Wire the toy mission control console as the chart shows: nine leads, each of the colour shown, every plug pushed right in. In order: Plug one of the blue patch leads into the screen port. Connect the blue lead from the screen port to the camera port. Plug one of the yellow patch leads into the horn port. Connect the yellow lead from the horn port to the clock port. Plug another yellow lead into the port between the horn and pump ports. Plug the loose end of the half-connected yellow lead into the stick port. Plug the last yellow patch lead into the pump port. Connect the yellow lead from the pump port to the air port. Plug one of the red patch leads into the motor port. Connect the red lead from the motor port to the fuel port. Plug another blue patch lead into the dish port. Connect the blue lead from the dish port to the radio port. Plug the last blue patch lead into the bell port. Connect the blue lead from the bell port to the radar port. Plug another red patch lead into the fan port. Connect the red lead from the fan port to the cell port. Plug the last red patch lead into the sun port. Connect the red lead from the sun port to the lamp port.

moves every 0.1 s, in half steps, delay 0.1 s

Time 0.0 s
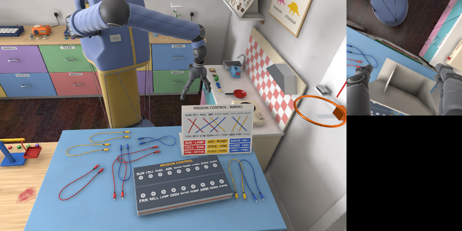C542 R535701524500600500588500548152t500408677i515590678m485590678e440574490

R501498502
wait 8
Rt500501500i500499500m500499500
R499494503t500509500i500491500m500491500
R499490503t500512500i500488500m500488500
R499490503t500511499i500489499m500489499
Rt500508499i500490499m500490499
Rt500507500i500489500m500489500
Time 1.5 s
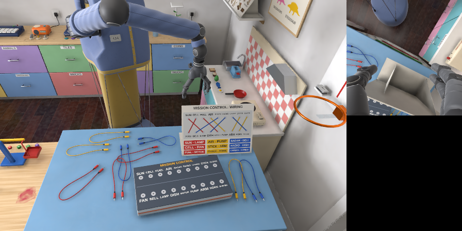C542 R535699524500600500588500548134t500421677i515577678m485577678e439573490

Rt500506500i500488500m500488500
R501498504t500506500i500488500m500488500
Rt500507500i500488500m500488500
Rt500508500i500488500m500488500
R500496506t500508500i500488500m500488500
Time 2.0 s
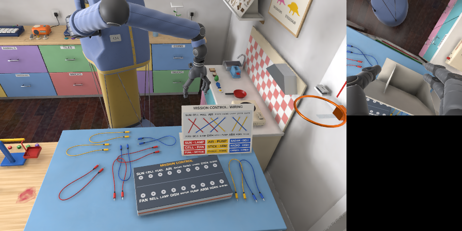C542 R535699524500600500588500548106t500431677i515559678m485559678e439573490

Rt500509500i500488499m500488499
Rt500509500i500488493m500488493
R501498502t500510500i500488488m500488488
Rt500510500i500487484m500487484
Rt500510498i500489488m500489488
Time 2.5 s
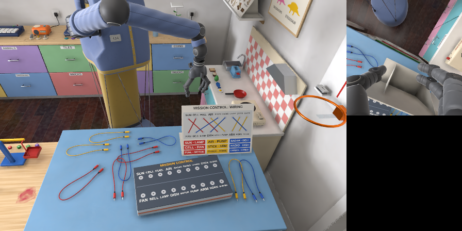C542 R535699525500600500588500548072t500445677i515539669m485539669e439573490

Rt500512491i500490493m500490493
Rt500512486i500490498m500490498
Rt500512485i500488500m500488500
R499494503t500511490i500495500m500495500
R501488502t500508495i500495500m500495500
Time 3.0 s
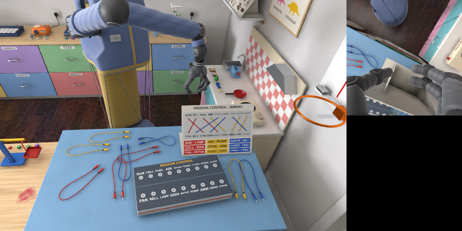C542 R535699525500600500588500548037t500464662i515523660m485523660e439573490

R501476502t500507499
R499464504t500505500
R499450503500502500500t500505500
R497440497500504500500t500507500e486468507
R495440487500506500500e481468505
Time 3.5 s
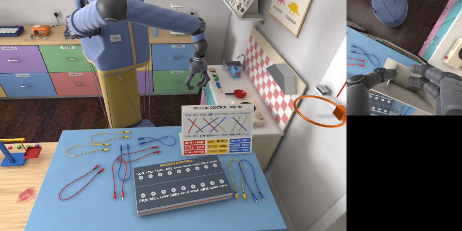C542 R535691525500600500588500547024t500474659i515520660m485520660e438569491

R489450476500508500500t500501499i500499500m500499500e478478497
R484462461500510500500t500500499e473486489
R478474451500510500500t500501499e469490484
R475484441500510500500t500504499i500497499m500497499
R473488437500510500500t500502500i500501500m500501500
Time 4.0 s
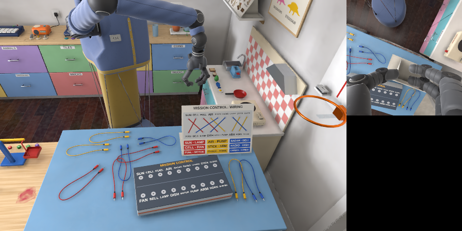C542 R531680515500600500591500540019t500478658i515519660m485519660e430562490

R472488434498512501500t500501501i500501500m500501500
R472488436498512501500
R473488437498510501500
R472490436500510500500e469498484
R472490434500510500500e469498484
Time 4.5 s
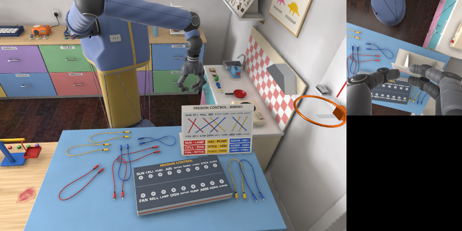C542 R524678497500600500595500531018t500479659i515519660m485519660e419562483

R471488436498510501500
R471488438498510501500
R473488437498510501500
R472490436500510500500
R472490436500510500500
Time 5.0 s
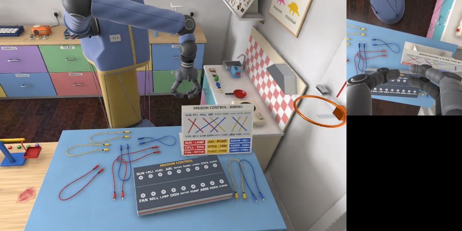C542 R517676481500600500597500523018t500479659i515520660m485519660e410562479

R472488436498510501500e478500491
R474488439498508501500e483498495
R477490447e485500495
R482492456500504500500
R487492469
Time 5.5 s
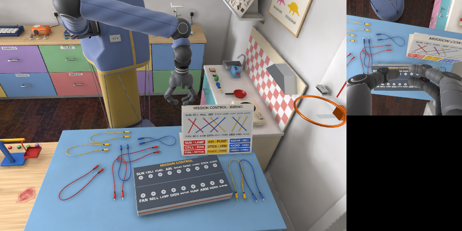C542 R509673463500600500599499516018t500479659i515520660m485520660e403561476

R491496482
R497496492
R500496500
hold
hold
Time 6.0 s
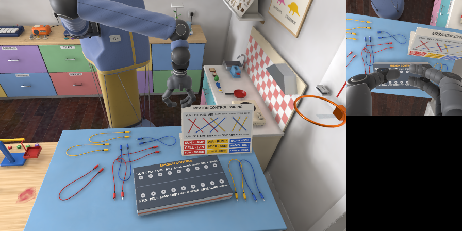C542 R508673459500600500599499515018t500479659i515520660m485520660e401562475

hold
B502502500
B508507500
B515513499
B522520499
B528525499
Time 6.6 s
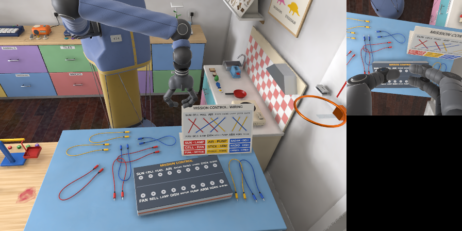C542 R511672457501600500599499515018t500479659i515520660m485520660e405562474

B534531498
B538535498
B542538498
B546541498
B548543498
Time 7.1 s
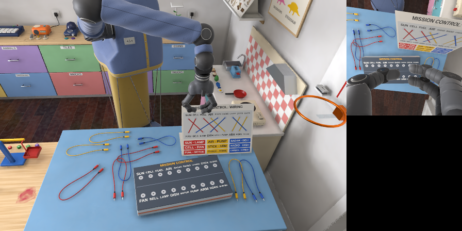C542 R533673449501600500599499514018t500479659i515520660m485520660e427562466

B547543498
B547543498
B546541498
B543538498
B538535499
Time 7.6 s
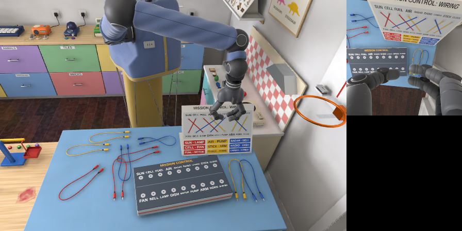C542 R563673436500600500599500513018t500479659i515520660m485520660e456561455

B533531499
B528526499
B522520499
B515513499
B508506500
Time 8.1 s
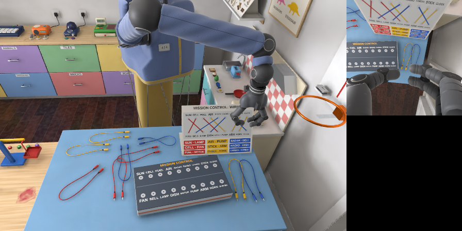C542 R584673428500600500599500513018t500479659i515520660m485520660e476561447

hold
hold
hold
hold
R508508497
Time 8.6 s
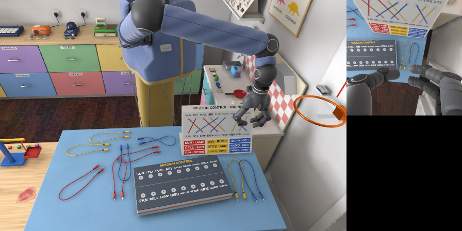C542 R585672427501600500599499513018t500479659i515520660m485520660e479561446

R507518495
R510536488501498502500
R516556479498496501500
R523582470498496501500
R529602464500494500500e548568485
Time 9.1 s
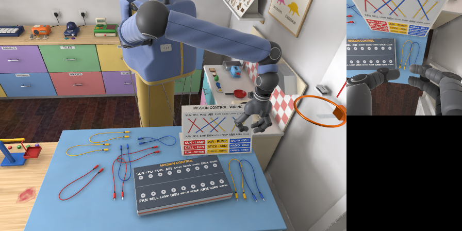C542 R588680424500600500599500514018t500479659i515520660m485520660e483567445

R532610459500494500500e553574487
R533614456497494499500e554580489
R531616457497494499500e552588490
R532614459499494498500e556590495
R531614457497494499500e557594499
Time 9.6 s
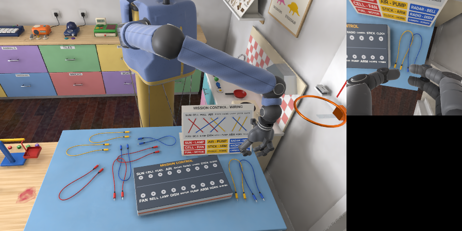C542 R596710413499600501598501520018t500479659i515520660m485520660e496586442

R534616458497494497500e556596503
R529612462497494497500e549608501
R524606466497494497500e541610502
R517598477e536598506
R512588485497496499500e533582509
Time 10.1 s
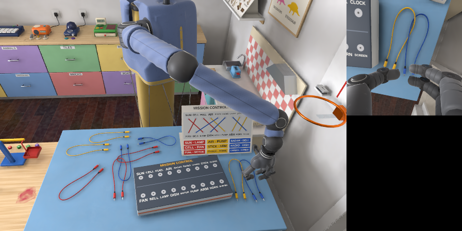C542 R603740402499600502597500525018t500479659i515520660m485520660e510610442

R507570495e521576505
R503554501e510570503
R498536501e504552501
R500518500
R501506502
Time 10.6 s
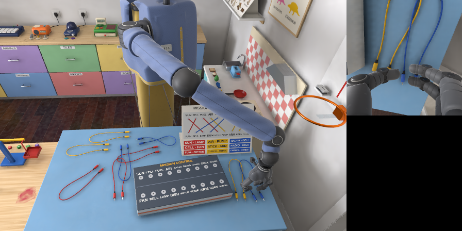C542 R605758399500600501596500527018t500479659i515520660m485520660e513627443

hold
hold
hold
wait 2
R500496500
hold
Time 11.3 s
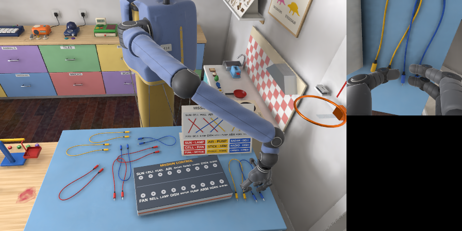C542 R605759399500600501596500527018t500479659i515520660m485520660e513628443

hold
hold
R500510511498506501500
R499524520498510501500
R498528518500508500500
R498522507
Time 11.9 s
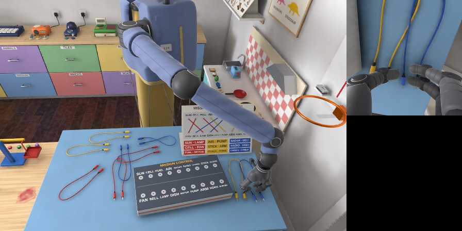C542 R605761401500600500597500523018t500479659i515520660m485520660e513630443

hold
hold
R501496502
hold
hold
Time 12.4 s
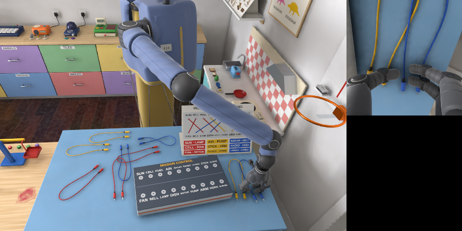C542 R605765401500600500598500522018t500479659i515520660m485520660e513632443

R501502502
R501504504
R499506504
R499504503
R499504503
Rt500504500i500496500m500496500
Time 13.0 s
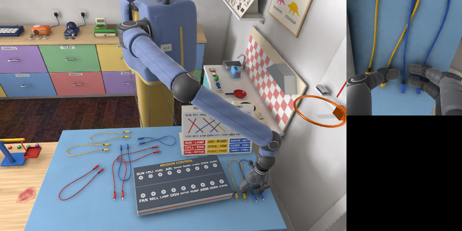C542 R605766401500600500598500522018t500479659i515520660m485520660e513633443

Rt500505500i500495500m500495500
Rt500505500
Rt500504500i500495500m500495500
Rt500503500i500495500m500495500
Rt500503500i500495500m500495500
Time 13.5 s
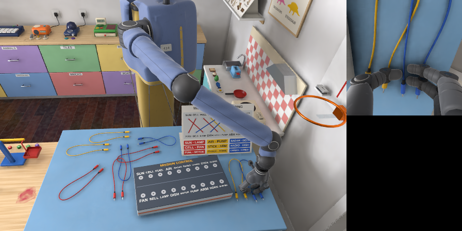C542 R605766401500600500598500522008t500484659i515515660m485515660e514633443

Rt500504500i500495500m500495500
Rt500504500i500495500m500495500
R499500503t500504500i500495500m500495500
Rt500504500i500495500m500501500
Rt500505499i500495500m500501500
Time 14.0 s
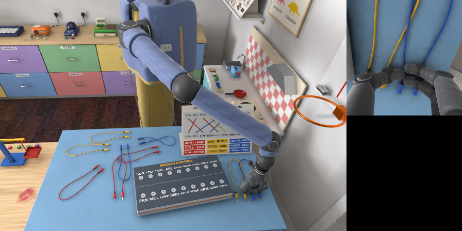C542 R605767401500600500598500522000t500489659i515508660m485508660e513633443

R501498502t500505499
Rt500502498i500498498m500498499
Rt500505496i500495497m500495498
Rt500509494i500492495m500492497
Rt500509494
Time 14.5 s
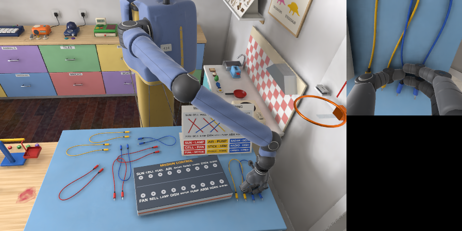C542 R605766401500600500598500522000t500491660i515506661m485509660e514634443

Rt500508495i500493496
hold
Rt500507495m500496497
Rt500505497i500495498m500498499
hold
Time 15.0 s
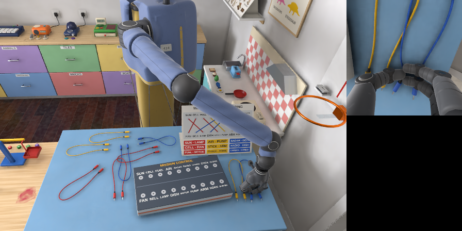C542 R605766401500600500598500522000t500491659i515506661m485507660e513633443

hold
Ri500495497
R499496503
R499490504
R500478506
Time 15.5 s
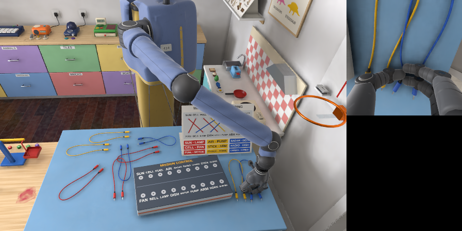C542 R605766401500600500598500522000t500491659i515506661m485507660e513633443

R499464509
R497446514
R496430525
R492420537m500497498
R490410548501500502500e480440492
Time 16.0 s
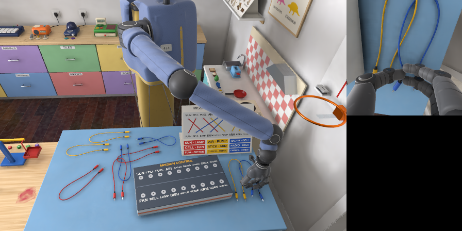C542 R604756404500600500598500522000t500491659i515506661m485507660e509626441

R488406560503500503500t500506496i500494497m500496498e482434496
R488402566504498505500t500507495i500494496e483434500
R486400569504498505500t500508495i500493496m500495497e488440502
R488400566506498504500t500509494i500492495m500494496e486442503
R490400555i500491495e489442506
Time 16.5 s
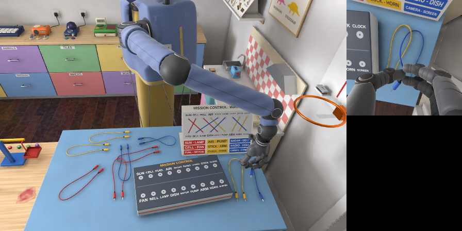C542 R601732419498600501597501523000t500491659i515505661m485506660e501607438

R493398541e497426516
R496394525e503412526
R501388508501500502500e501420527
R504384492498502501500e498432524
R506384481497502499500e501418533
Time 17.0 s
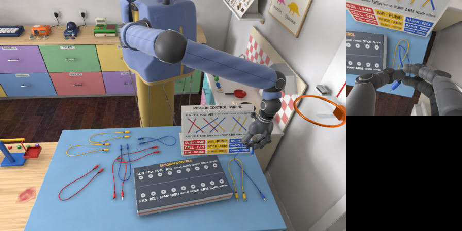C542 R599705427498600502597502523000t500491659i515505661m485506659e497586442

R506384476499502498500i500493495m500495497e503418539
R506382476499500498500t500506496i500495497m500497498e504432535
R507384478499500498500t500505497m500498499e505448530
R507388478e515440541
R506398481e523436551
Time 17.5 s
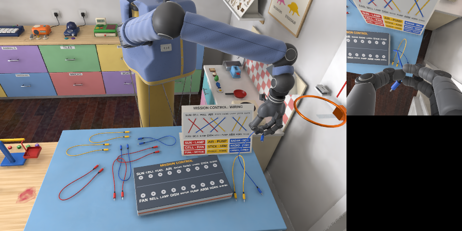C542 R600675421500600500598500522000t500491659i515505661m485506660e495566450

R505402485e524446549
R505410490e523462541
R503418490
R502424495e525468540
R502426495e526462548
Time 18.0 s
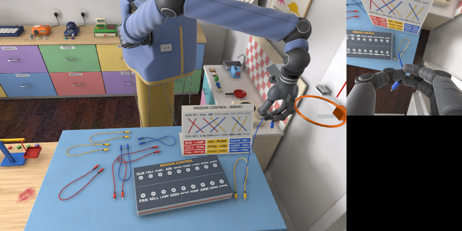C542 R601651416500600500598500522000t500491659i515505661m485506660e499552461

R502432499498500501500e526468544
R503444501e525482534
R501458497e523492522
R502474499e520500514
R502486499
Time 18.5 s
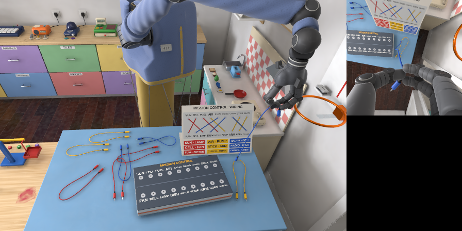C542 R602635415500600500598500522000t500491659i515505661m485506660e502543471

R501494504
hold
hold
R499496504
hold
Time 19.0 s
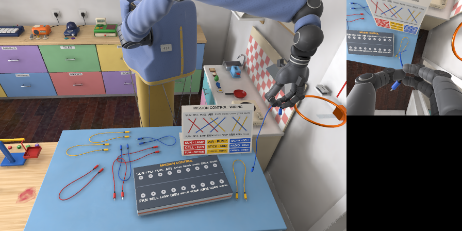C542 R602633414500600500598500522000t500491659i515505661m485506660e503542472

hold
hold
R500498506
hold
hold
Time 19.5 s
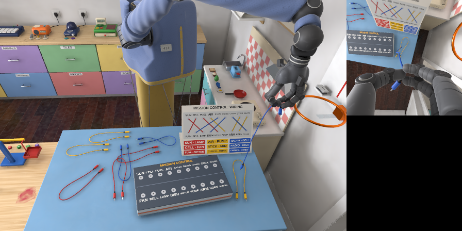C542 R602633414500600500598500522000t500491659i515505661m485506660e503542472

hold
hold
hold
hold
hold
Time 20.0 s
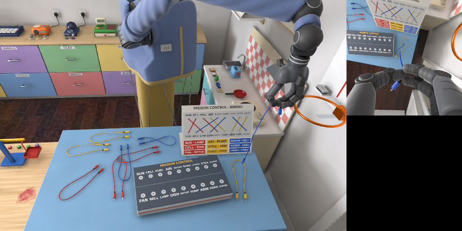C542 R602633414500600500598500522000t500491659i515505661m485506660e503542472

hold
hold
hold
hold
hold
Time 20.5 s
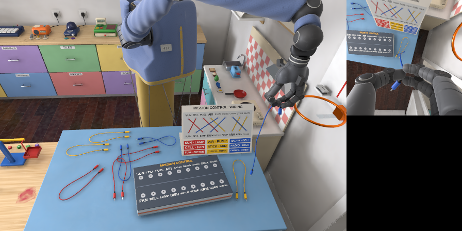C542 R602633414500600500598500522000t500491659i515505661m485506660e503542472

hold
hold
hold
hold
hold
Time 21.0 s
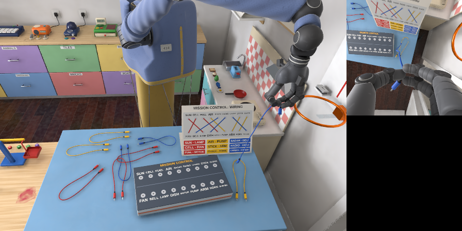C542 R602633414500600500598500522000t500491659i515505661m485506660e503542472

hold
hold
hold
hold
hold
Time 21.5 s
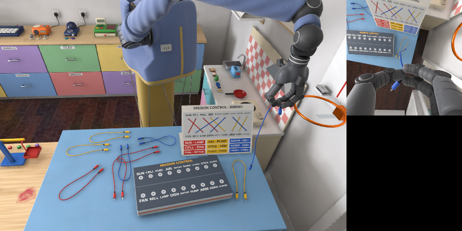C542 R602633414500600500598500522000t500491659i515505661m485506660e503542472

hold
hold
hold
hold
hold
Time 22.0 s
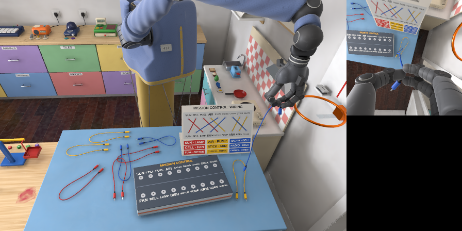C542 R602633414500600500598500522000t500491659i515505661m485506660e503542472

hold
hold
hold
hold
hold
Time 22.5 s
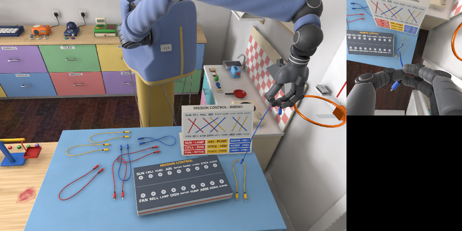C542 R602633414500600500598500522000t500491659i515505661m485506660e503542472

hold
hold
hold
hold
hold
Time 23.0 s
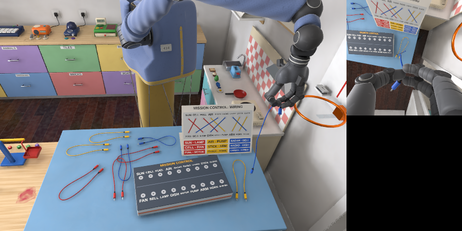C542 R602633414500600500598500522000t500491659i515505661m485506660e503542472

hold
hold
hold
hold
hold
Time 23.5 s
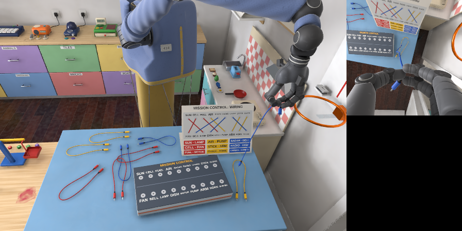C542 R602633414500600500598500522000t500491659i515505661m485506660e503542472

hold
hold
hold
hold
hold
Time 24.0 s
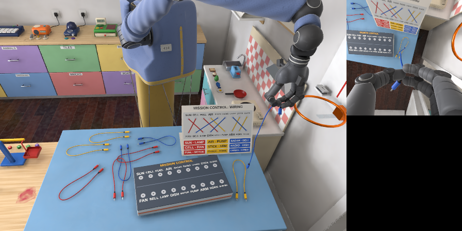C542 R602633414500600500598500522000t500491659i515505661m485506660e503542472

hold
hold
hold
hold
hold
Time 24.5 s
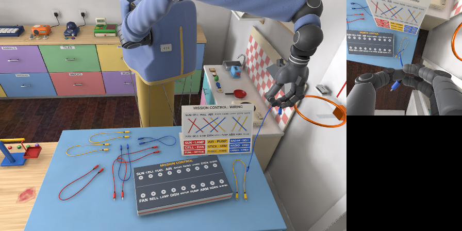C542 R602633414500600500598500522000t500491659i515505661m485506660e503542472

hold
hold
hold
hold
hold
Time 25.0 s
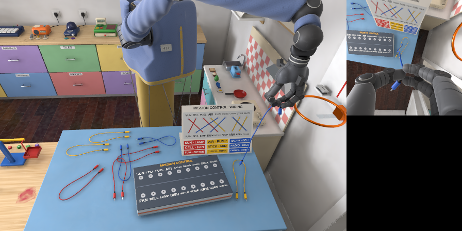C542 R602633414500600500598500522000t500491659i515505661m485506660e503542472

hold
hold
hold
hold
hold
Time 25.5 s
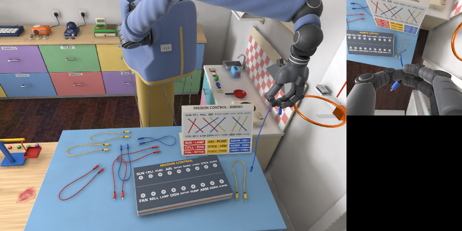C542 R602633414500600500598500522000t500491659i515505661m485506660e503542472

hold
hold
hold
R501498504500502500500
R497496503500508500500
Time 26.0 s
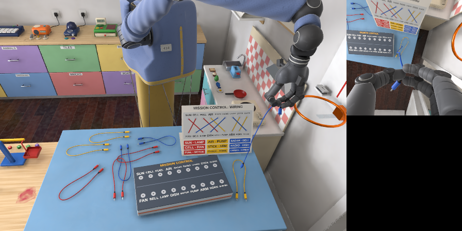C542 R602633414500600500598500522000t500491659i515505661m485506660e503542472

R492492503500514500500
R484486502500528500500e496496501
R475482502503544501500e487494500
R465478502508556499500e475494490
R457476499515564495500t500506496i500494497m500496498e457496475
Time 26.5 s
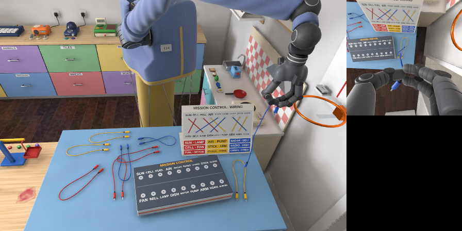C542 R598631414500600500600500501000t500491659i515505661m485506660e500541472

R447478494522562490500t500507495e424504455
R440480494525556487500t500508495i500493496m500495497
R437486495526546484500t500509494i500492496
R439492496523538481500i500491495m500494496
R442496498523532481500
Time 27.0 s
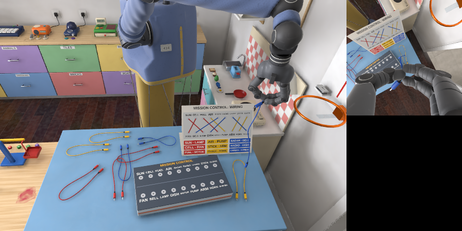C542 R585626413513598516587496451000t500491659i515505661m485506660e476542459

R440494498523530481500i500492496m500495497
R440496498520526480500i500491495m500494496e361568439
R438498499515524477500e358570449
R438498499515522477500e362576458
R435500498515520476500e363582467
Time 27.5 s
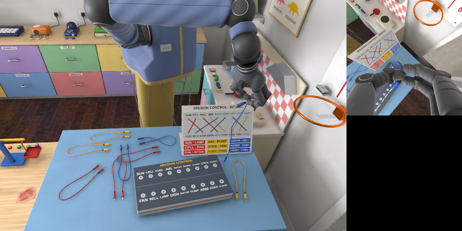C542 R571626412533591525572493430000t500491659i515505661m485506660e438557442

R435502496512520474500
R434502498509520473500
R434500500508518474500
R432500499505518473500
R430504500502518470500e356592520
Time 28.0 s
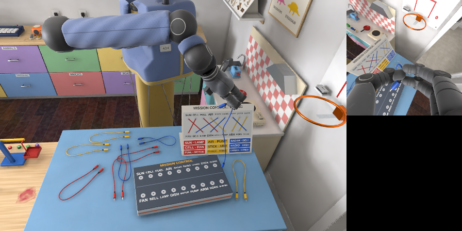C542 R552626411559577525553486416000t500491659i515505661m485506660e402578438

R427506499500518470500e360588531
R423506498497518469500e362588543
R419506499495518470500e362590554
R417508500494518470500e370584564
R419506499495518474500e386574567
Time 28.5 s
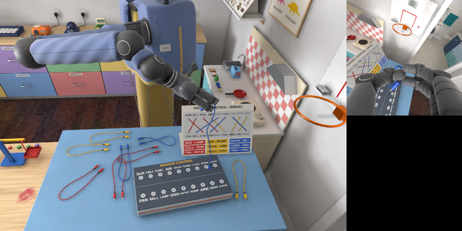C542 R533628409580559512532474409000t500492659i515505661m485506659e366600447

R423504500497516480500e402562565
R436500500i500493496m500495497e431536550
R446500498499502496500t500506496i500495497m500497498
R460498500t500505497
R468498501500500500500m500498499
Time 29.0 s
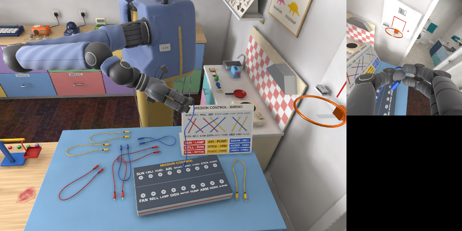C542 R514628408588547501518467407000t500492659i515505661m485506660e344612461

R479498501
R488498502
R495496504
R499496504
hold
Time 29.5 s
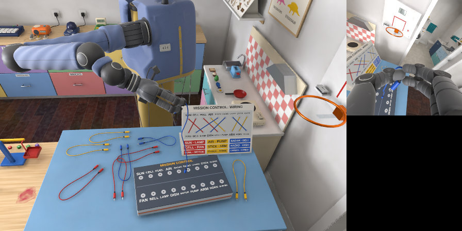C542 R509629408588547500518467407000t500491659i515505661m485506660e341614464

hold
hold
hold
R503496503
hold
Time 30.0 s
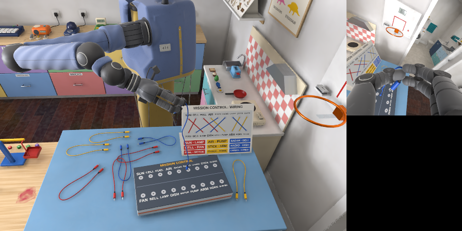C542 R509629408588547501518467407000t500491659i515505661m485506660e341614464

hold
hold
hold
hold
hold
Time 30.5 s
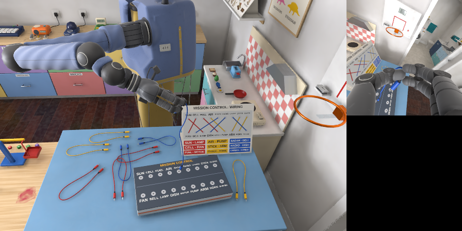C542 R509629408588547501518467407000t500491659i515505661m485506660e341614464

hold
hold
hold
hold
hold
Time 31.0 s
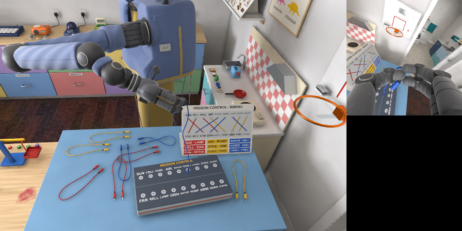C542 R509629408588547501518467407000t500491659i515505661m485506660e341614464

R501504504
R503516503
R511536502
R523554500
R540578498e515514484
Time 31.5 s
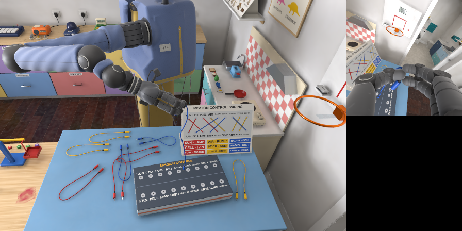C542 R509631407588547501518467407000t500491659i515505661m485506660e341615464

R554600497e523518475
R567610497e540522464
R579620495500500500500t500506496m500497498e553524453
R583622495t500507495i500494496m500496497e558532449
R585622495t500508495i500493496m500495497e562534448
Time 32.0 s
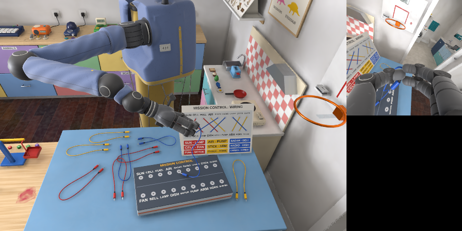C542 R525659406588547502519468407000t500491659i515505660m485506660e351619455

R583622495497500499500t500509494i500492496e571540449
R583622495i500492495m500494496e578546451
R585622495e580552450
R585622495e585556452
R583620495500504500500e583560459
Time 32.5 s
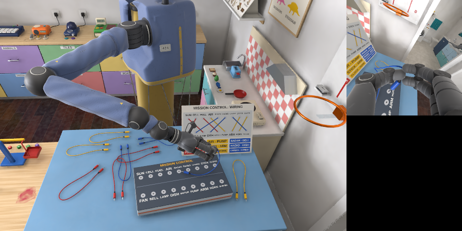C542 R547692404588547502520467408000t500492659i515505660m485506659e370629441

R580618497e586560462
R569608496e573562474
R557600499e567558478
R544578499m500494497e552546485
R532560501e540542492
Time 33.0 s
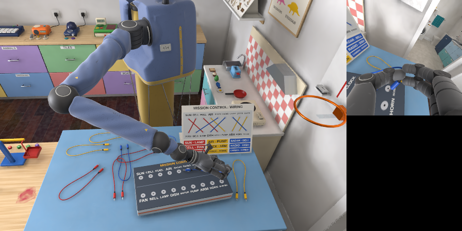C542 R566722402588547502519468407000t500492659i515505660m485506659e392643432

R520538501e524526496
R510524503t500508494i500493496m500495497
R505508502t500507495i500494497m500496498
Rt500505497i500496498m500498499
hold
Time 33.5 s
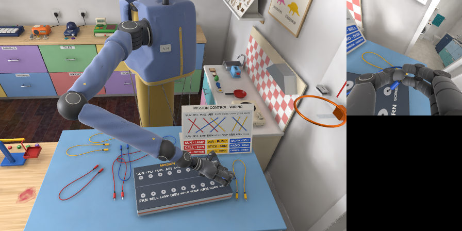C542 R571733402588547501519468407000t500491659i515505660m485506659e398649430

hold
hold
hold
hold
hold
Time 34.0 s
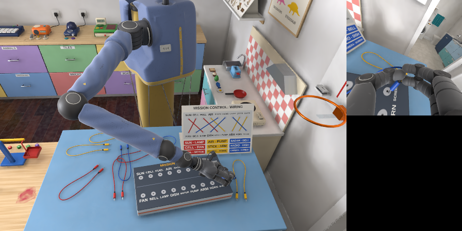C542 R571733402588547501518468407000t500491660i515505660m485506660e398649430

R504510516485494493500
R506520528474488486500
R502518525479490488500t500505496
Rt500506496i500494497m500497498
Rt500505496i500495497
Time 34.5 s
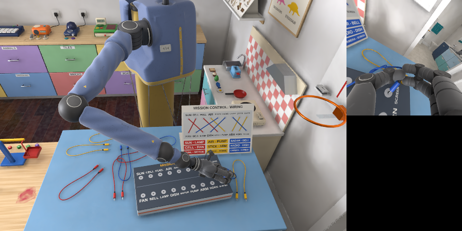C542 R572736405591542501521455413000t500491659i515505660m485506660e397653431

Rt500505497i500496498m500498499
hold
R503500501
R507506502
R511510502
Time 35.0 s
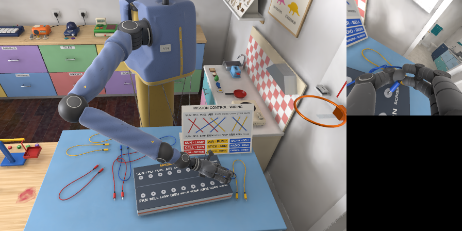C542 R572736405591541501521455413000t500491660i515505660m485506660e397654431

R511514500
R508514499
R502508499
R499500503e502498499
R487494505e491496503
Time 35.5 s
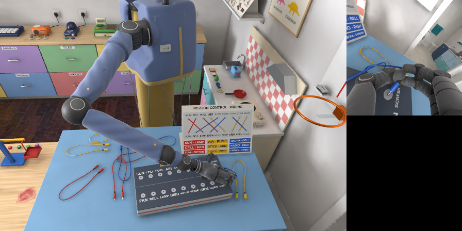C542 R574739405591541501521455413000t500491660i515505660m485506660e399656431

R477490508e479492506
R469490509t500505496i500495497
R469494509t500506496i500494497m500496498
R480498509t500507495
R491500505t500508494i500493496m500495497
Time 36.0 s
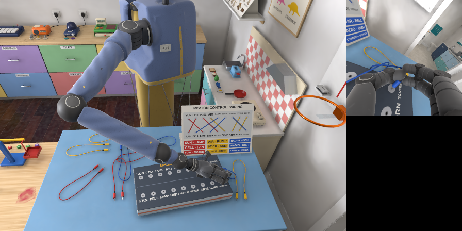C542 R569737406591541500521454414000t500492659i515505660m485506660e394654432

Rt500509494i500492496m500494497
Ri500491495m500494496
hold
R499502503
R497504503
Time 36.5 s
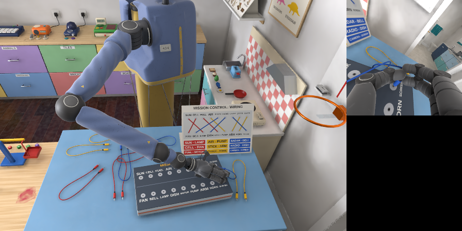C542 R567737406591541500521454414000t500492659i515505660m485506660e393654432

R495508504
R495514504
R497520503t500509493
R499522503
R499524503
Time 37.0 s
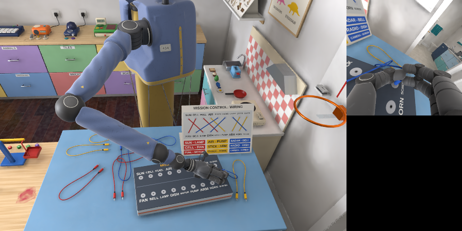C542 R566739406591541500521454414000t500492659i515505660m485506660e393655433

R499524504t500509494
R499522504
hold
hold
R499508503
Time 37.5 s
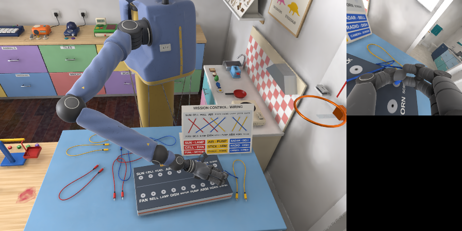C542 R566741407591541500521454414000t500493659i515506660m485507659e393656433

R499500503i500491496e500498500
R499500503t500503496i500497497m500498498e500498500
R499500504t500494499i500507499m500506500
R499502504t500487500i500513500m500512501
Rt500486501i500515501m500513502
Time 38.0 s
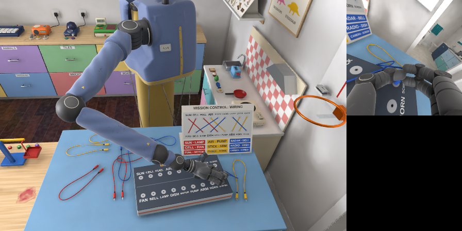C542 R566740406591541501521454414000t500492658i515506659m485507659e393655433

Ri500514502m500509501
Rt500496500i500509501m500504500
Ri500506500m500501500
Ri500500499
Ri500497500
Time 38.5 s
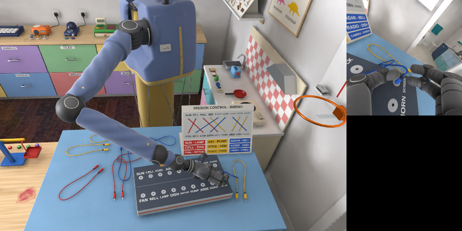C542 R566741406591541501521455413021t500479658i515523660m485520660e393655433

Rt500501500i500496500
hold
hold
R497496503
R492492503
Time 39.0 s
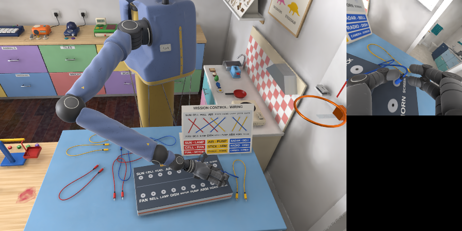C542 R566741407591541501521455413018t500479658i515520660m485520660e393655433

R482486502501500502500
R473480501502502506500
R467470501507504514500
R465460502511506526500e482440498
R467452503515510537500e500418489
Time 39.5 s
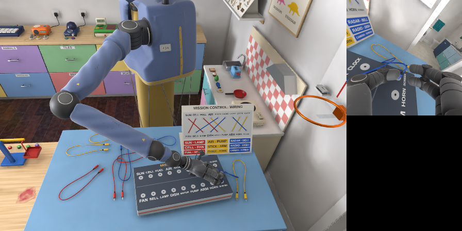C542 R560738407589545500522458412018t500479658i515520660m485520660e388651434

R470448505519512546500e521406482
R474444505521516552500e544402476
R478442504520518555500
R482444504516518550500
R484458504510516541500
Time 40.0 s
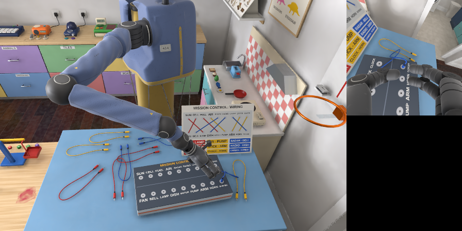C542 R552726407566575500522482404018t500479658i515520660m485520660e393628430

R489470504507512531500e557446486
R495480504506506521500e545460490
R499488503
R501496502499502504500
hold
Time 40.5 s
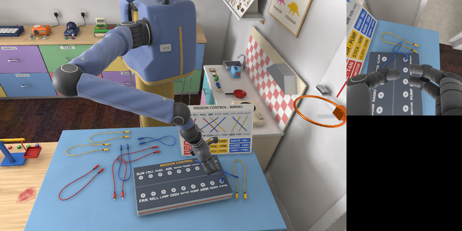C542 R548720407547588501516492402018t500479658i515520660m485520660e404616428

hold
R501496504499494498500
R499498504500486494500
R498500505502476489500
R498500505503466486500
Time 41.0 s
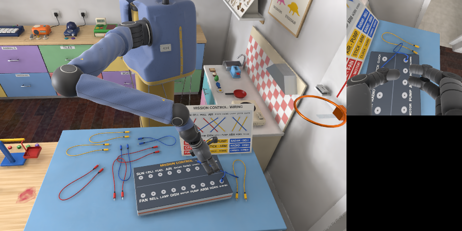C542 R548720408550587503522491403018t500479658i515520660m485520660e403617428

R500500506503456490500e506506498
R501502508502448499500
R506500511498444511500e584460485
R507498512492446524500e615436484
R507496514482446532500e641420490
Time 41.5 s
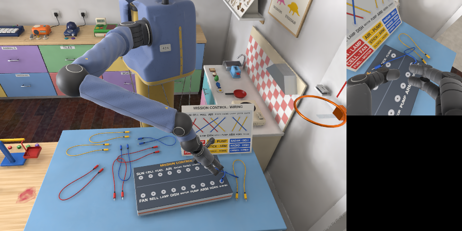C542 R548721410543586525561493421018t500479658i515520660m485520660e409615426

R505498515475448537500e646416498
R504498516468446535500e639420507
R502498518466446529500e624426515
R502500518466442523500e602436518
R502500516469438515500e583446519
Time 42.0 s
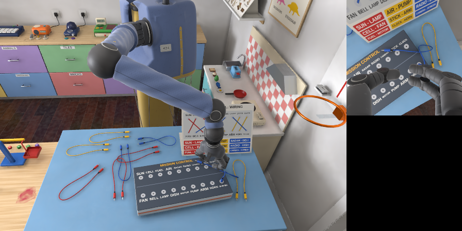C542 R548722413508599515592498460018t500479658i515520660m485520660e441595427

R499500515476432509500e554462515
R497502516482426504500e525494504
R498502513490422502500e508504499
R498504513496420499500e507498502
R500500513498416501500e502504499
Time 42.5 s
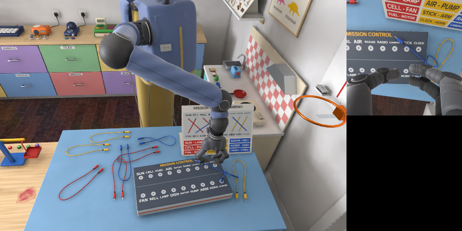C542 R547723415500600500597500525018t500479658i515520660m485520660e451587429

R499502515499416503500e499512496
R498502513501416502500e506502500
R500500513500418500500e502502499
R498502513500418500500e496514495
R497504514500418500500
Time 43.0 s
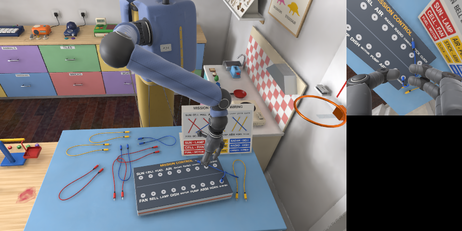C542 R547724418500600500553500585018t500479658i515520660m485520660e452586430

R498502513500416500500e504506499
R501500515498416501500e499514496
R499502515498416501500
R500502513500418500500
R500500513500418500500e499504498
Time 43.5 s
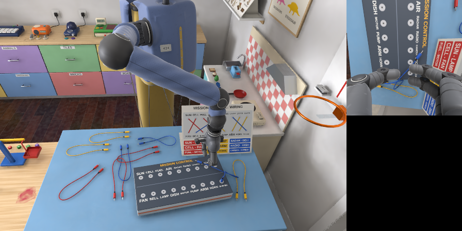C542 R547726421500600499479501598018t500479658i515520660m485520660e451587429

R498502513500416500500e496514495
R497504514501416502500
R498502513501416502500e506508498
R500500513500418500500e498516494
R498502513500418500500
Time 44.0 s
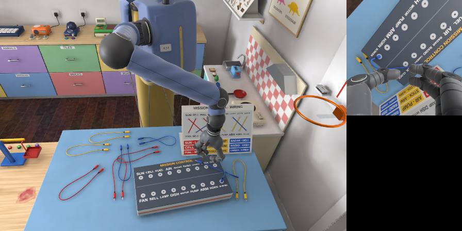C542 R546727424500600500417500556018t500479658i515520660m485520660e452587429

R498502513500416500500
R500500513502416499500e501512497
R500500513502418499500e494520494
R498504513500416500500e502504499
R498502513499416498500e503498501
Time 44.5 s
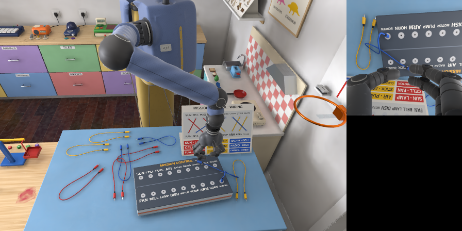C542 R546728427500600501401500483018t500479658i515520660m485520660e451588429

R499502515500416500500e496514495
R498508513498420501500
R500518511498422501500
R501532508498430501500
R500544506500442500500
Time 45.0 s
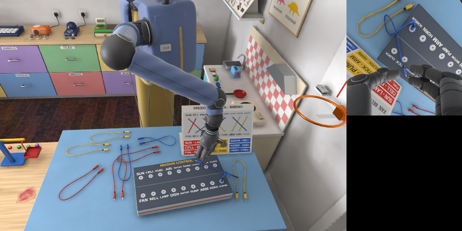C542 R545731429500600500439500421018t500479658i515520660m485520660e453588429

R500550506502458499500
R499548504500474500500
R501536504500488500500
R501522502499496498500
R499508503
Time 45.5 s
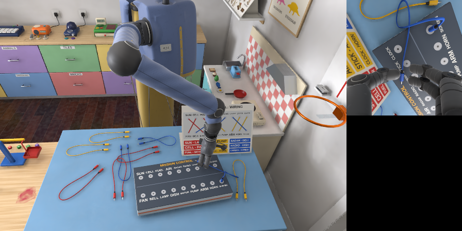C542 R545743430499600501463501407018t500479658i515520660m485520660e457593428

hold
R501498504498500501500
hold
hold
hold
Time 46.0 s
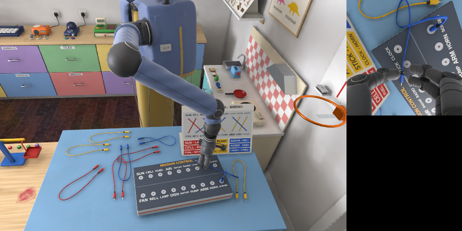C542 R545744430500600500463500407018t500479658i515520660m485520660e457594428

hold
R498496501
hold
hold
hold
R511510502500502500500
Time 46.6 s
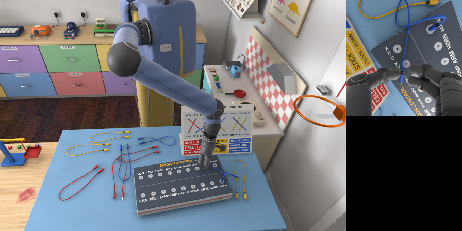C542 R545744430500600500463500407018t500479658i515520660m485520660e457594428

R520522503500504500500
R518528502
R509522501
hold
R499500504
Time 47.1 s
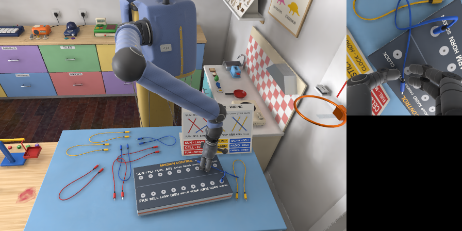C542 R548750430500600500462500408018t500479658i515520660m485520660e461598427

hold
hold
R501498502
R501502504
R501506504
R501506504
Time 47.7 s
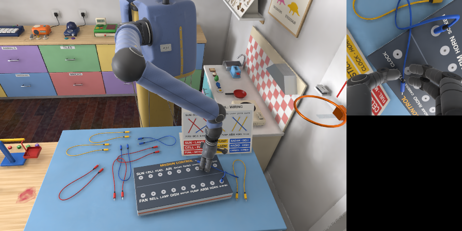C542 R548750430500600500462500408018t500479658i515520660m485520660e461599427

R501504502
hold
R499500503t500503500i500496500m500496500
Rt500504500i500495500m500495500
Ri500495500m500495500
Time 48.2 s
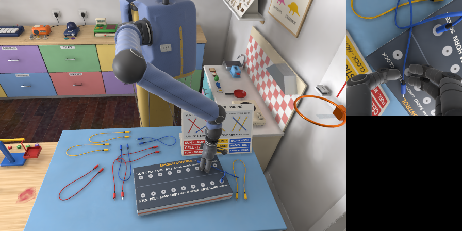C542 R548752430500600500462500408017t500480658i515519660m485519660e461600427

Rt500503500i500495500m500495500
Rt500503500i500495500m500495500
R501500504t500503500i500495500m500495500
Rt500504500i500495500m500495500
Rt500504500i500495500m500495500
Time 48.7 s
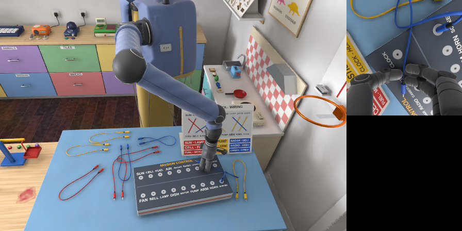C542 R548752430500600500462500408004t500485658i515511660m485511660e461600427

R501498502t500504500i500495500m500495500
Rt500504500i500495500m500501500
R501500502t500505500i500495500
Rt500500499i500499500m500499500
R501500502t500503497i500497498m500495498
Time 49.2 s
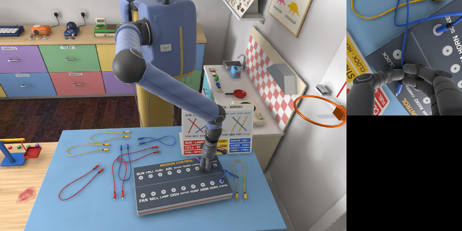C542 R548752430500600500462500408000t500489659i515506661m485509660e461600427

Rt500506496i500495497m500491497
Rt500508496i500494497
Ri500494497m500493497
Rt500508496
Rt500508495i500493496m500493496
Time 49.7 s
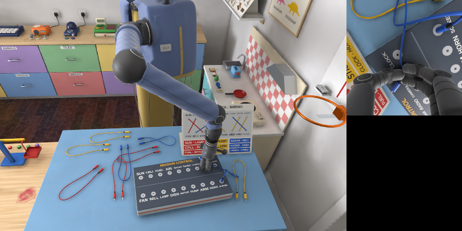C542 R548752430500600500462500408000t500490658i515506660m485506660e461600427

hold
hold
hold
hold
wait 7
R501488502
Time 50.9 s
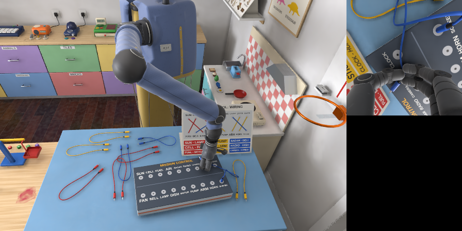C542 R548752430500600500462500408000t500490658i515505660m485506660e461600427

R501478502500502500500
R501462502500508500500
R499452504500516500500
R501450502500532500500
R500454500500550500500
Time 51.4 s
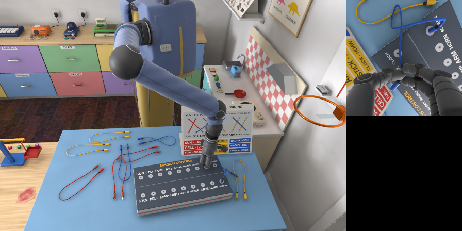C542 R548745430500600500456500410000t500490658i515505660m485506660e459596428

R499464498500566500500
R497474499501576502500e483512495
R497484499501584502500e487520494
R497486499500588500500e483522493
R496488499500588500500e480526492
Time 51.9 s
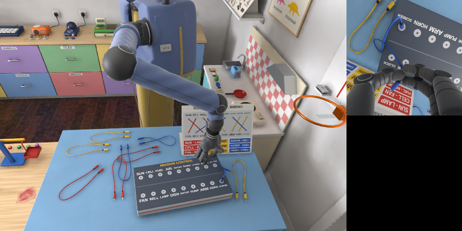C542 R547737429500600500409500459000t500490658i515505660m485506660e453597427

R497488499500590500500e480526492
R497488499500588500500e487524494
R497488497500590500500
R497488499500588500500
R497488499501588502500
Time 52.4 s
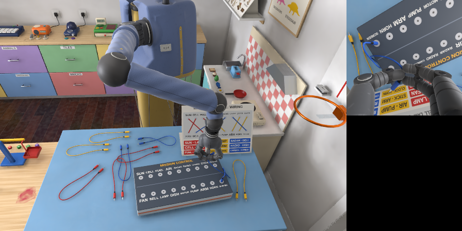C542 R546735428501600500408500538000t500490658i515505660m485506660e448602425

R499486498499590503500e494522496
R497488499498590501500e490516497
R497488499500588500500e490518497
R497486499500590500500e490514497
R497488499500588500500e501488502
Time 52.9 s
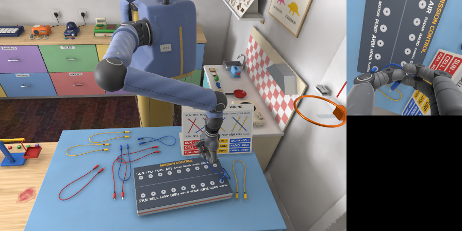C542 R545732427500600500464500593000t500490658i515505660m485506660e445607424

R497488499500590500500e499486503
R499486498500590500500e491504499
R497488499500588500500e496502499
R497488499500590500500e499484503
R497486499500590500500e496492501
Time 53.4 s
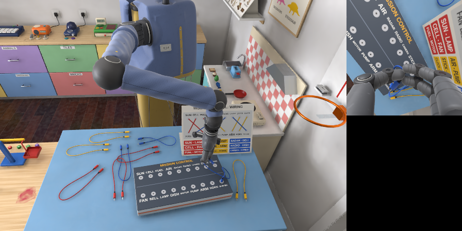C542 R545729426500600500544500590000t500490658i515505660m485505660e443605424

R498488501500588500500e493510498
R497486499500588500500e501492502
R497488497501588502500e501488502
R497486499501588502500e496500499
R497488499504586501500e491506499
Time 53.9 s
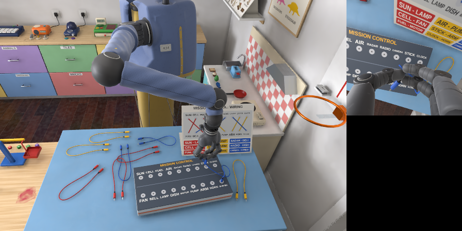C542 R544727425500600500595500530000t500490658i515505660m485505660e443602425

R497488497511584500500e490492502
R496486495518576498500e474504499
R495486498523570492500e440546492
R492490495531566485500e407574491
R489492493534562477500e384578497
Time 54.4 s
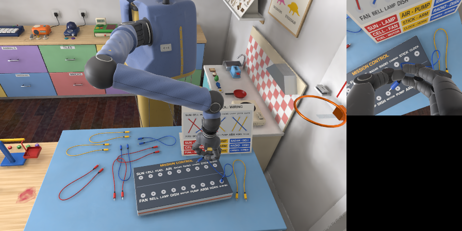C542 R543724424507599513592499460000t500490658i515505660m485505660e436605425

R490490495533558469500t500508495e367576508
R491490499531554461500
R491490499525550457500
R490492497519546453500
R492498501512542445500
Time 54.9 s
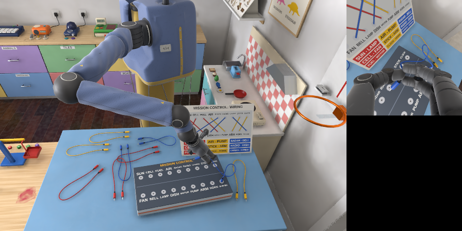C542 R542721423545585526560492420000t500490658i515505660m485505660e403624427

R492506501504538441500e346592568
R492520503497532444500
R495534504491528450500
R495546504490520461500
R497552503490514472500
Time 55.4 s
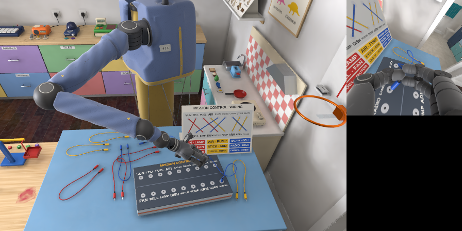C542 R541726422582556507526473407000t500490658i515505660m485505660e370646442

R499544504493508481500
R499532504
R499516504
R500504506497502499500
R501498504
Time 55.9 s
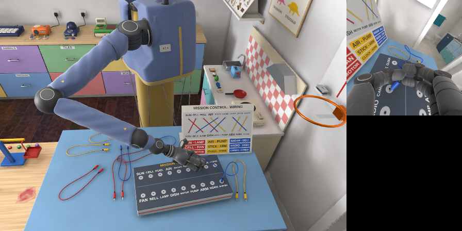C542 R540735422588547501519468407000t500490658i515505660m485505660e365656447

hold
hold
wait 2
R503496503
hold
hold
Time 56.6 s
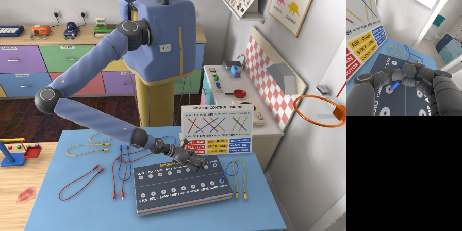C542 R541735422588547500518467407000t500490658i515505660m485505660e365656447

hold
R508506504e507498495
R512514504
R514518503
R507518502
R503510501
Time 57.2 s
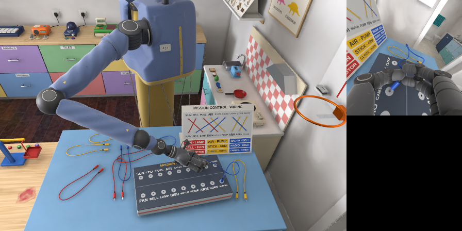C542 R543738422588547501518467407000t500490658i515505660m485505660e367657446

R499502504
R491496510
R481494513
R476494515
R476496515
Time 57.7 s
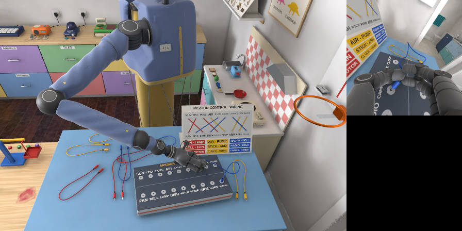C542 R541738423588547500518467407000t500490658i515505660m485505660e366657447

R483500511t500507496i500494497m500495497
hold
Rm500494497
R501500504
Rt500508495i500493496
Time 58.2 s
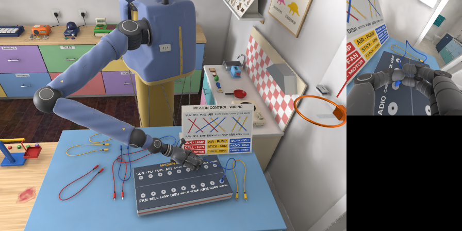C542 R538738425588547500518467407000t500490658i515505660m485505660e363657448

Rm500493496
hold
R499502503
R497506503
R495510504m500494497
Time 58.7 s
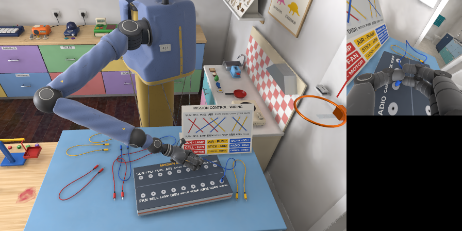C542 R538738425588547500518467407000t500490658i515505660m485505660e363657448

R495516504t500505497i500495498m500496498
R499518503t500503499i500497499m500498499
R499522504t500502499
R499522504i500497499
R499520503
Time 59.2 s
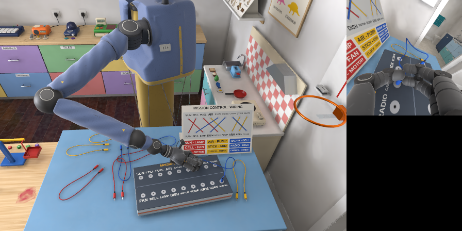C542 R537740425588547500518467407000t500490658i515506660m485506660e363658449

R499516503
hold
hold
R498506505t500502499m500497499
R498498505
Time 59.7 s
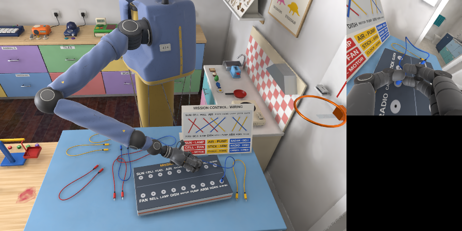C542 R537741425588547500518467407000t500491658i515506660m485506660e363658449

R499496504t500499499i500501499m500500499
Rt500493500i500508500m500508500e500496500
Rt500489501i500513500m500511500
R501498502t500489501i500514501m500513500
Rt500494501i500512501
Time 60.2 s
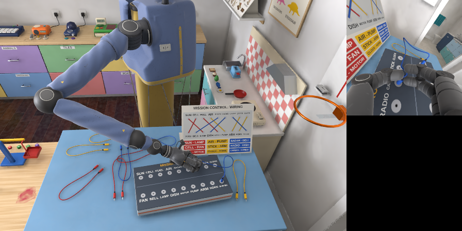C542 R537741426588547500518467407000t500487657i515509659m485510660e363657449

Ri500505500m500504500
Ri500501500
hold
hold
Ri500499500
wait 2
R495494504
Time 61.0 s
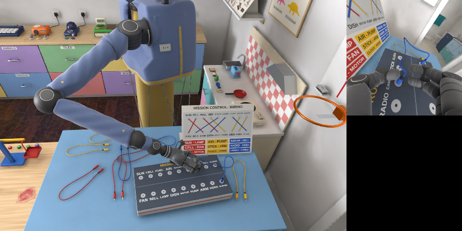C542 R537741425588547500518467407018t500479659i515520660m485520660e363658449

R488488502
R477476502501498502500
R467462501502496506500
R461442499505492513500
R463426496507488521500
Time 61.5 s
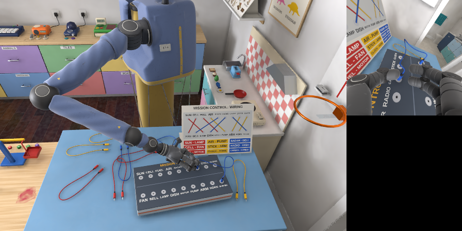C542 R531736426587549502520469407018t500479659i515520660m485520660e359654451

R486418490508482527500e517436477
R514422484507478531500e562436448
R549440478504474535500e605438426
R570458477500474536500e636450417
R583470476498476535500e654460419
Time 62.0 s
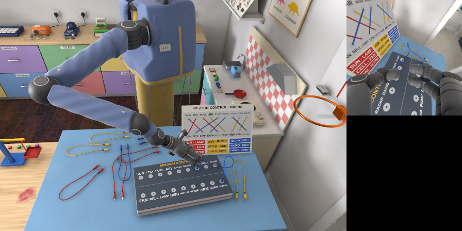C542 R533719422571568519543481412018t500479659i515520660m485520660e367639443

R584480478493476532500
R586486480489476529500
R588492479489478527500
R588498479487478528500
R588500479484476527500e678444474
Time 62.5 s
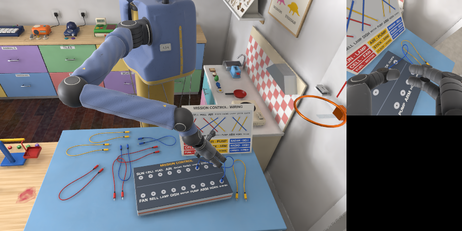C542 R553716415546585526564489424018t500479659i515520660m485520660e406628426

R586504480482474526500e671444485
R584514480480472522500e671450498
R582526481478472523500e673464508
R581536482478470523500e672476517
R581554482476466521500e673500525
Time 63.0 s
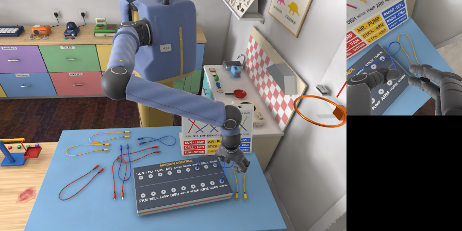C542 R574721408522595521582494443018t500479659i515520660m485520660e449616423

R577570483473464520500e660538530
R574584486474460518500e651550537
R568594488476456515500e646548545
R554594491478456510500e615546541
R537586495483462506500e582540532
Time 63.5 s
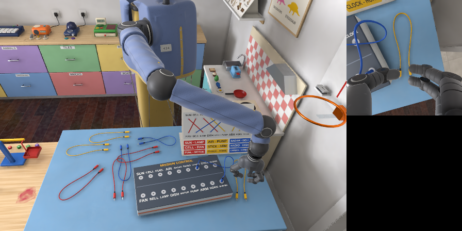C542 R592742403502600506597499477018t500479659i515520660m485520660e489622431

R518574498490472502500e548542521
R508556499494480500500
R501540502
R501526504
R503508503
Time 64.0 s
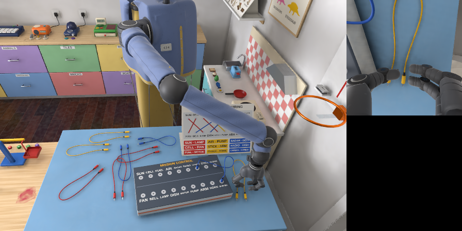C542 R596758402500600501600501496018t500479659i515520660m485520660e501630436

hold
R501498504
hold
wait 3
R499498503
hold
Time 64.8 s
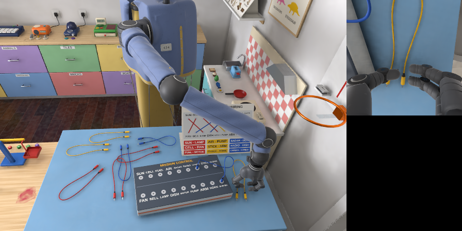C542 R596759402500600500600500496018t500479659i515520660m485520660e501631436

hold
hold
R499514504500504500500
R502528506500508500500
R502528506
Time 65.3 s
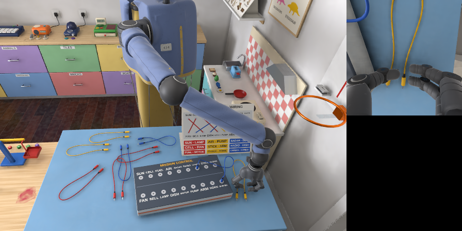C542 R596760402500600500600500495018t500479659i515520660m485520660e501632436

R501516504
hold
hold
hold
hold
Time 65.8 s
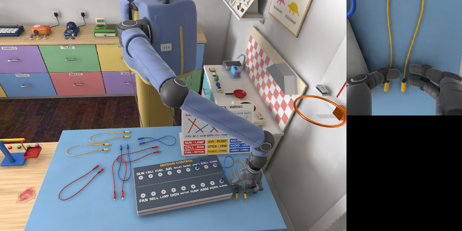C542 R596765402500600500600500492018t500479659i515520660m485520660e502635437

hold
R501502504
R501506504
R501506502
R501504502
R499502503
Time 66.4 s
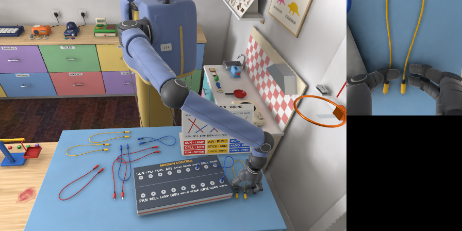C542 R596766402500600500600500492018t500479659i515520660m485520660e502636437

Rt500504500i500496500m500496500
Rt500505500m500495500
R501500504i500495500
Rt500504500i500495500m500495500
Rt500503500m500495500
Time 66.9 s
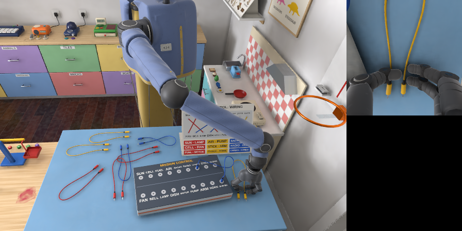C542 R596767402500600500600500492009t500484658i515515660m485515660e502637437

Rt500503500i500495500
Rt500503500i500495500m500495500
Rt500504500m500495500
Rt500504500i500495500
Rt500504500i500495500m500501500
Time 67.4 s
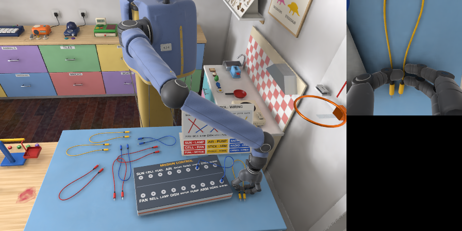C542 R596767402500600500600500492000t500487659i515509660m485509660e502637437

Rt500505500i500495500
R499500503t500500499i500495500
Rt500503497i500497498m500496498
R499500503t500506496i500495497m500492497
Rt500510494i500494495m500490496
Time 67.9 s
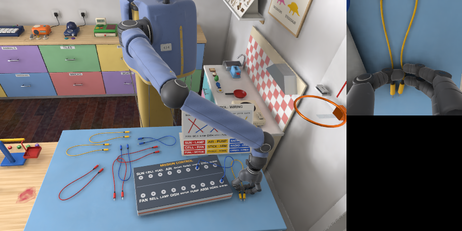C542 R596767402500600500600500492000t500489658i515506660m485509660e502637437

Rt500509495i500494496
hold
Ri500493496
hold
hold
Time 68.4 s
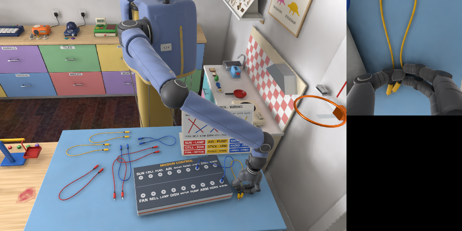C542 R596767402500600500600500492000t500490658i515506660m485506659e502637437

hold
hold
hold
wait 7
R501490502
R501478502
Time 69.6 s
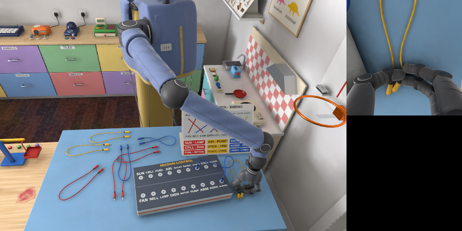C542 R596767402500600500600500492000t500490658i515506660m485506659e502637437

R499452503500502500500
R497428503500506500500
R494394500500510500500
R492368501503514501500e482432492
R487346498506520500500e479418495
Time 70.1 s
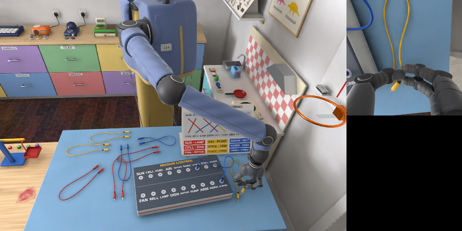C542 R595752402500600500599500488000t500490658i515506660m485506659e498629435

R485334499511524500500
R478326497512526498500
R477322500514528497500
R470324498518528496500e460424500
R468322499519528493500e460422502
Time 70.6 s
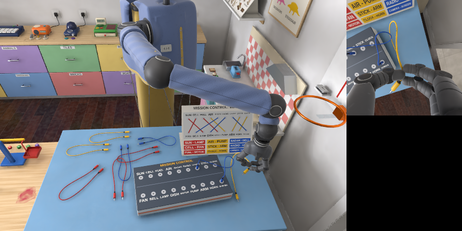C542 R591710402504600507595499467000t500490658i515506660m485506659e486607432

R465324498520528491500e449416506
R461324497519528489500e441416508
R458322496516528486500e434414511
R459322498515528484500t500508495e430420512
R457322499515528484500e427428516
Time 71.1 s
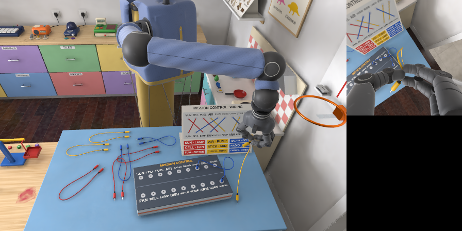C542 R581664400517597519583496444000t500491658i515506660m485506659e468583433

R457322499515528482500e424438514
R457326499513526478500e420450514
R455328499511526477500e416460513
R449342501510526475500m500494497e401454521
R444364503510524475500e383448529
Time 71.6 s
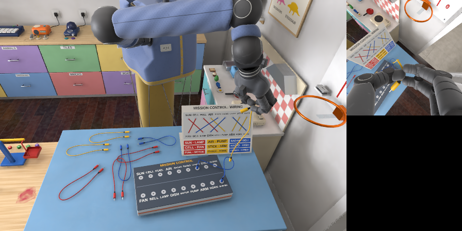C542 R570618399540589522565490425000t500491658i515506660m485506659e444567437

R430400506511522477500e372474523
R420430508509520478500e366518506
R414470508509516478500e362560494
R411496507509514478500
R410520509507510478500
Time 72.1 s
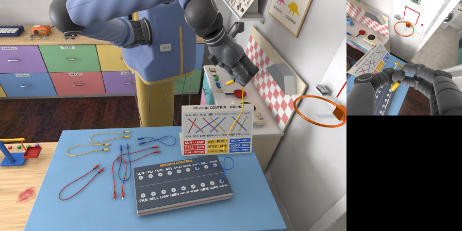C542 R552594400561577519547484413000t500491658i515506660m485506659e410564442

R410534511503510478500
R409550514501510478500
R412562515499508479500
R414574514499508479500
R414584514497510480500
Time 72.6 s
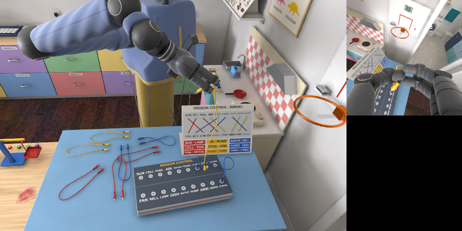C542 R528604402576564513534478409000t500491658i515506660m485506659e374590445

R412588515495510481500
R421580516494510483500
R429568515494508483500
R447546513495506487500
R458532509497504492500i500493496
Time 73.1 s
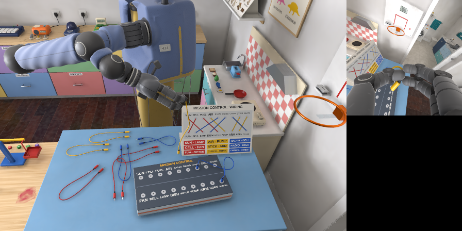C542 R507625405586551503521469407000t500491658i515506660m485506659e344614461

R471514508
R479504506501500497500
R485498505
R487498505
R491496503
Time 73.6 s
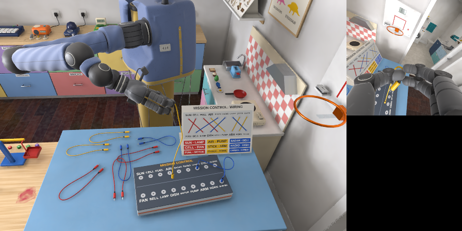C542 R499629406588547500518468407000t500491658i515506660m485506659e336619469

R495496504
hold
hold
R501498504
hold
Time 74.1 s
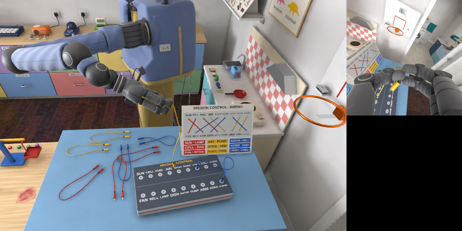C542 R497629406588547501518468407000t500491658i515506660m485506659e335619470

hold
R502496506
hold
hold
hold
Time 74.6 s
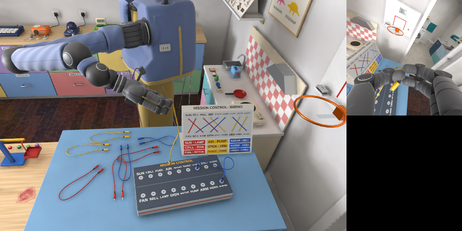C542 R497629407588547501518468407000t500491658i515506660m485506659e335619470

R501498504
hold
hold
hold
hold
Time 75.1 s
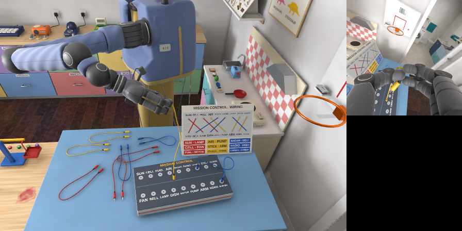C542 R497629407588547501518468407000t500491658i515506660m485506659e335620470

hold
hold
hold
R501504504
R503514503
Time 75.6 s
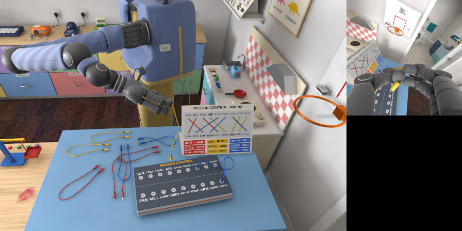C542 R497629407588547501518468407000t500491658i515506660m485506659e335620470

R513534502e499500503
R524554502e501506497
R540580500499498503500e513512483
R556602497e528514471
R571614496501498502500
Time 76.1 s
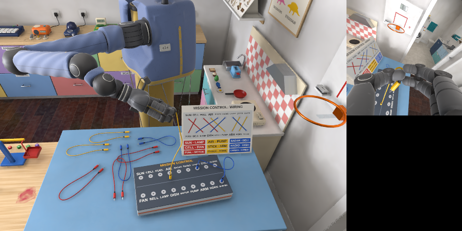C542 R502641406588548501519468407000t500491658i515506660m485506659e337621468

R579618495
R584624497
R586622497e558534449
R586626497497502497500e559538447
R585624495e565544449
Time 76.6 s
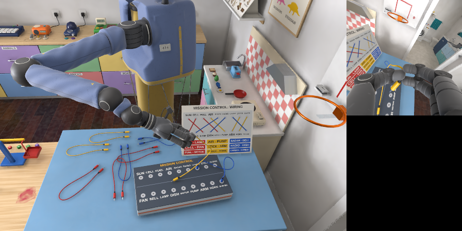C542 R522673404587549503521469407000t500491658i515506660m485506659e350627455

R585626495e573550448
R585624495e578556451
R583618495499504498500e576558458
R580618497e578558461
R570612498e575556467
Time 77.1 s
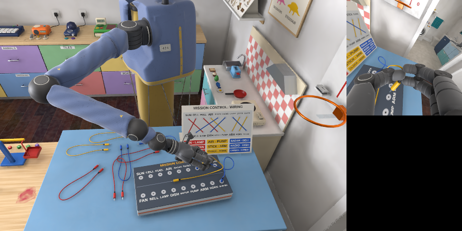C542 R545706402588547502520468407000t500491658i515506660m485506659e370639441

R561600499
R544580499498504501500
R532562499
R520538501
R512522504
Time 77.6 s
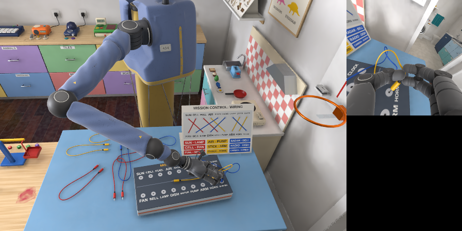C542 R559731401588547501518468407000t500491658i515506660m485506659e386652435

R504508501
R501502502
hold
hold
hold
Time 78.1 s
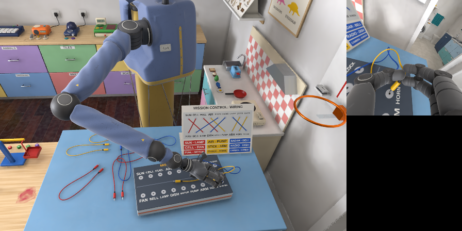C542 R561735401588547500518467407000t500491658i515506660m485506659e387654435

hold
R501496502
hold
hold
R501496502
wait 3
R500506500
R502516499e509504497
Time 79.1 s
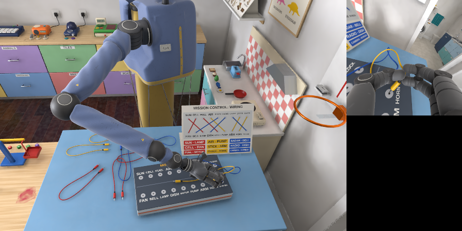C542 R560734401588547500518467407000t500491658i515506660m485506659e387654435

R504520499
R504516501
R501510504
R498502505
R490494508t500507496i500494497m500495497
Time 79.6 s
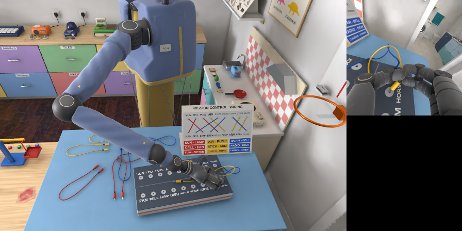C542 R561739400588547500518467407000t500491658i515506660m485506659e389655434

R481492513
R476492515t500505497m500496498
R474494516t500503498i500496498m500497498
R483496511t500502499i500497499m500498499
R494498506
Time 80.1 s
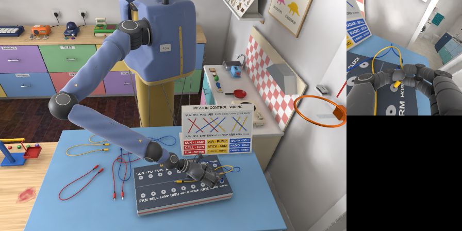C542 R556738403588547500518467407000t500491658i515506660m485506660e384654436

hold
hold
hold
R497502503
R495506504
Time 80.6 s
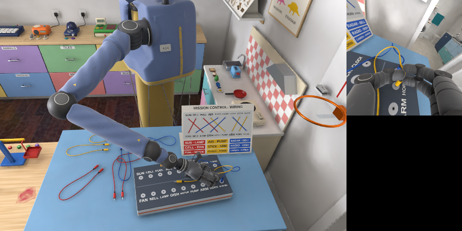C542 R555738403588547500518467407000t500491658i515506660m485506660e383654437

R495512504
R497518503
R499520503
R499522504
R499522504
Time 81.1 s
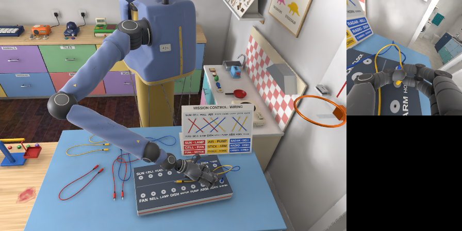C542 R554740403588547500518467407000t500491658i515506660m485506660e383656437

R499522504
hold
hold
R498506505e502498499
R498500505
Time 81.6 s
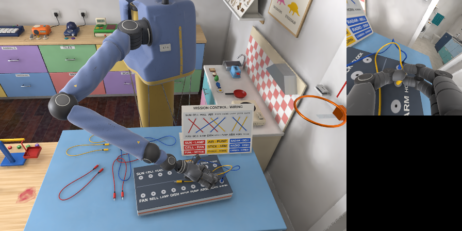C542 R554741404588547500518467407000t500491658i515507660m485507659e383657437

R499500504t500498500i500501499m500501500
Rt500492501i500508500m500508501
Rt500488501i500512500m500512500
Rt500489501i500512501m500512501
Rt500494500i500510500m500508500
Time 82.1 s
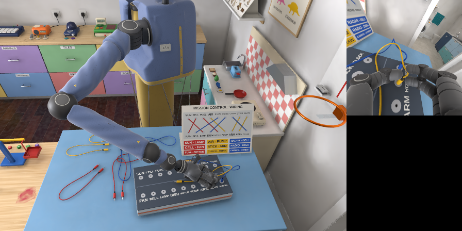C542 R554741404588547500518467407010t500483659i515515660m485515660e383655437

Ri500507500m500503500
hold
Ri500500501
Ri500498500
Ri500497500
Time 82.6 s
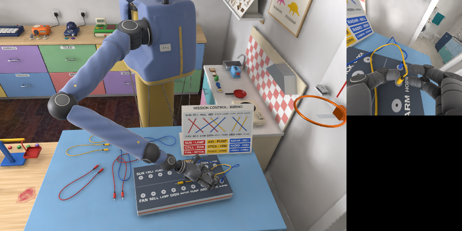C542 R554742404588547500518467407020t500479658i515522660m485520660e383656437

R501496502
hold
hold
R495494504
R489490504
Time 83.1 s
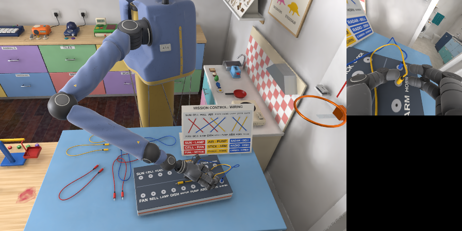C542 R554741404588547500518467407019t500479658i515520660m485520660e383655437

R480480503501500502500
R471472502503500508500
R463458503506504521500
R460446506510506535500
R460436508512508545500e513410483
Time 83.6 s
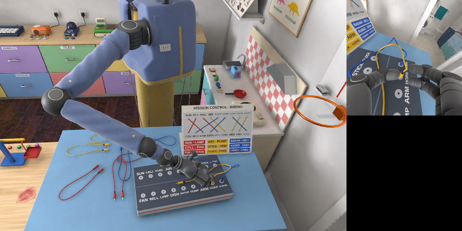C542 R547735404583556500519472406019t500479658i515520660m485520660e378650438

R465436508513510553500e539402473
R474440509511512554500
R481446507509512550500
R488460507507510538500
R492472503505506526500
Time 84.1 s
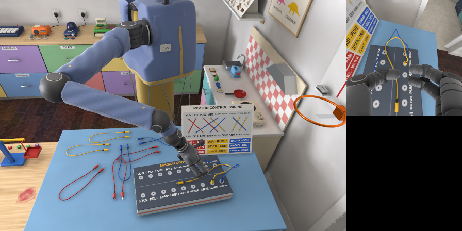C542 R538722406555584500517489402019t500479658i515520660m485520660e386628433

R494486502504504516500
hold
hold
hold
hold
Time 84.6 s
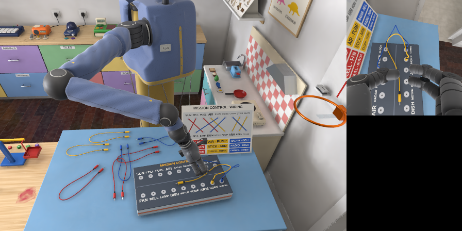C542 R536720406547588501515493401019t500479658i515520660m485520660e393623431

R499500504499498504500
R494506502499498509500
R490516502502496516500e536484489
R481526500503496526500
R473536497500492534500
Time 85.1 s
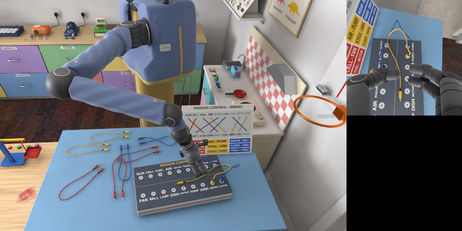C542 R534723406539592502518495402019t500479658i515520660m485520660e397621429

R468548499499486539500
R465554498497488539500
R466556500496494536500e584494485
R470558500494500530500e574500488
R479560501492504526500
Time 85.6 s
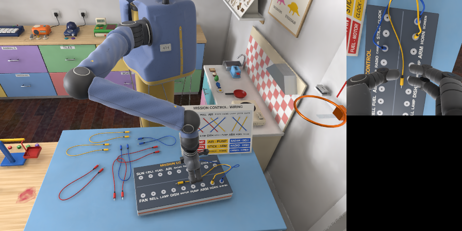C542 R525737404509600503526500403019t500479658i515520660m485520660e415617425

R488554502495504517500
R495546504
R499532503
R501518502
hold
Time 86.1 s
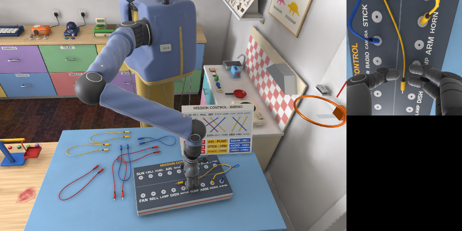C542 R522749404500600501524501403019t500479658i515520660m485520660e424621423

hold
hold
R501500502
R501504502
R501506502
R501504502
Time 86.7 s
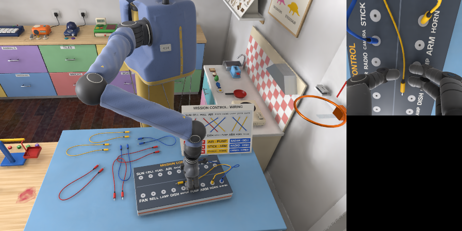C542 R522750404500600500524500403019t500479658i515520660m485520660e425623423

R501502502
R499500504
Rt500504500i500495500m500495500
R501498502
Rt500504500i500495500m500495500
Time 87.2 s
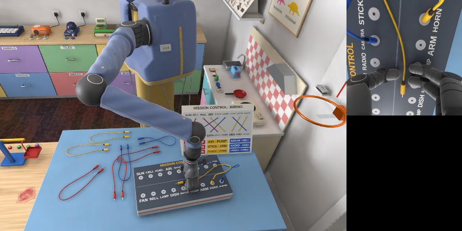C542 R522752404500600500524500403017t500479658i515519660m485519660e425623423

Rt500504500i500495500m500495500
Ri500495500m500495500
Rt500503500i500495500m500495500
Rt500504500i500495500m500495500
R501500502t500504500i500495500m500496500
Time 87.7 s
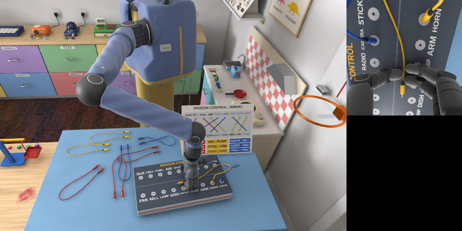C542 R522752404500600500524500403003t500485658i515511660m485511660e425623423

Rt500504500
Rt500504500i500495500m500495500
Rt500504500i500495500
R499498504t500505500m500495500
R499500504t500504498i500497498m500497498
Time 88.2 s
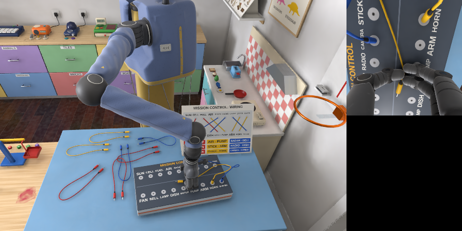C542 R522752404500600500524500403000t500489659i515506660m485507661e425623423

Rt500507495i500494496m500494496
R501500502t500510493i500491495m500492495
R501498502
hold
hold
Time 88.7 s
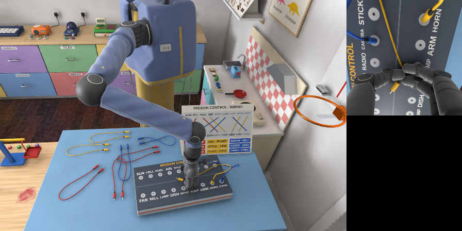C542 R522752404500600500524501403000t500490659i515505660m485505660e425623423

hold
R501500502
hold
hold
R501494502498500501500
R501484502
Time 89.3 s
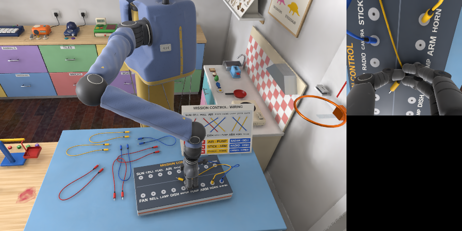C542 R522752404500600500524500403000t500490659i515505660m485505660e425624423

R501468504499500498500
R506450504502498493500
R516432509505494483500
R529418515507490472500e438482512
R544410520505490462500e416492515
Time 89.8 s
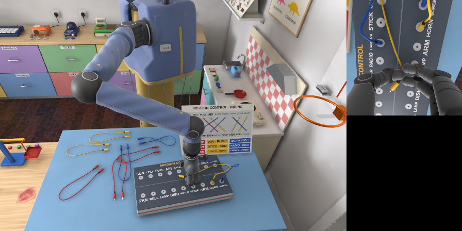C542 R523745404503600501525500403000t500490659i515505660m485505660e420620424

R559408528505490454500e407506519
R574414533504492446500e406524521
R586426537502494440500e413542523
R593444541499496439500
R597468544497498439500
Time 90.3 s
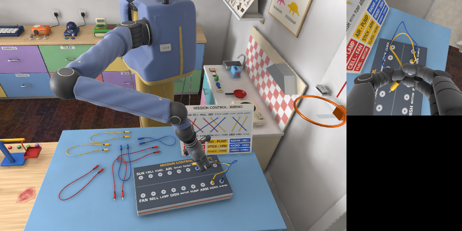C542 R541721412545589506532490406000t500490659i515505660m485505660e399621429

R590504542498500441500
R575536537497502446500e462604518
R553560536493502451500i500493496
R533568533491502458500
R513568531493504469500
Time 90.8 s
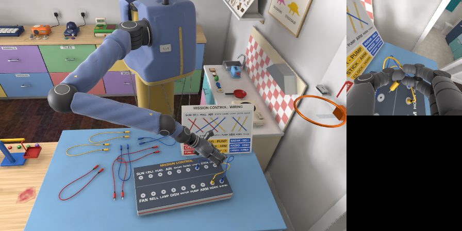C542 R563723421580560503524474407000t500490659i515505660m485505660e390643432

R502558529494502479500
R500536523498502488500
R500518519
R502504512
Re500496500
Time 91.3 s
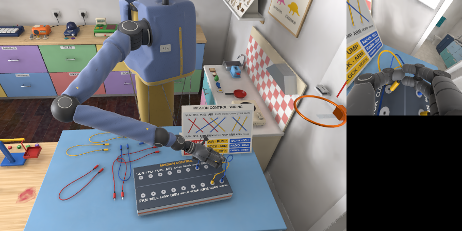C542 R565735427588547500518467407000t500490659i515505660m485505660e386658436

hold
R501498502
hold
hold
hold
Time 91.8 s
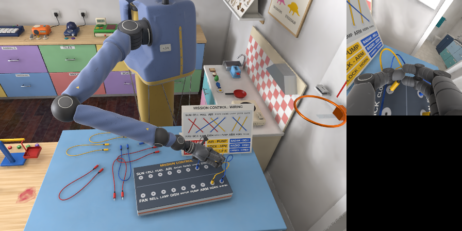C542 R565735428588547500518467407000t500490659i515505660m485505660e386658436

R511500500
R519504500
R517506500
R507504502
hold
hold
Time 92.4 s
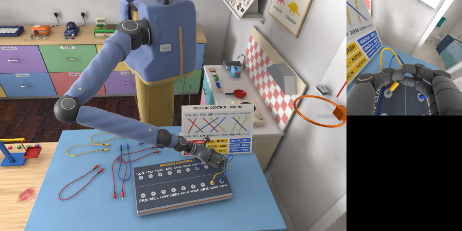C542 R568736427588547500518467407000t500490659i515505660m485505660e389659435

hold
hold
R503504503
R503508503
R503510501
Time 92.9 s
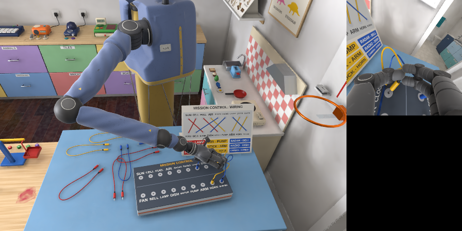C542 R568737427588547500518467407000t500490659i515505660m485505660e389659435

R503510501
hold
R499502504
R490496508
R481492511
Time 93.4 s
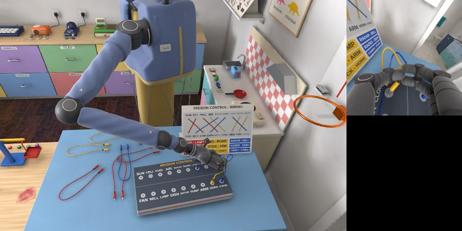C542 R568739427588547500518467407000t500490659i515505660m485505660e390661435

R471494515
R472496516
R481500511
hold
hold
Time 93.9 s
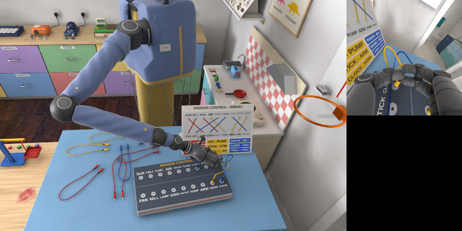C542 R562737430588547500517467407000t500490659i515505660m485505660e384660438

hold
hold
hold
hold
R499504504
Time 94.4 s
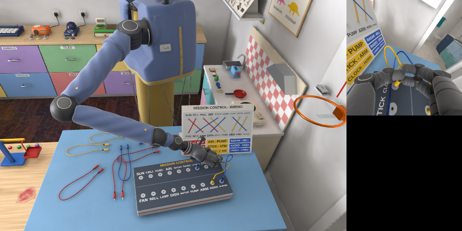C542 R562738430588547500518467407000t500490659i515505660m485505660e384660438

R498508505
R496512506m500493496
R498516505
R499520504e504502499
R499522504e504508501
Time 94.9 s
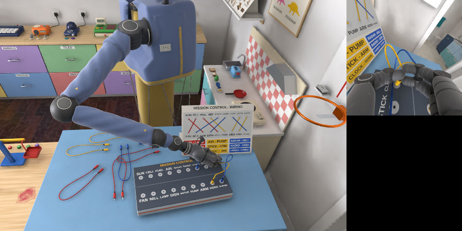C542 R562739430588547500517467407000t500490659i515505660m485505660e383661438

R499522503t500508495i500494497m500494497e501510502
R499518503t500505497i500496498m500496498
Rt500504498i500497499m500497499
R498516505i500496498m500496498
Rt500504497
Rt500505497i500495498
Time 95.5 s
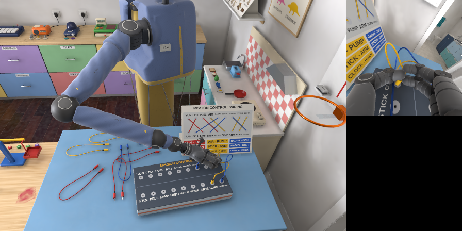C542 R562741430588547500517467407000t500491659i515506660m485506660e384661438

R499514504m500495498
R499506504i500494498m500494498
R499498504t500505497
R499496504t500501497i500499498m500499498
Rt500494499i500507500m500508500
Rt500489499i500513500m500513500
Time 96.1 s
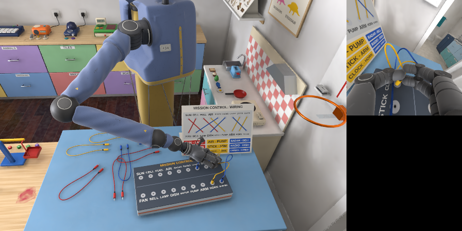C542 R562740430588547500518467407000t500491658i515506659m485506659e384661438

Rt500488501i500514501m500513501
Rt500493501i500512501m500509501
Rm500504500
Ri500501500m500501500
hold
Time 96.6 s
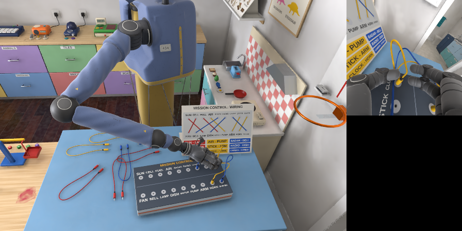C542 R561741431588547500518467407019t500479659i515522660m485520660e384661438

Ri500497500
hold
Ri500499500
hold
R499498503
R494494502
R488490502
R479480501501498502500
R471474502502496506500
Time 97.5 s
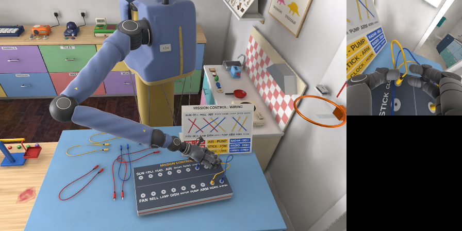C542 R560740431588547500517467407018t500479659i515519660m485520660e382660438

R466462500505492513500
R467456501508488523500e494432489
R474452499510482533500
R480450499509476542500
R487450498504470547500
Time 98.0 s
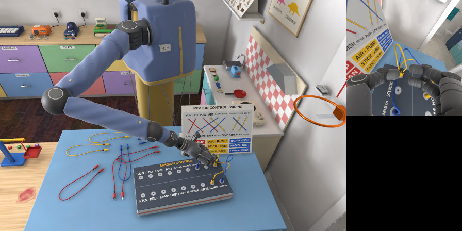C542 R552731431580559510530475408018t500479659i515519660m485520660e380647437

R491446499497466550500
R492446495490464548500
R490444491485462548500e621384465
R489440483480458545500e631378474
R492440473474454541500e631380485
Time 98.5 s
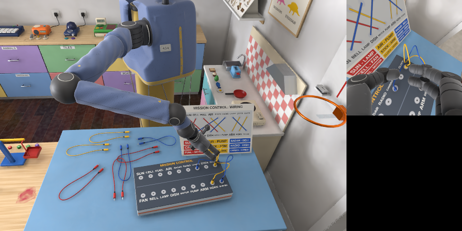C542 R547720429547585525561489422018t500479659i515520660m485520660e402622428

R492440460471452536500e624386496
R491436452469450532500
R488436449470448528500
R489436446470444523500
R489438446474442518500e565420521
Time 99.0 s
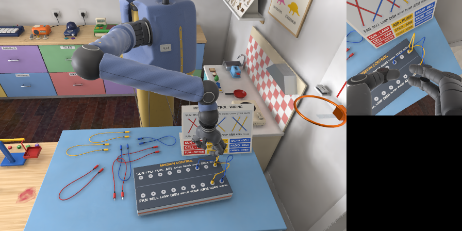C542 R544706419514598516588495453018t500479659i515519660m485520660e429594427

R487438445479438512500e544428522
R487438445485434505500e523438522
R486442450491434503500
R488450455494442502500
R492460465498452501500
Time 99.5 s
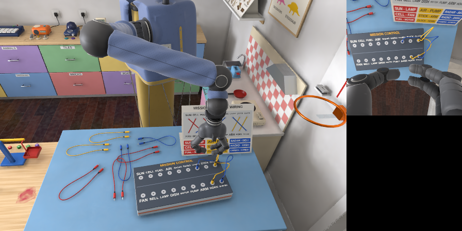C542 R539690403501600501599499513018t500479659i515519660m485520660e437576433

R496472476498466501500
R499478485498478501500
R499490496
hold
R501498502500500500500
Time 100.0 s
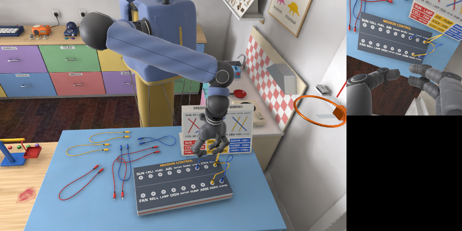C542 R538683396501600500592499540018t500479659i515519660m485520660e438572435

hold
hold
hold
B495494494
B487485483
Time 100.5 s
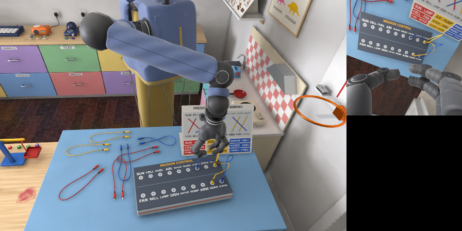C542 R538683396501600500592499540018t500479659i515519660m485520660e438572435

B477474472
B469465463
B463459456
B460457452
B459456451
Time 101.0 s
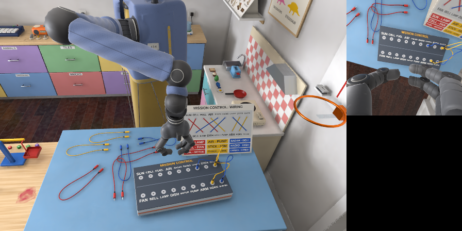C542 R496683397501600500595499530018t500479659i515519660m485520660e400571446

B463459455
B469465461
B476473471
B486484483
hold
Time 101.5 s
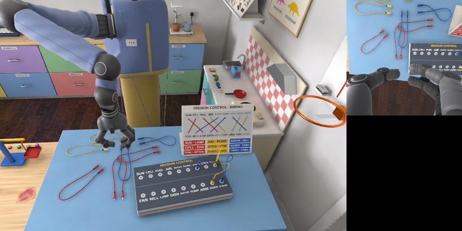C542 R443683404501600500599499516018t500479659i515519660m485520660e354572467

hold
hold
hold
hold
R494500513500496500500
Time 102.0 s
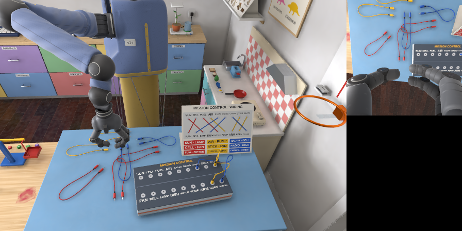C542 R437684405500600500599500514018t500479659i515519660m485520660e350572469

R492512520500490500500
R482528532500480500500
R468540548498472501500
R454554568500462500500
R443566584500454500500e430522517
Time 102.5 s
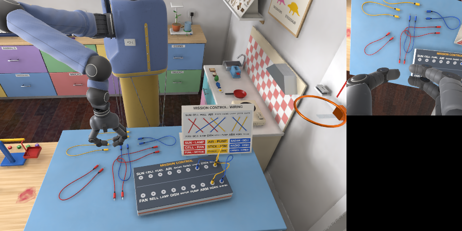C542 R433688410501600500597499525018t500479659i515519660m485520660e344574470

R438576593500448500500e428524519
R438578593500446500500
R437580595501444502500
R436578593503444501500e421560518
R435580596502442499500e415572522
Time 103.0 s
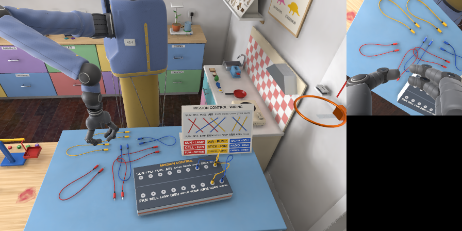C542 R416709434500600499573500568018t500479659i515519660m485520660e325580475

R432582595502442499500e418568525
R436578593500444500500e431556527
R438580593500446500500e438550529
R444580586500448500500
R451580575501452502500
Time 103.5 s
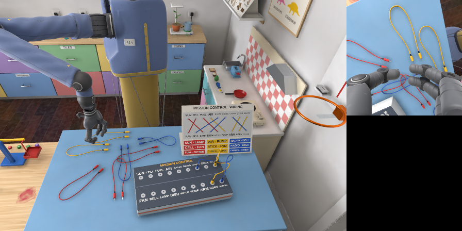C542 R400729457501600500534500594018t500479659i515520660m485520660e305595482

R463580556501460502500
R474576541500466500500
R485566524500476500500e484556502
R494554513500484500500e484562502
R499536504e486552503
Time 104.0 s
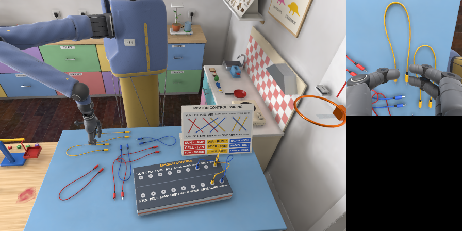C542 R389752472500600500494500600018t500479659i515519660m485520660e299609484

R501522502e484542508
hold
hold
hold
hold
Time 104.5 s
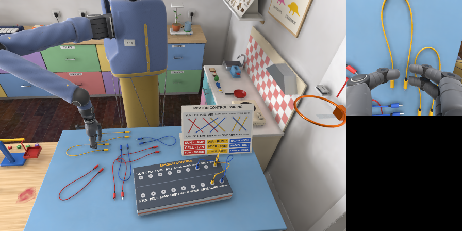C542 R389758473500600500491500600018t500479659i515519660m485520660e297617484

hold
hold
R499498503
hold
R499498504
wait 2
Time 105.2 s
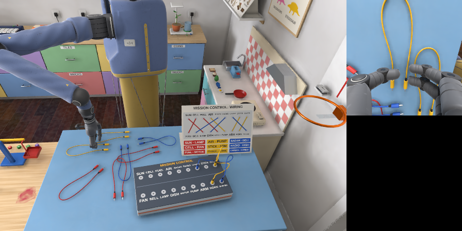C542 R389758473500600500492500600018t500479659i515519660m485520660e296617485

hold
R509510512e497526499
R513522519500502500500e496548499
R512526517e497542499
R505524507
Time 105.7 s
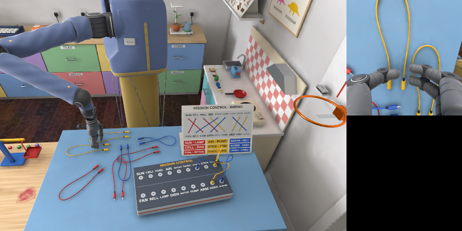C542 R390762475500600501492499600018t500479659i515519660m485520660e297622484

R503508501
R501502504
hold
hold
R508492497
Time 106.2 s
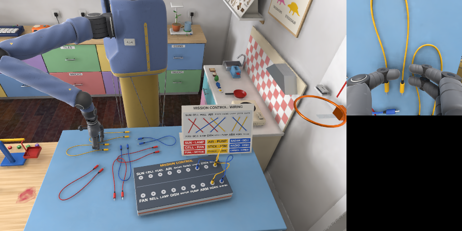C542 R390764476500600500492500600018t500479659i515519660m485520660e297625484

R511488496498498501500
R509494497
R504506501
hold
hold
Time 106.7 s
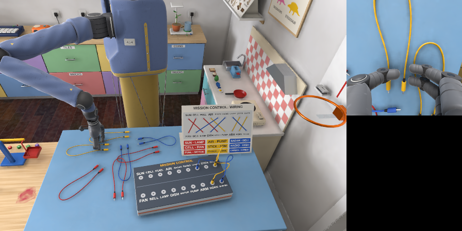C542 R392764475500600500492500600018t500479659i515519660m485520660e298625482

hold
hold
R503502501
R503506501
R501506502
R501504502
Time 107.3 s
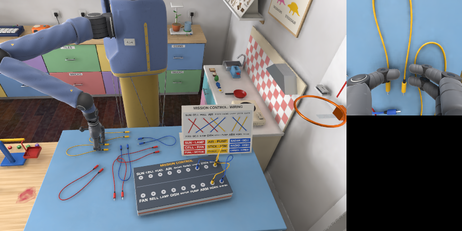C542 R392765474500600500492500600018t500479659i515519660m485520660e298626482

R501502502
R501500504t500504500i500496500m500496500
Rt500505500i500495500m500495500
Ri500495500m500495500
Rt500504500i500495500m500495500
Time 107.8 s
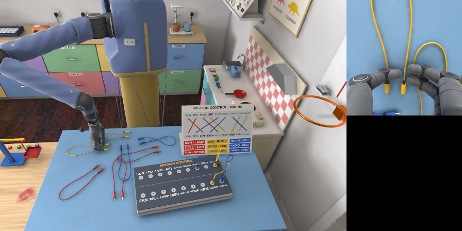C542 R392766475500600500492500600011t500483659i515516660m485516660e299626482

Rt500503500i500495500m500495500
Rt500503500i500495500m500495500
Rt500504500i500495500m500495500
Rt500504500i500495500m500495500
Rt500504500i500495500m500495500
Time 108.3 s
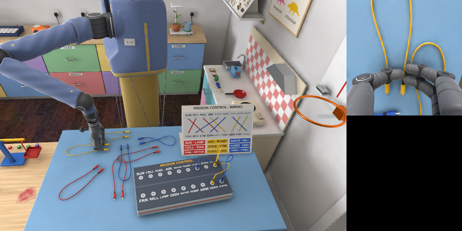C542 R392766475500600500492500600000t500488659i515510660m485509660e299626482

R503500501t500505500i500495500m500494500
Rt500505499i500494499
Rt500501499i500499499m500498499
Rt500505496i500495498m500495497
R500498500t500508494i500493496m500493495
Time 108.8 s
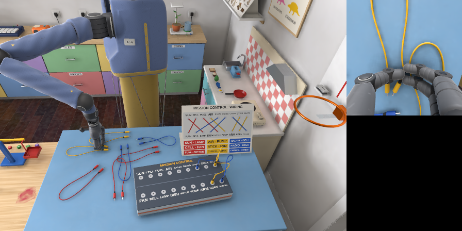C542 R392766475500600500492500600000t500490660i515507661m485506662e299626482

Rt500511493i500491496m500491495
R501498502i500492496
hold
hold
R503490501
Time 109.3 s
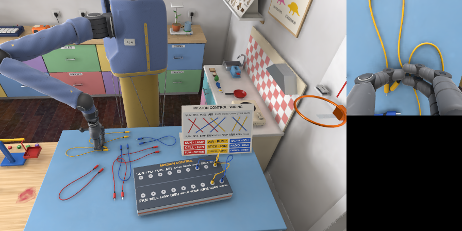C542 R392766474500600500492500600000t500491659i515506660m485505661e298626482

R503476501
R503452501500504500500
R504428501503512501500
R509394495507526502500e495446510
R514370491512540504500e498426507
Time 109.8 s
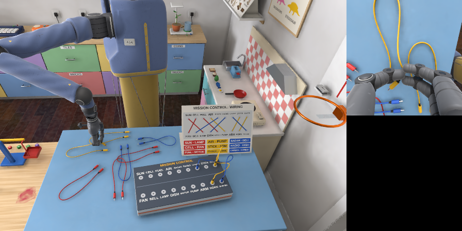C542 R392755474500600501498499600000t500491659i515506660m485505661e297622484

R518348485513556506500e503420508
R523334481513570506500e506420511
R526328482512582509500e509420512
R529322479508588510500e513414512
R534324477502588510500e519412512
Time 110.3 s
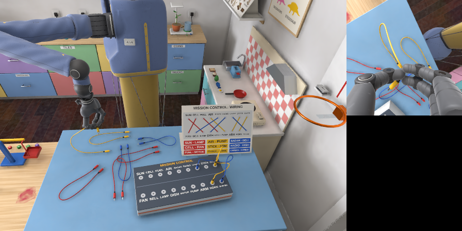C542 R397714470499599510554492584000t500491660i515505660m485505661e297601487

R541320472499590509500e523416511
R543324472498590507500e526418512
R545328471497590503500e529404521
R546328469500590500500e528398530
R547326466504590494500e525406534
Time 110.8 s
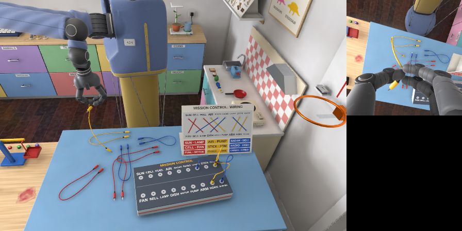C542 R407669462502600507598496519000t500491660i515505660m485505661e303578491

R550334463510590488500e517432530
R552350460515584482500e510456522
R558380454521578475500e503482509
R565408449525570470500e496512495
R574446441530560466500e491548476
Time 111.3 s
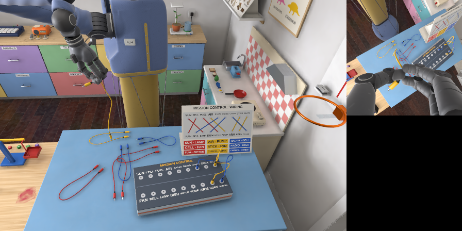C542 R421632451523597511583486445000t500491660i515505660m485505661e308561498

R585472435531550461500e486576462
R592494431527542456500e479596459
R597502427521536452500e474614458
R597506427515530452500e476618462
R601508427510528450500e483618464
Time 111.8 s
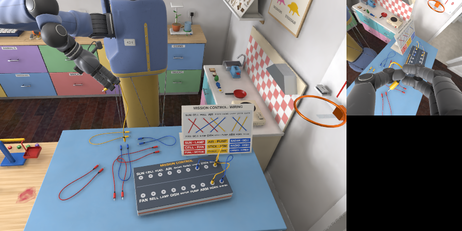C542 R445627433560578517549481415000t500491660i515505660m485505661e307577489

R604510429504526452500e488610468
R602512429498522454500
R596510436495518462500
R585506442493516469500
R572502453495512481500
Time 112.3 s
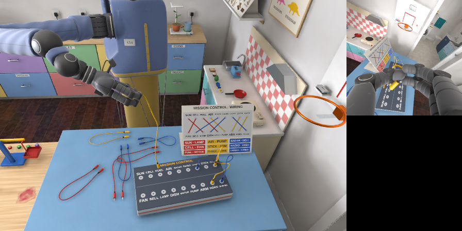C542 R469629416584554507526471408000t500491659i515504660m485505661e309601478

R561502463e537520472
R547498472496504495500
R537498478
R522498486499502498500
R514498493
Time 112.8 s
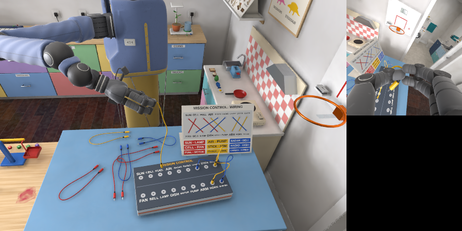C542 R483629405588547501519467407000t500491659i515504659m485505661e318605472

R508500497
R504498501
hold
hold
hold
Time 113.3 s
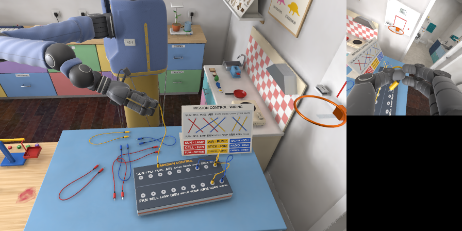C542 R485629404588547501518467407000t500491659i515504659m485505661e320605470

hold
hold
hold
hold
hold
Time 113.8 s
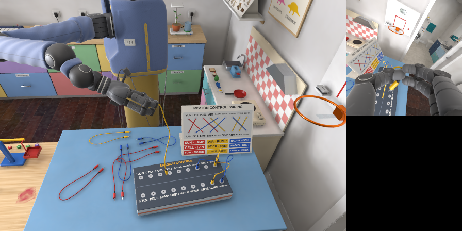C542 R485629404588547501518467407000t500491659i515504659m485505661e320605470

hold
hold
hold
R503506503
R505516502
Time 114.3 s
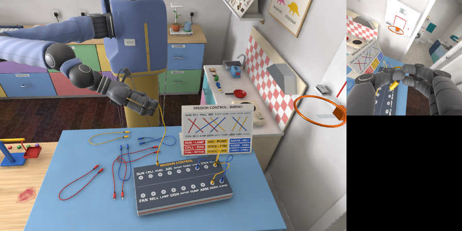C542 R485629404588547501518467407000t500491659i515504659m485505661e320605471

R513534502
R523554500e511526490
R540582500e526534482
R556600497e535550474
R573616495e554558468
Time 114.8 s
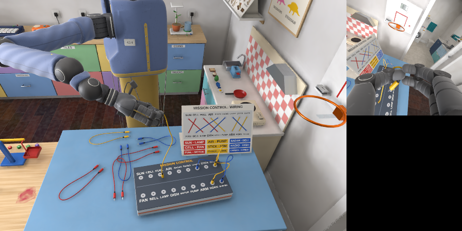C542 R489641404588547501518467407000t500491659i515504659m485505661e323610468

R580622492500500500500e566566465
R585622495e571564466
R587622494497500499500e576570470
R587622494e578570470
R585624493e583574472
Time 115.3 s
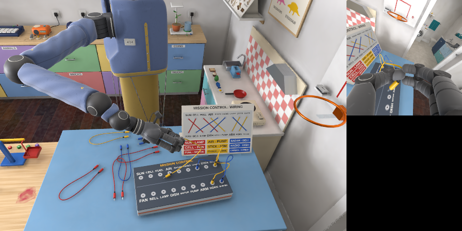C542 R512677401588547502520467408000t500491659i515504659m485505661e340625459

R585620493e587572477
R587624494e593576481
R585624495e593578488
R581622494500504500500e590580495
R570608494e581572501
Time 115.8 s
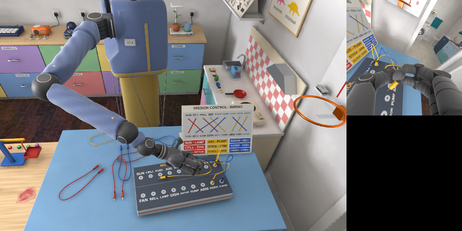C542 R534710398588547502520467408000t500491660i515504659m485505661e363643454

R561600499e577564502
R545578501
R530562502
R517538500m500492495
R511522502
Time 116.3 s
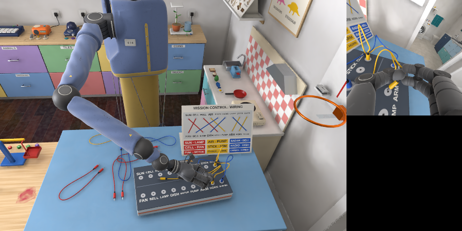C542 R547732397589547502519468407000t500491660i515504659m485505661e380658455

hold
R503502503
hold
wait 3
R501496502
R500496500
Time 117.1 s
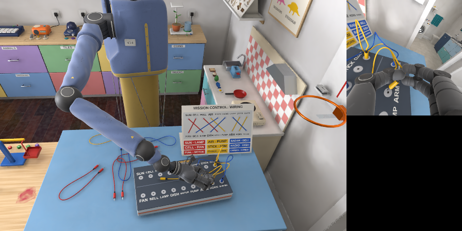C542 R548734397589546501518467407000t500491660i515504659m485505661e382661455

hold
R501498502
hold
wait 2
R501508497
R502518493
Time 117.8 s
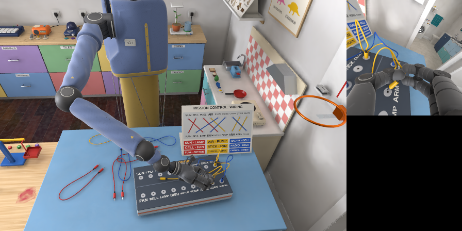C542 R548734397589546501518467407000t500491660i515504659m485505661e382661455

R505522496
R506518500
hold
R499502504
R490496512e493494498
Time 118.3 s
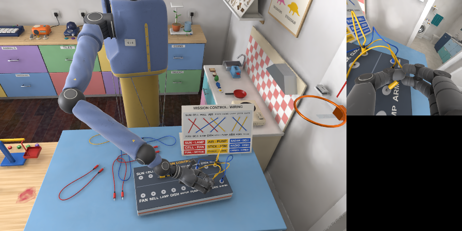C542 R548739396589546501518467407000t500491660i515504659m485505661e384663456

R481494519e478492499
R474492522e470498500
R474498522
R484500514
hold
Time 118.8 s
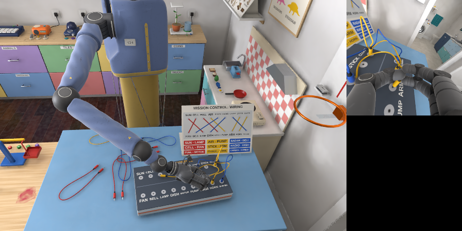C542 R544737399589546501518467407000t500491660i515505659m485505660e378662456

R501502504
hold
hold
R498504507
R497508510
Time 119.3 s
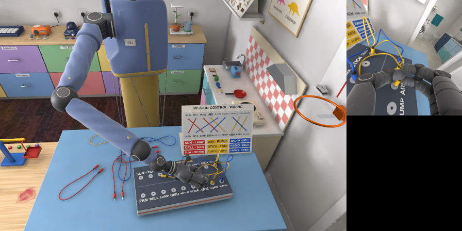C542 R543737400589546501518467407000t500491660i515505659m485505661e377662456

R499514509
R500516506
R499522504
R499524504
R499524504
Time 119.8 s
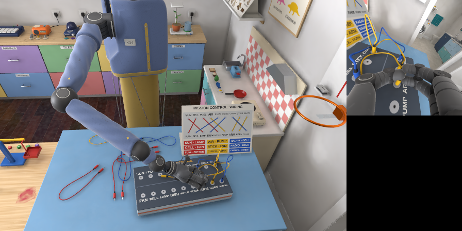C542 R542739401589546501518467407000t500491659i515505659m485505660e376663456

R499522504
hold
hold
hold
hold
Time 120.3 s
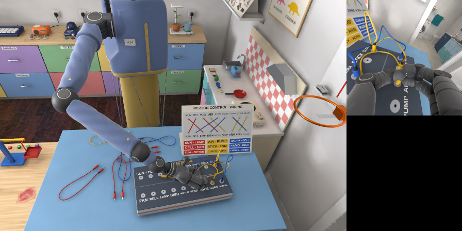C542 R542741401589546501518467407000t500492659i515505659m485505660e377664456

hold
R499508504
R499500504
Rt500504496i500498498m500497497
Rt500494499i500507500m500507499
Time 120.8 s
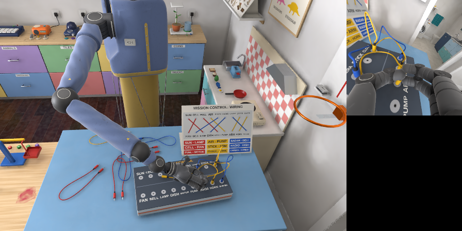C542 R542740401588547501518467407000t500492659i515505660m485505660e376664456

Rt500488501i500511500m500514500
Rt500486502i500513501m500515501
Rt500490501i500512501m500513502
Rt500497499i500509500m500505500
R501496504i500507500m500501500
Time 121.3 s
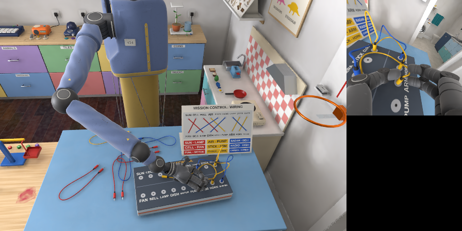C542 R542741401588547501518467407014t500480660i515516660m485518660e376664456

Ri500502500m500498500
Ri500498500
Ri500496500
hold
hold
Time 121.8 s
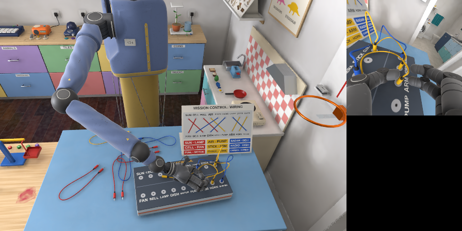C542 R542741401589547501518467407019t500479658i515522660m485520660e376664456

R496494501
R490490502
R480482503499502504500e484482497
R469472503502502510500e482462492
R461458503507502519500e483438489
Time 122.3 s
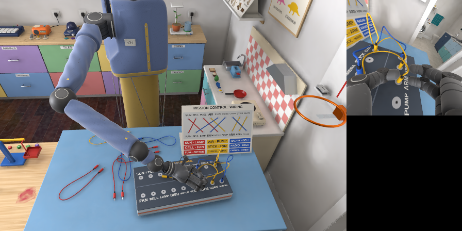C542 R540740401588547500518467407018t500479658i515520660m485519660e373663456

R458448507510504533500e498410484
R461440510513508547500e527380480
R465436508513512555500e553364483
R474440509511514555500
R480450509509512550500
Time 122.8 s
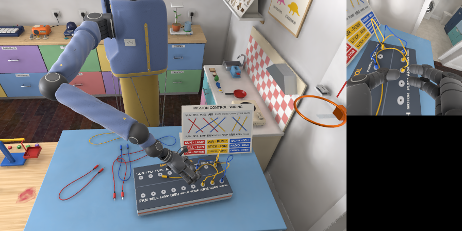C542 R529727402570571500519481404018t500479658i515520660m485519660e374638452

R486464507507510538500
R491478503505506526500
R495488504
hold
hold
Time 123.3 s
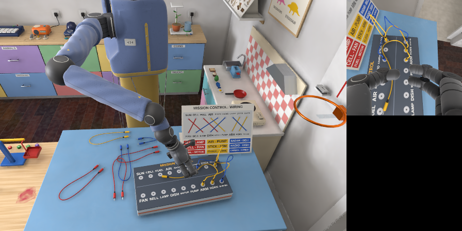C542 R524720403548588500516492402018t500479658i515520660m485519660e386621452

R503496503499500503500
hold
hold
R497500503501502504500
R491506503502504510500
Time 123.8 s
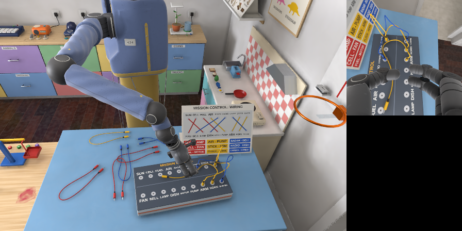C542 R524720403547588500516492402018t500479658i515520660m485519660e388620452

R480516509502508518500
R471524513504512524500e544482503
R459536517505510532500
R447544517505508537500
R445550518505510537500
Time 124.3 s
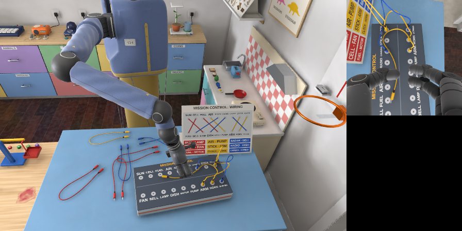C542 R517726405532595500510497401018t500479658i515520660m485519660e395616452

R446554515504514535500
R455560516501520533500
R466562512498524529500e567524508
R479558512499516520500
R489546506499506509500
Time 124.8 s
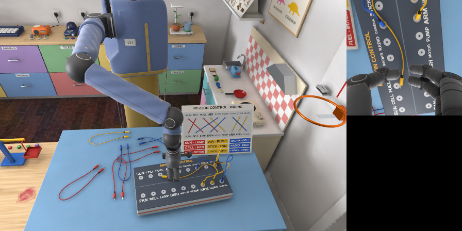C542 R503741408504600501495501400018t500479658i515520660m485519660e408618454

R495534504
R499520503
R501508504
hold
hold
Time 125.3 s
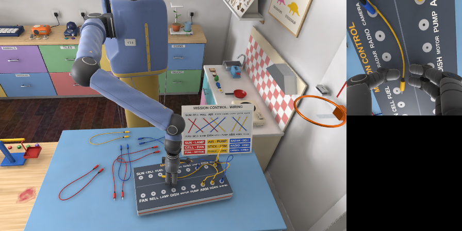C542 R502750409500600500492500400018t500479658i515520660m485519660e410623454

hold
hold
R503500501
R503504501
R503506503
R501506504
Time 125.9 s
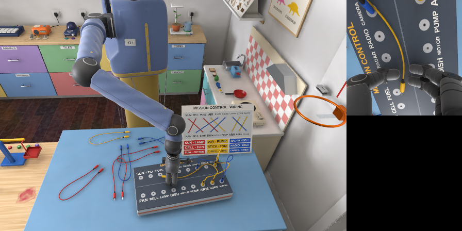C542 R502751409500600500492500400018t500479658i515520660m485519660e411624454

R501504504
Rt500503500i500496500m500496500
Rt500504500m500495500
Rt500504500i500495500m500495500
Rt500504500i500495500m500495500
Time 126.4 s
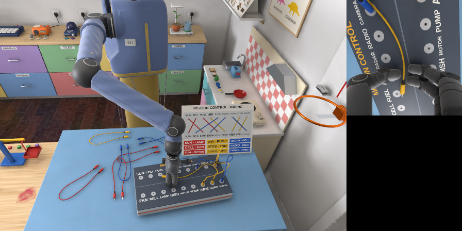C542 R502752409500600500492500400012t500482658i515517660m485516660e411625454

R501498502t500503500i500495500m500495500
Rt500503500i500495500m500495500
Rt500504500i500495500m500495500
Rt500504500i500495500m500495500
Rt500504500i500495500
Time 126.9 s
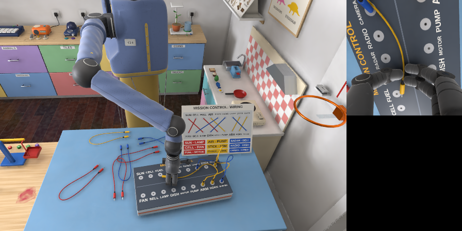C542 R502752409500600500492500400000t500487659i515510660m485509660e411625454

R501500502t500504500i500495500m500495500
Rt500505500i500495500m500495500
Rt500502500m500498500
Rt500504497i500497498m500497498
Rt500508495i500494496m500493496
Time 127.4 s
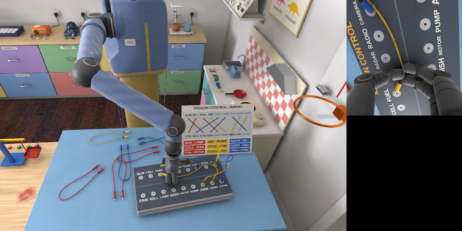C542 R502752409500600500492500400000t500489660i515506661m485506661e411625454

R501500504t500511493i500492495m500491495
Rt500510494
hold
hold
hold
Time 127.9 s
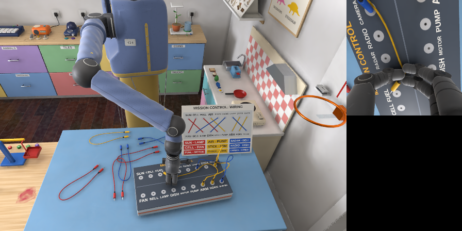C542 R502752409500600500492500400000t500490659i515505660m485505660e411625454

hold
R501492502
R503484501
R505466502499500498500
R510450505500496494500
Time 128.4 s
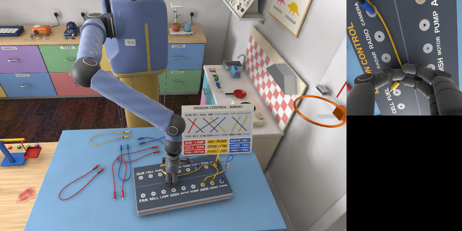C542 R502750409500600500492500400000t500490659i515505660m485505660e411624454

R519430506500484481500
R532418507500472466500e427472492
R553408511499468456500e413476493
R572406517498472452500
R590412519494478449500
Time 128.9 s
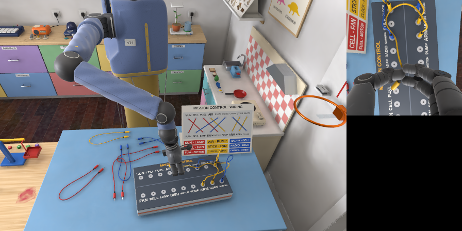C542 R512731411525597501511499401000t500490659i515505660m485505660e396616453

R603424520493484445500
R611446524492486441500e441570496
R611470526490488442500e458588496
R604502524488490443500e467612501
R589532523489490446500
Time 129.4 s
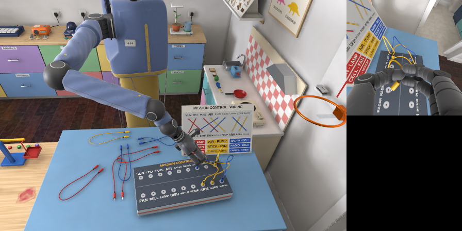C542 R540716416566575501521483404000t500490659i515505660m485505661e382627452

R565562526489492453500
R541576526490494459500
R520570525491496469500e479608518
R507558525494498479500
R502538525
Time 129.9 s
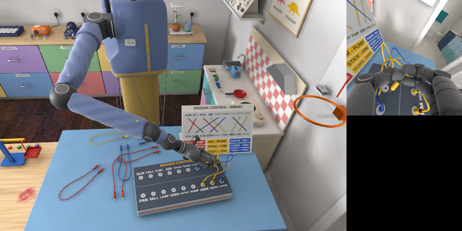C542 R553731422587550501519468407000t500490659i515505660m485505661e377656454

R500518519
R502504512499500498500
R502500506
hold
hold
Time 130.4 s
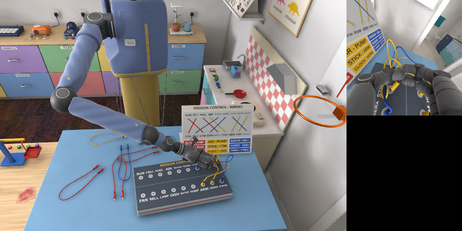C542 R553735425588547501518467407000t500490659i515505660m485505661e376663456

hold
hold
hold
hold
R511502502
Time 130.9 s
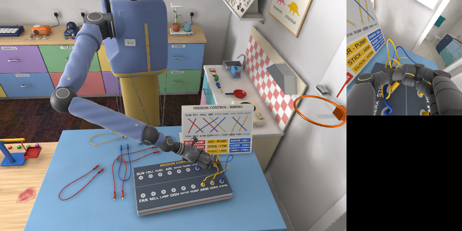C542 R553735425588547501518467407000t500490659i515505660m485505661e375663456

R520506503
R517508505
R507506502
hold
hold
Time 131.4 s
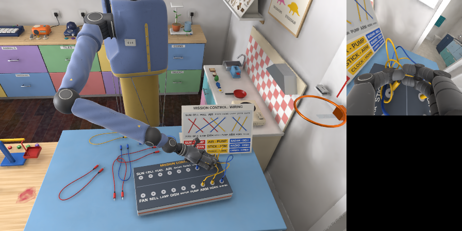C542 R555736425588547501518467407000t500490659i515505660m485505661e378664456

hold
hold
R503504501
R504508499
R504510499
R504508501e509502501
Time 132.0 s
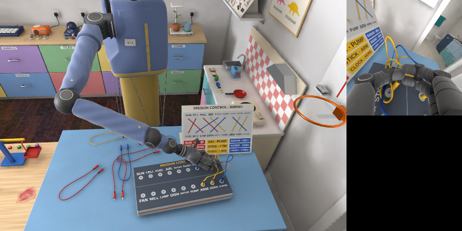C542 R556738425588547501518467407000t500490659i515505660m485505661e379665456

R501506502
R497500503
R490498508
R481492513
R474494516
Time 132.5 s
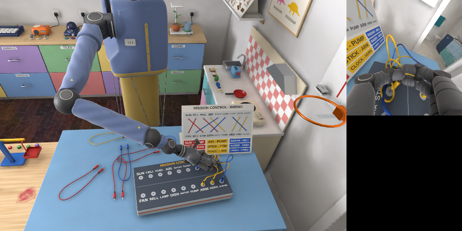C542 R555738425588547500518467407000t500490659i515505660m485505661e378665456

R474496516
R483500512
hold
hold
hold
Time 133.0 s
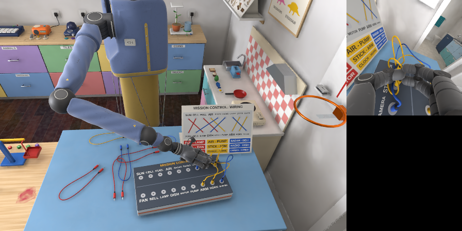C542 R550737428588547500518467407000t500490659i515505660m485505661e373665457

hold
hold
R499504503
R497508503
R495514504
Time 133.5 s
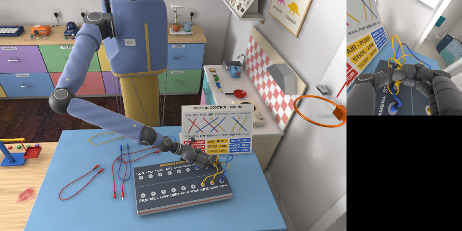C542 R550738428588547500518467407000t500490659i515505660m485505661e373665457

R497520503
R499522504
R499524504t500508495i500494497m500493496e505510502
R499524503t500506496i500495497m500495497
R499520503i500494497m500494496
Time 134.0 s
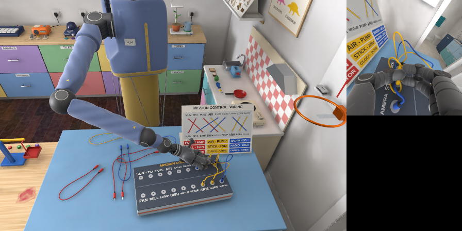C542 R549740428588547500518467407000t500491659i515505660m485505661e373667457

R499518503i500494497
Rt500506496
Rt500507496
Ri500493497
R499514503t500508495m500492496
R497508503i500492496
R498500505
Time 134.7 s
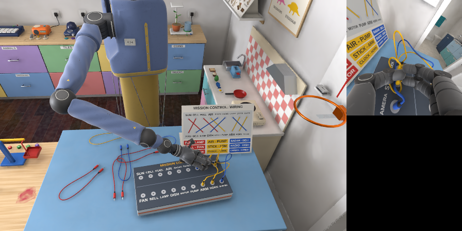C542 R549741428588547501518467407000t500491658i515505660m485506660e373667457

R499500504t500503496i500497497m500497497
Rt500495500i500507500m500507499
Rt500488502i500511500m500511500
Rt500487501i500514501m500514501
Rt500491500i500512501m500511501
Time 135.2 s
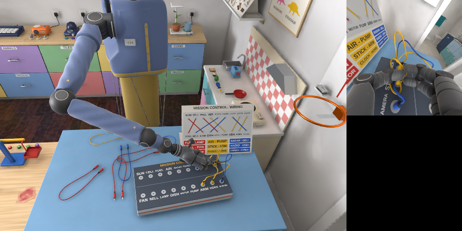C542 R549741428588547501518467407001t500487658i515510659m485510659e373666457

Rt500497499i500509500m500505500
R501496502i500503500
Ri500499500
hold
Ri500498500
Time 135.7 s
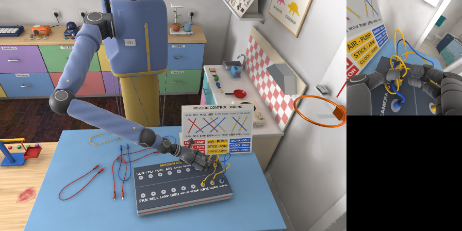C542 R549741428588547501518467407020t500479658i515521660m485520660e372667457

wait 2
R496494501
R488490502
R477478502501498502500
R467464503502496506500e476464494
R458442500505492513500e478430487
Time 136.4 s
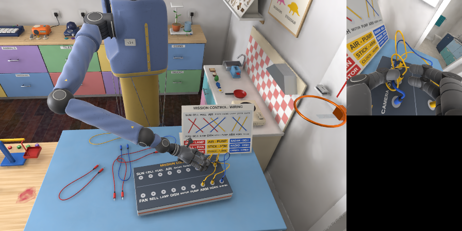C542 R547740428588547501518467407019t500479658i515520660m485520660e370665457

R449426501506486523500e487400481
R446420509505480532500e503376480
R441426519503478539500e519364481
R433438533499474545500
R423456545494470549500
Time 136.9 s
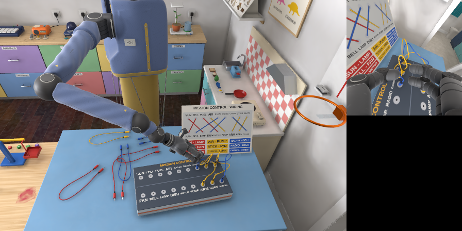C542 R532723430576564513535476409019t500479658i515520660m485520660e366639453

R413472553489466551500
R407482561484462550500e553366506
R404490564479456548500e555370512
R402492565475452543500e553380517
R400494566474448539500e544394520
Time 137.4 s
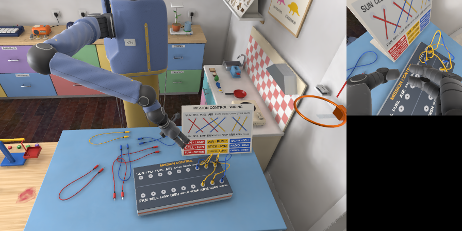C542 R508717443539590520568487427019t500479658i515520660m485520660e373606454

R402494565476444534500e538406522
R402498565478438527500e525418523
R400502566480434522500e510430522
R402512563485430516500e496448518
R402522563490428512500e484464514
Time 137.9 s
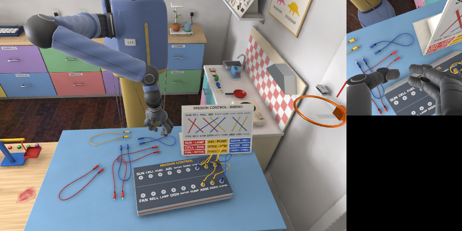C542 R481717459508599510596495473019t500479658i515520660m485520660e377582460

R403530562495424508500e472480510
R403536562499422504500e462494507
R405542560505422502500e453504504
R406544557508422499500e433534497
R406544557510424498500e416558492
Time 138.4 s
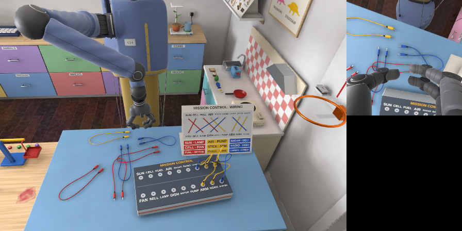C542 R455726475498600506592499540019t500479658i515520660m485520660e368577463

R404544558511422496500e404574494
R406544557509424495500e404576500
R408546559506424494500e398592505
R417546553498426494500e409588507
R426550548491428493500e413594512
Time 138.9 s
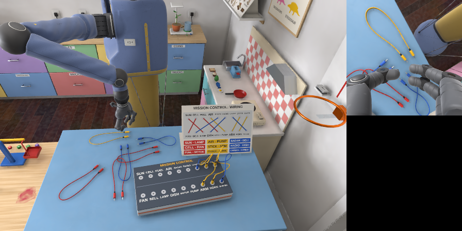C542 R430738490497599512544491589019t500479658i515520660m485520660e344595463

R446556539487438492500e434588511
R460562531485448493500e452578509
R479558518490462495500e464574507
R492550507496478499500e472580506
R499538503498490501500
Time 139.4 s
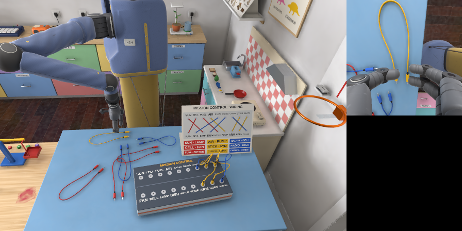C542 R417753498500600501492499600019t500479658i515520660m485520660e328616465

R501522504
R501506502497500499500
hold
hold
hold
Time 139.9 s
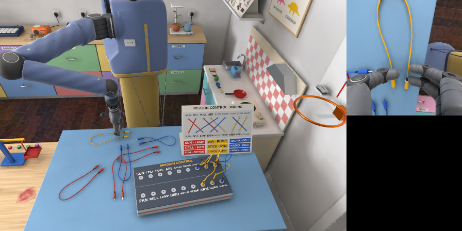C542 R416759499500600500488500599019t500479658i515520660m485520660e327624465

hold
hold
R503498503
hold
R503498503
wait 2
R509508514500504500500
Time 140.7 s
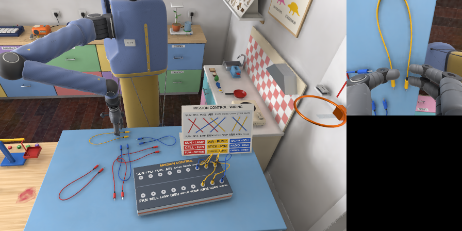C542 R416759499500600500488500599019t500479658i515520660m485520660e327624465

R515520524500506500500
R511526519
R505524509
hold
R501502502
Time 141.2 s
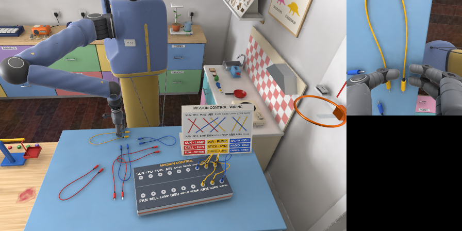C542 R418764502500600500491500600019t500479658i515520660m485520660e331629463

hold
hold
R501500502
R500504500
R500506500
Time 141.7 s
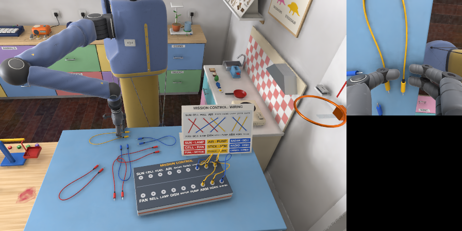C542 R418765502500600500491500600019t500479658i515520660m485520660e331630463

R503504501
R503502501
R501502502
Rt500505500i500495500m500495500
R501498504
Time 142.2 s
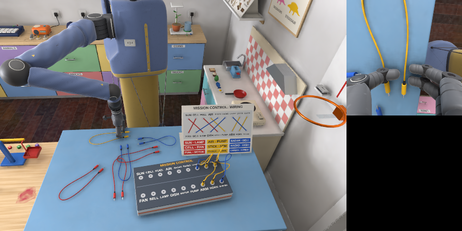C542 R418767501500600500491500600019t500479658i515520660m485520660e331631463

Ri500495500m500495500
Rt500503500i500495500m500495500
Rt500503500i500495500m500495500
Rt500503500i500495500m500495500
Rt500504500i500495500m500495500
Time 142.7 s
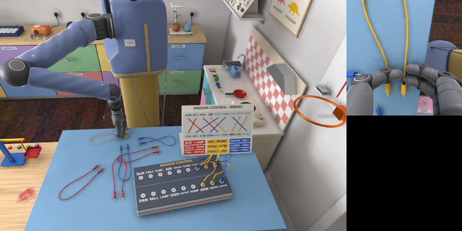C542 R418767501500600500491500600005t500485659i515512660m485512660e331631463

Rt500504500i500495500m500495500
Rt500504500i500495500m500495500
R501500502t500505500i500495500m500495500
Ri500495500m500494500
Rt500502499i500498499m500498499
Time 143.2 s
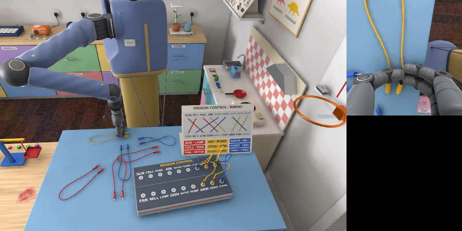C542 R418766501500600500491500600000t500488659i515507661m485507661e331631463

Rt500506496i500495497m500495497
R501500502t500510494i500492495m500492495
Rt500511493i500491495m500492495
Rt500510494
hold
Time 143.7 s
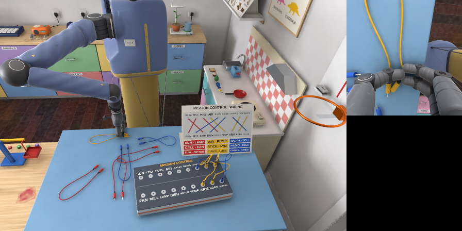C542 R418767501500600500491500600000t500490659i515506660m485505660e330631463

hold
hold
hold
R501490504
R503478501
R504454499503504501500
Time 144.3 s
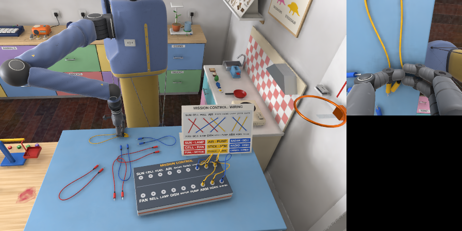C542 R418766502500600500491500600000t500490659i515506660m485505660e330631463

R505428496506510504500e497444503
R509400490519526512500e507416502
R514378484530540519500e506402504
R515356477534558524500e509398512
R518338474532572529500e504398516
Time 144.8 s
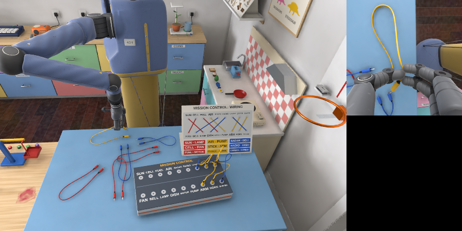C542 R419746500494599513508488599000t500490659i515506660m485504660e331614463

R520326472520580531500e497400520
R521324471507582531500e494400525
R523320470495584527500e487400534
R525322468485586524500e485400541
R526324465479586518500e483404548
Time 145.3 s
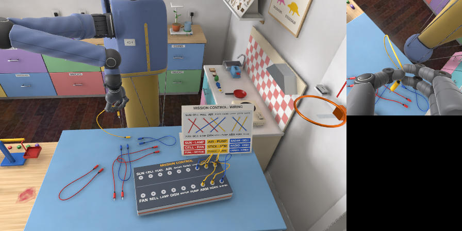C542 R424702492489594531573487567000t500490659i515506660m485504660e330587470

R529322462475588513500e478408552
R530326459477586506500e471422555
R531328457482588498500e465436555
R531336455492586490500e457458552
R530344449500584483500e452474545
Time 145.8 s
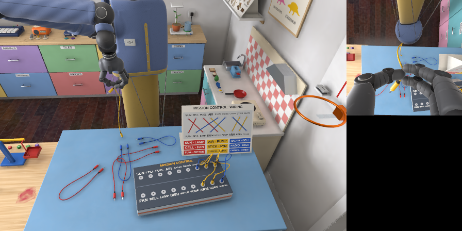C542 R431657481500599517600500496000t500490659i515506660m485504660e323565484

R533374439513578476500e451496535
R538402429521572469500e450528516
R544440416526562465500e447566496
R547470406528554460500e449592482
R551492399527546456500e446606481
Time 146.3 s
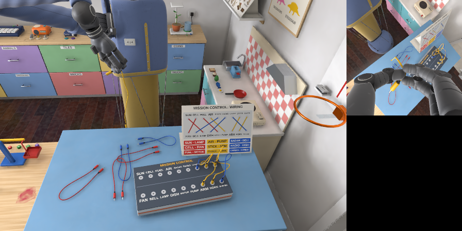C542 R440628464532593518574487434000t500490659i515506660m485504660e312566491

R552500392521540452500
R556506390514534450500
R557510388508532450500e462622482
R557512388502528453500e472604487
R556510390497524456500
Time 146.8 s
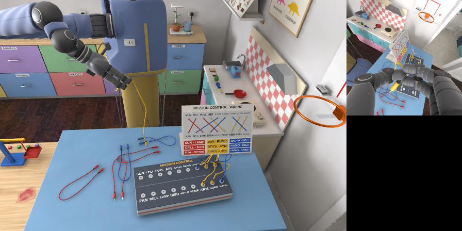C542 R455628436570569516541479411000t500490659i515505660m485504660e304592484

R551508401493520464500
R546506409492518471500
R541502424493512481500e520538478
R533500439
R528498454
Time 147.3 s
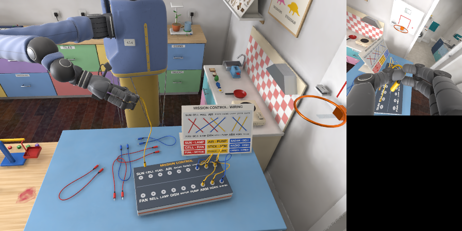C542 R468629410588548503520468407000t500490659i515505660m485504660e307607478

R520500467
R514498480
R509496488
R505496496
hold
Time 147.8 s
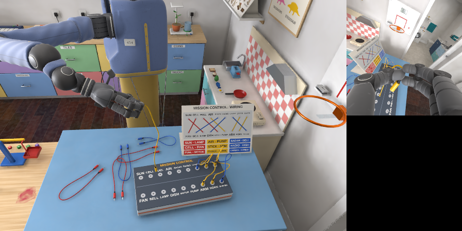C542 R472629401588547502519467407000t500490659i515505660m485504660e313607474

hold
hold
hold
hold
hold
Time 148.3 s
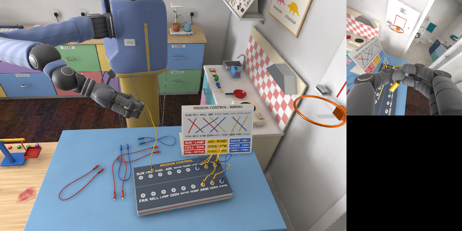C542 R473629401588547501519467407000t500490659i515505660m485504660e313608474

hold
hold
hold
hold
hold
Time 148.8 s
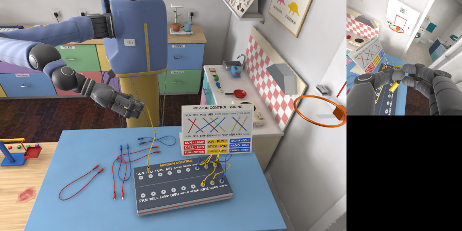C542 R473629401588547501519467407000t500490659i515505660m485504660e313608474

hold
hold
R503504503
R503514503
R511536502
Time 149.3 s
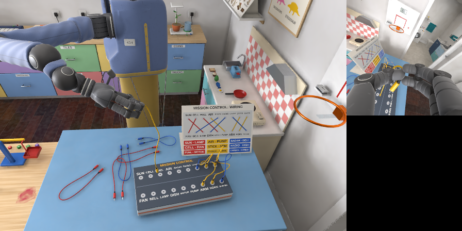C542 R473630401588547501519467407000t500490659i515505660m485504660e313608474

R523556500e509524490
R542582500e521536482
R559598498e535544474
R573616497
R581620494500500500500
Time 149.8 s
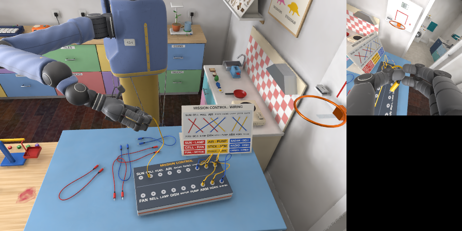C542 R481647400588547502519467407000t500490659i515505660m485504660e318615470

R583622495e564566464
R588624496e571564466
R588624496e574562469
R588624496e580570469
R587620494e582572475
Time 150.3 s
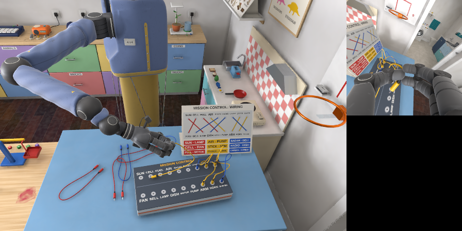C542 R503680398588547503520468407000t500490659i515505660m485504660e336630461

R588622496e589574476
R585624495e589578483
R582616496e589572487
R571612498e581570494
R561600499498504501500e570566500
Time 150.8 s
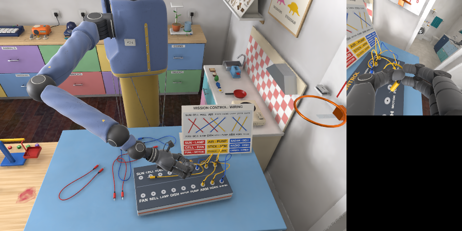C542 R523710396588547503520468407000t500490659i515505660m485504660e358648456

R545582501e554556504
R532562501e544542503
R517538500e529528502
R511522500e520518501
R505508502
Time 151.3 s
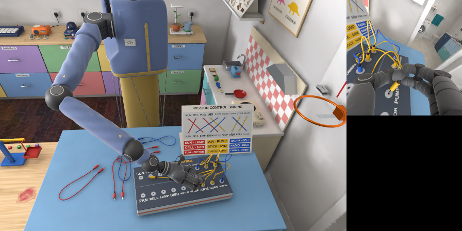C542 R536733396588547502519468407000t500490659i515505660m485504660e371660456

R503500503
hold
hold
hold
hold
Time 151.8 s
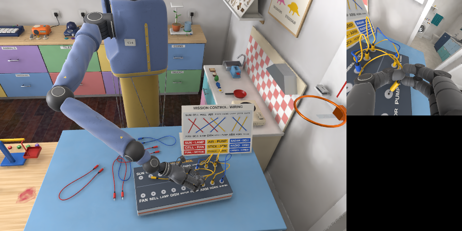C542 R536734396588547501519467407000t500490659i515505660m485504660e372661456

hold
R501496502
hold
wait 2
R503506501
R504516501
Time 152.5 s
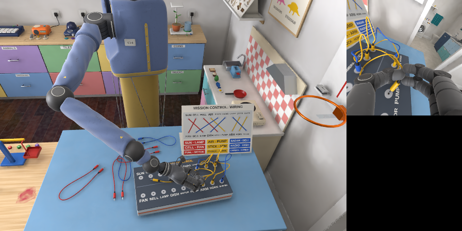C542 R536734395588547501519467407000t500490659i515505660m485504660e372660456

R504520501
R504516501
R503510501
R499504504
R490496508
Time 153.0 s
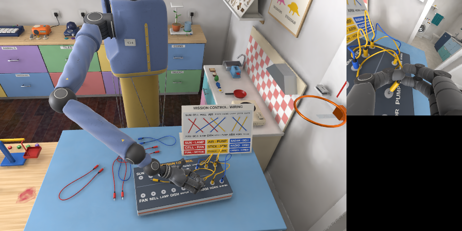C542 R537739395588547501519467407000t500490659i515505660m485504660e374663456

R481492511
R472492512
R473496514e474498503
R483500511e482498504
R494500506
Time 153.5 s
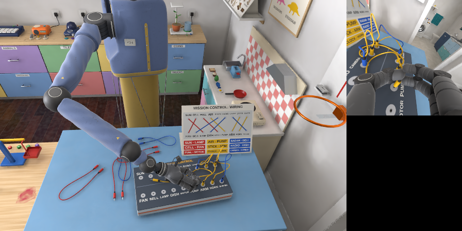C542 R531737397588547501518467407000t500490659i515505660m485504660e368662457

hold
hold
R499504504
R498508505
R498514505
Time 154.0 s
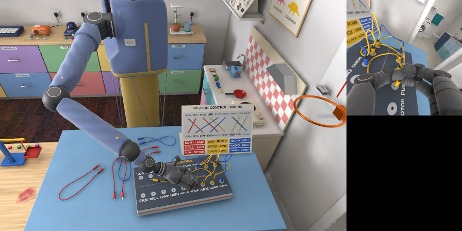C542 R531737398588547501518467407000t500490659i515505660m485504660e367662457

R499520504
R499522504
R500524506
R499524504t500507496i500494497m500495498
R501522504t500504497i500496498m500497499
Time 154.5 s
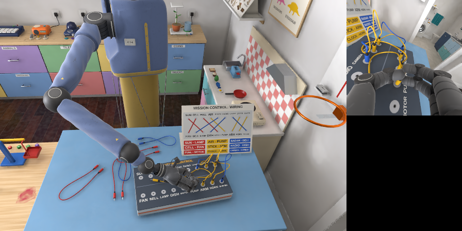C542 R530741398588547501519467407000t500490659i515505660m485505660e367664457

Rt500503498
Ri500496499m500497499
Rt500504498
Ri500495498
R499514504t500505497m500496498
R499506504
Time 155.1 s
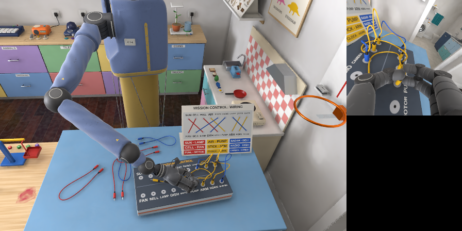C542 R530741398588547501519467407000t500491659i515506660m485505660e367665457

R499500504
R499498504t500501498i500499499m500500499
Rt500494499i500507499m500508500
Rt500489500i500513500m500513501
Rt500488501i500514501m500514501
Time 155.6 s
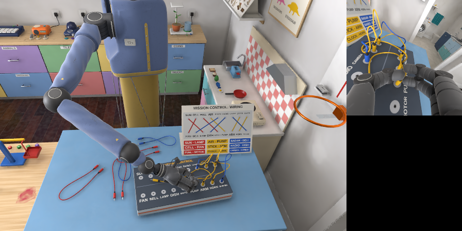C542 R530741398588547501519467407000t500488658i515509659m485509659e367664457

Rt500493501i500511501
Ri500507500m500504500
Ri500502500
Ri500498500
hold
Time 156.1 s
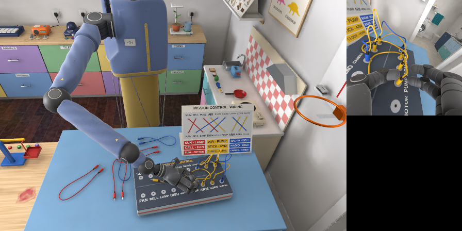C542 R530741398588547501519467407020t500479659i515522660m485520660e366665458

hold
R496494501
R490490502
R479482501501500502500e483482500
R469472503503502508500
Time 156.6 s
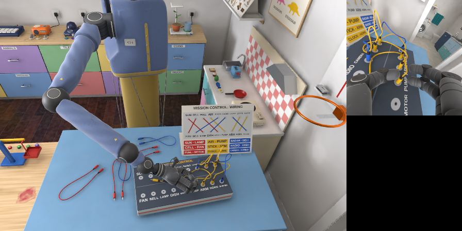C542 R529740398588547501519467407019t500479659i515520660m485520660e365664458

R461458503505504519500
R458450509510504533500
R460438508513508547500
R465438508513512555500e551366477
R472440510511512555500e573368478
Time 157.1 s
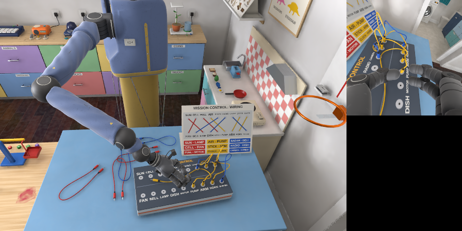C542 R518729399574568501520479404018t500479659i515520660m485520660e361647455

R477450508510512552500e584388487
R485464505508510540500e574418493
R491476503505506526500
R495490504503502514500
hold
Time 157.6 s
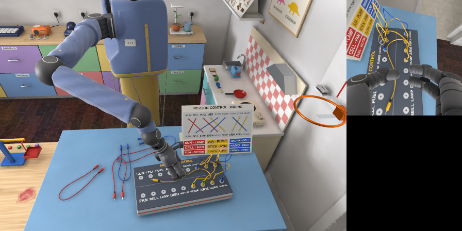C542 R512720400548588501516492402018t500479659i515520660m485520660e375622452

hold
hold
hold
hold
R497500503499502504500
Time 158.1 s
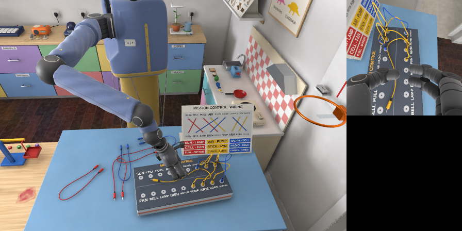C542 R512720400547588501516492402018t500479659i515520660m485520660e377620452

R491506503501502508500
R483514506502504516500
R471526508503506526500
R461536510503506537500
R452544509502506542500
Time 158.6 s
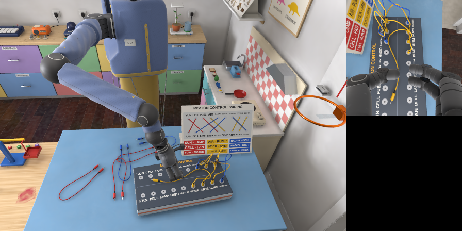C542 R506725401534594501513496401018t500479659i515520660m485520660e382618452

R448550510502506540500e580490503
R446556509500508536500e572496504
R455560510499510532500e567516503
R467562508498510524500e552530503
R481558507499506515500e537532502
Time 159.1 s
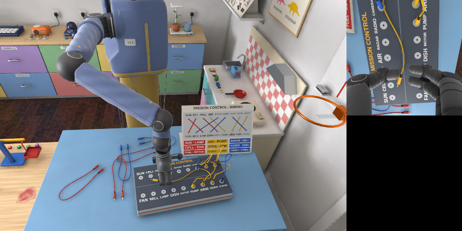C542 R493740403505600501507501400018t500479659i515520660m485520660e398616453

R489548504
R495534504
R499520504498500501500
hold
R501500502
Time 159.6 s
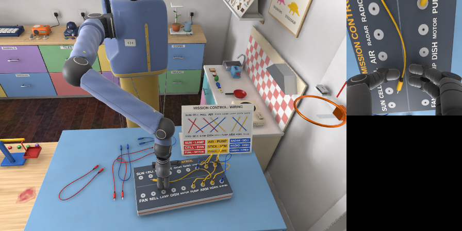C542 R491750403500600500505500400018t500479659i515520660m485520660e402622453

R501498502
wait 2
R503500503
R503504503
R503506503
R501506502
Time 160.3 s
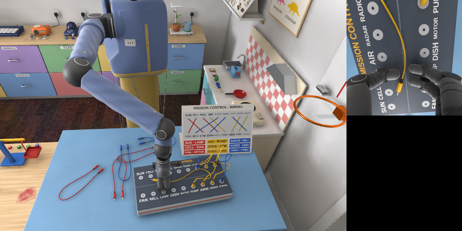C542 R491751403500600500505500400018t500479659i515520660m485520660e402623453

hold
R501500502t500504500i500496500m500496500
Rt500505500i500495500m500495500
Ri500495500m500495500
Rt500504500i500495500m500495500
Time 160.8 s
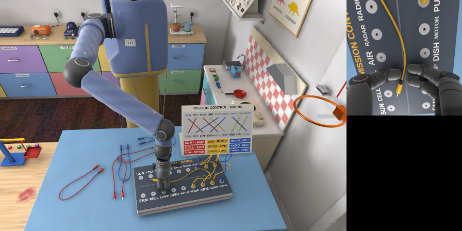C542 R491752403500600500505500400013t500482659i515517660m485517660e403624453

R501500502t500503500i500495500m500495500
Rt500503500i500495500m500495500
Rt500504500i500495500m500495500
Rt500504500i500495500m500495500
R501500504t500504500i500495500m500495500
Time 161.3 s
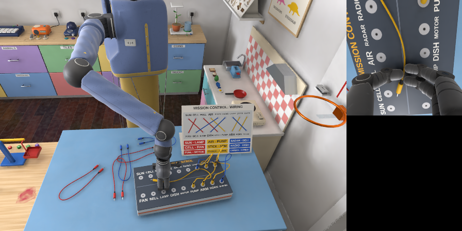C542 R491752403500600500505500400000t500487659i515509660m485510660e403624453

Rt500504500i500495500m500495500
Rt500505500i500495500m500499500
Rt500500499i500499499
R501500502t500504497i500496498m500496498
Rt500507495i500493496m500492496
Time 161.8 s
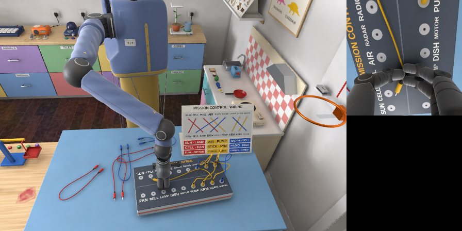C542 R491752403500600500505500400000t500490660i515506661m485508661e403624453

Rt500510494i500492495m500491495
Rm500492496
hold
hold
hold
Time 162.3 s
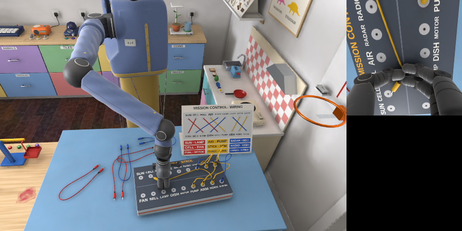C542 R491752403500600500505500400000t500490659i515505660m485505660e403624453

hold
R501492504
R501484504
R501470502499500498500
R501456504500498494500
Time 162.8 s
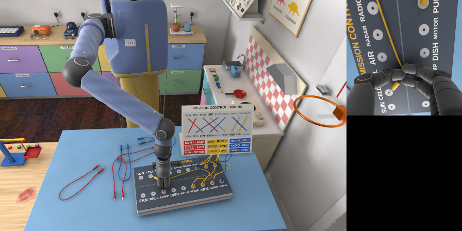C542 R491750403500600500505500400000t500490659i515505660m485505660e402623453

R505444507501494485500
R508438510500490477500e428482496
R512442515500486464500e395490497
R518446519500486453500
R521452524498486448500
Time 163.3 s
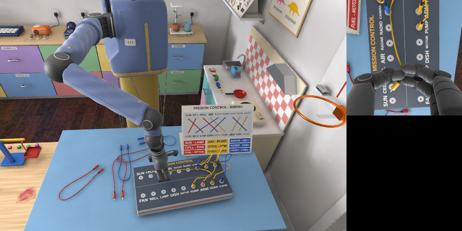C542 R493736405521598500513498401000t500490659i515505660m485505660e386617452

R524452525497484444500
R525456527493484441500
R526460525491486439500i500493496e373578526
R523474523489488440500
R518490521490488442500
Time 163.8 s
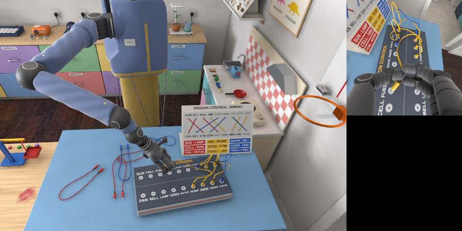C542 R501725412564577501522483404000t500490659i515505660m485505660e352630456

R512516517490490448500
R508532510491494457500
R505544507493496469500e472582523
R504544505494498479500
R501536504
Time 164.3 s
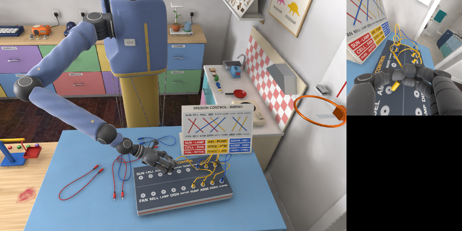C542 R504730414587550501519468407000t500490659i515505660m485505660e336653463

R499524504
R501508502
R503500501499500498500
hold
hold
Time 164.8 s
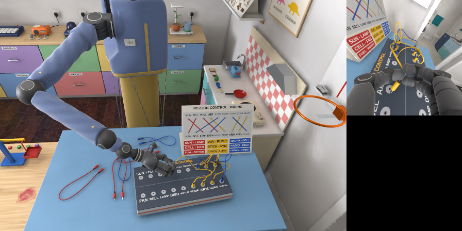C542 R504735414588547501518467407000t500490659i515505660m485505660e335658464

R511506507
R520514510
R520518508
R511518502
hold
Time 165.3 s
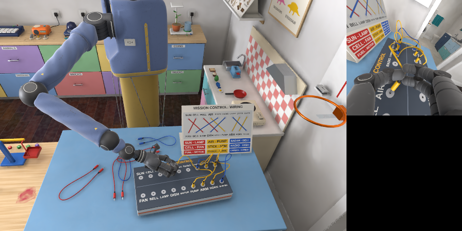C542 R507738415588547501518467407000t500490659i515505660m485505660e338661464

R499502503
R489496506
R483494511
R474494511e479490506
R472496512e479490506
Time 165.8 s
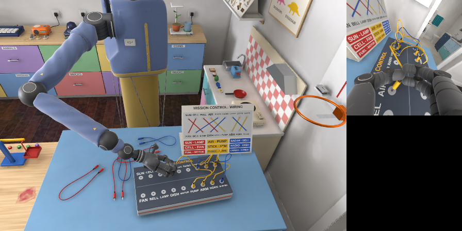C542 R504738416589546501518467407000t500490659i515505660m485505660e336661465

R482498509e485498505
hold
R501502504
hold
hold
R499504504
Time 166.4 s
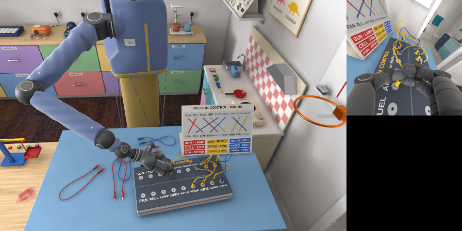C542 R501737417589546501518467407000t500490659i515505660m485505660e333660466

R496508506
R496516506
R498520505
R499522504
R499524503t500507496i500494497m500494497
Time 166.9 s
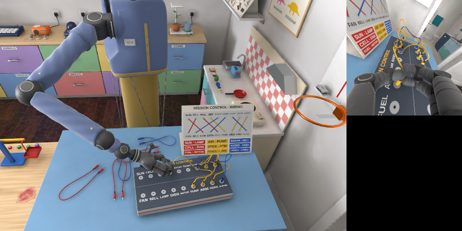C542 R501739418589546501518466408000t500491659i515505660m485505660e332661466

R499526503501500502500t500504497i500496498m500496498
R499524504t500503498i500497499m500497498
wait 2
Rt500504498i500496498
Ri500495498m500495498
R499516504
R499508504t500505498
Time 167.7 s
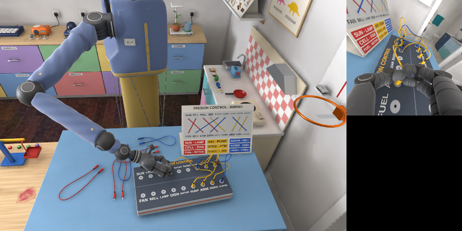C542 R501741417588547501518466408000t500491658i515506660m485506660e333662466

R499500504t500505497
R499500504t500501498i500499498m500499498
Rt500493500i500507500m500507500
R499502504t500488501i500511500m500512500
Rt500487501i500514501m500513501
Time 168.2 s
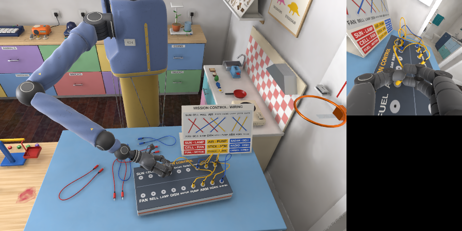C542 R500741418588547501518467408000t500491657i515507659m485507659e333662466

Rt500493501i500512501
Ri500509500m500504500
Ri500503500m500501500
Ri500499500
Ri500497500
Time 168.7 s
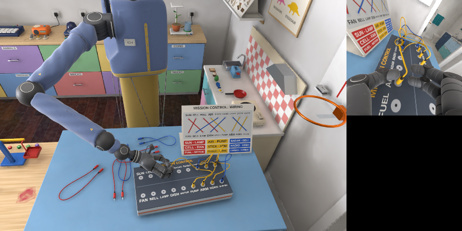C542 R500741418588547501518467407020t500479659i515523660m485520660e332662466

hold
hold
R494494502
R488490502
R477478502501498502500
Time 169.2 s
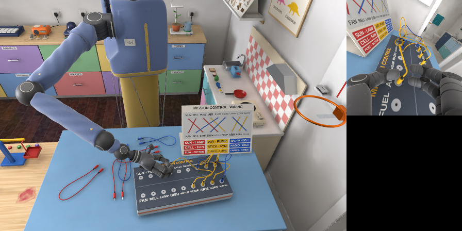C542 R500741418588547501518467407018t500479659i515520660m485520660e332662467

R468464501502496506500e479464501
R460446500505492515500e485432493
R458434500509486524500e502406482
R454428495506480534500
R450436492503476539500
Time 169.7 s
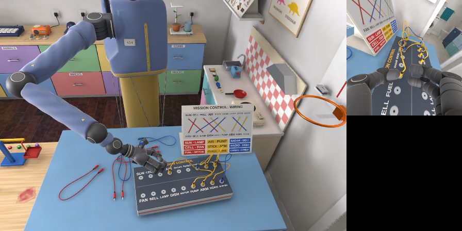C542 R489729418582557509528473408018t500479659i515520660m485520660e328649466

R445456488497474546500
R437478484492472550500e575376471
R426502478486468550500e582382475
R418522474482466549500e586400480
R414532474478460546500e589414483
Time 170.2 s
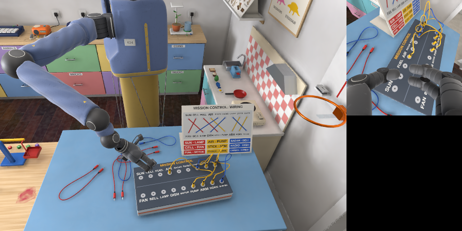C542 R471725413551584520558484420018t500479659i515520660m485520660e340619460

R414534474475454543500e589424487
R411534472474448539500e584432491
R410536473472444535500e566458493
R410536473475442530500e530500494
R410542475477440525500e504528494
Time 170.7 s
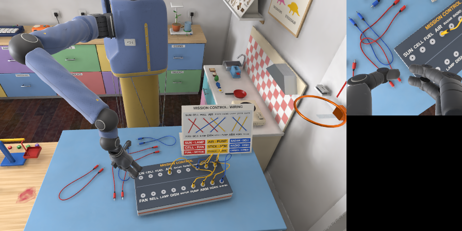C542 R447735405514598512589493455018t500479659i515520660m485520660e356601458

R417546477479440518500e488538496
R429550479483440512500e480534499
R446556485488444507500e478548497
R465560491492452503500e482556496
R480560497496466501500e498546494
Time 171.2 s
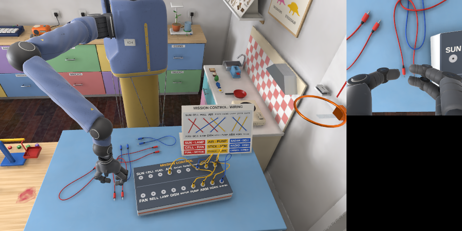C542 R428748400501600501600499506018t500479659i515520660m485520660e352609457

R491552499498478501500e511532494
R501534502498490501500e509528495
R501520504e503522497
R499508504498500501500
hold
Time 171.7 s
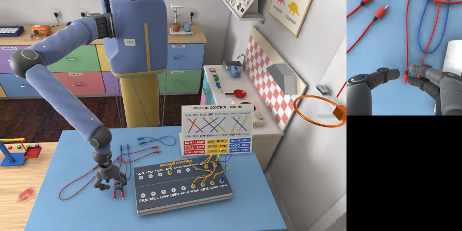C542 R426759399500600500598500520018t500479659i515520660m485520660e352616456

hold
hold
R506508511500502500500
R511520519500506500500
R509526518
R505522509
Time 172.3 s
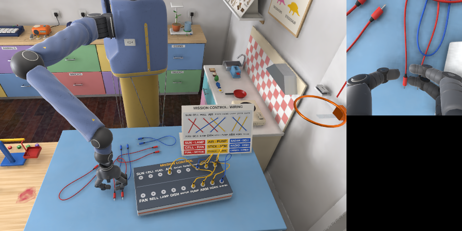C542 R427762401500600500598500518018t500479659i515520660m485520660e352618456

R501512504
hold
hold
hold
hold
hold
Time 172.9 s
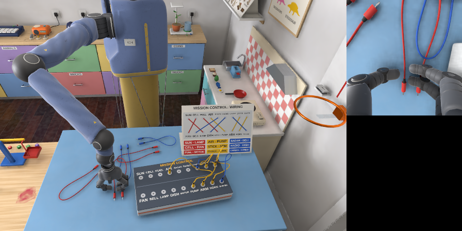C542 R427765402500600500598500518018t500479659i515520660m485520660e352621456

R503500501
R503504501
R501506502
R501504502
R501502504
Rt500504499i500496500m500496500
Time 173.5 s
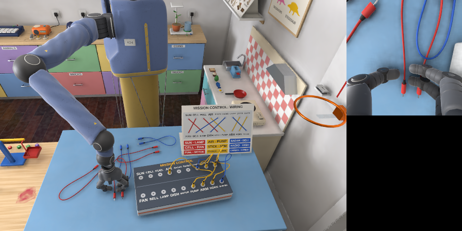C542 R428766402500600500598500518018t500479659i515520660m485520660e353622456

R501500502t500505499i500495500m500495500
hold
Rt500503500i500495500m500495500
Rt500503500i500495500m500495500
Rt500503500
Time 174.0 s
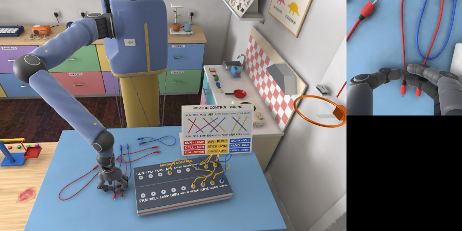C542 R428767402500600500598500518009t500484658i515515660m485515660e353622456

Rt500504500i500495500m500495500
Rt500504500i500495500m500495500
Rt500504500
Rt500504500i500495500m500495500
Rt500504500i500495500m500495500
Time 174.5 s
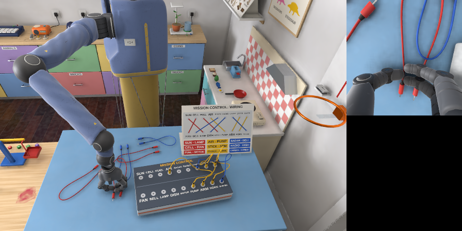C542 R428767402500600500598500518000t500489659i515508660m485509660e352622456

Rt500505500i500495500m500495500
Rt500502498i500498498m500498498
Rt500506496i500495497m500495497
R503500501t500510494i500492495m500492495
Rt500511494
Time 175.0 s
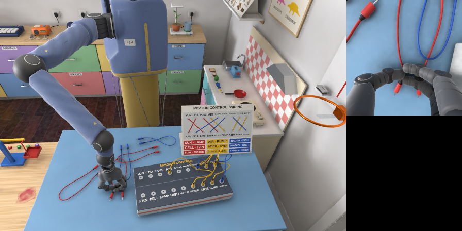C542 R427767402500600500598500518000t500490659i515506660m485507660e352622456

Rt500510494m500492496
R501498504
hold
hold
hold
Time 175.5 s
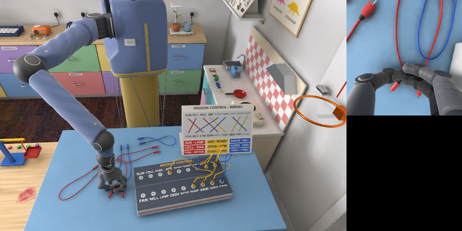C542 R428767402500600500598500518000t500491659i515506660m485506660e353622456

hold
R501492504
R501484504
R499470504t500508495i500493496m500493496
R499458509t500506496i500495497m500496497
R499440520t500505497i500496498m500496498
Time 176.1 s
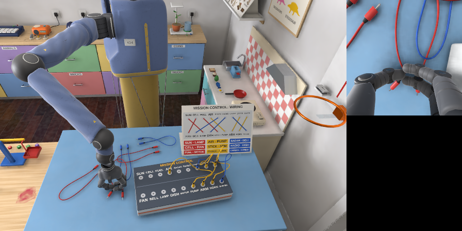C542 R427763402500600500598500518000t500491659i515505660m485506660e352620456

R498426529e478458510
R494414543e471446515
R493410551t500506496i500495497m500495497
R489406559503500501500t500507496i500494497
R489406564504498501500t500508495i500493496m500494496
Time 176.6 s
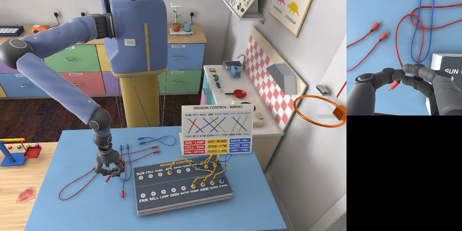C542 R426743412500600499598500518000t500490659i515505660m485506660e343608460

R490404565507498502500t500509494m500493496e464448524
R491404563t500510493i500492495e475442524
R496400553505498502500t500510494
R497396539
R499392520503500501500
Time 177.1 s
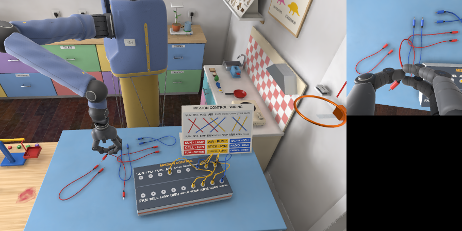C542 R423718427500600502598500519000t500491659i515505660m485506660e333593467

R501392504501502502500e495446521
R506388487498502501500e501442521
R508384480497502499500m500492495e505444519
R506382476e509448518
R506386476e518442519
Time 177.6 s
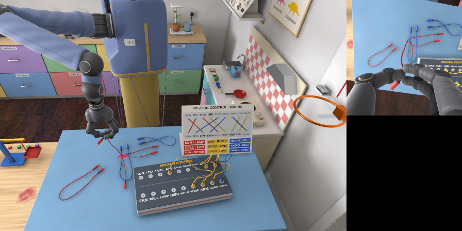C542 R423689425501600500598499518000t500491659i515505660m485506660e330578474

R508390476498500501500e527420528
R510392480t500508494i500493496m500493496e534398541
R507396483497500499500t500505497i500496498m500496498e529412540
R503402486e517442530
R502412489e515456524
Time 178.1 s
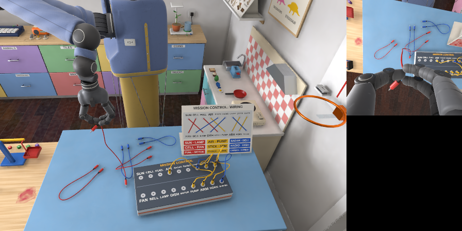C542 R425662419502600498598499518000t500491659i515505660m485506660e336557483

R503420490500500500500e525444529
R504424494e532444529
R505422496501500502500e533454522
R506426498501500504500e537460519
R505430496501500504500e548448527
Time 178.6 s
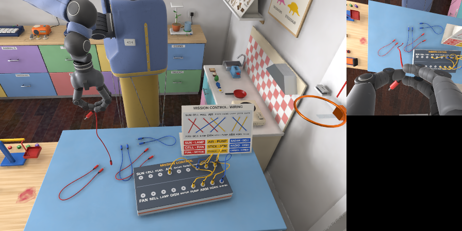C542 R425643416502600499598498518000t500491659i515505661m485506661e342543491

R503440497501500504500e544452527
R502448499e530470517
R502464499e517488507
R501478502e511496502
R501488502
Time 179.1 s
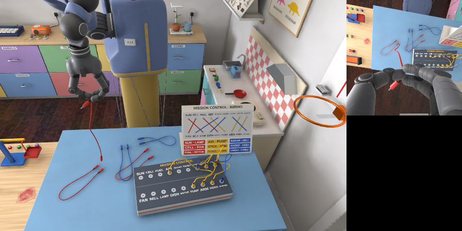C542 R425629415500600500598500518000t500491659i515505661m485506661e350532497

hold
R503496503
hold
hold
hold
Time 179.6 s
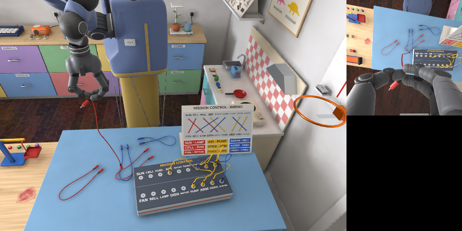C542 R425628415500600500598500518000t500491659i515505661m485506661e350532497

hold
R504498505
hold
hold
R501496504
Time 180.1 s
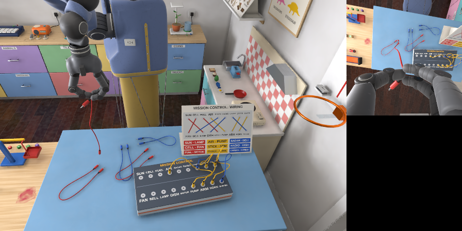C542 R425628415500600500598500518000t500491659i515505661m485506661e350532497

hold
hold
hold
hold
hold
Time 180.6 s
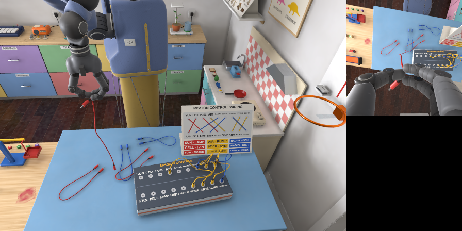C542 R425628415500600500598500518000t500491659i515505661m485506661e350532497

hold
hold
hold
hold
hold
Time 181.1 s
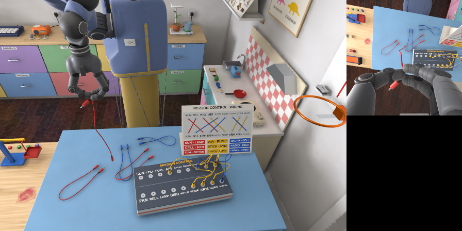C542 R425628415500600500598500518000t500491659i515505661m485506661e350532497

hold
hold
hold
hold
hold
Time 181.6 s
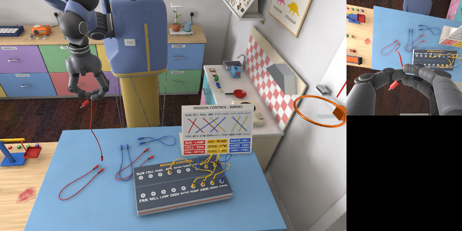C542 R425628415500600500598500518000t500491659i515505661m485506661e350532497

hold
hold
hold
hold
hold
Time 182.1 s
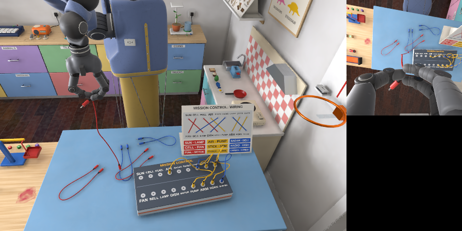C542 R425628415500600500598500518000t500491659i515505661m485506661e350532497

hold
hold
hold
hold
hold
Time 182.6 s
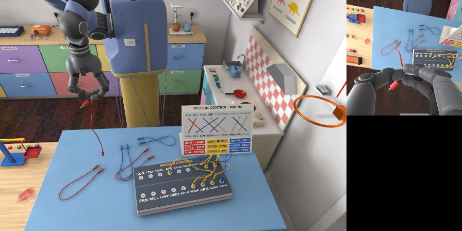C542 R425628415500600500598500518000t500491659i515505661m485506661e350532497

hold
hold
hold
hold
hold
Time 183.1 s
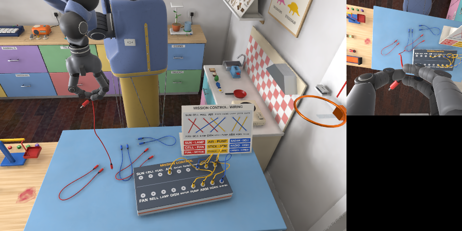C542 R425628415500600500598500518000t500491659i515505661m485506661e350532497

hold
hold
hold
hold
hold
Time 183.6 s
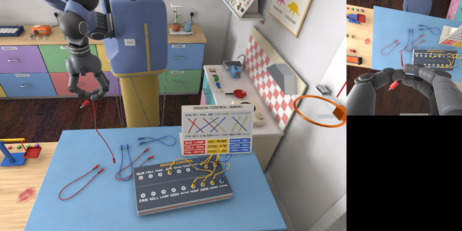C542 R425628415500600500598500518000t500491659i515505661m485506661e350532497

hold
hold
hold
hold
hold
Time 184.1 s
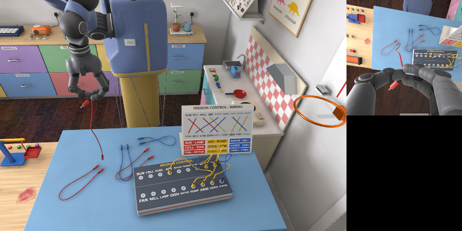C542 R425628415500600500598500518000t500491659i515505661m485506661e350532497

hold
hold
hold
hold
hold
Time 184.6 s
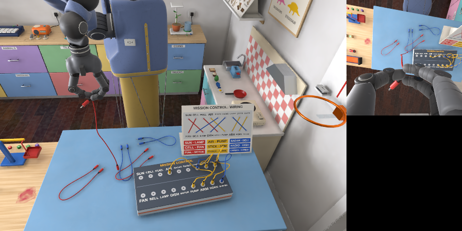C542 R425628415500600500598500518000t500491659i515505661m485506661e350532497

hold
hold
hold
hold
hold
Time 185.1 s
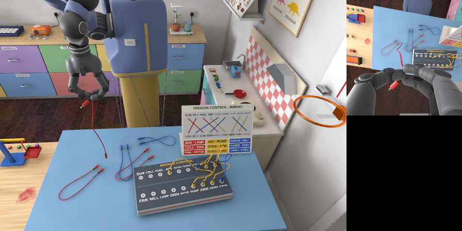C542 R425628415500600500598500518000t500491659i515505661m485506661e350532497

hold
hold
hold
hold
hold
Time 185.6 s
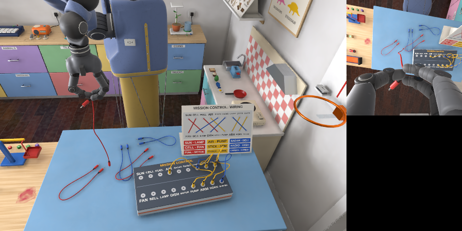C542 R425628415500600500598500518000t500491659i515505661m485506661e350532497

hold
hold
hold
hold
hold
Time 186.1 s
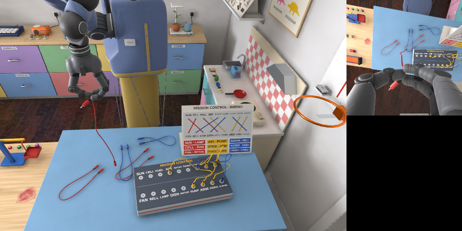C542 R425628415500600500598500518000t500491659i515505661m485506661e350532497

hold
hold
hold
hold
hold
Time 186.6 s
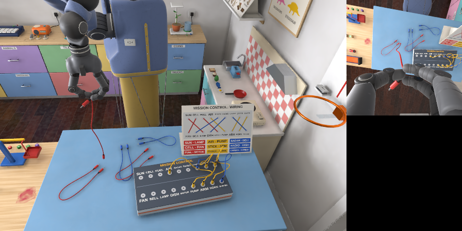C542 R425628415500600500598500518000t500491659i515505661m485506661e350532497

hold
hold
hold
hold
hold
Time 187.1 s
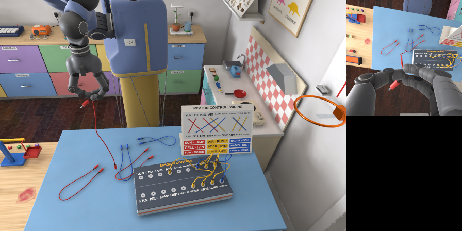C542 R425628415500600500598500518000t500491659i515505661m485506661e350532497

R505496502500506500500
R509494501500516500500
R517492500502528499500e518502491
R523490498504542501500e535490496
R529490498510554498500e542498487
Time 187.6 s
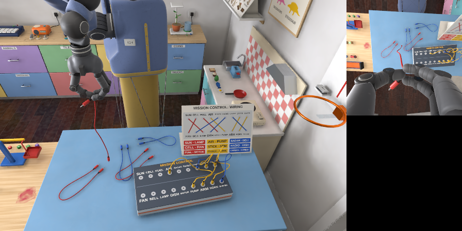C542 R427627414500600501600500503000t500491659i515505661m485506661e352532497

R532490495516560496500t500506496i500495497m500495497e544506480
R530494494522562490500t500507495i500494496e528520473
R531496491527560482500t500508495i500493496m500494496e499542462
R531500491529556475500t500509494m500493496
R531500493529554468500i500492495m500492495
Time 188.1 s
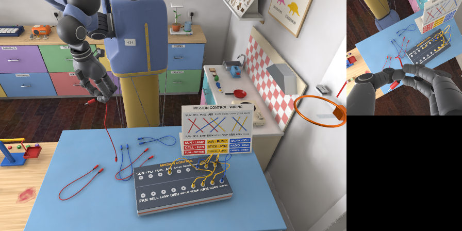C542 R436626412513598516587497450000t500491659i515505660m485506660e359534492

R536500493529552462500
R538500493527550458500
R534500494523544458500
R530500495516538456500
R529502498509534454500
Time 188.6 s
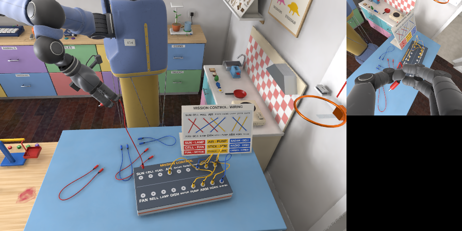C542 R446627410552582524555490417000t500491659i515505660m485506660e334561480

R529504498501530451500
R531504497495526451500
R531506497492524454500
R533506499490520461500i500493496
R532504499490514472500t500509494e458574513
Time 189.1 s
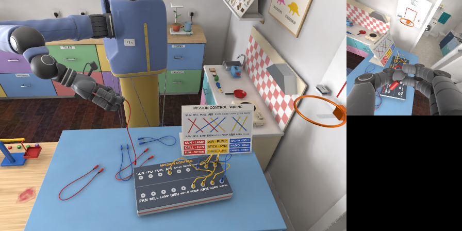C542 R454628408582556507527473407000t500491659i515505660m485505660e306597481

R531502497493508481500e481542505
R529498498
R525500499
R521496499t500507495i500495497m500494496
R519496500t500505497i500497499m500496498
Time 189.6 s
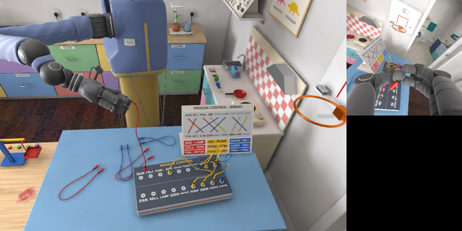C542 R461629407588547501519468407000t500491659i515504660m485505660e303607481

R515496501
R510498503
hold
hold
hold
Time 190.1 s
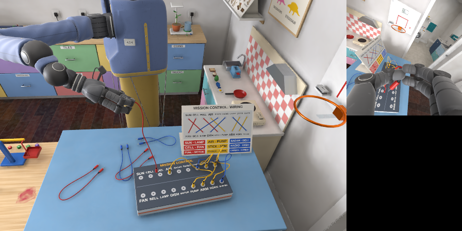C542 R464629406588547501519468407000t500491659i515504660m485506661e305607480

hold
hold
hold
hold
hold
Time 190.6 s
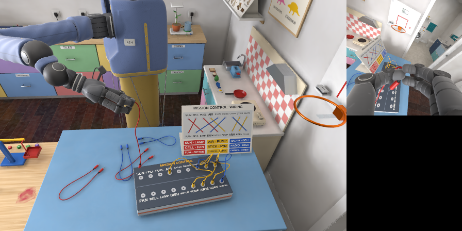C542 R464629406588547501519468407000t500491659i515504660m485506661e305607480

hold
hold
R503504503
R505514502
R513536500
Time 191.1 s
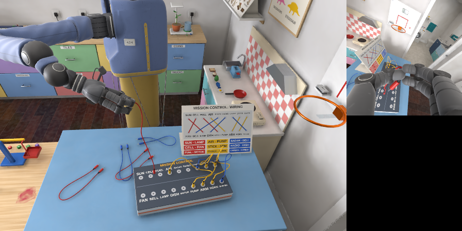C542 R464630406588547501519467407000t500491659i515504660m485506661e305607480

R522556496
R538580493e520538480
R552600490e531540474
R568612488i500496498e543550465
R576622486498500501500t500506496m500495497e556558461
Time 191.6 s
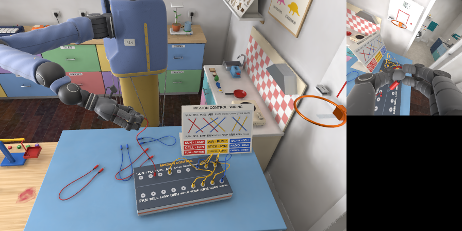C542 R473650404588547502519468407000t500491659i515504660m485506661e309614475

R581624483t500507495i500495497e562560459
R582626481499500498500t500508495i500494497m500494496e569564460
R582624481499500498500t500509494i500494496m500493495e574568463
R581622482t500510494i500493496m500492495e576568464
R581622483e580568469
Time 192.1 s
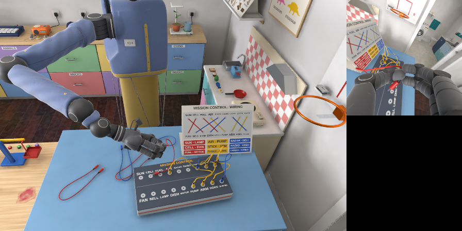C542 R494684398588547503520468408000t500491659i515504660m485505660e327629465

R581622483e585574471
R579624484498504501500e584574478
R574620486e581574483
R566608489e575568490
R557600492e570564494
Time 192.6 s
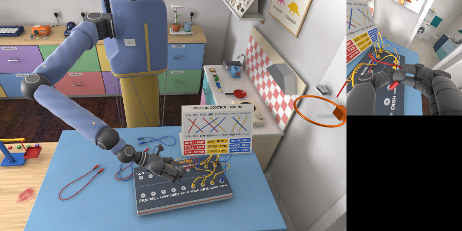C542 R514716393588547502520467408000t500491659i515504660m485506660e348646458

R543578495e556552497
R532560499e542540500
R520538501
R511522502t500508494i500494497m500493496
R505506502t500507495m500494496
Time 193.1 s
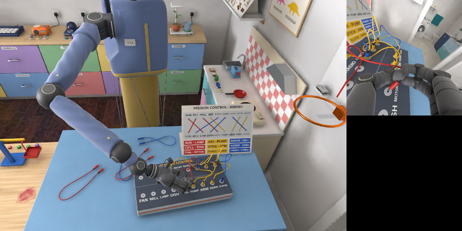C542 R523733392588547502519467408000t500491659i515504660m485505660e362658457

R501502504500502500500t500505497i500497499m500496498
R501498502
hold
hold
hold
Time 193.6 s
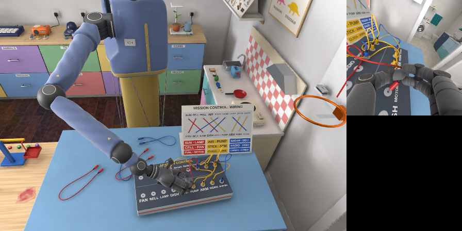C542 R523734392588547501518467407000t500491660i515504660m485506661e362659457

hold
R500498500
hold
hold
hold
R502500512485494493500
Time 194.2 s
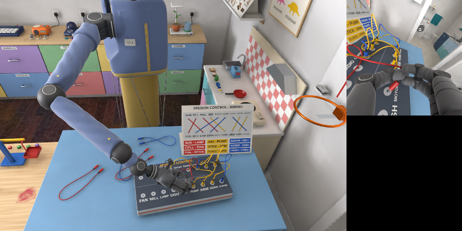C542 R523734392588547501518467407000t500491660i515504660m485506661e362659457

R501504521474488486500
R500504519481490488500t500505496i500496498
Rt500506496m500495497
R503498503
Rt500505496m500496497
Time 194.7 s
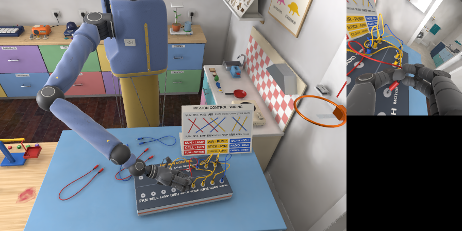C542 R523735394591541501521455413000t500491660i515504660m485505661e359663458

hold
hold
Rm500496498
R501496502498500501500
hold
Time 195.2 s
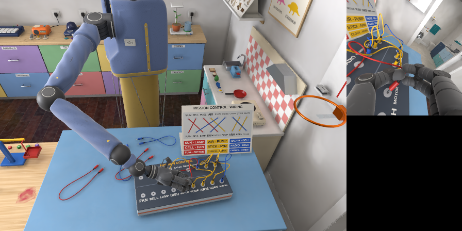C542 R523735394591540501521455413000t500491659i515504660m485505660e359663458

hold
R504504501
R506510498
R508514497
R506512498
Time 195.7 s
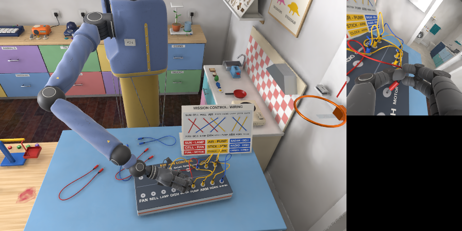C542 R523736394591541501521454414000t500491659i515504660m485505660e360663458

R504506501e514500497
R499500503e506498498
R490494508
R481494511
R474492511
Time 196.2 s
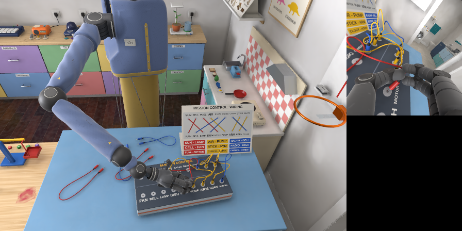C542 R523738394591541501521454414000t500491659i515504660m485505661e361663458

R473496514t500507496i500495498m500495497
R483500511t500507495i500495497m500494496
Rt500508495i500494497
Rt500509494i500493496m500493496
Rt500510493m500492495
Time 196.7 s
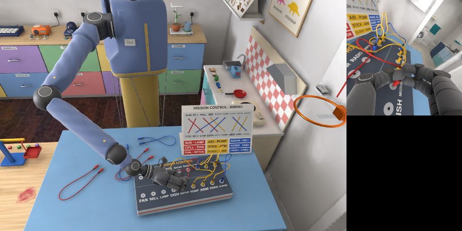C542 R518737396591541500521454414000t500491659i515504660m485505660e355663459

hold
hold
R499502504
R499506504
R499514504
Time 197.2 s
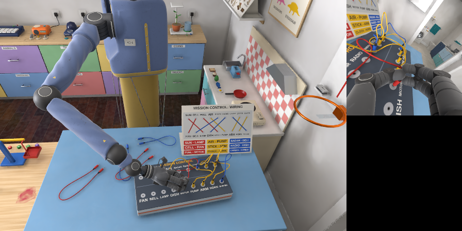C542 R518737396591541501521454414000t500491659i515504660m485505660e355663459

R499520503
R499520503
R499522503
R499524504t500507495i500495497m500494497
R499522504t500505497i500496499m500495498
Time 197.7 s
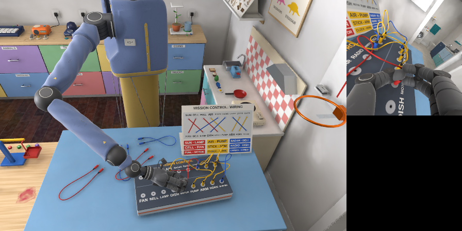C542 R518740396591541500521454414000t500492659i515504660m485506660e356665460

Rt500503498i500497499m500496499
hold
hold
R499508503m500496498
R499500504
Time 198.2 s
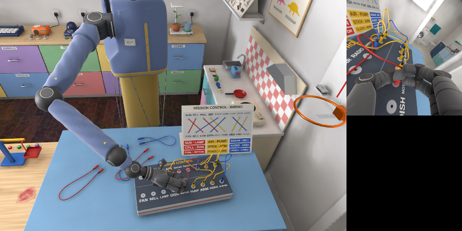C542 R518741396591541500521454414000t500492659i515505660m485506660e356665460

R499500504t500499498i500501499m500500499
Rt500493499i500509500m500508500e504498499
Rt500488500i500511500m500513500
Ri500514501m500513500
R501498502t500493500i500511500
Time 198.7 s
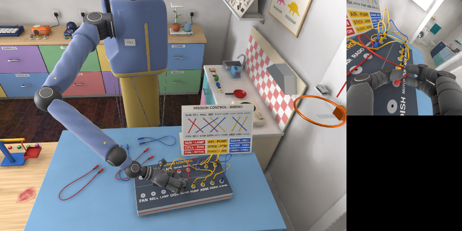C542 R518741396591541501521454414008t500483659i515513660m485514660e355664459

Ri500509500m500503500
hold
Ri500500501
Ri500497500
hold
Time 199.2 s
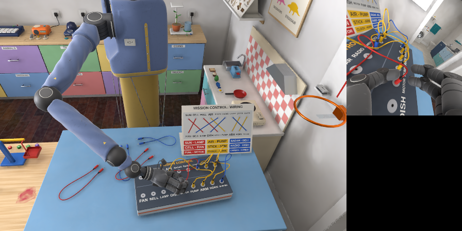C542 R517741396591541501521454414020t500479658i515523660m485520660e355664460

hold
R497496503
R492492503i500499500
R484486502501500502500
R475480502503500508500
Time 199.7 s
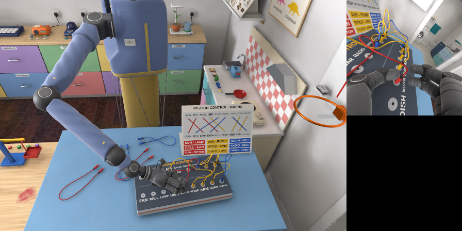C542 R516740396591541501521454414019t500479658i515520660m485520660e354664460

R470470505507504514500
R467462510511506524500
R471454513515510537500
R477448519519512546500e529388475
R483442523521516552500e551374471
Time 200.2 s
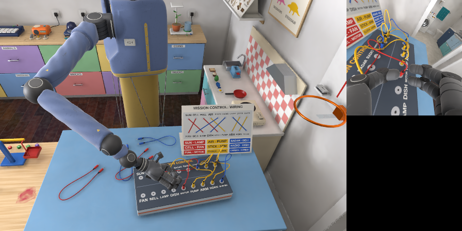C542 R508732398581558500523468408018t500479658i515519660m485520660e349651458

R487444524520518555500
R490448520516518550500
R491458516511514543500
R494472513507510531500
R499480509505506519500
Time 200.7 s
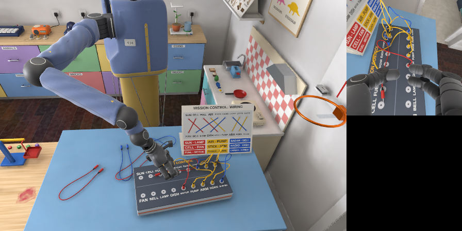C542 R503721402552585500518489402018t500479658i515519660m485520660e362624454

hold
hold
R501498504501500502500
hold
R503498503499500503500
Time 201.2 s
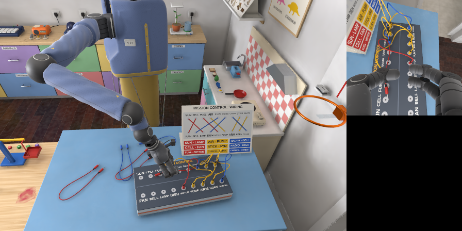C542 R503720403547588501516492402018t500479658i515519660m485520660e367620453

R500502506499500504500
R498506511502502510500
R492516518502502518500
R489524523502502525500e556476497
R482536532502502535500
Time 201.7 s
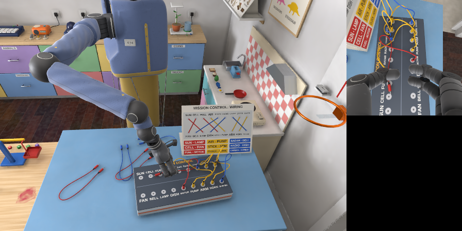C542 R501723405539592501516495401018t500479658i515519660m485520660e371618453

R478544538502502542500
R477554542502502540500
R476556539500502536500
R478558533498506530500
R486560526496510525500e566522502
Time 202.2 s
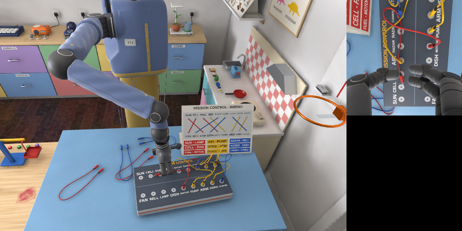C542 R494737414509600502514501401018t500479658i515519660m485520660e390614452

R493556517e545526501
R497546510498502507500
R498532505
R499518504
R501508502
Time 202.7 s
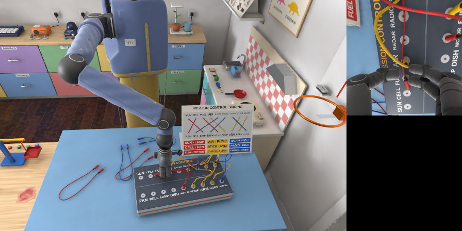C542 R492749417500600501510501401018t500479658i515519660m485520660e399619453

hold
hold
hold
R499492504500482500500
R499486504500462500500
R500482506498452501500e510474503
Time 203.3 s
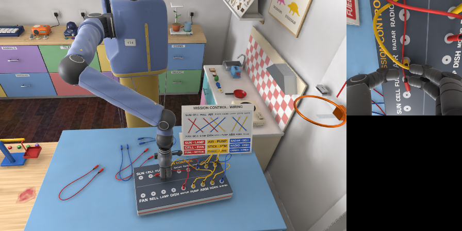C542 R492750417500600501515501401018t500479658i515519660m485520660e399620452

R502484506500454500500e508472504
R501498504500472500500
R501514504500490500500
R502514506
Ri500495498
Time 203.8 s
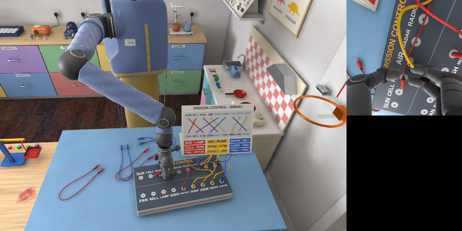C542 R491749417500600500543500410020t500479658i515523661m485520660e400615453

hold
Ri500494498
R502500506
R504502505i500493498
R505506507
Ri500493497
hold
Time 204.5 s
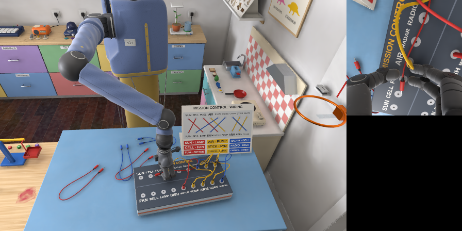C542 R492750417500600500543500410019t500479658i515522661m485520660e400616453

R503500508i500492497
Rt500504500i500496499m500496500
Ri500499499m500495500
Rt500504500i500499500m500495500
Rt500503500m500495500
Rt500503500i500499499m500495500
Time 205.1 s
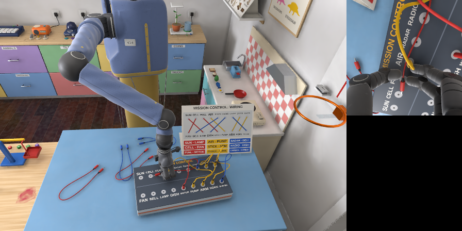C542 R492750417500600500543500410014t500483658i515523661m485515660e400616453

Rt500503500m500495500
Rt500503500m500495500
Rt500503500i500499499m500495500
Rt500503500
Rt500503500i500499500
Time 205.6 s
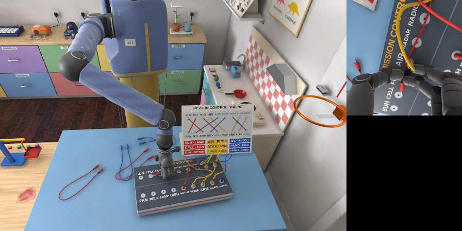C542 R492750417500600500543500410006t500487658i515524660m485508660e400616453

Rt500503500i500499500
Rt500503500m500496500
Rt500503500m500499500
R501500504t500504500
Rt500504500
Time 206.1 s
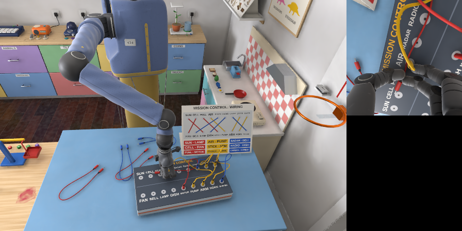C542 R492750417500600500544500410002t500491659i515524661m485506661e400616453

Rt500504499m500500499
Rt500501498i500498499m500497498
R501500504t500504496i500495498m500494497
Rt500507495i500492497m500491496
Rt500508494i500491496m500491495
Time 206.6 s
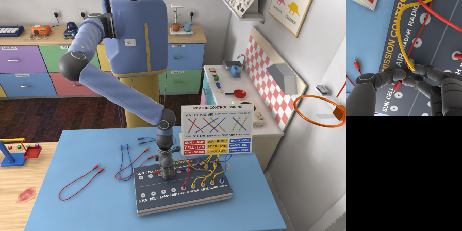C542 R492750417500600500544500410000t500493658i515524660m485505660e400616453

Rt500506496
Ri500492497
hold
hold
R500492506
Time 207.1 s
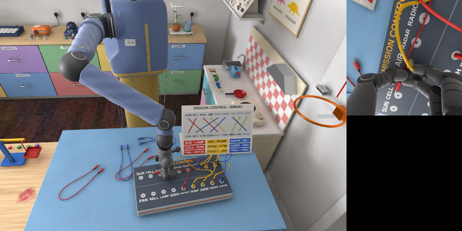C542 R492750417500600500543500410000t500496656i515523660m485504659e401616453

R500484506
R501470504501500497500
R501456504502500493500i500492496m500493497
R498444501505500485500
R496438499509502478500t500505497e431490497
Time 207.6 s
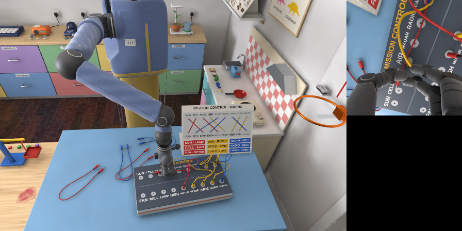C542 R492744417503600501543500410000t500496656i515520659m485504659e398614453

R495442493512502468500i500497499e399504498
R497448491514504457500t500506497i500498500e375526501
R494456489513504448500m500492496
R493458488511504443500
R493460488506506440500t500501499i500502501m500498498
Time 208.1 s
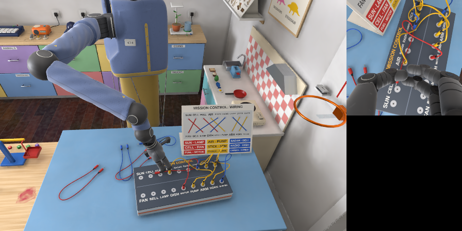C542 R492730416537592510541494409000t500496657i515515657m485504660e370616453

R494462489502506440500t500497500i500505502m500502499e355590529
R495474493497508439500t500496501e366600540
R495492493495508440500i500503502e384612544
R496516495494508449500m500501500
R497532497493508458500
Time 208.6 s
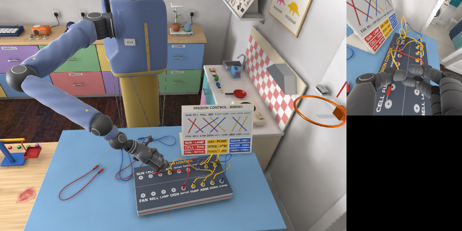C542 R492724413577563507528475407000t500493657i515519659m485506659e335638461

R498544501493508469500
R498546501494506479500t500501499i500499499m500499499
R501536502498504488500t500504497i500496498m500496498
R501522502t500507496i500494497m500494497
R501510502t500505498i500496499m500495498
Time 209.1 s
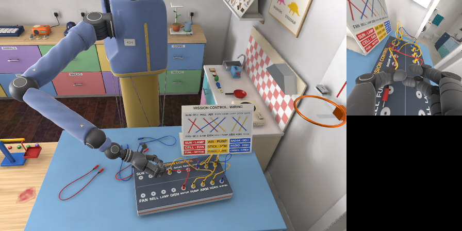C542 R492734412588547501519467408000t500494656i515517658m485506659e326657468

Rt500500501i500501501m500499500
Rt500497502i500505502m500501501
Rt500497501
Ri500503501
R496494501t500496500m500504500e499492498
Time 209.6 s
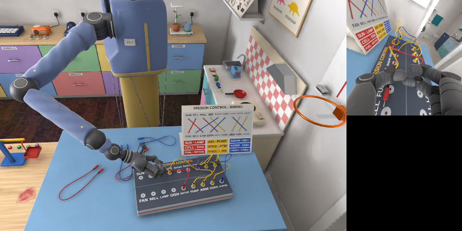C542 R491735412588547501518467407000t500493657i515519659m485506660e326658468

R488490502t500490501m500510500
R479480501501500502500t500486502m500513500
R471468502503500508500t500489501
R465452502504500516500
R463442503507498525500t500499500
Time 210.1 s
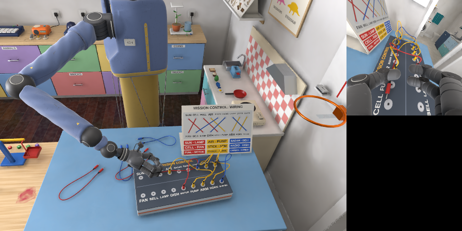C542 R487731412587549501519468407016t500480659i515519659m485518660e323654469

R468436501509498537500e517400481
R477434502511500547500e547380466
R487448505509502554500e573378461
R495470508509504561500e603386456
R505502513505506562500e629406456
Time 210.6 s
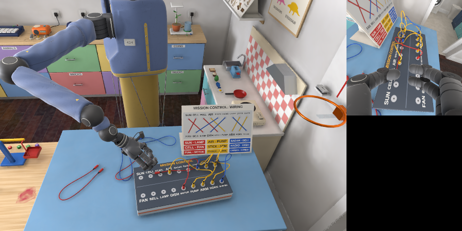C542 R478718413564577505526484405018t500479659i515519659m485520660e328629464

R512528515503506563500e653420458
R516552515501506561500
R518564515496508559500e671478468
R516570514493506551500e653506477
R513570512494506543500e635514485
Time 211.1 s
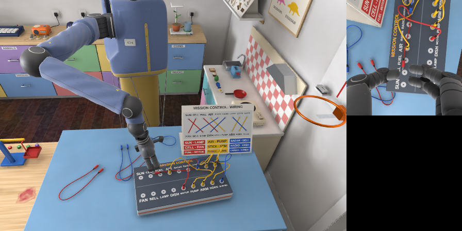C542 R479727415523597504524498403018t500479659i515519659m485520660e364613454

R507562508494504530500e605518492
R504552505494502519500e573524495
R501536504497502510500e542518498
R501522504e523518498
R503508503
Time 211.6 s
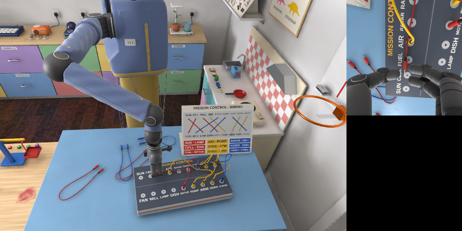C542 R480743416500600500521500402018t500479659i515519659m485520660e385617452

hold
hold
hold
R503502501t500498499i500502500m500502500
R503508501
R504516501t500498500i500502501
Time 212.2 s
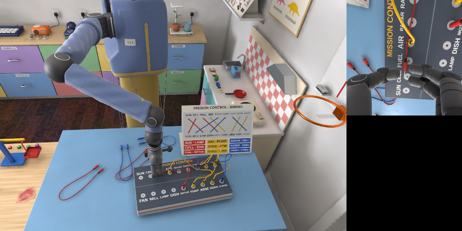C542 R481744416500600500521500402018t500479659i515519660m485520660e386618452

R504522501
R505522502
R503514503
R501504502
hold
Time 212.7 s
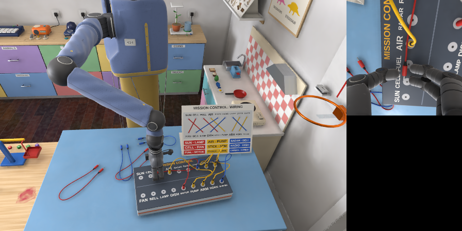C542 R481750416500600500521500402022t500477659i515521660m485522660e388621452

hold
hold
R503500501
R501504502
R501506504
R501504504
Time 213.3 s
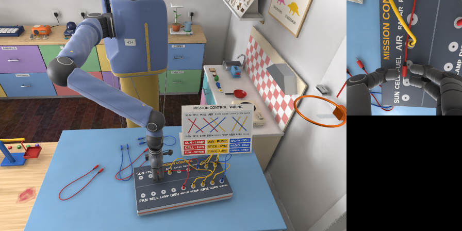C542 R481751416500600500521500402022t500477659i515521660m485522660e388622452

R501502502
R501500502
Rt500506500i500495500m500495500
hold
Ri500494500m500495500
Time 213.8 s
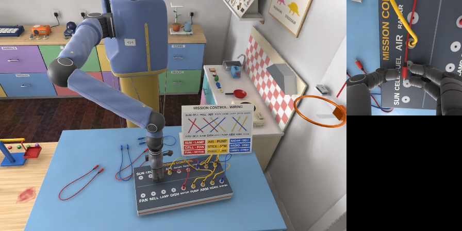C542 R481752416500600500521500402021t500478659i515521660m485521660e388623452

Rt500503500i500494500m500495500
Rt500503500i500495500m500495500
R501498502t500503500i500494500m500495500
Rt500499500i500499500m500495500
R501500502m500495500
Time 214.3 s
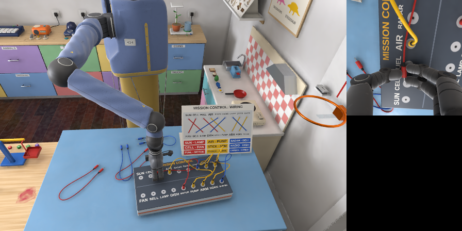C542 R481752416500600500521500402006t500484659i515513661m485513660e388623452

Rt500500499i500498499m500500499
Rt500505498i500496498m500499499
Rt500508496i500493497m500497498
Rt500510495i500492496m500494497
hold
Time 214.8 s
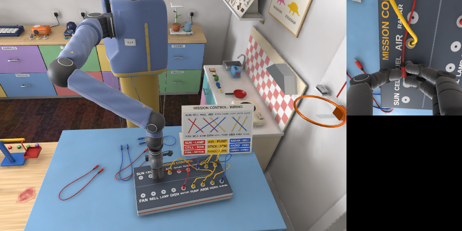C542 R481752416500600500521500402005t500484658i515512660m485511659e388623452

Ri500493497
Rt500507496
Rm500495498
hold
hold
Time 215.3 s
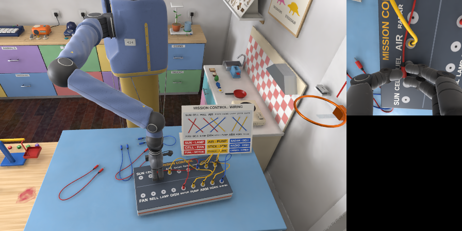C542 R481752416500600500521500402003t500485658i515511660m485510659e388623452

R501494502
R501488502
R498480501t500506497i500494497m500497499
R491474499
R475476494
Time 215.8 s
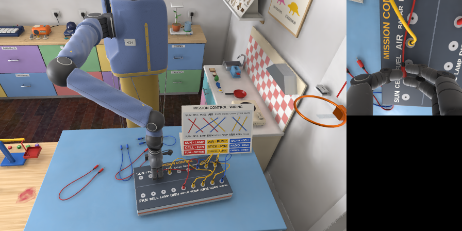C542 R481749416500600500521500402002t500486658i515511660m485510659e387622452

R461484491
R450492490
R443496489e458494502
R441498489501500502500
R445500490
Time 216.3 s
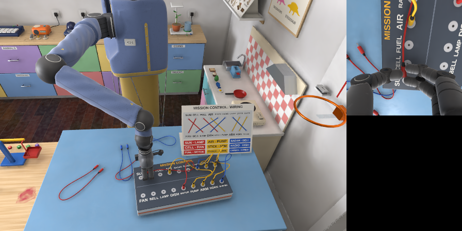C542 R468747413500600500521500402002t500486658i515511660m485510659e377619452

R457508494
R470512494
R487514498
R496512501
hold
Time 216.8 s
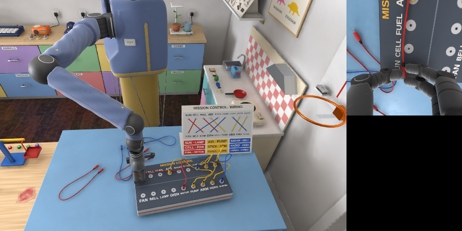C542 R460750411500600500521500402002t500486658i515511660m485510659e370620453

R501500502498500501500
hold
hold
Rt500504498i500495498m500498499
Rt500501499i500498499m500499499
Rt500499500i500501500m500501500
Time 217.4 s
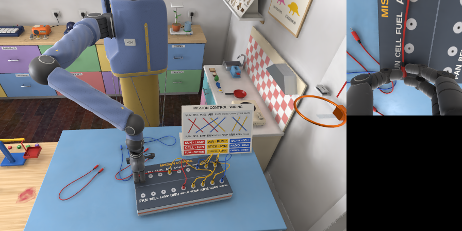C542 R460751411500600500521500402003t500486658i515511661m485510659e370621453

Rt500498500i500502500m500502500
Rt500497500i500504500m500504500
Rt500495500i500505500m500505500
Ri500507499m500507500
Rt500497500
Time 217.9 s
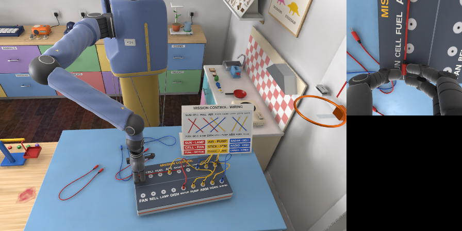C542 R460751411500600500521500402009t500482658i515515661m485513659e370621453

Ri500503500m500504501
Ri500501500
hold
Rm500501500
hold
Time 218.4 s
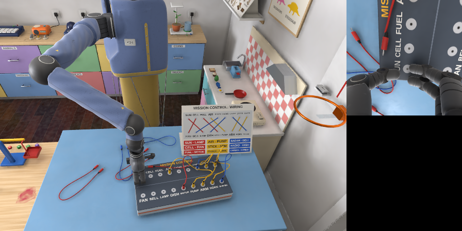C542 R460751411500600500521500402018t500479658i515520660m485519660e370621453

hold
hold
R501492502
R503486503
R508478504
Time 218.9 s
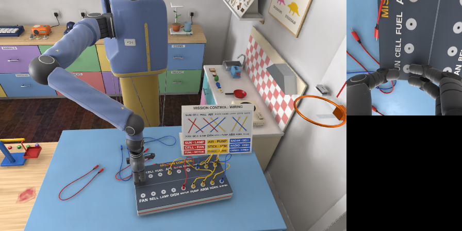C542 R460751411500600500521500402018t500479658i515520660m485519660e370621453

R515474505
R526478508e523492498
R535484509e531494497
R540486511e537496497
R538488510
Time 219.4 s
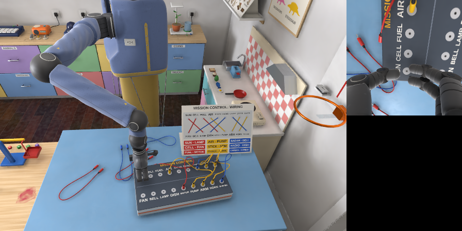C542 R464746412500600500521500402018t500479658i515520660m485519660e373618453

R527490509
R517492507
R508494504
hold
R501498504
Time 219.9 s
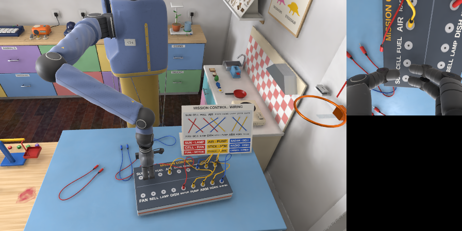C542 R470744413500600500521500402018t500479658i515520660m485519660e378617452

hold
hold
hold
R505494502
R512492504
R526490508
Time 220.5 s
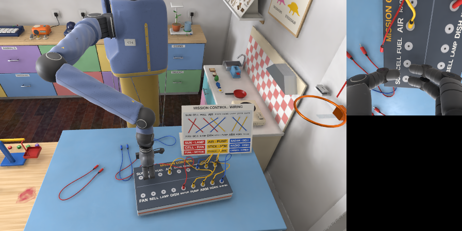C542 R471744413500600500521500402018t500479658i515520660m485519660e378617452

R538488510
R545486512
R545488512
R536490511e530500500
R524494508e523500500
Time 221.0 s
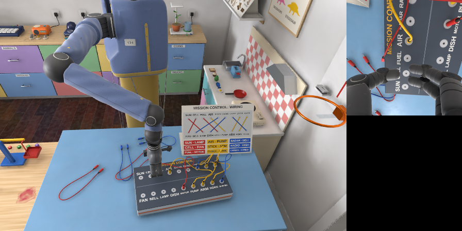C542 R481742415500600500521500402018t500479658i515520660m485519660e385617452

R512496504e511498500
Re506504500
hold
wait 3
R501496504
hold
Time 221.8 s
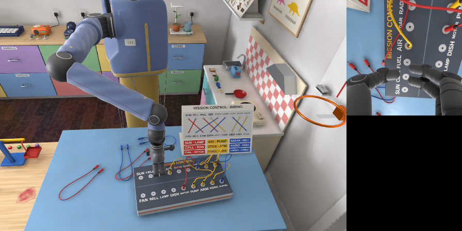C542 R483741416500600500521500402018t500479658i515520660m485519660e388616452

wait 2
R503498508
R505498513
R507498521500504500500
R510498528500510500500
R510500533500524500500
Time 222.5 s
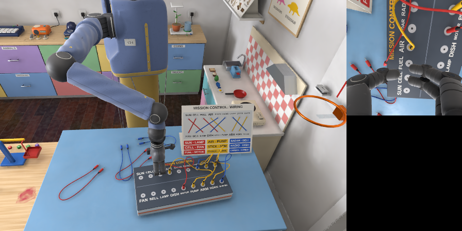C542 R484741418500600500520500402018t500479658i515520660m485519660e388617452

R512500534500536500500
R516500528500532500500e492578496
R512502517500522500500e484628497
R500504506501512502500e482620502
R496500501501506502500
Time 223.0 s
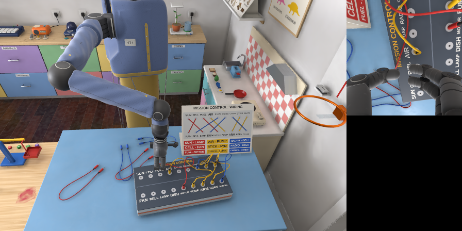C542 R487742425500600500497500400018t500479658i515520660m485519660e385631452

Re505528502
R503496503
R501500504500500500500
hold
hold
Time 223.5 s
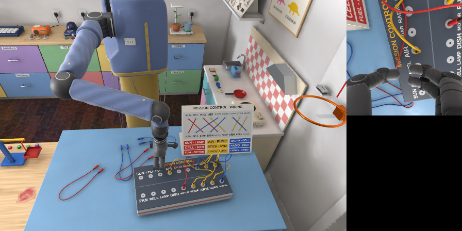C542 R486742425500600500494500400018t500479658i515520660m485519660e384640452

hold
hold
R505514519500496500500
R508528535500492500500
R506534530e504512501
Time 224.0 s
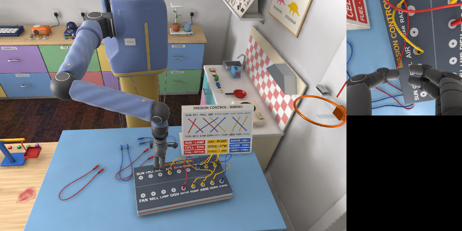C542 R487744427500600500496500400018t500479658i515520660m485519660e384641452

R502528512e502498499
R501516502
hold
hold
hold
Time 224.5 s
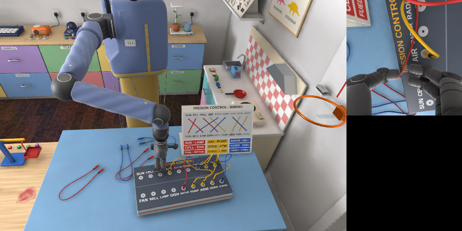C542 R487750429500600500498500400018t500479658i515520660m485519660e385642452

hold
R504502501
R506504500
R507506502
R503504503
R501504504
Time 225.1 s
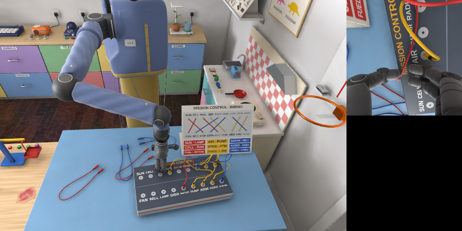C542 R488751429500600500498500400018t500479658i515520660m485519660e386642452

Rt500504500i500496500m500496500
Rt500505500i500495500m500495500
Ri500495500m500495500
Rt500504500i500495500m500495500
Ri500495500m500495500
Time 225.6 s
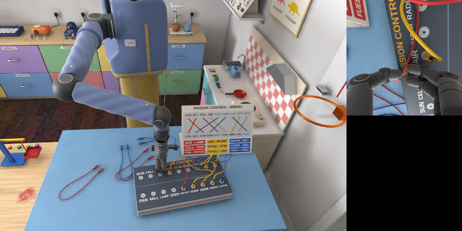C542 R488752429500600500498500400009t500484658i515515660m485515660e386643452

Rt500503500i500495500m500495500
R501498502t500504500i500495500m500495500
Rt500504500i500495500m500495500
R501500502t500504500i500495500m500495500
Rt500505500i500494500m500495500
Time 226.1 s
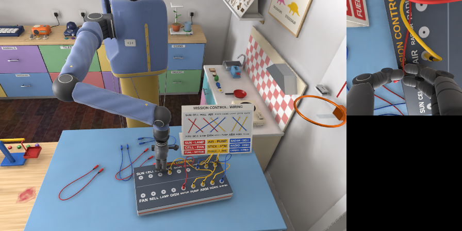C542 R488752429500600500498500400000t500487659i515509661m485508660e386643452

R501500502m500496500
Rt500501499i500498499m500499500
Rt500505497i500495497m500496498
Rt500508494i500492495m500494496
R501500504t500510494i500490495m500492496
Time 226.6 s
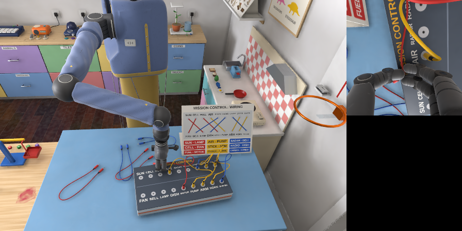C542 R488752429500600500498500400000t500489659i515507661m485504660e386643452

Rt500510494i500491495m500493496
hold
hold
hold
hold
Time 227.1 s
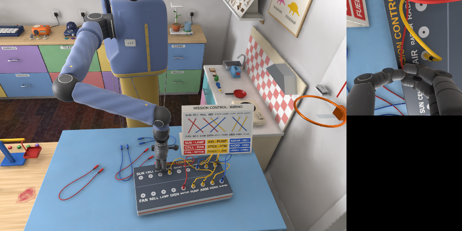C542 R488752429500600500498500400000t500490659i515507661m485503660e386643452

hold
R501484502
R501466502
R503442501e494484500
R503430501500498500500
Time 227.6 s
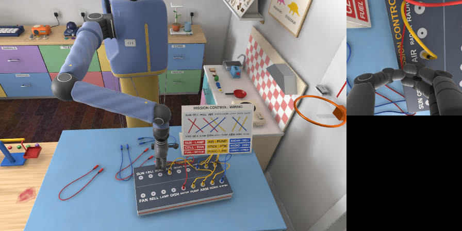C542 R488748429500600500498500400000t500490659i515507661m485503660e385641452

R502448499
hold
R501498502
hold
hold
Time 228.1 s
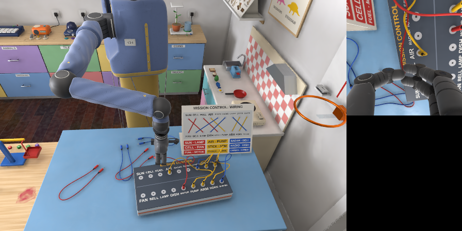C542 R488740429500600500499500400000t500490659i515507661m485503660e385638452

hold
R501490504500498500500e502490499
R502482506498496501500e504476499
R502468506498490501500e504454499
R502452506500486500500
R503430503500480500500
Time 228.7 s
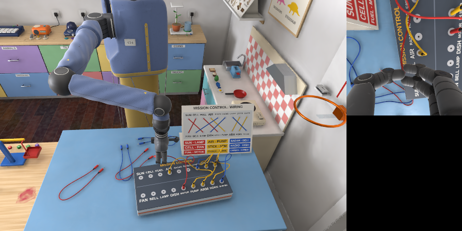C542 R488736429500600500502500400000t500490659i515507661m485503660e385632452

R505416507500476500500e514354510
R505400507500474500500e519322517
R501384508501472502500e512340521
R502370506502470499500e503386520
R503382501502470499500e500426517
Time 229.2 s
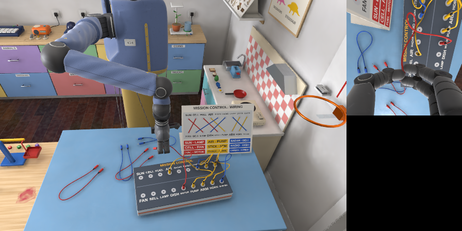C542 R489715430500600499522499403000t500490659i515507661m485503660e386603454

R501390491502472499500e504432518
R503390486501472502500e512410528
R501402478501474502500e520392537
R498412471501474502500e524388544
R490434461500476500500e521408541
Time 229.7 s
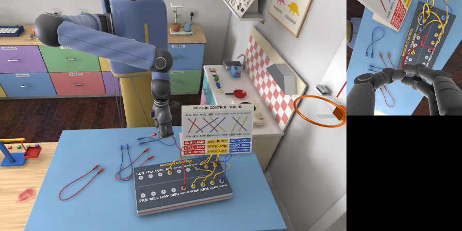C542 R488689428500600500545500411000t500490659i515507661m485503660e387578461

R483454453500480500500e514444527
R475476443500486500500e505482509
R472494440500492500500e504504499
R472504440498496501500
R473504444498498501500
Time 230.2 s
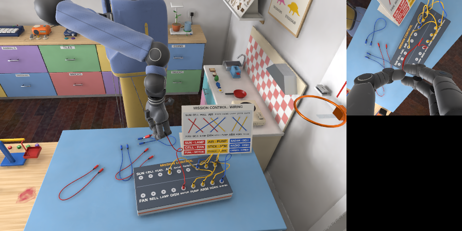C542 R483677414500600500560500420000t500490659i515507661m485503660e390565467

R478500451
R479500459
R485500471
R491500482
R497498492
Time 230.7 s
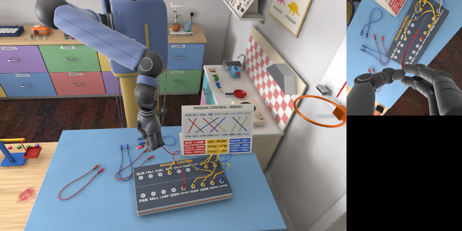C542 R477678401500600500561500421000t500490659i515507661m485503660e390568466

hold
hold
hold
hold
R501502504
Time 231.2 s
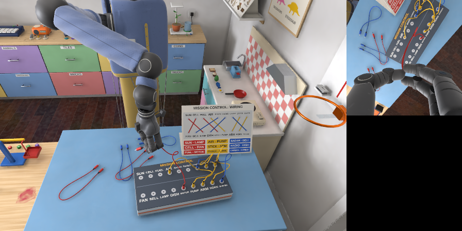C542 R476678399500600500561500421000t500490659i515507661m485503660e390568466

R501510504
R501522502500502500500
R498532501e505522490
R496546501500502500500e502528487
R497554503500504500500e500536483
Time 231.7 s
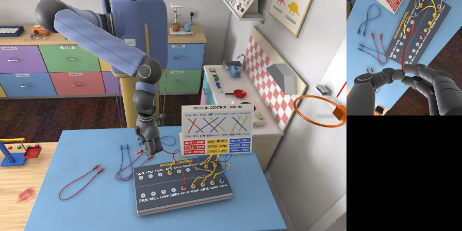C542 R476684399500600500560500420000t500490659i515507661m485503660e390570465

R497560503e500544481
R496562501498504501500e500544483
R496562501498504501500e500544483
R496560501499504498500e498544484
R496564501499504498500e500546483
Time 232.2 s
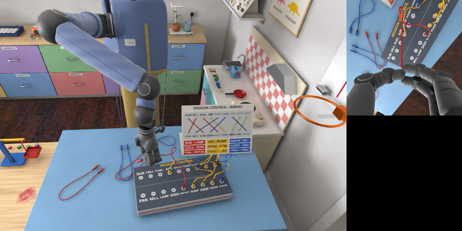C542 R475701399500600500557500418000t500490659i515507661m485503660e390579461

R496564501500504500500
R496560501500504500500
R497562503498504501500
R496566501497504499500
R499570503499504498500e508550487
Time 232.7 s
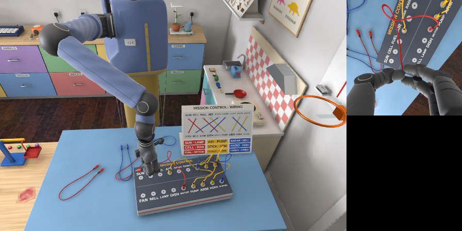C542 R473717399500600500554500416000t500490659i515507661m485503660e389590457

R500578500
R507582502498502501500
R513586502
R522578501e537560491
R526564501e538550495
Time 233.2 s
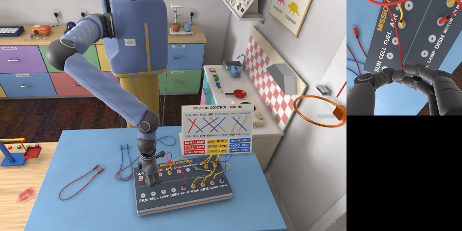C542 R475741398500600500552500415000t500490659i515507661m485503660e392604454

R526546501e533542497
R518528504e525532498
R514514503
hold
hold
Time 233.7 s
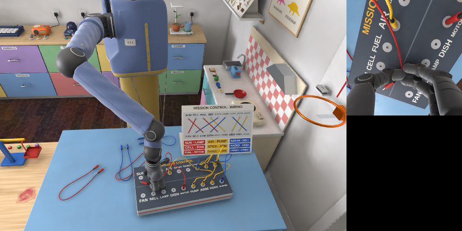C542 R480750398500600499552500415000t500490659i515507661m485503660e399612453

hold
hold
hold
hold
Rt500505496i500496497m500499498
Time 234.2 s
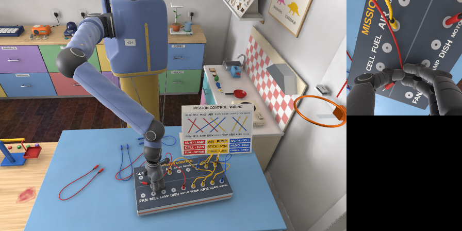C542 R480750398500600499552499415000t500490659i515507661m485503660e399612453

Rt500496498i500506498m500509499
Rt500490499i500512499m500515500
Rt500488500i500513500m500516501
Rt500491501m500510501
Rt500497501i500504501
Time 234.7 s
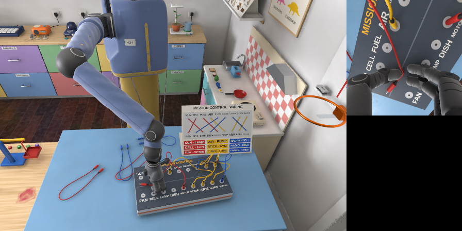C542 R480750398500600499552499415015t500480658i515518660m485517660e399612453

hold
hold
Ri500499500
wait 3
R496490499500530500500
R489482498500560500500e470540494
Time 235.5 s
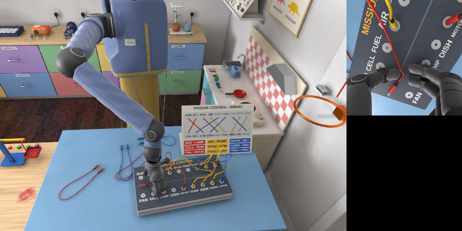C542 R480751398500600499552499415018t500479659i515519660m485519660e399612453

R484478497500574500500e466548493
R485482499500568500500e477538495
R494498500500544500500e495530498
R499516503
R501518504
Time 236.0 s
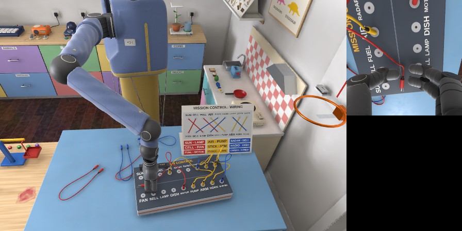C542 R477747397500600499504499400018t500479659i515519660m485520660e391620452

hold
R501496502500500500500
hold
R501496502
hold
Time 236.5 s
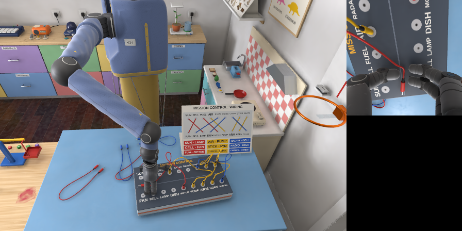C542 R477750397500600500501500400018t500479659i515519660m485520660e391622452

hold
R501496502
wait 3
R503498501
R503502501
R501506504
R501506504
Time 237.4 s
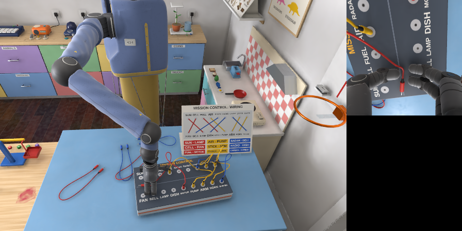C542 R477750397500600500501500400018t500479659i515519660m485520660e392622452

R501504502
R501502502
Rt500505500i500495500m500495500
hold
Rt500505500i500495500
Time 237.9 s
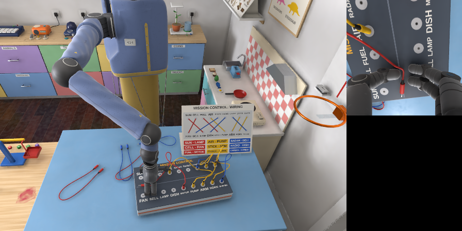C542 R477752397500600500501500400014t500481659i515517660m485518660e392623452

Rt500504500i500495500m500495500
Rt500503500i500495500m500495500
Rt500503500i500495500
Rt500504500i500495500m500495500
Rt500504500i500495500m500495500
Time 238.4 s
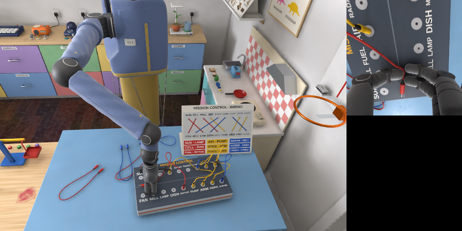C542 R477752397500600500501500400001t500487659i515510660m485511660e392623452

Rt500504500i500495500m500495500
R501500502t500505500i500494500m500495500
Rt500505499m500495500
Rt500504497i500496497m500497498
Rt500507495i500493496m500494497
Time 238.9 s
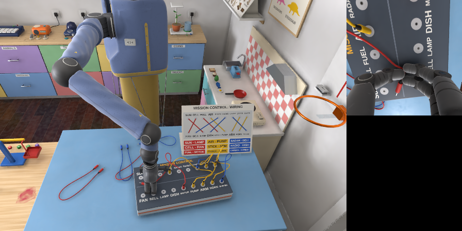C542 R477751397500600500501500400000t500490660i515506662m485506661e392623452

Rt500505497i500495497m500496498
R501500504t500505497m500496498
Rt500506497
Ri500494497
R501496504t500507496m500496498
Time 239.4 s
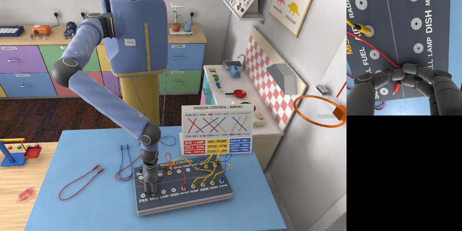C542 R477752397500600500501500400000t500490659i515506661m485505660e392623452

R501490504
R501478504t500508495i500493496m500495497
R501462504501498497500
R504448505500496489500i500492496
R507440508500492481500t500509495
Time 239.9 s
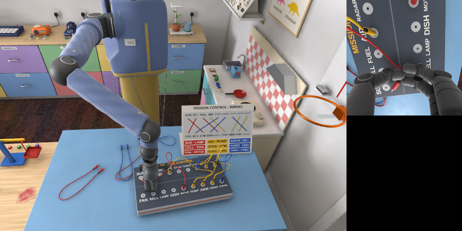C542 R477746397502600500502500400000t500490659i515506661m485505660e390621452

R512440517500488470500t500509494i500492495m500494496e414486503
R519444523500486460500i500491495
R523448530497484450500t500510494m500493496
R527452533495482444500
R529456534493482441500
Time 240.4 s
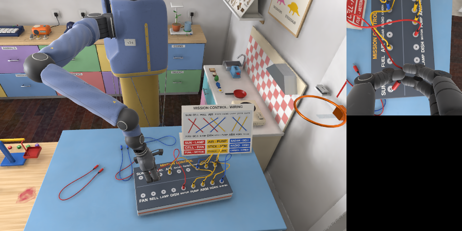C542 R482732402534594500513495401000t500490659i515506661m485505660e365619454

R531458533493482441500e373572531
R529468532491484439500e388580536
R526480531489486440500
R519500523487488445500
R513530519487492453500
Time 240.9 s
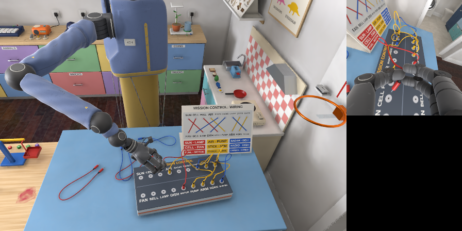C542 R490723410572570501521480404000t500490660i515506661m485505660e335636461

R508538510492494465500
R503546508495496474500t500510493
R501542504496498484500e492550513
R501532504
R503514501
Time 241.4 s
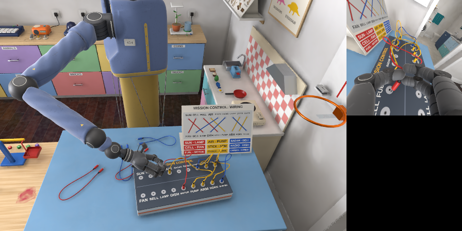C542 R492733412588548501519467407000t500490659i515506661m485505660e327655467

hold
hold
hold
hold
R509504507
R517512511
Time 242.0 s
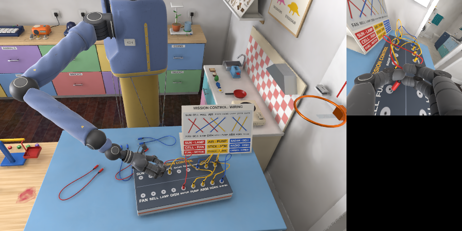C542 R492735412588547501518467407000t500490659i515506661m485505660e327657468

R516516509
R510516503
R504510501
R499502503
R489496506
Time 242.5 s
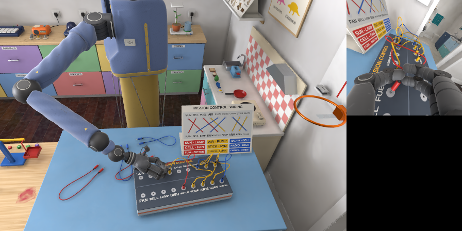C542 R494739413588547501518467407000t500490659i515506661m485505660e329659467

R482494509
R476494511
R474496511e478498510
R483500506e489494504
R495500504
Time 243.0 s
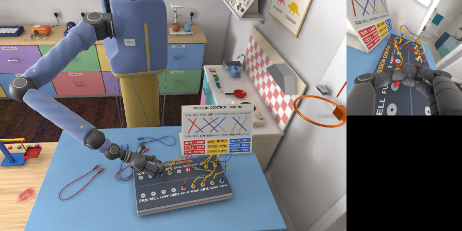C542 R490737414588547500518467407000t500490659i515506661m485505660e325658469

hold
hold
R499504504
R496508508
R496514506
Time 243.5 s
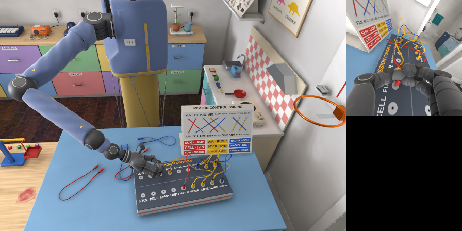C542 R489738415588547501518467407000t500490659i515506661m485505660e324657469

R498520505
R499522504
R499524504t500509495i500492496m500494497
R499524503t500506496i500494497m500496497
R499520503t500504498i500496498m500497499
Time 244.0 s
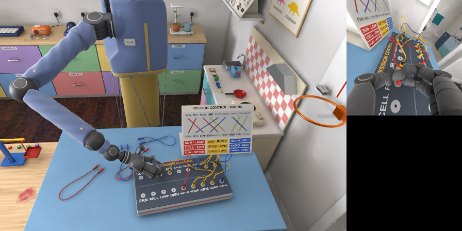C542 R488741415588547501518467408000t500491659i515506661m485505660e324659469

hold
Rm500497499
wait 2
R499508504
R499500504t500503498
R499498504t500500499i500499499m500501500
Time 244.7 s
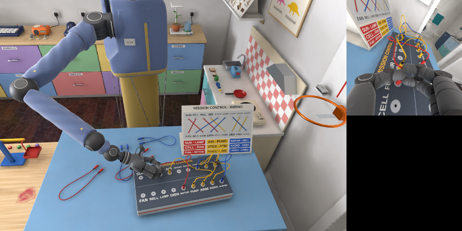C542 R488741415588548500518467408000t500491659i515507660m485506660e324660469

Rt500493499i500507499m500508500
Rt500489500i500512500m500513500
Rt500488500i500513500m500513500
Rt500493500i500511500
Ri500506500m500503500
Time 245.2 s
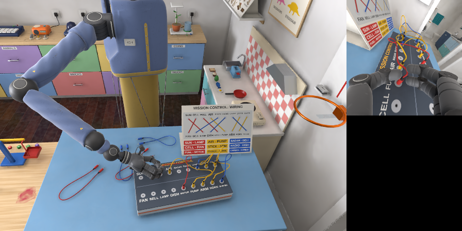C542 R488741415588548501518467407012t500481659i515516660m485517660e324660470

Ri500501500
hold
hold
Ri500499500
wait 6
R497496503
R488490502
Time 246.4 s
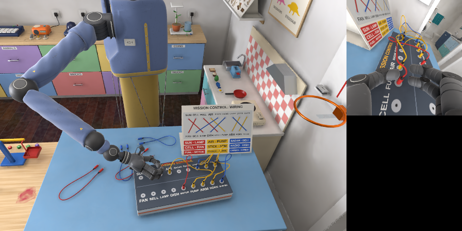C542 R488741415588547501518467407019t500479658i515520660m485520660e324660470

R475476502501500502500
R467460501501498504500e476464504
R457440505502494510500
R453428511502492518500
R455430529505490526500
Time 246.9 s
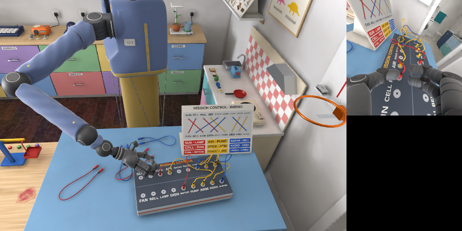C542 R479732416586552503522469408019t500479658i515520660m485520660e318652471

R463444550505488532500
R470472575503486539500e511416490
R474498599503486544500e525420480
R478520616504484545500e538432476
R480534626501484549500e556444471
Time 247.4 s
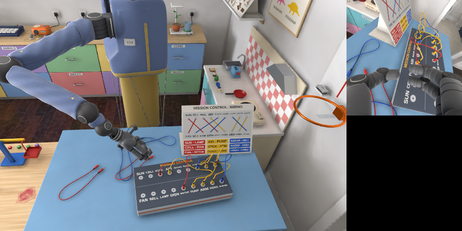C542 R469725433565575512538481410019t500479658i515520660m485520660e317632470

R482542634497482550500e568448465
R482542634494482549500e586452462
R482542634491482546500e593462462
R482544634487482545500e607470459
R482548621485482540500e616480462
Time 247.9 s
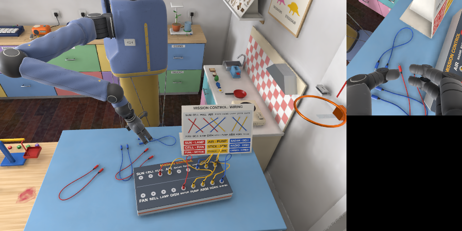C542 R463737467529595514555495417019t500479658i515520660m485520660e333619462

R486552607485484535500e628488465
R488562585486488531500
R494562560485490524500
R498560537489492517500
R500552517493496511500
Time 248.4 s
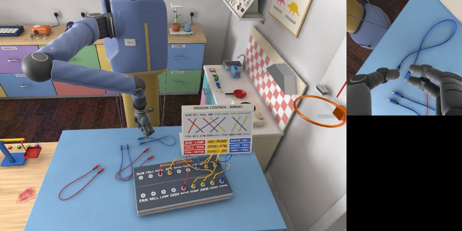C542 R458752489503600502565500424019t500479658i515520660m485520660e363619454

R500536506
R501522504e510516498
R501508504498500501500e502506499
Re500504500
hold
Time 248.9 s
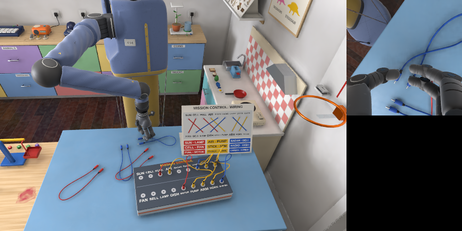C542 R458760490500600500566500425019t500479658i515520660m485520660e371624452

R503498501
hold
hold
R484500480500502500500
R468502458500504500500
R458502449500506500500e433494509
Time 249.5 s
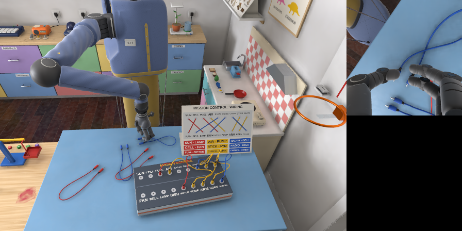C542 R456760487499600500565500424019t500479658i515520660m485520660e369624453

R459500451500506500500e442494510
R460500448498506501500e446496511
R459502447498506501500e445494511
R460502448500506500500
R461500450500506500500
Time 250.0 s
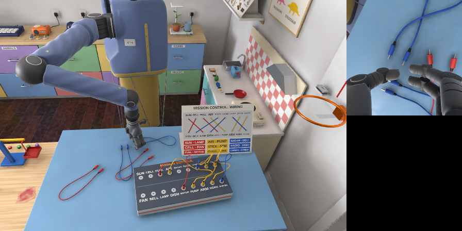C542 R445761473500600500561500421019t500479658i515520660m485520660e355623455

R459502451
R462504454498504501500
R477514470498504501500
R492522490e496516501
R501516502e504512499
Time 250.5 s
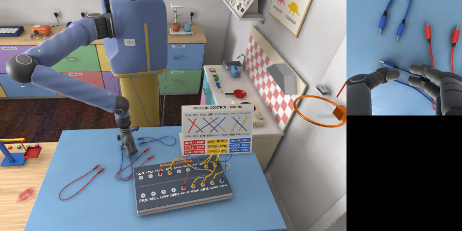C542 R437764462500600500558500419019t500479658i515520660m485520660e344623458

R503504503e502506499
R503496501e498500501
Re498504501
hold
hold
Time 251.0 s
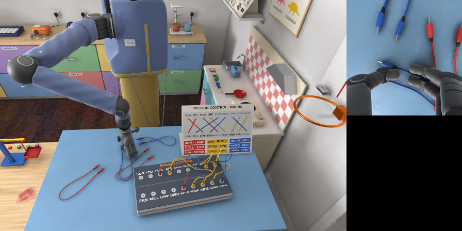C542 R437765462499600500558500418019t500479658i515520660m485520660e345624458

hold
hold
R504500505
R505504507
R504506505
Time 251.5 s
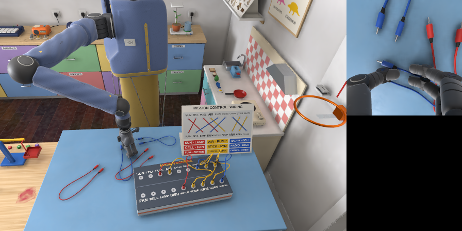C542 R437766462499600500558500418019t500479658i515520660m485520660e345624458

R503504503
R503502501
R501500502t500504500i500496500m500496500
Rm500495500
R501498504t500504500i500496500
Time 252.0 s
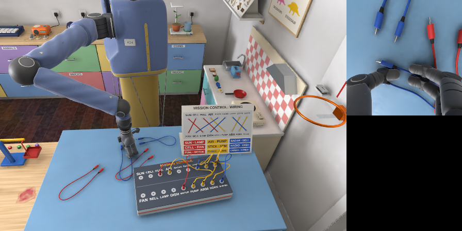C542 R437767462499600500558500418015t500480658i515518660m485518660e345626458

Rt500503500i500496500m500495500
Rt500503500i500496500m500495500
Rt500503500i500496500m500495500
R501500502t500503500i500496500m500495500
Rt500504500i500496500m500495500
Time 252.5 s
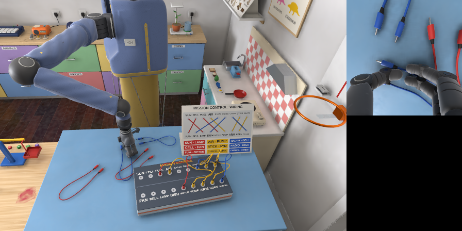C542 R437767462499600500558500418004t500485658i515512660m485511660e345626458

Ri500496501m500495501
Rt500504501i500496501m500495501
Rt500504500i500496500m500495500
Rt500504500i500495500
R501500502t500504500i500495500
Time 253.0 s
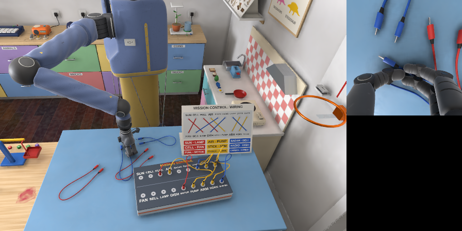C542 R437767462500600500558500418000t500490659i515507660m485504660e345626458

R501498502t500504500
Rt500505500
Rt500502498i500497498
Rt500505496i500494497m500494497
Rt500509493i500491495m500492495
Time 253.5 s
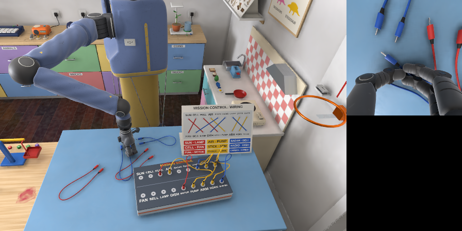C542 R437766462500600500558500418000t500491660i515506661m485504661e345625458

Ri500491495m500492495
hold
hold
hold
hold
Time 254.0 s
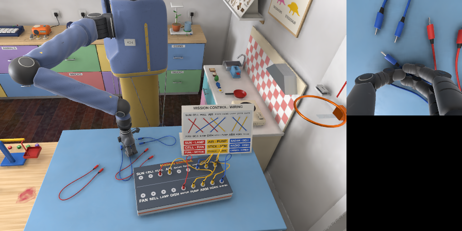C542 R437767462500600500558500418000t500491659i515506661m485502660e345626458

hold
R501486504
R501474504
R501458502
R500452500
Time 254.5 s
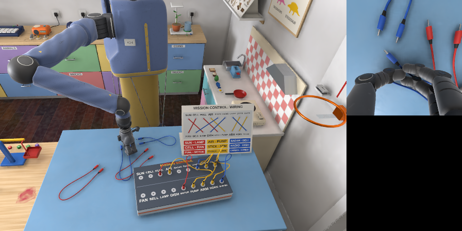C542 R437764463500600500558500418000t500491659i515506661m485502660e345624458

R503464501
hold
hold
hold
hold
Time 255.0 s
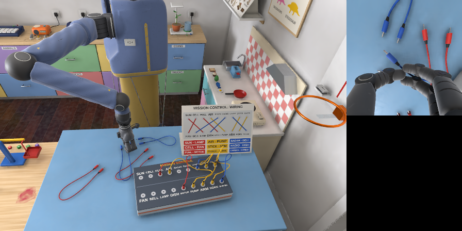C542 R437758462499600500558500418000t500491659i515506661m485502660e344621458

R501514502e502510499
R501532502e501520497
R501536502e501524497
R501528502
Rt500504496i500497497m500499498
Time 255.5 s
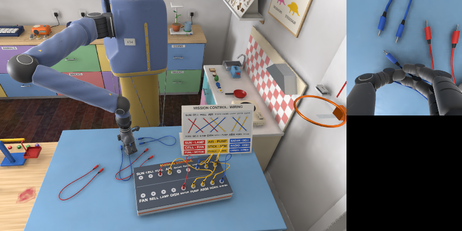C542 R437764462499600500558500418000t500491659i515506661m485502660e345623458

R503502501t500495499i500507499m500510500
Rt500488501i500513499m500511499
Rt500487502i500514501m500511500
Rt500491501i500510501m500511501
hold
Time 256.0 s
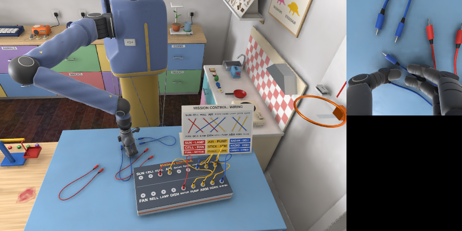C542 R437766462499600500558500418012t500480659i515517660m485513659e345625458

Rt500500499i500501500
hold
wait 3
R501488502
R501478504
R504462505
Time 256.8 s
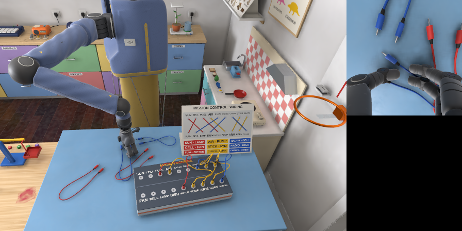C542 R437765462499600500558500418018t500479659i515520660m485519660e345625458

R509452512
R523458530e514478497
R540472552e533488490
R557486569e558498483
R565494579e570508481
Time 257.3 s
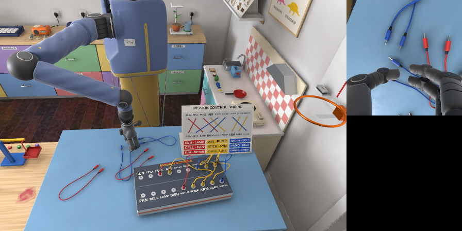C542 R442756468500600500558500418018t500479658i515520660m485519660e348619457

R567500584502498499500e577514483
R564502583
R555508570
R540518552
R523520530
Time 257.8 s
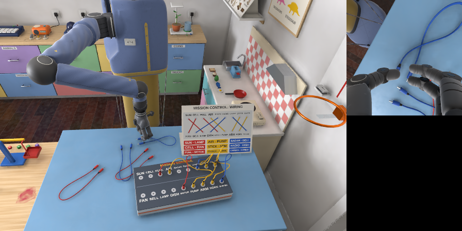C542 R457757488500600500558500419018t500479658i515520660m485519660e369623453

R509520514
hold
R501502502
hold
hold
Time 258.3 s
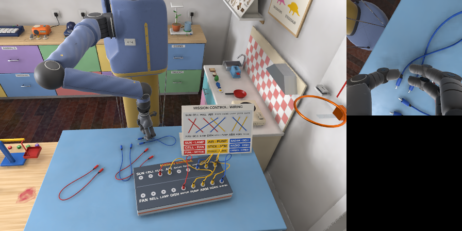C542 R460761492500600500558500419018t500479658i515520660m485519660e373627452

R503510501
R501522502
R501522502
R501512502e499508498
hold
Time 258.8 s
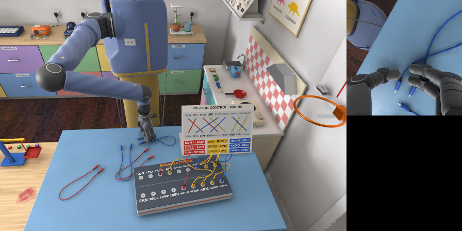C542 R460765492500600501559501419018t500479658i515520660m485519660e373630452

hold
hold
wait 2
R501502502
R498506501
R498506501
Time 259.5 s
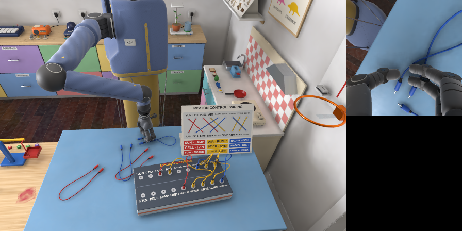C542 R460765492500600500559500419018t500479658i515520660m485519660e374630452

R500504500
hold
Rt500505500i500496501m500496500
Rt500506500i500496501m500495500
Ri500496501m500495500
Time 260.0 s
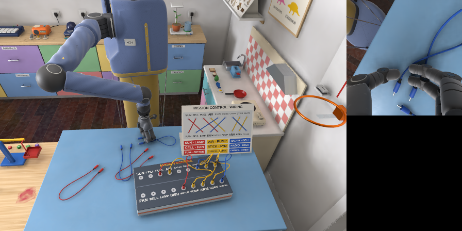C542 R460766491500600500558500419016t500480659i515519659m485519660e373631452

R499500503t500504500i500502501m500495500
Rt500503500m500495500
Rt500503500m500495500
R501498502t500503500m500495500
Rt500504500m500495500
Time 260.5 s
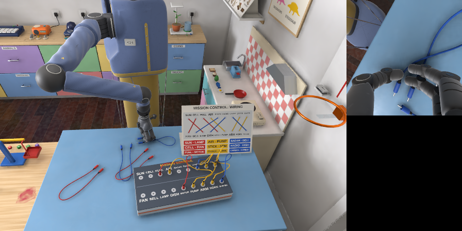C542 R460766491500600500558500419005t500487659i515517659m485511660e373631452

Rt500504500m500495500
Rt500504500m500495500
Rt500504500m500496500
Rt500505500
Rt500500499i500500501m500498499
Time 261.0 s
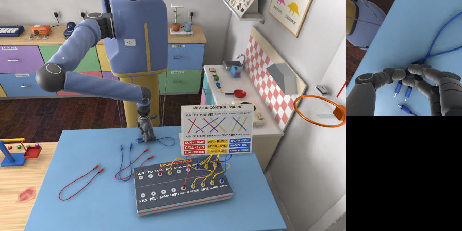C542 R460766491500600500559500419000t500491659i515518660m485506661e373631452

Rt500504497i500496499m500495497
Rt500507494i500493498m500492495
Rt500510493i500492496m500491494
R501500504
Ri500497499m500490495
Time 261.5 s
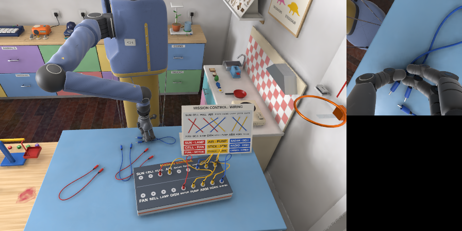C542 R460766491500600500559500419000t500492659i515513658m485505661e373631452

hold
Rt500504498m500494497
Rt500504498i500499500m500494497
Rt500505498i500498500
Rt500505497
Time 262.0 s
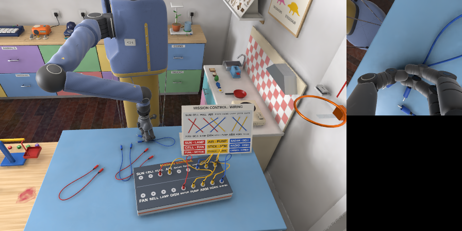C542 R460766491500600500559500419000t500497656i515511657m485502660e373631452

hold
Rt500505497
hold
R501488502
R501474502
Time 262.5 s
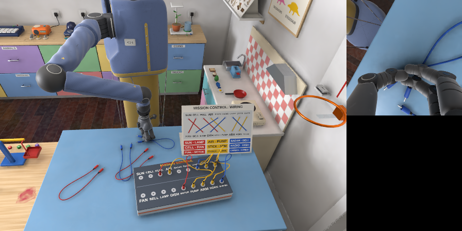C542 R460766491500600500558500419000t500497656i515510657m485502660e373631452

R503458501
R501452504
R501466502
hold
Rt500499500i500502501m500501498
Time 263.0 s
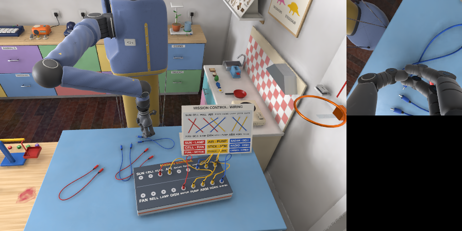C542 R460758491500600500558500419000t500497656i515510657m485502660e372625452

hold
Rt500498500m500502498
Rm500501499
Rt500495502i500502502m500503501
R505498492500502500500t500494503i500503502m500504501
R512498474498504501500t500488503i500504502m500510502e500496500
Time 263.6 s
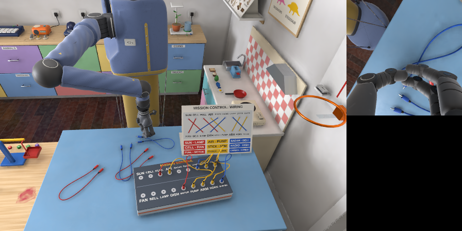C542 R460758491500600500558500419000t500496655i515513659m485504659e372625452

R517504460498506501500t500484503i500506501m500514501e502496499
R518514455500506500500t500486501m500514500
R513520466m500509500
R507518483t500497500i500502500
R503508497497500499500m500501500
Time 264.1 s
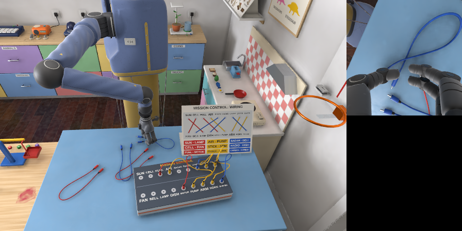C542 R463761482500600501555501417019t500478658i515519660m485520660e373626452

R501502502
hold
Rt500501500m500499500
hold
R496498506500508500500
R488496513500520500500
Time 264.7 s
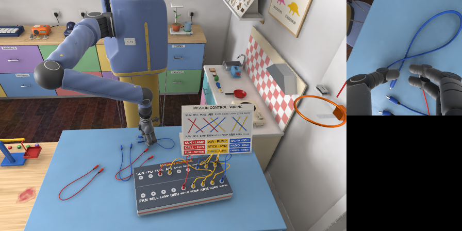C542 R463762481500600500555500417019t500478659i515520660m485520660e373627452

R486502516500522500500
R493514511500514500500
R499518504
hold
hold
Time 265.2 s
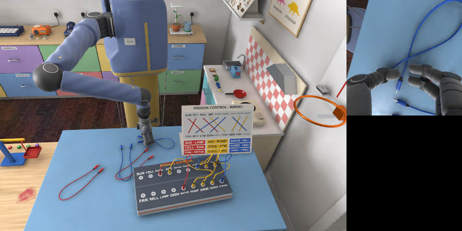C542 R461765483500600500544500410019t500479659i515520660m485520660e370630452

hold
R501498502
R501500502
R501504502
R501506502
R503506501
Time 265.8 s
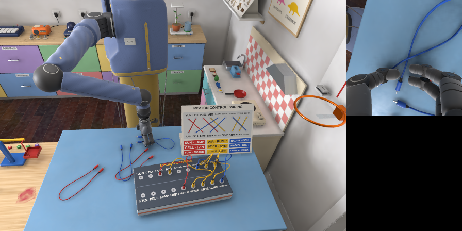C542 R461765483500600500544500410019t500479659i515520660m485520660e370631452

R503504501
hold
R501500502t500505500i500495500m500495500
hold
Ri500495500m500495500
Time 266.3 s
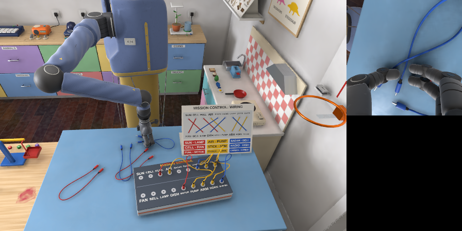C542 R461767483500600500544500410017t500479658i515519660m485519660e371632452

Rt500504500i500495500m500495500
Ri500495500m500495500
Rt500503500i500495500m500495500
Rt500504500i500494500m500495500
Rt500504500i500494500m500495500
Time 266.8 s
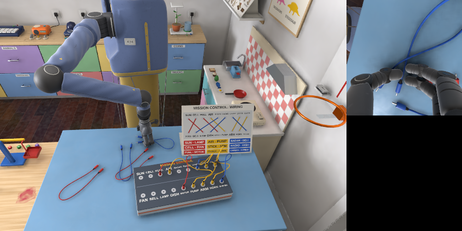C542 R461767483500600500544500410004t500485659i515511661m485511660e370632452

Rt500504500i500494500m500495500
Rt500505499i500494499m500500499
Rt500505499
Rt500503498i500497498m500497498
Rt500504497i500496497m500494498
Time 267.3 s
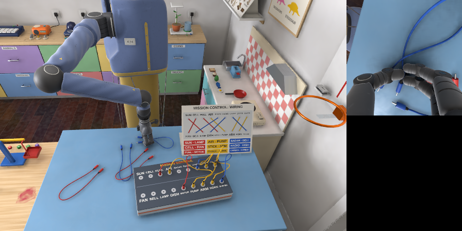C542 R461767483500600500544500410000t500489659i515506661m485509660e370632452

hold
Rt500503498i500497498m500496499
Ri500497498
Rt500503498
hold
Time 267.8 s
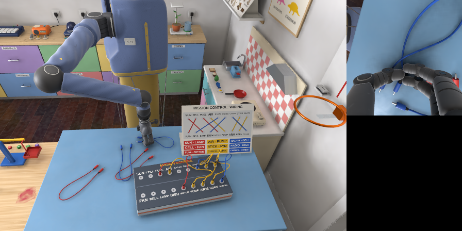C542 R461767483500600500544500410000t500489659i515506660m485506660e370632452

hold
Ri500496498
Rt500504497m500496498
hold
Rt500505497i500495498
hold
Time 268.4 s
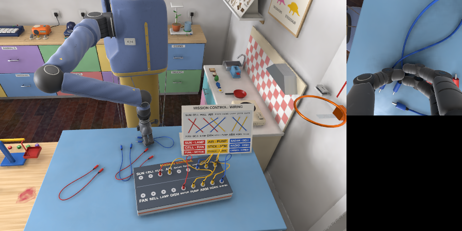C542 R461767483500600500544500410000t500489659i515506660m485505660e370632452

Rt500503498i500497498m500498499
R501496502
R501488502
R501472502500498500500
R500446500503494497500
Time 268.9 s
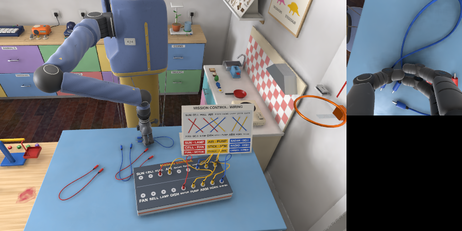C542 R461765483500600500544500410000t500489659i515506660m485505660e370632452

R498418494507490491500t500504498e441448508
R494386489511484483500i500496498m500497498e404432518
R490362484513480478500m500497499e379430529
R491342480513486476500e376426538
R489332476512494479500e378426544
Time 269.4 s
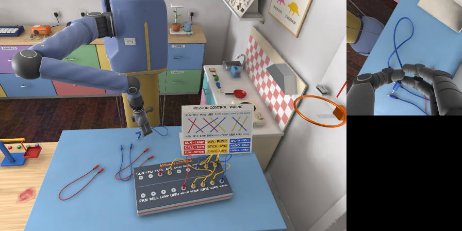C542 R460739481513599508555500416000t500489659i515505660m485505660e353617456

R490324472512500479500i500497499m500498499e382426551
R487326469510504480500t500503498e393434556
R485324463508508480500e402440559
R481322458506510481500e405444562
R479324454505510479500t500504498i500497498e410456562
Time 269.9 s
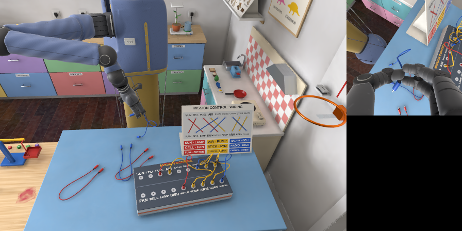C542 R456698473530595514553496415000t500489659i515505660m485505660e325598469

R478326451505510477500e416468562
R476332445504510475500e420478561
R473348442503510473500e427492556
R468376435503510473500m500497498e435506549
R462408424504508475500
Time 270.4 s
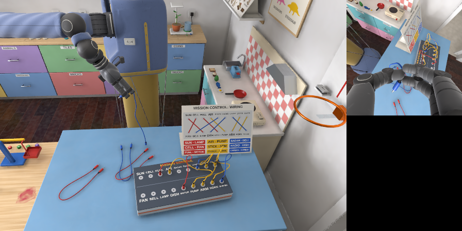C542 R449652458552585512542487410000t500489659i515505660m485505660e304589485

R458442413504508475500
R452470402504506475500t500504497i500496498
R446492396503506473500t500505497e456550524
R443500389501506472500m500496498e461546522
R436502383497508474500t500506496i500495497
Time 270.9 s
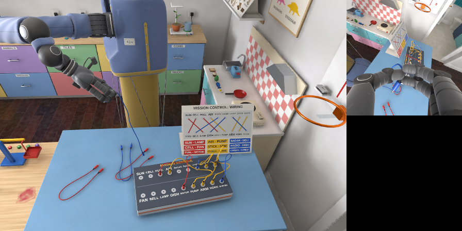C542 R437641432570570512533482408000t500489659i515505660m485505660e292597493

R435504379495508474500m500495497
R433506373493508475500t500507496i500494497
R434508375492508477500e495534498
R436508381491508480500t500508495i500494496m500494497e502526493
R445506394492506484500i500493496e510518486
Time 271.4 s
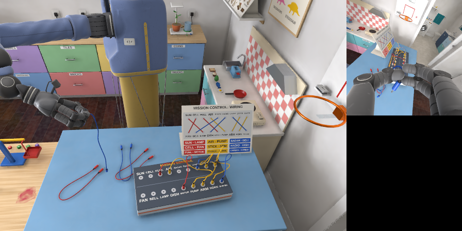C542 R419643399584554505523472407000t500489659i515505660m485505660e288607494

R454504408494506489500t500509495e520512478
R461500421495504493500t500509494m500493496
R469498437
R476498451i500492496
R483496464500502500500
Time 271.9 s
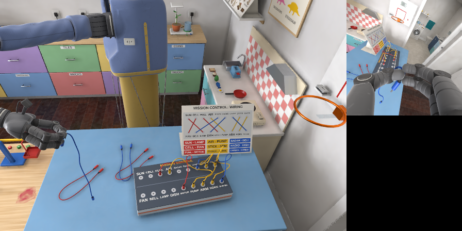C542 R407644377588547501519467408000t500489659i515505660m485505660e293608489

R489496476
R495496485
R498496494t500509495i500493496
Rt500506496i500495497m500496497
Rt500505497i500496498m500497498
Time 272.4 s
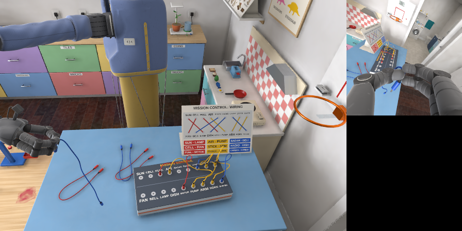C542 R405644371588547501518467407000t500489659i515505660m485505660e297607485

hold
hold
hold
hold
hold
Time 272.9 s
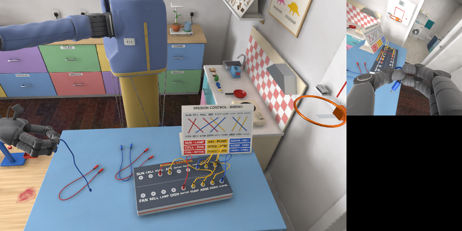C542 R405644371588547500518467407000t500489659i515505660m485505660e297607485

hold
hold
hold
hold
hold
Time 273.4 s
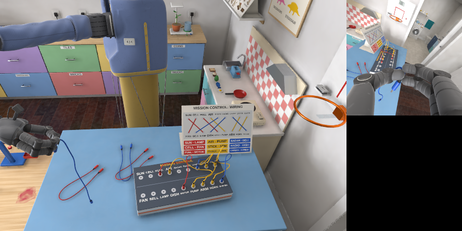C542 R405644371588547500518467407000t500489659i515505660m485505660e297607485

hold
hold
hold
hold
hold
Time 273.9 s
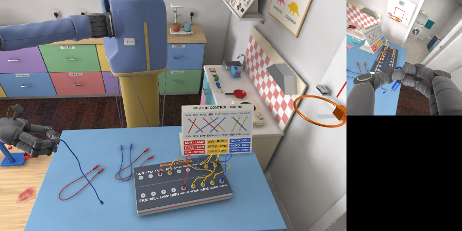C542 R405644371588547500518467407000t500489659i515505660m485505660e297607485

hold
hold
hold
hold
hold
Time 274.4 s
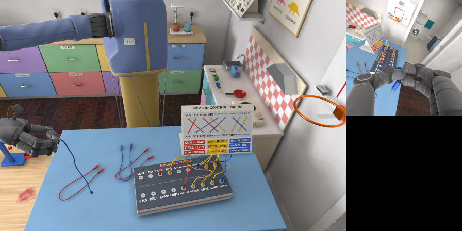C542 R405644371588547500518467407000t500489659i515505660m485505660e297607485

hold
hold
hold
hold
hold
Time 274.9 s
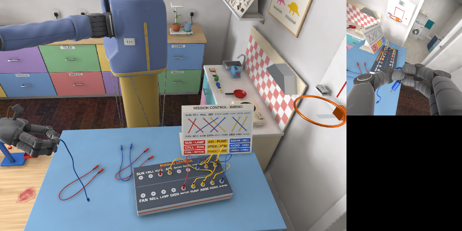C542 R405644371588547500518467407000t500489659i515505660m485505660e297607485

hold
hold
hold
hold
hold
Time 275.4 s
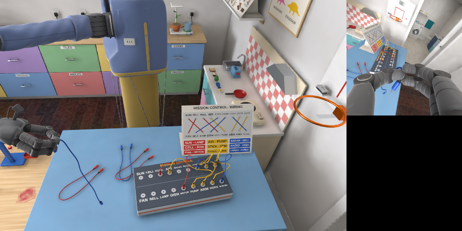C542 R405644371588547500518467407000t500489659i515505661m485505660e297607485

hold
hold
hold
hold
hold
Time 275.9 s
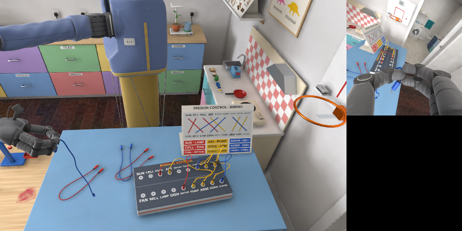C542 R405644371588547500518467407000t500489659i515505661m485505660e297607485

hold
hold
hold
hold
hold
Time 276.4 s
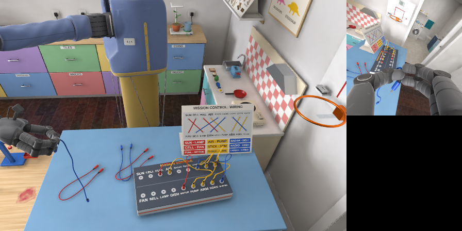C542 R405644371588547500518467407000t500489659i515505661m485505660e297607485

hold
hold
hold
hold
hold
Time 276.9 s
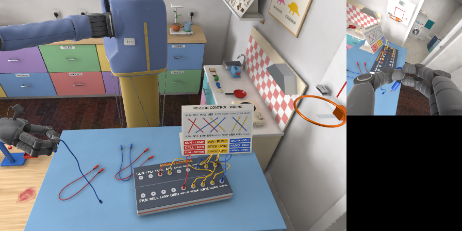C542 R405644371588547500518467407000t500489659i515505661m485505660e297607485

hold
hold
hold
hold
hold
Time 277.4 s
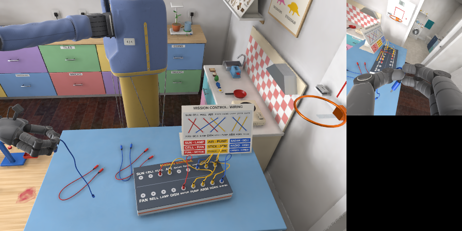C542 R405644371588547500518467407000t500489659i515505661m485505660e297607485

hold
hold
hold
hold
hold
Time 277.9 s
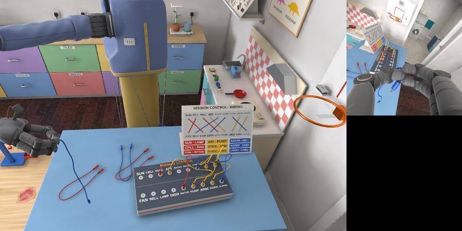C542 R405644371588547500518467407000t500489659i515505661m485505660e297607485

hold
hold
hold
hold
hold
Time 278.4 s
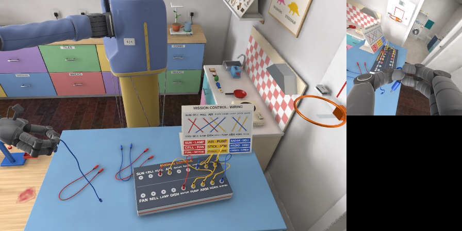C542 R405644371588547500518467407000t500489659i515505661m485505660e297607485

hold
hold
hold
hold
hold
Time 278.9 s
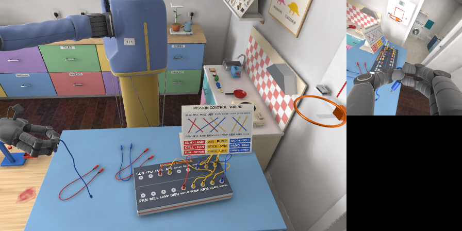C542 R405644371588547500518467407000t500489659i515505661m485505660e297607485

hold
hold
hold
R504504505
R506514506
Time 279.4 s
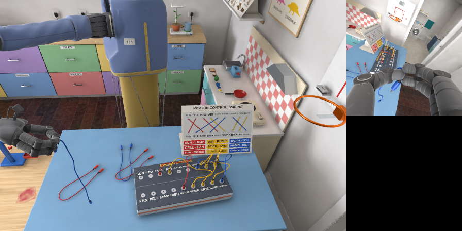C542 R405644371588547500518467407000t500489659i515505661m485505660e297607485

R517530507
R535546509
R562564514e512538485
R586578520500498500500e518544479
R604584524e527550473
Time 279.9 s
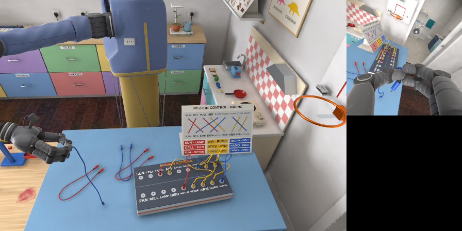C542 R412654373588547501519467407000t500489659i515505661m485505660e298612484

R618586527500498500500t500506496i500495497m500496498e537556467
R630588530t500507496i500494497m500495498e544558463
R632588529t500508495i500494496m500494497e548560462
R630586530t500509495i500493496e553558464
R632588531t500510494i500492495m500493496e560562466
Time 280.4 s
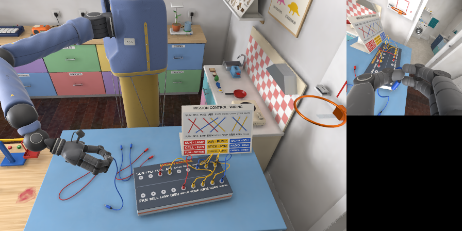C542 R445680379588548503521468408000t500489659i515505661m485505660e307625476

R632588529497502499500e564560464
R630588530e569560462
R632584531e578562463
R632588531e582566468
R627586527500504500500e583564472
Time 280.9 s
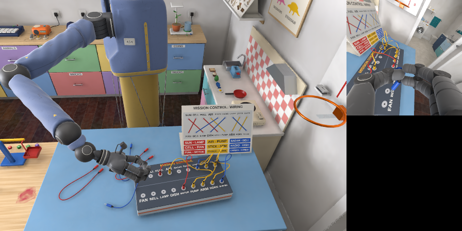C542 R479703386588547503520467408000t500490659i515505661m485505660e325639466

R618590527e583562476
R602586523e579562482
R588584519497504499500e575558484
R564570511
R541556507
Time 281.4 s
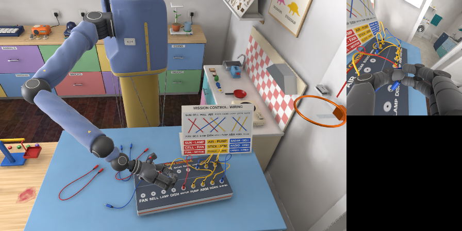C542 R506726392588547501519467407000t500490659i515505661m485505660e345654460

R523540505
R514522503t500508495i500493496m500494497
R507508502t500505496i500495497m500496498
Rt500505497i500496498m500497499
hold
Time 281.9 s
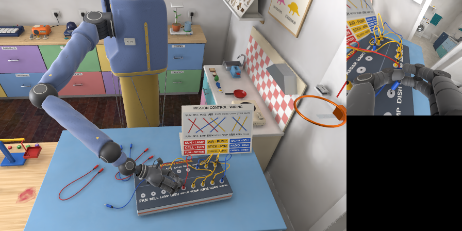C542 R511734392588547500518467407000t500489659i515505661m485505660e351660460

Rt500505497
hold
hold
R500496500
hold
R500498500
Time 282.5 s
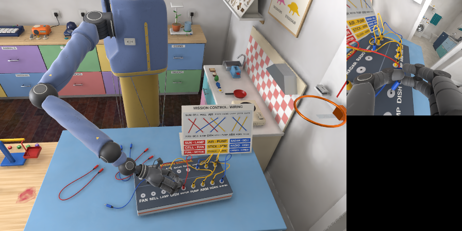C542 R511734392588547500518467407000t500489659i515505661m485505660e351660460

hold
hold
hold
R503504501
R504512501
R506518500
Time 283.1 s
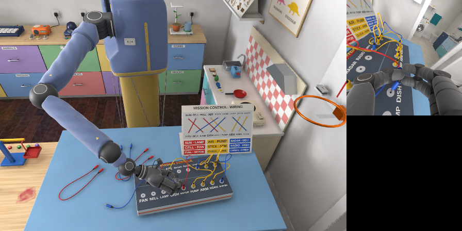C542 R511735391588547500518467407000t500489659i515505661m485505660e352660460

R506516500
R504508501
R499502503
R491496505
R484494508t500504497
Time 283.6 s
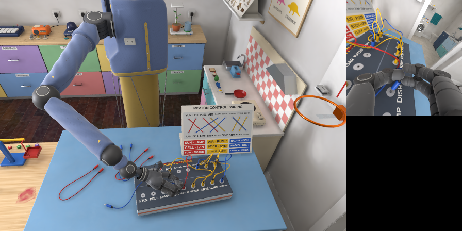C542 R511739391588547500518467407000t500489659i515505661m485505660e353663460

R476494511t500505497
R474496511e480496503
Ri500495497m500496498
R497500503t500506496
Rm500495498
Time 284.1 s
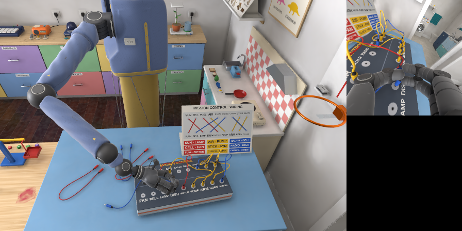C542 R506737393588547500518466407000t500489659i515505661m485505660e348661461

Rt500507495i500494496m500495497
hold
R497502503t500508495i500493496m500494497
R495506504
R495512504t500509495
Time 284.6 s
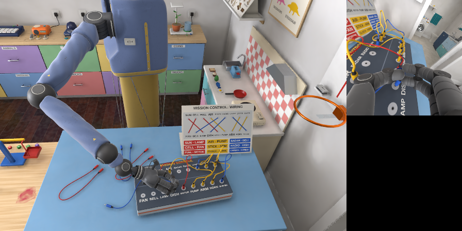C542 R506738393588547500518467407000t500489659i515505660m485505660e348661461

R498518505t500509494i500492495m500493496
R499522503
R499522503t500507496i500494497m500495498
R497522503t500504498i500496498m500497499
R498522505t500503498i500497498
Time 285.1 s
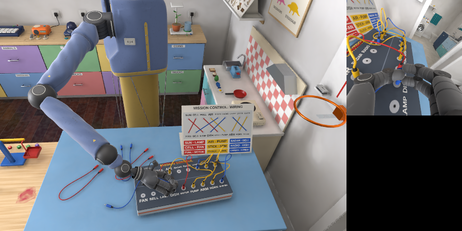C542 R506740393588547500518466408000t500490659i515505660m485505660e348663461

R499516504m500497499
hold
hold
R499508504
R499500504m500497499
Rt500500499i500500499m500501500
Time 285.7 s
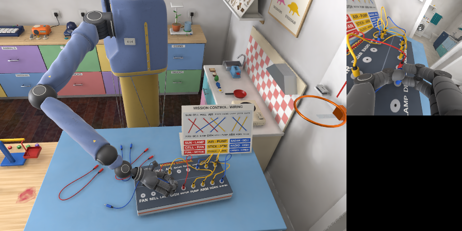C542 R505741393588547500518466408000t500490658i515506660m485505660e348664461

Rt500494500i500508500m500509500
Rt500490500i500513500m500511500
Rt500489501i500514501m500513501
R501498502t500492501i500511501
Rt500497500i500504500
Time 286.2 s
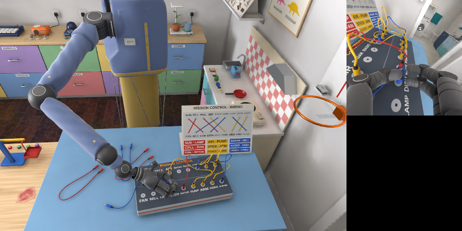C542 R505742393588547500518467407008t500484658i515514660m485513659e348664462

Rt500499500m500501500
Ri500499500
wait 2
R496494501
R488488502
R477476502501500504500
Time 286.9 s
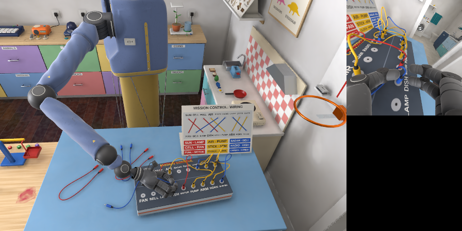C542 R505741393588547500518467407018t500479658i515520660m485519660e347664462

R467462501502498506500e480462497
R456440501503498514500
R446426498506498523500
R439418495508498533500
R428424490509498543500e515370482
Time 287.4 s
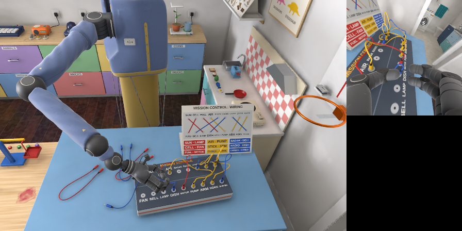C542 R493728392582557502522472406018t500479658i515520660m485519660e340651461

R413440483508500550500e527364482
R400458476507504555500e537374485
R386478473505506560500e547390487
R380484469503508561500e560398489
R376490468500508559500e569410490
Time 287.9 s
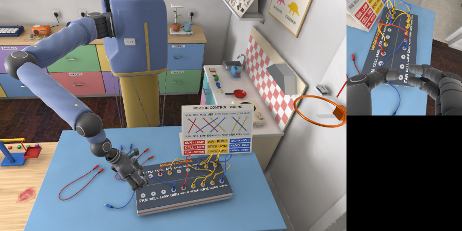C542 R466718386550587503527488404018t500479658i515520660m485519660e344620458

R376492468499508558500e571424491
R377496470498508554500e568440493
R381500471498508547500e557460494
R392514473498506537500e544486493
R413526478499504526500e531502493
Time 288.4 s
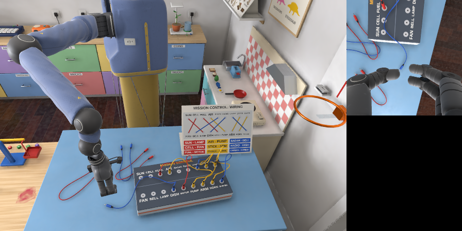C542 R436718379512599501523498403018t500479658i515520660m485519660e355602458

R440536486500502517500
R461538493500500511500
R482532498
R496522501
R501510504498500501500
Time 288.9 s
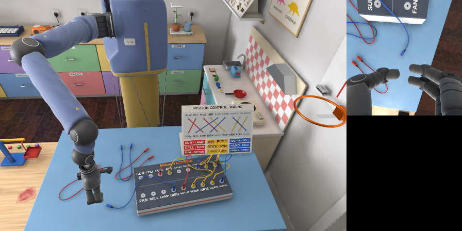C542 R420728374500600501521501402018t500479658i515520660m485519660e357604457

hold
R501498502
hold
hold
hold
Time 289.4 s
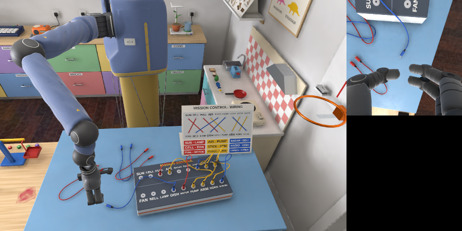C542 R420729374500600500521500402018t500479658i515520660m485519660e357605456

R508502504500504500500
R516510503500510500500
R529528502500520500500
R541542502498530501500
R549560506498538501500e546556486
R546570505500544500500
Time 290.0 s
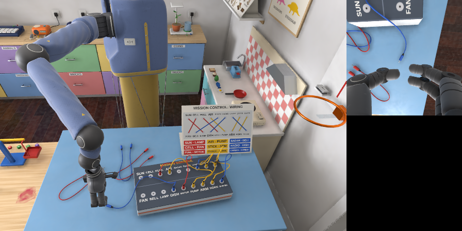C542 R426735374499600500507500400018t500479658i515520660m485519660e362611455

R540576505500544500500
R527574503497538499500
R514562503497526499500
R504548505497516499500e516542498
R501530504498508501500
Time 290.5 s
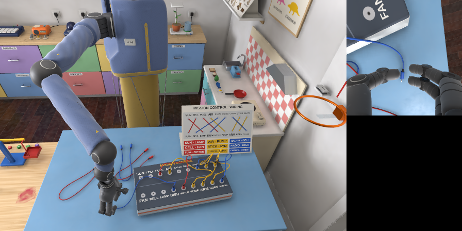C542 R434755375499600501473500404018t500479658i515520660m485519660e369627453

R501516504
R503508503
hold
R501496502
hold
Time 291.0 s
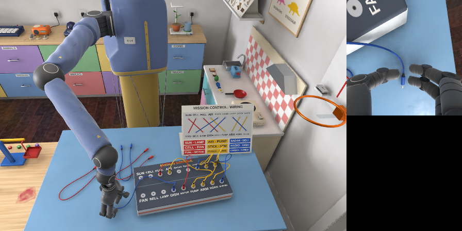C542 R434760375499600500470500405018t500479658i515520660m485519660e371630452

hold
hold
R501496504
hold
R501496504
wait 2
R503514501497500491500
R503528501495500481500
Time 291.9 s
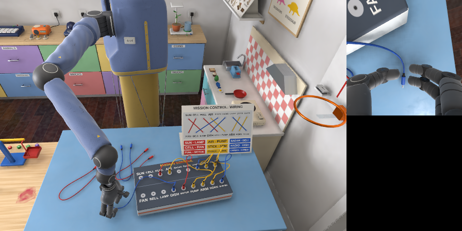C542 R435760375500600500470500405018t500479658i515520660m485519660e370630452

R496526501496500484500
R498512501
R505504502
hold
hold
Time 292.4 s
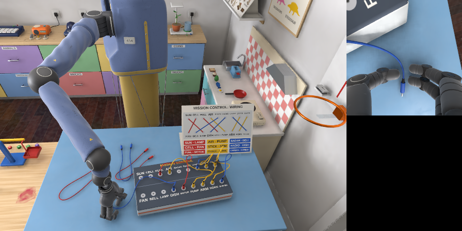C542 R435765375508600498470500405018t500479658i515520660m485519660e363634454

hold
hold
hold
R501498502
R501502502
R501504502
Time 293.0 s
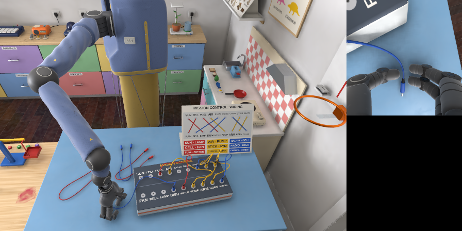C542 R435765375509600498470500405018t500479658i515520660m485519660e363634454

R501504502
hold
hold
Rt500505500i500495500m500495500
hold
Ri500495500m500495500
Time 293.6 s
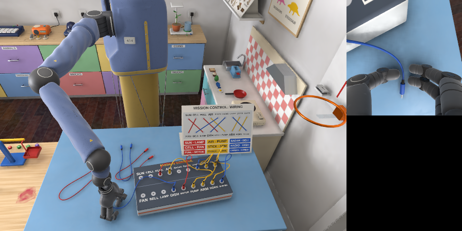C542 R435766375509600498470500405017t500479658i515519660m485518660e363635454

Rt500504500i500495500m500495500
Ri500495500m500495500
Rt500503500i500495500m500495500
Rt500504500i500495500m500495500
Rt500504500i500495500m500495500
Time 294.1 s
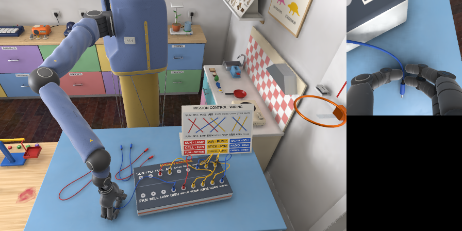C542 R435766375509600498470500405003t500486659i515511660m485511660e363635454

R501498504t500504500i500495500m500495500
Rt500505500i500494500m500495500
Rt500505499i500495499m500495500
Rt500502498i500497498m500498499
Rt500506496i500494496m500495497
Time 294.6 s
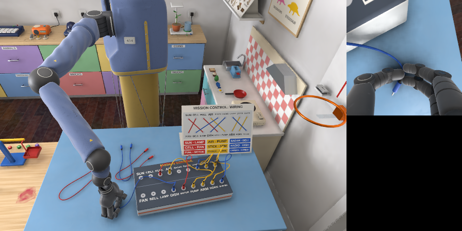C542 R435766375509600498470500405000t500489660i515506662m485506661e363635454

Rt500510493i500491494m500492495
hold
R501498502t500511494
hold
hold
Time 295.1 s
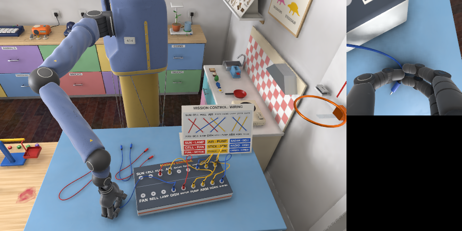C542 R435766375509600498470500405000t500489659i515505661m485505660e363635454

hold
R501486502
R501472502
R501456502
R501452504
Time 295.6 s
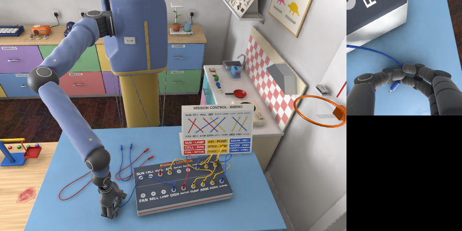C542 R435765374509600498470500405000t500490659i515505661m485505660e362634454

R501464504
hold
hold
hold
R501496502
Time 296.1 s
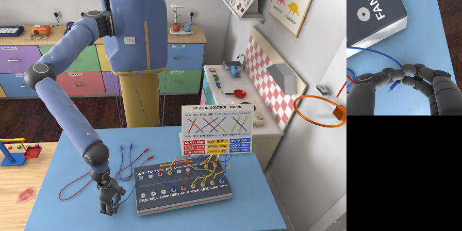C542 R435758375509600497470500405000t500490659i515505661m485505660e361631454

hold
hold
R501490502
R501482502
R504466505497500499500e497484499
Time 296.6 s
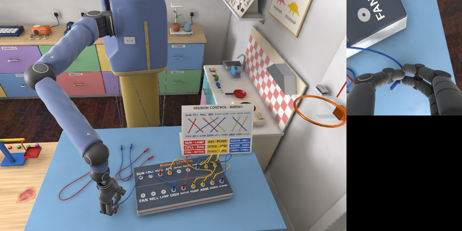C542 R435757374509600498470500405000t500490659i515505661m485505660e361630454

R512450509497498497500e492476501
R526434514497492491500e482472502
R544428522496486484500e472476506
R568422529493482479500e467478508
R586422539492480477500e467482508
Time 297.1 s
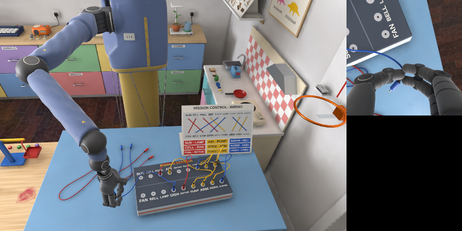C542 R442742377517598495476499403000t500490660i515505661m485505660e355623455

R600424547491478474500e467492510
R606426547491478469500e467502510
R612420547490478465500e474506509
R611428549490478465500e479514507
R616440552490478465500e486524503
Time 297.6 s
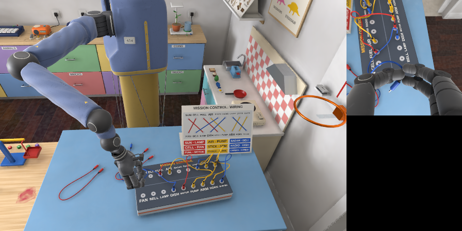C542 R469723389542590491495493400000t500490660i515505661m485505660e346620457

R622454554490478465500e495536498
R624474555490478465500e507550495
R626486555490480465500e517562494
R627498556489480464500e523572494
R626504555488480462500e526584497
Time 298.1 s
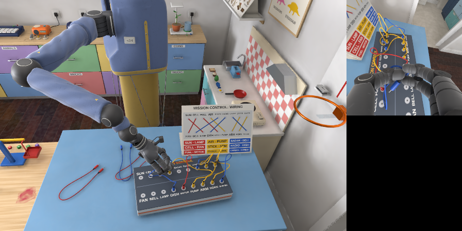C542 R502714403567574494511483402000t500490660i515505661m485505660e347627457

R612522551489482464500e526594501
R595540545490486467500e530594502
R570562541490488472500
R545570535491492476500
R522568532493494481500
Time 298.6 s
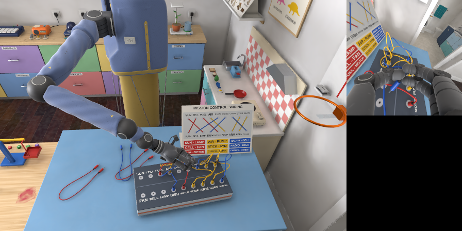C542 R525722413584555499518471406000t500490660i515505661m485505660e355648457

R508560527498496488500e500558513
R502540523
R500518519
R500504513499500498500
hold
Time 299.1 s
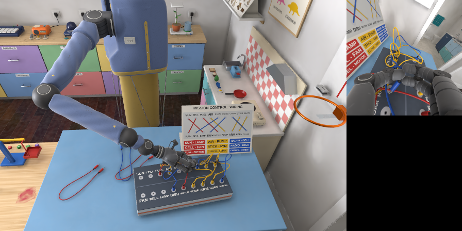C542 R528735420588547501518467407000t500490660i515505661m485505660e355660459

hold
R503498501
hold
hold
hold
R503498501
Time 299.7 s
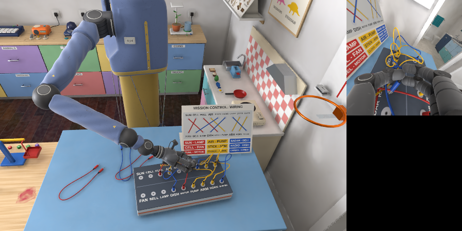C542 R528735420589546501518467407000t500490660i515505661m485505660e354661460

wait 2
R501498502
hold
R505500509492496496500
R513504519479490488500
R516506520476490487500
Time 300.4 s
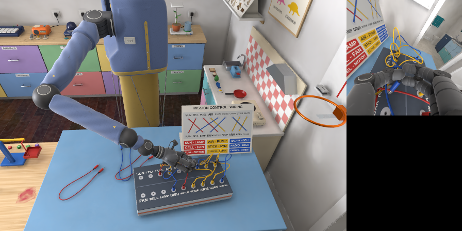C542 R528735420589546501519465408000t500490660i515505661m485505660e355661460

R509502512487494492500
hold
hold
hold
R507504502
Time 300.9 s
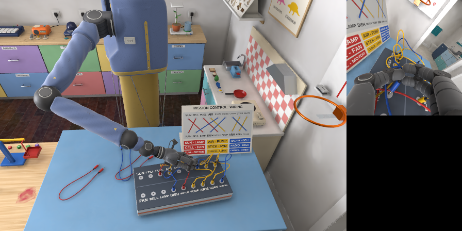C542 R530736422591540501521455413000t500490660i515505661m485505660e354665461

R511512502
R511514502
R506512500t500510493
R502508499
R498502501t500509494i500492496m500493496
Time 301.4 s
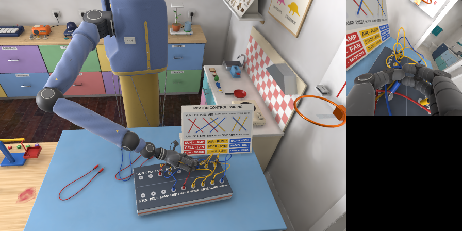C542 R532739422592540501521455413000t500490660i515505661m485505660e356667461

R489494504t500506496i500495497m500495498e492494501
R479492506t500505497i500495498m500496498e482492502
R472490506e472494506
R471494508e474498505
R483496506
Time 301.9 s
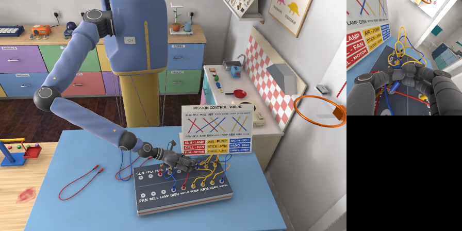C542 R528738423592540501521455413000t500490660i515505661m485505660e353665461

R494498502
hold
hold
hold
R499486503
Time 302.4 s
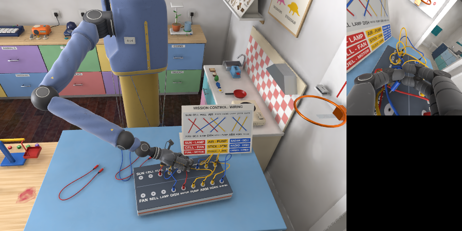C542 R526738423592540501521455413000t500490660i515505661m485505660e351665462

R501474502
R505464502
R510462505
R508474504
R503490503
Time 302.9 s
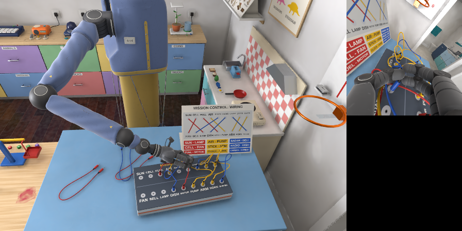C542 R526732423592540501521455413000t500490660i515505661m485505660e350662461

hold
hold
R491496499
R480494499e482494504
R475500496e482494504
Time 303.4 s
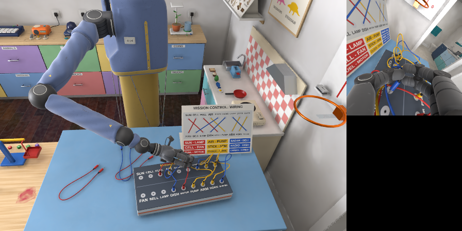C542 R526731423592540501521455413000t500490660i515505661m485505660e349662461

R480508499
R489518500
R500524500
R518520502
R535510502
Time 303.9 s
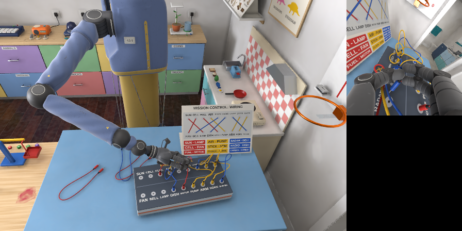C542 R522735422592540501521455413000t500490660i515505661m485505660e347663462

R544500503e539504490
R542498504
R524496502
hold
R501496504
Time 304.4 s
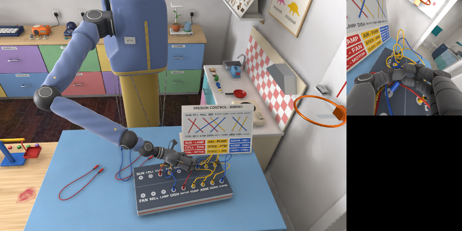C542 R530736422591540501521455413000t500490660i515505661m485505660e354664461

hold
hold
hold
R507502502
R511504502
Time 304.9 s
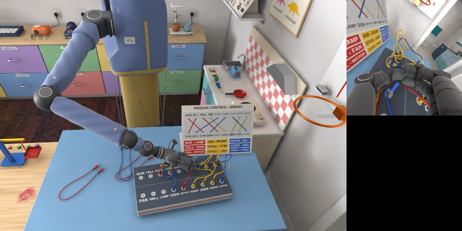C542 R530736422592540501521455413000t500490660i515505661m485505660e354664460

hold
R503500503
R501498502
hold
hold
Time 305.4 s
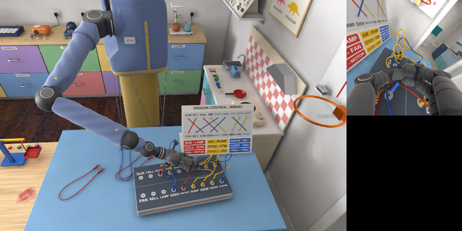C542 R531737422592540501521455413000t500490660i515505661m485505660e356665460

hold
R503502501
R504506501
R503506501
hold
R501498502
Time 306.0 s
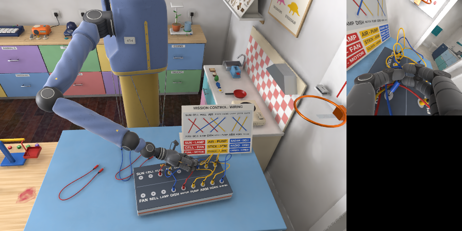C542 R532738422592540501521455413000t500490660i515505661m485505660e356666461

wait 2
R501498502
R497496503
R489494504
R479490506
R470490506
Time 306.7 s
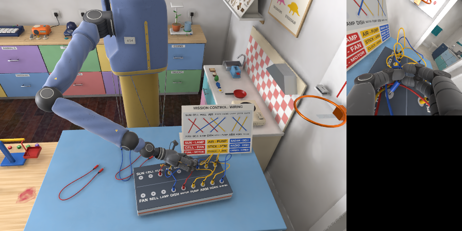C542 R531738422591540501521455413000t500490660i515505661m485505660e355666461

R470490506
R482494504e486496503
R495498504e497494499
Re504498499
hold
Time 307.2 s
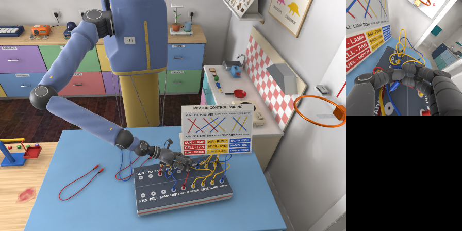C542 R525736423592540501521455413000t500490660i515505661m485505660e350664462

hold
R501486502
R504476501
R523480498
R540494494
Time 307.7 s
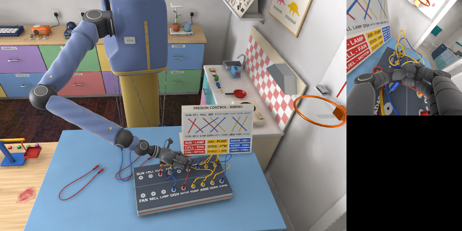C542 R525734423592540501521455413000t500490660i515505661m485505660e349663462

R535500496
hold
hold
hold
hold
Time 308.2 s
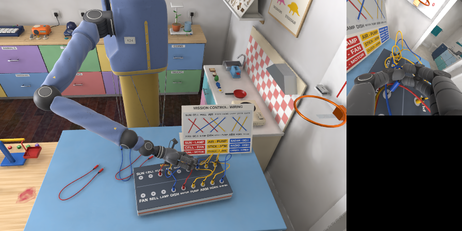C542 R530734422591540501521455413000t500490660i515505661m485505660e354664460

hold
R505504502
R505510502
R506512504
R505510502
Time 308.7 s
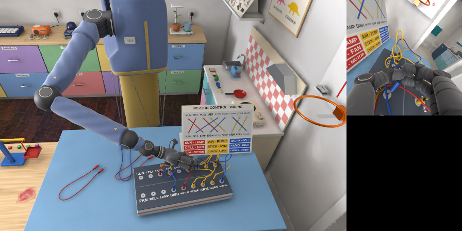C542 R531735422592540501521455413000t500490660i515505661m485505660e355665461

R505506502
hold
hold
hold
R503502501e506498498
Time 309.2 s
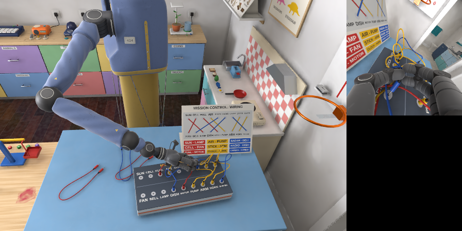C542 R532737422592540501521455413000t500490660i515505661m485505660e356666461

R503508503
R505508502
R504508501
R502504499
R499502503
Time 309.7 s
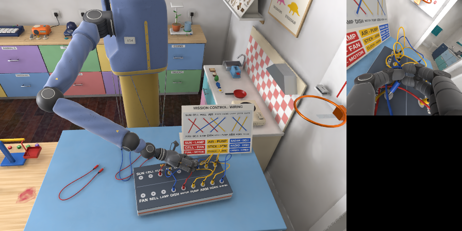C542 R532739422592540501521455413000t500490660i515505661m485505660e357666461

R489496504
R477492506t500506496i500495497
R469492507t500507495i500494496m500495497
R469494507i500493496m500494497
R479500506t500508494m500493496
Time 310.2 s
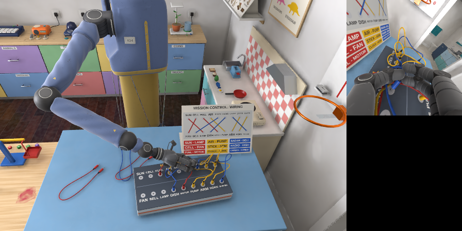C542 R528738422592540501521454413000t500490660i515505661m485505660e353666461

Rt500509494i500492496
Rt500510493i500491495m500492495
hold
hold
R499502504
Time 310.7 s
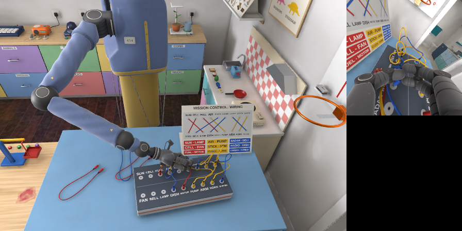C542 R525738423592540501521455413000t500490660i515505661m485505660e350665462

R498506505
R498512505e501506502
R499518503e504506501
R501520502t500509494i500492495m500493496
R501522502t500506496i500494497m500495498
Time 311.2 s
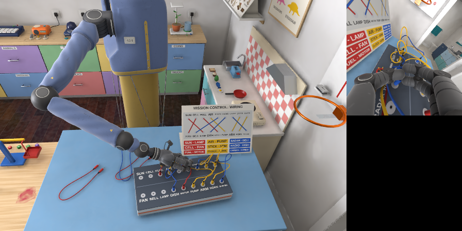C542 R525739423592540501521454413000t500490659i515505661m485505660e350666462

R499522503t500504498i500496498m500497499
R499520504
R499516504
hold
hold
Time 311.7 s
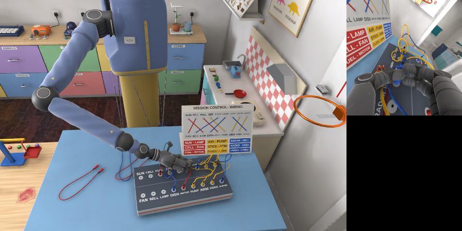C542 R524741423592540501521454414000t500491659i515506660m485506660e350667462

hold
R501506502
R501500502t500503498
R503498503t500500498i500500499m500500499
Rt500493500i500508500m500508500
R501500504t500489500i500513500m500511500
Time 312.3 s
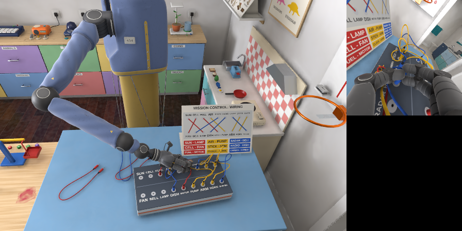C542 R524741423591540501521455413000t500490659i515505660m485506660e350667462

Rt500489501i500515501m500513501
Ri500512500m500510500
Ri500505500m500505500
Ri500501500m500501500
Ri500499500
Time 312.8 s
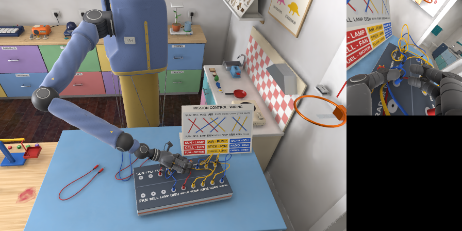C542 R524741423592540501521455413019t500479659i515521660m485520660e350667462

hold
Ri500499500
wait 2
R496496501
R488490502
R477482502501500502500
R468472501503498508500e478468497
R464460500508494516500e485438488
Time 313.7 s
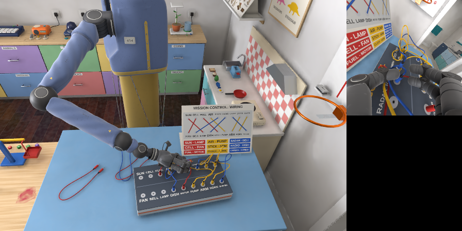C542 R522740423591541501521455413018t500479659i515520660m485519660e347666463

R463450498513490525500e501414478
R470444500517486536500e526392472
R477442500516484545500e555374465
R482440502510482552500e583358464
R480444503504478554500e599358468
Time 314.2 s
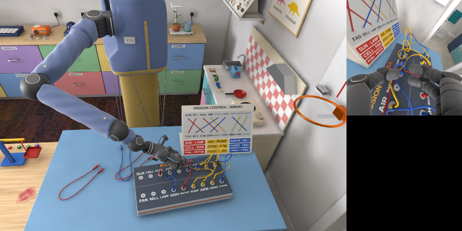C542 R513729423579560514537472412018t500479659i515520660m485519660e350643457

R476448509496474553500e610356480
R469462515487470552500
R463470520479462548500
R458482524476456545500
R454488525474452539500e597392514
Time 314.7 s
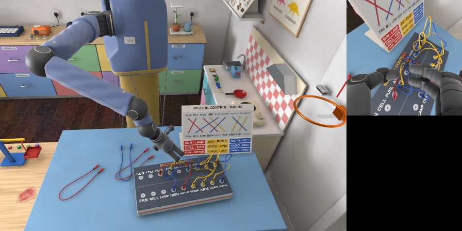C542 R503719425542588522565488425018t500479659i515520660m485519660e372608453

R453490528474448535500e588400519
R452492526475444530500e574414522
R451492528475438524500e559424523
R451492528479434518500e538432522
R448492527483430512500e523440522
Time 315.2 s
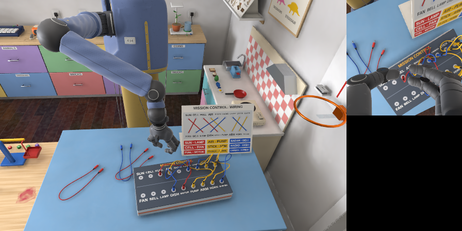C542 R490718431509599511594496466018t500479659i515520660m485519660e389584458

R448494527488428509500e500452517
R450494527491428503500e477482506
R450494527494426502500e460492502
R447498525496424501500e444510497
R449502525497424499500e446510498
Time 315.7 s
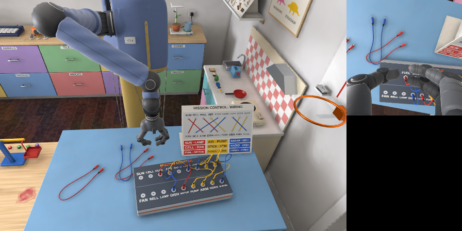C542 R475717438500600502595500531018t500479659i515520660m485519660e385573462

R449510525499424498500e449506501
R453514523500422500500e447520496
R456522524500422500500
R455526523501422502500e452534492
R455528523501420502500e457532494
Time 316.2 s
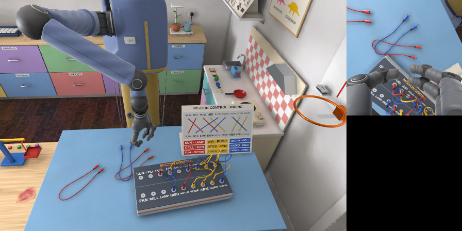C542 R462720443501600500552499585018t500479659i515520660m485519660e371576462

R455530523500420500500e463522498
R455530523500420500500e456532497
R457526522498422501500e456534497
R455528523500422500500e450544497
R457528522500420500500e453542498
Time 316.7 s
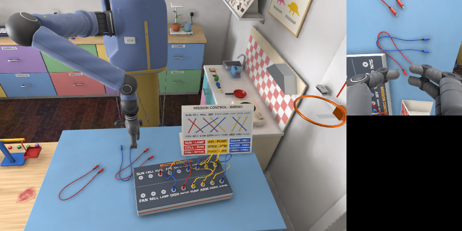C542 R450728449500600500482500598018t500479659i515520660m485519660e360583461

R455530523501420502500e458528500
R455530523499420503500e456538501
R455530523498420501500e450542503
R457528522500422500500e451538505
R457530522500420500500e449544506
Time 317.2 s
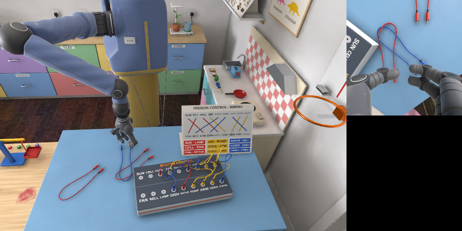C542 R438737454500600500421500562018t500479659i515520660m485519660e347592461

R461536521500424500500e444566505
R464540517501428502500e448570504
R473548514501438502500e477554500
R483556511498448501500e490542497
R494556506498464501500e488552496
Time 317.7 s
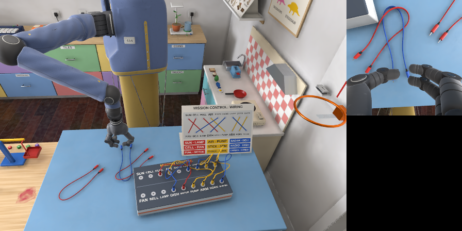C542 R428747458500600501400500499018t500479659i515520660m485519660e336606462

R497548503500478500500e487568498
R499536503500490500500
R499522503
hold
R503500503
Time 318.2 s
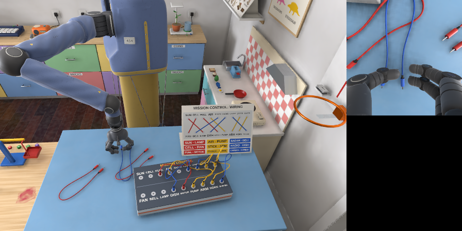C542 R427759459500600500402500480018t500479659i515520660m485519660e335617461

hold
hold
R502512506500492500500
R505526509500484500500
R505528507500486500500
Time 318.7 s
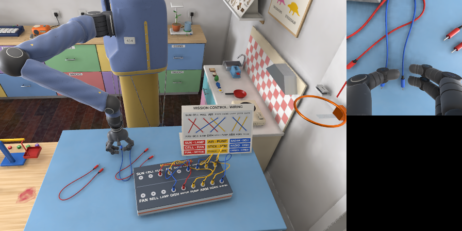C542 R427760459500600500402500478018t500479659i515520660m485519660e336618461

R503518503
R501508504
hold
hold
hold
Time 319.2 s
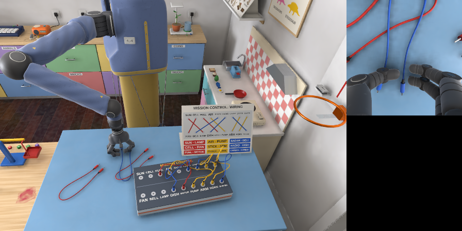C542 R427765460500600500404500472018t500479659i515520660m485519660e337621460

hold
R501500502
R499504503
R499506503
R501504502
hold
Rt500504500i500496500m500496500
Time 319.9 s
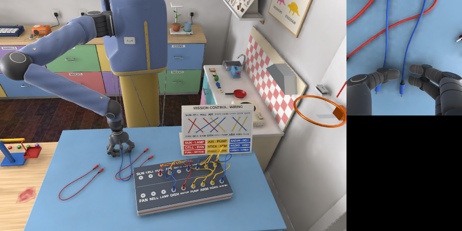C542 R427767460500600500404500472018t500479659i515520660m485519660e337622460

Rt500505500i500495500m500495500
Rm500495500
Rt500504500i500495500m500495500
R501500502t500503500i500495500m500495500
Rt500504500i500495500m500495500
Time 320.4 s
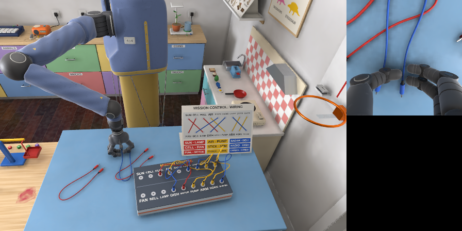C542 R427767460500600500404500472008t500484659i515515660m485514660e337622460

R501498502t500504500i500495500m500495500
Rt500504500i500495500m500495500
Rt500504500i500495500m500495500
Rt500505500i500495500m500495500
Rt500502500i500494500m500495500
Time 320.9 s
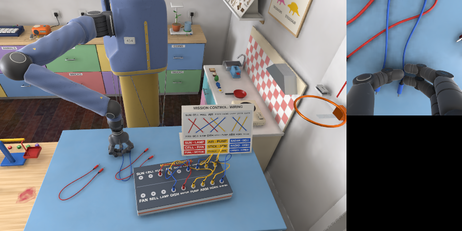C542 R427767460500600500404500472000t500488659i515508660m485508661e337622461

Rt500504497i500497498m500496498
Rt500508495i500494496m500493496
Rt500511493i500492494m500491494
R503498503m500492495
hold
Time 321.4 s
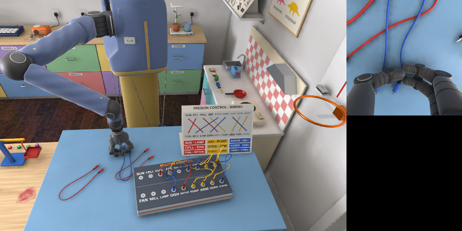C542 R427767460500600500404500472000t500490659i515506660m485505660e337622461

Ri500492496
R501498502
hold
hold
hold
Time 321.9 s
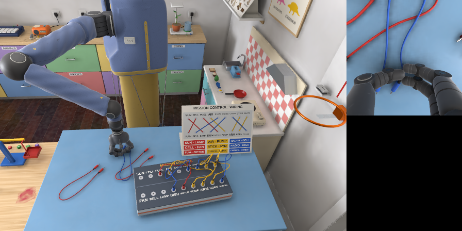C542 R427767460500600500404500472000t500490659i515506660m485504660e337622460

R501490502
R501478502
R501458502500504500500
R503440501500510500500
R502422499500524500500
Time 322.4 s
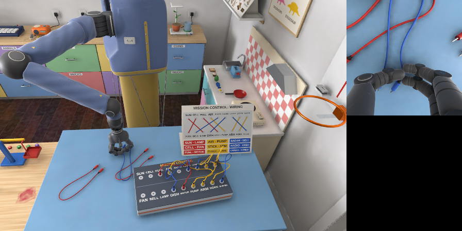C542 R427763460500600500404500473000t500490659i515506660m485504660e336619461

R501408497500538500500e481448513
R501400496500554500500
R502396493500568500500
R501398491501578502500
R500400489503582501500e480456516
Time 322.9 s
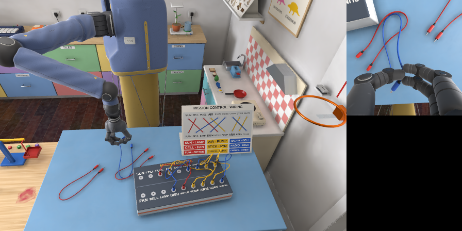C542 R427739459501600499401501512000t500490659i515506660m485504660e330607465

R502400489503586501500e480454516
R502398487503590501500e483454517
R502400487501590502500e489454517
R503400484501590502500
R500398483501592502500
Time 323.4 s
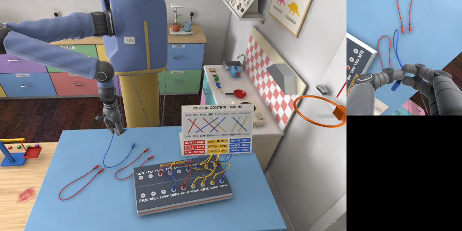C542 R427713455500600500439500579000t500490659i515506660m485504660e325594469

R500398483500592500500e492460518
R500400483500590500500e493458517
R503398484501590502500e497456516
R503398484501588502500
R502398482501588502500
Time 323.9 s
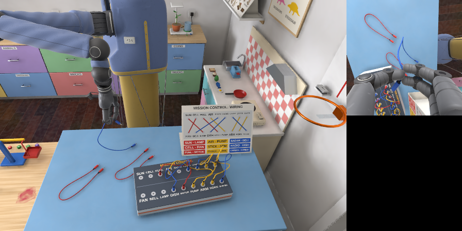C542 R426687450500600500517500599000t500490659i515506661m485504660e323582474

R500398483501588502500e509442520
R500400483501588504500e516424526
R503400484501586502500e518418532
R503400484501586502500e515418537
R500408481502584499500e519406546
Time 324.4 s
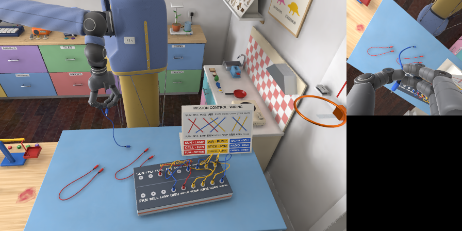C542 R426661445499600501583500556000t500490659i515506661m485504660e326566481

R498418477506580498500e522398556
R496434472509578495500e523406558
R493450464512578493500e518426551
R488470455519574489500e495480521
R484484449524572483500e467532491
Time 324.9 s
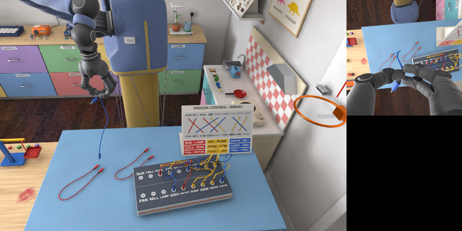C542 R425642438504600507599497486000t500490659i515506661m485504660e331541494

R478496440527568475500e442570476
R476500434528564471500e429588475
R475500430528558465500e420602478
R475500426526552459500e412614485
R473502418524546453500e408624493
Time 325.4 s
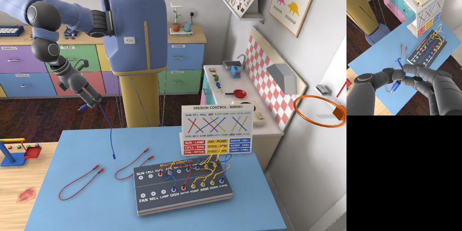C542 R420641421534592520571489431000t500490659i515506661m485504660e318557491

R469504413518540451500
R467508410511534449500
R467510410504530452500
R469510415497524456500
R474508422490518461500
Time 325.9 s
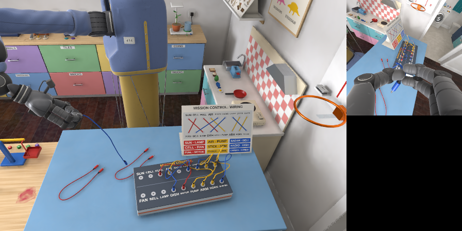C542 R413642397574566515536480409000t500490659i515506661m485504660e298588490

R479506431488516468500
R482502438489512476500
R485500446493508486500
R490498455
R495496463
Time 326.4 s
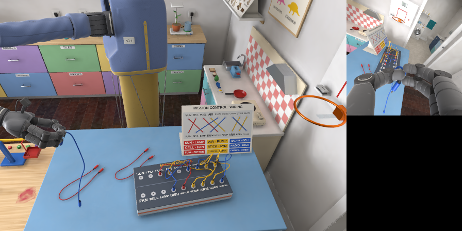C542 R407644380588548502520468407000t500490659i515506661m485504660e292604489

R496496472
R496496484
R497496491
hold
R503496501
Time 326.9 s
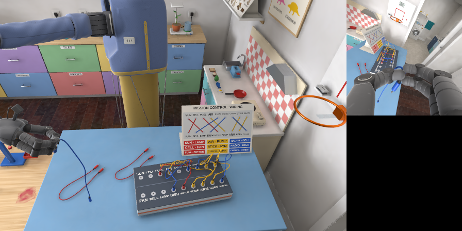C542 R405644371589546501519467407000t500490659i515506661m485504660e297604486

hold
hold
hold
hold
R501496504
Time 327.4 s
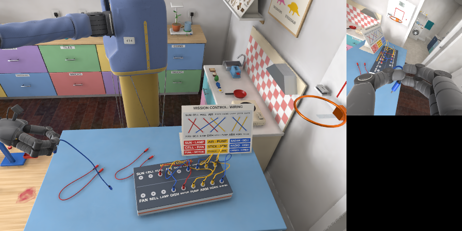C542 R405644371589546501518467407000t500490659i515506661m485504660e297604486

hold
hold
R501496504
hold
hold
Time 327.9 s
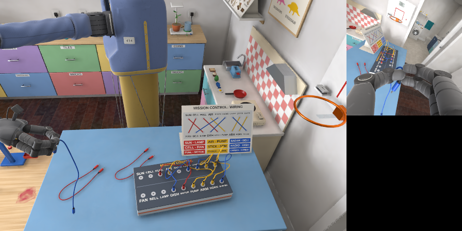C542 R405644371589546501518467407000t500490659i515506661m485504660e297604486

hold
hold
hold
hold
hold
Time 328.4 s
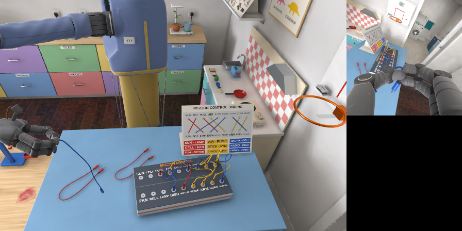C542 R405644371589546501518467407000t500490659i515506661m485504660e297604486

hold
hold
hold
hold
hold
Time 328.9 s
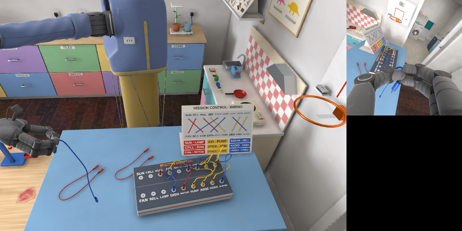C542 R405644371589546501518467407000t500490659i515506661m485504660e297604486

hold
hold
hold
hold
hold
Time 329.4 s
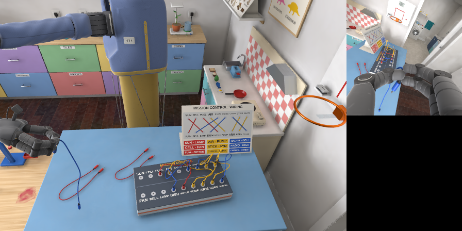C542 R405644371589546501518467407000t500490659i515506661m485504660e297604486

hold
hold
hold
hold
hold
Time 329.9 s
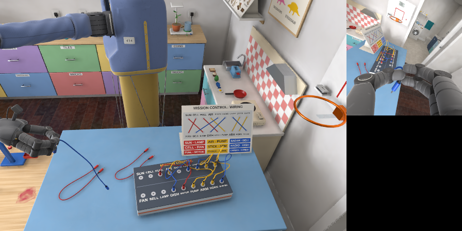C542 R405644371589546501518467407000t500490659i515506661m485504660e297604486

hold
hold
hold
hold
hold
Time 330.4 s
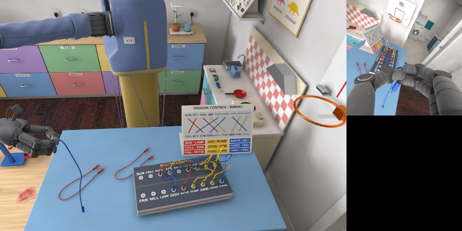C542 R405644371589546501518467407000t500490659i515506661m485504660e297604486

hold
hold
hold
hold
hold
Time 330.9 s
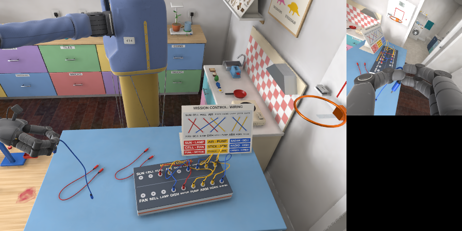C542 R405644371589546501518467407000t500490659i515506661m485504660e297604486

hold
hold
hold
hold
hold
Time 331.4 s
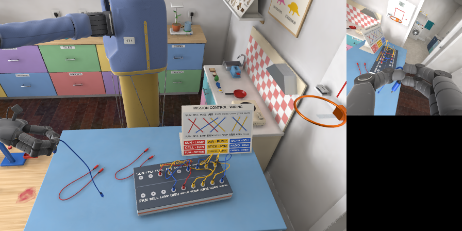C542 R405644371589546501518467407000t500490659i515506661m485504660e297604486

hold
hold
hold
hold
hold
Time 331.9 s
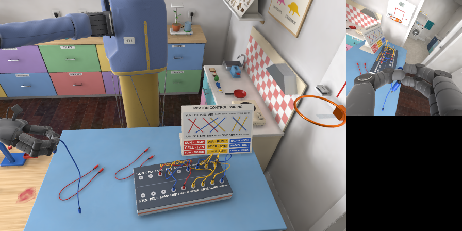C542 R405644371589546501518467407000t500490659i515506661m485504660e297604486

hold
hold
hold
hold
hold
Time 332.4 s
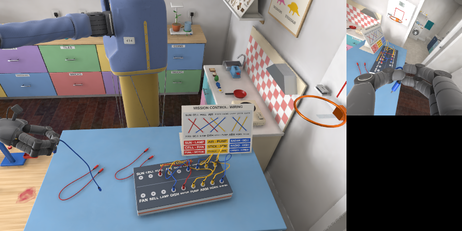C542 R405644371589546501518467407000t500490659i515506661m485504660e297604486

hold
hold
hold
hold
hold
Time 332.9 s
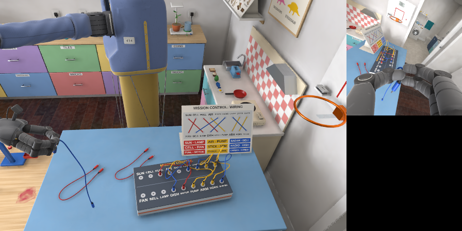C542 R405644371589546501518467407000t500490659i515506661m485504660e297604486

hold
hold
hold
hold
hold
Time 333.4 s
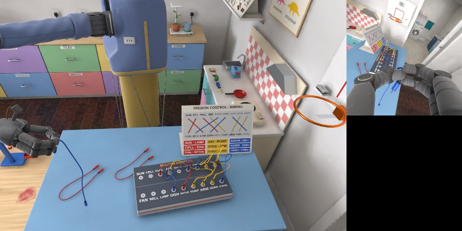C542 R405644371589546501518467407000t500490659i515506661m485504660e297604486

hold
hold
hold
hold
hold
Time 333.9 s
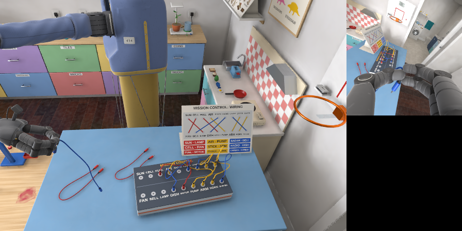C542 R405644371589546501518467407000t500490659i515506661m485504660e297604486

hold
hold
hold
hold
hold
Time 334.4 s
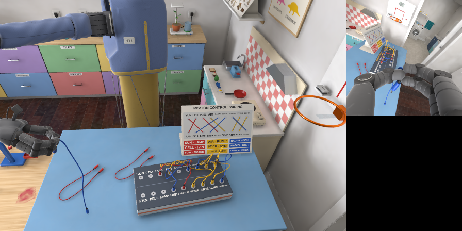C542 R405644371589546501518467407000t500490659i515506661m485504660e297604486

R504504505
R506514504
R515532507
R531548508e503528490
R553570513e510538486
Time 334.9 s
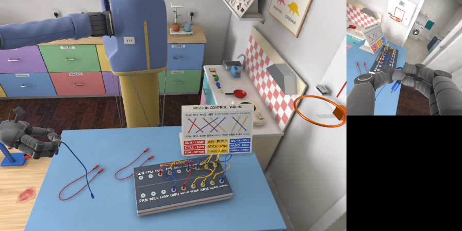C542 R406647371588547501518467408000t500490659i515506661m485504660e297606485

R574584518e519550481
R593594522500498500500e524558472
R606598523e533558469
R616602526e542560468
R616600526e541562466
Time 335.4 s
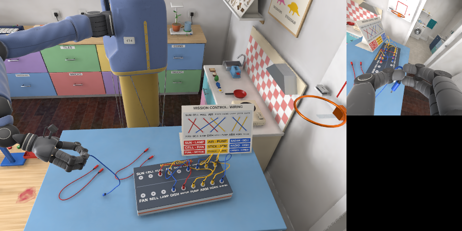C542 R423667374588547502520467408000t500490659i515506661m485504660e302617480

R616602528e547564464
R611602526e552566468
R613600525e559566468
R616600526e565566468
R614602527e566570472
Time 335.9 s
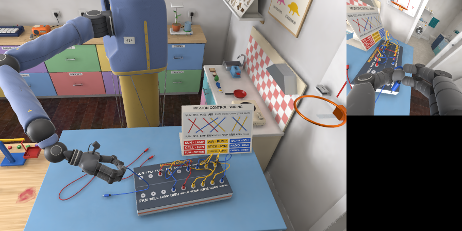C542 R455697381588547503520467408000t500490659i515506661m485504660e314632471

R604598524e566566476
R592600520500504500500e565566479
R575588513e560560483
R555576512e549554489
R538556505e540544492
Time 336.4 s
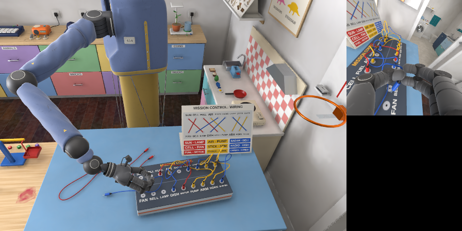C542 R481724386589547502519468407000t500490659i515506661m485504660e331648464

R522538503e528528494
R512520504
R503508503
hold
R503498501
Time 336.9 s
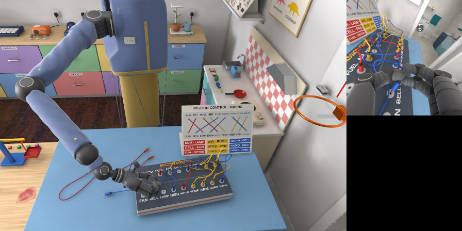C542 R486734386589546501519467407000t500490659i515506661m485504660e337654463

hold
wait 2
R501496502
hold
hold
R501498502
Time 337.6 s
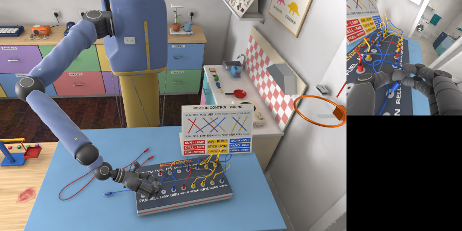C542 R487734386589546501518467407000t500490659i515506661m485504660e337654463

hold
hold
hold
hold
hold
hold
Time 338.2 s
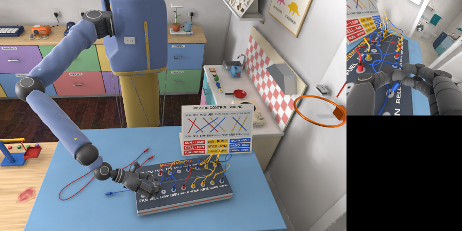C542 R486734386589546501518467407000t500490659i515506661m485504660e337654463

hold
hold
hold
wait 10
R503500501
R505506502
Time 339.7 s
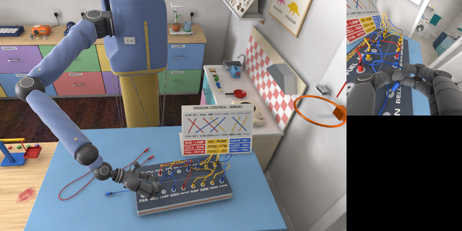C542 R486734386589546501518467407000t500490659i515506661m485504660e337654463

R503508503
R503506503
R501502502
hold
hold
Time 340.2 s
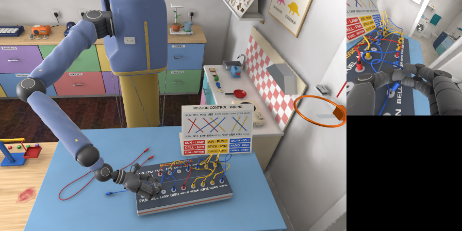C542 R487736386589546501518467407000t500490659i515506661m485504660e338655463

hold
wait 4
R503500503
R505506502
R505508502
R504506501
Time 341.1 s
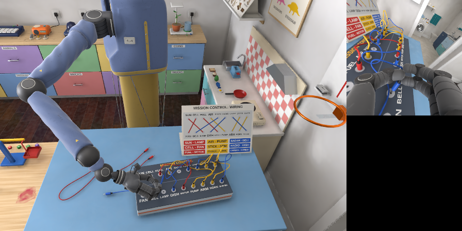C542 R487737386589546501518467407000t500490659i515506661m485504660e338656463

R501504502
R499502503
R491496505
R483494506
R476494509
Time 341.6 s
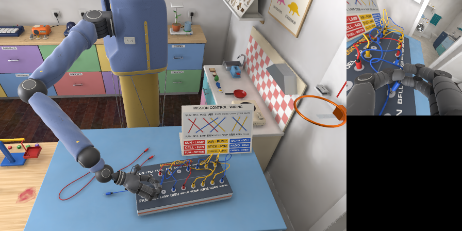C542 R487738386589546501518467407000t500490659i515506661m485504660e338656463

R476496511
hold
R495500504
hold
hold
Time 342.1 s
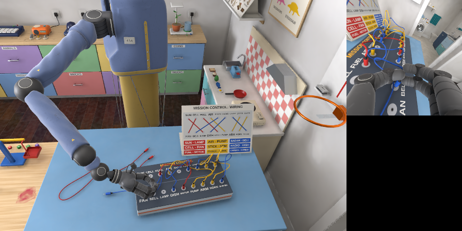C542 R482737387589546501518467407000t500490659i515506661m485504660e334656465

hold
hold
R503498503
R504498501
R508498499
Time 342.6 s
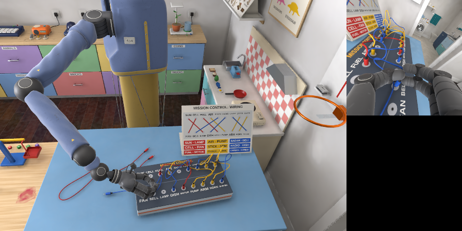C542 R482737387589546501518467407000t500490659i515506661m485504660e334656465

R513500495
R519502493
R521506493
R519508493e527504492
R515506495
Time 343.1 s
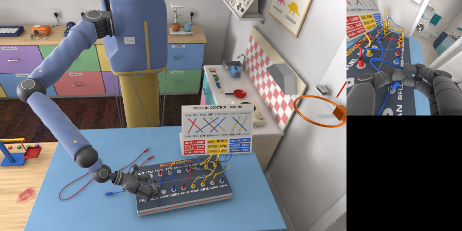C542 R486738385589546501518467407000t500490659i515506661m485504660e338657464

R510504498
R504498501
R501486502
R499478503
R498480505
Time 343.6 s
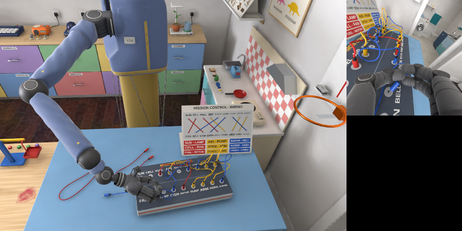C542 R488738384589547501518467407000t500491658i515502659m485506660e340656463

R499486504
R501492502
hold
R501496502
hold
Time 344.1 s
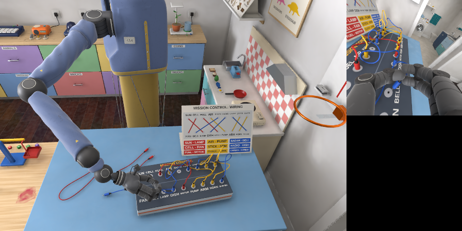C542 R487736384589546501518467407000t500491658i515502659m485506660e339655463

hold
hold
hold
hold
R494498506
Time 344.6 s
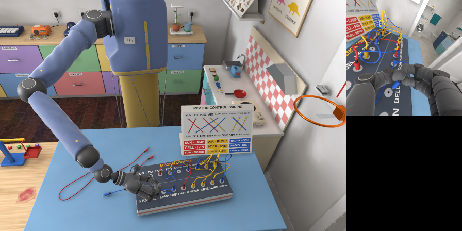C542 R487736385589546501518467407000t500491658i515502659m485506660e339655463

R489498510
R490498508
hold
hold
hold
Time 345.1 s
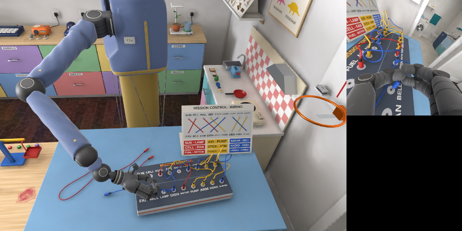C542 R485736386589546501518467407000t500491658i515502659m485505660e337655464

hold
R503504501
R504510501
R504508501
R503502501
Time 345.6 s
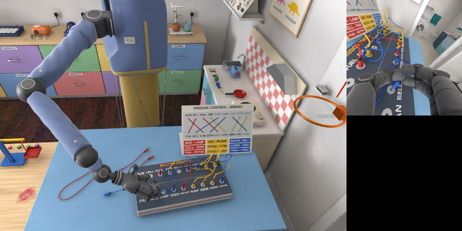C542 R485737385589546501518467407000t500491658i515502659m485505660e338656464

R501500502
hold
hold
R501500504
R499500504
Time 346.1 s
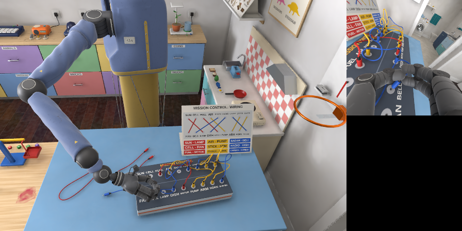C542 R485738385589546501518467407000t500491658i515502659m485506660e338656464

R495498508
R487496511
R484496514
R484498514
R489500510
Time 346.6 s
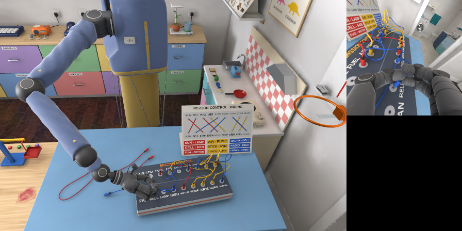C542 R483737387589546501518467407000t500491658i515502659m485506660e335656465

hold
hold
hold
hold
R501502504
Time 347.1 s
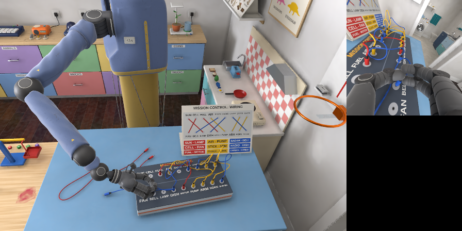C542 R482738388589546501518467407000t500491658i515502659m485506660e334656465

R501506504
R501512504
R499518503
R499522503e508510499
R499522503t500506496i500497498m500493497
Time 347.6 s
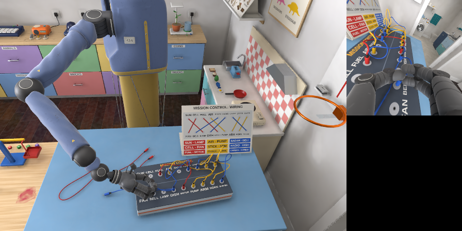C542 R482739388589546501518467407000t500491658i515502659m485506660e334657465

R499520504t500504498i500499499m500495498
R499522504t500502499i500501500m500496499
hold
Ri500499500
hold
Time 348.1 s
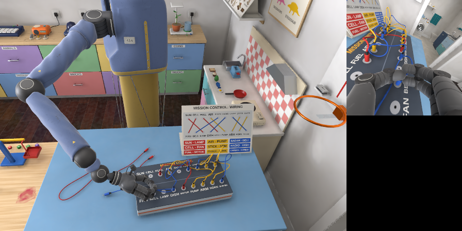C542 R482741388589546501518467407000t500492658i515504659m485506659e335657465

hold
R499506504
R499498504
Rt500498500i500503500m500500499
Rt500492501i500510501m500508501
Rt500488501i500511500m500513501
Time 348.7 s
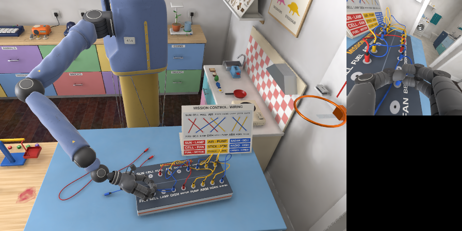C542 R481741388588547501518467407000t500491658i515504659m485506659e334657465

Rt500487501i500514501m500513501
Rt500493500i500512501m500508500
Rt500498500i500511501m500503500
Ri500508501
R503496501
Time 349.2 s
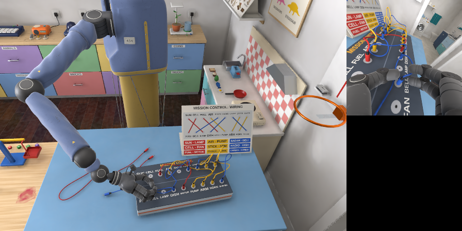C542 R481741388589546501518467407019t500479658i515520660m485520660e334657465

hold
Ri500500501
Ri500499501
Ri500498500
Ri500497500
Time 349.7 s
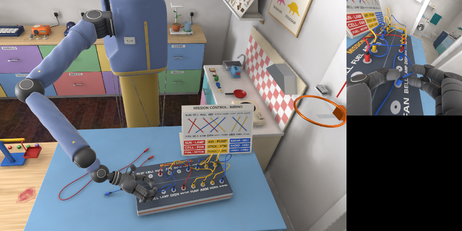C542 R482741388589546501518467407020t500479659i515524660m485520660e334657465

Ri500497500
R499496503i500497500
R494492502i500497500
R486486503i500497499
R475474502499500504500
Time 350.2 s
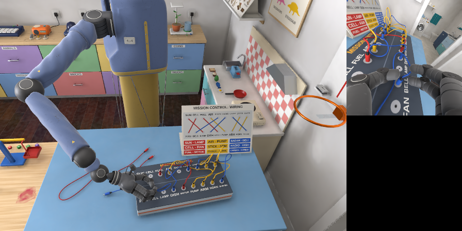C542 R481741388589546501518467407019t500479659i515521661m485520660e333657465

R465460502502500510500
R456438501505498519500e485426493
R448422497509498531500i500501500e495402487
R445418494510498545500i500501500e517402481
R437428491510500556500e539404473
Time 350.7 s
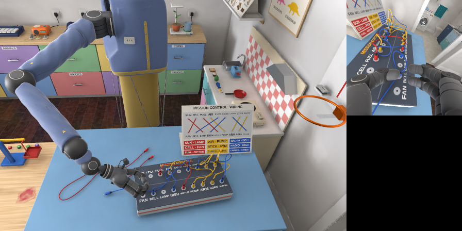C542 R471729388582557503522473406018t500479659i515519660m485520660e328643465

R428442483508504563500e562390471
R418458479507506568500
R406474474504508571500
R398486471500510570500e603404473
R398494471498508565500e601414480
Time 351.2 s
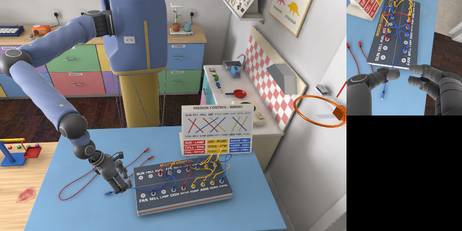C542 R449718383543590504527492404018t500479659i515520660m485520660e340617460

R403500471497508556500e595432485
R415512476496506542500e570468488
R432526482496504529500e542496491
R454538489
R475538494499500509500
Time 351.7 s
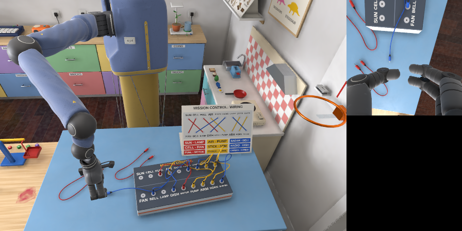C542 R424721375504600500522500402018t500479659i515520660m485520660e355603457

R489530498
R498518501
hold
R502500506
hold
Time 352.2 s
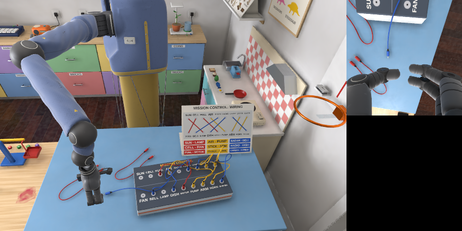C542 R420729374500600500522500402018t500479659i515520660m485520660e356607456

hold
R505502509
R509510520
R517524541
R523536558500502500500
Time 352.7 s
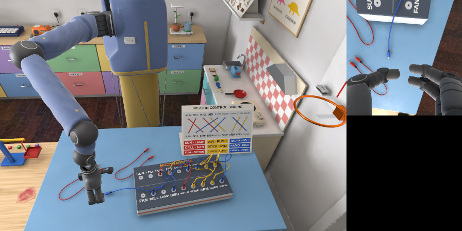C542 R421730376500600500522500402018t500479659i515520660m485520660e355607456

R530552572e485528501
R533566575e491536499
R529576564500502500500e499546496
R521576548
R513568529
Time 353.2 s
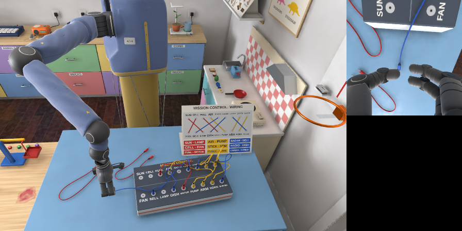C542 R428746392500600500521500402018t500479659i515520660m485520660e352614456

R505556515
R502536506499502498500
R501520502
hold
R501500504
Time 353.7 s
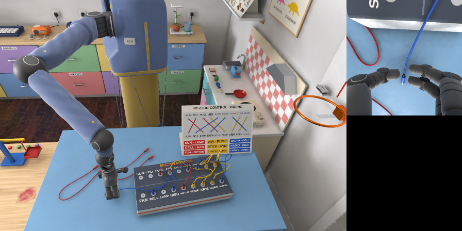C542 R430759396500600500519500402018t500479659i515520660m485520660e352623456

hold
hold
R501494502506502475500
R500490500510504450500
R493486498511506436500e366556546
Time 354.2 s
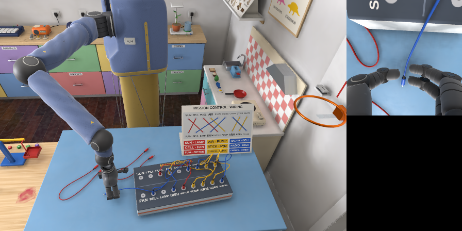C542 R430759396506600501519500402018t500479659i515520660m485520660e348625457

R499484498510506435500
R502494499507504455500
R503506501
R507506502500500494500
R503502501
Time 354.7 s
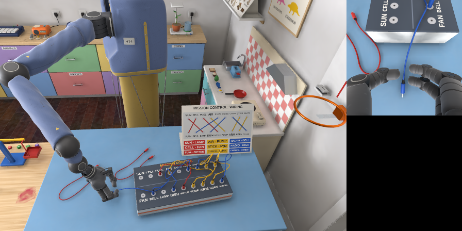C542 R431758396546589508516501401018t500479659i515520660m485520660e325636466

hold
hold
hold
R498510501
R496520501t500504500i500496500m500496500
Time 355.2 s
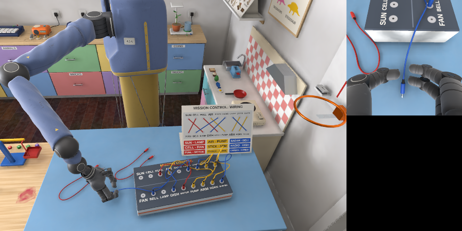C542 R431759396547588507515500401018t500479659i515520660m485520660e324637466

R496516501t500505500i500495500m500495500
Ri500495500m500495500
Rt500504500i500495500m500495500
R503496503t500503500i500495500m500495500
Rt500503500i500495500m500495500
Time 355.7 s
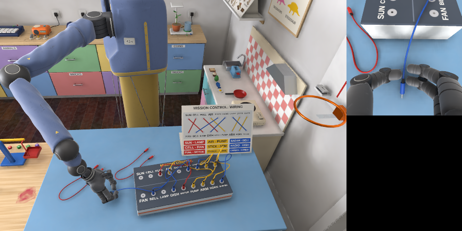C542 R430762395547588507515500401008t500484659i515514660m485514660e324639466

Rt500504500i500495500m500495500
Rt500504500i500495500m500495500
Rt500504500
Rt500501499i500499499m500499499
Rt500503498i500497499m500497499
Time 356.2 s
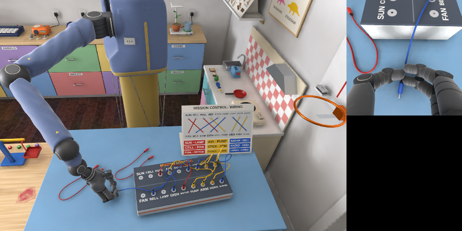C542 R430762395547588507515500401000t500489659i515507660m485507660e325639466

hold
Rm500497499
hold
hold
hold
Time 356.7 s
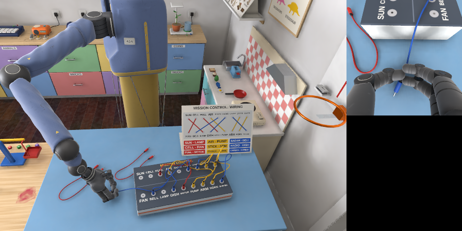C542 R430762395547588507515500401000t500490658i515505659m485506660e325639466

R501490502
R501480502
R503464503499500498500t500503499
R508450504499498498500t500503498i500499499m500497499e496480501
R517430505498498494500t500503498i500498499e492470501
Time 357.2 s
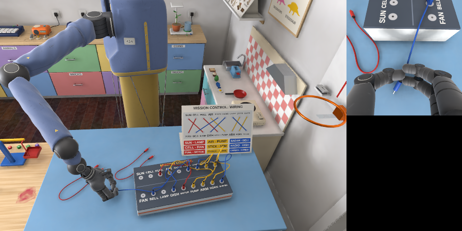C542 R430758395547588507515500401000t500491658i515505659m485506660e323638467

R532412507499498492500t500504498m500496498e492468503
R548400510498496488500i500497499e492474503
R565394515498494484500m500496498e496480499
R574394516497494480500t500505497i500497498m500495497e494486502
R583398517496494478500i500497498e499490498
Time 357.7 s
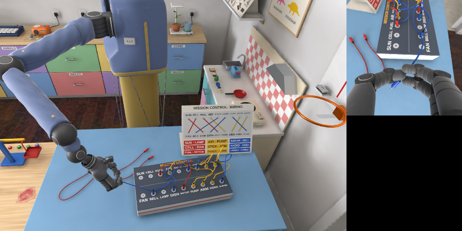C542 R440736397554584507518496402000t500492658i515504659m485506660e320629468

R590414521494494479500t500506496i500496498m500494497e505502496
R601430521493494479500e516512492
R613458525494494479500t500507496i500496498e529526487
R623470524494496479500m500493496e540534481
R629490528494496479500t500508495i500495497e546548481
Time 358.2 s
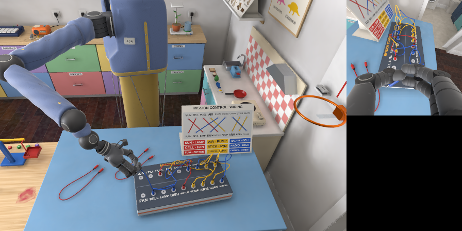C542 R465715402568573506522488403000t500492658i515503659m485505660e323629466

R633496527492496477500e551554482
R632504529489496476500m500492496e556558480
R629508528489498476500e556564484
R613524525490500478500e550572491
R594544524491500480500e547576494
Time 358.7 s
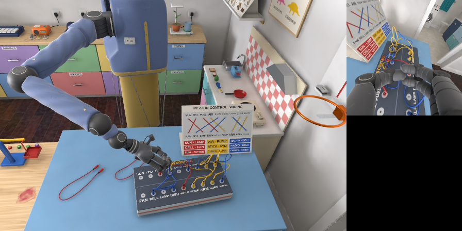C542 R500715408581559505522477405000t500492658i515503659m485505660e338640461

R565562526491500482500
R542572527493500486500
R518570526494502489500
R505556526495502493500e500548511
R500536523
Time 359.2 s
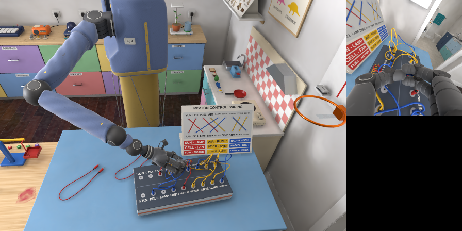C542 R516729414588548502519468407000t500492658i515503659m485505660e345658461

R502516516
R502506512
hold
hold
hold
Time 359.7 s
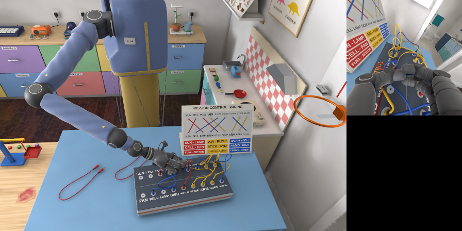C542 R516735418588547501518467407000t500492658i515503659m485505660e344662462

hold
R501492502
R499486503
R496476501501498502500
R491468499502496506500
R480460492504494511500
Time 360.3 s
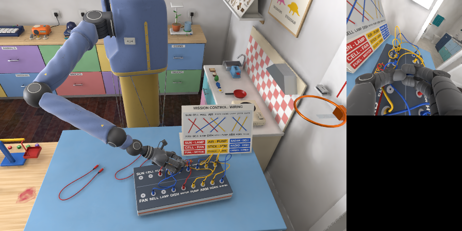C542 R515732417588547502519468407000t500492658i515503659m485505660e343660462

R466456487506492517500e505434483
R448458480508488523500e505418483
R436460476509488524500e505418485
R427466473508486527500e509416488
R421472471506486528500
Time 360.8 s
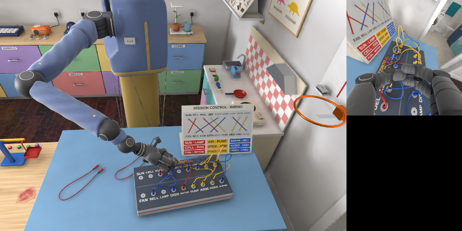C542 R502722413579561512531477408000t500492658i515503659m485505660e342644460

R418474468502484529500
R419482470501484527500
R419490470499484528500e530428489
R418496468497482527500e535428490
R416500468496482525500e538434493
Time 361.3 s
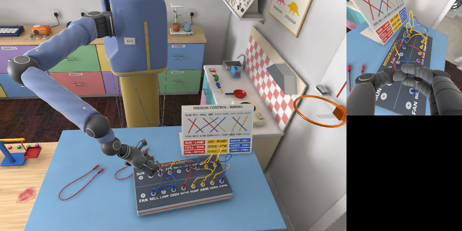C542 R480719404561577521547487413000t500492658i515503659m485505660e345625458

R416504468494480524500e542440493
R416506467492478524500e544444493
R416508468491478522500e545446494
R416510468488478521500
R416510468486476520500
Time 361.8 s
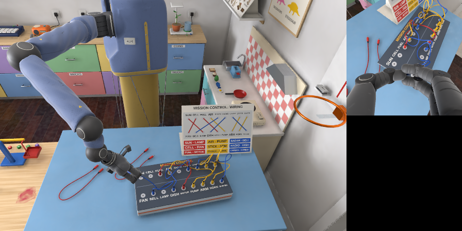C542 R457722395541588525564492423000t500492658i515503659m485505660e352609457

R417514470486476520500
R419520470486476520500
R421528471486476520500e525508493
R424536472485474518500e516528492
R425546476485474518500e510534492
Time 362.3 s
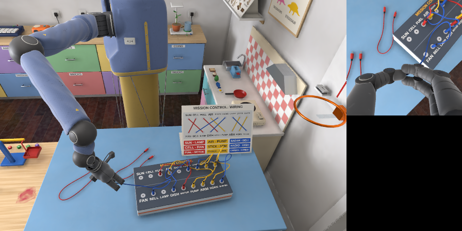C542 R435727387522595521579494440000t500492658i515503659m485505660e357602457

R428548477485474516500e508534493
R430548476485476516500e501532496
R430550476484476514500e494544496
R436554481483478512500e490542497
R443558482485480512500e487546498
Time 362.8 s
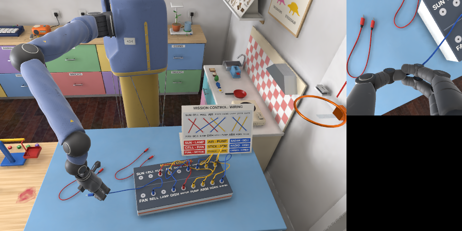C542 R415741380507599511591498459000t500492658i515503659m485505660e355610456

R461560486486482509500e489554498
R478564493488484507500e490554497
R497566497489488504500e505550496
R511560500492492503500e516544492
R520548503e524542491
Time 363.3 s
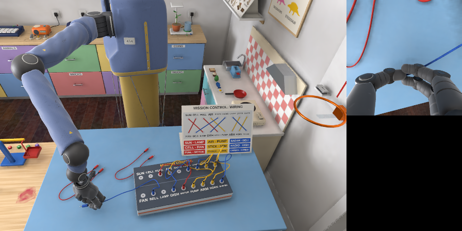C542 R408758376501600502596500472000t500492658i515503659m485504660e351621456

R520534503e524534491
R516522503e523524492
R511510500
hold
R501498504t500507496i500496498m500494497
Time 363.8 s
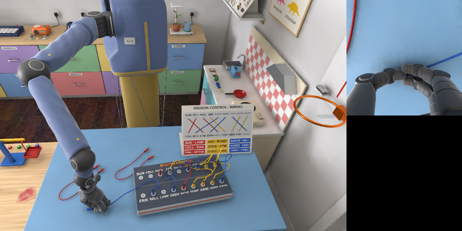C542 R412765376500600501596500473000t500492658i515503659m485504660e356627455

Rt500504497i500498499m500496498
Rt500503498m500497498
Ri500498499
hold
Rt500502499i500500499m500499499
Rt500496500i500506501m500505500
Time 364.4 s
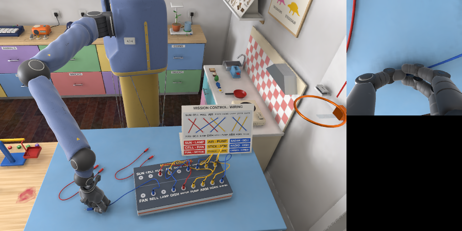C542 R412766376500600501596500473000t500492658i515503659m485504660e355627455

Rt500489501i500511500m500512500
Rt500486502i500515501m500515501
Rt500489501m500512501
Rt500495500
Rt500499499m500502500
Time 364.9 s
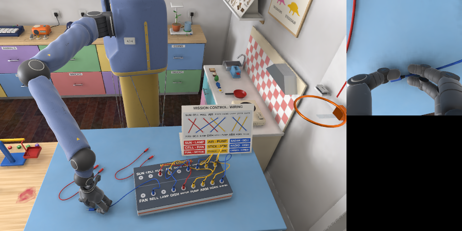C542 R412766376500600501596500473017t500479659i515518660m485518660e355627455

hold
hold
hold
hold
R501492502
R501488502498502501500
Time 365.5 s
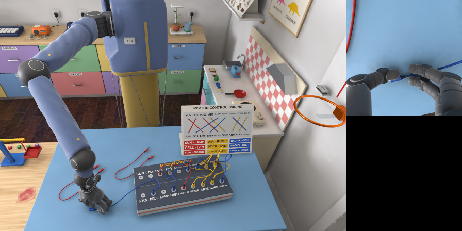C542 R412766376500600501596500473018t500479658i515519660m485519660e355627455

R501484502498508501500
R501482504500526500500
R503482503500544500500
R503484503500564500500
R503484501500576500500e496526501
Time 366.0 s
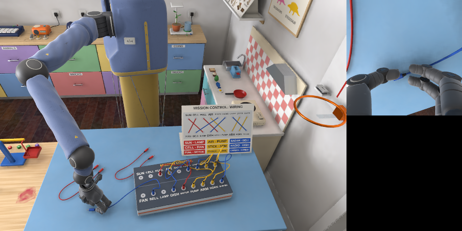C542 R412762376500600500590500456018t500479658i515520660m485519660e353627455

R503486501500582500500e498526501
R506486498500582500500e504528499
R508492497500578500500e508530499
R509492495500574500500e512530498
R509494497500556500500e513522500
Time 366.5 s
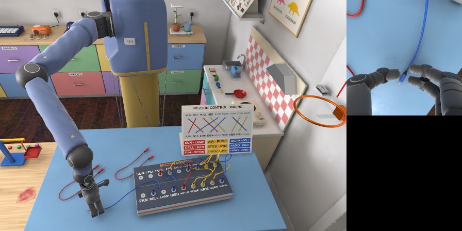C542 R413760375500600500539500408018t500479658i515520660m485519660e351632456

R506496500500536500500
R504496501500518500500
hold
hold
hold
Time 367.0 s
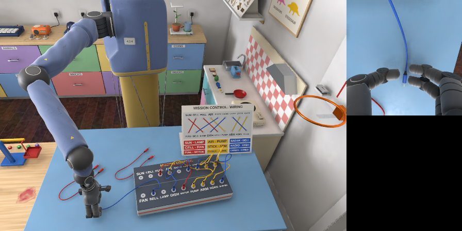C542 R414760375501600500509500400018t500479658i515520660m485519660e352635456

R509508497500504500500
R514520493500510500500
R513526495
R506520498498502501500
R503510501
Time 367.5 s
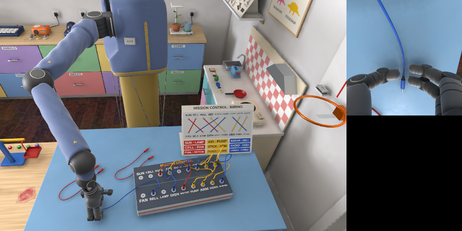C542 R416764373501600501505501400018t500479658i515520660m485519660e355638455

hold
R501496504
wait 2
R501496502
R501498502
R501500502
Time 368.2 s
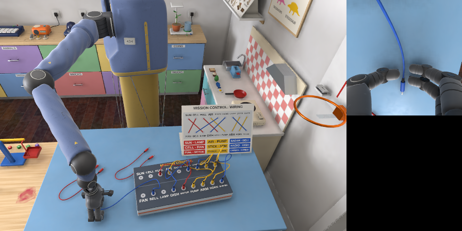C542 R416765373501600500505500400018t500479658i515520660m485519660e356639455

R501502502
R501502502
hold
hold
Rt500506500i500495500m500495500
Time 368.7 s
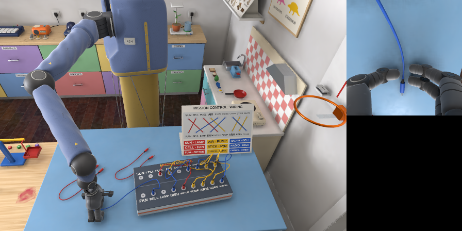C542 R416766373501600500505500400018t500479658i515520660m485519660e356640455

hold
Ri500495500m500495500
Rt500503500i500495500m500495500
Rt500503500i500495500m500495500
Rt500503500i500495500m500495500
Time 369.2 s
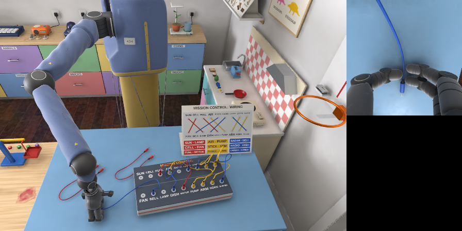C542 R416766373501600500505500400006t500485659i515513660m485513660e356640455

Rt500504500i500495500m500495500
Rt500504500i500495500m500495500
R501498504t500504500i500495500m500495500
Rt500505500i500494500m500500499
Rt500505499m500501499
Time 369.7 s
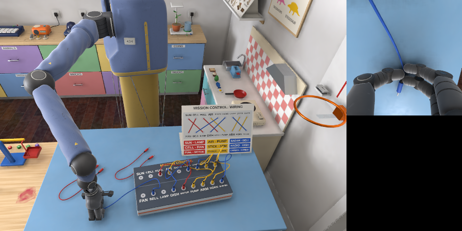C542 R416766373501600500505500400000t500489659i515507661m485507661e356640455

Rt500502498i500498498m500497499
Rt500503497i500497497m500494499
hold
R501498502
hold
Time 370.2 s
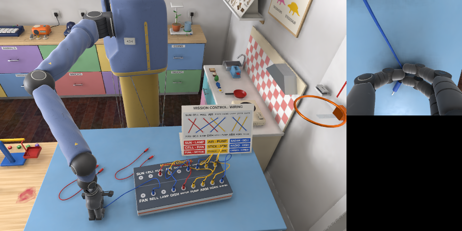C542 R416767373501600500505500400000t500490659i515506660m485505660e356640455

hold
hold
R501490504
R501482504
R503466501
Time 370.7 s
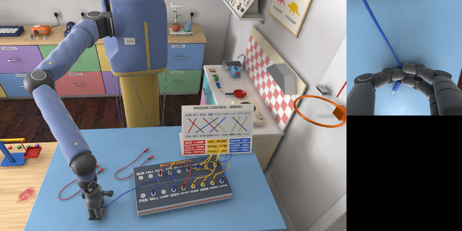C542 R416766373500600500505500400000t500490659i515506660m485505660e356640455

R507450502501500497500i500497498m500497498
R520430503501498491500t500504497i500496498
R534420505500496487500t500505497m500496498
R548406504500494481500e485464501
R563402505500494477500t500506496i500495497m500495497e487466500
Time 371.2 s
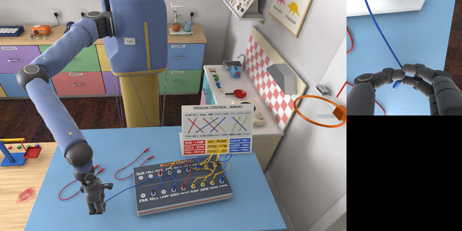C542 R421750373507600500507499400000t500490659i515506660m485505660e351634456

R578398504499492475500e492474503
R585402506499492473500t500507496i500494497e492484501
R591406510498492471500e490490502
R598414513497492469500t500508495i500494496m500494496e492496501
R604434524497492469500i500493496e494508500
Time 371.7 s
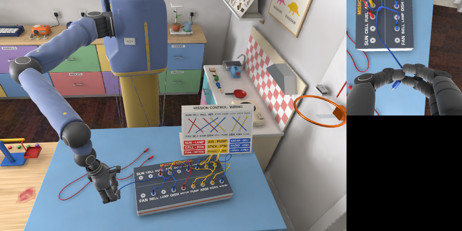C542 R440727374528596499513496401000t500490659i515505660m485505660e347625457

R612444528497492469500t500509495m500493496
R617456534495492468500t500509494
R621464539495492468500i500492496
R619472546495492468500t500509494e502548499
R621478552494490466500e504552499
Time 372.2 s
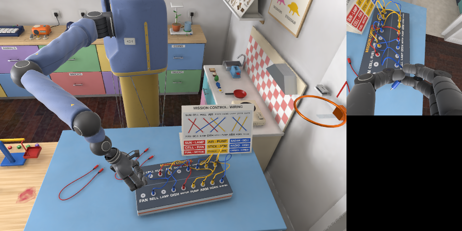C542 R470714381552585499518488402000t500491659i515505660m485505660e345630458

R615490560494490466500e498562505
R611502571495490468500e500578506
R604510577495492468500e497580510
R599522579495492468500
R585540576495492468500
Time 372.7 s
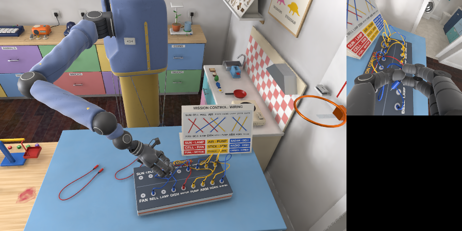C542 R502712399574567501522477405000t500491659i515505660m485505660e346644458

R569560567494496472500
R548574555495498474500m500493496e492598526
R530578547494500479500e491588527
R514572538496500484500e489574527
R505556530498500488500e491556522
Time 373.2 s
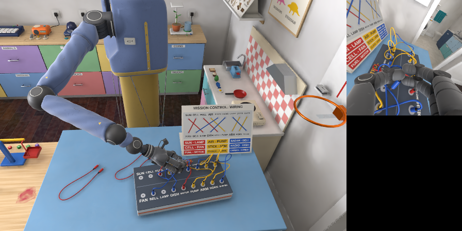C542 R516728414586550501519468407000t500491659i515505660m485505660e345666463

R501534521e493536515
R500518519499500498500
hold
hold
hold
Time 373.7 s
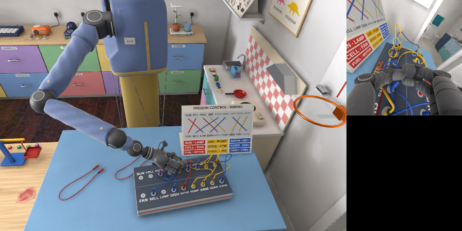C542 R516734418588547501518467407000t500491659i515505660m485505660e343674467

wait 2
R491498512
R483498519
R486500516i500493496
R498502505
R512506498
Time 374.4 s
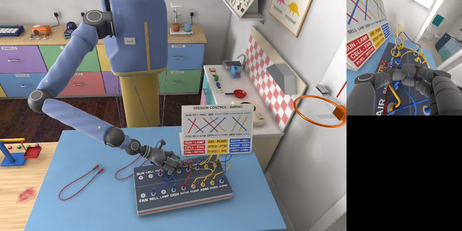C542 R513735420588547501518467407000t500491659i515505660m485505660e340675468

R521506493
R523502492
R520498491
hold
R506498500
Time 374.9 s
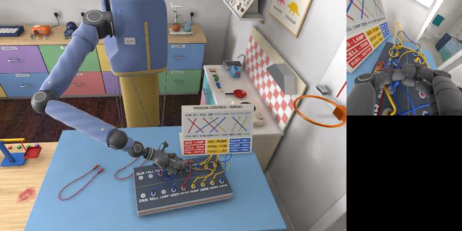C542 R517736418588547501518467407000t500491659i515505660m485505660e345676467

hold
hold
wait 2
R504502501
R506508498
R506512498
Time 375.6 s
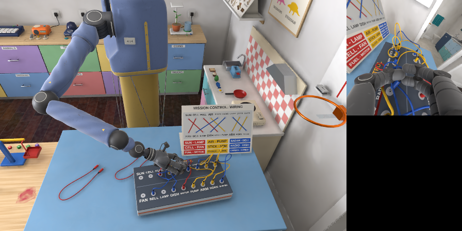C542 R518736417588547501518467407000t500491659i515505660m485505660e346676467

R504510501
R503506503
R499500504
R490496508e490496502
R483492511t500507496i500494497m500494497e482492502
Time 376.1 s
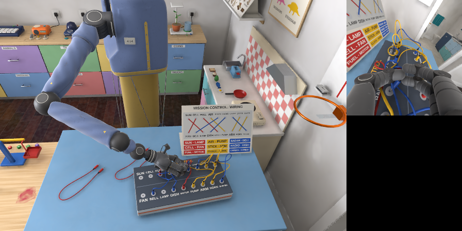C542 R519739417588547501518467407000t500491659i515505660m485505660e347677467

R477492513t500505497i500496498m500496498
R476496515t500504498i500497499m500497499
R483500512m500497498
hold
Rt500504497i500496498
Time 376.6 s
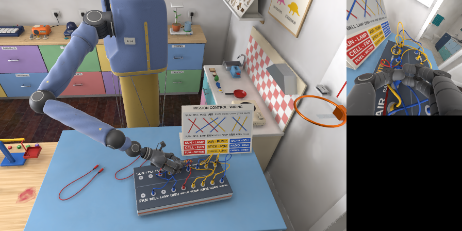C542 R513738420588547500518467407000t500491659i515505660m485505661e341676468

Rt500505497m500496497
hold
hold
hold
R504500501t500506496i500495497m500495497
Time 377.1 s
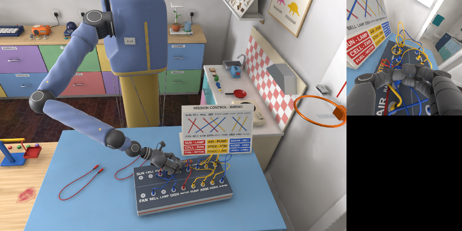C542 R513738420588547501518467407000t500491659i515505660m485505661e341676468

R508502499
R512502498t500507496
R516504496t500506496
R518506496t500504498i500497499m500497498
R516508496
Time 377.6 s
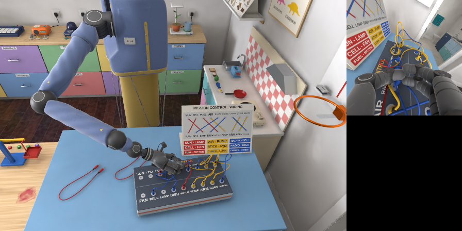C542 R515738419588547501518467407000t500491659i515505660m485505661e343676468

R512508498
R509506501
R505500502
R503492501
R502486499
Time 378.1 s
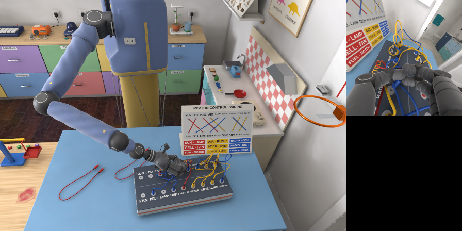C542 R518739417588547501518467407000t500491660i515505661m485505661e346677467

R502482499
R503484501t500504497i500496498m500496498
hold
Rt500505496m500495497
Ri500495497
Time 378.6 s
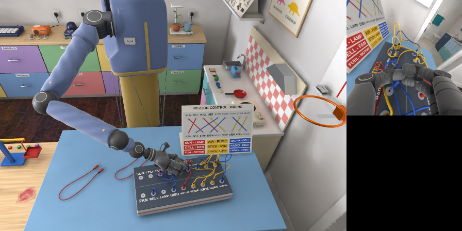C542 R518736417588547501518467407000t500491660i515505660m485505661e346676467

Rt500506496
Rm500495497
Rt500507495i500494497m500494496
hold
R503498501t500508495m500493496
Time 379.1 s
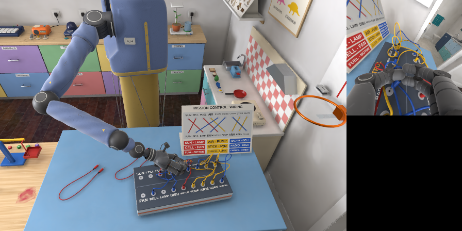C542 R518736417588547501518467407000t500491659i515505660m485505661e346676467

R503502501i500493496
R500508500t500509494
R501510502i500492496m500492495e504500499
R503510501
R504504501
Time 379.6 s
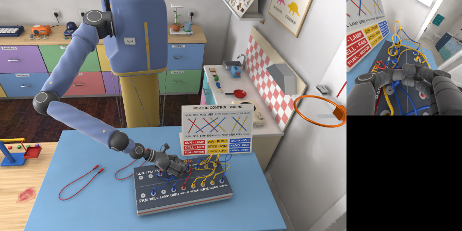C542 R518738417588547501518467407000t500491659i515505660m485505661e346676467

R499504504
R492498507i500493496m500493496
R483494512t500507496i500495497m500495497
R478494516t500505497i500496498m500496498
R476496517t500504497i500497498m500497498
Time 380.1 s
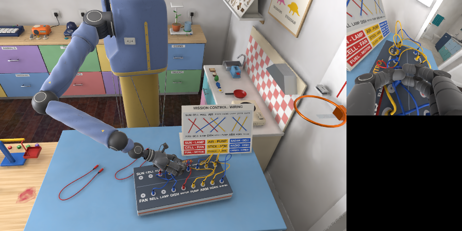C542 R516738418588547501518467407000t500491659i515505660m485505661e344676467

R483500512
hold
hold
R503500501
Ri500496498m500496497
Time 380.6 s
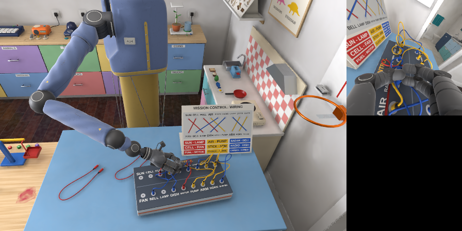C542 R513738420588547501518467407000t500491659i515505660m485505661e341676468

R503502501t500505497i500495498m500495497
R503506501
R501510504t500506496
R499516504t500504498i500496499m500496498
R499516503
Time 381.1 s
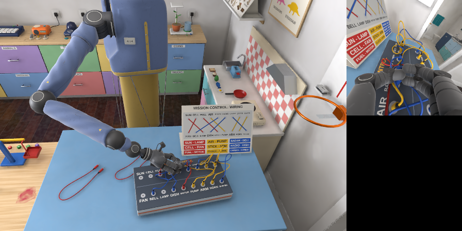C542 R513739420588547501518467407000t500491659i515505660m485505661e341677468

R499520503
R501520504
R501520504t500503498i500496498m500496498
R501520504
hold
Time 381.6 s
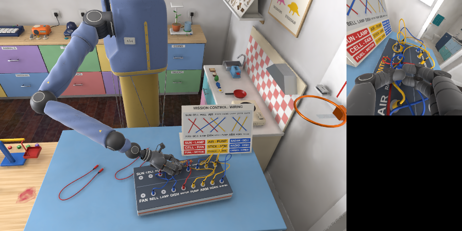C542 R513741420588547501518467407000t500491659i515505660m485505661e341678469

hold
R501506504
R501498504
R501498504t500500499i500501499m500501499
Rt500493500i500508500m500508499
Rt500488501i500511499m500511499
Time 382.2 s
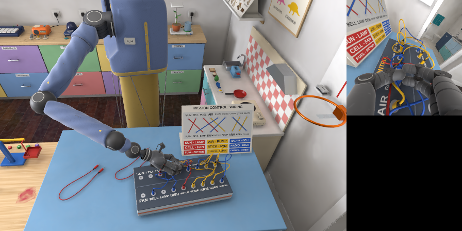C542 R513741420588547501518467407000t500491658i515506660m485506660e341678469

Rt500488501i500514501m500514501
Rt500491500i500512501m500509501
Ri500507501
Rt500497499i500501500m500501500
hold
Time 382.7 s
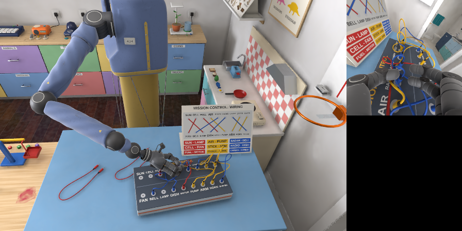C542 R513741420588547501518467407020t500478658i515521660m485519660e341678469

hold
Rt500500501
Rt500501501
hold
Rt500501500
R496494501t500501500
R490490502t500501500e491488499
R479480501501498502500t500501500
R471472502502496506500t500501500
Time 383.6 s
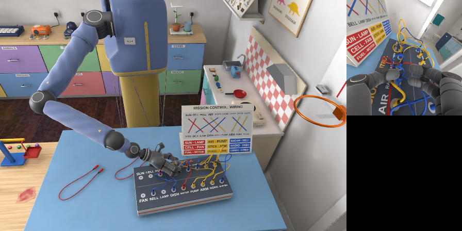C542 R512741420588547501518467407019t500478659i515520660m485519660e340677469

R464462500505492515500t500501500
R463452498509486524500
R472446499508480533500
R481446500507476542500
R487442500502472548500e593362445
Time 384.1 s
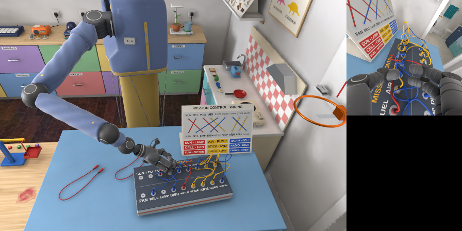C542 R503731420580559511531475408018t500479659i515520660m485519660e339662464

R489444504496470548500e607358449
R486448509488466549500e614360461
R480456516481462547500e615366471
R476468521478458544500e607380483
R474478528476452540500e599390492
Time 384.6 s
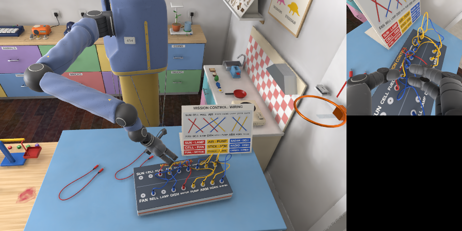C542 R497720421546586522561488422018t500479659i515520660m485519660e362628454

R470488534473448537500e591410499
R468486535474444533500e574412505
R466488540475440526500e562398512
R466492540477438519500e546406515
R463492539479434514500e526428514
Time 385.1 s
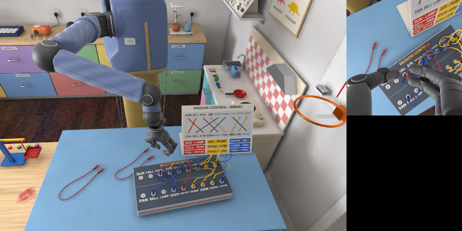C542 R488717429511598514592495460018t500479659i515520660m485519660e380603454

R463496539484432510500e510452511
R464502536489430506500e499464509
R465508534492428503500e488480507
R467514533494426502500e479500501
R471522532496426499500e477506500
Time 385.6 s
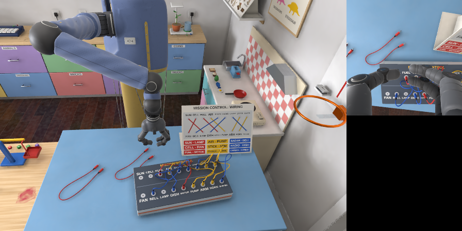C542 R477717437499600502597500522018t500479659i515520660m485519660e380588457

R472528529497424499500e477502500
R473532527499424498500e479500501
R473534527502422499500e485502501
R474536528500422500500e492502501
R473534527500420500500e492500501
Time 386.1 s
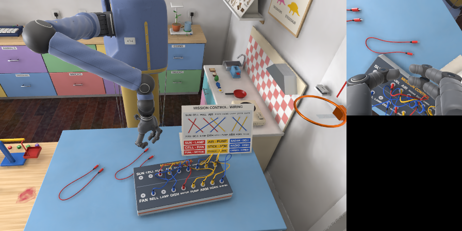C542 R470724444500600500566500575018t500479659i515520660m485519660e375588458

R473532527500422500500e492500501
R473534527500422500500e494502500
R473534527500420500500
R473534527500422500500e489514498
R473536527500422500500e481528494
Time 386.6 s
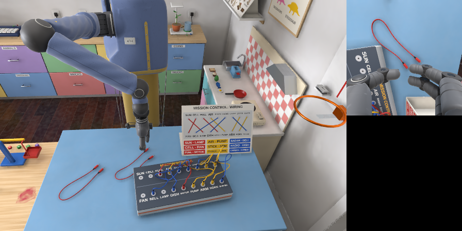C542 R462735451500600500492500600018t500479659i515520660m485519660e373587458

R477540523500424500500e471554489
R478544521500430500500e477552489
R485554516500438500500e497544491
R491556512498450501500e500552489
R497556510498466501500e487574488
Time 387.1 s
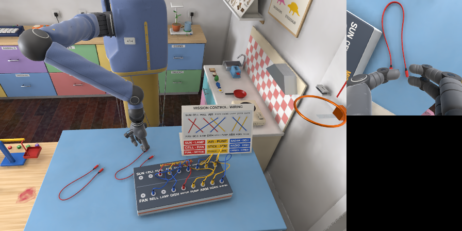C542 R456747456500600501432500574018t500479659i515520660m485519660e369596456

R498550505500478500500e477580489
R499536503500490500500e478566493
R499522503e482548496
hold
hold
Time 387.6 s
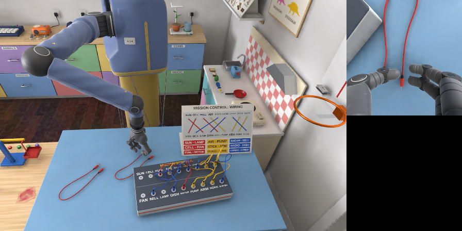C542 R455759457500600501420500560018t500479659i515520660m485519660e366613454

hold
R503498501
R503502501
R505514502
R508526505
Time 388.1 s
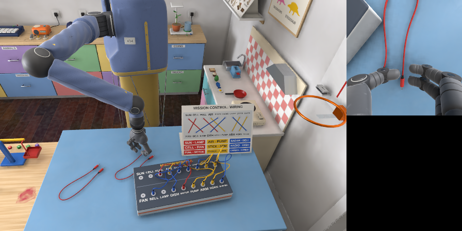C542 R455759457500600500420500560018t500479659i515520660m485519660e366613454

R506526506
R502518506
R501506502
hold
hold
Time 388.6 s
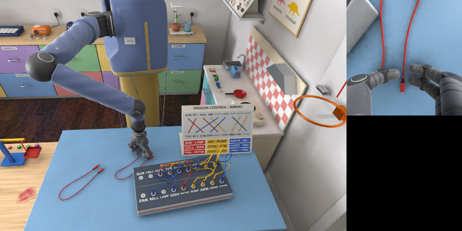C542 R456765458500600500420500560018t500479659i515520660m485519660e368618453

R501498502
hold
R501502502
R501502502
R501502502
hold
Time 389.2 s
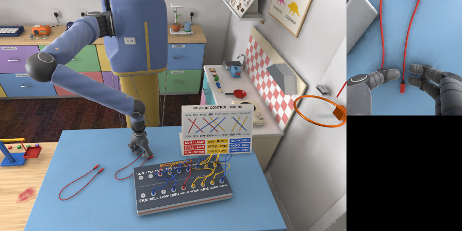C542 R456766458500600500420500560018t500479659i515520660m485519660e368618453

hold
Rt500504500i500496500m500495500
Rt500505500i500495500
Ri500495500m500495500
Rt500504500i500495500m500495500
Rt500503500i500495500m500495500
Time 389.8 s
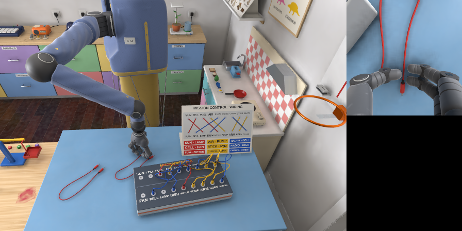C542 R456766458500600500420500560009t500484659i515516660m485515660e368618453

Rt500503500i500495500m500495500
Rt500504500i500495500m500495500
Rt500504500i500495500m500496500
R501500502t500504500
Rt500501499i500499499m500498499
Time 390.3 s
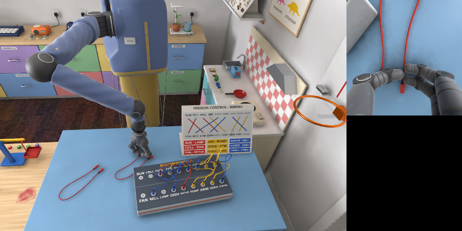C542 R456766458500600500420500560000t500489659i515509660m485508661e368618453

Rt500504497i500496498m500495498
Rt500508495i500493496m500492496
Rt500509495i500492496m500492496
Rt500508495
Rt500508495m500493496
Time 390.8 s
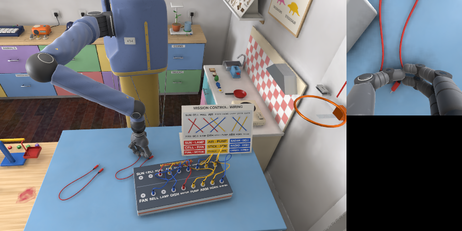C542 R456766458500600500420500560000t500491658i515506659m485505660e368619453

hold
hold
hold
R503488503
R503476503
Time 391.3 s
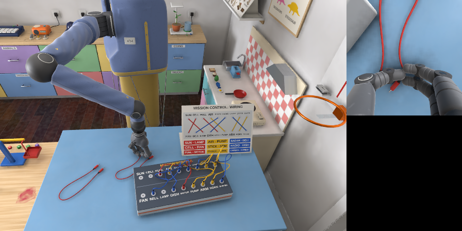C542 R456766458500600500420500560000t500491658i515506659m485505660e368619453

R500456500499504498500
R497438499500510500500
R497414497500522500500
R498396494500538500500e472442512
R494382489500556500500e467436516
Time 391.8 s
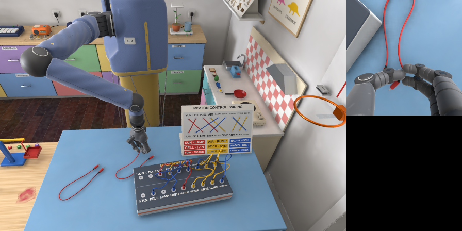C542 R456753457500600500425500566000t500491658i515506659m485505660e363611454

R491376488501568502500e464438517
R490378484503576501500e464442519
R489378481503582501500
R486378478503588501500
R482374474503592503500i500494497
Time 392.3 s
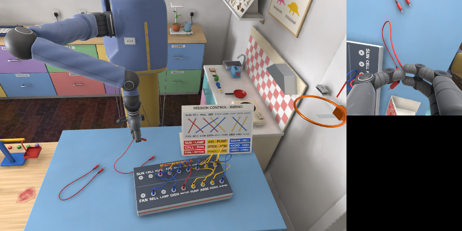C542 R453722453501600500477501597000t500491658i515505659m485505660e354594459

R481374471501592504500e472446523
R482374468501592504500e479444525
R481374466499592504500t500508495e481446524
R480378467499592504500e485452523
R480376467501590504500e487452524
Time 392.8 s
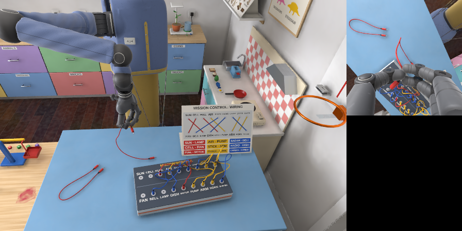C542 R448690445499600500557500582000t500491658i515505659m485505660e345580466

R478378468501588502500i500494497m500493496e491448527
R477374466503588501500e493432534
R479378465504584499500e496418542
R476388464507582495500e496406554
R473402461512580491500e493406562
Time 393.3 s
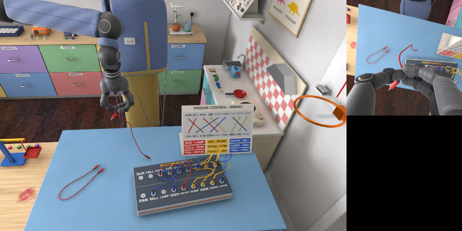C542 R441658435500600503599499516000t500491658i515505659m485505660e342563475

R466424453519576487500e485424559
R461444444523572481500e471454544
R454470436527568475500e446512515
R448488434530562470500e423564492
R443502425529558464500e405600483
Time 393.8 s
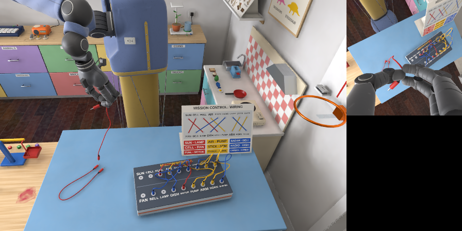C542 R432640422519597515585491449000t500491658i515505659m485505660e336548488

R440502422527552458500e397614486
R437504419524546455500e394622494
R433504416518540451500e398626501
R430508412512534451500
R427510409506528451500
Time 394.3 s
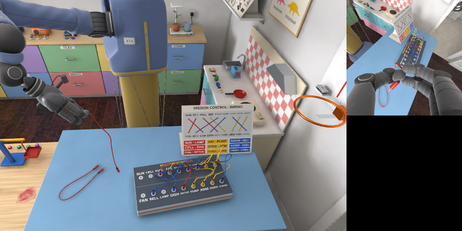C542 R417641400560577520549484414000t500491658i515505659m485505660e311575486

R433510414497522456500
R439510420493520462500
R450506431489516470500
R457502441490512478500i500494497
R465500449
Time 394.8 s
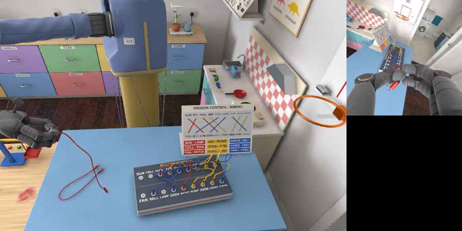C542 R400643377586551506524471407000t500491658i515505659m485505660e296600488

R474498456496504495500
R481496466
R486498478
R489496487
R495496491
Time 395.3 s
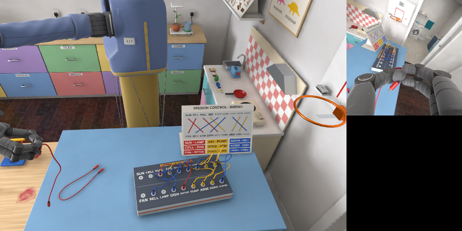C542 R392644366588547501519467407000t500491658i515504659m485505660e299602485

hold
R503496501
hold
hold
hold
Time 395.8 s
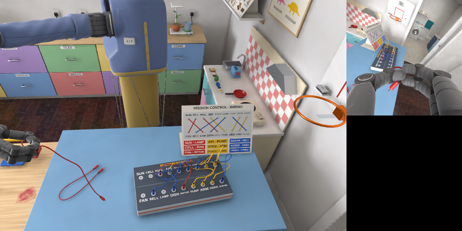C542 R391644364588547501519467407000t500491658i515504659m485505660e300602484

hold
R502496506
hold
hold
hold
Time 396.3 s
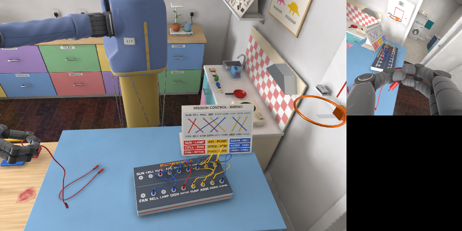C542 R391644365588547501519467407000t500491658i515504659m485505660e300602484

hold
hold
hold
hold
hold
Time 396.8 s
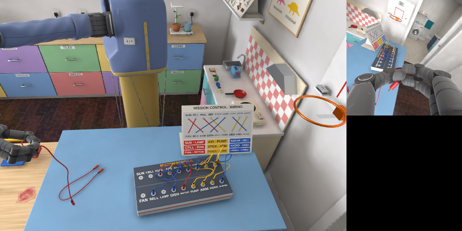C542 R391644365588547501519467407000t500491658i515504659m485505660e300602484

hold
hold
hold
hold
R504504505
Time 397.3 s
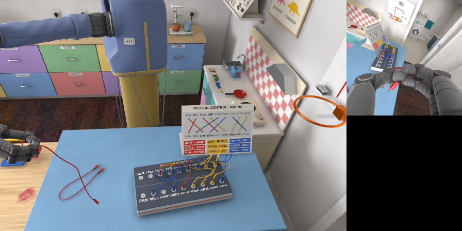C542 R391643365588547501519467407000t500491658i515504659m485505660e300602484

R506514504
R517532507
R533550509
R554572515
R573584518500498500500
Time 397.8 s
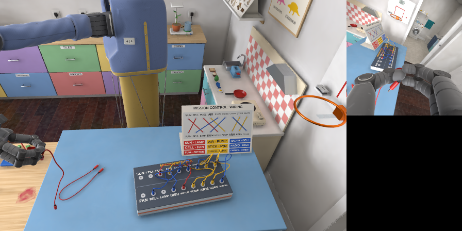C542 R395651365588547501519467407000t500491658i515504659m485505660e300606483

R595596523e517560481
R609600526500498500500e522562477
R616600528e528564477
R614600527
R615600529
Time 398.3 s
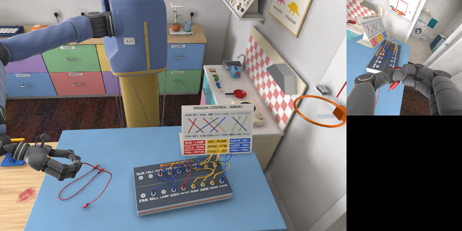C542 R419676370588547503521468408000t500491658i515504659m485505660e303621479

R615600529
R616600528e549570472
R616600526e556566471
R614600527m500493496e559568475
R606598523497504499500e557564475
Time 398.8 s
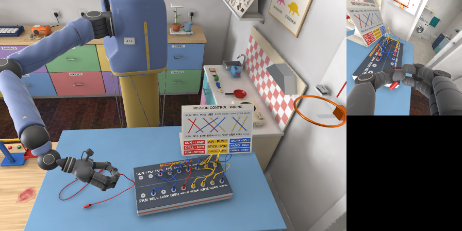C542 R449703377588547504521468408000t500491658i515504659m485505660e315638471

R592594520t500509495
R576588517
R555576512
R539558507
R523538505500502500500i500494496m500492495
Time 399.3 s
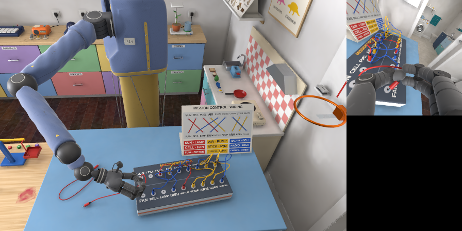C542 R471728381588547502520467408000t500492659i515504660m485505660e328653466

R512522504
R505508502m500492496
hold
hold
R501498502t500509494
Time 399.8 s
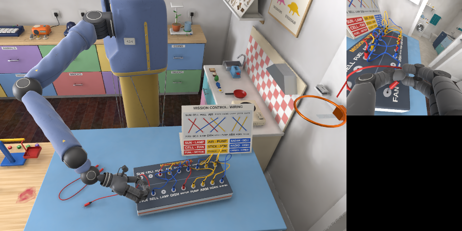C542 R474734381589546502519467407000t500492659i515504659m485505660e331657466

hold
hold
hold
R500498500
hold
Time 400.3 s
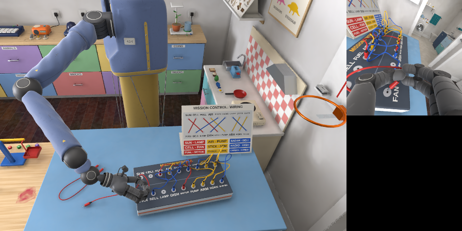C542 R474734381589547502519467407000t500492659i515504659m485505660e331657466

hold
hold
hold
R503506501
R502516499
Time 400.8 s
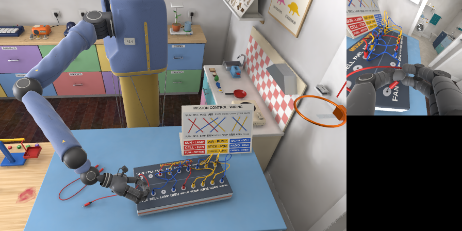C542 R474734381588547502519467407000t500492659i515504659m485505660e332657466

R504522499
R504518501e516508496
R506508504
R500500506
R491496512i500493496
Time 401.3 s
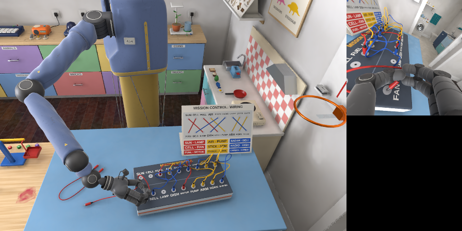C542 R475739380589546502519467407000t500492659i515504659m485505660e334658465

R482490515
R475492520
R473496520
R485500516
R495502508
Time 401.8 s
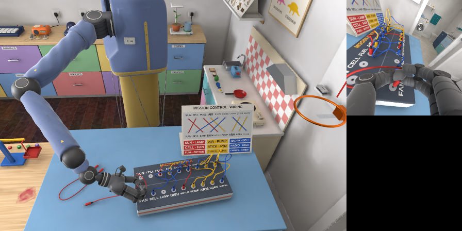C542 R470737384589546501519467407000t500492659i515504660m485505660e328657468

hold
hold
R501500502
hold
R504500501
R508502497
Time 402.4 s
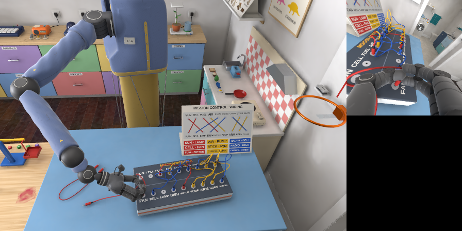C542 R470737385589547502519467407000t500492659i515504660m485505660e327657468

R513504495
R519504493
R521506493
R521508493
R515508495
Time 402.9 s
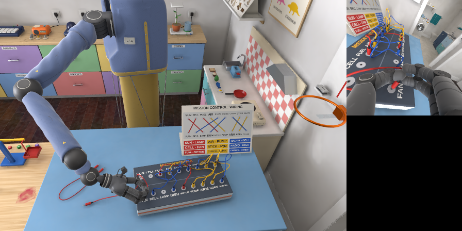C542 R473738383588547502519467407000t500492659i515505660m485505661e331658467

R511506496
R506498500
R503492501
R499484503
R499480503
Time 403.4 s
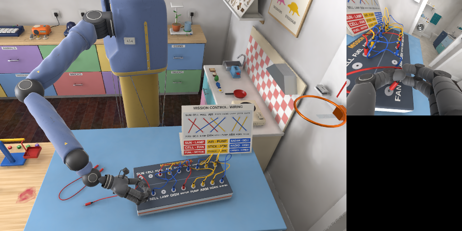C542 R475738382588547502519468407000t500492659i515505660m485505661e333659466

R498482501m500491494
hold
hold
hold
hold
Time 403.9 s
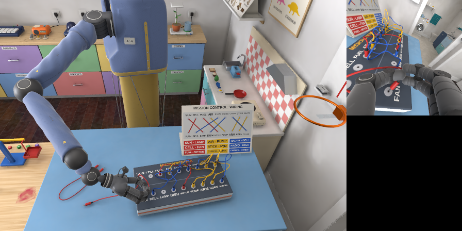C542 R474736382588547502519467407000t500492659i515505660m485506661e332658466

R501502502
R501506502
hold
hold
hold
hold
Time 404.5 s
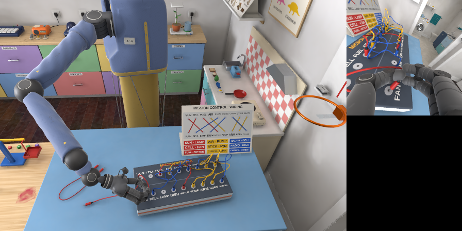C542 R474737382589546502519467407000t500492659i515505660m485506661e332659466

hold
hold
R503500503
R503502503
hold
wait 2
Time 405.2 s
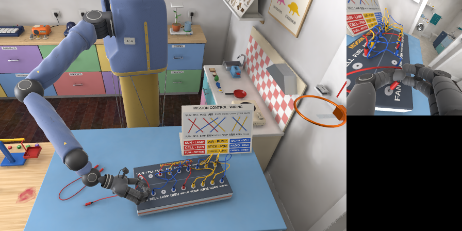C542 R475738382589547502519467407000t500492659i515505660m485506661e332659466

hold
hold
R497496503
R491494510e494494500
R484492514
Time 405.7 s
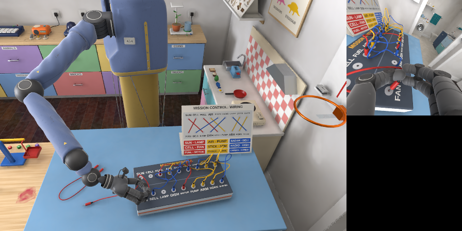C542 R474738382588547502519467407000t500492659i515505660m485506661e332659466

R478492516
R478494516
R485498512
hold
R501498504
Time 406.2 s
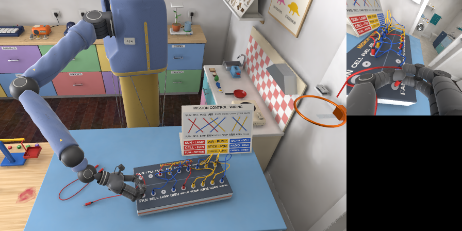C542 R469737385588547501519467407000t500492659i515505660m485506661e327657468

hold
hold
R501500502
R501506504
R501512504
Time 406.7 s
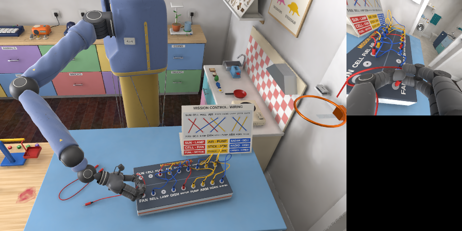C542 R469737385588547502519467407000t500492659i515505660m485506661e326657468

R499516504
R499520503
R499522503
R499522504
R499520504
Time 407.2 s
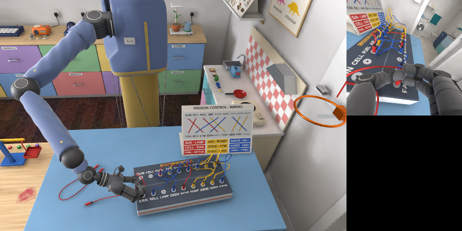C542 R469740385589546502519467408000t500492658i515505660m485506661e327659468

hold
hold
hold
R500504506
R500498506
R499500504t500503496i500498497m500496496
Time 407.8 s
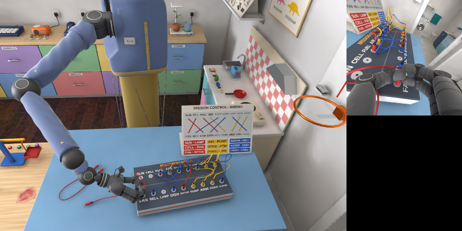C542 R469741385588547502519467408000t500492658i515505660m485506661e327659468

Rt500494499i500507499m500506498
Rt500488500i500513500m500513499
Rt500486502i500515502m500514501
Rt500486503i500516503m500513501
Rt500495501i500510501m500505500
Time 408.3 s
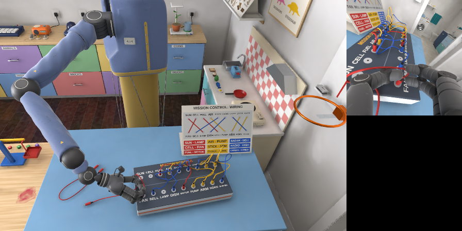C542 R469741385588547502519467407010t500483658i515515659m485516660e327659469

Rm500501500
Rt500501500i500499500
Ri500496500m500499500
Rt500501500m500499500
hold
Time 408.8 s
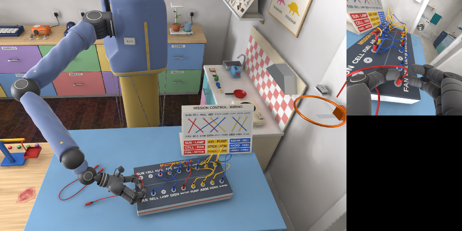C542 R469741385588547502519467407021t500478659i515522660m485520660e327659469

hold
R496492501
R488486502
R475472502499500503500
R465458502500496506500e486460497
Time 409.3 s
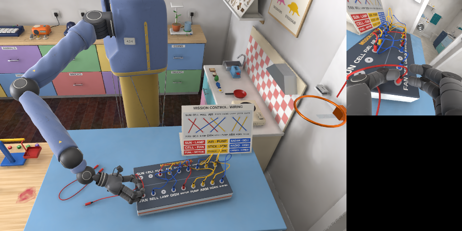C542 R467739385588547501519467407019t500479659i515520660m485520660e326659469

R451438501504492516500e491426488
R440426498505488526500e500404483
R430434500503486537500e511406483
R420456501499484545500
R407490502497484552500
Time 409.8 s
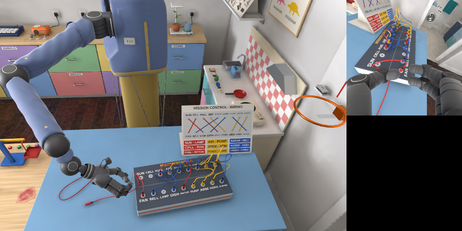C542 R451726385577564509532474409018t500479659i515520660m485520660e322641468

R394518500496484559500
R385544499493482562500e564410471
R379556499490482565500
R387564500486480562500
R401568502487480558500
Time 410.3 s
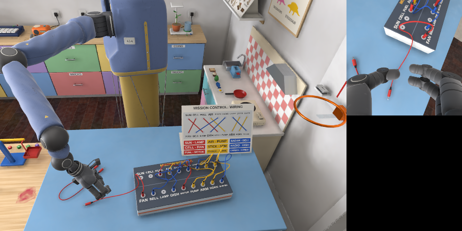C542 R421736384536593511554489416018t500479659i515520660m485520660e330618463

R422572503486482550500e562490478
R446572503485486540500e553504481
R470566505487490528500e533530486
R486554503491494516500e522548490
R497540503495496508500e514542493
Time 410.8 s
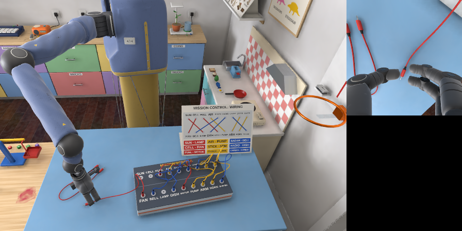C542 R404754384503600502565500424018t500479659i515520660m485520660e341616460

R501524502
R503508503
hold
hold
hold
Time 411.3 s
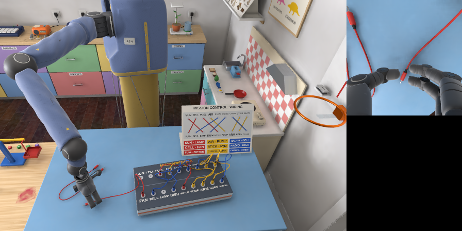C542 R404759384500600501566500425018t500479659i515520660m485520660e342622459

R509502501498518501500
R520506501500538500500
R526508501500546500500
R526508501500542500500
R516516503500526500500
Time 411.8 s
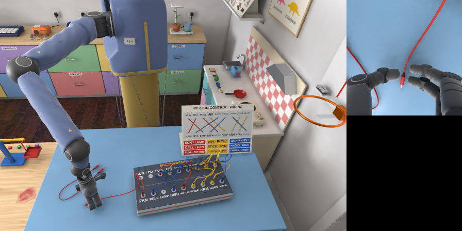C542 R408761384500600501545500411018t500479659i515520660m485520660e343625458

R507522502e518520496
R501516502
R501504502
hold
hold
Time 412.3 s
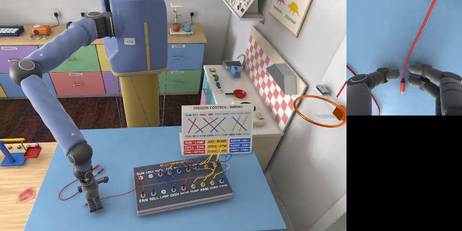C542 R409765384501600501538500408018t500479659i515520660m485520660e345628458

hold
hold
R501500502
R501504502
hold
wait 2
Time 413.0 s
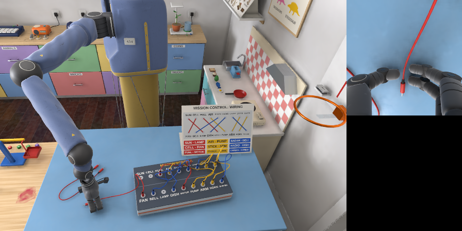C542 R409766384501600501538500408018t500479659i515520660m485520660e345629458

Rt500503500i500496500m500496500
Rt500504500i500495500m500495500
Rt500504500i500495500m500495500
Rt500504500i500495500m500495500
R501498504t500504500i500495500m500495500
Ri500495500m500495500
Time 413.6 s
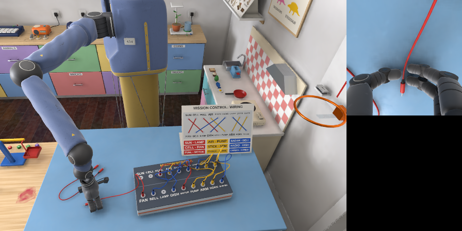C542 R409766384501600501538500408009t500483659i515515660m485514660e345629458

Rt500504500i500495500m500495500
Rt500504500i500495500m500495500
Rt500505500i500495500m500495500
Rt500505499i500494499m500501500
R501498502t500506499i500494499
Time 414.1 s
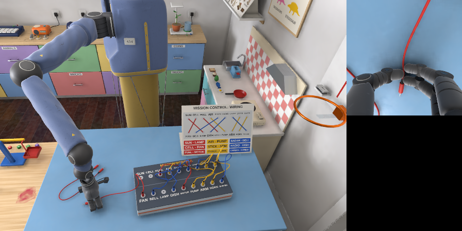C542 R409766384501600501538500408000t500488660i515508661m485508661e345629458

Rt500504497i500496497m500496498
Rt500504497i500496497
Rm500494498
R503498501
hold
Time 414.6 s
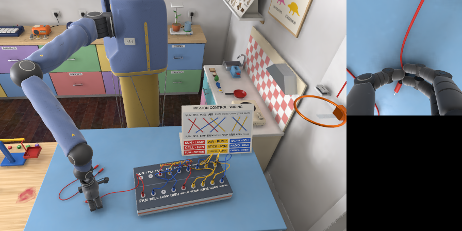C542 R409767384501600501538500408000t500490659i515507661m485507660e345629458

R501498504t500504497
hold
Rt500505496i500495497m500496498
hold
Rt500506496m500495498
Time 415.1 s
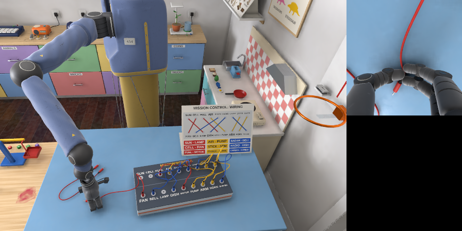C542 R409767384501600501538500408000t500489659i515507661m485506660e345630458

Rt500505497m500496499
Rt500504498i500496498m500498499
Rm500498499
Rt500505497m500497499
Ri500495498
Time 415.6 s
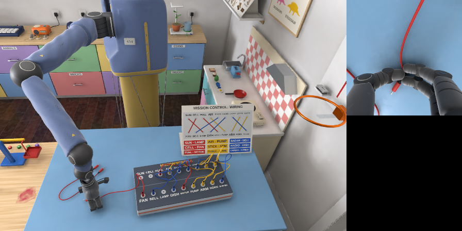C542 R409767384501600501538500408000t500489659i515507660m485505660e345630458

Ri500495497m500496498
Rt500506496
R501496502t500507496i500494497
R501490502m500495498
R503482501t500508495i500493496m500495497
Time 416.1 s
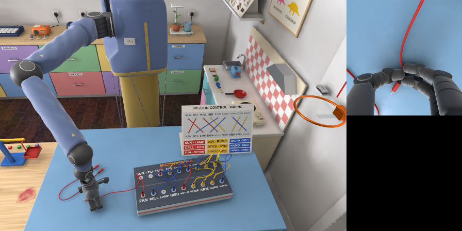C542 R409767384501600501538500408000t500489659i515507660m485505659e345630458

R505466502
R511452507501500496500m500494497
R527438511504502488500t500509495i500492496
R545432520506502481500t500509494i500492495e481478507
R572428527507500472500
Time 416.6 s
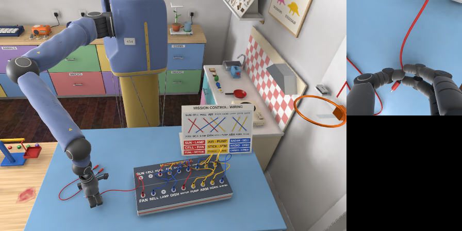C542 R412758385504600501538500407000t500490659i515507660m485505659e342626459

R591430535508500463500
R604440541508502457500
R613440542506502453500e454534521
R616440543506502451500e456538518
R617442547505502449500e456552518
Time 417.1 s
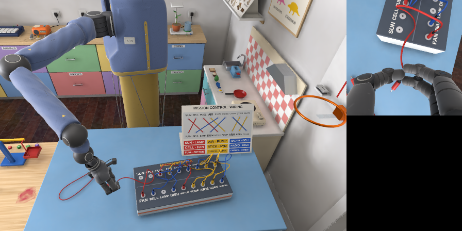C542 R436741394536593506536493407000t500490659i515506660m485505660e331626463

R621440546502500446500e457564522
R616446545498500448500e461572522
R609456542496502448500e466582523
R595472538495504451500e469590526
R570498530493504458500e477592525
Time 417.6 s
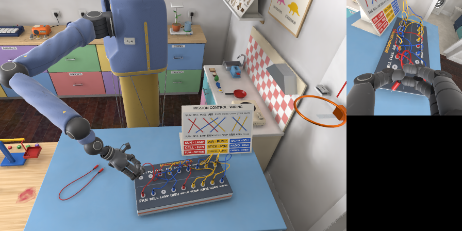C542 R467726405571570506529479407000t500490659i515506660m485505660e322640468

R551522522493504464500e484588525
R528540513494504472500e487578524
R511546507496504482500e493560517
R503538503497504491500i500492496e498540511
R501524504
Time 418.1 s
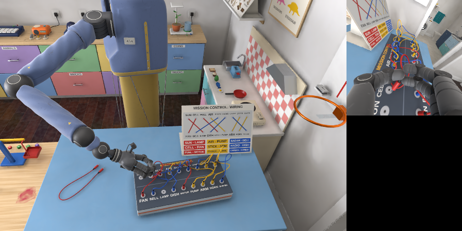C542 R479731409587549501520468407000t500490659i515506660m485505660e318657473

R501510504499500498500
Rm500494496
hold
hold
R511502507
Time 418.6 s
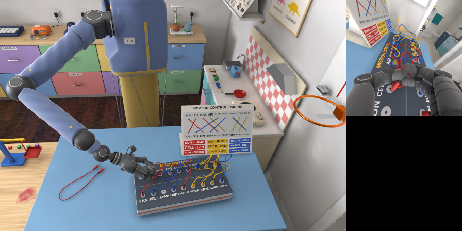C542 R479735409588548501518467407000t500490659i515506660m485505660e318660473

R519504510
R517506511
R508504504
R503502501
hold
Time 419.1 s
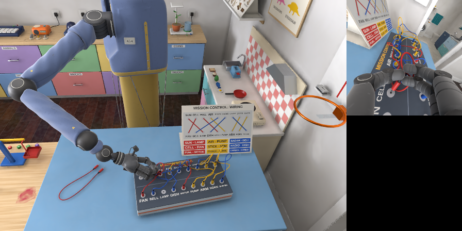C542 R482736410588548501518467407000t500490659i515506660m485505660e320662473

R501498504
hold
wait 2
R502500499
R502506499
R504508501
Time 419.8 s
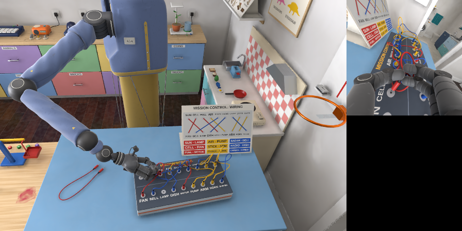C542 R482737410588548501518467407000t500490659i515506660m485505660e320662473

R504506501
R503504501
R497502503
R489496506
R482494509
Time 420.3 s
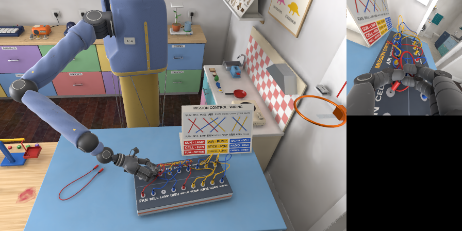C542 R482739410588547501518467407000t500490659i515506660m485505659e321663473

R476496511
R476498511
R484498508
R495500504
Re503496497
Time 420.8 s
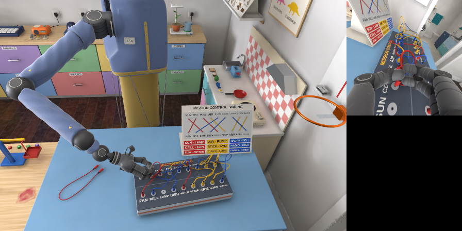C542 R477737412588548500518467407000t500490659i515506660m485505659e316662475

hold
hold
hold
R498502505
R496506508
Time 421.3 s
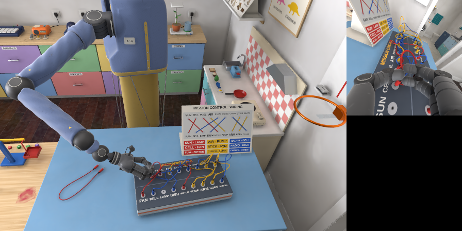C542 R477738412588548501518467407000t500490659i515506660m485505659e316661475

R498512505
R499516503t500508495i500493496m500495497
R499518503t500507496i500494497
R499522504t500505497i500495498m500497499
R499522504t500503499i500497499m500498500
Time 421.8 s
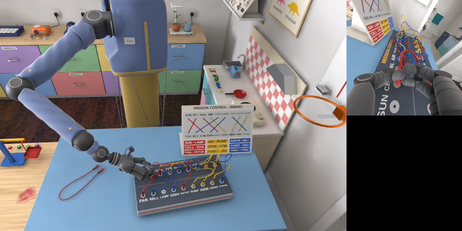C542 R476740412588547501518467407000t500490658i515506660m485505659e316662475

R499520504
hold
R499514504
hold
hold
R499506504
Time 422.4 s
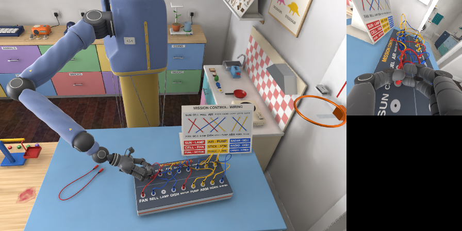C542 R476741412588548501518467407000t500490659i515507660m485506660e316663475

R499498504m500498499
R501498504t500499499i500500499m500502500
Rt500493499i500507499m500509500
Rt500489500i500512500m500513501
Rt500489501i500513501m500513501
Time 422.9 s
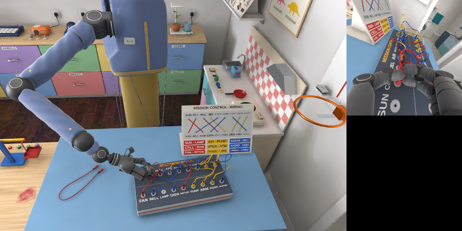C542 R476741412588548501518467407000t500487658i515509659m485510659e316663475

R501498504t500494500i500510501m500507500
Rt500498500i500504500m500503500
R501496504i500501500
Ri500499500
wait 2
R496494501
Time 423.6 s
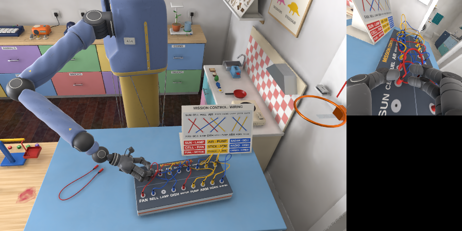C542 R476741412588548501518467407018t500479658i515520660m485519660e316663476

R488488502
R477480502501500502500
R469472503502496506500
R464460500505492515500e494446489
R468450499508486523500
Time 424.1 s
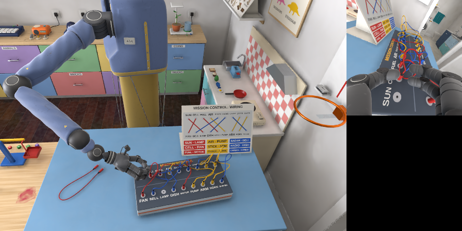C542 R470737413587550503521469407018t500479658i515520660m485519660e313660477

R473440497508480533500e537422461
R478440499507476542500e561416450
R483440500502474548500e580408446
R482446502495470551500
R477456506488464549500
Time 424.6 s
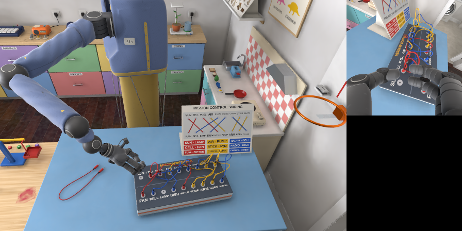C542 R462724412565574519545483412018t500479658i515520660m485519660e321640468

R472470506483460548500
R462486507478456546500
R458500509474452541500
R453508511473448537500e567428484
R451514511475446532500e554448489
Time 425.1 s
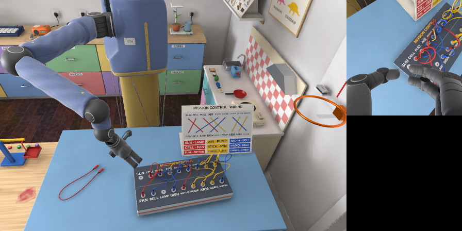C542 R452721414525595519578491438018t500479658i515520660m485519660e341615459

R451516511477440525500e532466495
R449518512479436518500e513476500
R448514510481434513500e501472504
R449516512484432510500
R449516512489430506500
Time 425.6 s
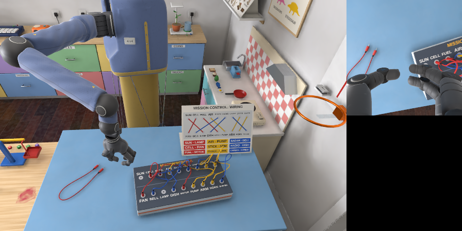C542 R437726416502600507600498490018t500479658i515520660m485519660e346605459

R447518513492428503500
R446518511494426500500e465486515
R446516509496426499500
R448514510497424499500
R446516511497422499500
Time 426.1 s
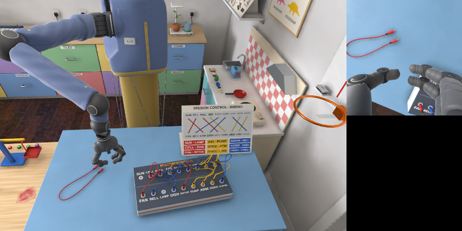C542 R423731418499600501584500555018t500479658i515520660m485519660e338600463

R446516511499422498500e460492519
R444518510499422498500e464492517
R448516508499420498500e453520517
R446516509500420500500e451528518
R445518511500422500500e454528519
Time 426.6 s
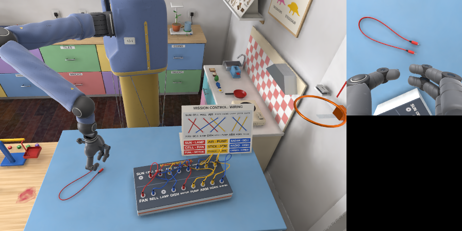C542 R409737420501600500527500596018t500479658i515520660m485519660e326599468

R448516510500420500500e452532520
R448516510498422501500
R448520510499422503500e458524519
R453522511501424502500e462530518
R458530509500428500500
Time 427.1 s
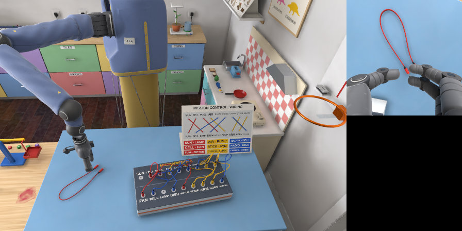C542 R394742422501600500456500590018t500479658i515520660m485519660e314605474

R468544505500438500500e481530507
R479552506500448500500e489550500
R491552503500464500500e493548498
R497548503498478501500e501538496
R501532502498490501500
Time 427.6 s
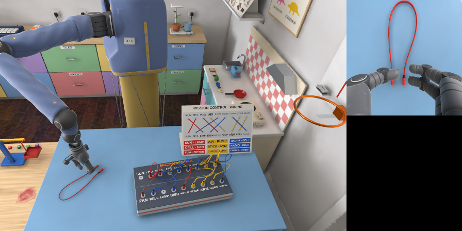C542 R388755423501600501420500560018t500479658i515520660m485519660e309615475

R501518504
R501508504
hold
hold
R501498502
R501500504
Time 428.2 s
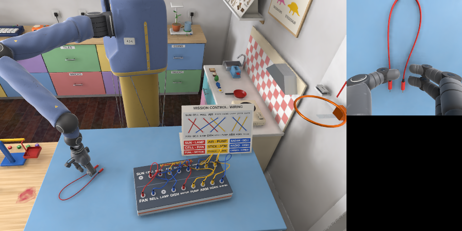C542 R388759423500600501419500558018t500479658i515520660m485519660e310618474

R509508514
R516518522500498500500
R513524519
R505522509
R501512504
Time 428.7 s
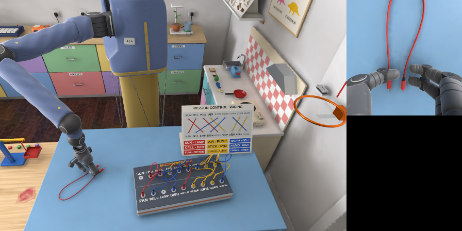C542 R390763426500600501418500557018t500479658i515520660m485519660e311620474

R501502502
hold
hold
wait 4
R501498504
R501500504
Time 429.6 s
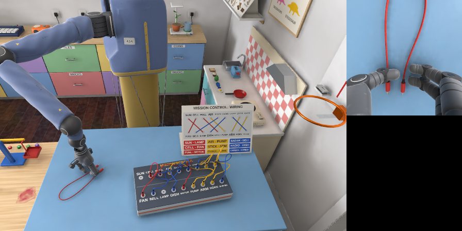C542 R390765426501600501418500557018t500479658i515520660m485519660e311621473

R501502504
hold
R503500501
R503498501
Rt500505500i500495500m500495500
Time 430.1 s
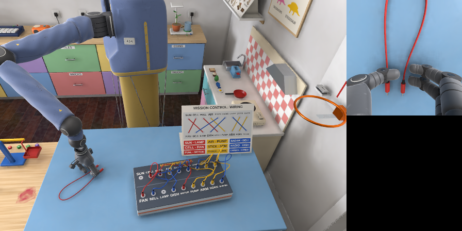C542 R390766426501600501418500557018t500479658i515520660m485519660e311622473

hold
Ri500495500m500495500
Rt500503500i500495500m500495500
Rt500503500i500495500m500495500
Rt500503500i500495500m500495500
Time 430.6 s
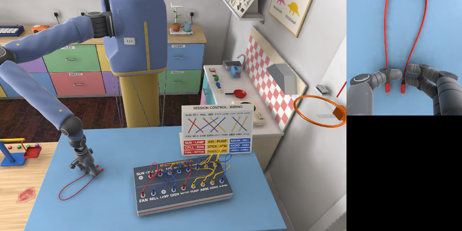C542 R390766426501600501418500557006t500484659i515513660m485513660e311622473

Rt500504500i500495500m500495500
Rt500504500i500495500m500495500
Rt500504500i500495500m500495500
R501498502t500504500i500495500m500495500
Rt500505499i500495499m500495499
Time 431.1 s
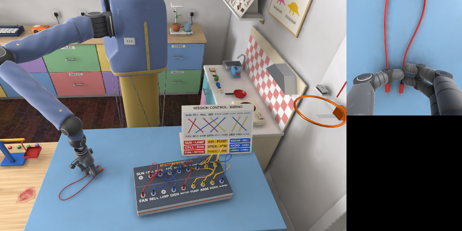C542 R390766426501600501418500557000t500489659i515507661m485507661e311622473

R501500502t500503499i500496499m500496499
Rt500504497i500496498m500496498
Rt500508495i500493496m500493496
Rt500510493i500491495m500491495
Rt500510493i500492495
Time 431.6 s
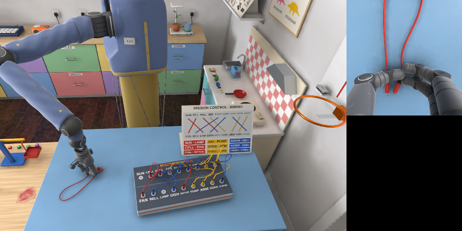C542 R390766426501600501418500557000t500490660i515505661m485504661e311622473

Ri500492495m500492495
hold
hold
R501488504
R501478504
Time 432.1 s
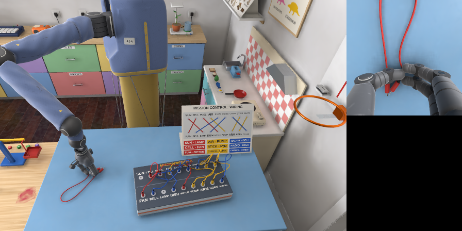C542 R390766426501600501418500557000t500490659i515504661m485504661e311622473

R503460501498504501500
R502444499500510500500
R502424499500522500500
R502412499501536502500e487464511
R503404497501554502500e491464510
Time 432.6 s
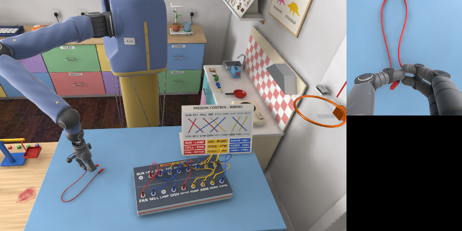C542 R390753426501600500425500566000t500490659i515504661m485504661e308617476

R504406494500568500500e488466513
R502408495500580500500
R504408492503584501500
R503408490503588501500
R505408490501590502500e498474505
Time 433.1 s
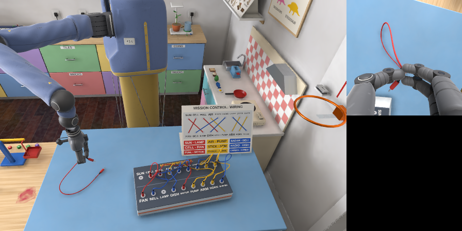C542 R390729424501600500483500598000t500490659i515504661m485504660e304609479

R505408490500592500500e501474504
R504406488500592500500e498470507
R502408489501592497500e498476507
R504408488501590496500e498480507
R503410486502588495500e496478508
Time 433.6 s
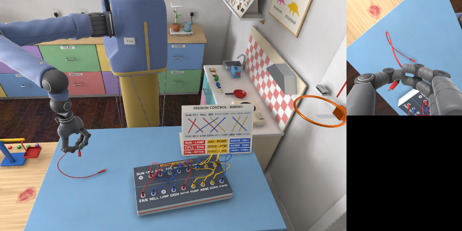C542 R391705420502600499562500579000t500490659i515504660m485504660e303601482

R503410486504588492500e493478511
R504408488505588492500e495476510
R504410488509586490500e496472512
R503410486512580487500e498464513
R503412486516576486500e499446520
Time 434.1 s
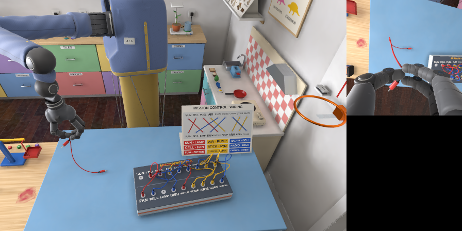C542 R391682416510600500599490510000t500490659i515504660m485504660e301594485

R503412486522572484500e506426523
R503410486526570482500e510416528
R502410487531568480500e510424528
R499408485534564477500e504446524
R498414484535558473500e496470518
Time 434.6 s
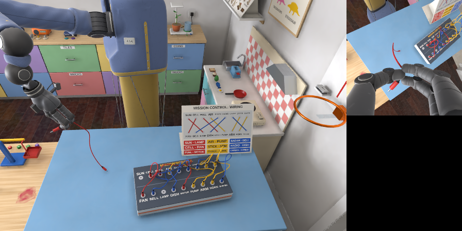C542 R392659412529595511582482446000t500491659i515504660m485504660e303575492

R496420482535554468500e482502515
R494436477531548463500e462542512
R494454472527540456500e444578510
R492476467519532453500e433602514
R490494461512526451500e428616519
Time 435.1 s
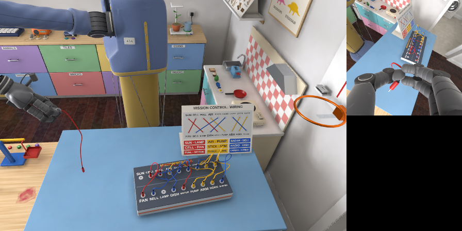C542 R392642405563576516544483412000t500491659i515503660m485504660e295578497

R490506459502520453500
R488510460491518457500
R489508464488516466500
R489506464489512476500
R495504463493508486500
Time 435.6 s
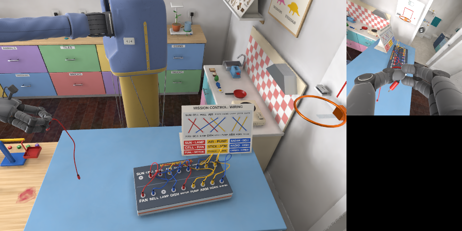C542 R389643395585552506523471407000t500491659i515503660m485504660e280603503

R497502463
R495500468
R495498474
R496498484
R499496492
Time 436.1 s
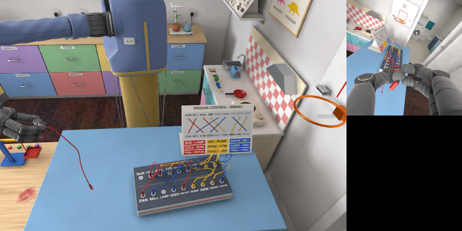C542 R387644385589546501518467407000t500491659i515503660m485504660e282606500

R501496497
hold
hold
hold
hold
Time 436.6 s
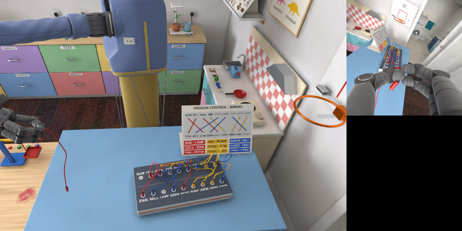C542 R387644384589546501518467407000t500491659i515503660m485504660e283606499

hold
R504496505
hold
hold
hold
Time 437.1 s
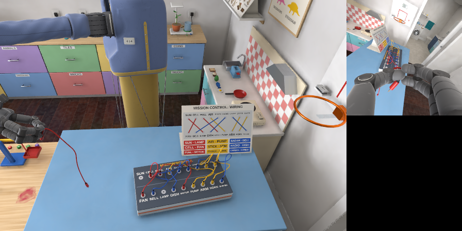C542 R387643384589546501518467407000t500491659i515503660m485504660e283606499

R501498504
hold
hold
hold
hold
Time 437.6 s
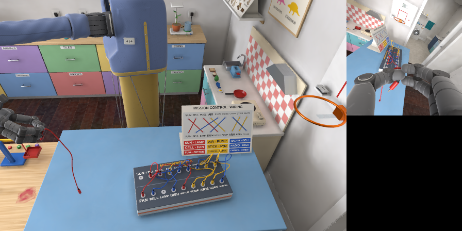C542 R387644384589546501518467407000t500491659i515503660m485504660e283606499

hold
hold
hold
R503504503
R506514504
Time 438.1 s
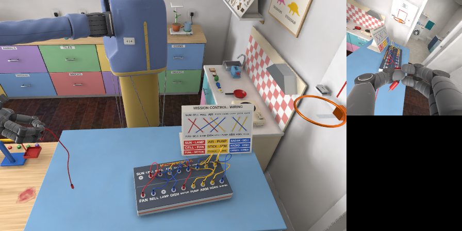C542 R387644384589546501518467407000t500491659i515503660m485504660e283606499

R515532507
R532548512
R554570519
R572586523500498500500
R591596529e512548481
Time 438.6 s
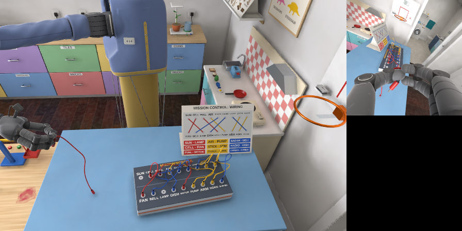C542 R393655386588547501519467407000t500491659i515503660m485504660e283612498

R608598533500498500500e521546475
R613600536e522546473
R613600536
R615602537
R615600535
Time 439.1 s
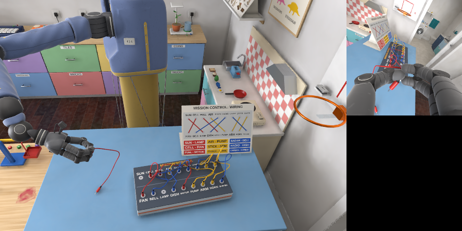C542 R423684394588547503521468408000t500491659i515503660m485504660e288624492

R615602535e545558465
R613600536497504499500e546558462
R610602535e552558462
R603600533e554560466
R591598529500502500500e556562467
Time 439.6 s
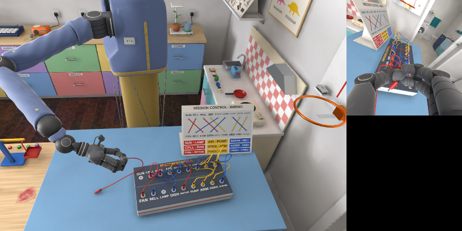C542 R449708402588547502520467408000t500491659i515503660m485504660e300638482

R578592523500504500500e552562473
R558574513e542550481
R537560508e531538487
R520538503
R512524504
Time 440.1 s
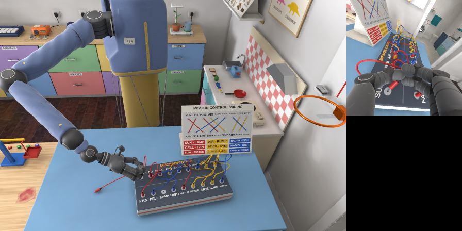C542 R468732406589546501518467407000t500491659i515503660m485504660e312651475

hold
R503500501
hold
hold
hold
hold
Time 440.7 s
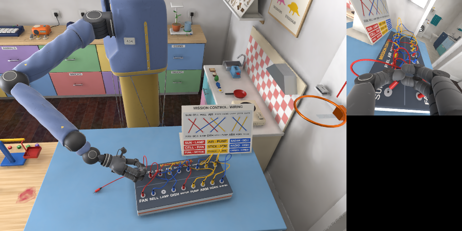C542 R469734406589546501518467407000t500491659i515503660m485504660e313653475

R500498500
hold
hold
hold
hold
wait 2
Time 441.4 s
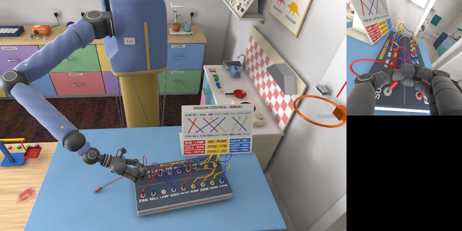C542 R469734406589546501518467407000t500491659i515503660m485504660e313653475

R503496501
hold
hold
hold
hold
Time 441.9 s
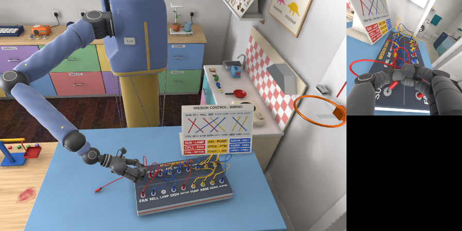C542 R469734406589546501518467407000t500491659i515503660m485504660e313653474

hold
hold
hold
hold
hold
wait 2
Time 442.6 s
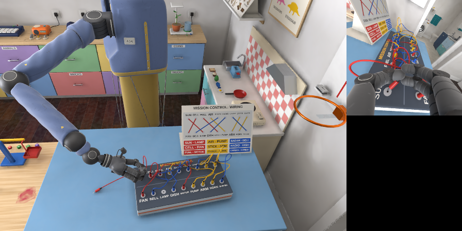C542 R469734406589546501518467407000t500491659i515503660m485504660e313653474

hold
hold
hold
R502508499
R503516497
R506520498
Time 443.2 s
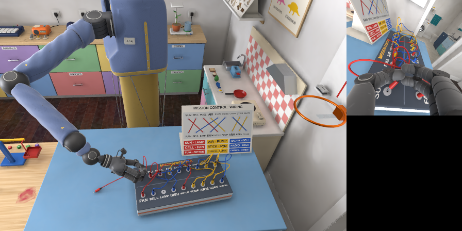C542 R469736405589546501518467407000t500491659i515503660m485503660e314653474

R507518502
R503512503
R498502505
R489496510t500510494
R482492515
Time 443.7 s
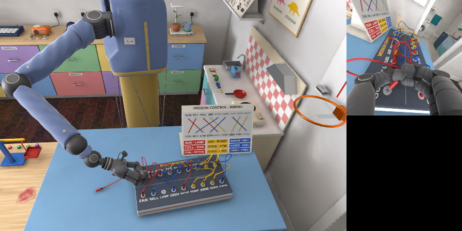C542 R470739405589546501518467407000t500491659i515503660m485504660e315655474

R477492519
R476496521
R484500514
R495502508
hold
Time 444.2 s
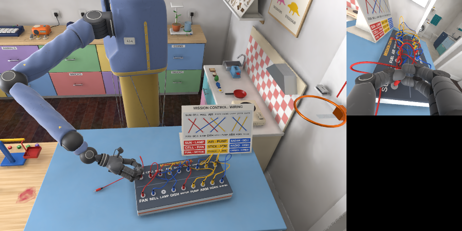C542 R464737409589546500518467407000t500491659i515503660m485504660e310654477

hold
hold
hold
R501500502
R504500501
R510500498
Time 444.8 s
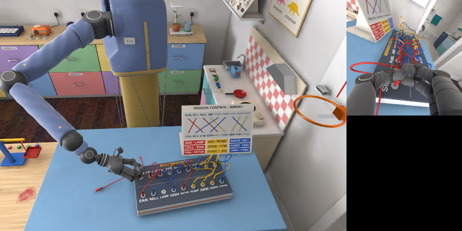C542 R464737409589546501518467407000t500491659i515503660m485504660e310654477

R516502496e516500490
R521504494
R521506494
R521508494
R518508496m500492495
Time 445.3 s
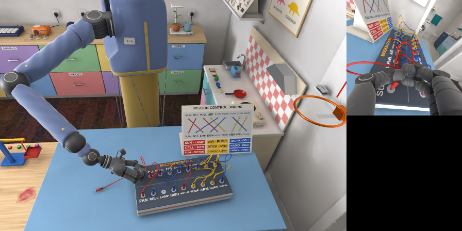C542 R468738407589546501518467407000t500492659i515503660m485504660e313654475

R514506497
R508498499
R504490501
R501484502
R497482503t500508495i500493496m500492496
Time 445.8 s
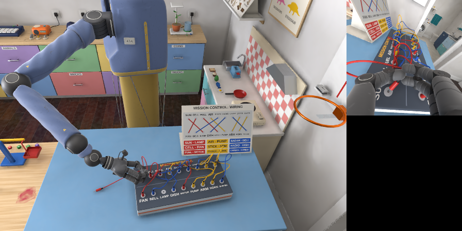C542 R470738406589546501518467407000t500491659i515504660m485504661e315655474

R497484503
Rm500492495
Rt500509494
hold
hold
R496494506495496493500
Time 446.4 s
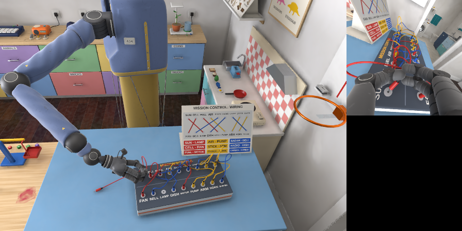C542 R469736406589546501518467407000t500491659i515504660m485504661e314654474

R492490507491494486500m500491495
R492492507491496488500i500492495
hold
hold
hold
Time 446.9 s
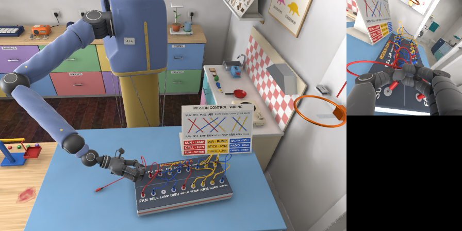C542 R468735407592540501518462409000t500491659i515504660m485504661e312656476

hold
R503502501
R506508498
R506508500
R504504501
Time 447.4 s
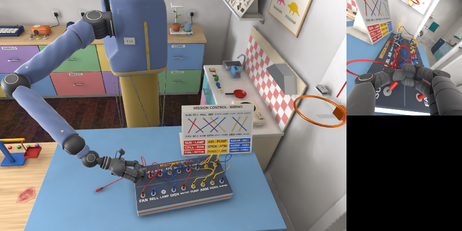C542 R469736406592540501518462409000t500491659i515504660m485504661e312657476

hold
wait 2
R503500503
R503502503
hold
hold
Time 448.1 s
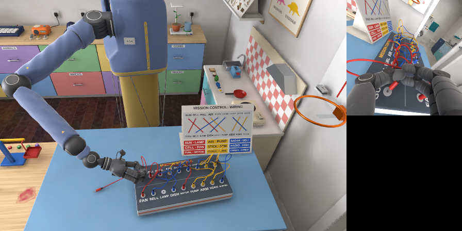C542 R469738406592540501518462409000t500491659i515504660m485504661e313658476

hold
R503498501
R504502501
hold
hold
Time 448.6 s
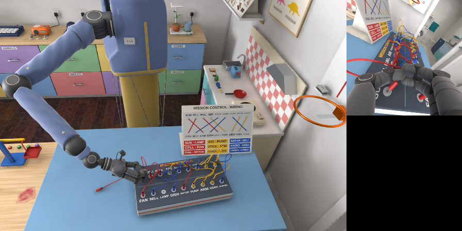C542 R469738406592540501518462409000t500491659i515504660m485504661e314658476

hold
hold
hold
R499498503
R498498505e498496501
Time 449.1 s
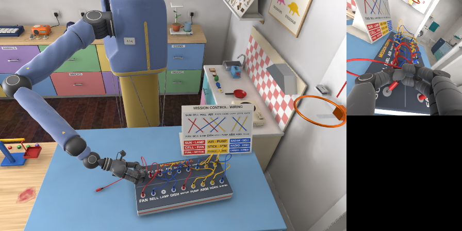C542 R469738406592540501518462409000t500491659i515504661m485504661e314659476

R490496508
R485494512
R478494516
R476496517
hold
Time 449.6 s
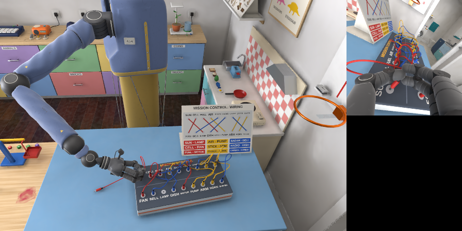C542 R466737408592540501518461410000t500491659i515504661m485504661e311657477

R496500506
hold
hold
hold
hold
hold
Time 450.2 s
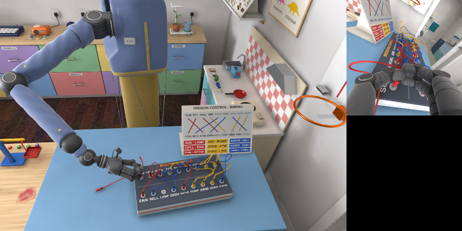C542 R464737409592540501518461409000t500491659i515504661m485504661e309657478

hold
R500504506
R498508507
R498514507
R498520505
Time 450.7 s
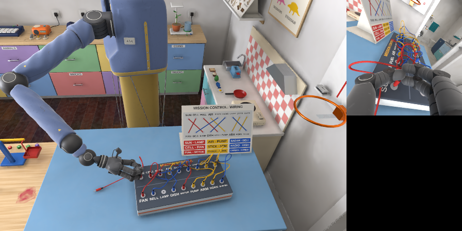C542 R464738409592540501518461409000t500491659i515504661m485504661e309657479

R499522504
R499524504
R499524504
R499520504
R499518504t500509494
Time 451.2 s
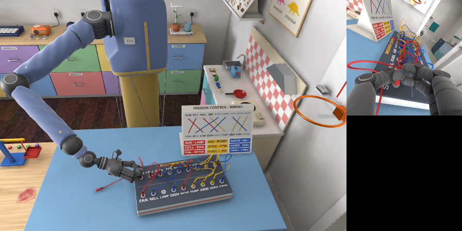C542 R464741409592540501518461410000t500491659i515504661m485504661e309659479

hold
hold
R499506504
R499498504i500492495m500491495e498496501
R500498506t500504496i500498497m500497496
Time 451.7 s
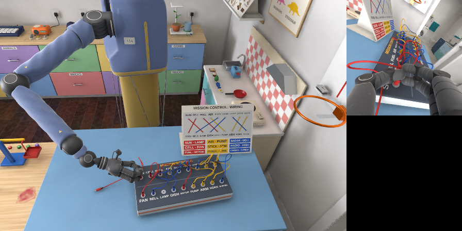C542 R464740409592540501518461410000t500491659i515504661m485504661e309659479

R500500506t500495498i500508499m500507498
Rt500488500i500514500m500514499
Rt500486501i500515501m500515501
Rt500488502i500514501m500512501
Rt500496500i500509500m500505500
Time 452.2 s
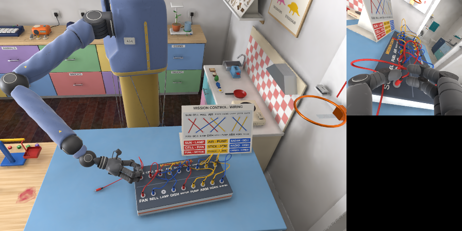C542 R463740410592540501518462409014t500480658i515517660m485517660e309658479

Ri500503500m500501500
Rt500501500i500499500m500499500
Ri500497500
hold
hold
R496494501
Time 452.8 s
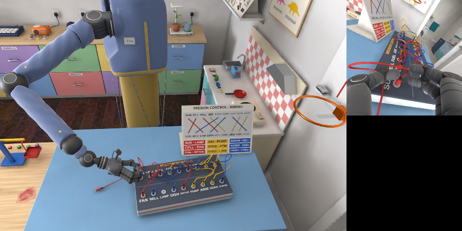C542 R463740410592540501518462409019t500479659i515520660m485520660e309658479

R490490502
R477480502501500502500
R467470501502500506500
R460454500504500516500
R460442502507498525500
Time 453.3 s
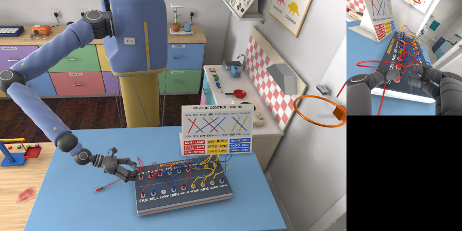C542 R459737409591542501518462409019t500479659i515520660m485520660e305655481

R460432500511498536500e498422488
R461434499513500547500e515416477
R460446495511502554500e535406466
R454462491511504560500e557396456
R447488487508506563500
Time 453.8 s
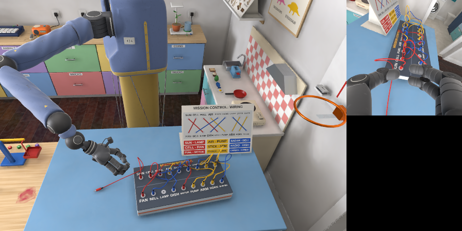C542 R446723409570572505528480406019t500479659i515520660m485519660e305635478

R439504484507508566500
R432518482502510565500
R431526480499510562500
R434530481497508556500e588454460
R438534482496508548500e587456464
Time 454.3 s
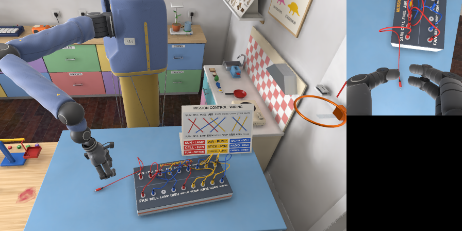C542 R427728403525597503525497403019t500479659i515520660m485519660e322616468

R448540485495506538500e569474473
R459550492495504527500e550500480
R473548495497502516500
R486544497
R494532500
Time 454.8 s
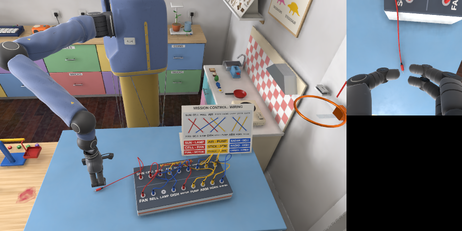C542 R415740400501600501521500402019t500479659i515520660m485519660e335611462

R499520503
hold
R503500503
hold
hold
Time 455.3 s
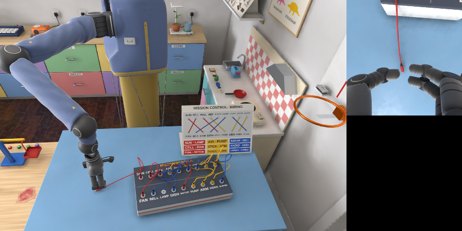C542 R415744400501600500522500402019t500479659i515520660m485519660e336614461

R502498506498496501500
R504500511498492501500
R506508517500486500500
R509520518500480500500
R509536518500474500500e511518494
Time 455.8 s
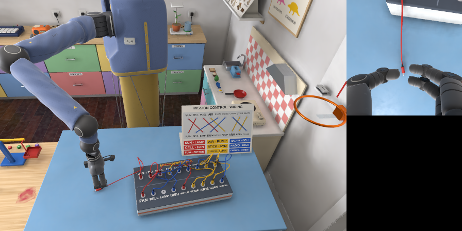C542 R416746402501600500529500404019t500479659i515520660m485519660e335615462

R508546516500476500500e512522493
R504548511500482500500e512526493
R503546508500488500500e511528494
R503528503500494500500
R501516504
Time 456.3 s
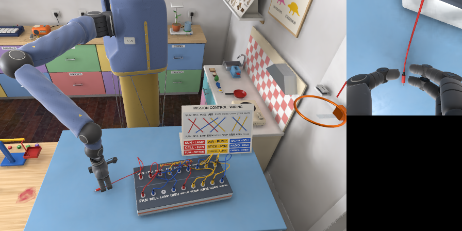C542 R417758404500600500545500411019t500479659i515520660m485519660e338619460

R501506502
hold
hold
hold
R501514502
R500530500498502501500
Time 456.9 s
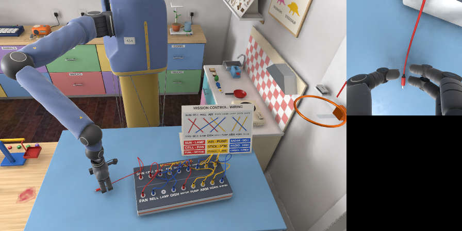C542 R417759404501600500545500411019t500479659i515520660m485519660e339621460

R500528500
R503514501
R501504504
hold
R501496502
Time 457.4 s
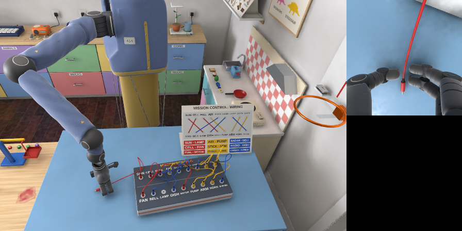C542 R417765404500600500544500410019t500479659i515520660m485519660e340625459

hold
hold
R501500502
R501502502
R501502504
hold
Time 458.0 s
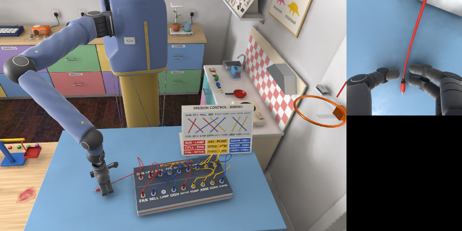C542 R416766404500600500544500410019t500479659i515520660m485519660e340625459

R501498502
Rt500504500i500496500m500496500
Ri500495500m500495500
Rt500504500m500495500
Rt500504500i500495500m500495500
Ri500495500m500495500
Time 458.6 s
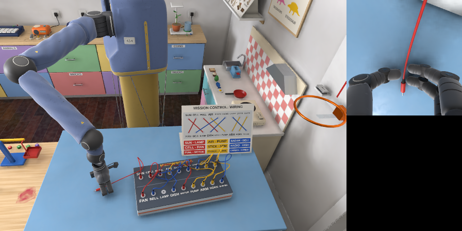C542 R416766404500600500544500410011t500482659i515516660m485515660e340625459

Rt500503500i500495500m500495500
Rt500504500i500495500m500495500
Rt500504500i500495500m500495500
R503498501t500505500i500495500m500499500
Rt500505499i500495500m500501500
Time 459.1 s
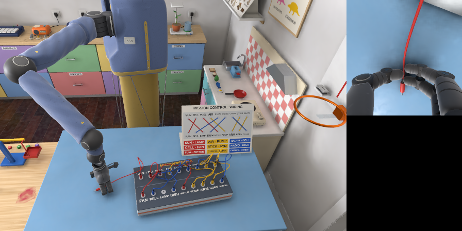C542 R416766404500600500544500410000t500487659i515509660m485509660e340625459

Rt500506499i500494500
Rt500502498i500498498m500498499
R501498504t500504497i500496497m500495498
hold
hold
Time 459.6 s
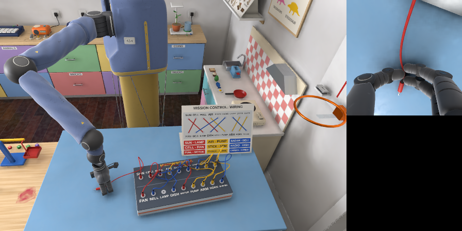C542 R417766404500600500544500410000t500489659i515507661m485509660e340626459

R501498502
Rm500497499
hold
hold
R501498502
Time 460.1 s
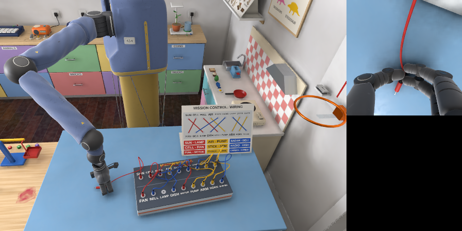C542 R417767404500600500544500410000t500489659i515507661m485507660e340626459

hold
hold
hold
hold
hold
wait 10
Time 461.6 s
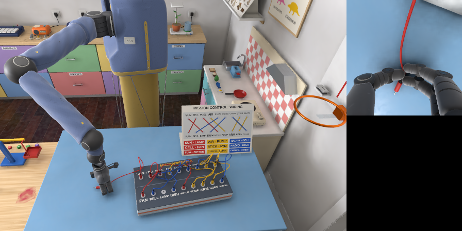C542 R417767404500600500544500410000t500490659i515507661m485507660e340626459

hold
R501492502
R503484501502500499500
R504468501
R508452499501500497500
R518432498504500492500m500497499
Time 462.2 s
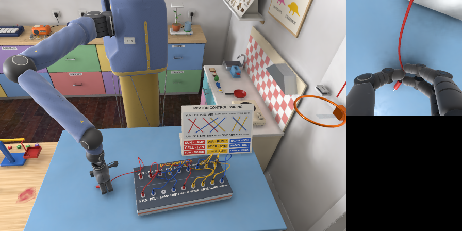C542 R417763404501600501544500410000t500490659i515507661m485507660e339625460

R534420494508502487500t500505497i500495498
R553412487507502478500i500495497e495476504
R568410482508502474500t500506496m500496498e497480503
R580408480508502469500i500494497e494492502
R589404476509504465500t500507496e498500501
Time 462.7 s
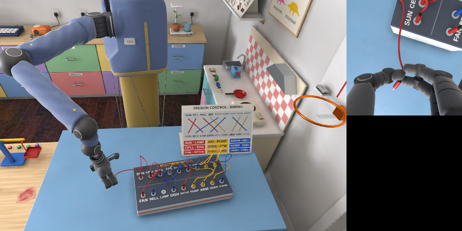C542 R430742400518598506543498410000t500490659i515507661m485506660e336618461

R590406474508504463500m500496498e500502500
R593414475505504462500t500508495i500493496
R597422474505504460500m500495497
R601438472505502460500t500508495i500492496
R610456469503502461500t500509495m500495497e523550487
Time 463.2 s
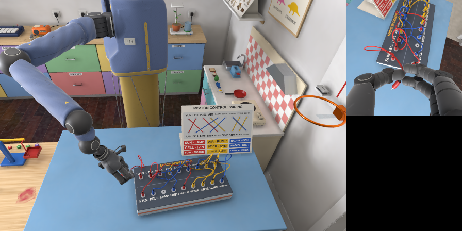C542 R452721394545589510538491408000t500490659i515507660m485505659e336618461

R617476471501504461500t500509494i500492495e531562485
R621492471497504461500m500494496e533578490
R619506470494506460500e531592493
R604530475494508460500t500509494e526608497
R583546483495508463500m500494497e519610506
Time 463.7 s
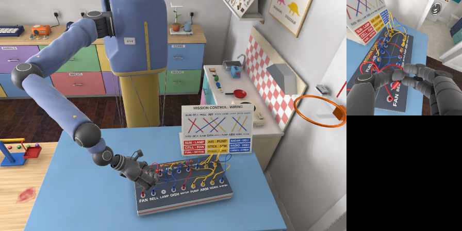C542 R486716385574567509531478407000t500490659i515507660m485505659e344633458

R558562496493508469500e507610512
R538572510492508473500i500492496e494608519
R515568518494506479500m500495497e487590522
R504558524495504487500m500494497
R502536523
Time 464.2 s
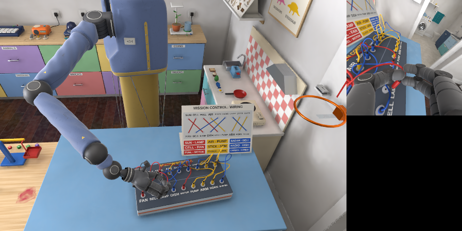C542 R497731385587548503521468407000t500490659i515507660m485505659e346657461

R503518520
R502504512499502498500
hold
hold
hold
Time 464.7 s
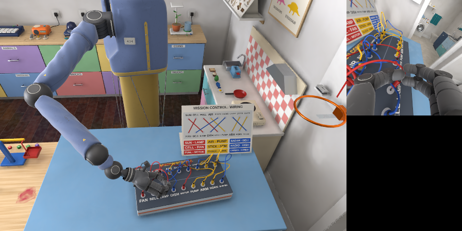C542 R497735388588547501519467407000t500490659i515507660m485505659e343662463

hold
R501502504
R501504504
R501506502
R501504502
hold
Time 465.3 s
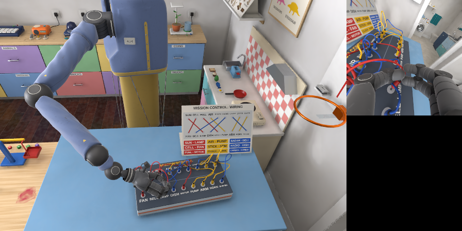C542 R497736388588547501518467407000t500490659i515507660m485505659e343663463

hold
hold
R506502500
R509506497
R508508499
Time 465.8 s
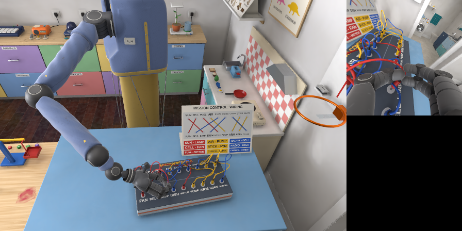C542 R498737388588547501519467407000t500490659i515507660m485505659e344663463

R505506502
R503504503
R499500504
R493498509m500495497
R485496512
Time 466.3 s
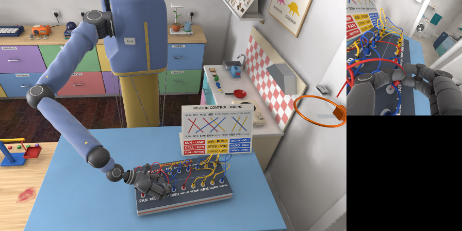C542 R498739388588547501518467407000t500490659i515507661m485505659e345665463

R481496513
R479498514m500494496
R487500511
hold
R501500504
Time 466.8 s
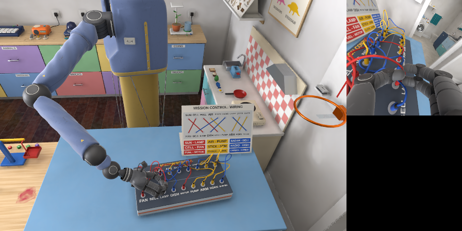C542 R494738390588547501518467407000t500490659i515507660m485505659e340664464

hold
hold
R498502505
R498506505
R498514505m500494497
R497518503t500506496i500493497m500496498e509506497
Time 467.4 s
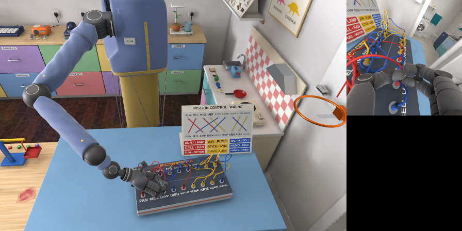C542 R494738390588547501518467408000t500490659i515507660m485505659e340665465

R499522503t500504498i500495498m500498499
R499522503t500503498i500496498
R499524504m500498499
R499522504
hold
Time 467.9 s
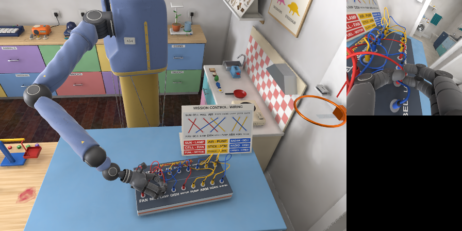C542 R493741390588547501519467408000t500490658i515507660m485507660e341665465

hold
R501504504
R501498504t500503499m500497499
R501498504t500500499i500500499m500500499
Rt500493500i500507500m500507500
Rt500489501i500511500m500511500
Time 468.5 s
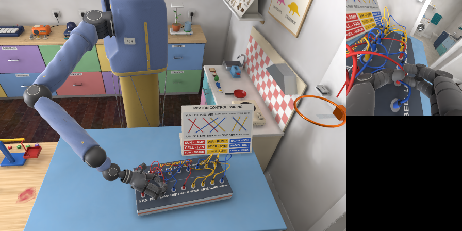C542 R493742390588547501519467407000t500490658i515507660m485507660e340665465

Rt500489501i500512501m500512500
Rt500492500i500511501m500507500
Rt500495500i500505500
R501496504i500501500
hold
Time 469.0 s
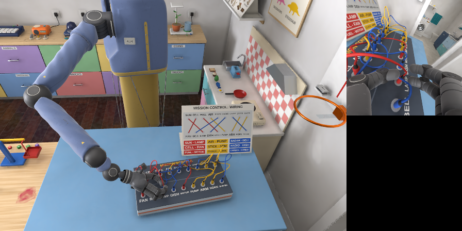C542 R493742390588547501519467407019t500478658i515520660m485519660e340666465

hold
Ri500499500
Rt500501500
hold
R501496502t500502500
R496494501t500502500
R488488502
R475474502501500502500t500501500
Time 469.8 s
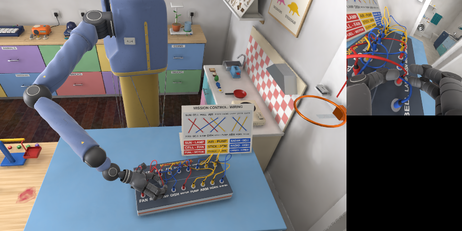C542 R493742390588547501519467407019t500478659i515520660m485519660e340665465

R463456503501500504500t500501500
R453432500503500509500e465448502
R449414501505502515500e466424495
R453396500506502521500e474406492
R458390502507502525500t500495500i500504500m500504500e486400490
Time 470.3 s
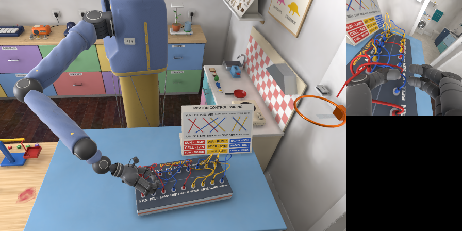C542 R483729390586552501519470406017t500480659i515520660m485519660e331655466

R465390502507504531500t500485500i500512500m500513500e505394483
R471396502508506533500i500512500e516396486
R475404502508506529500t500491500i500509500e520404484
R477412502506504523500t500498500m500504500
R479422501504502518500
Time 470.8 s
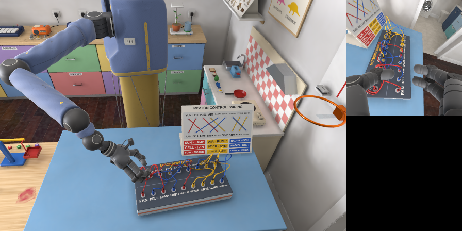C542 R473705390572569500520479404041t500467659i515530660m485530660e329630464

R484438502502502512500
R490458502
R494472502
R499486503
hold
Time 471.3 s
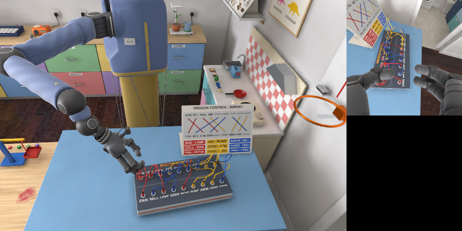C542 R468690390565576500519484403044t500466659i515532660m485532660e329619464

hold
hold
hold
hold
hold
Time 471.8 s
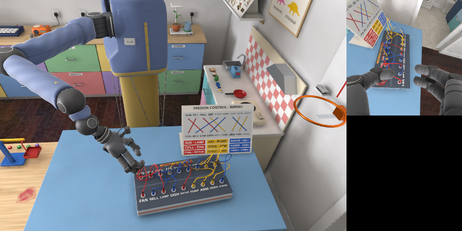C542 R468689390565576501520484403044t500466659i515532660m485532660e330618464

hold
hold
hold
hold
hold
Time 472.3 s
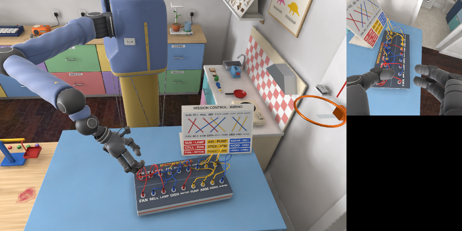C542 R468689390565576501520484403044t500466659i515532660m485532660e330618464

done
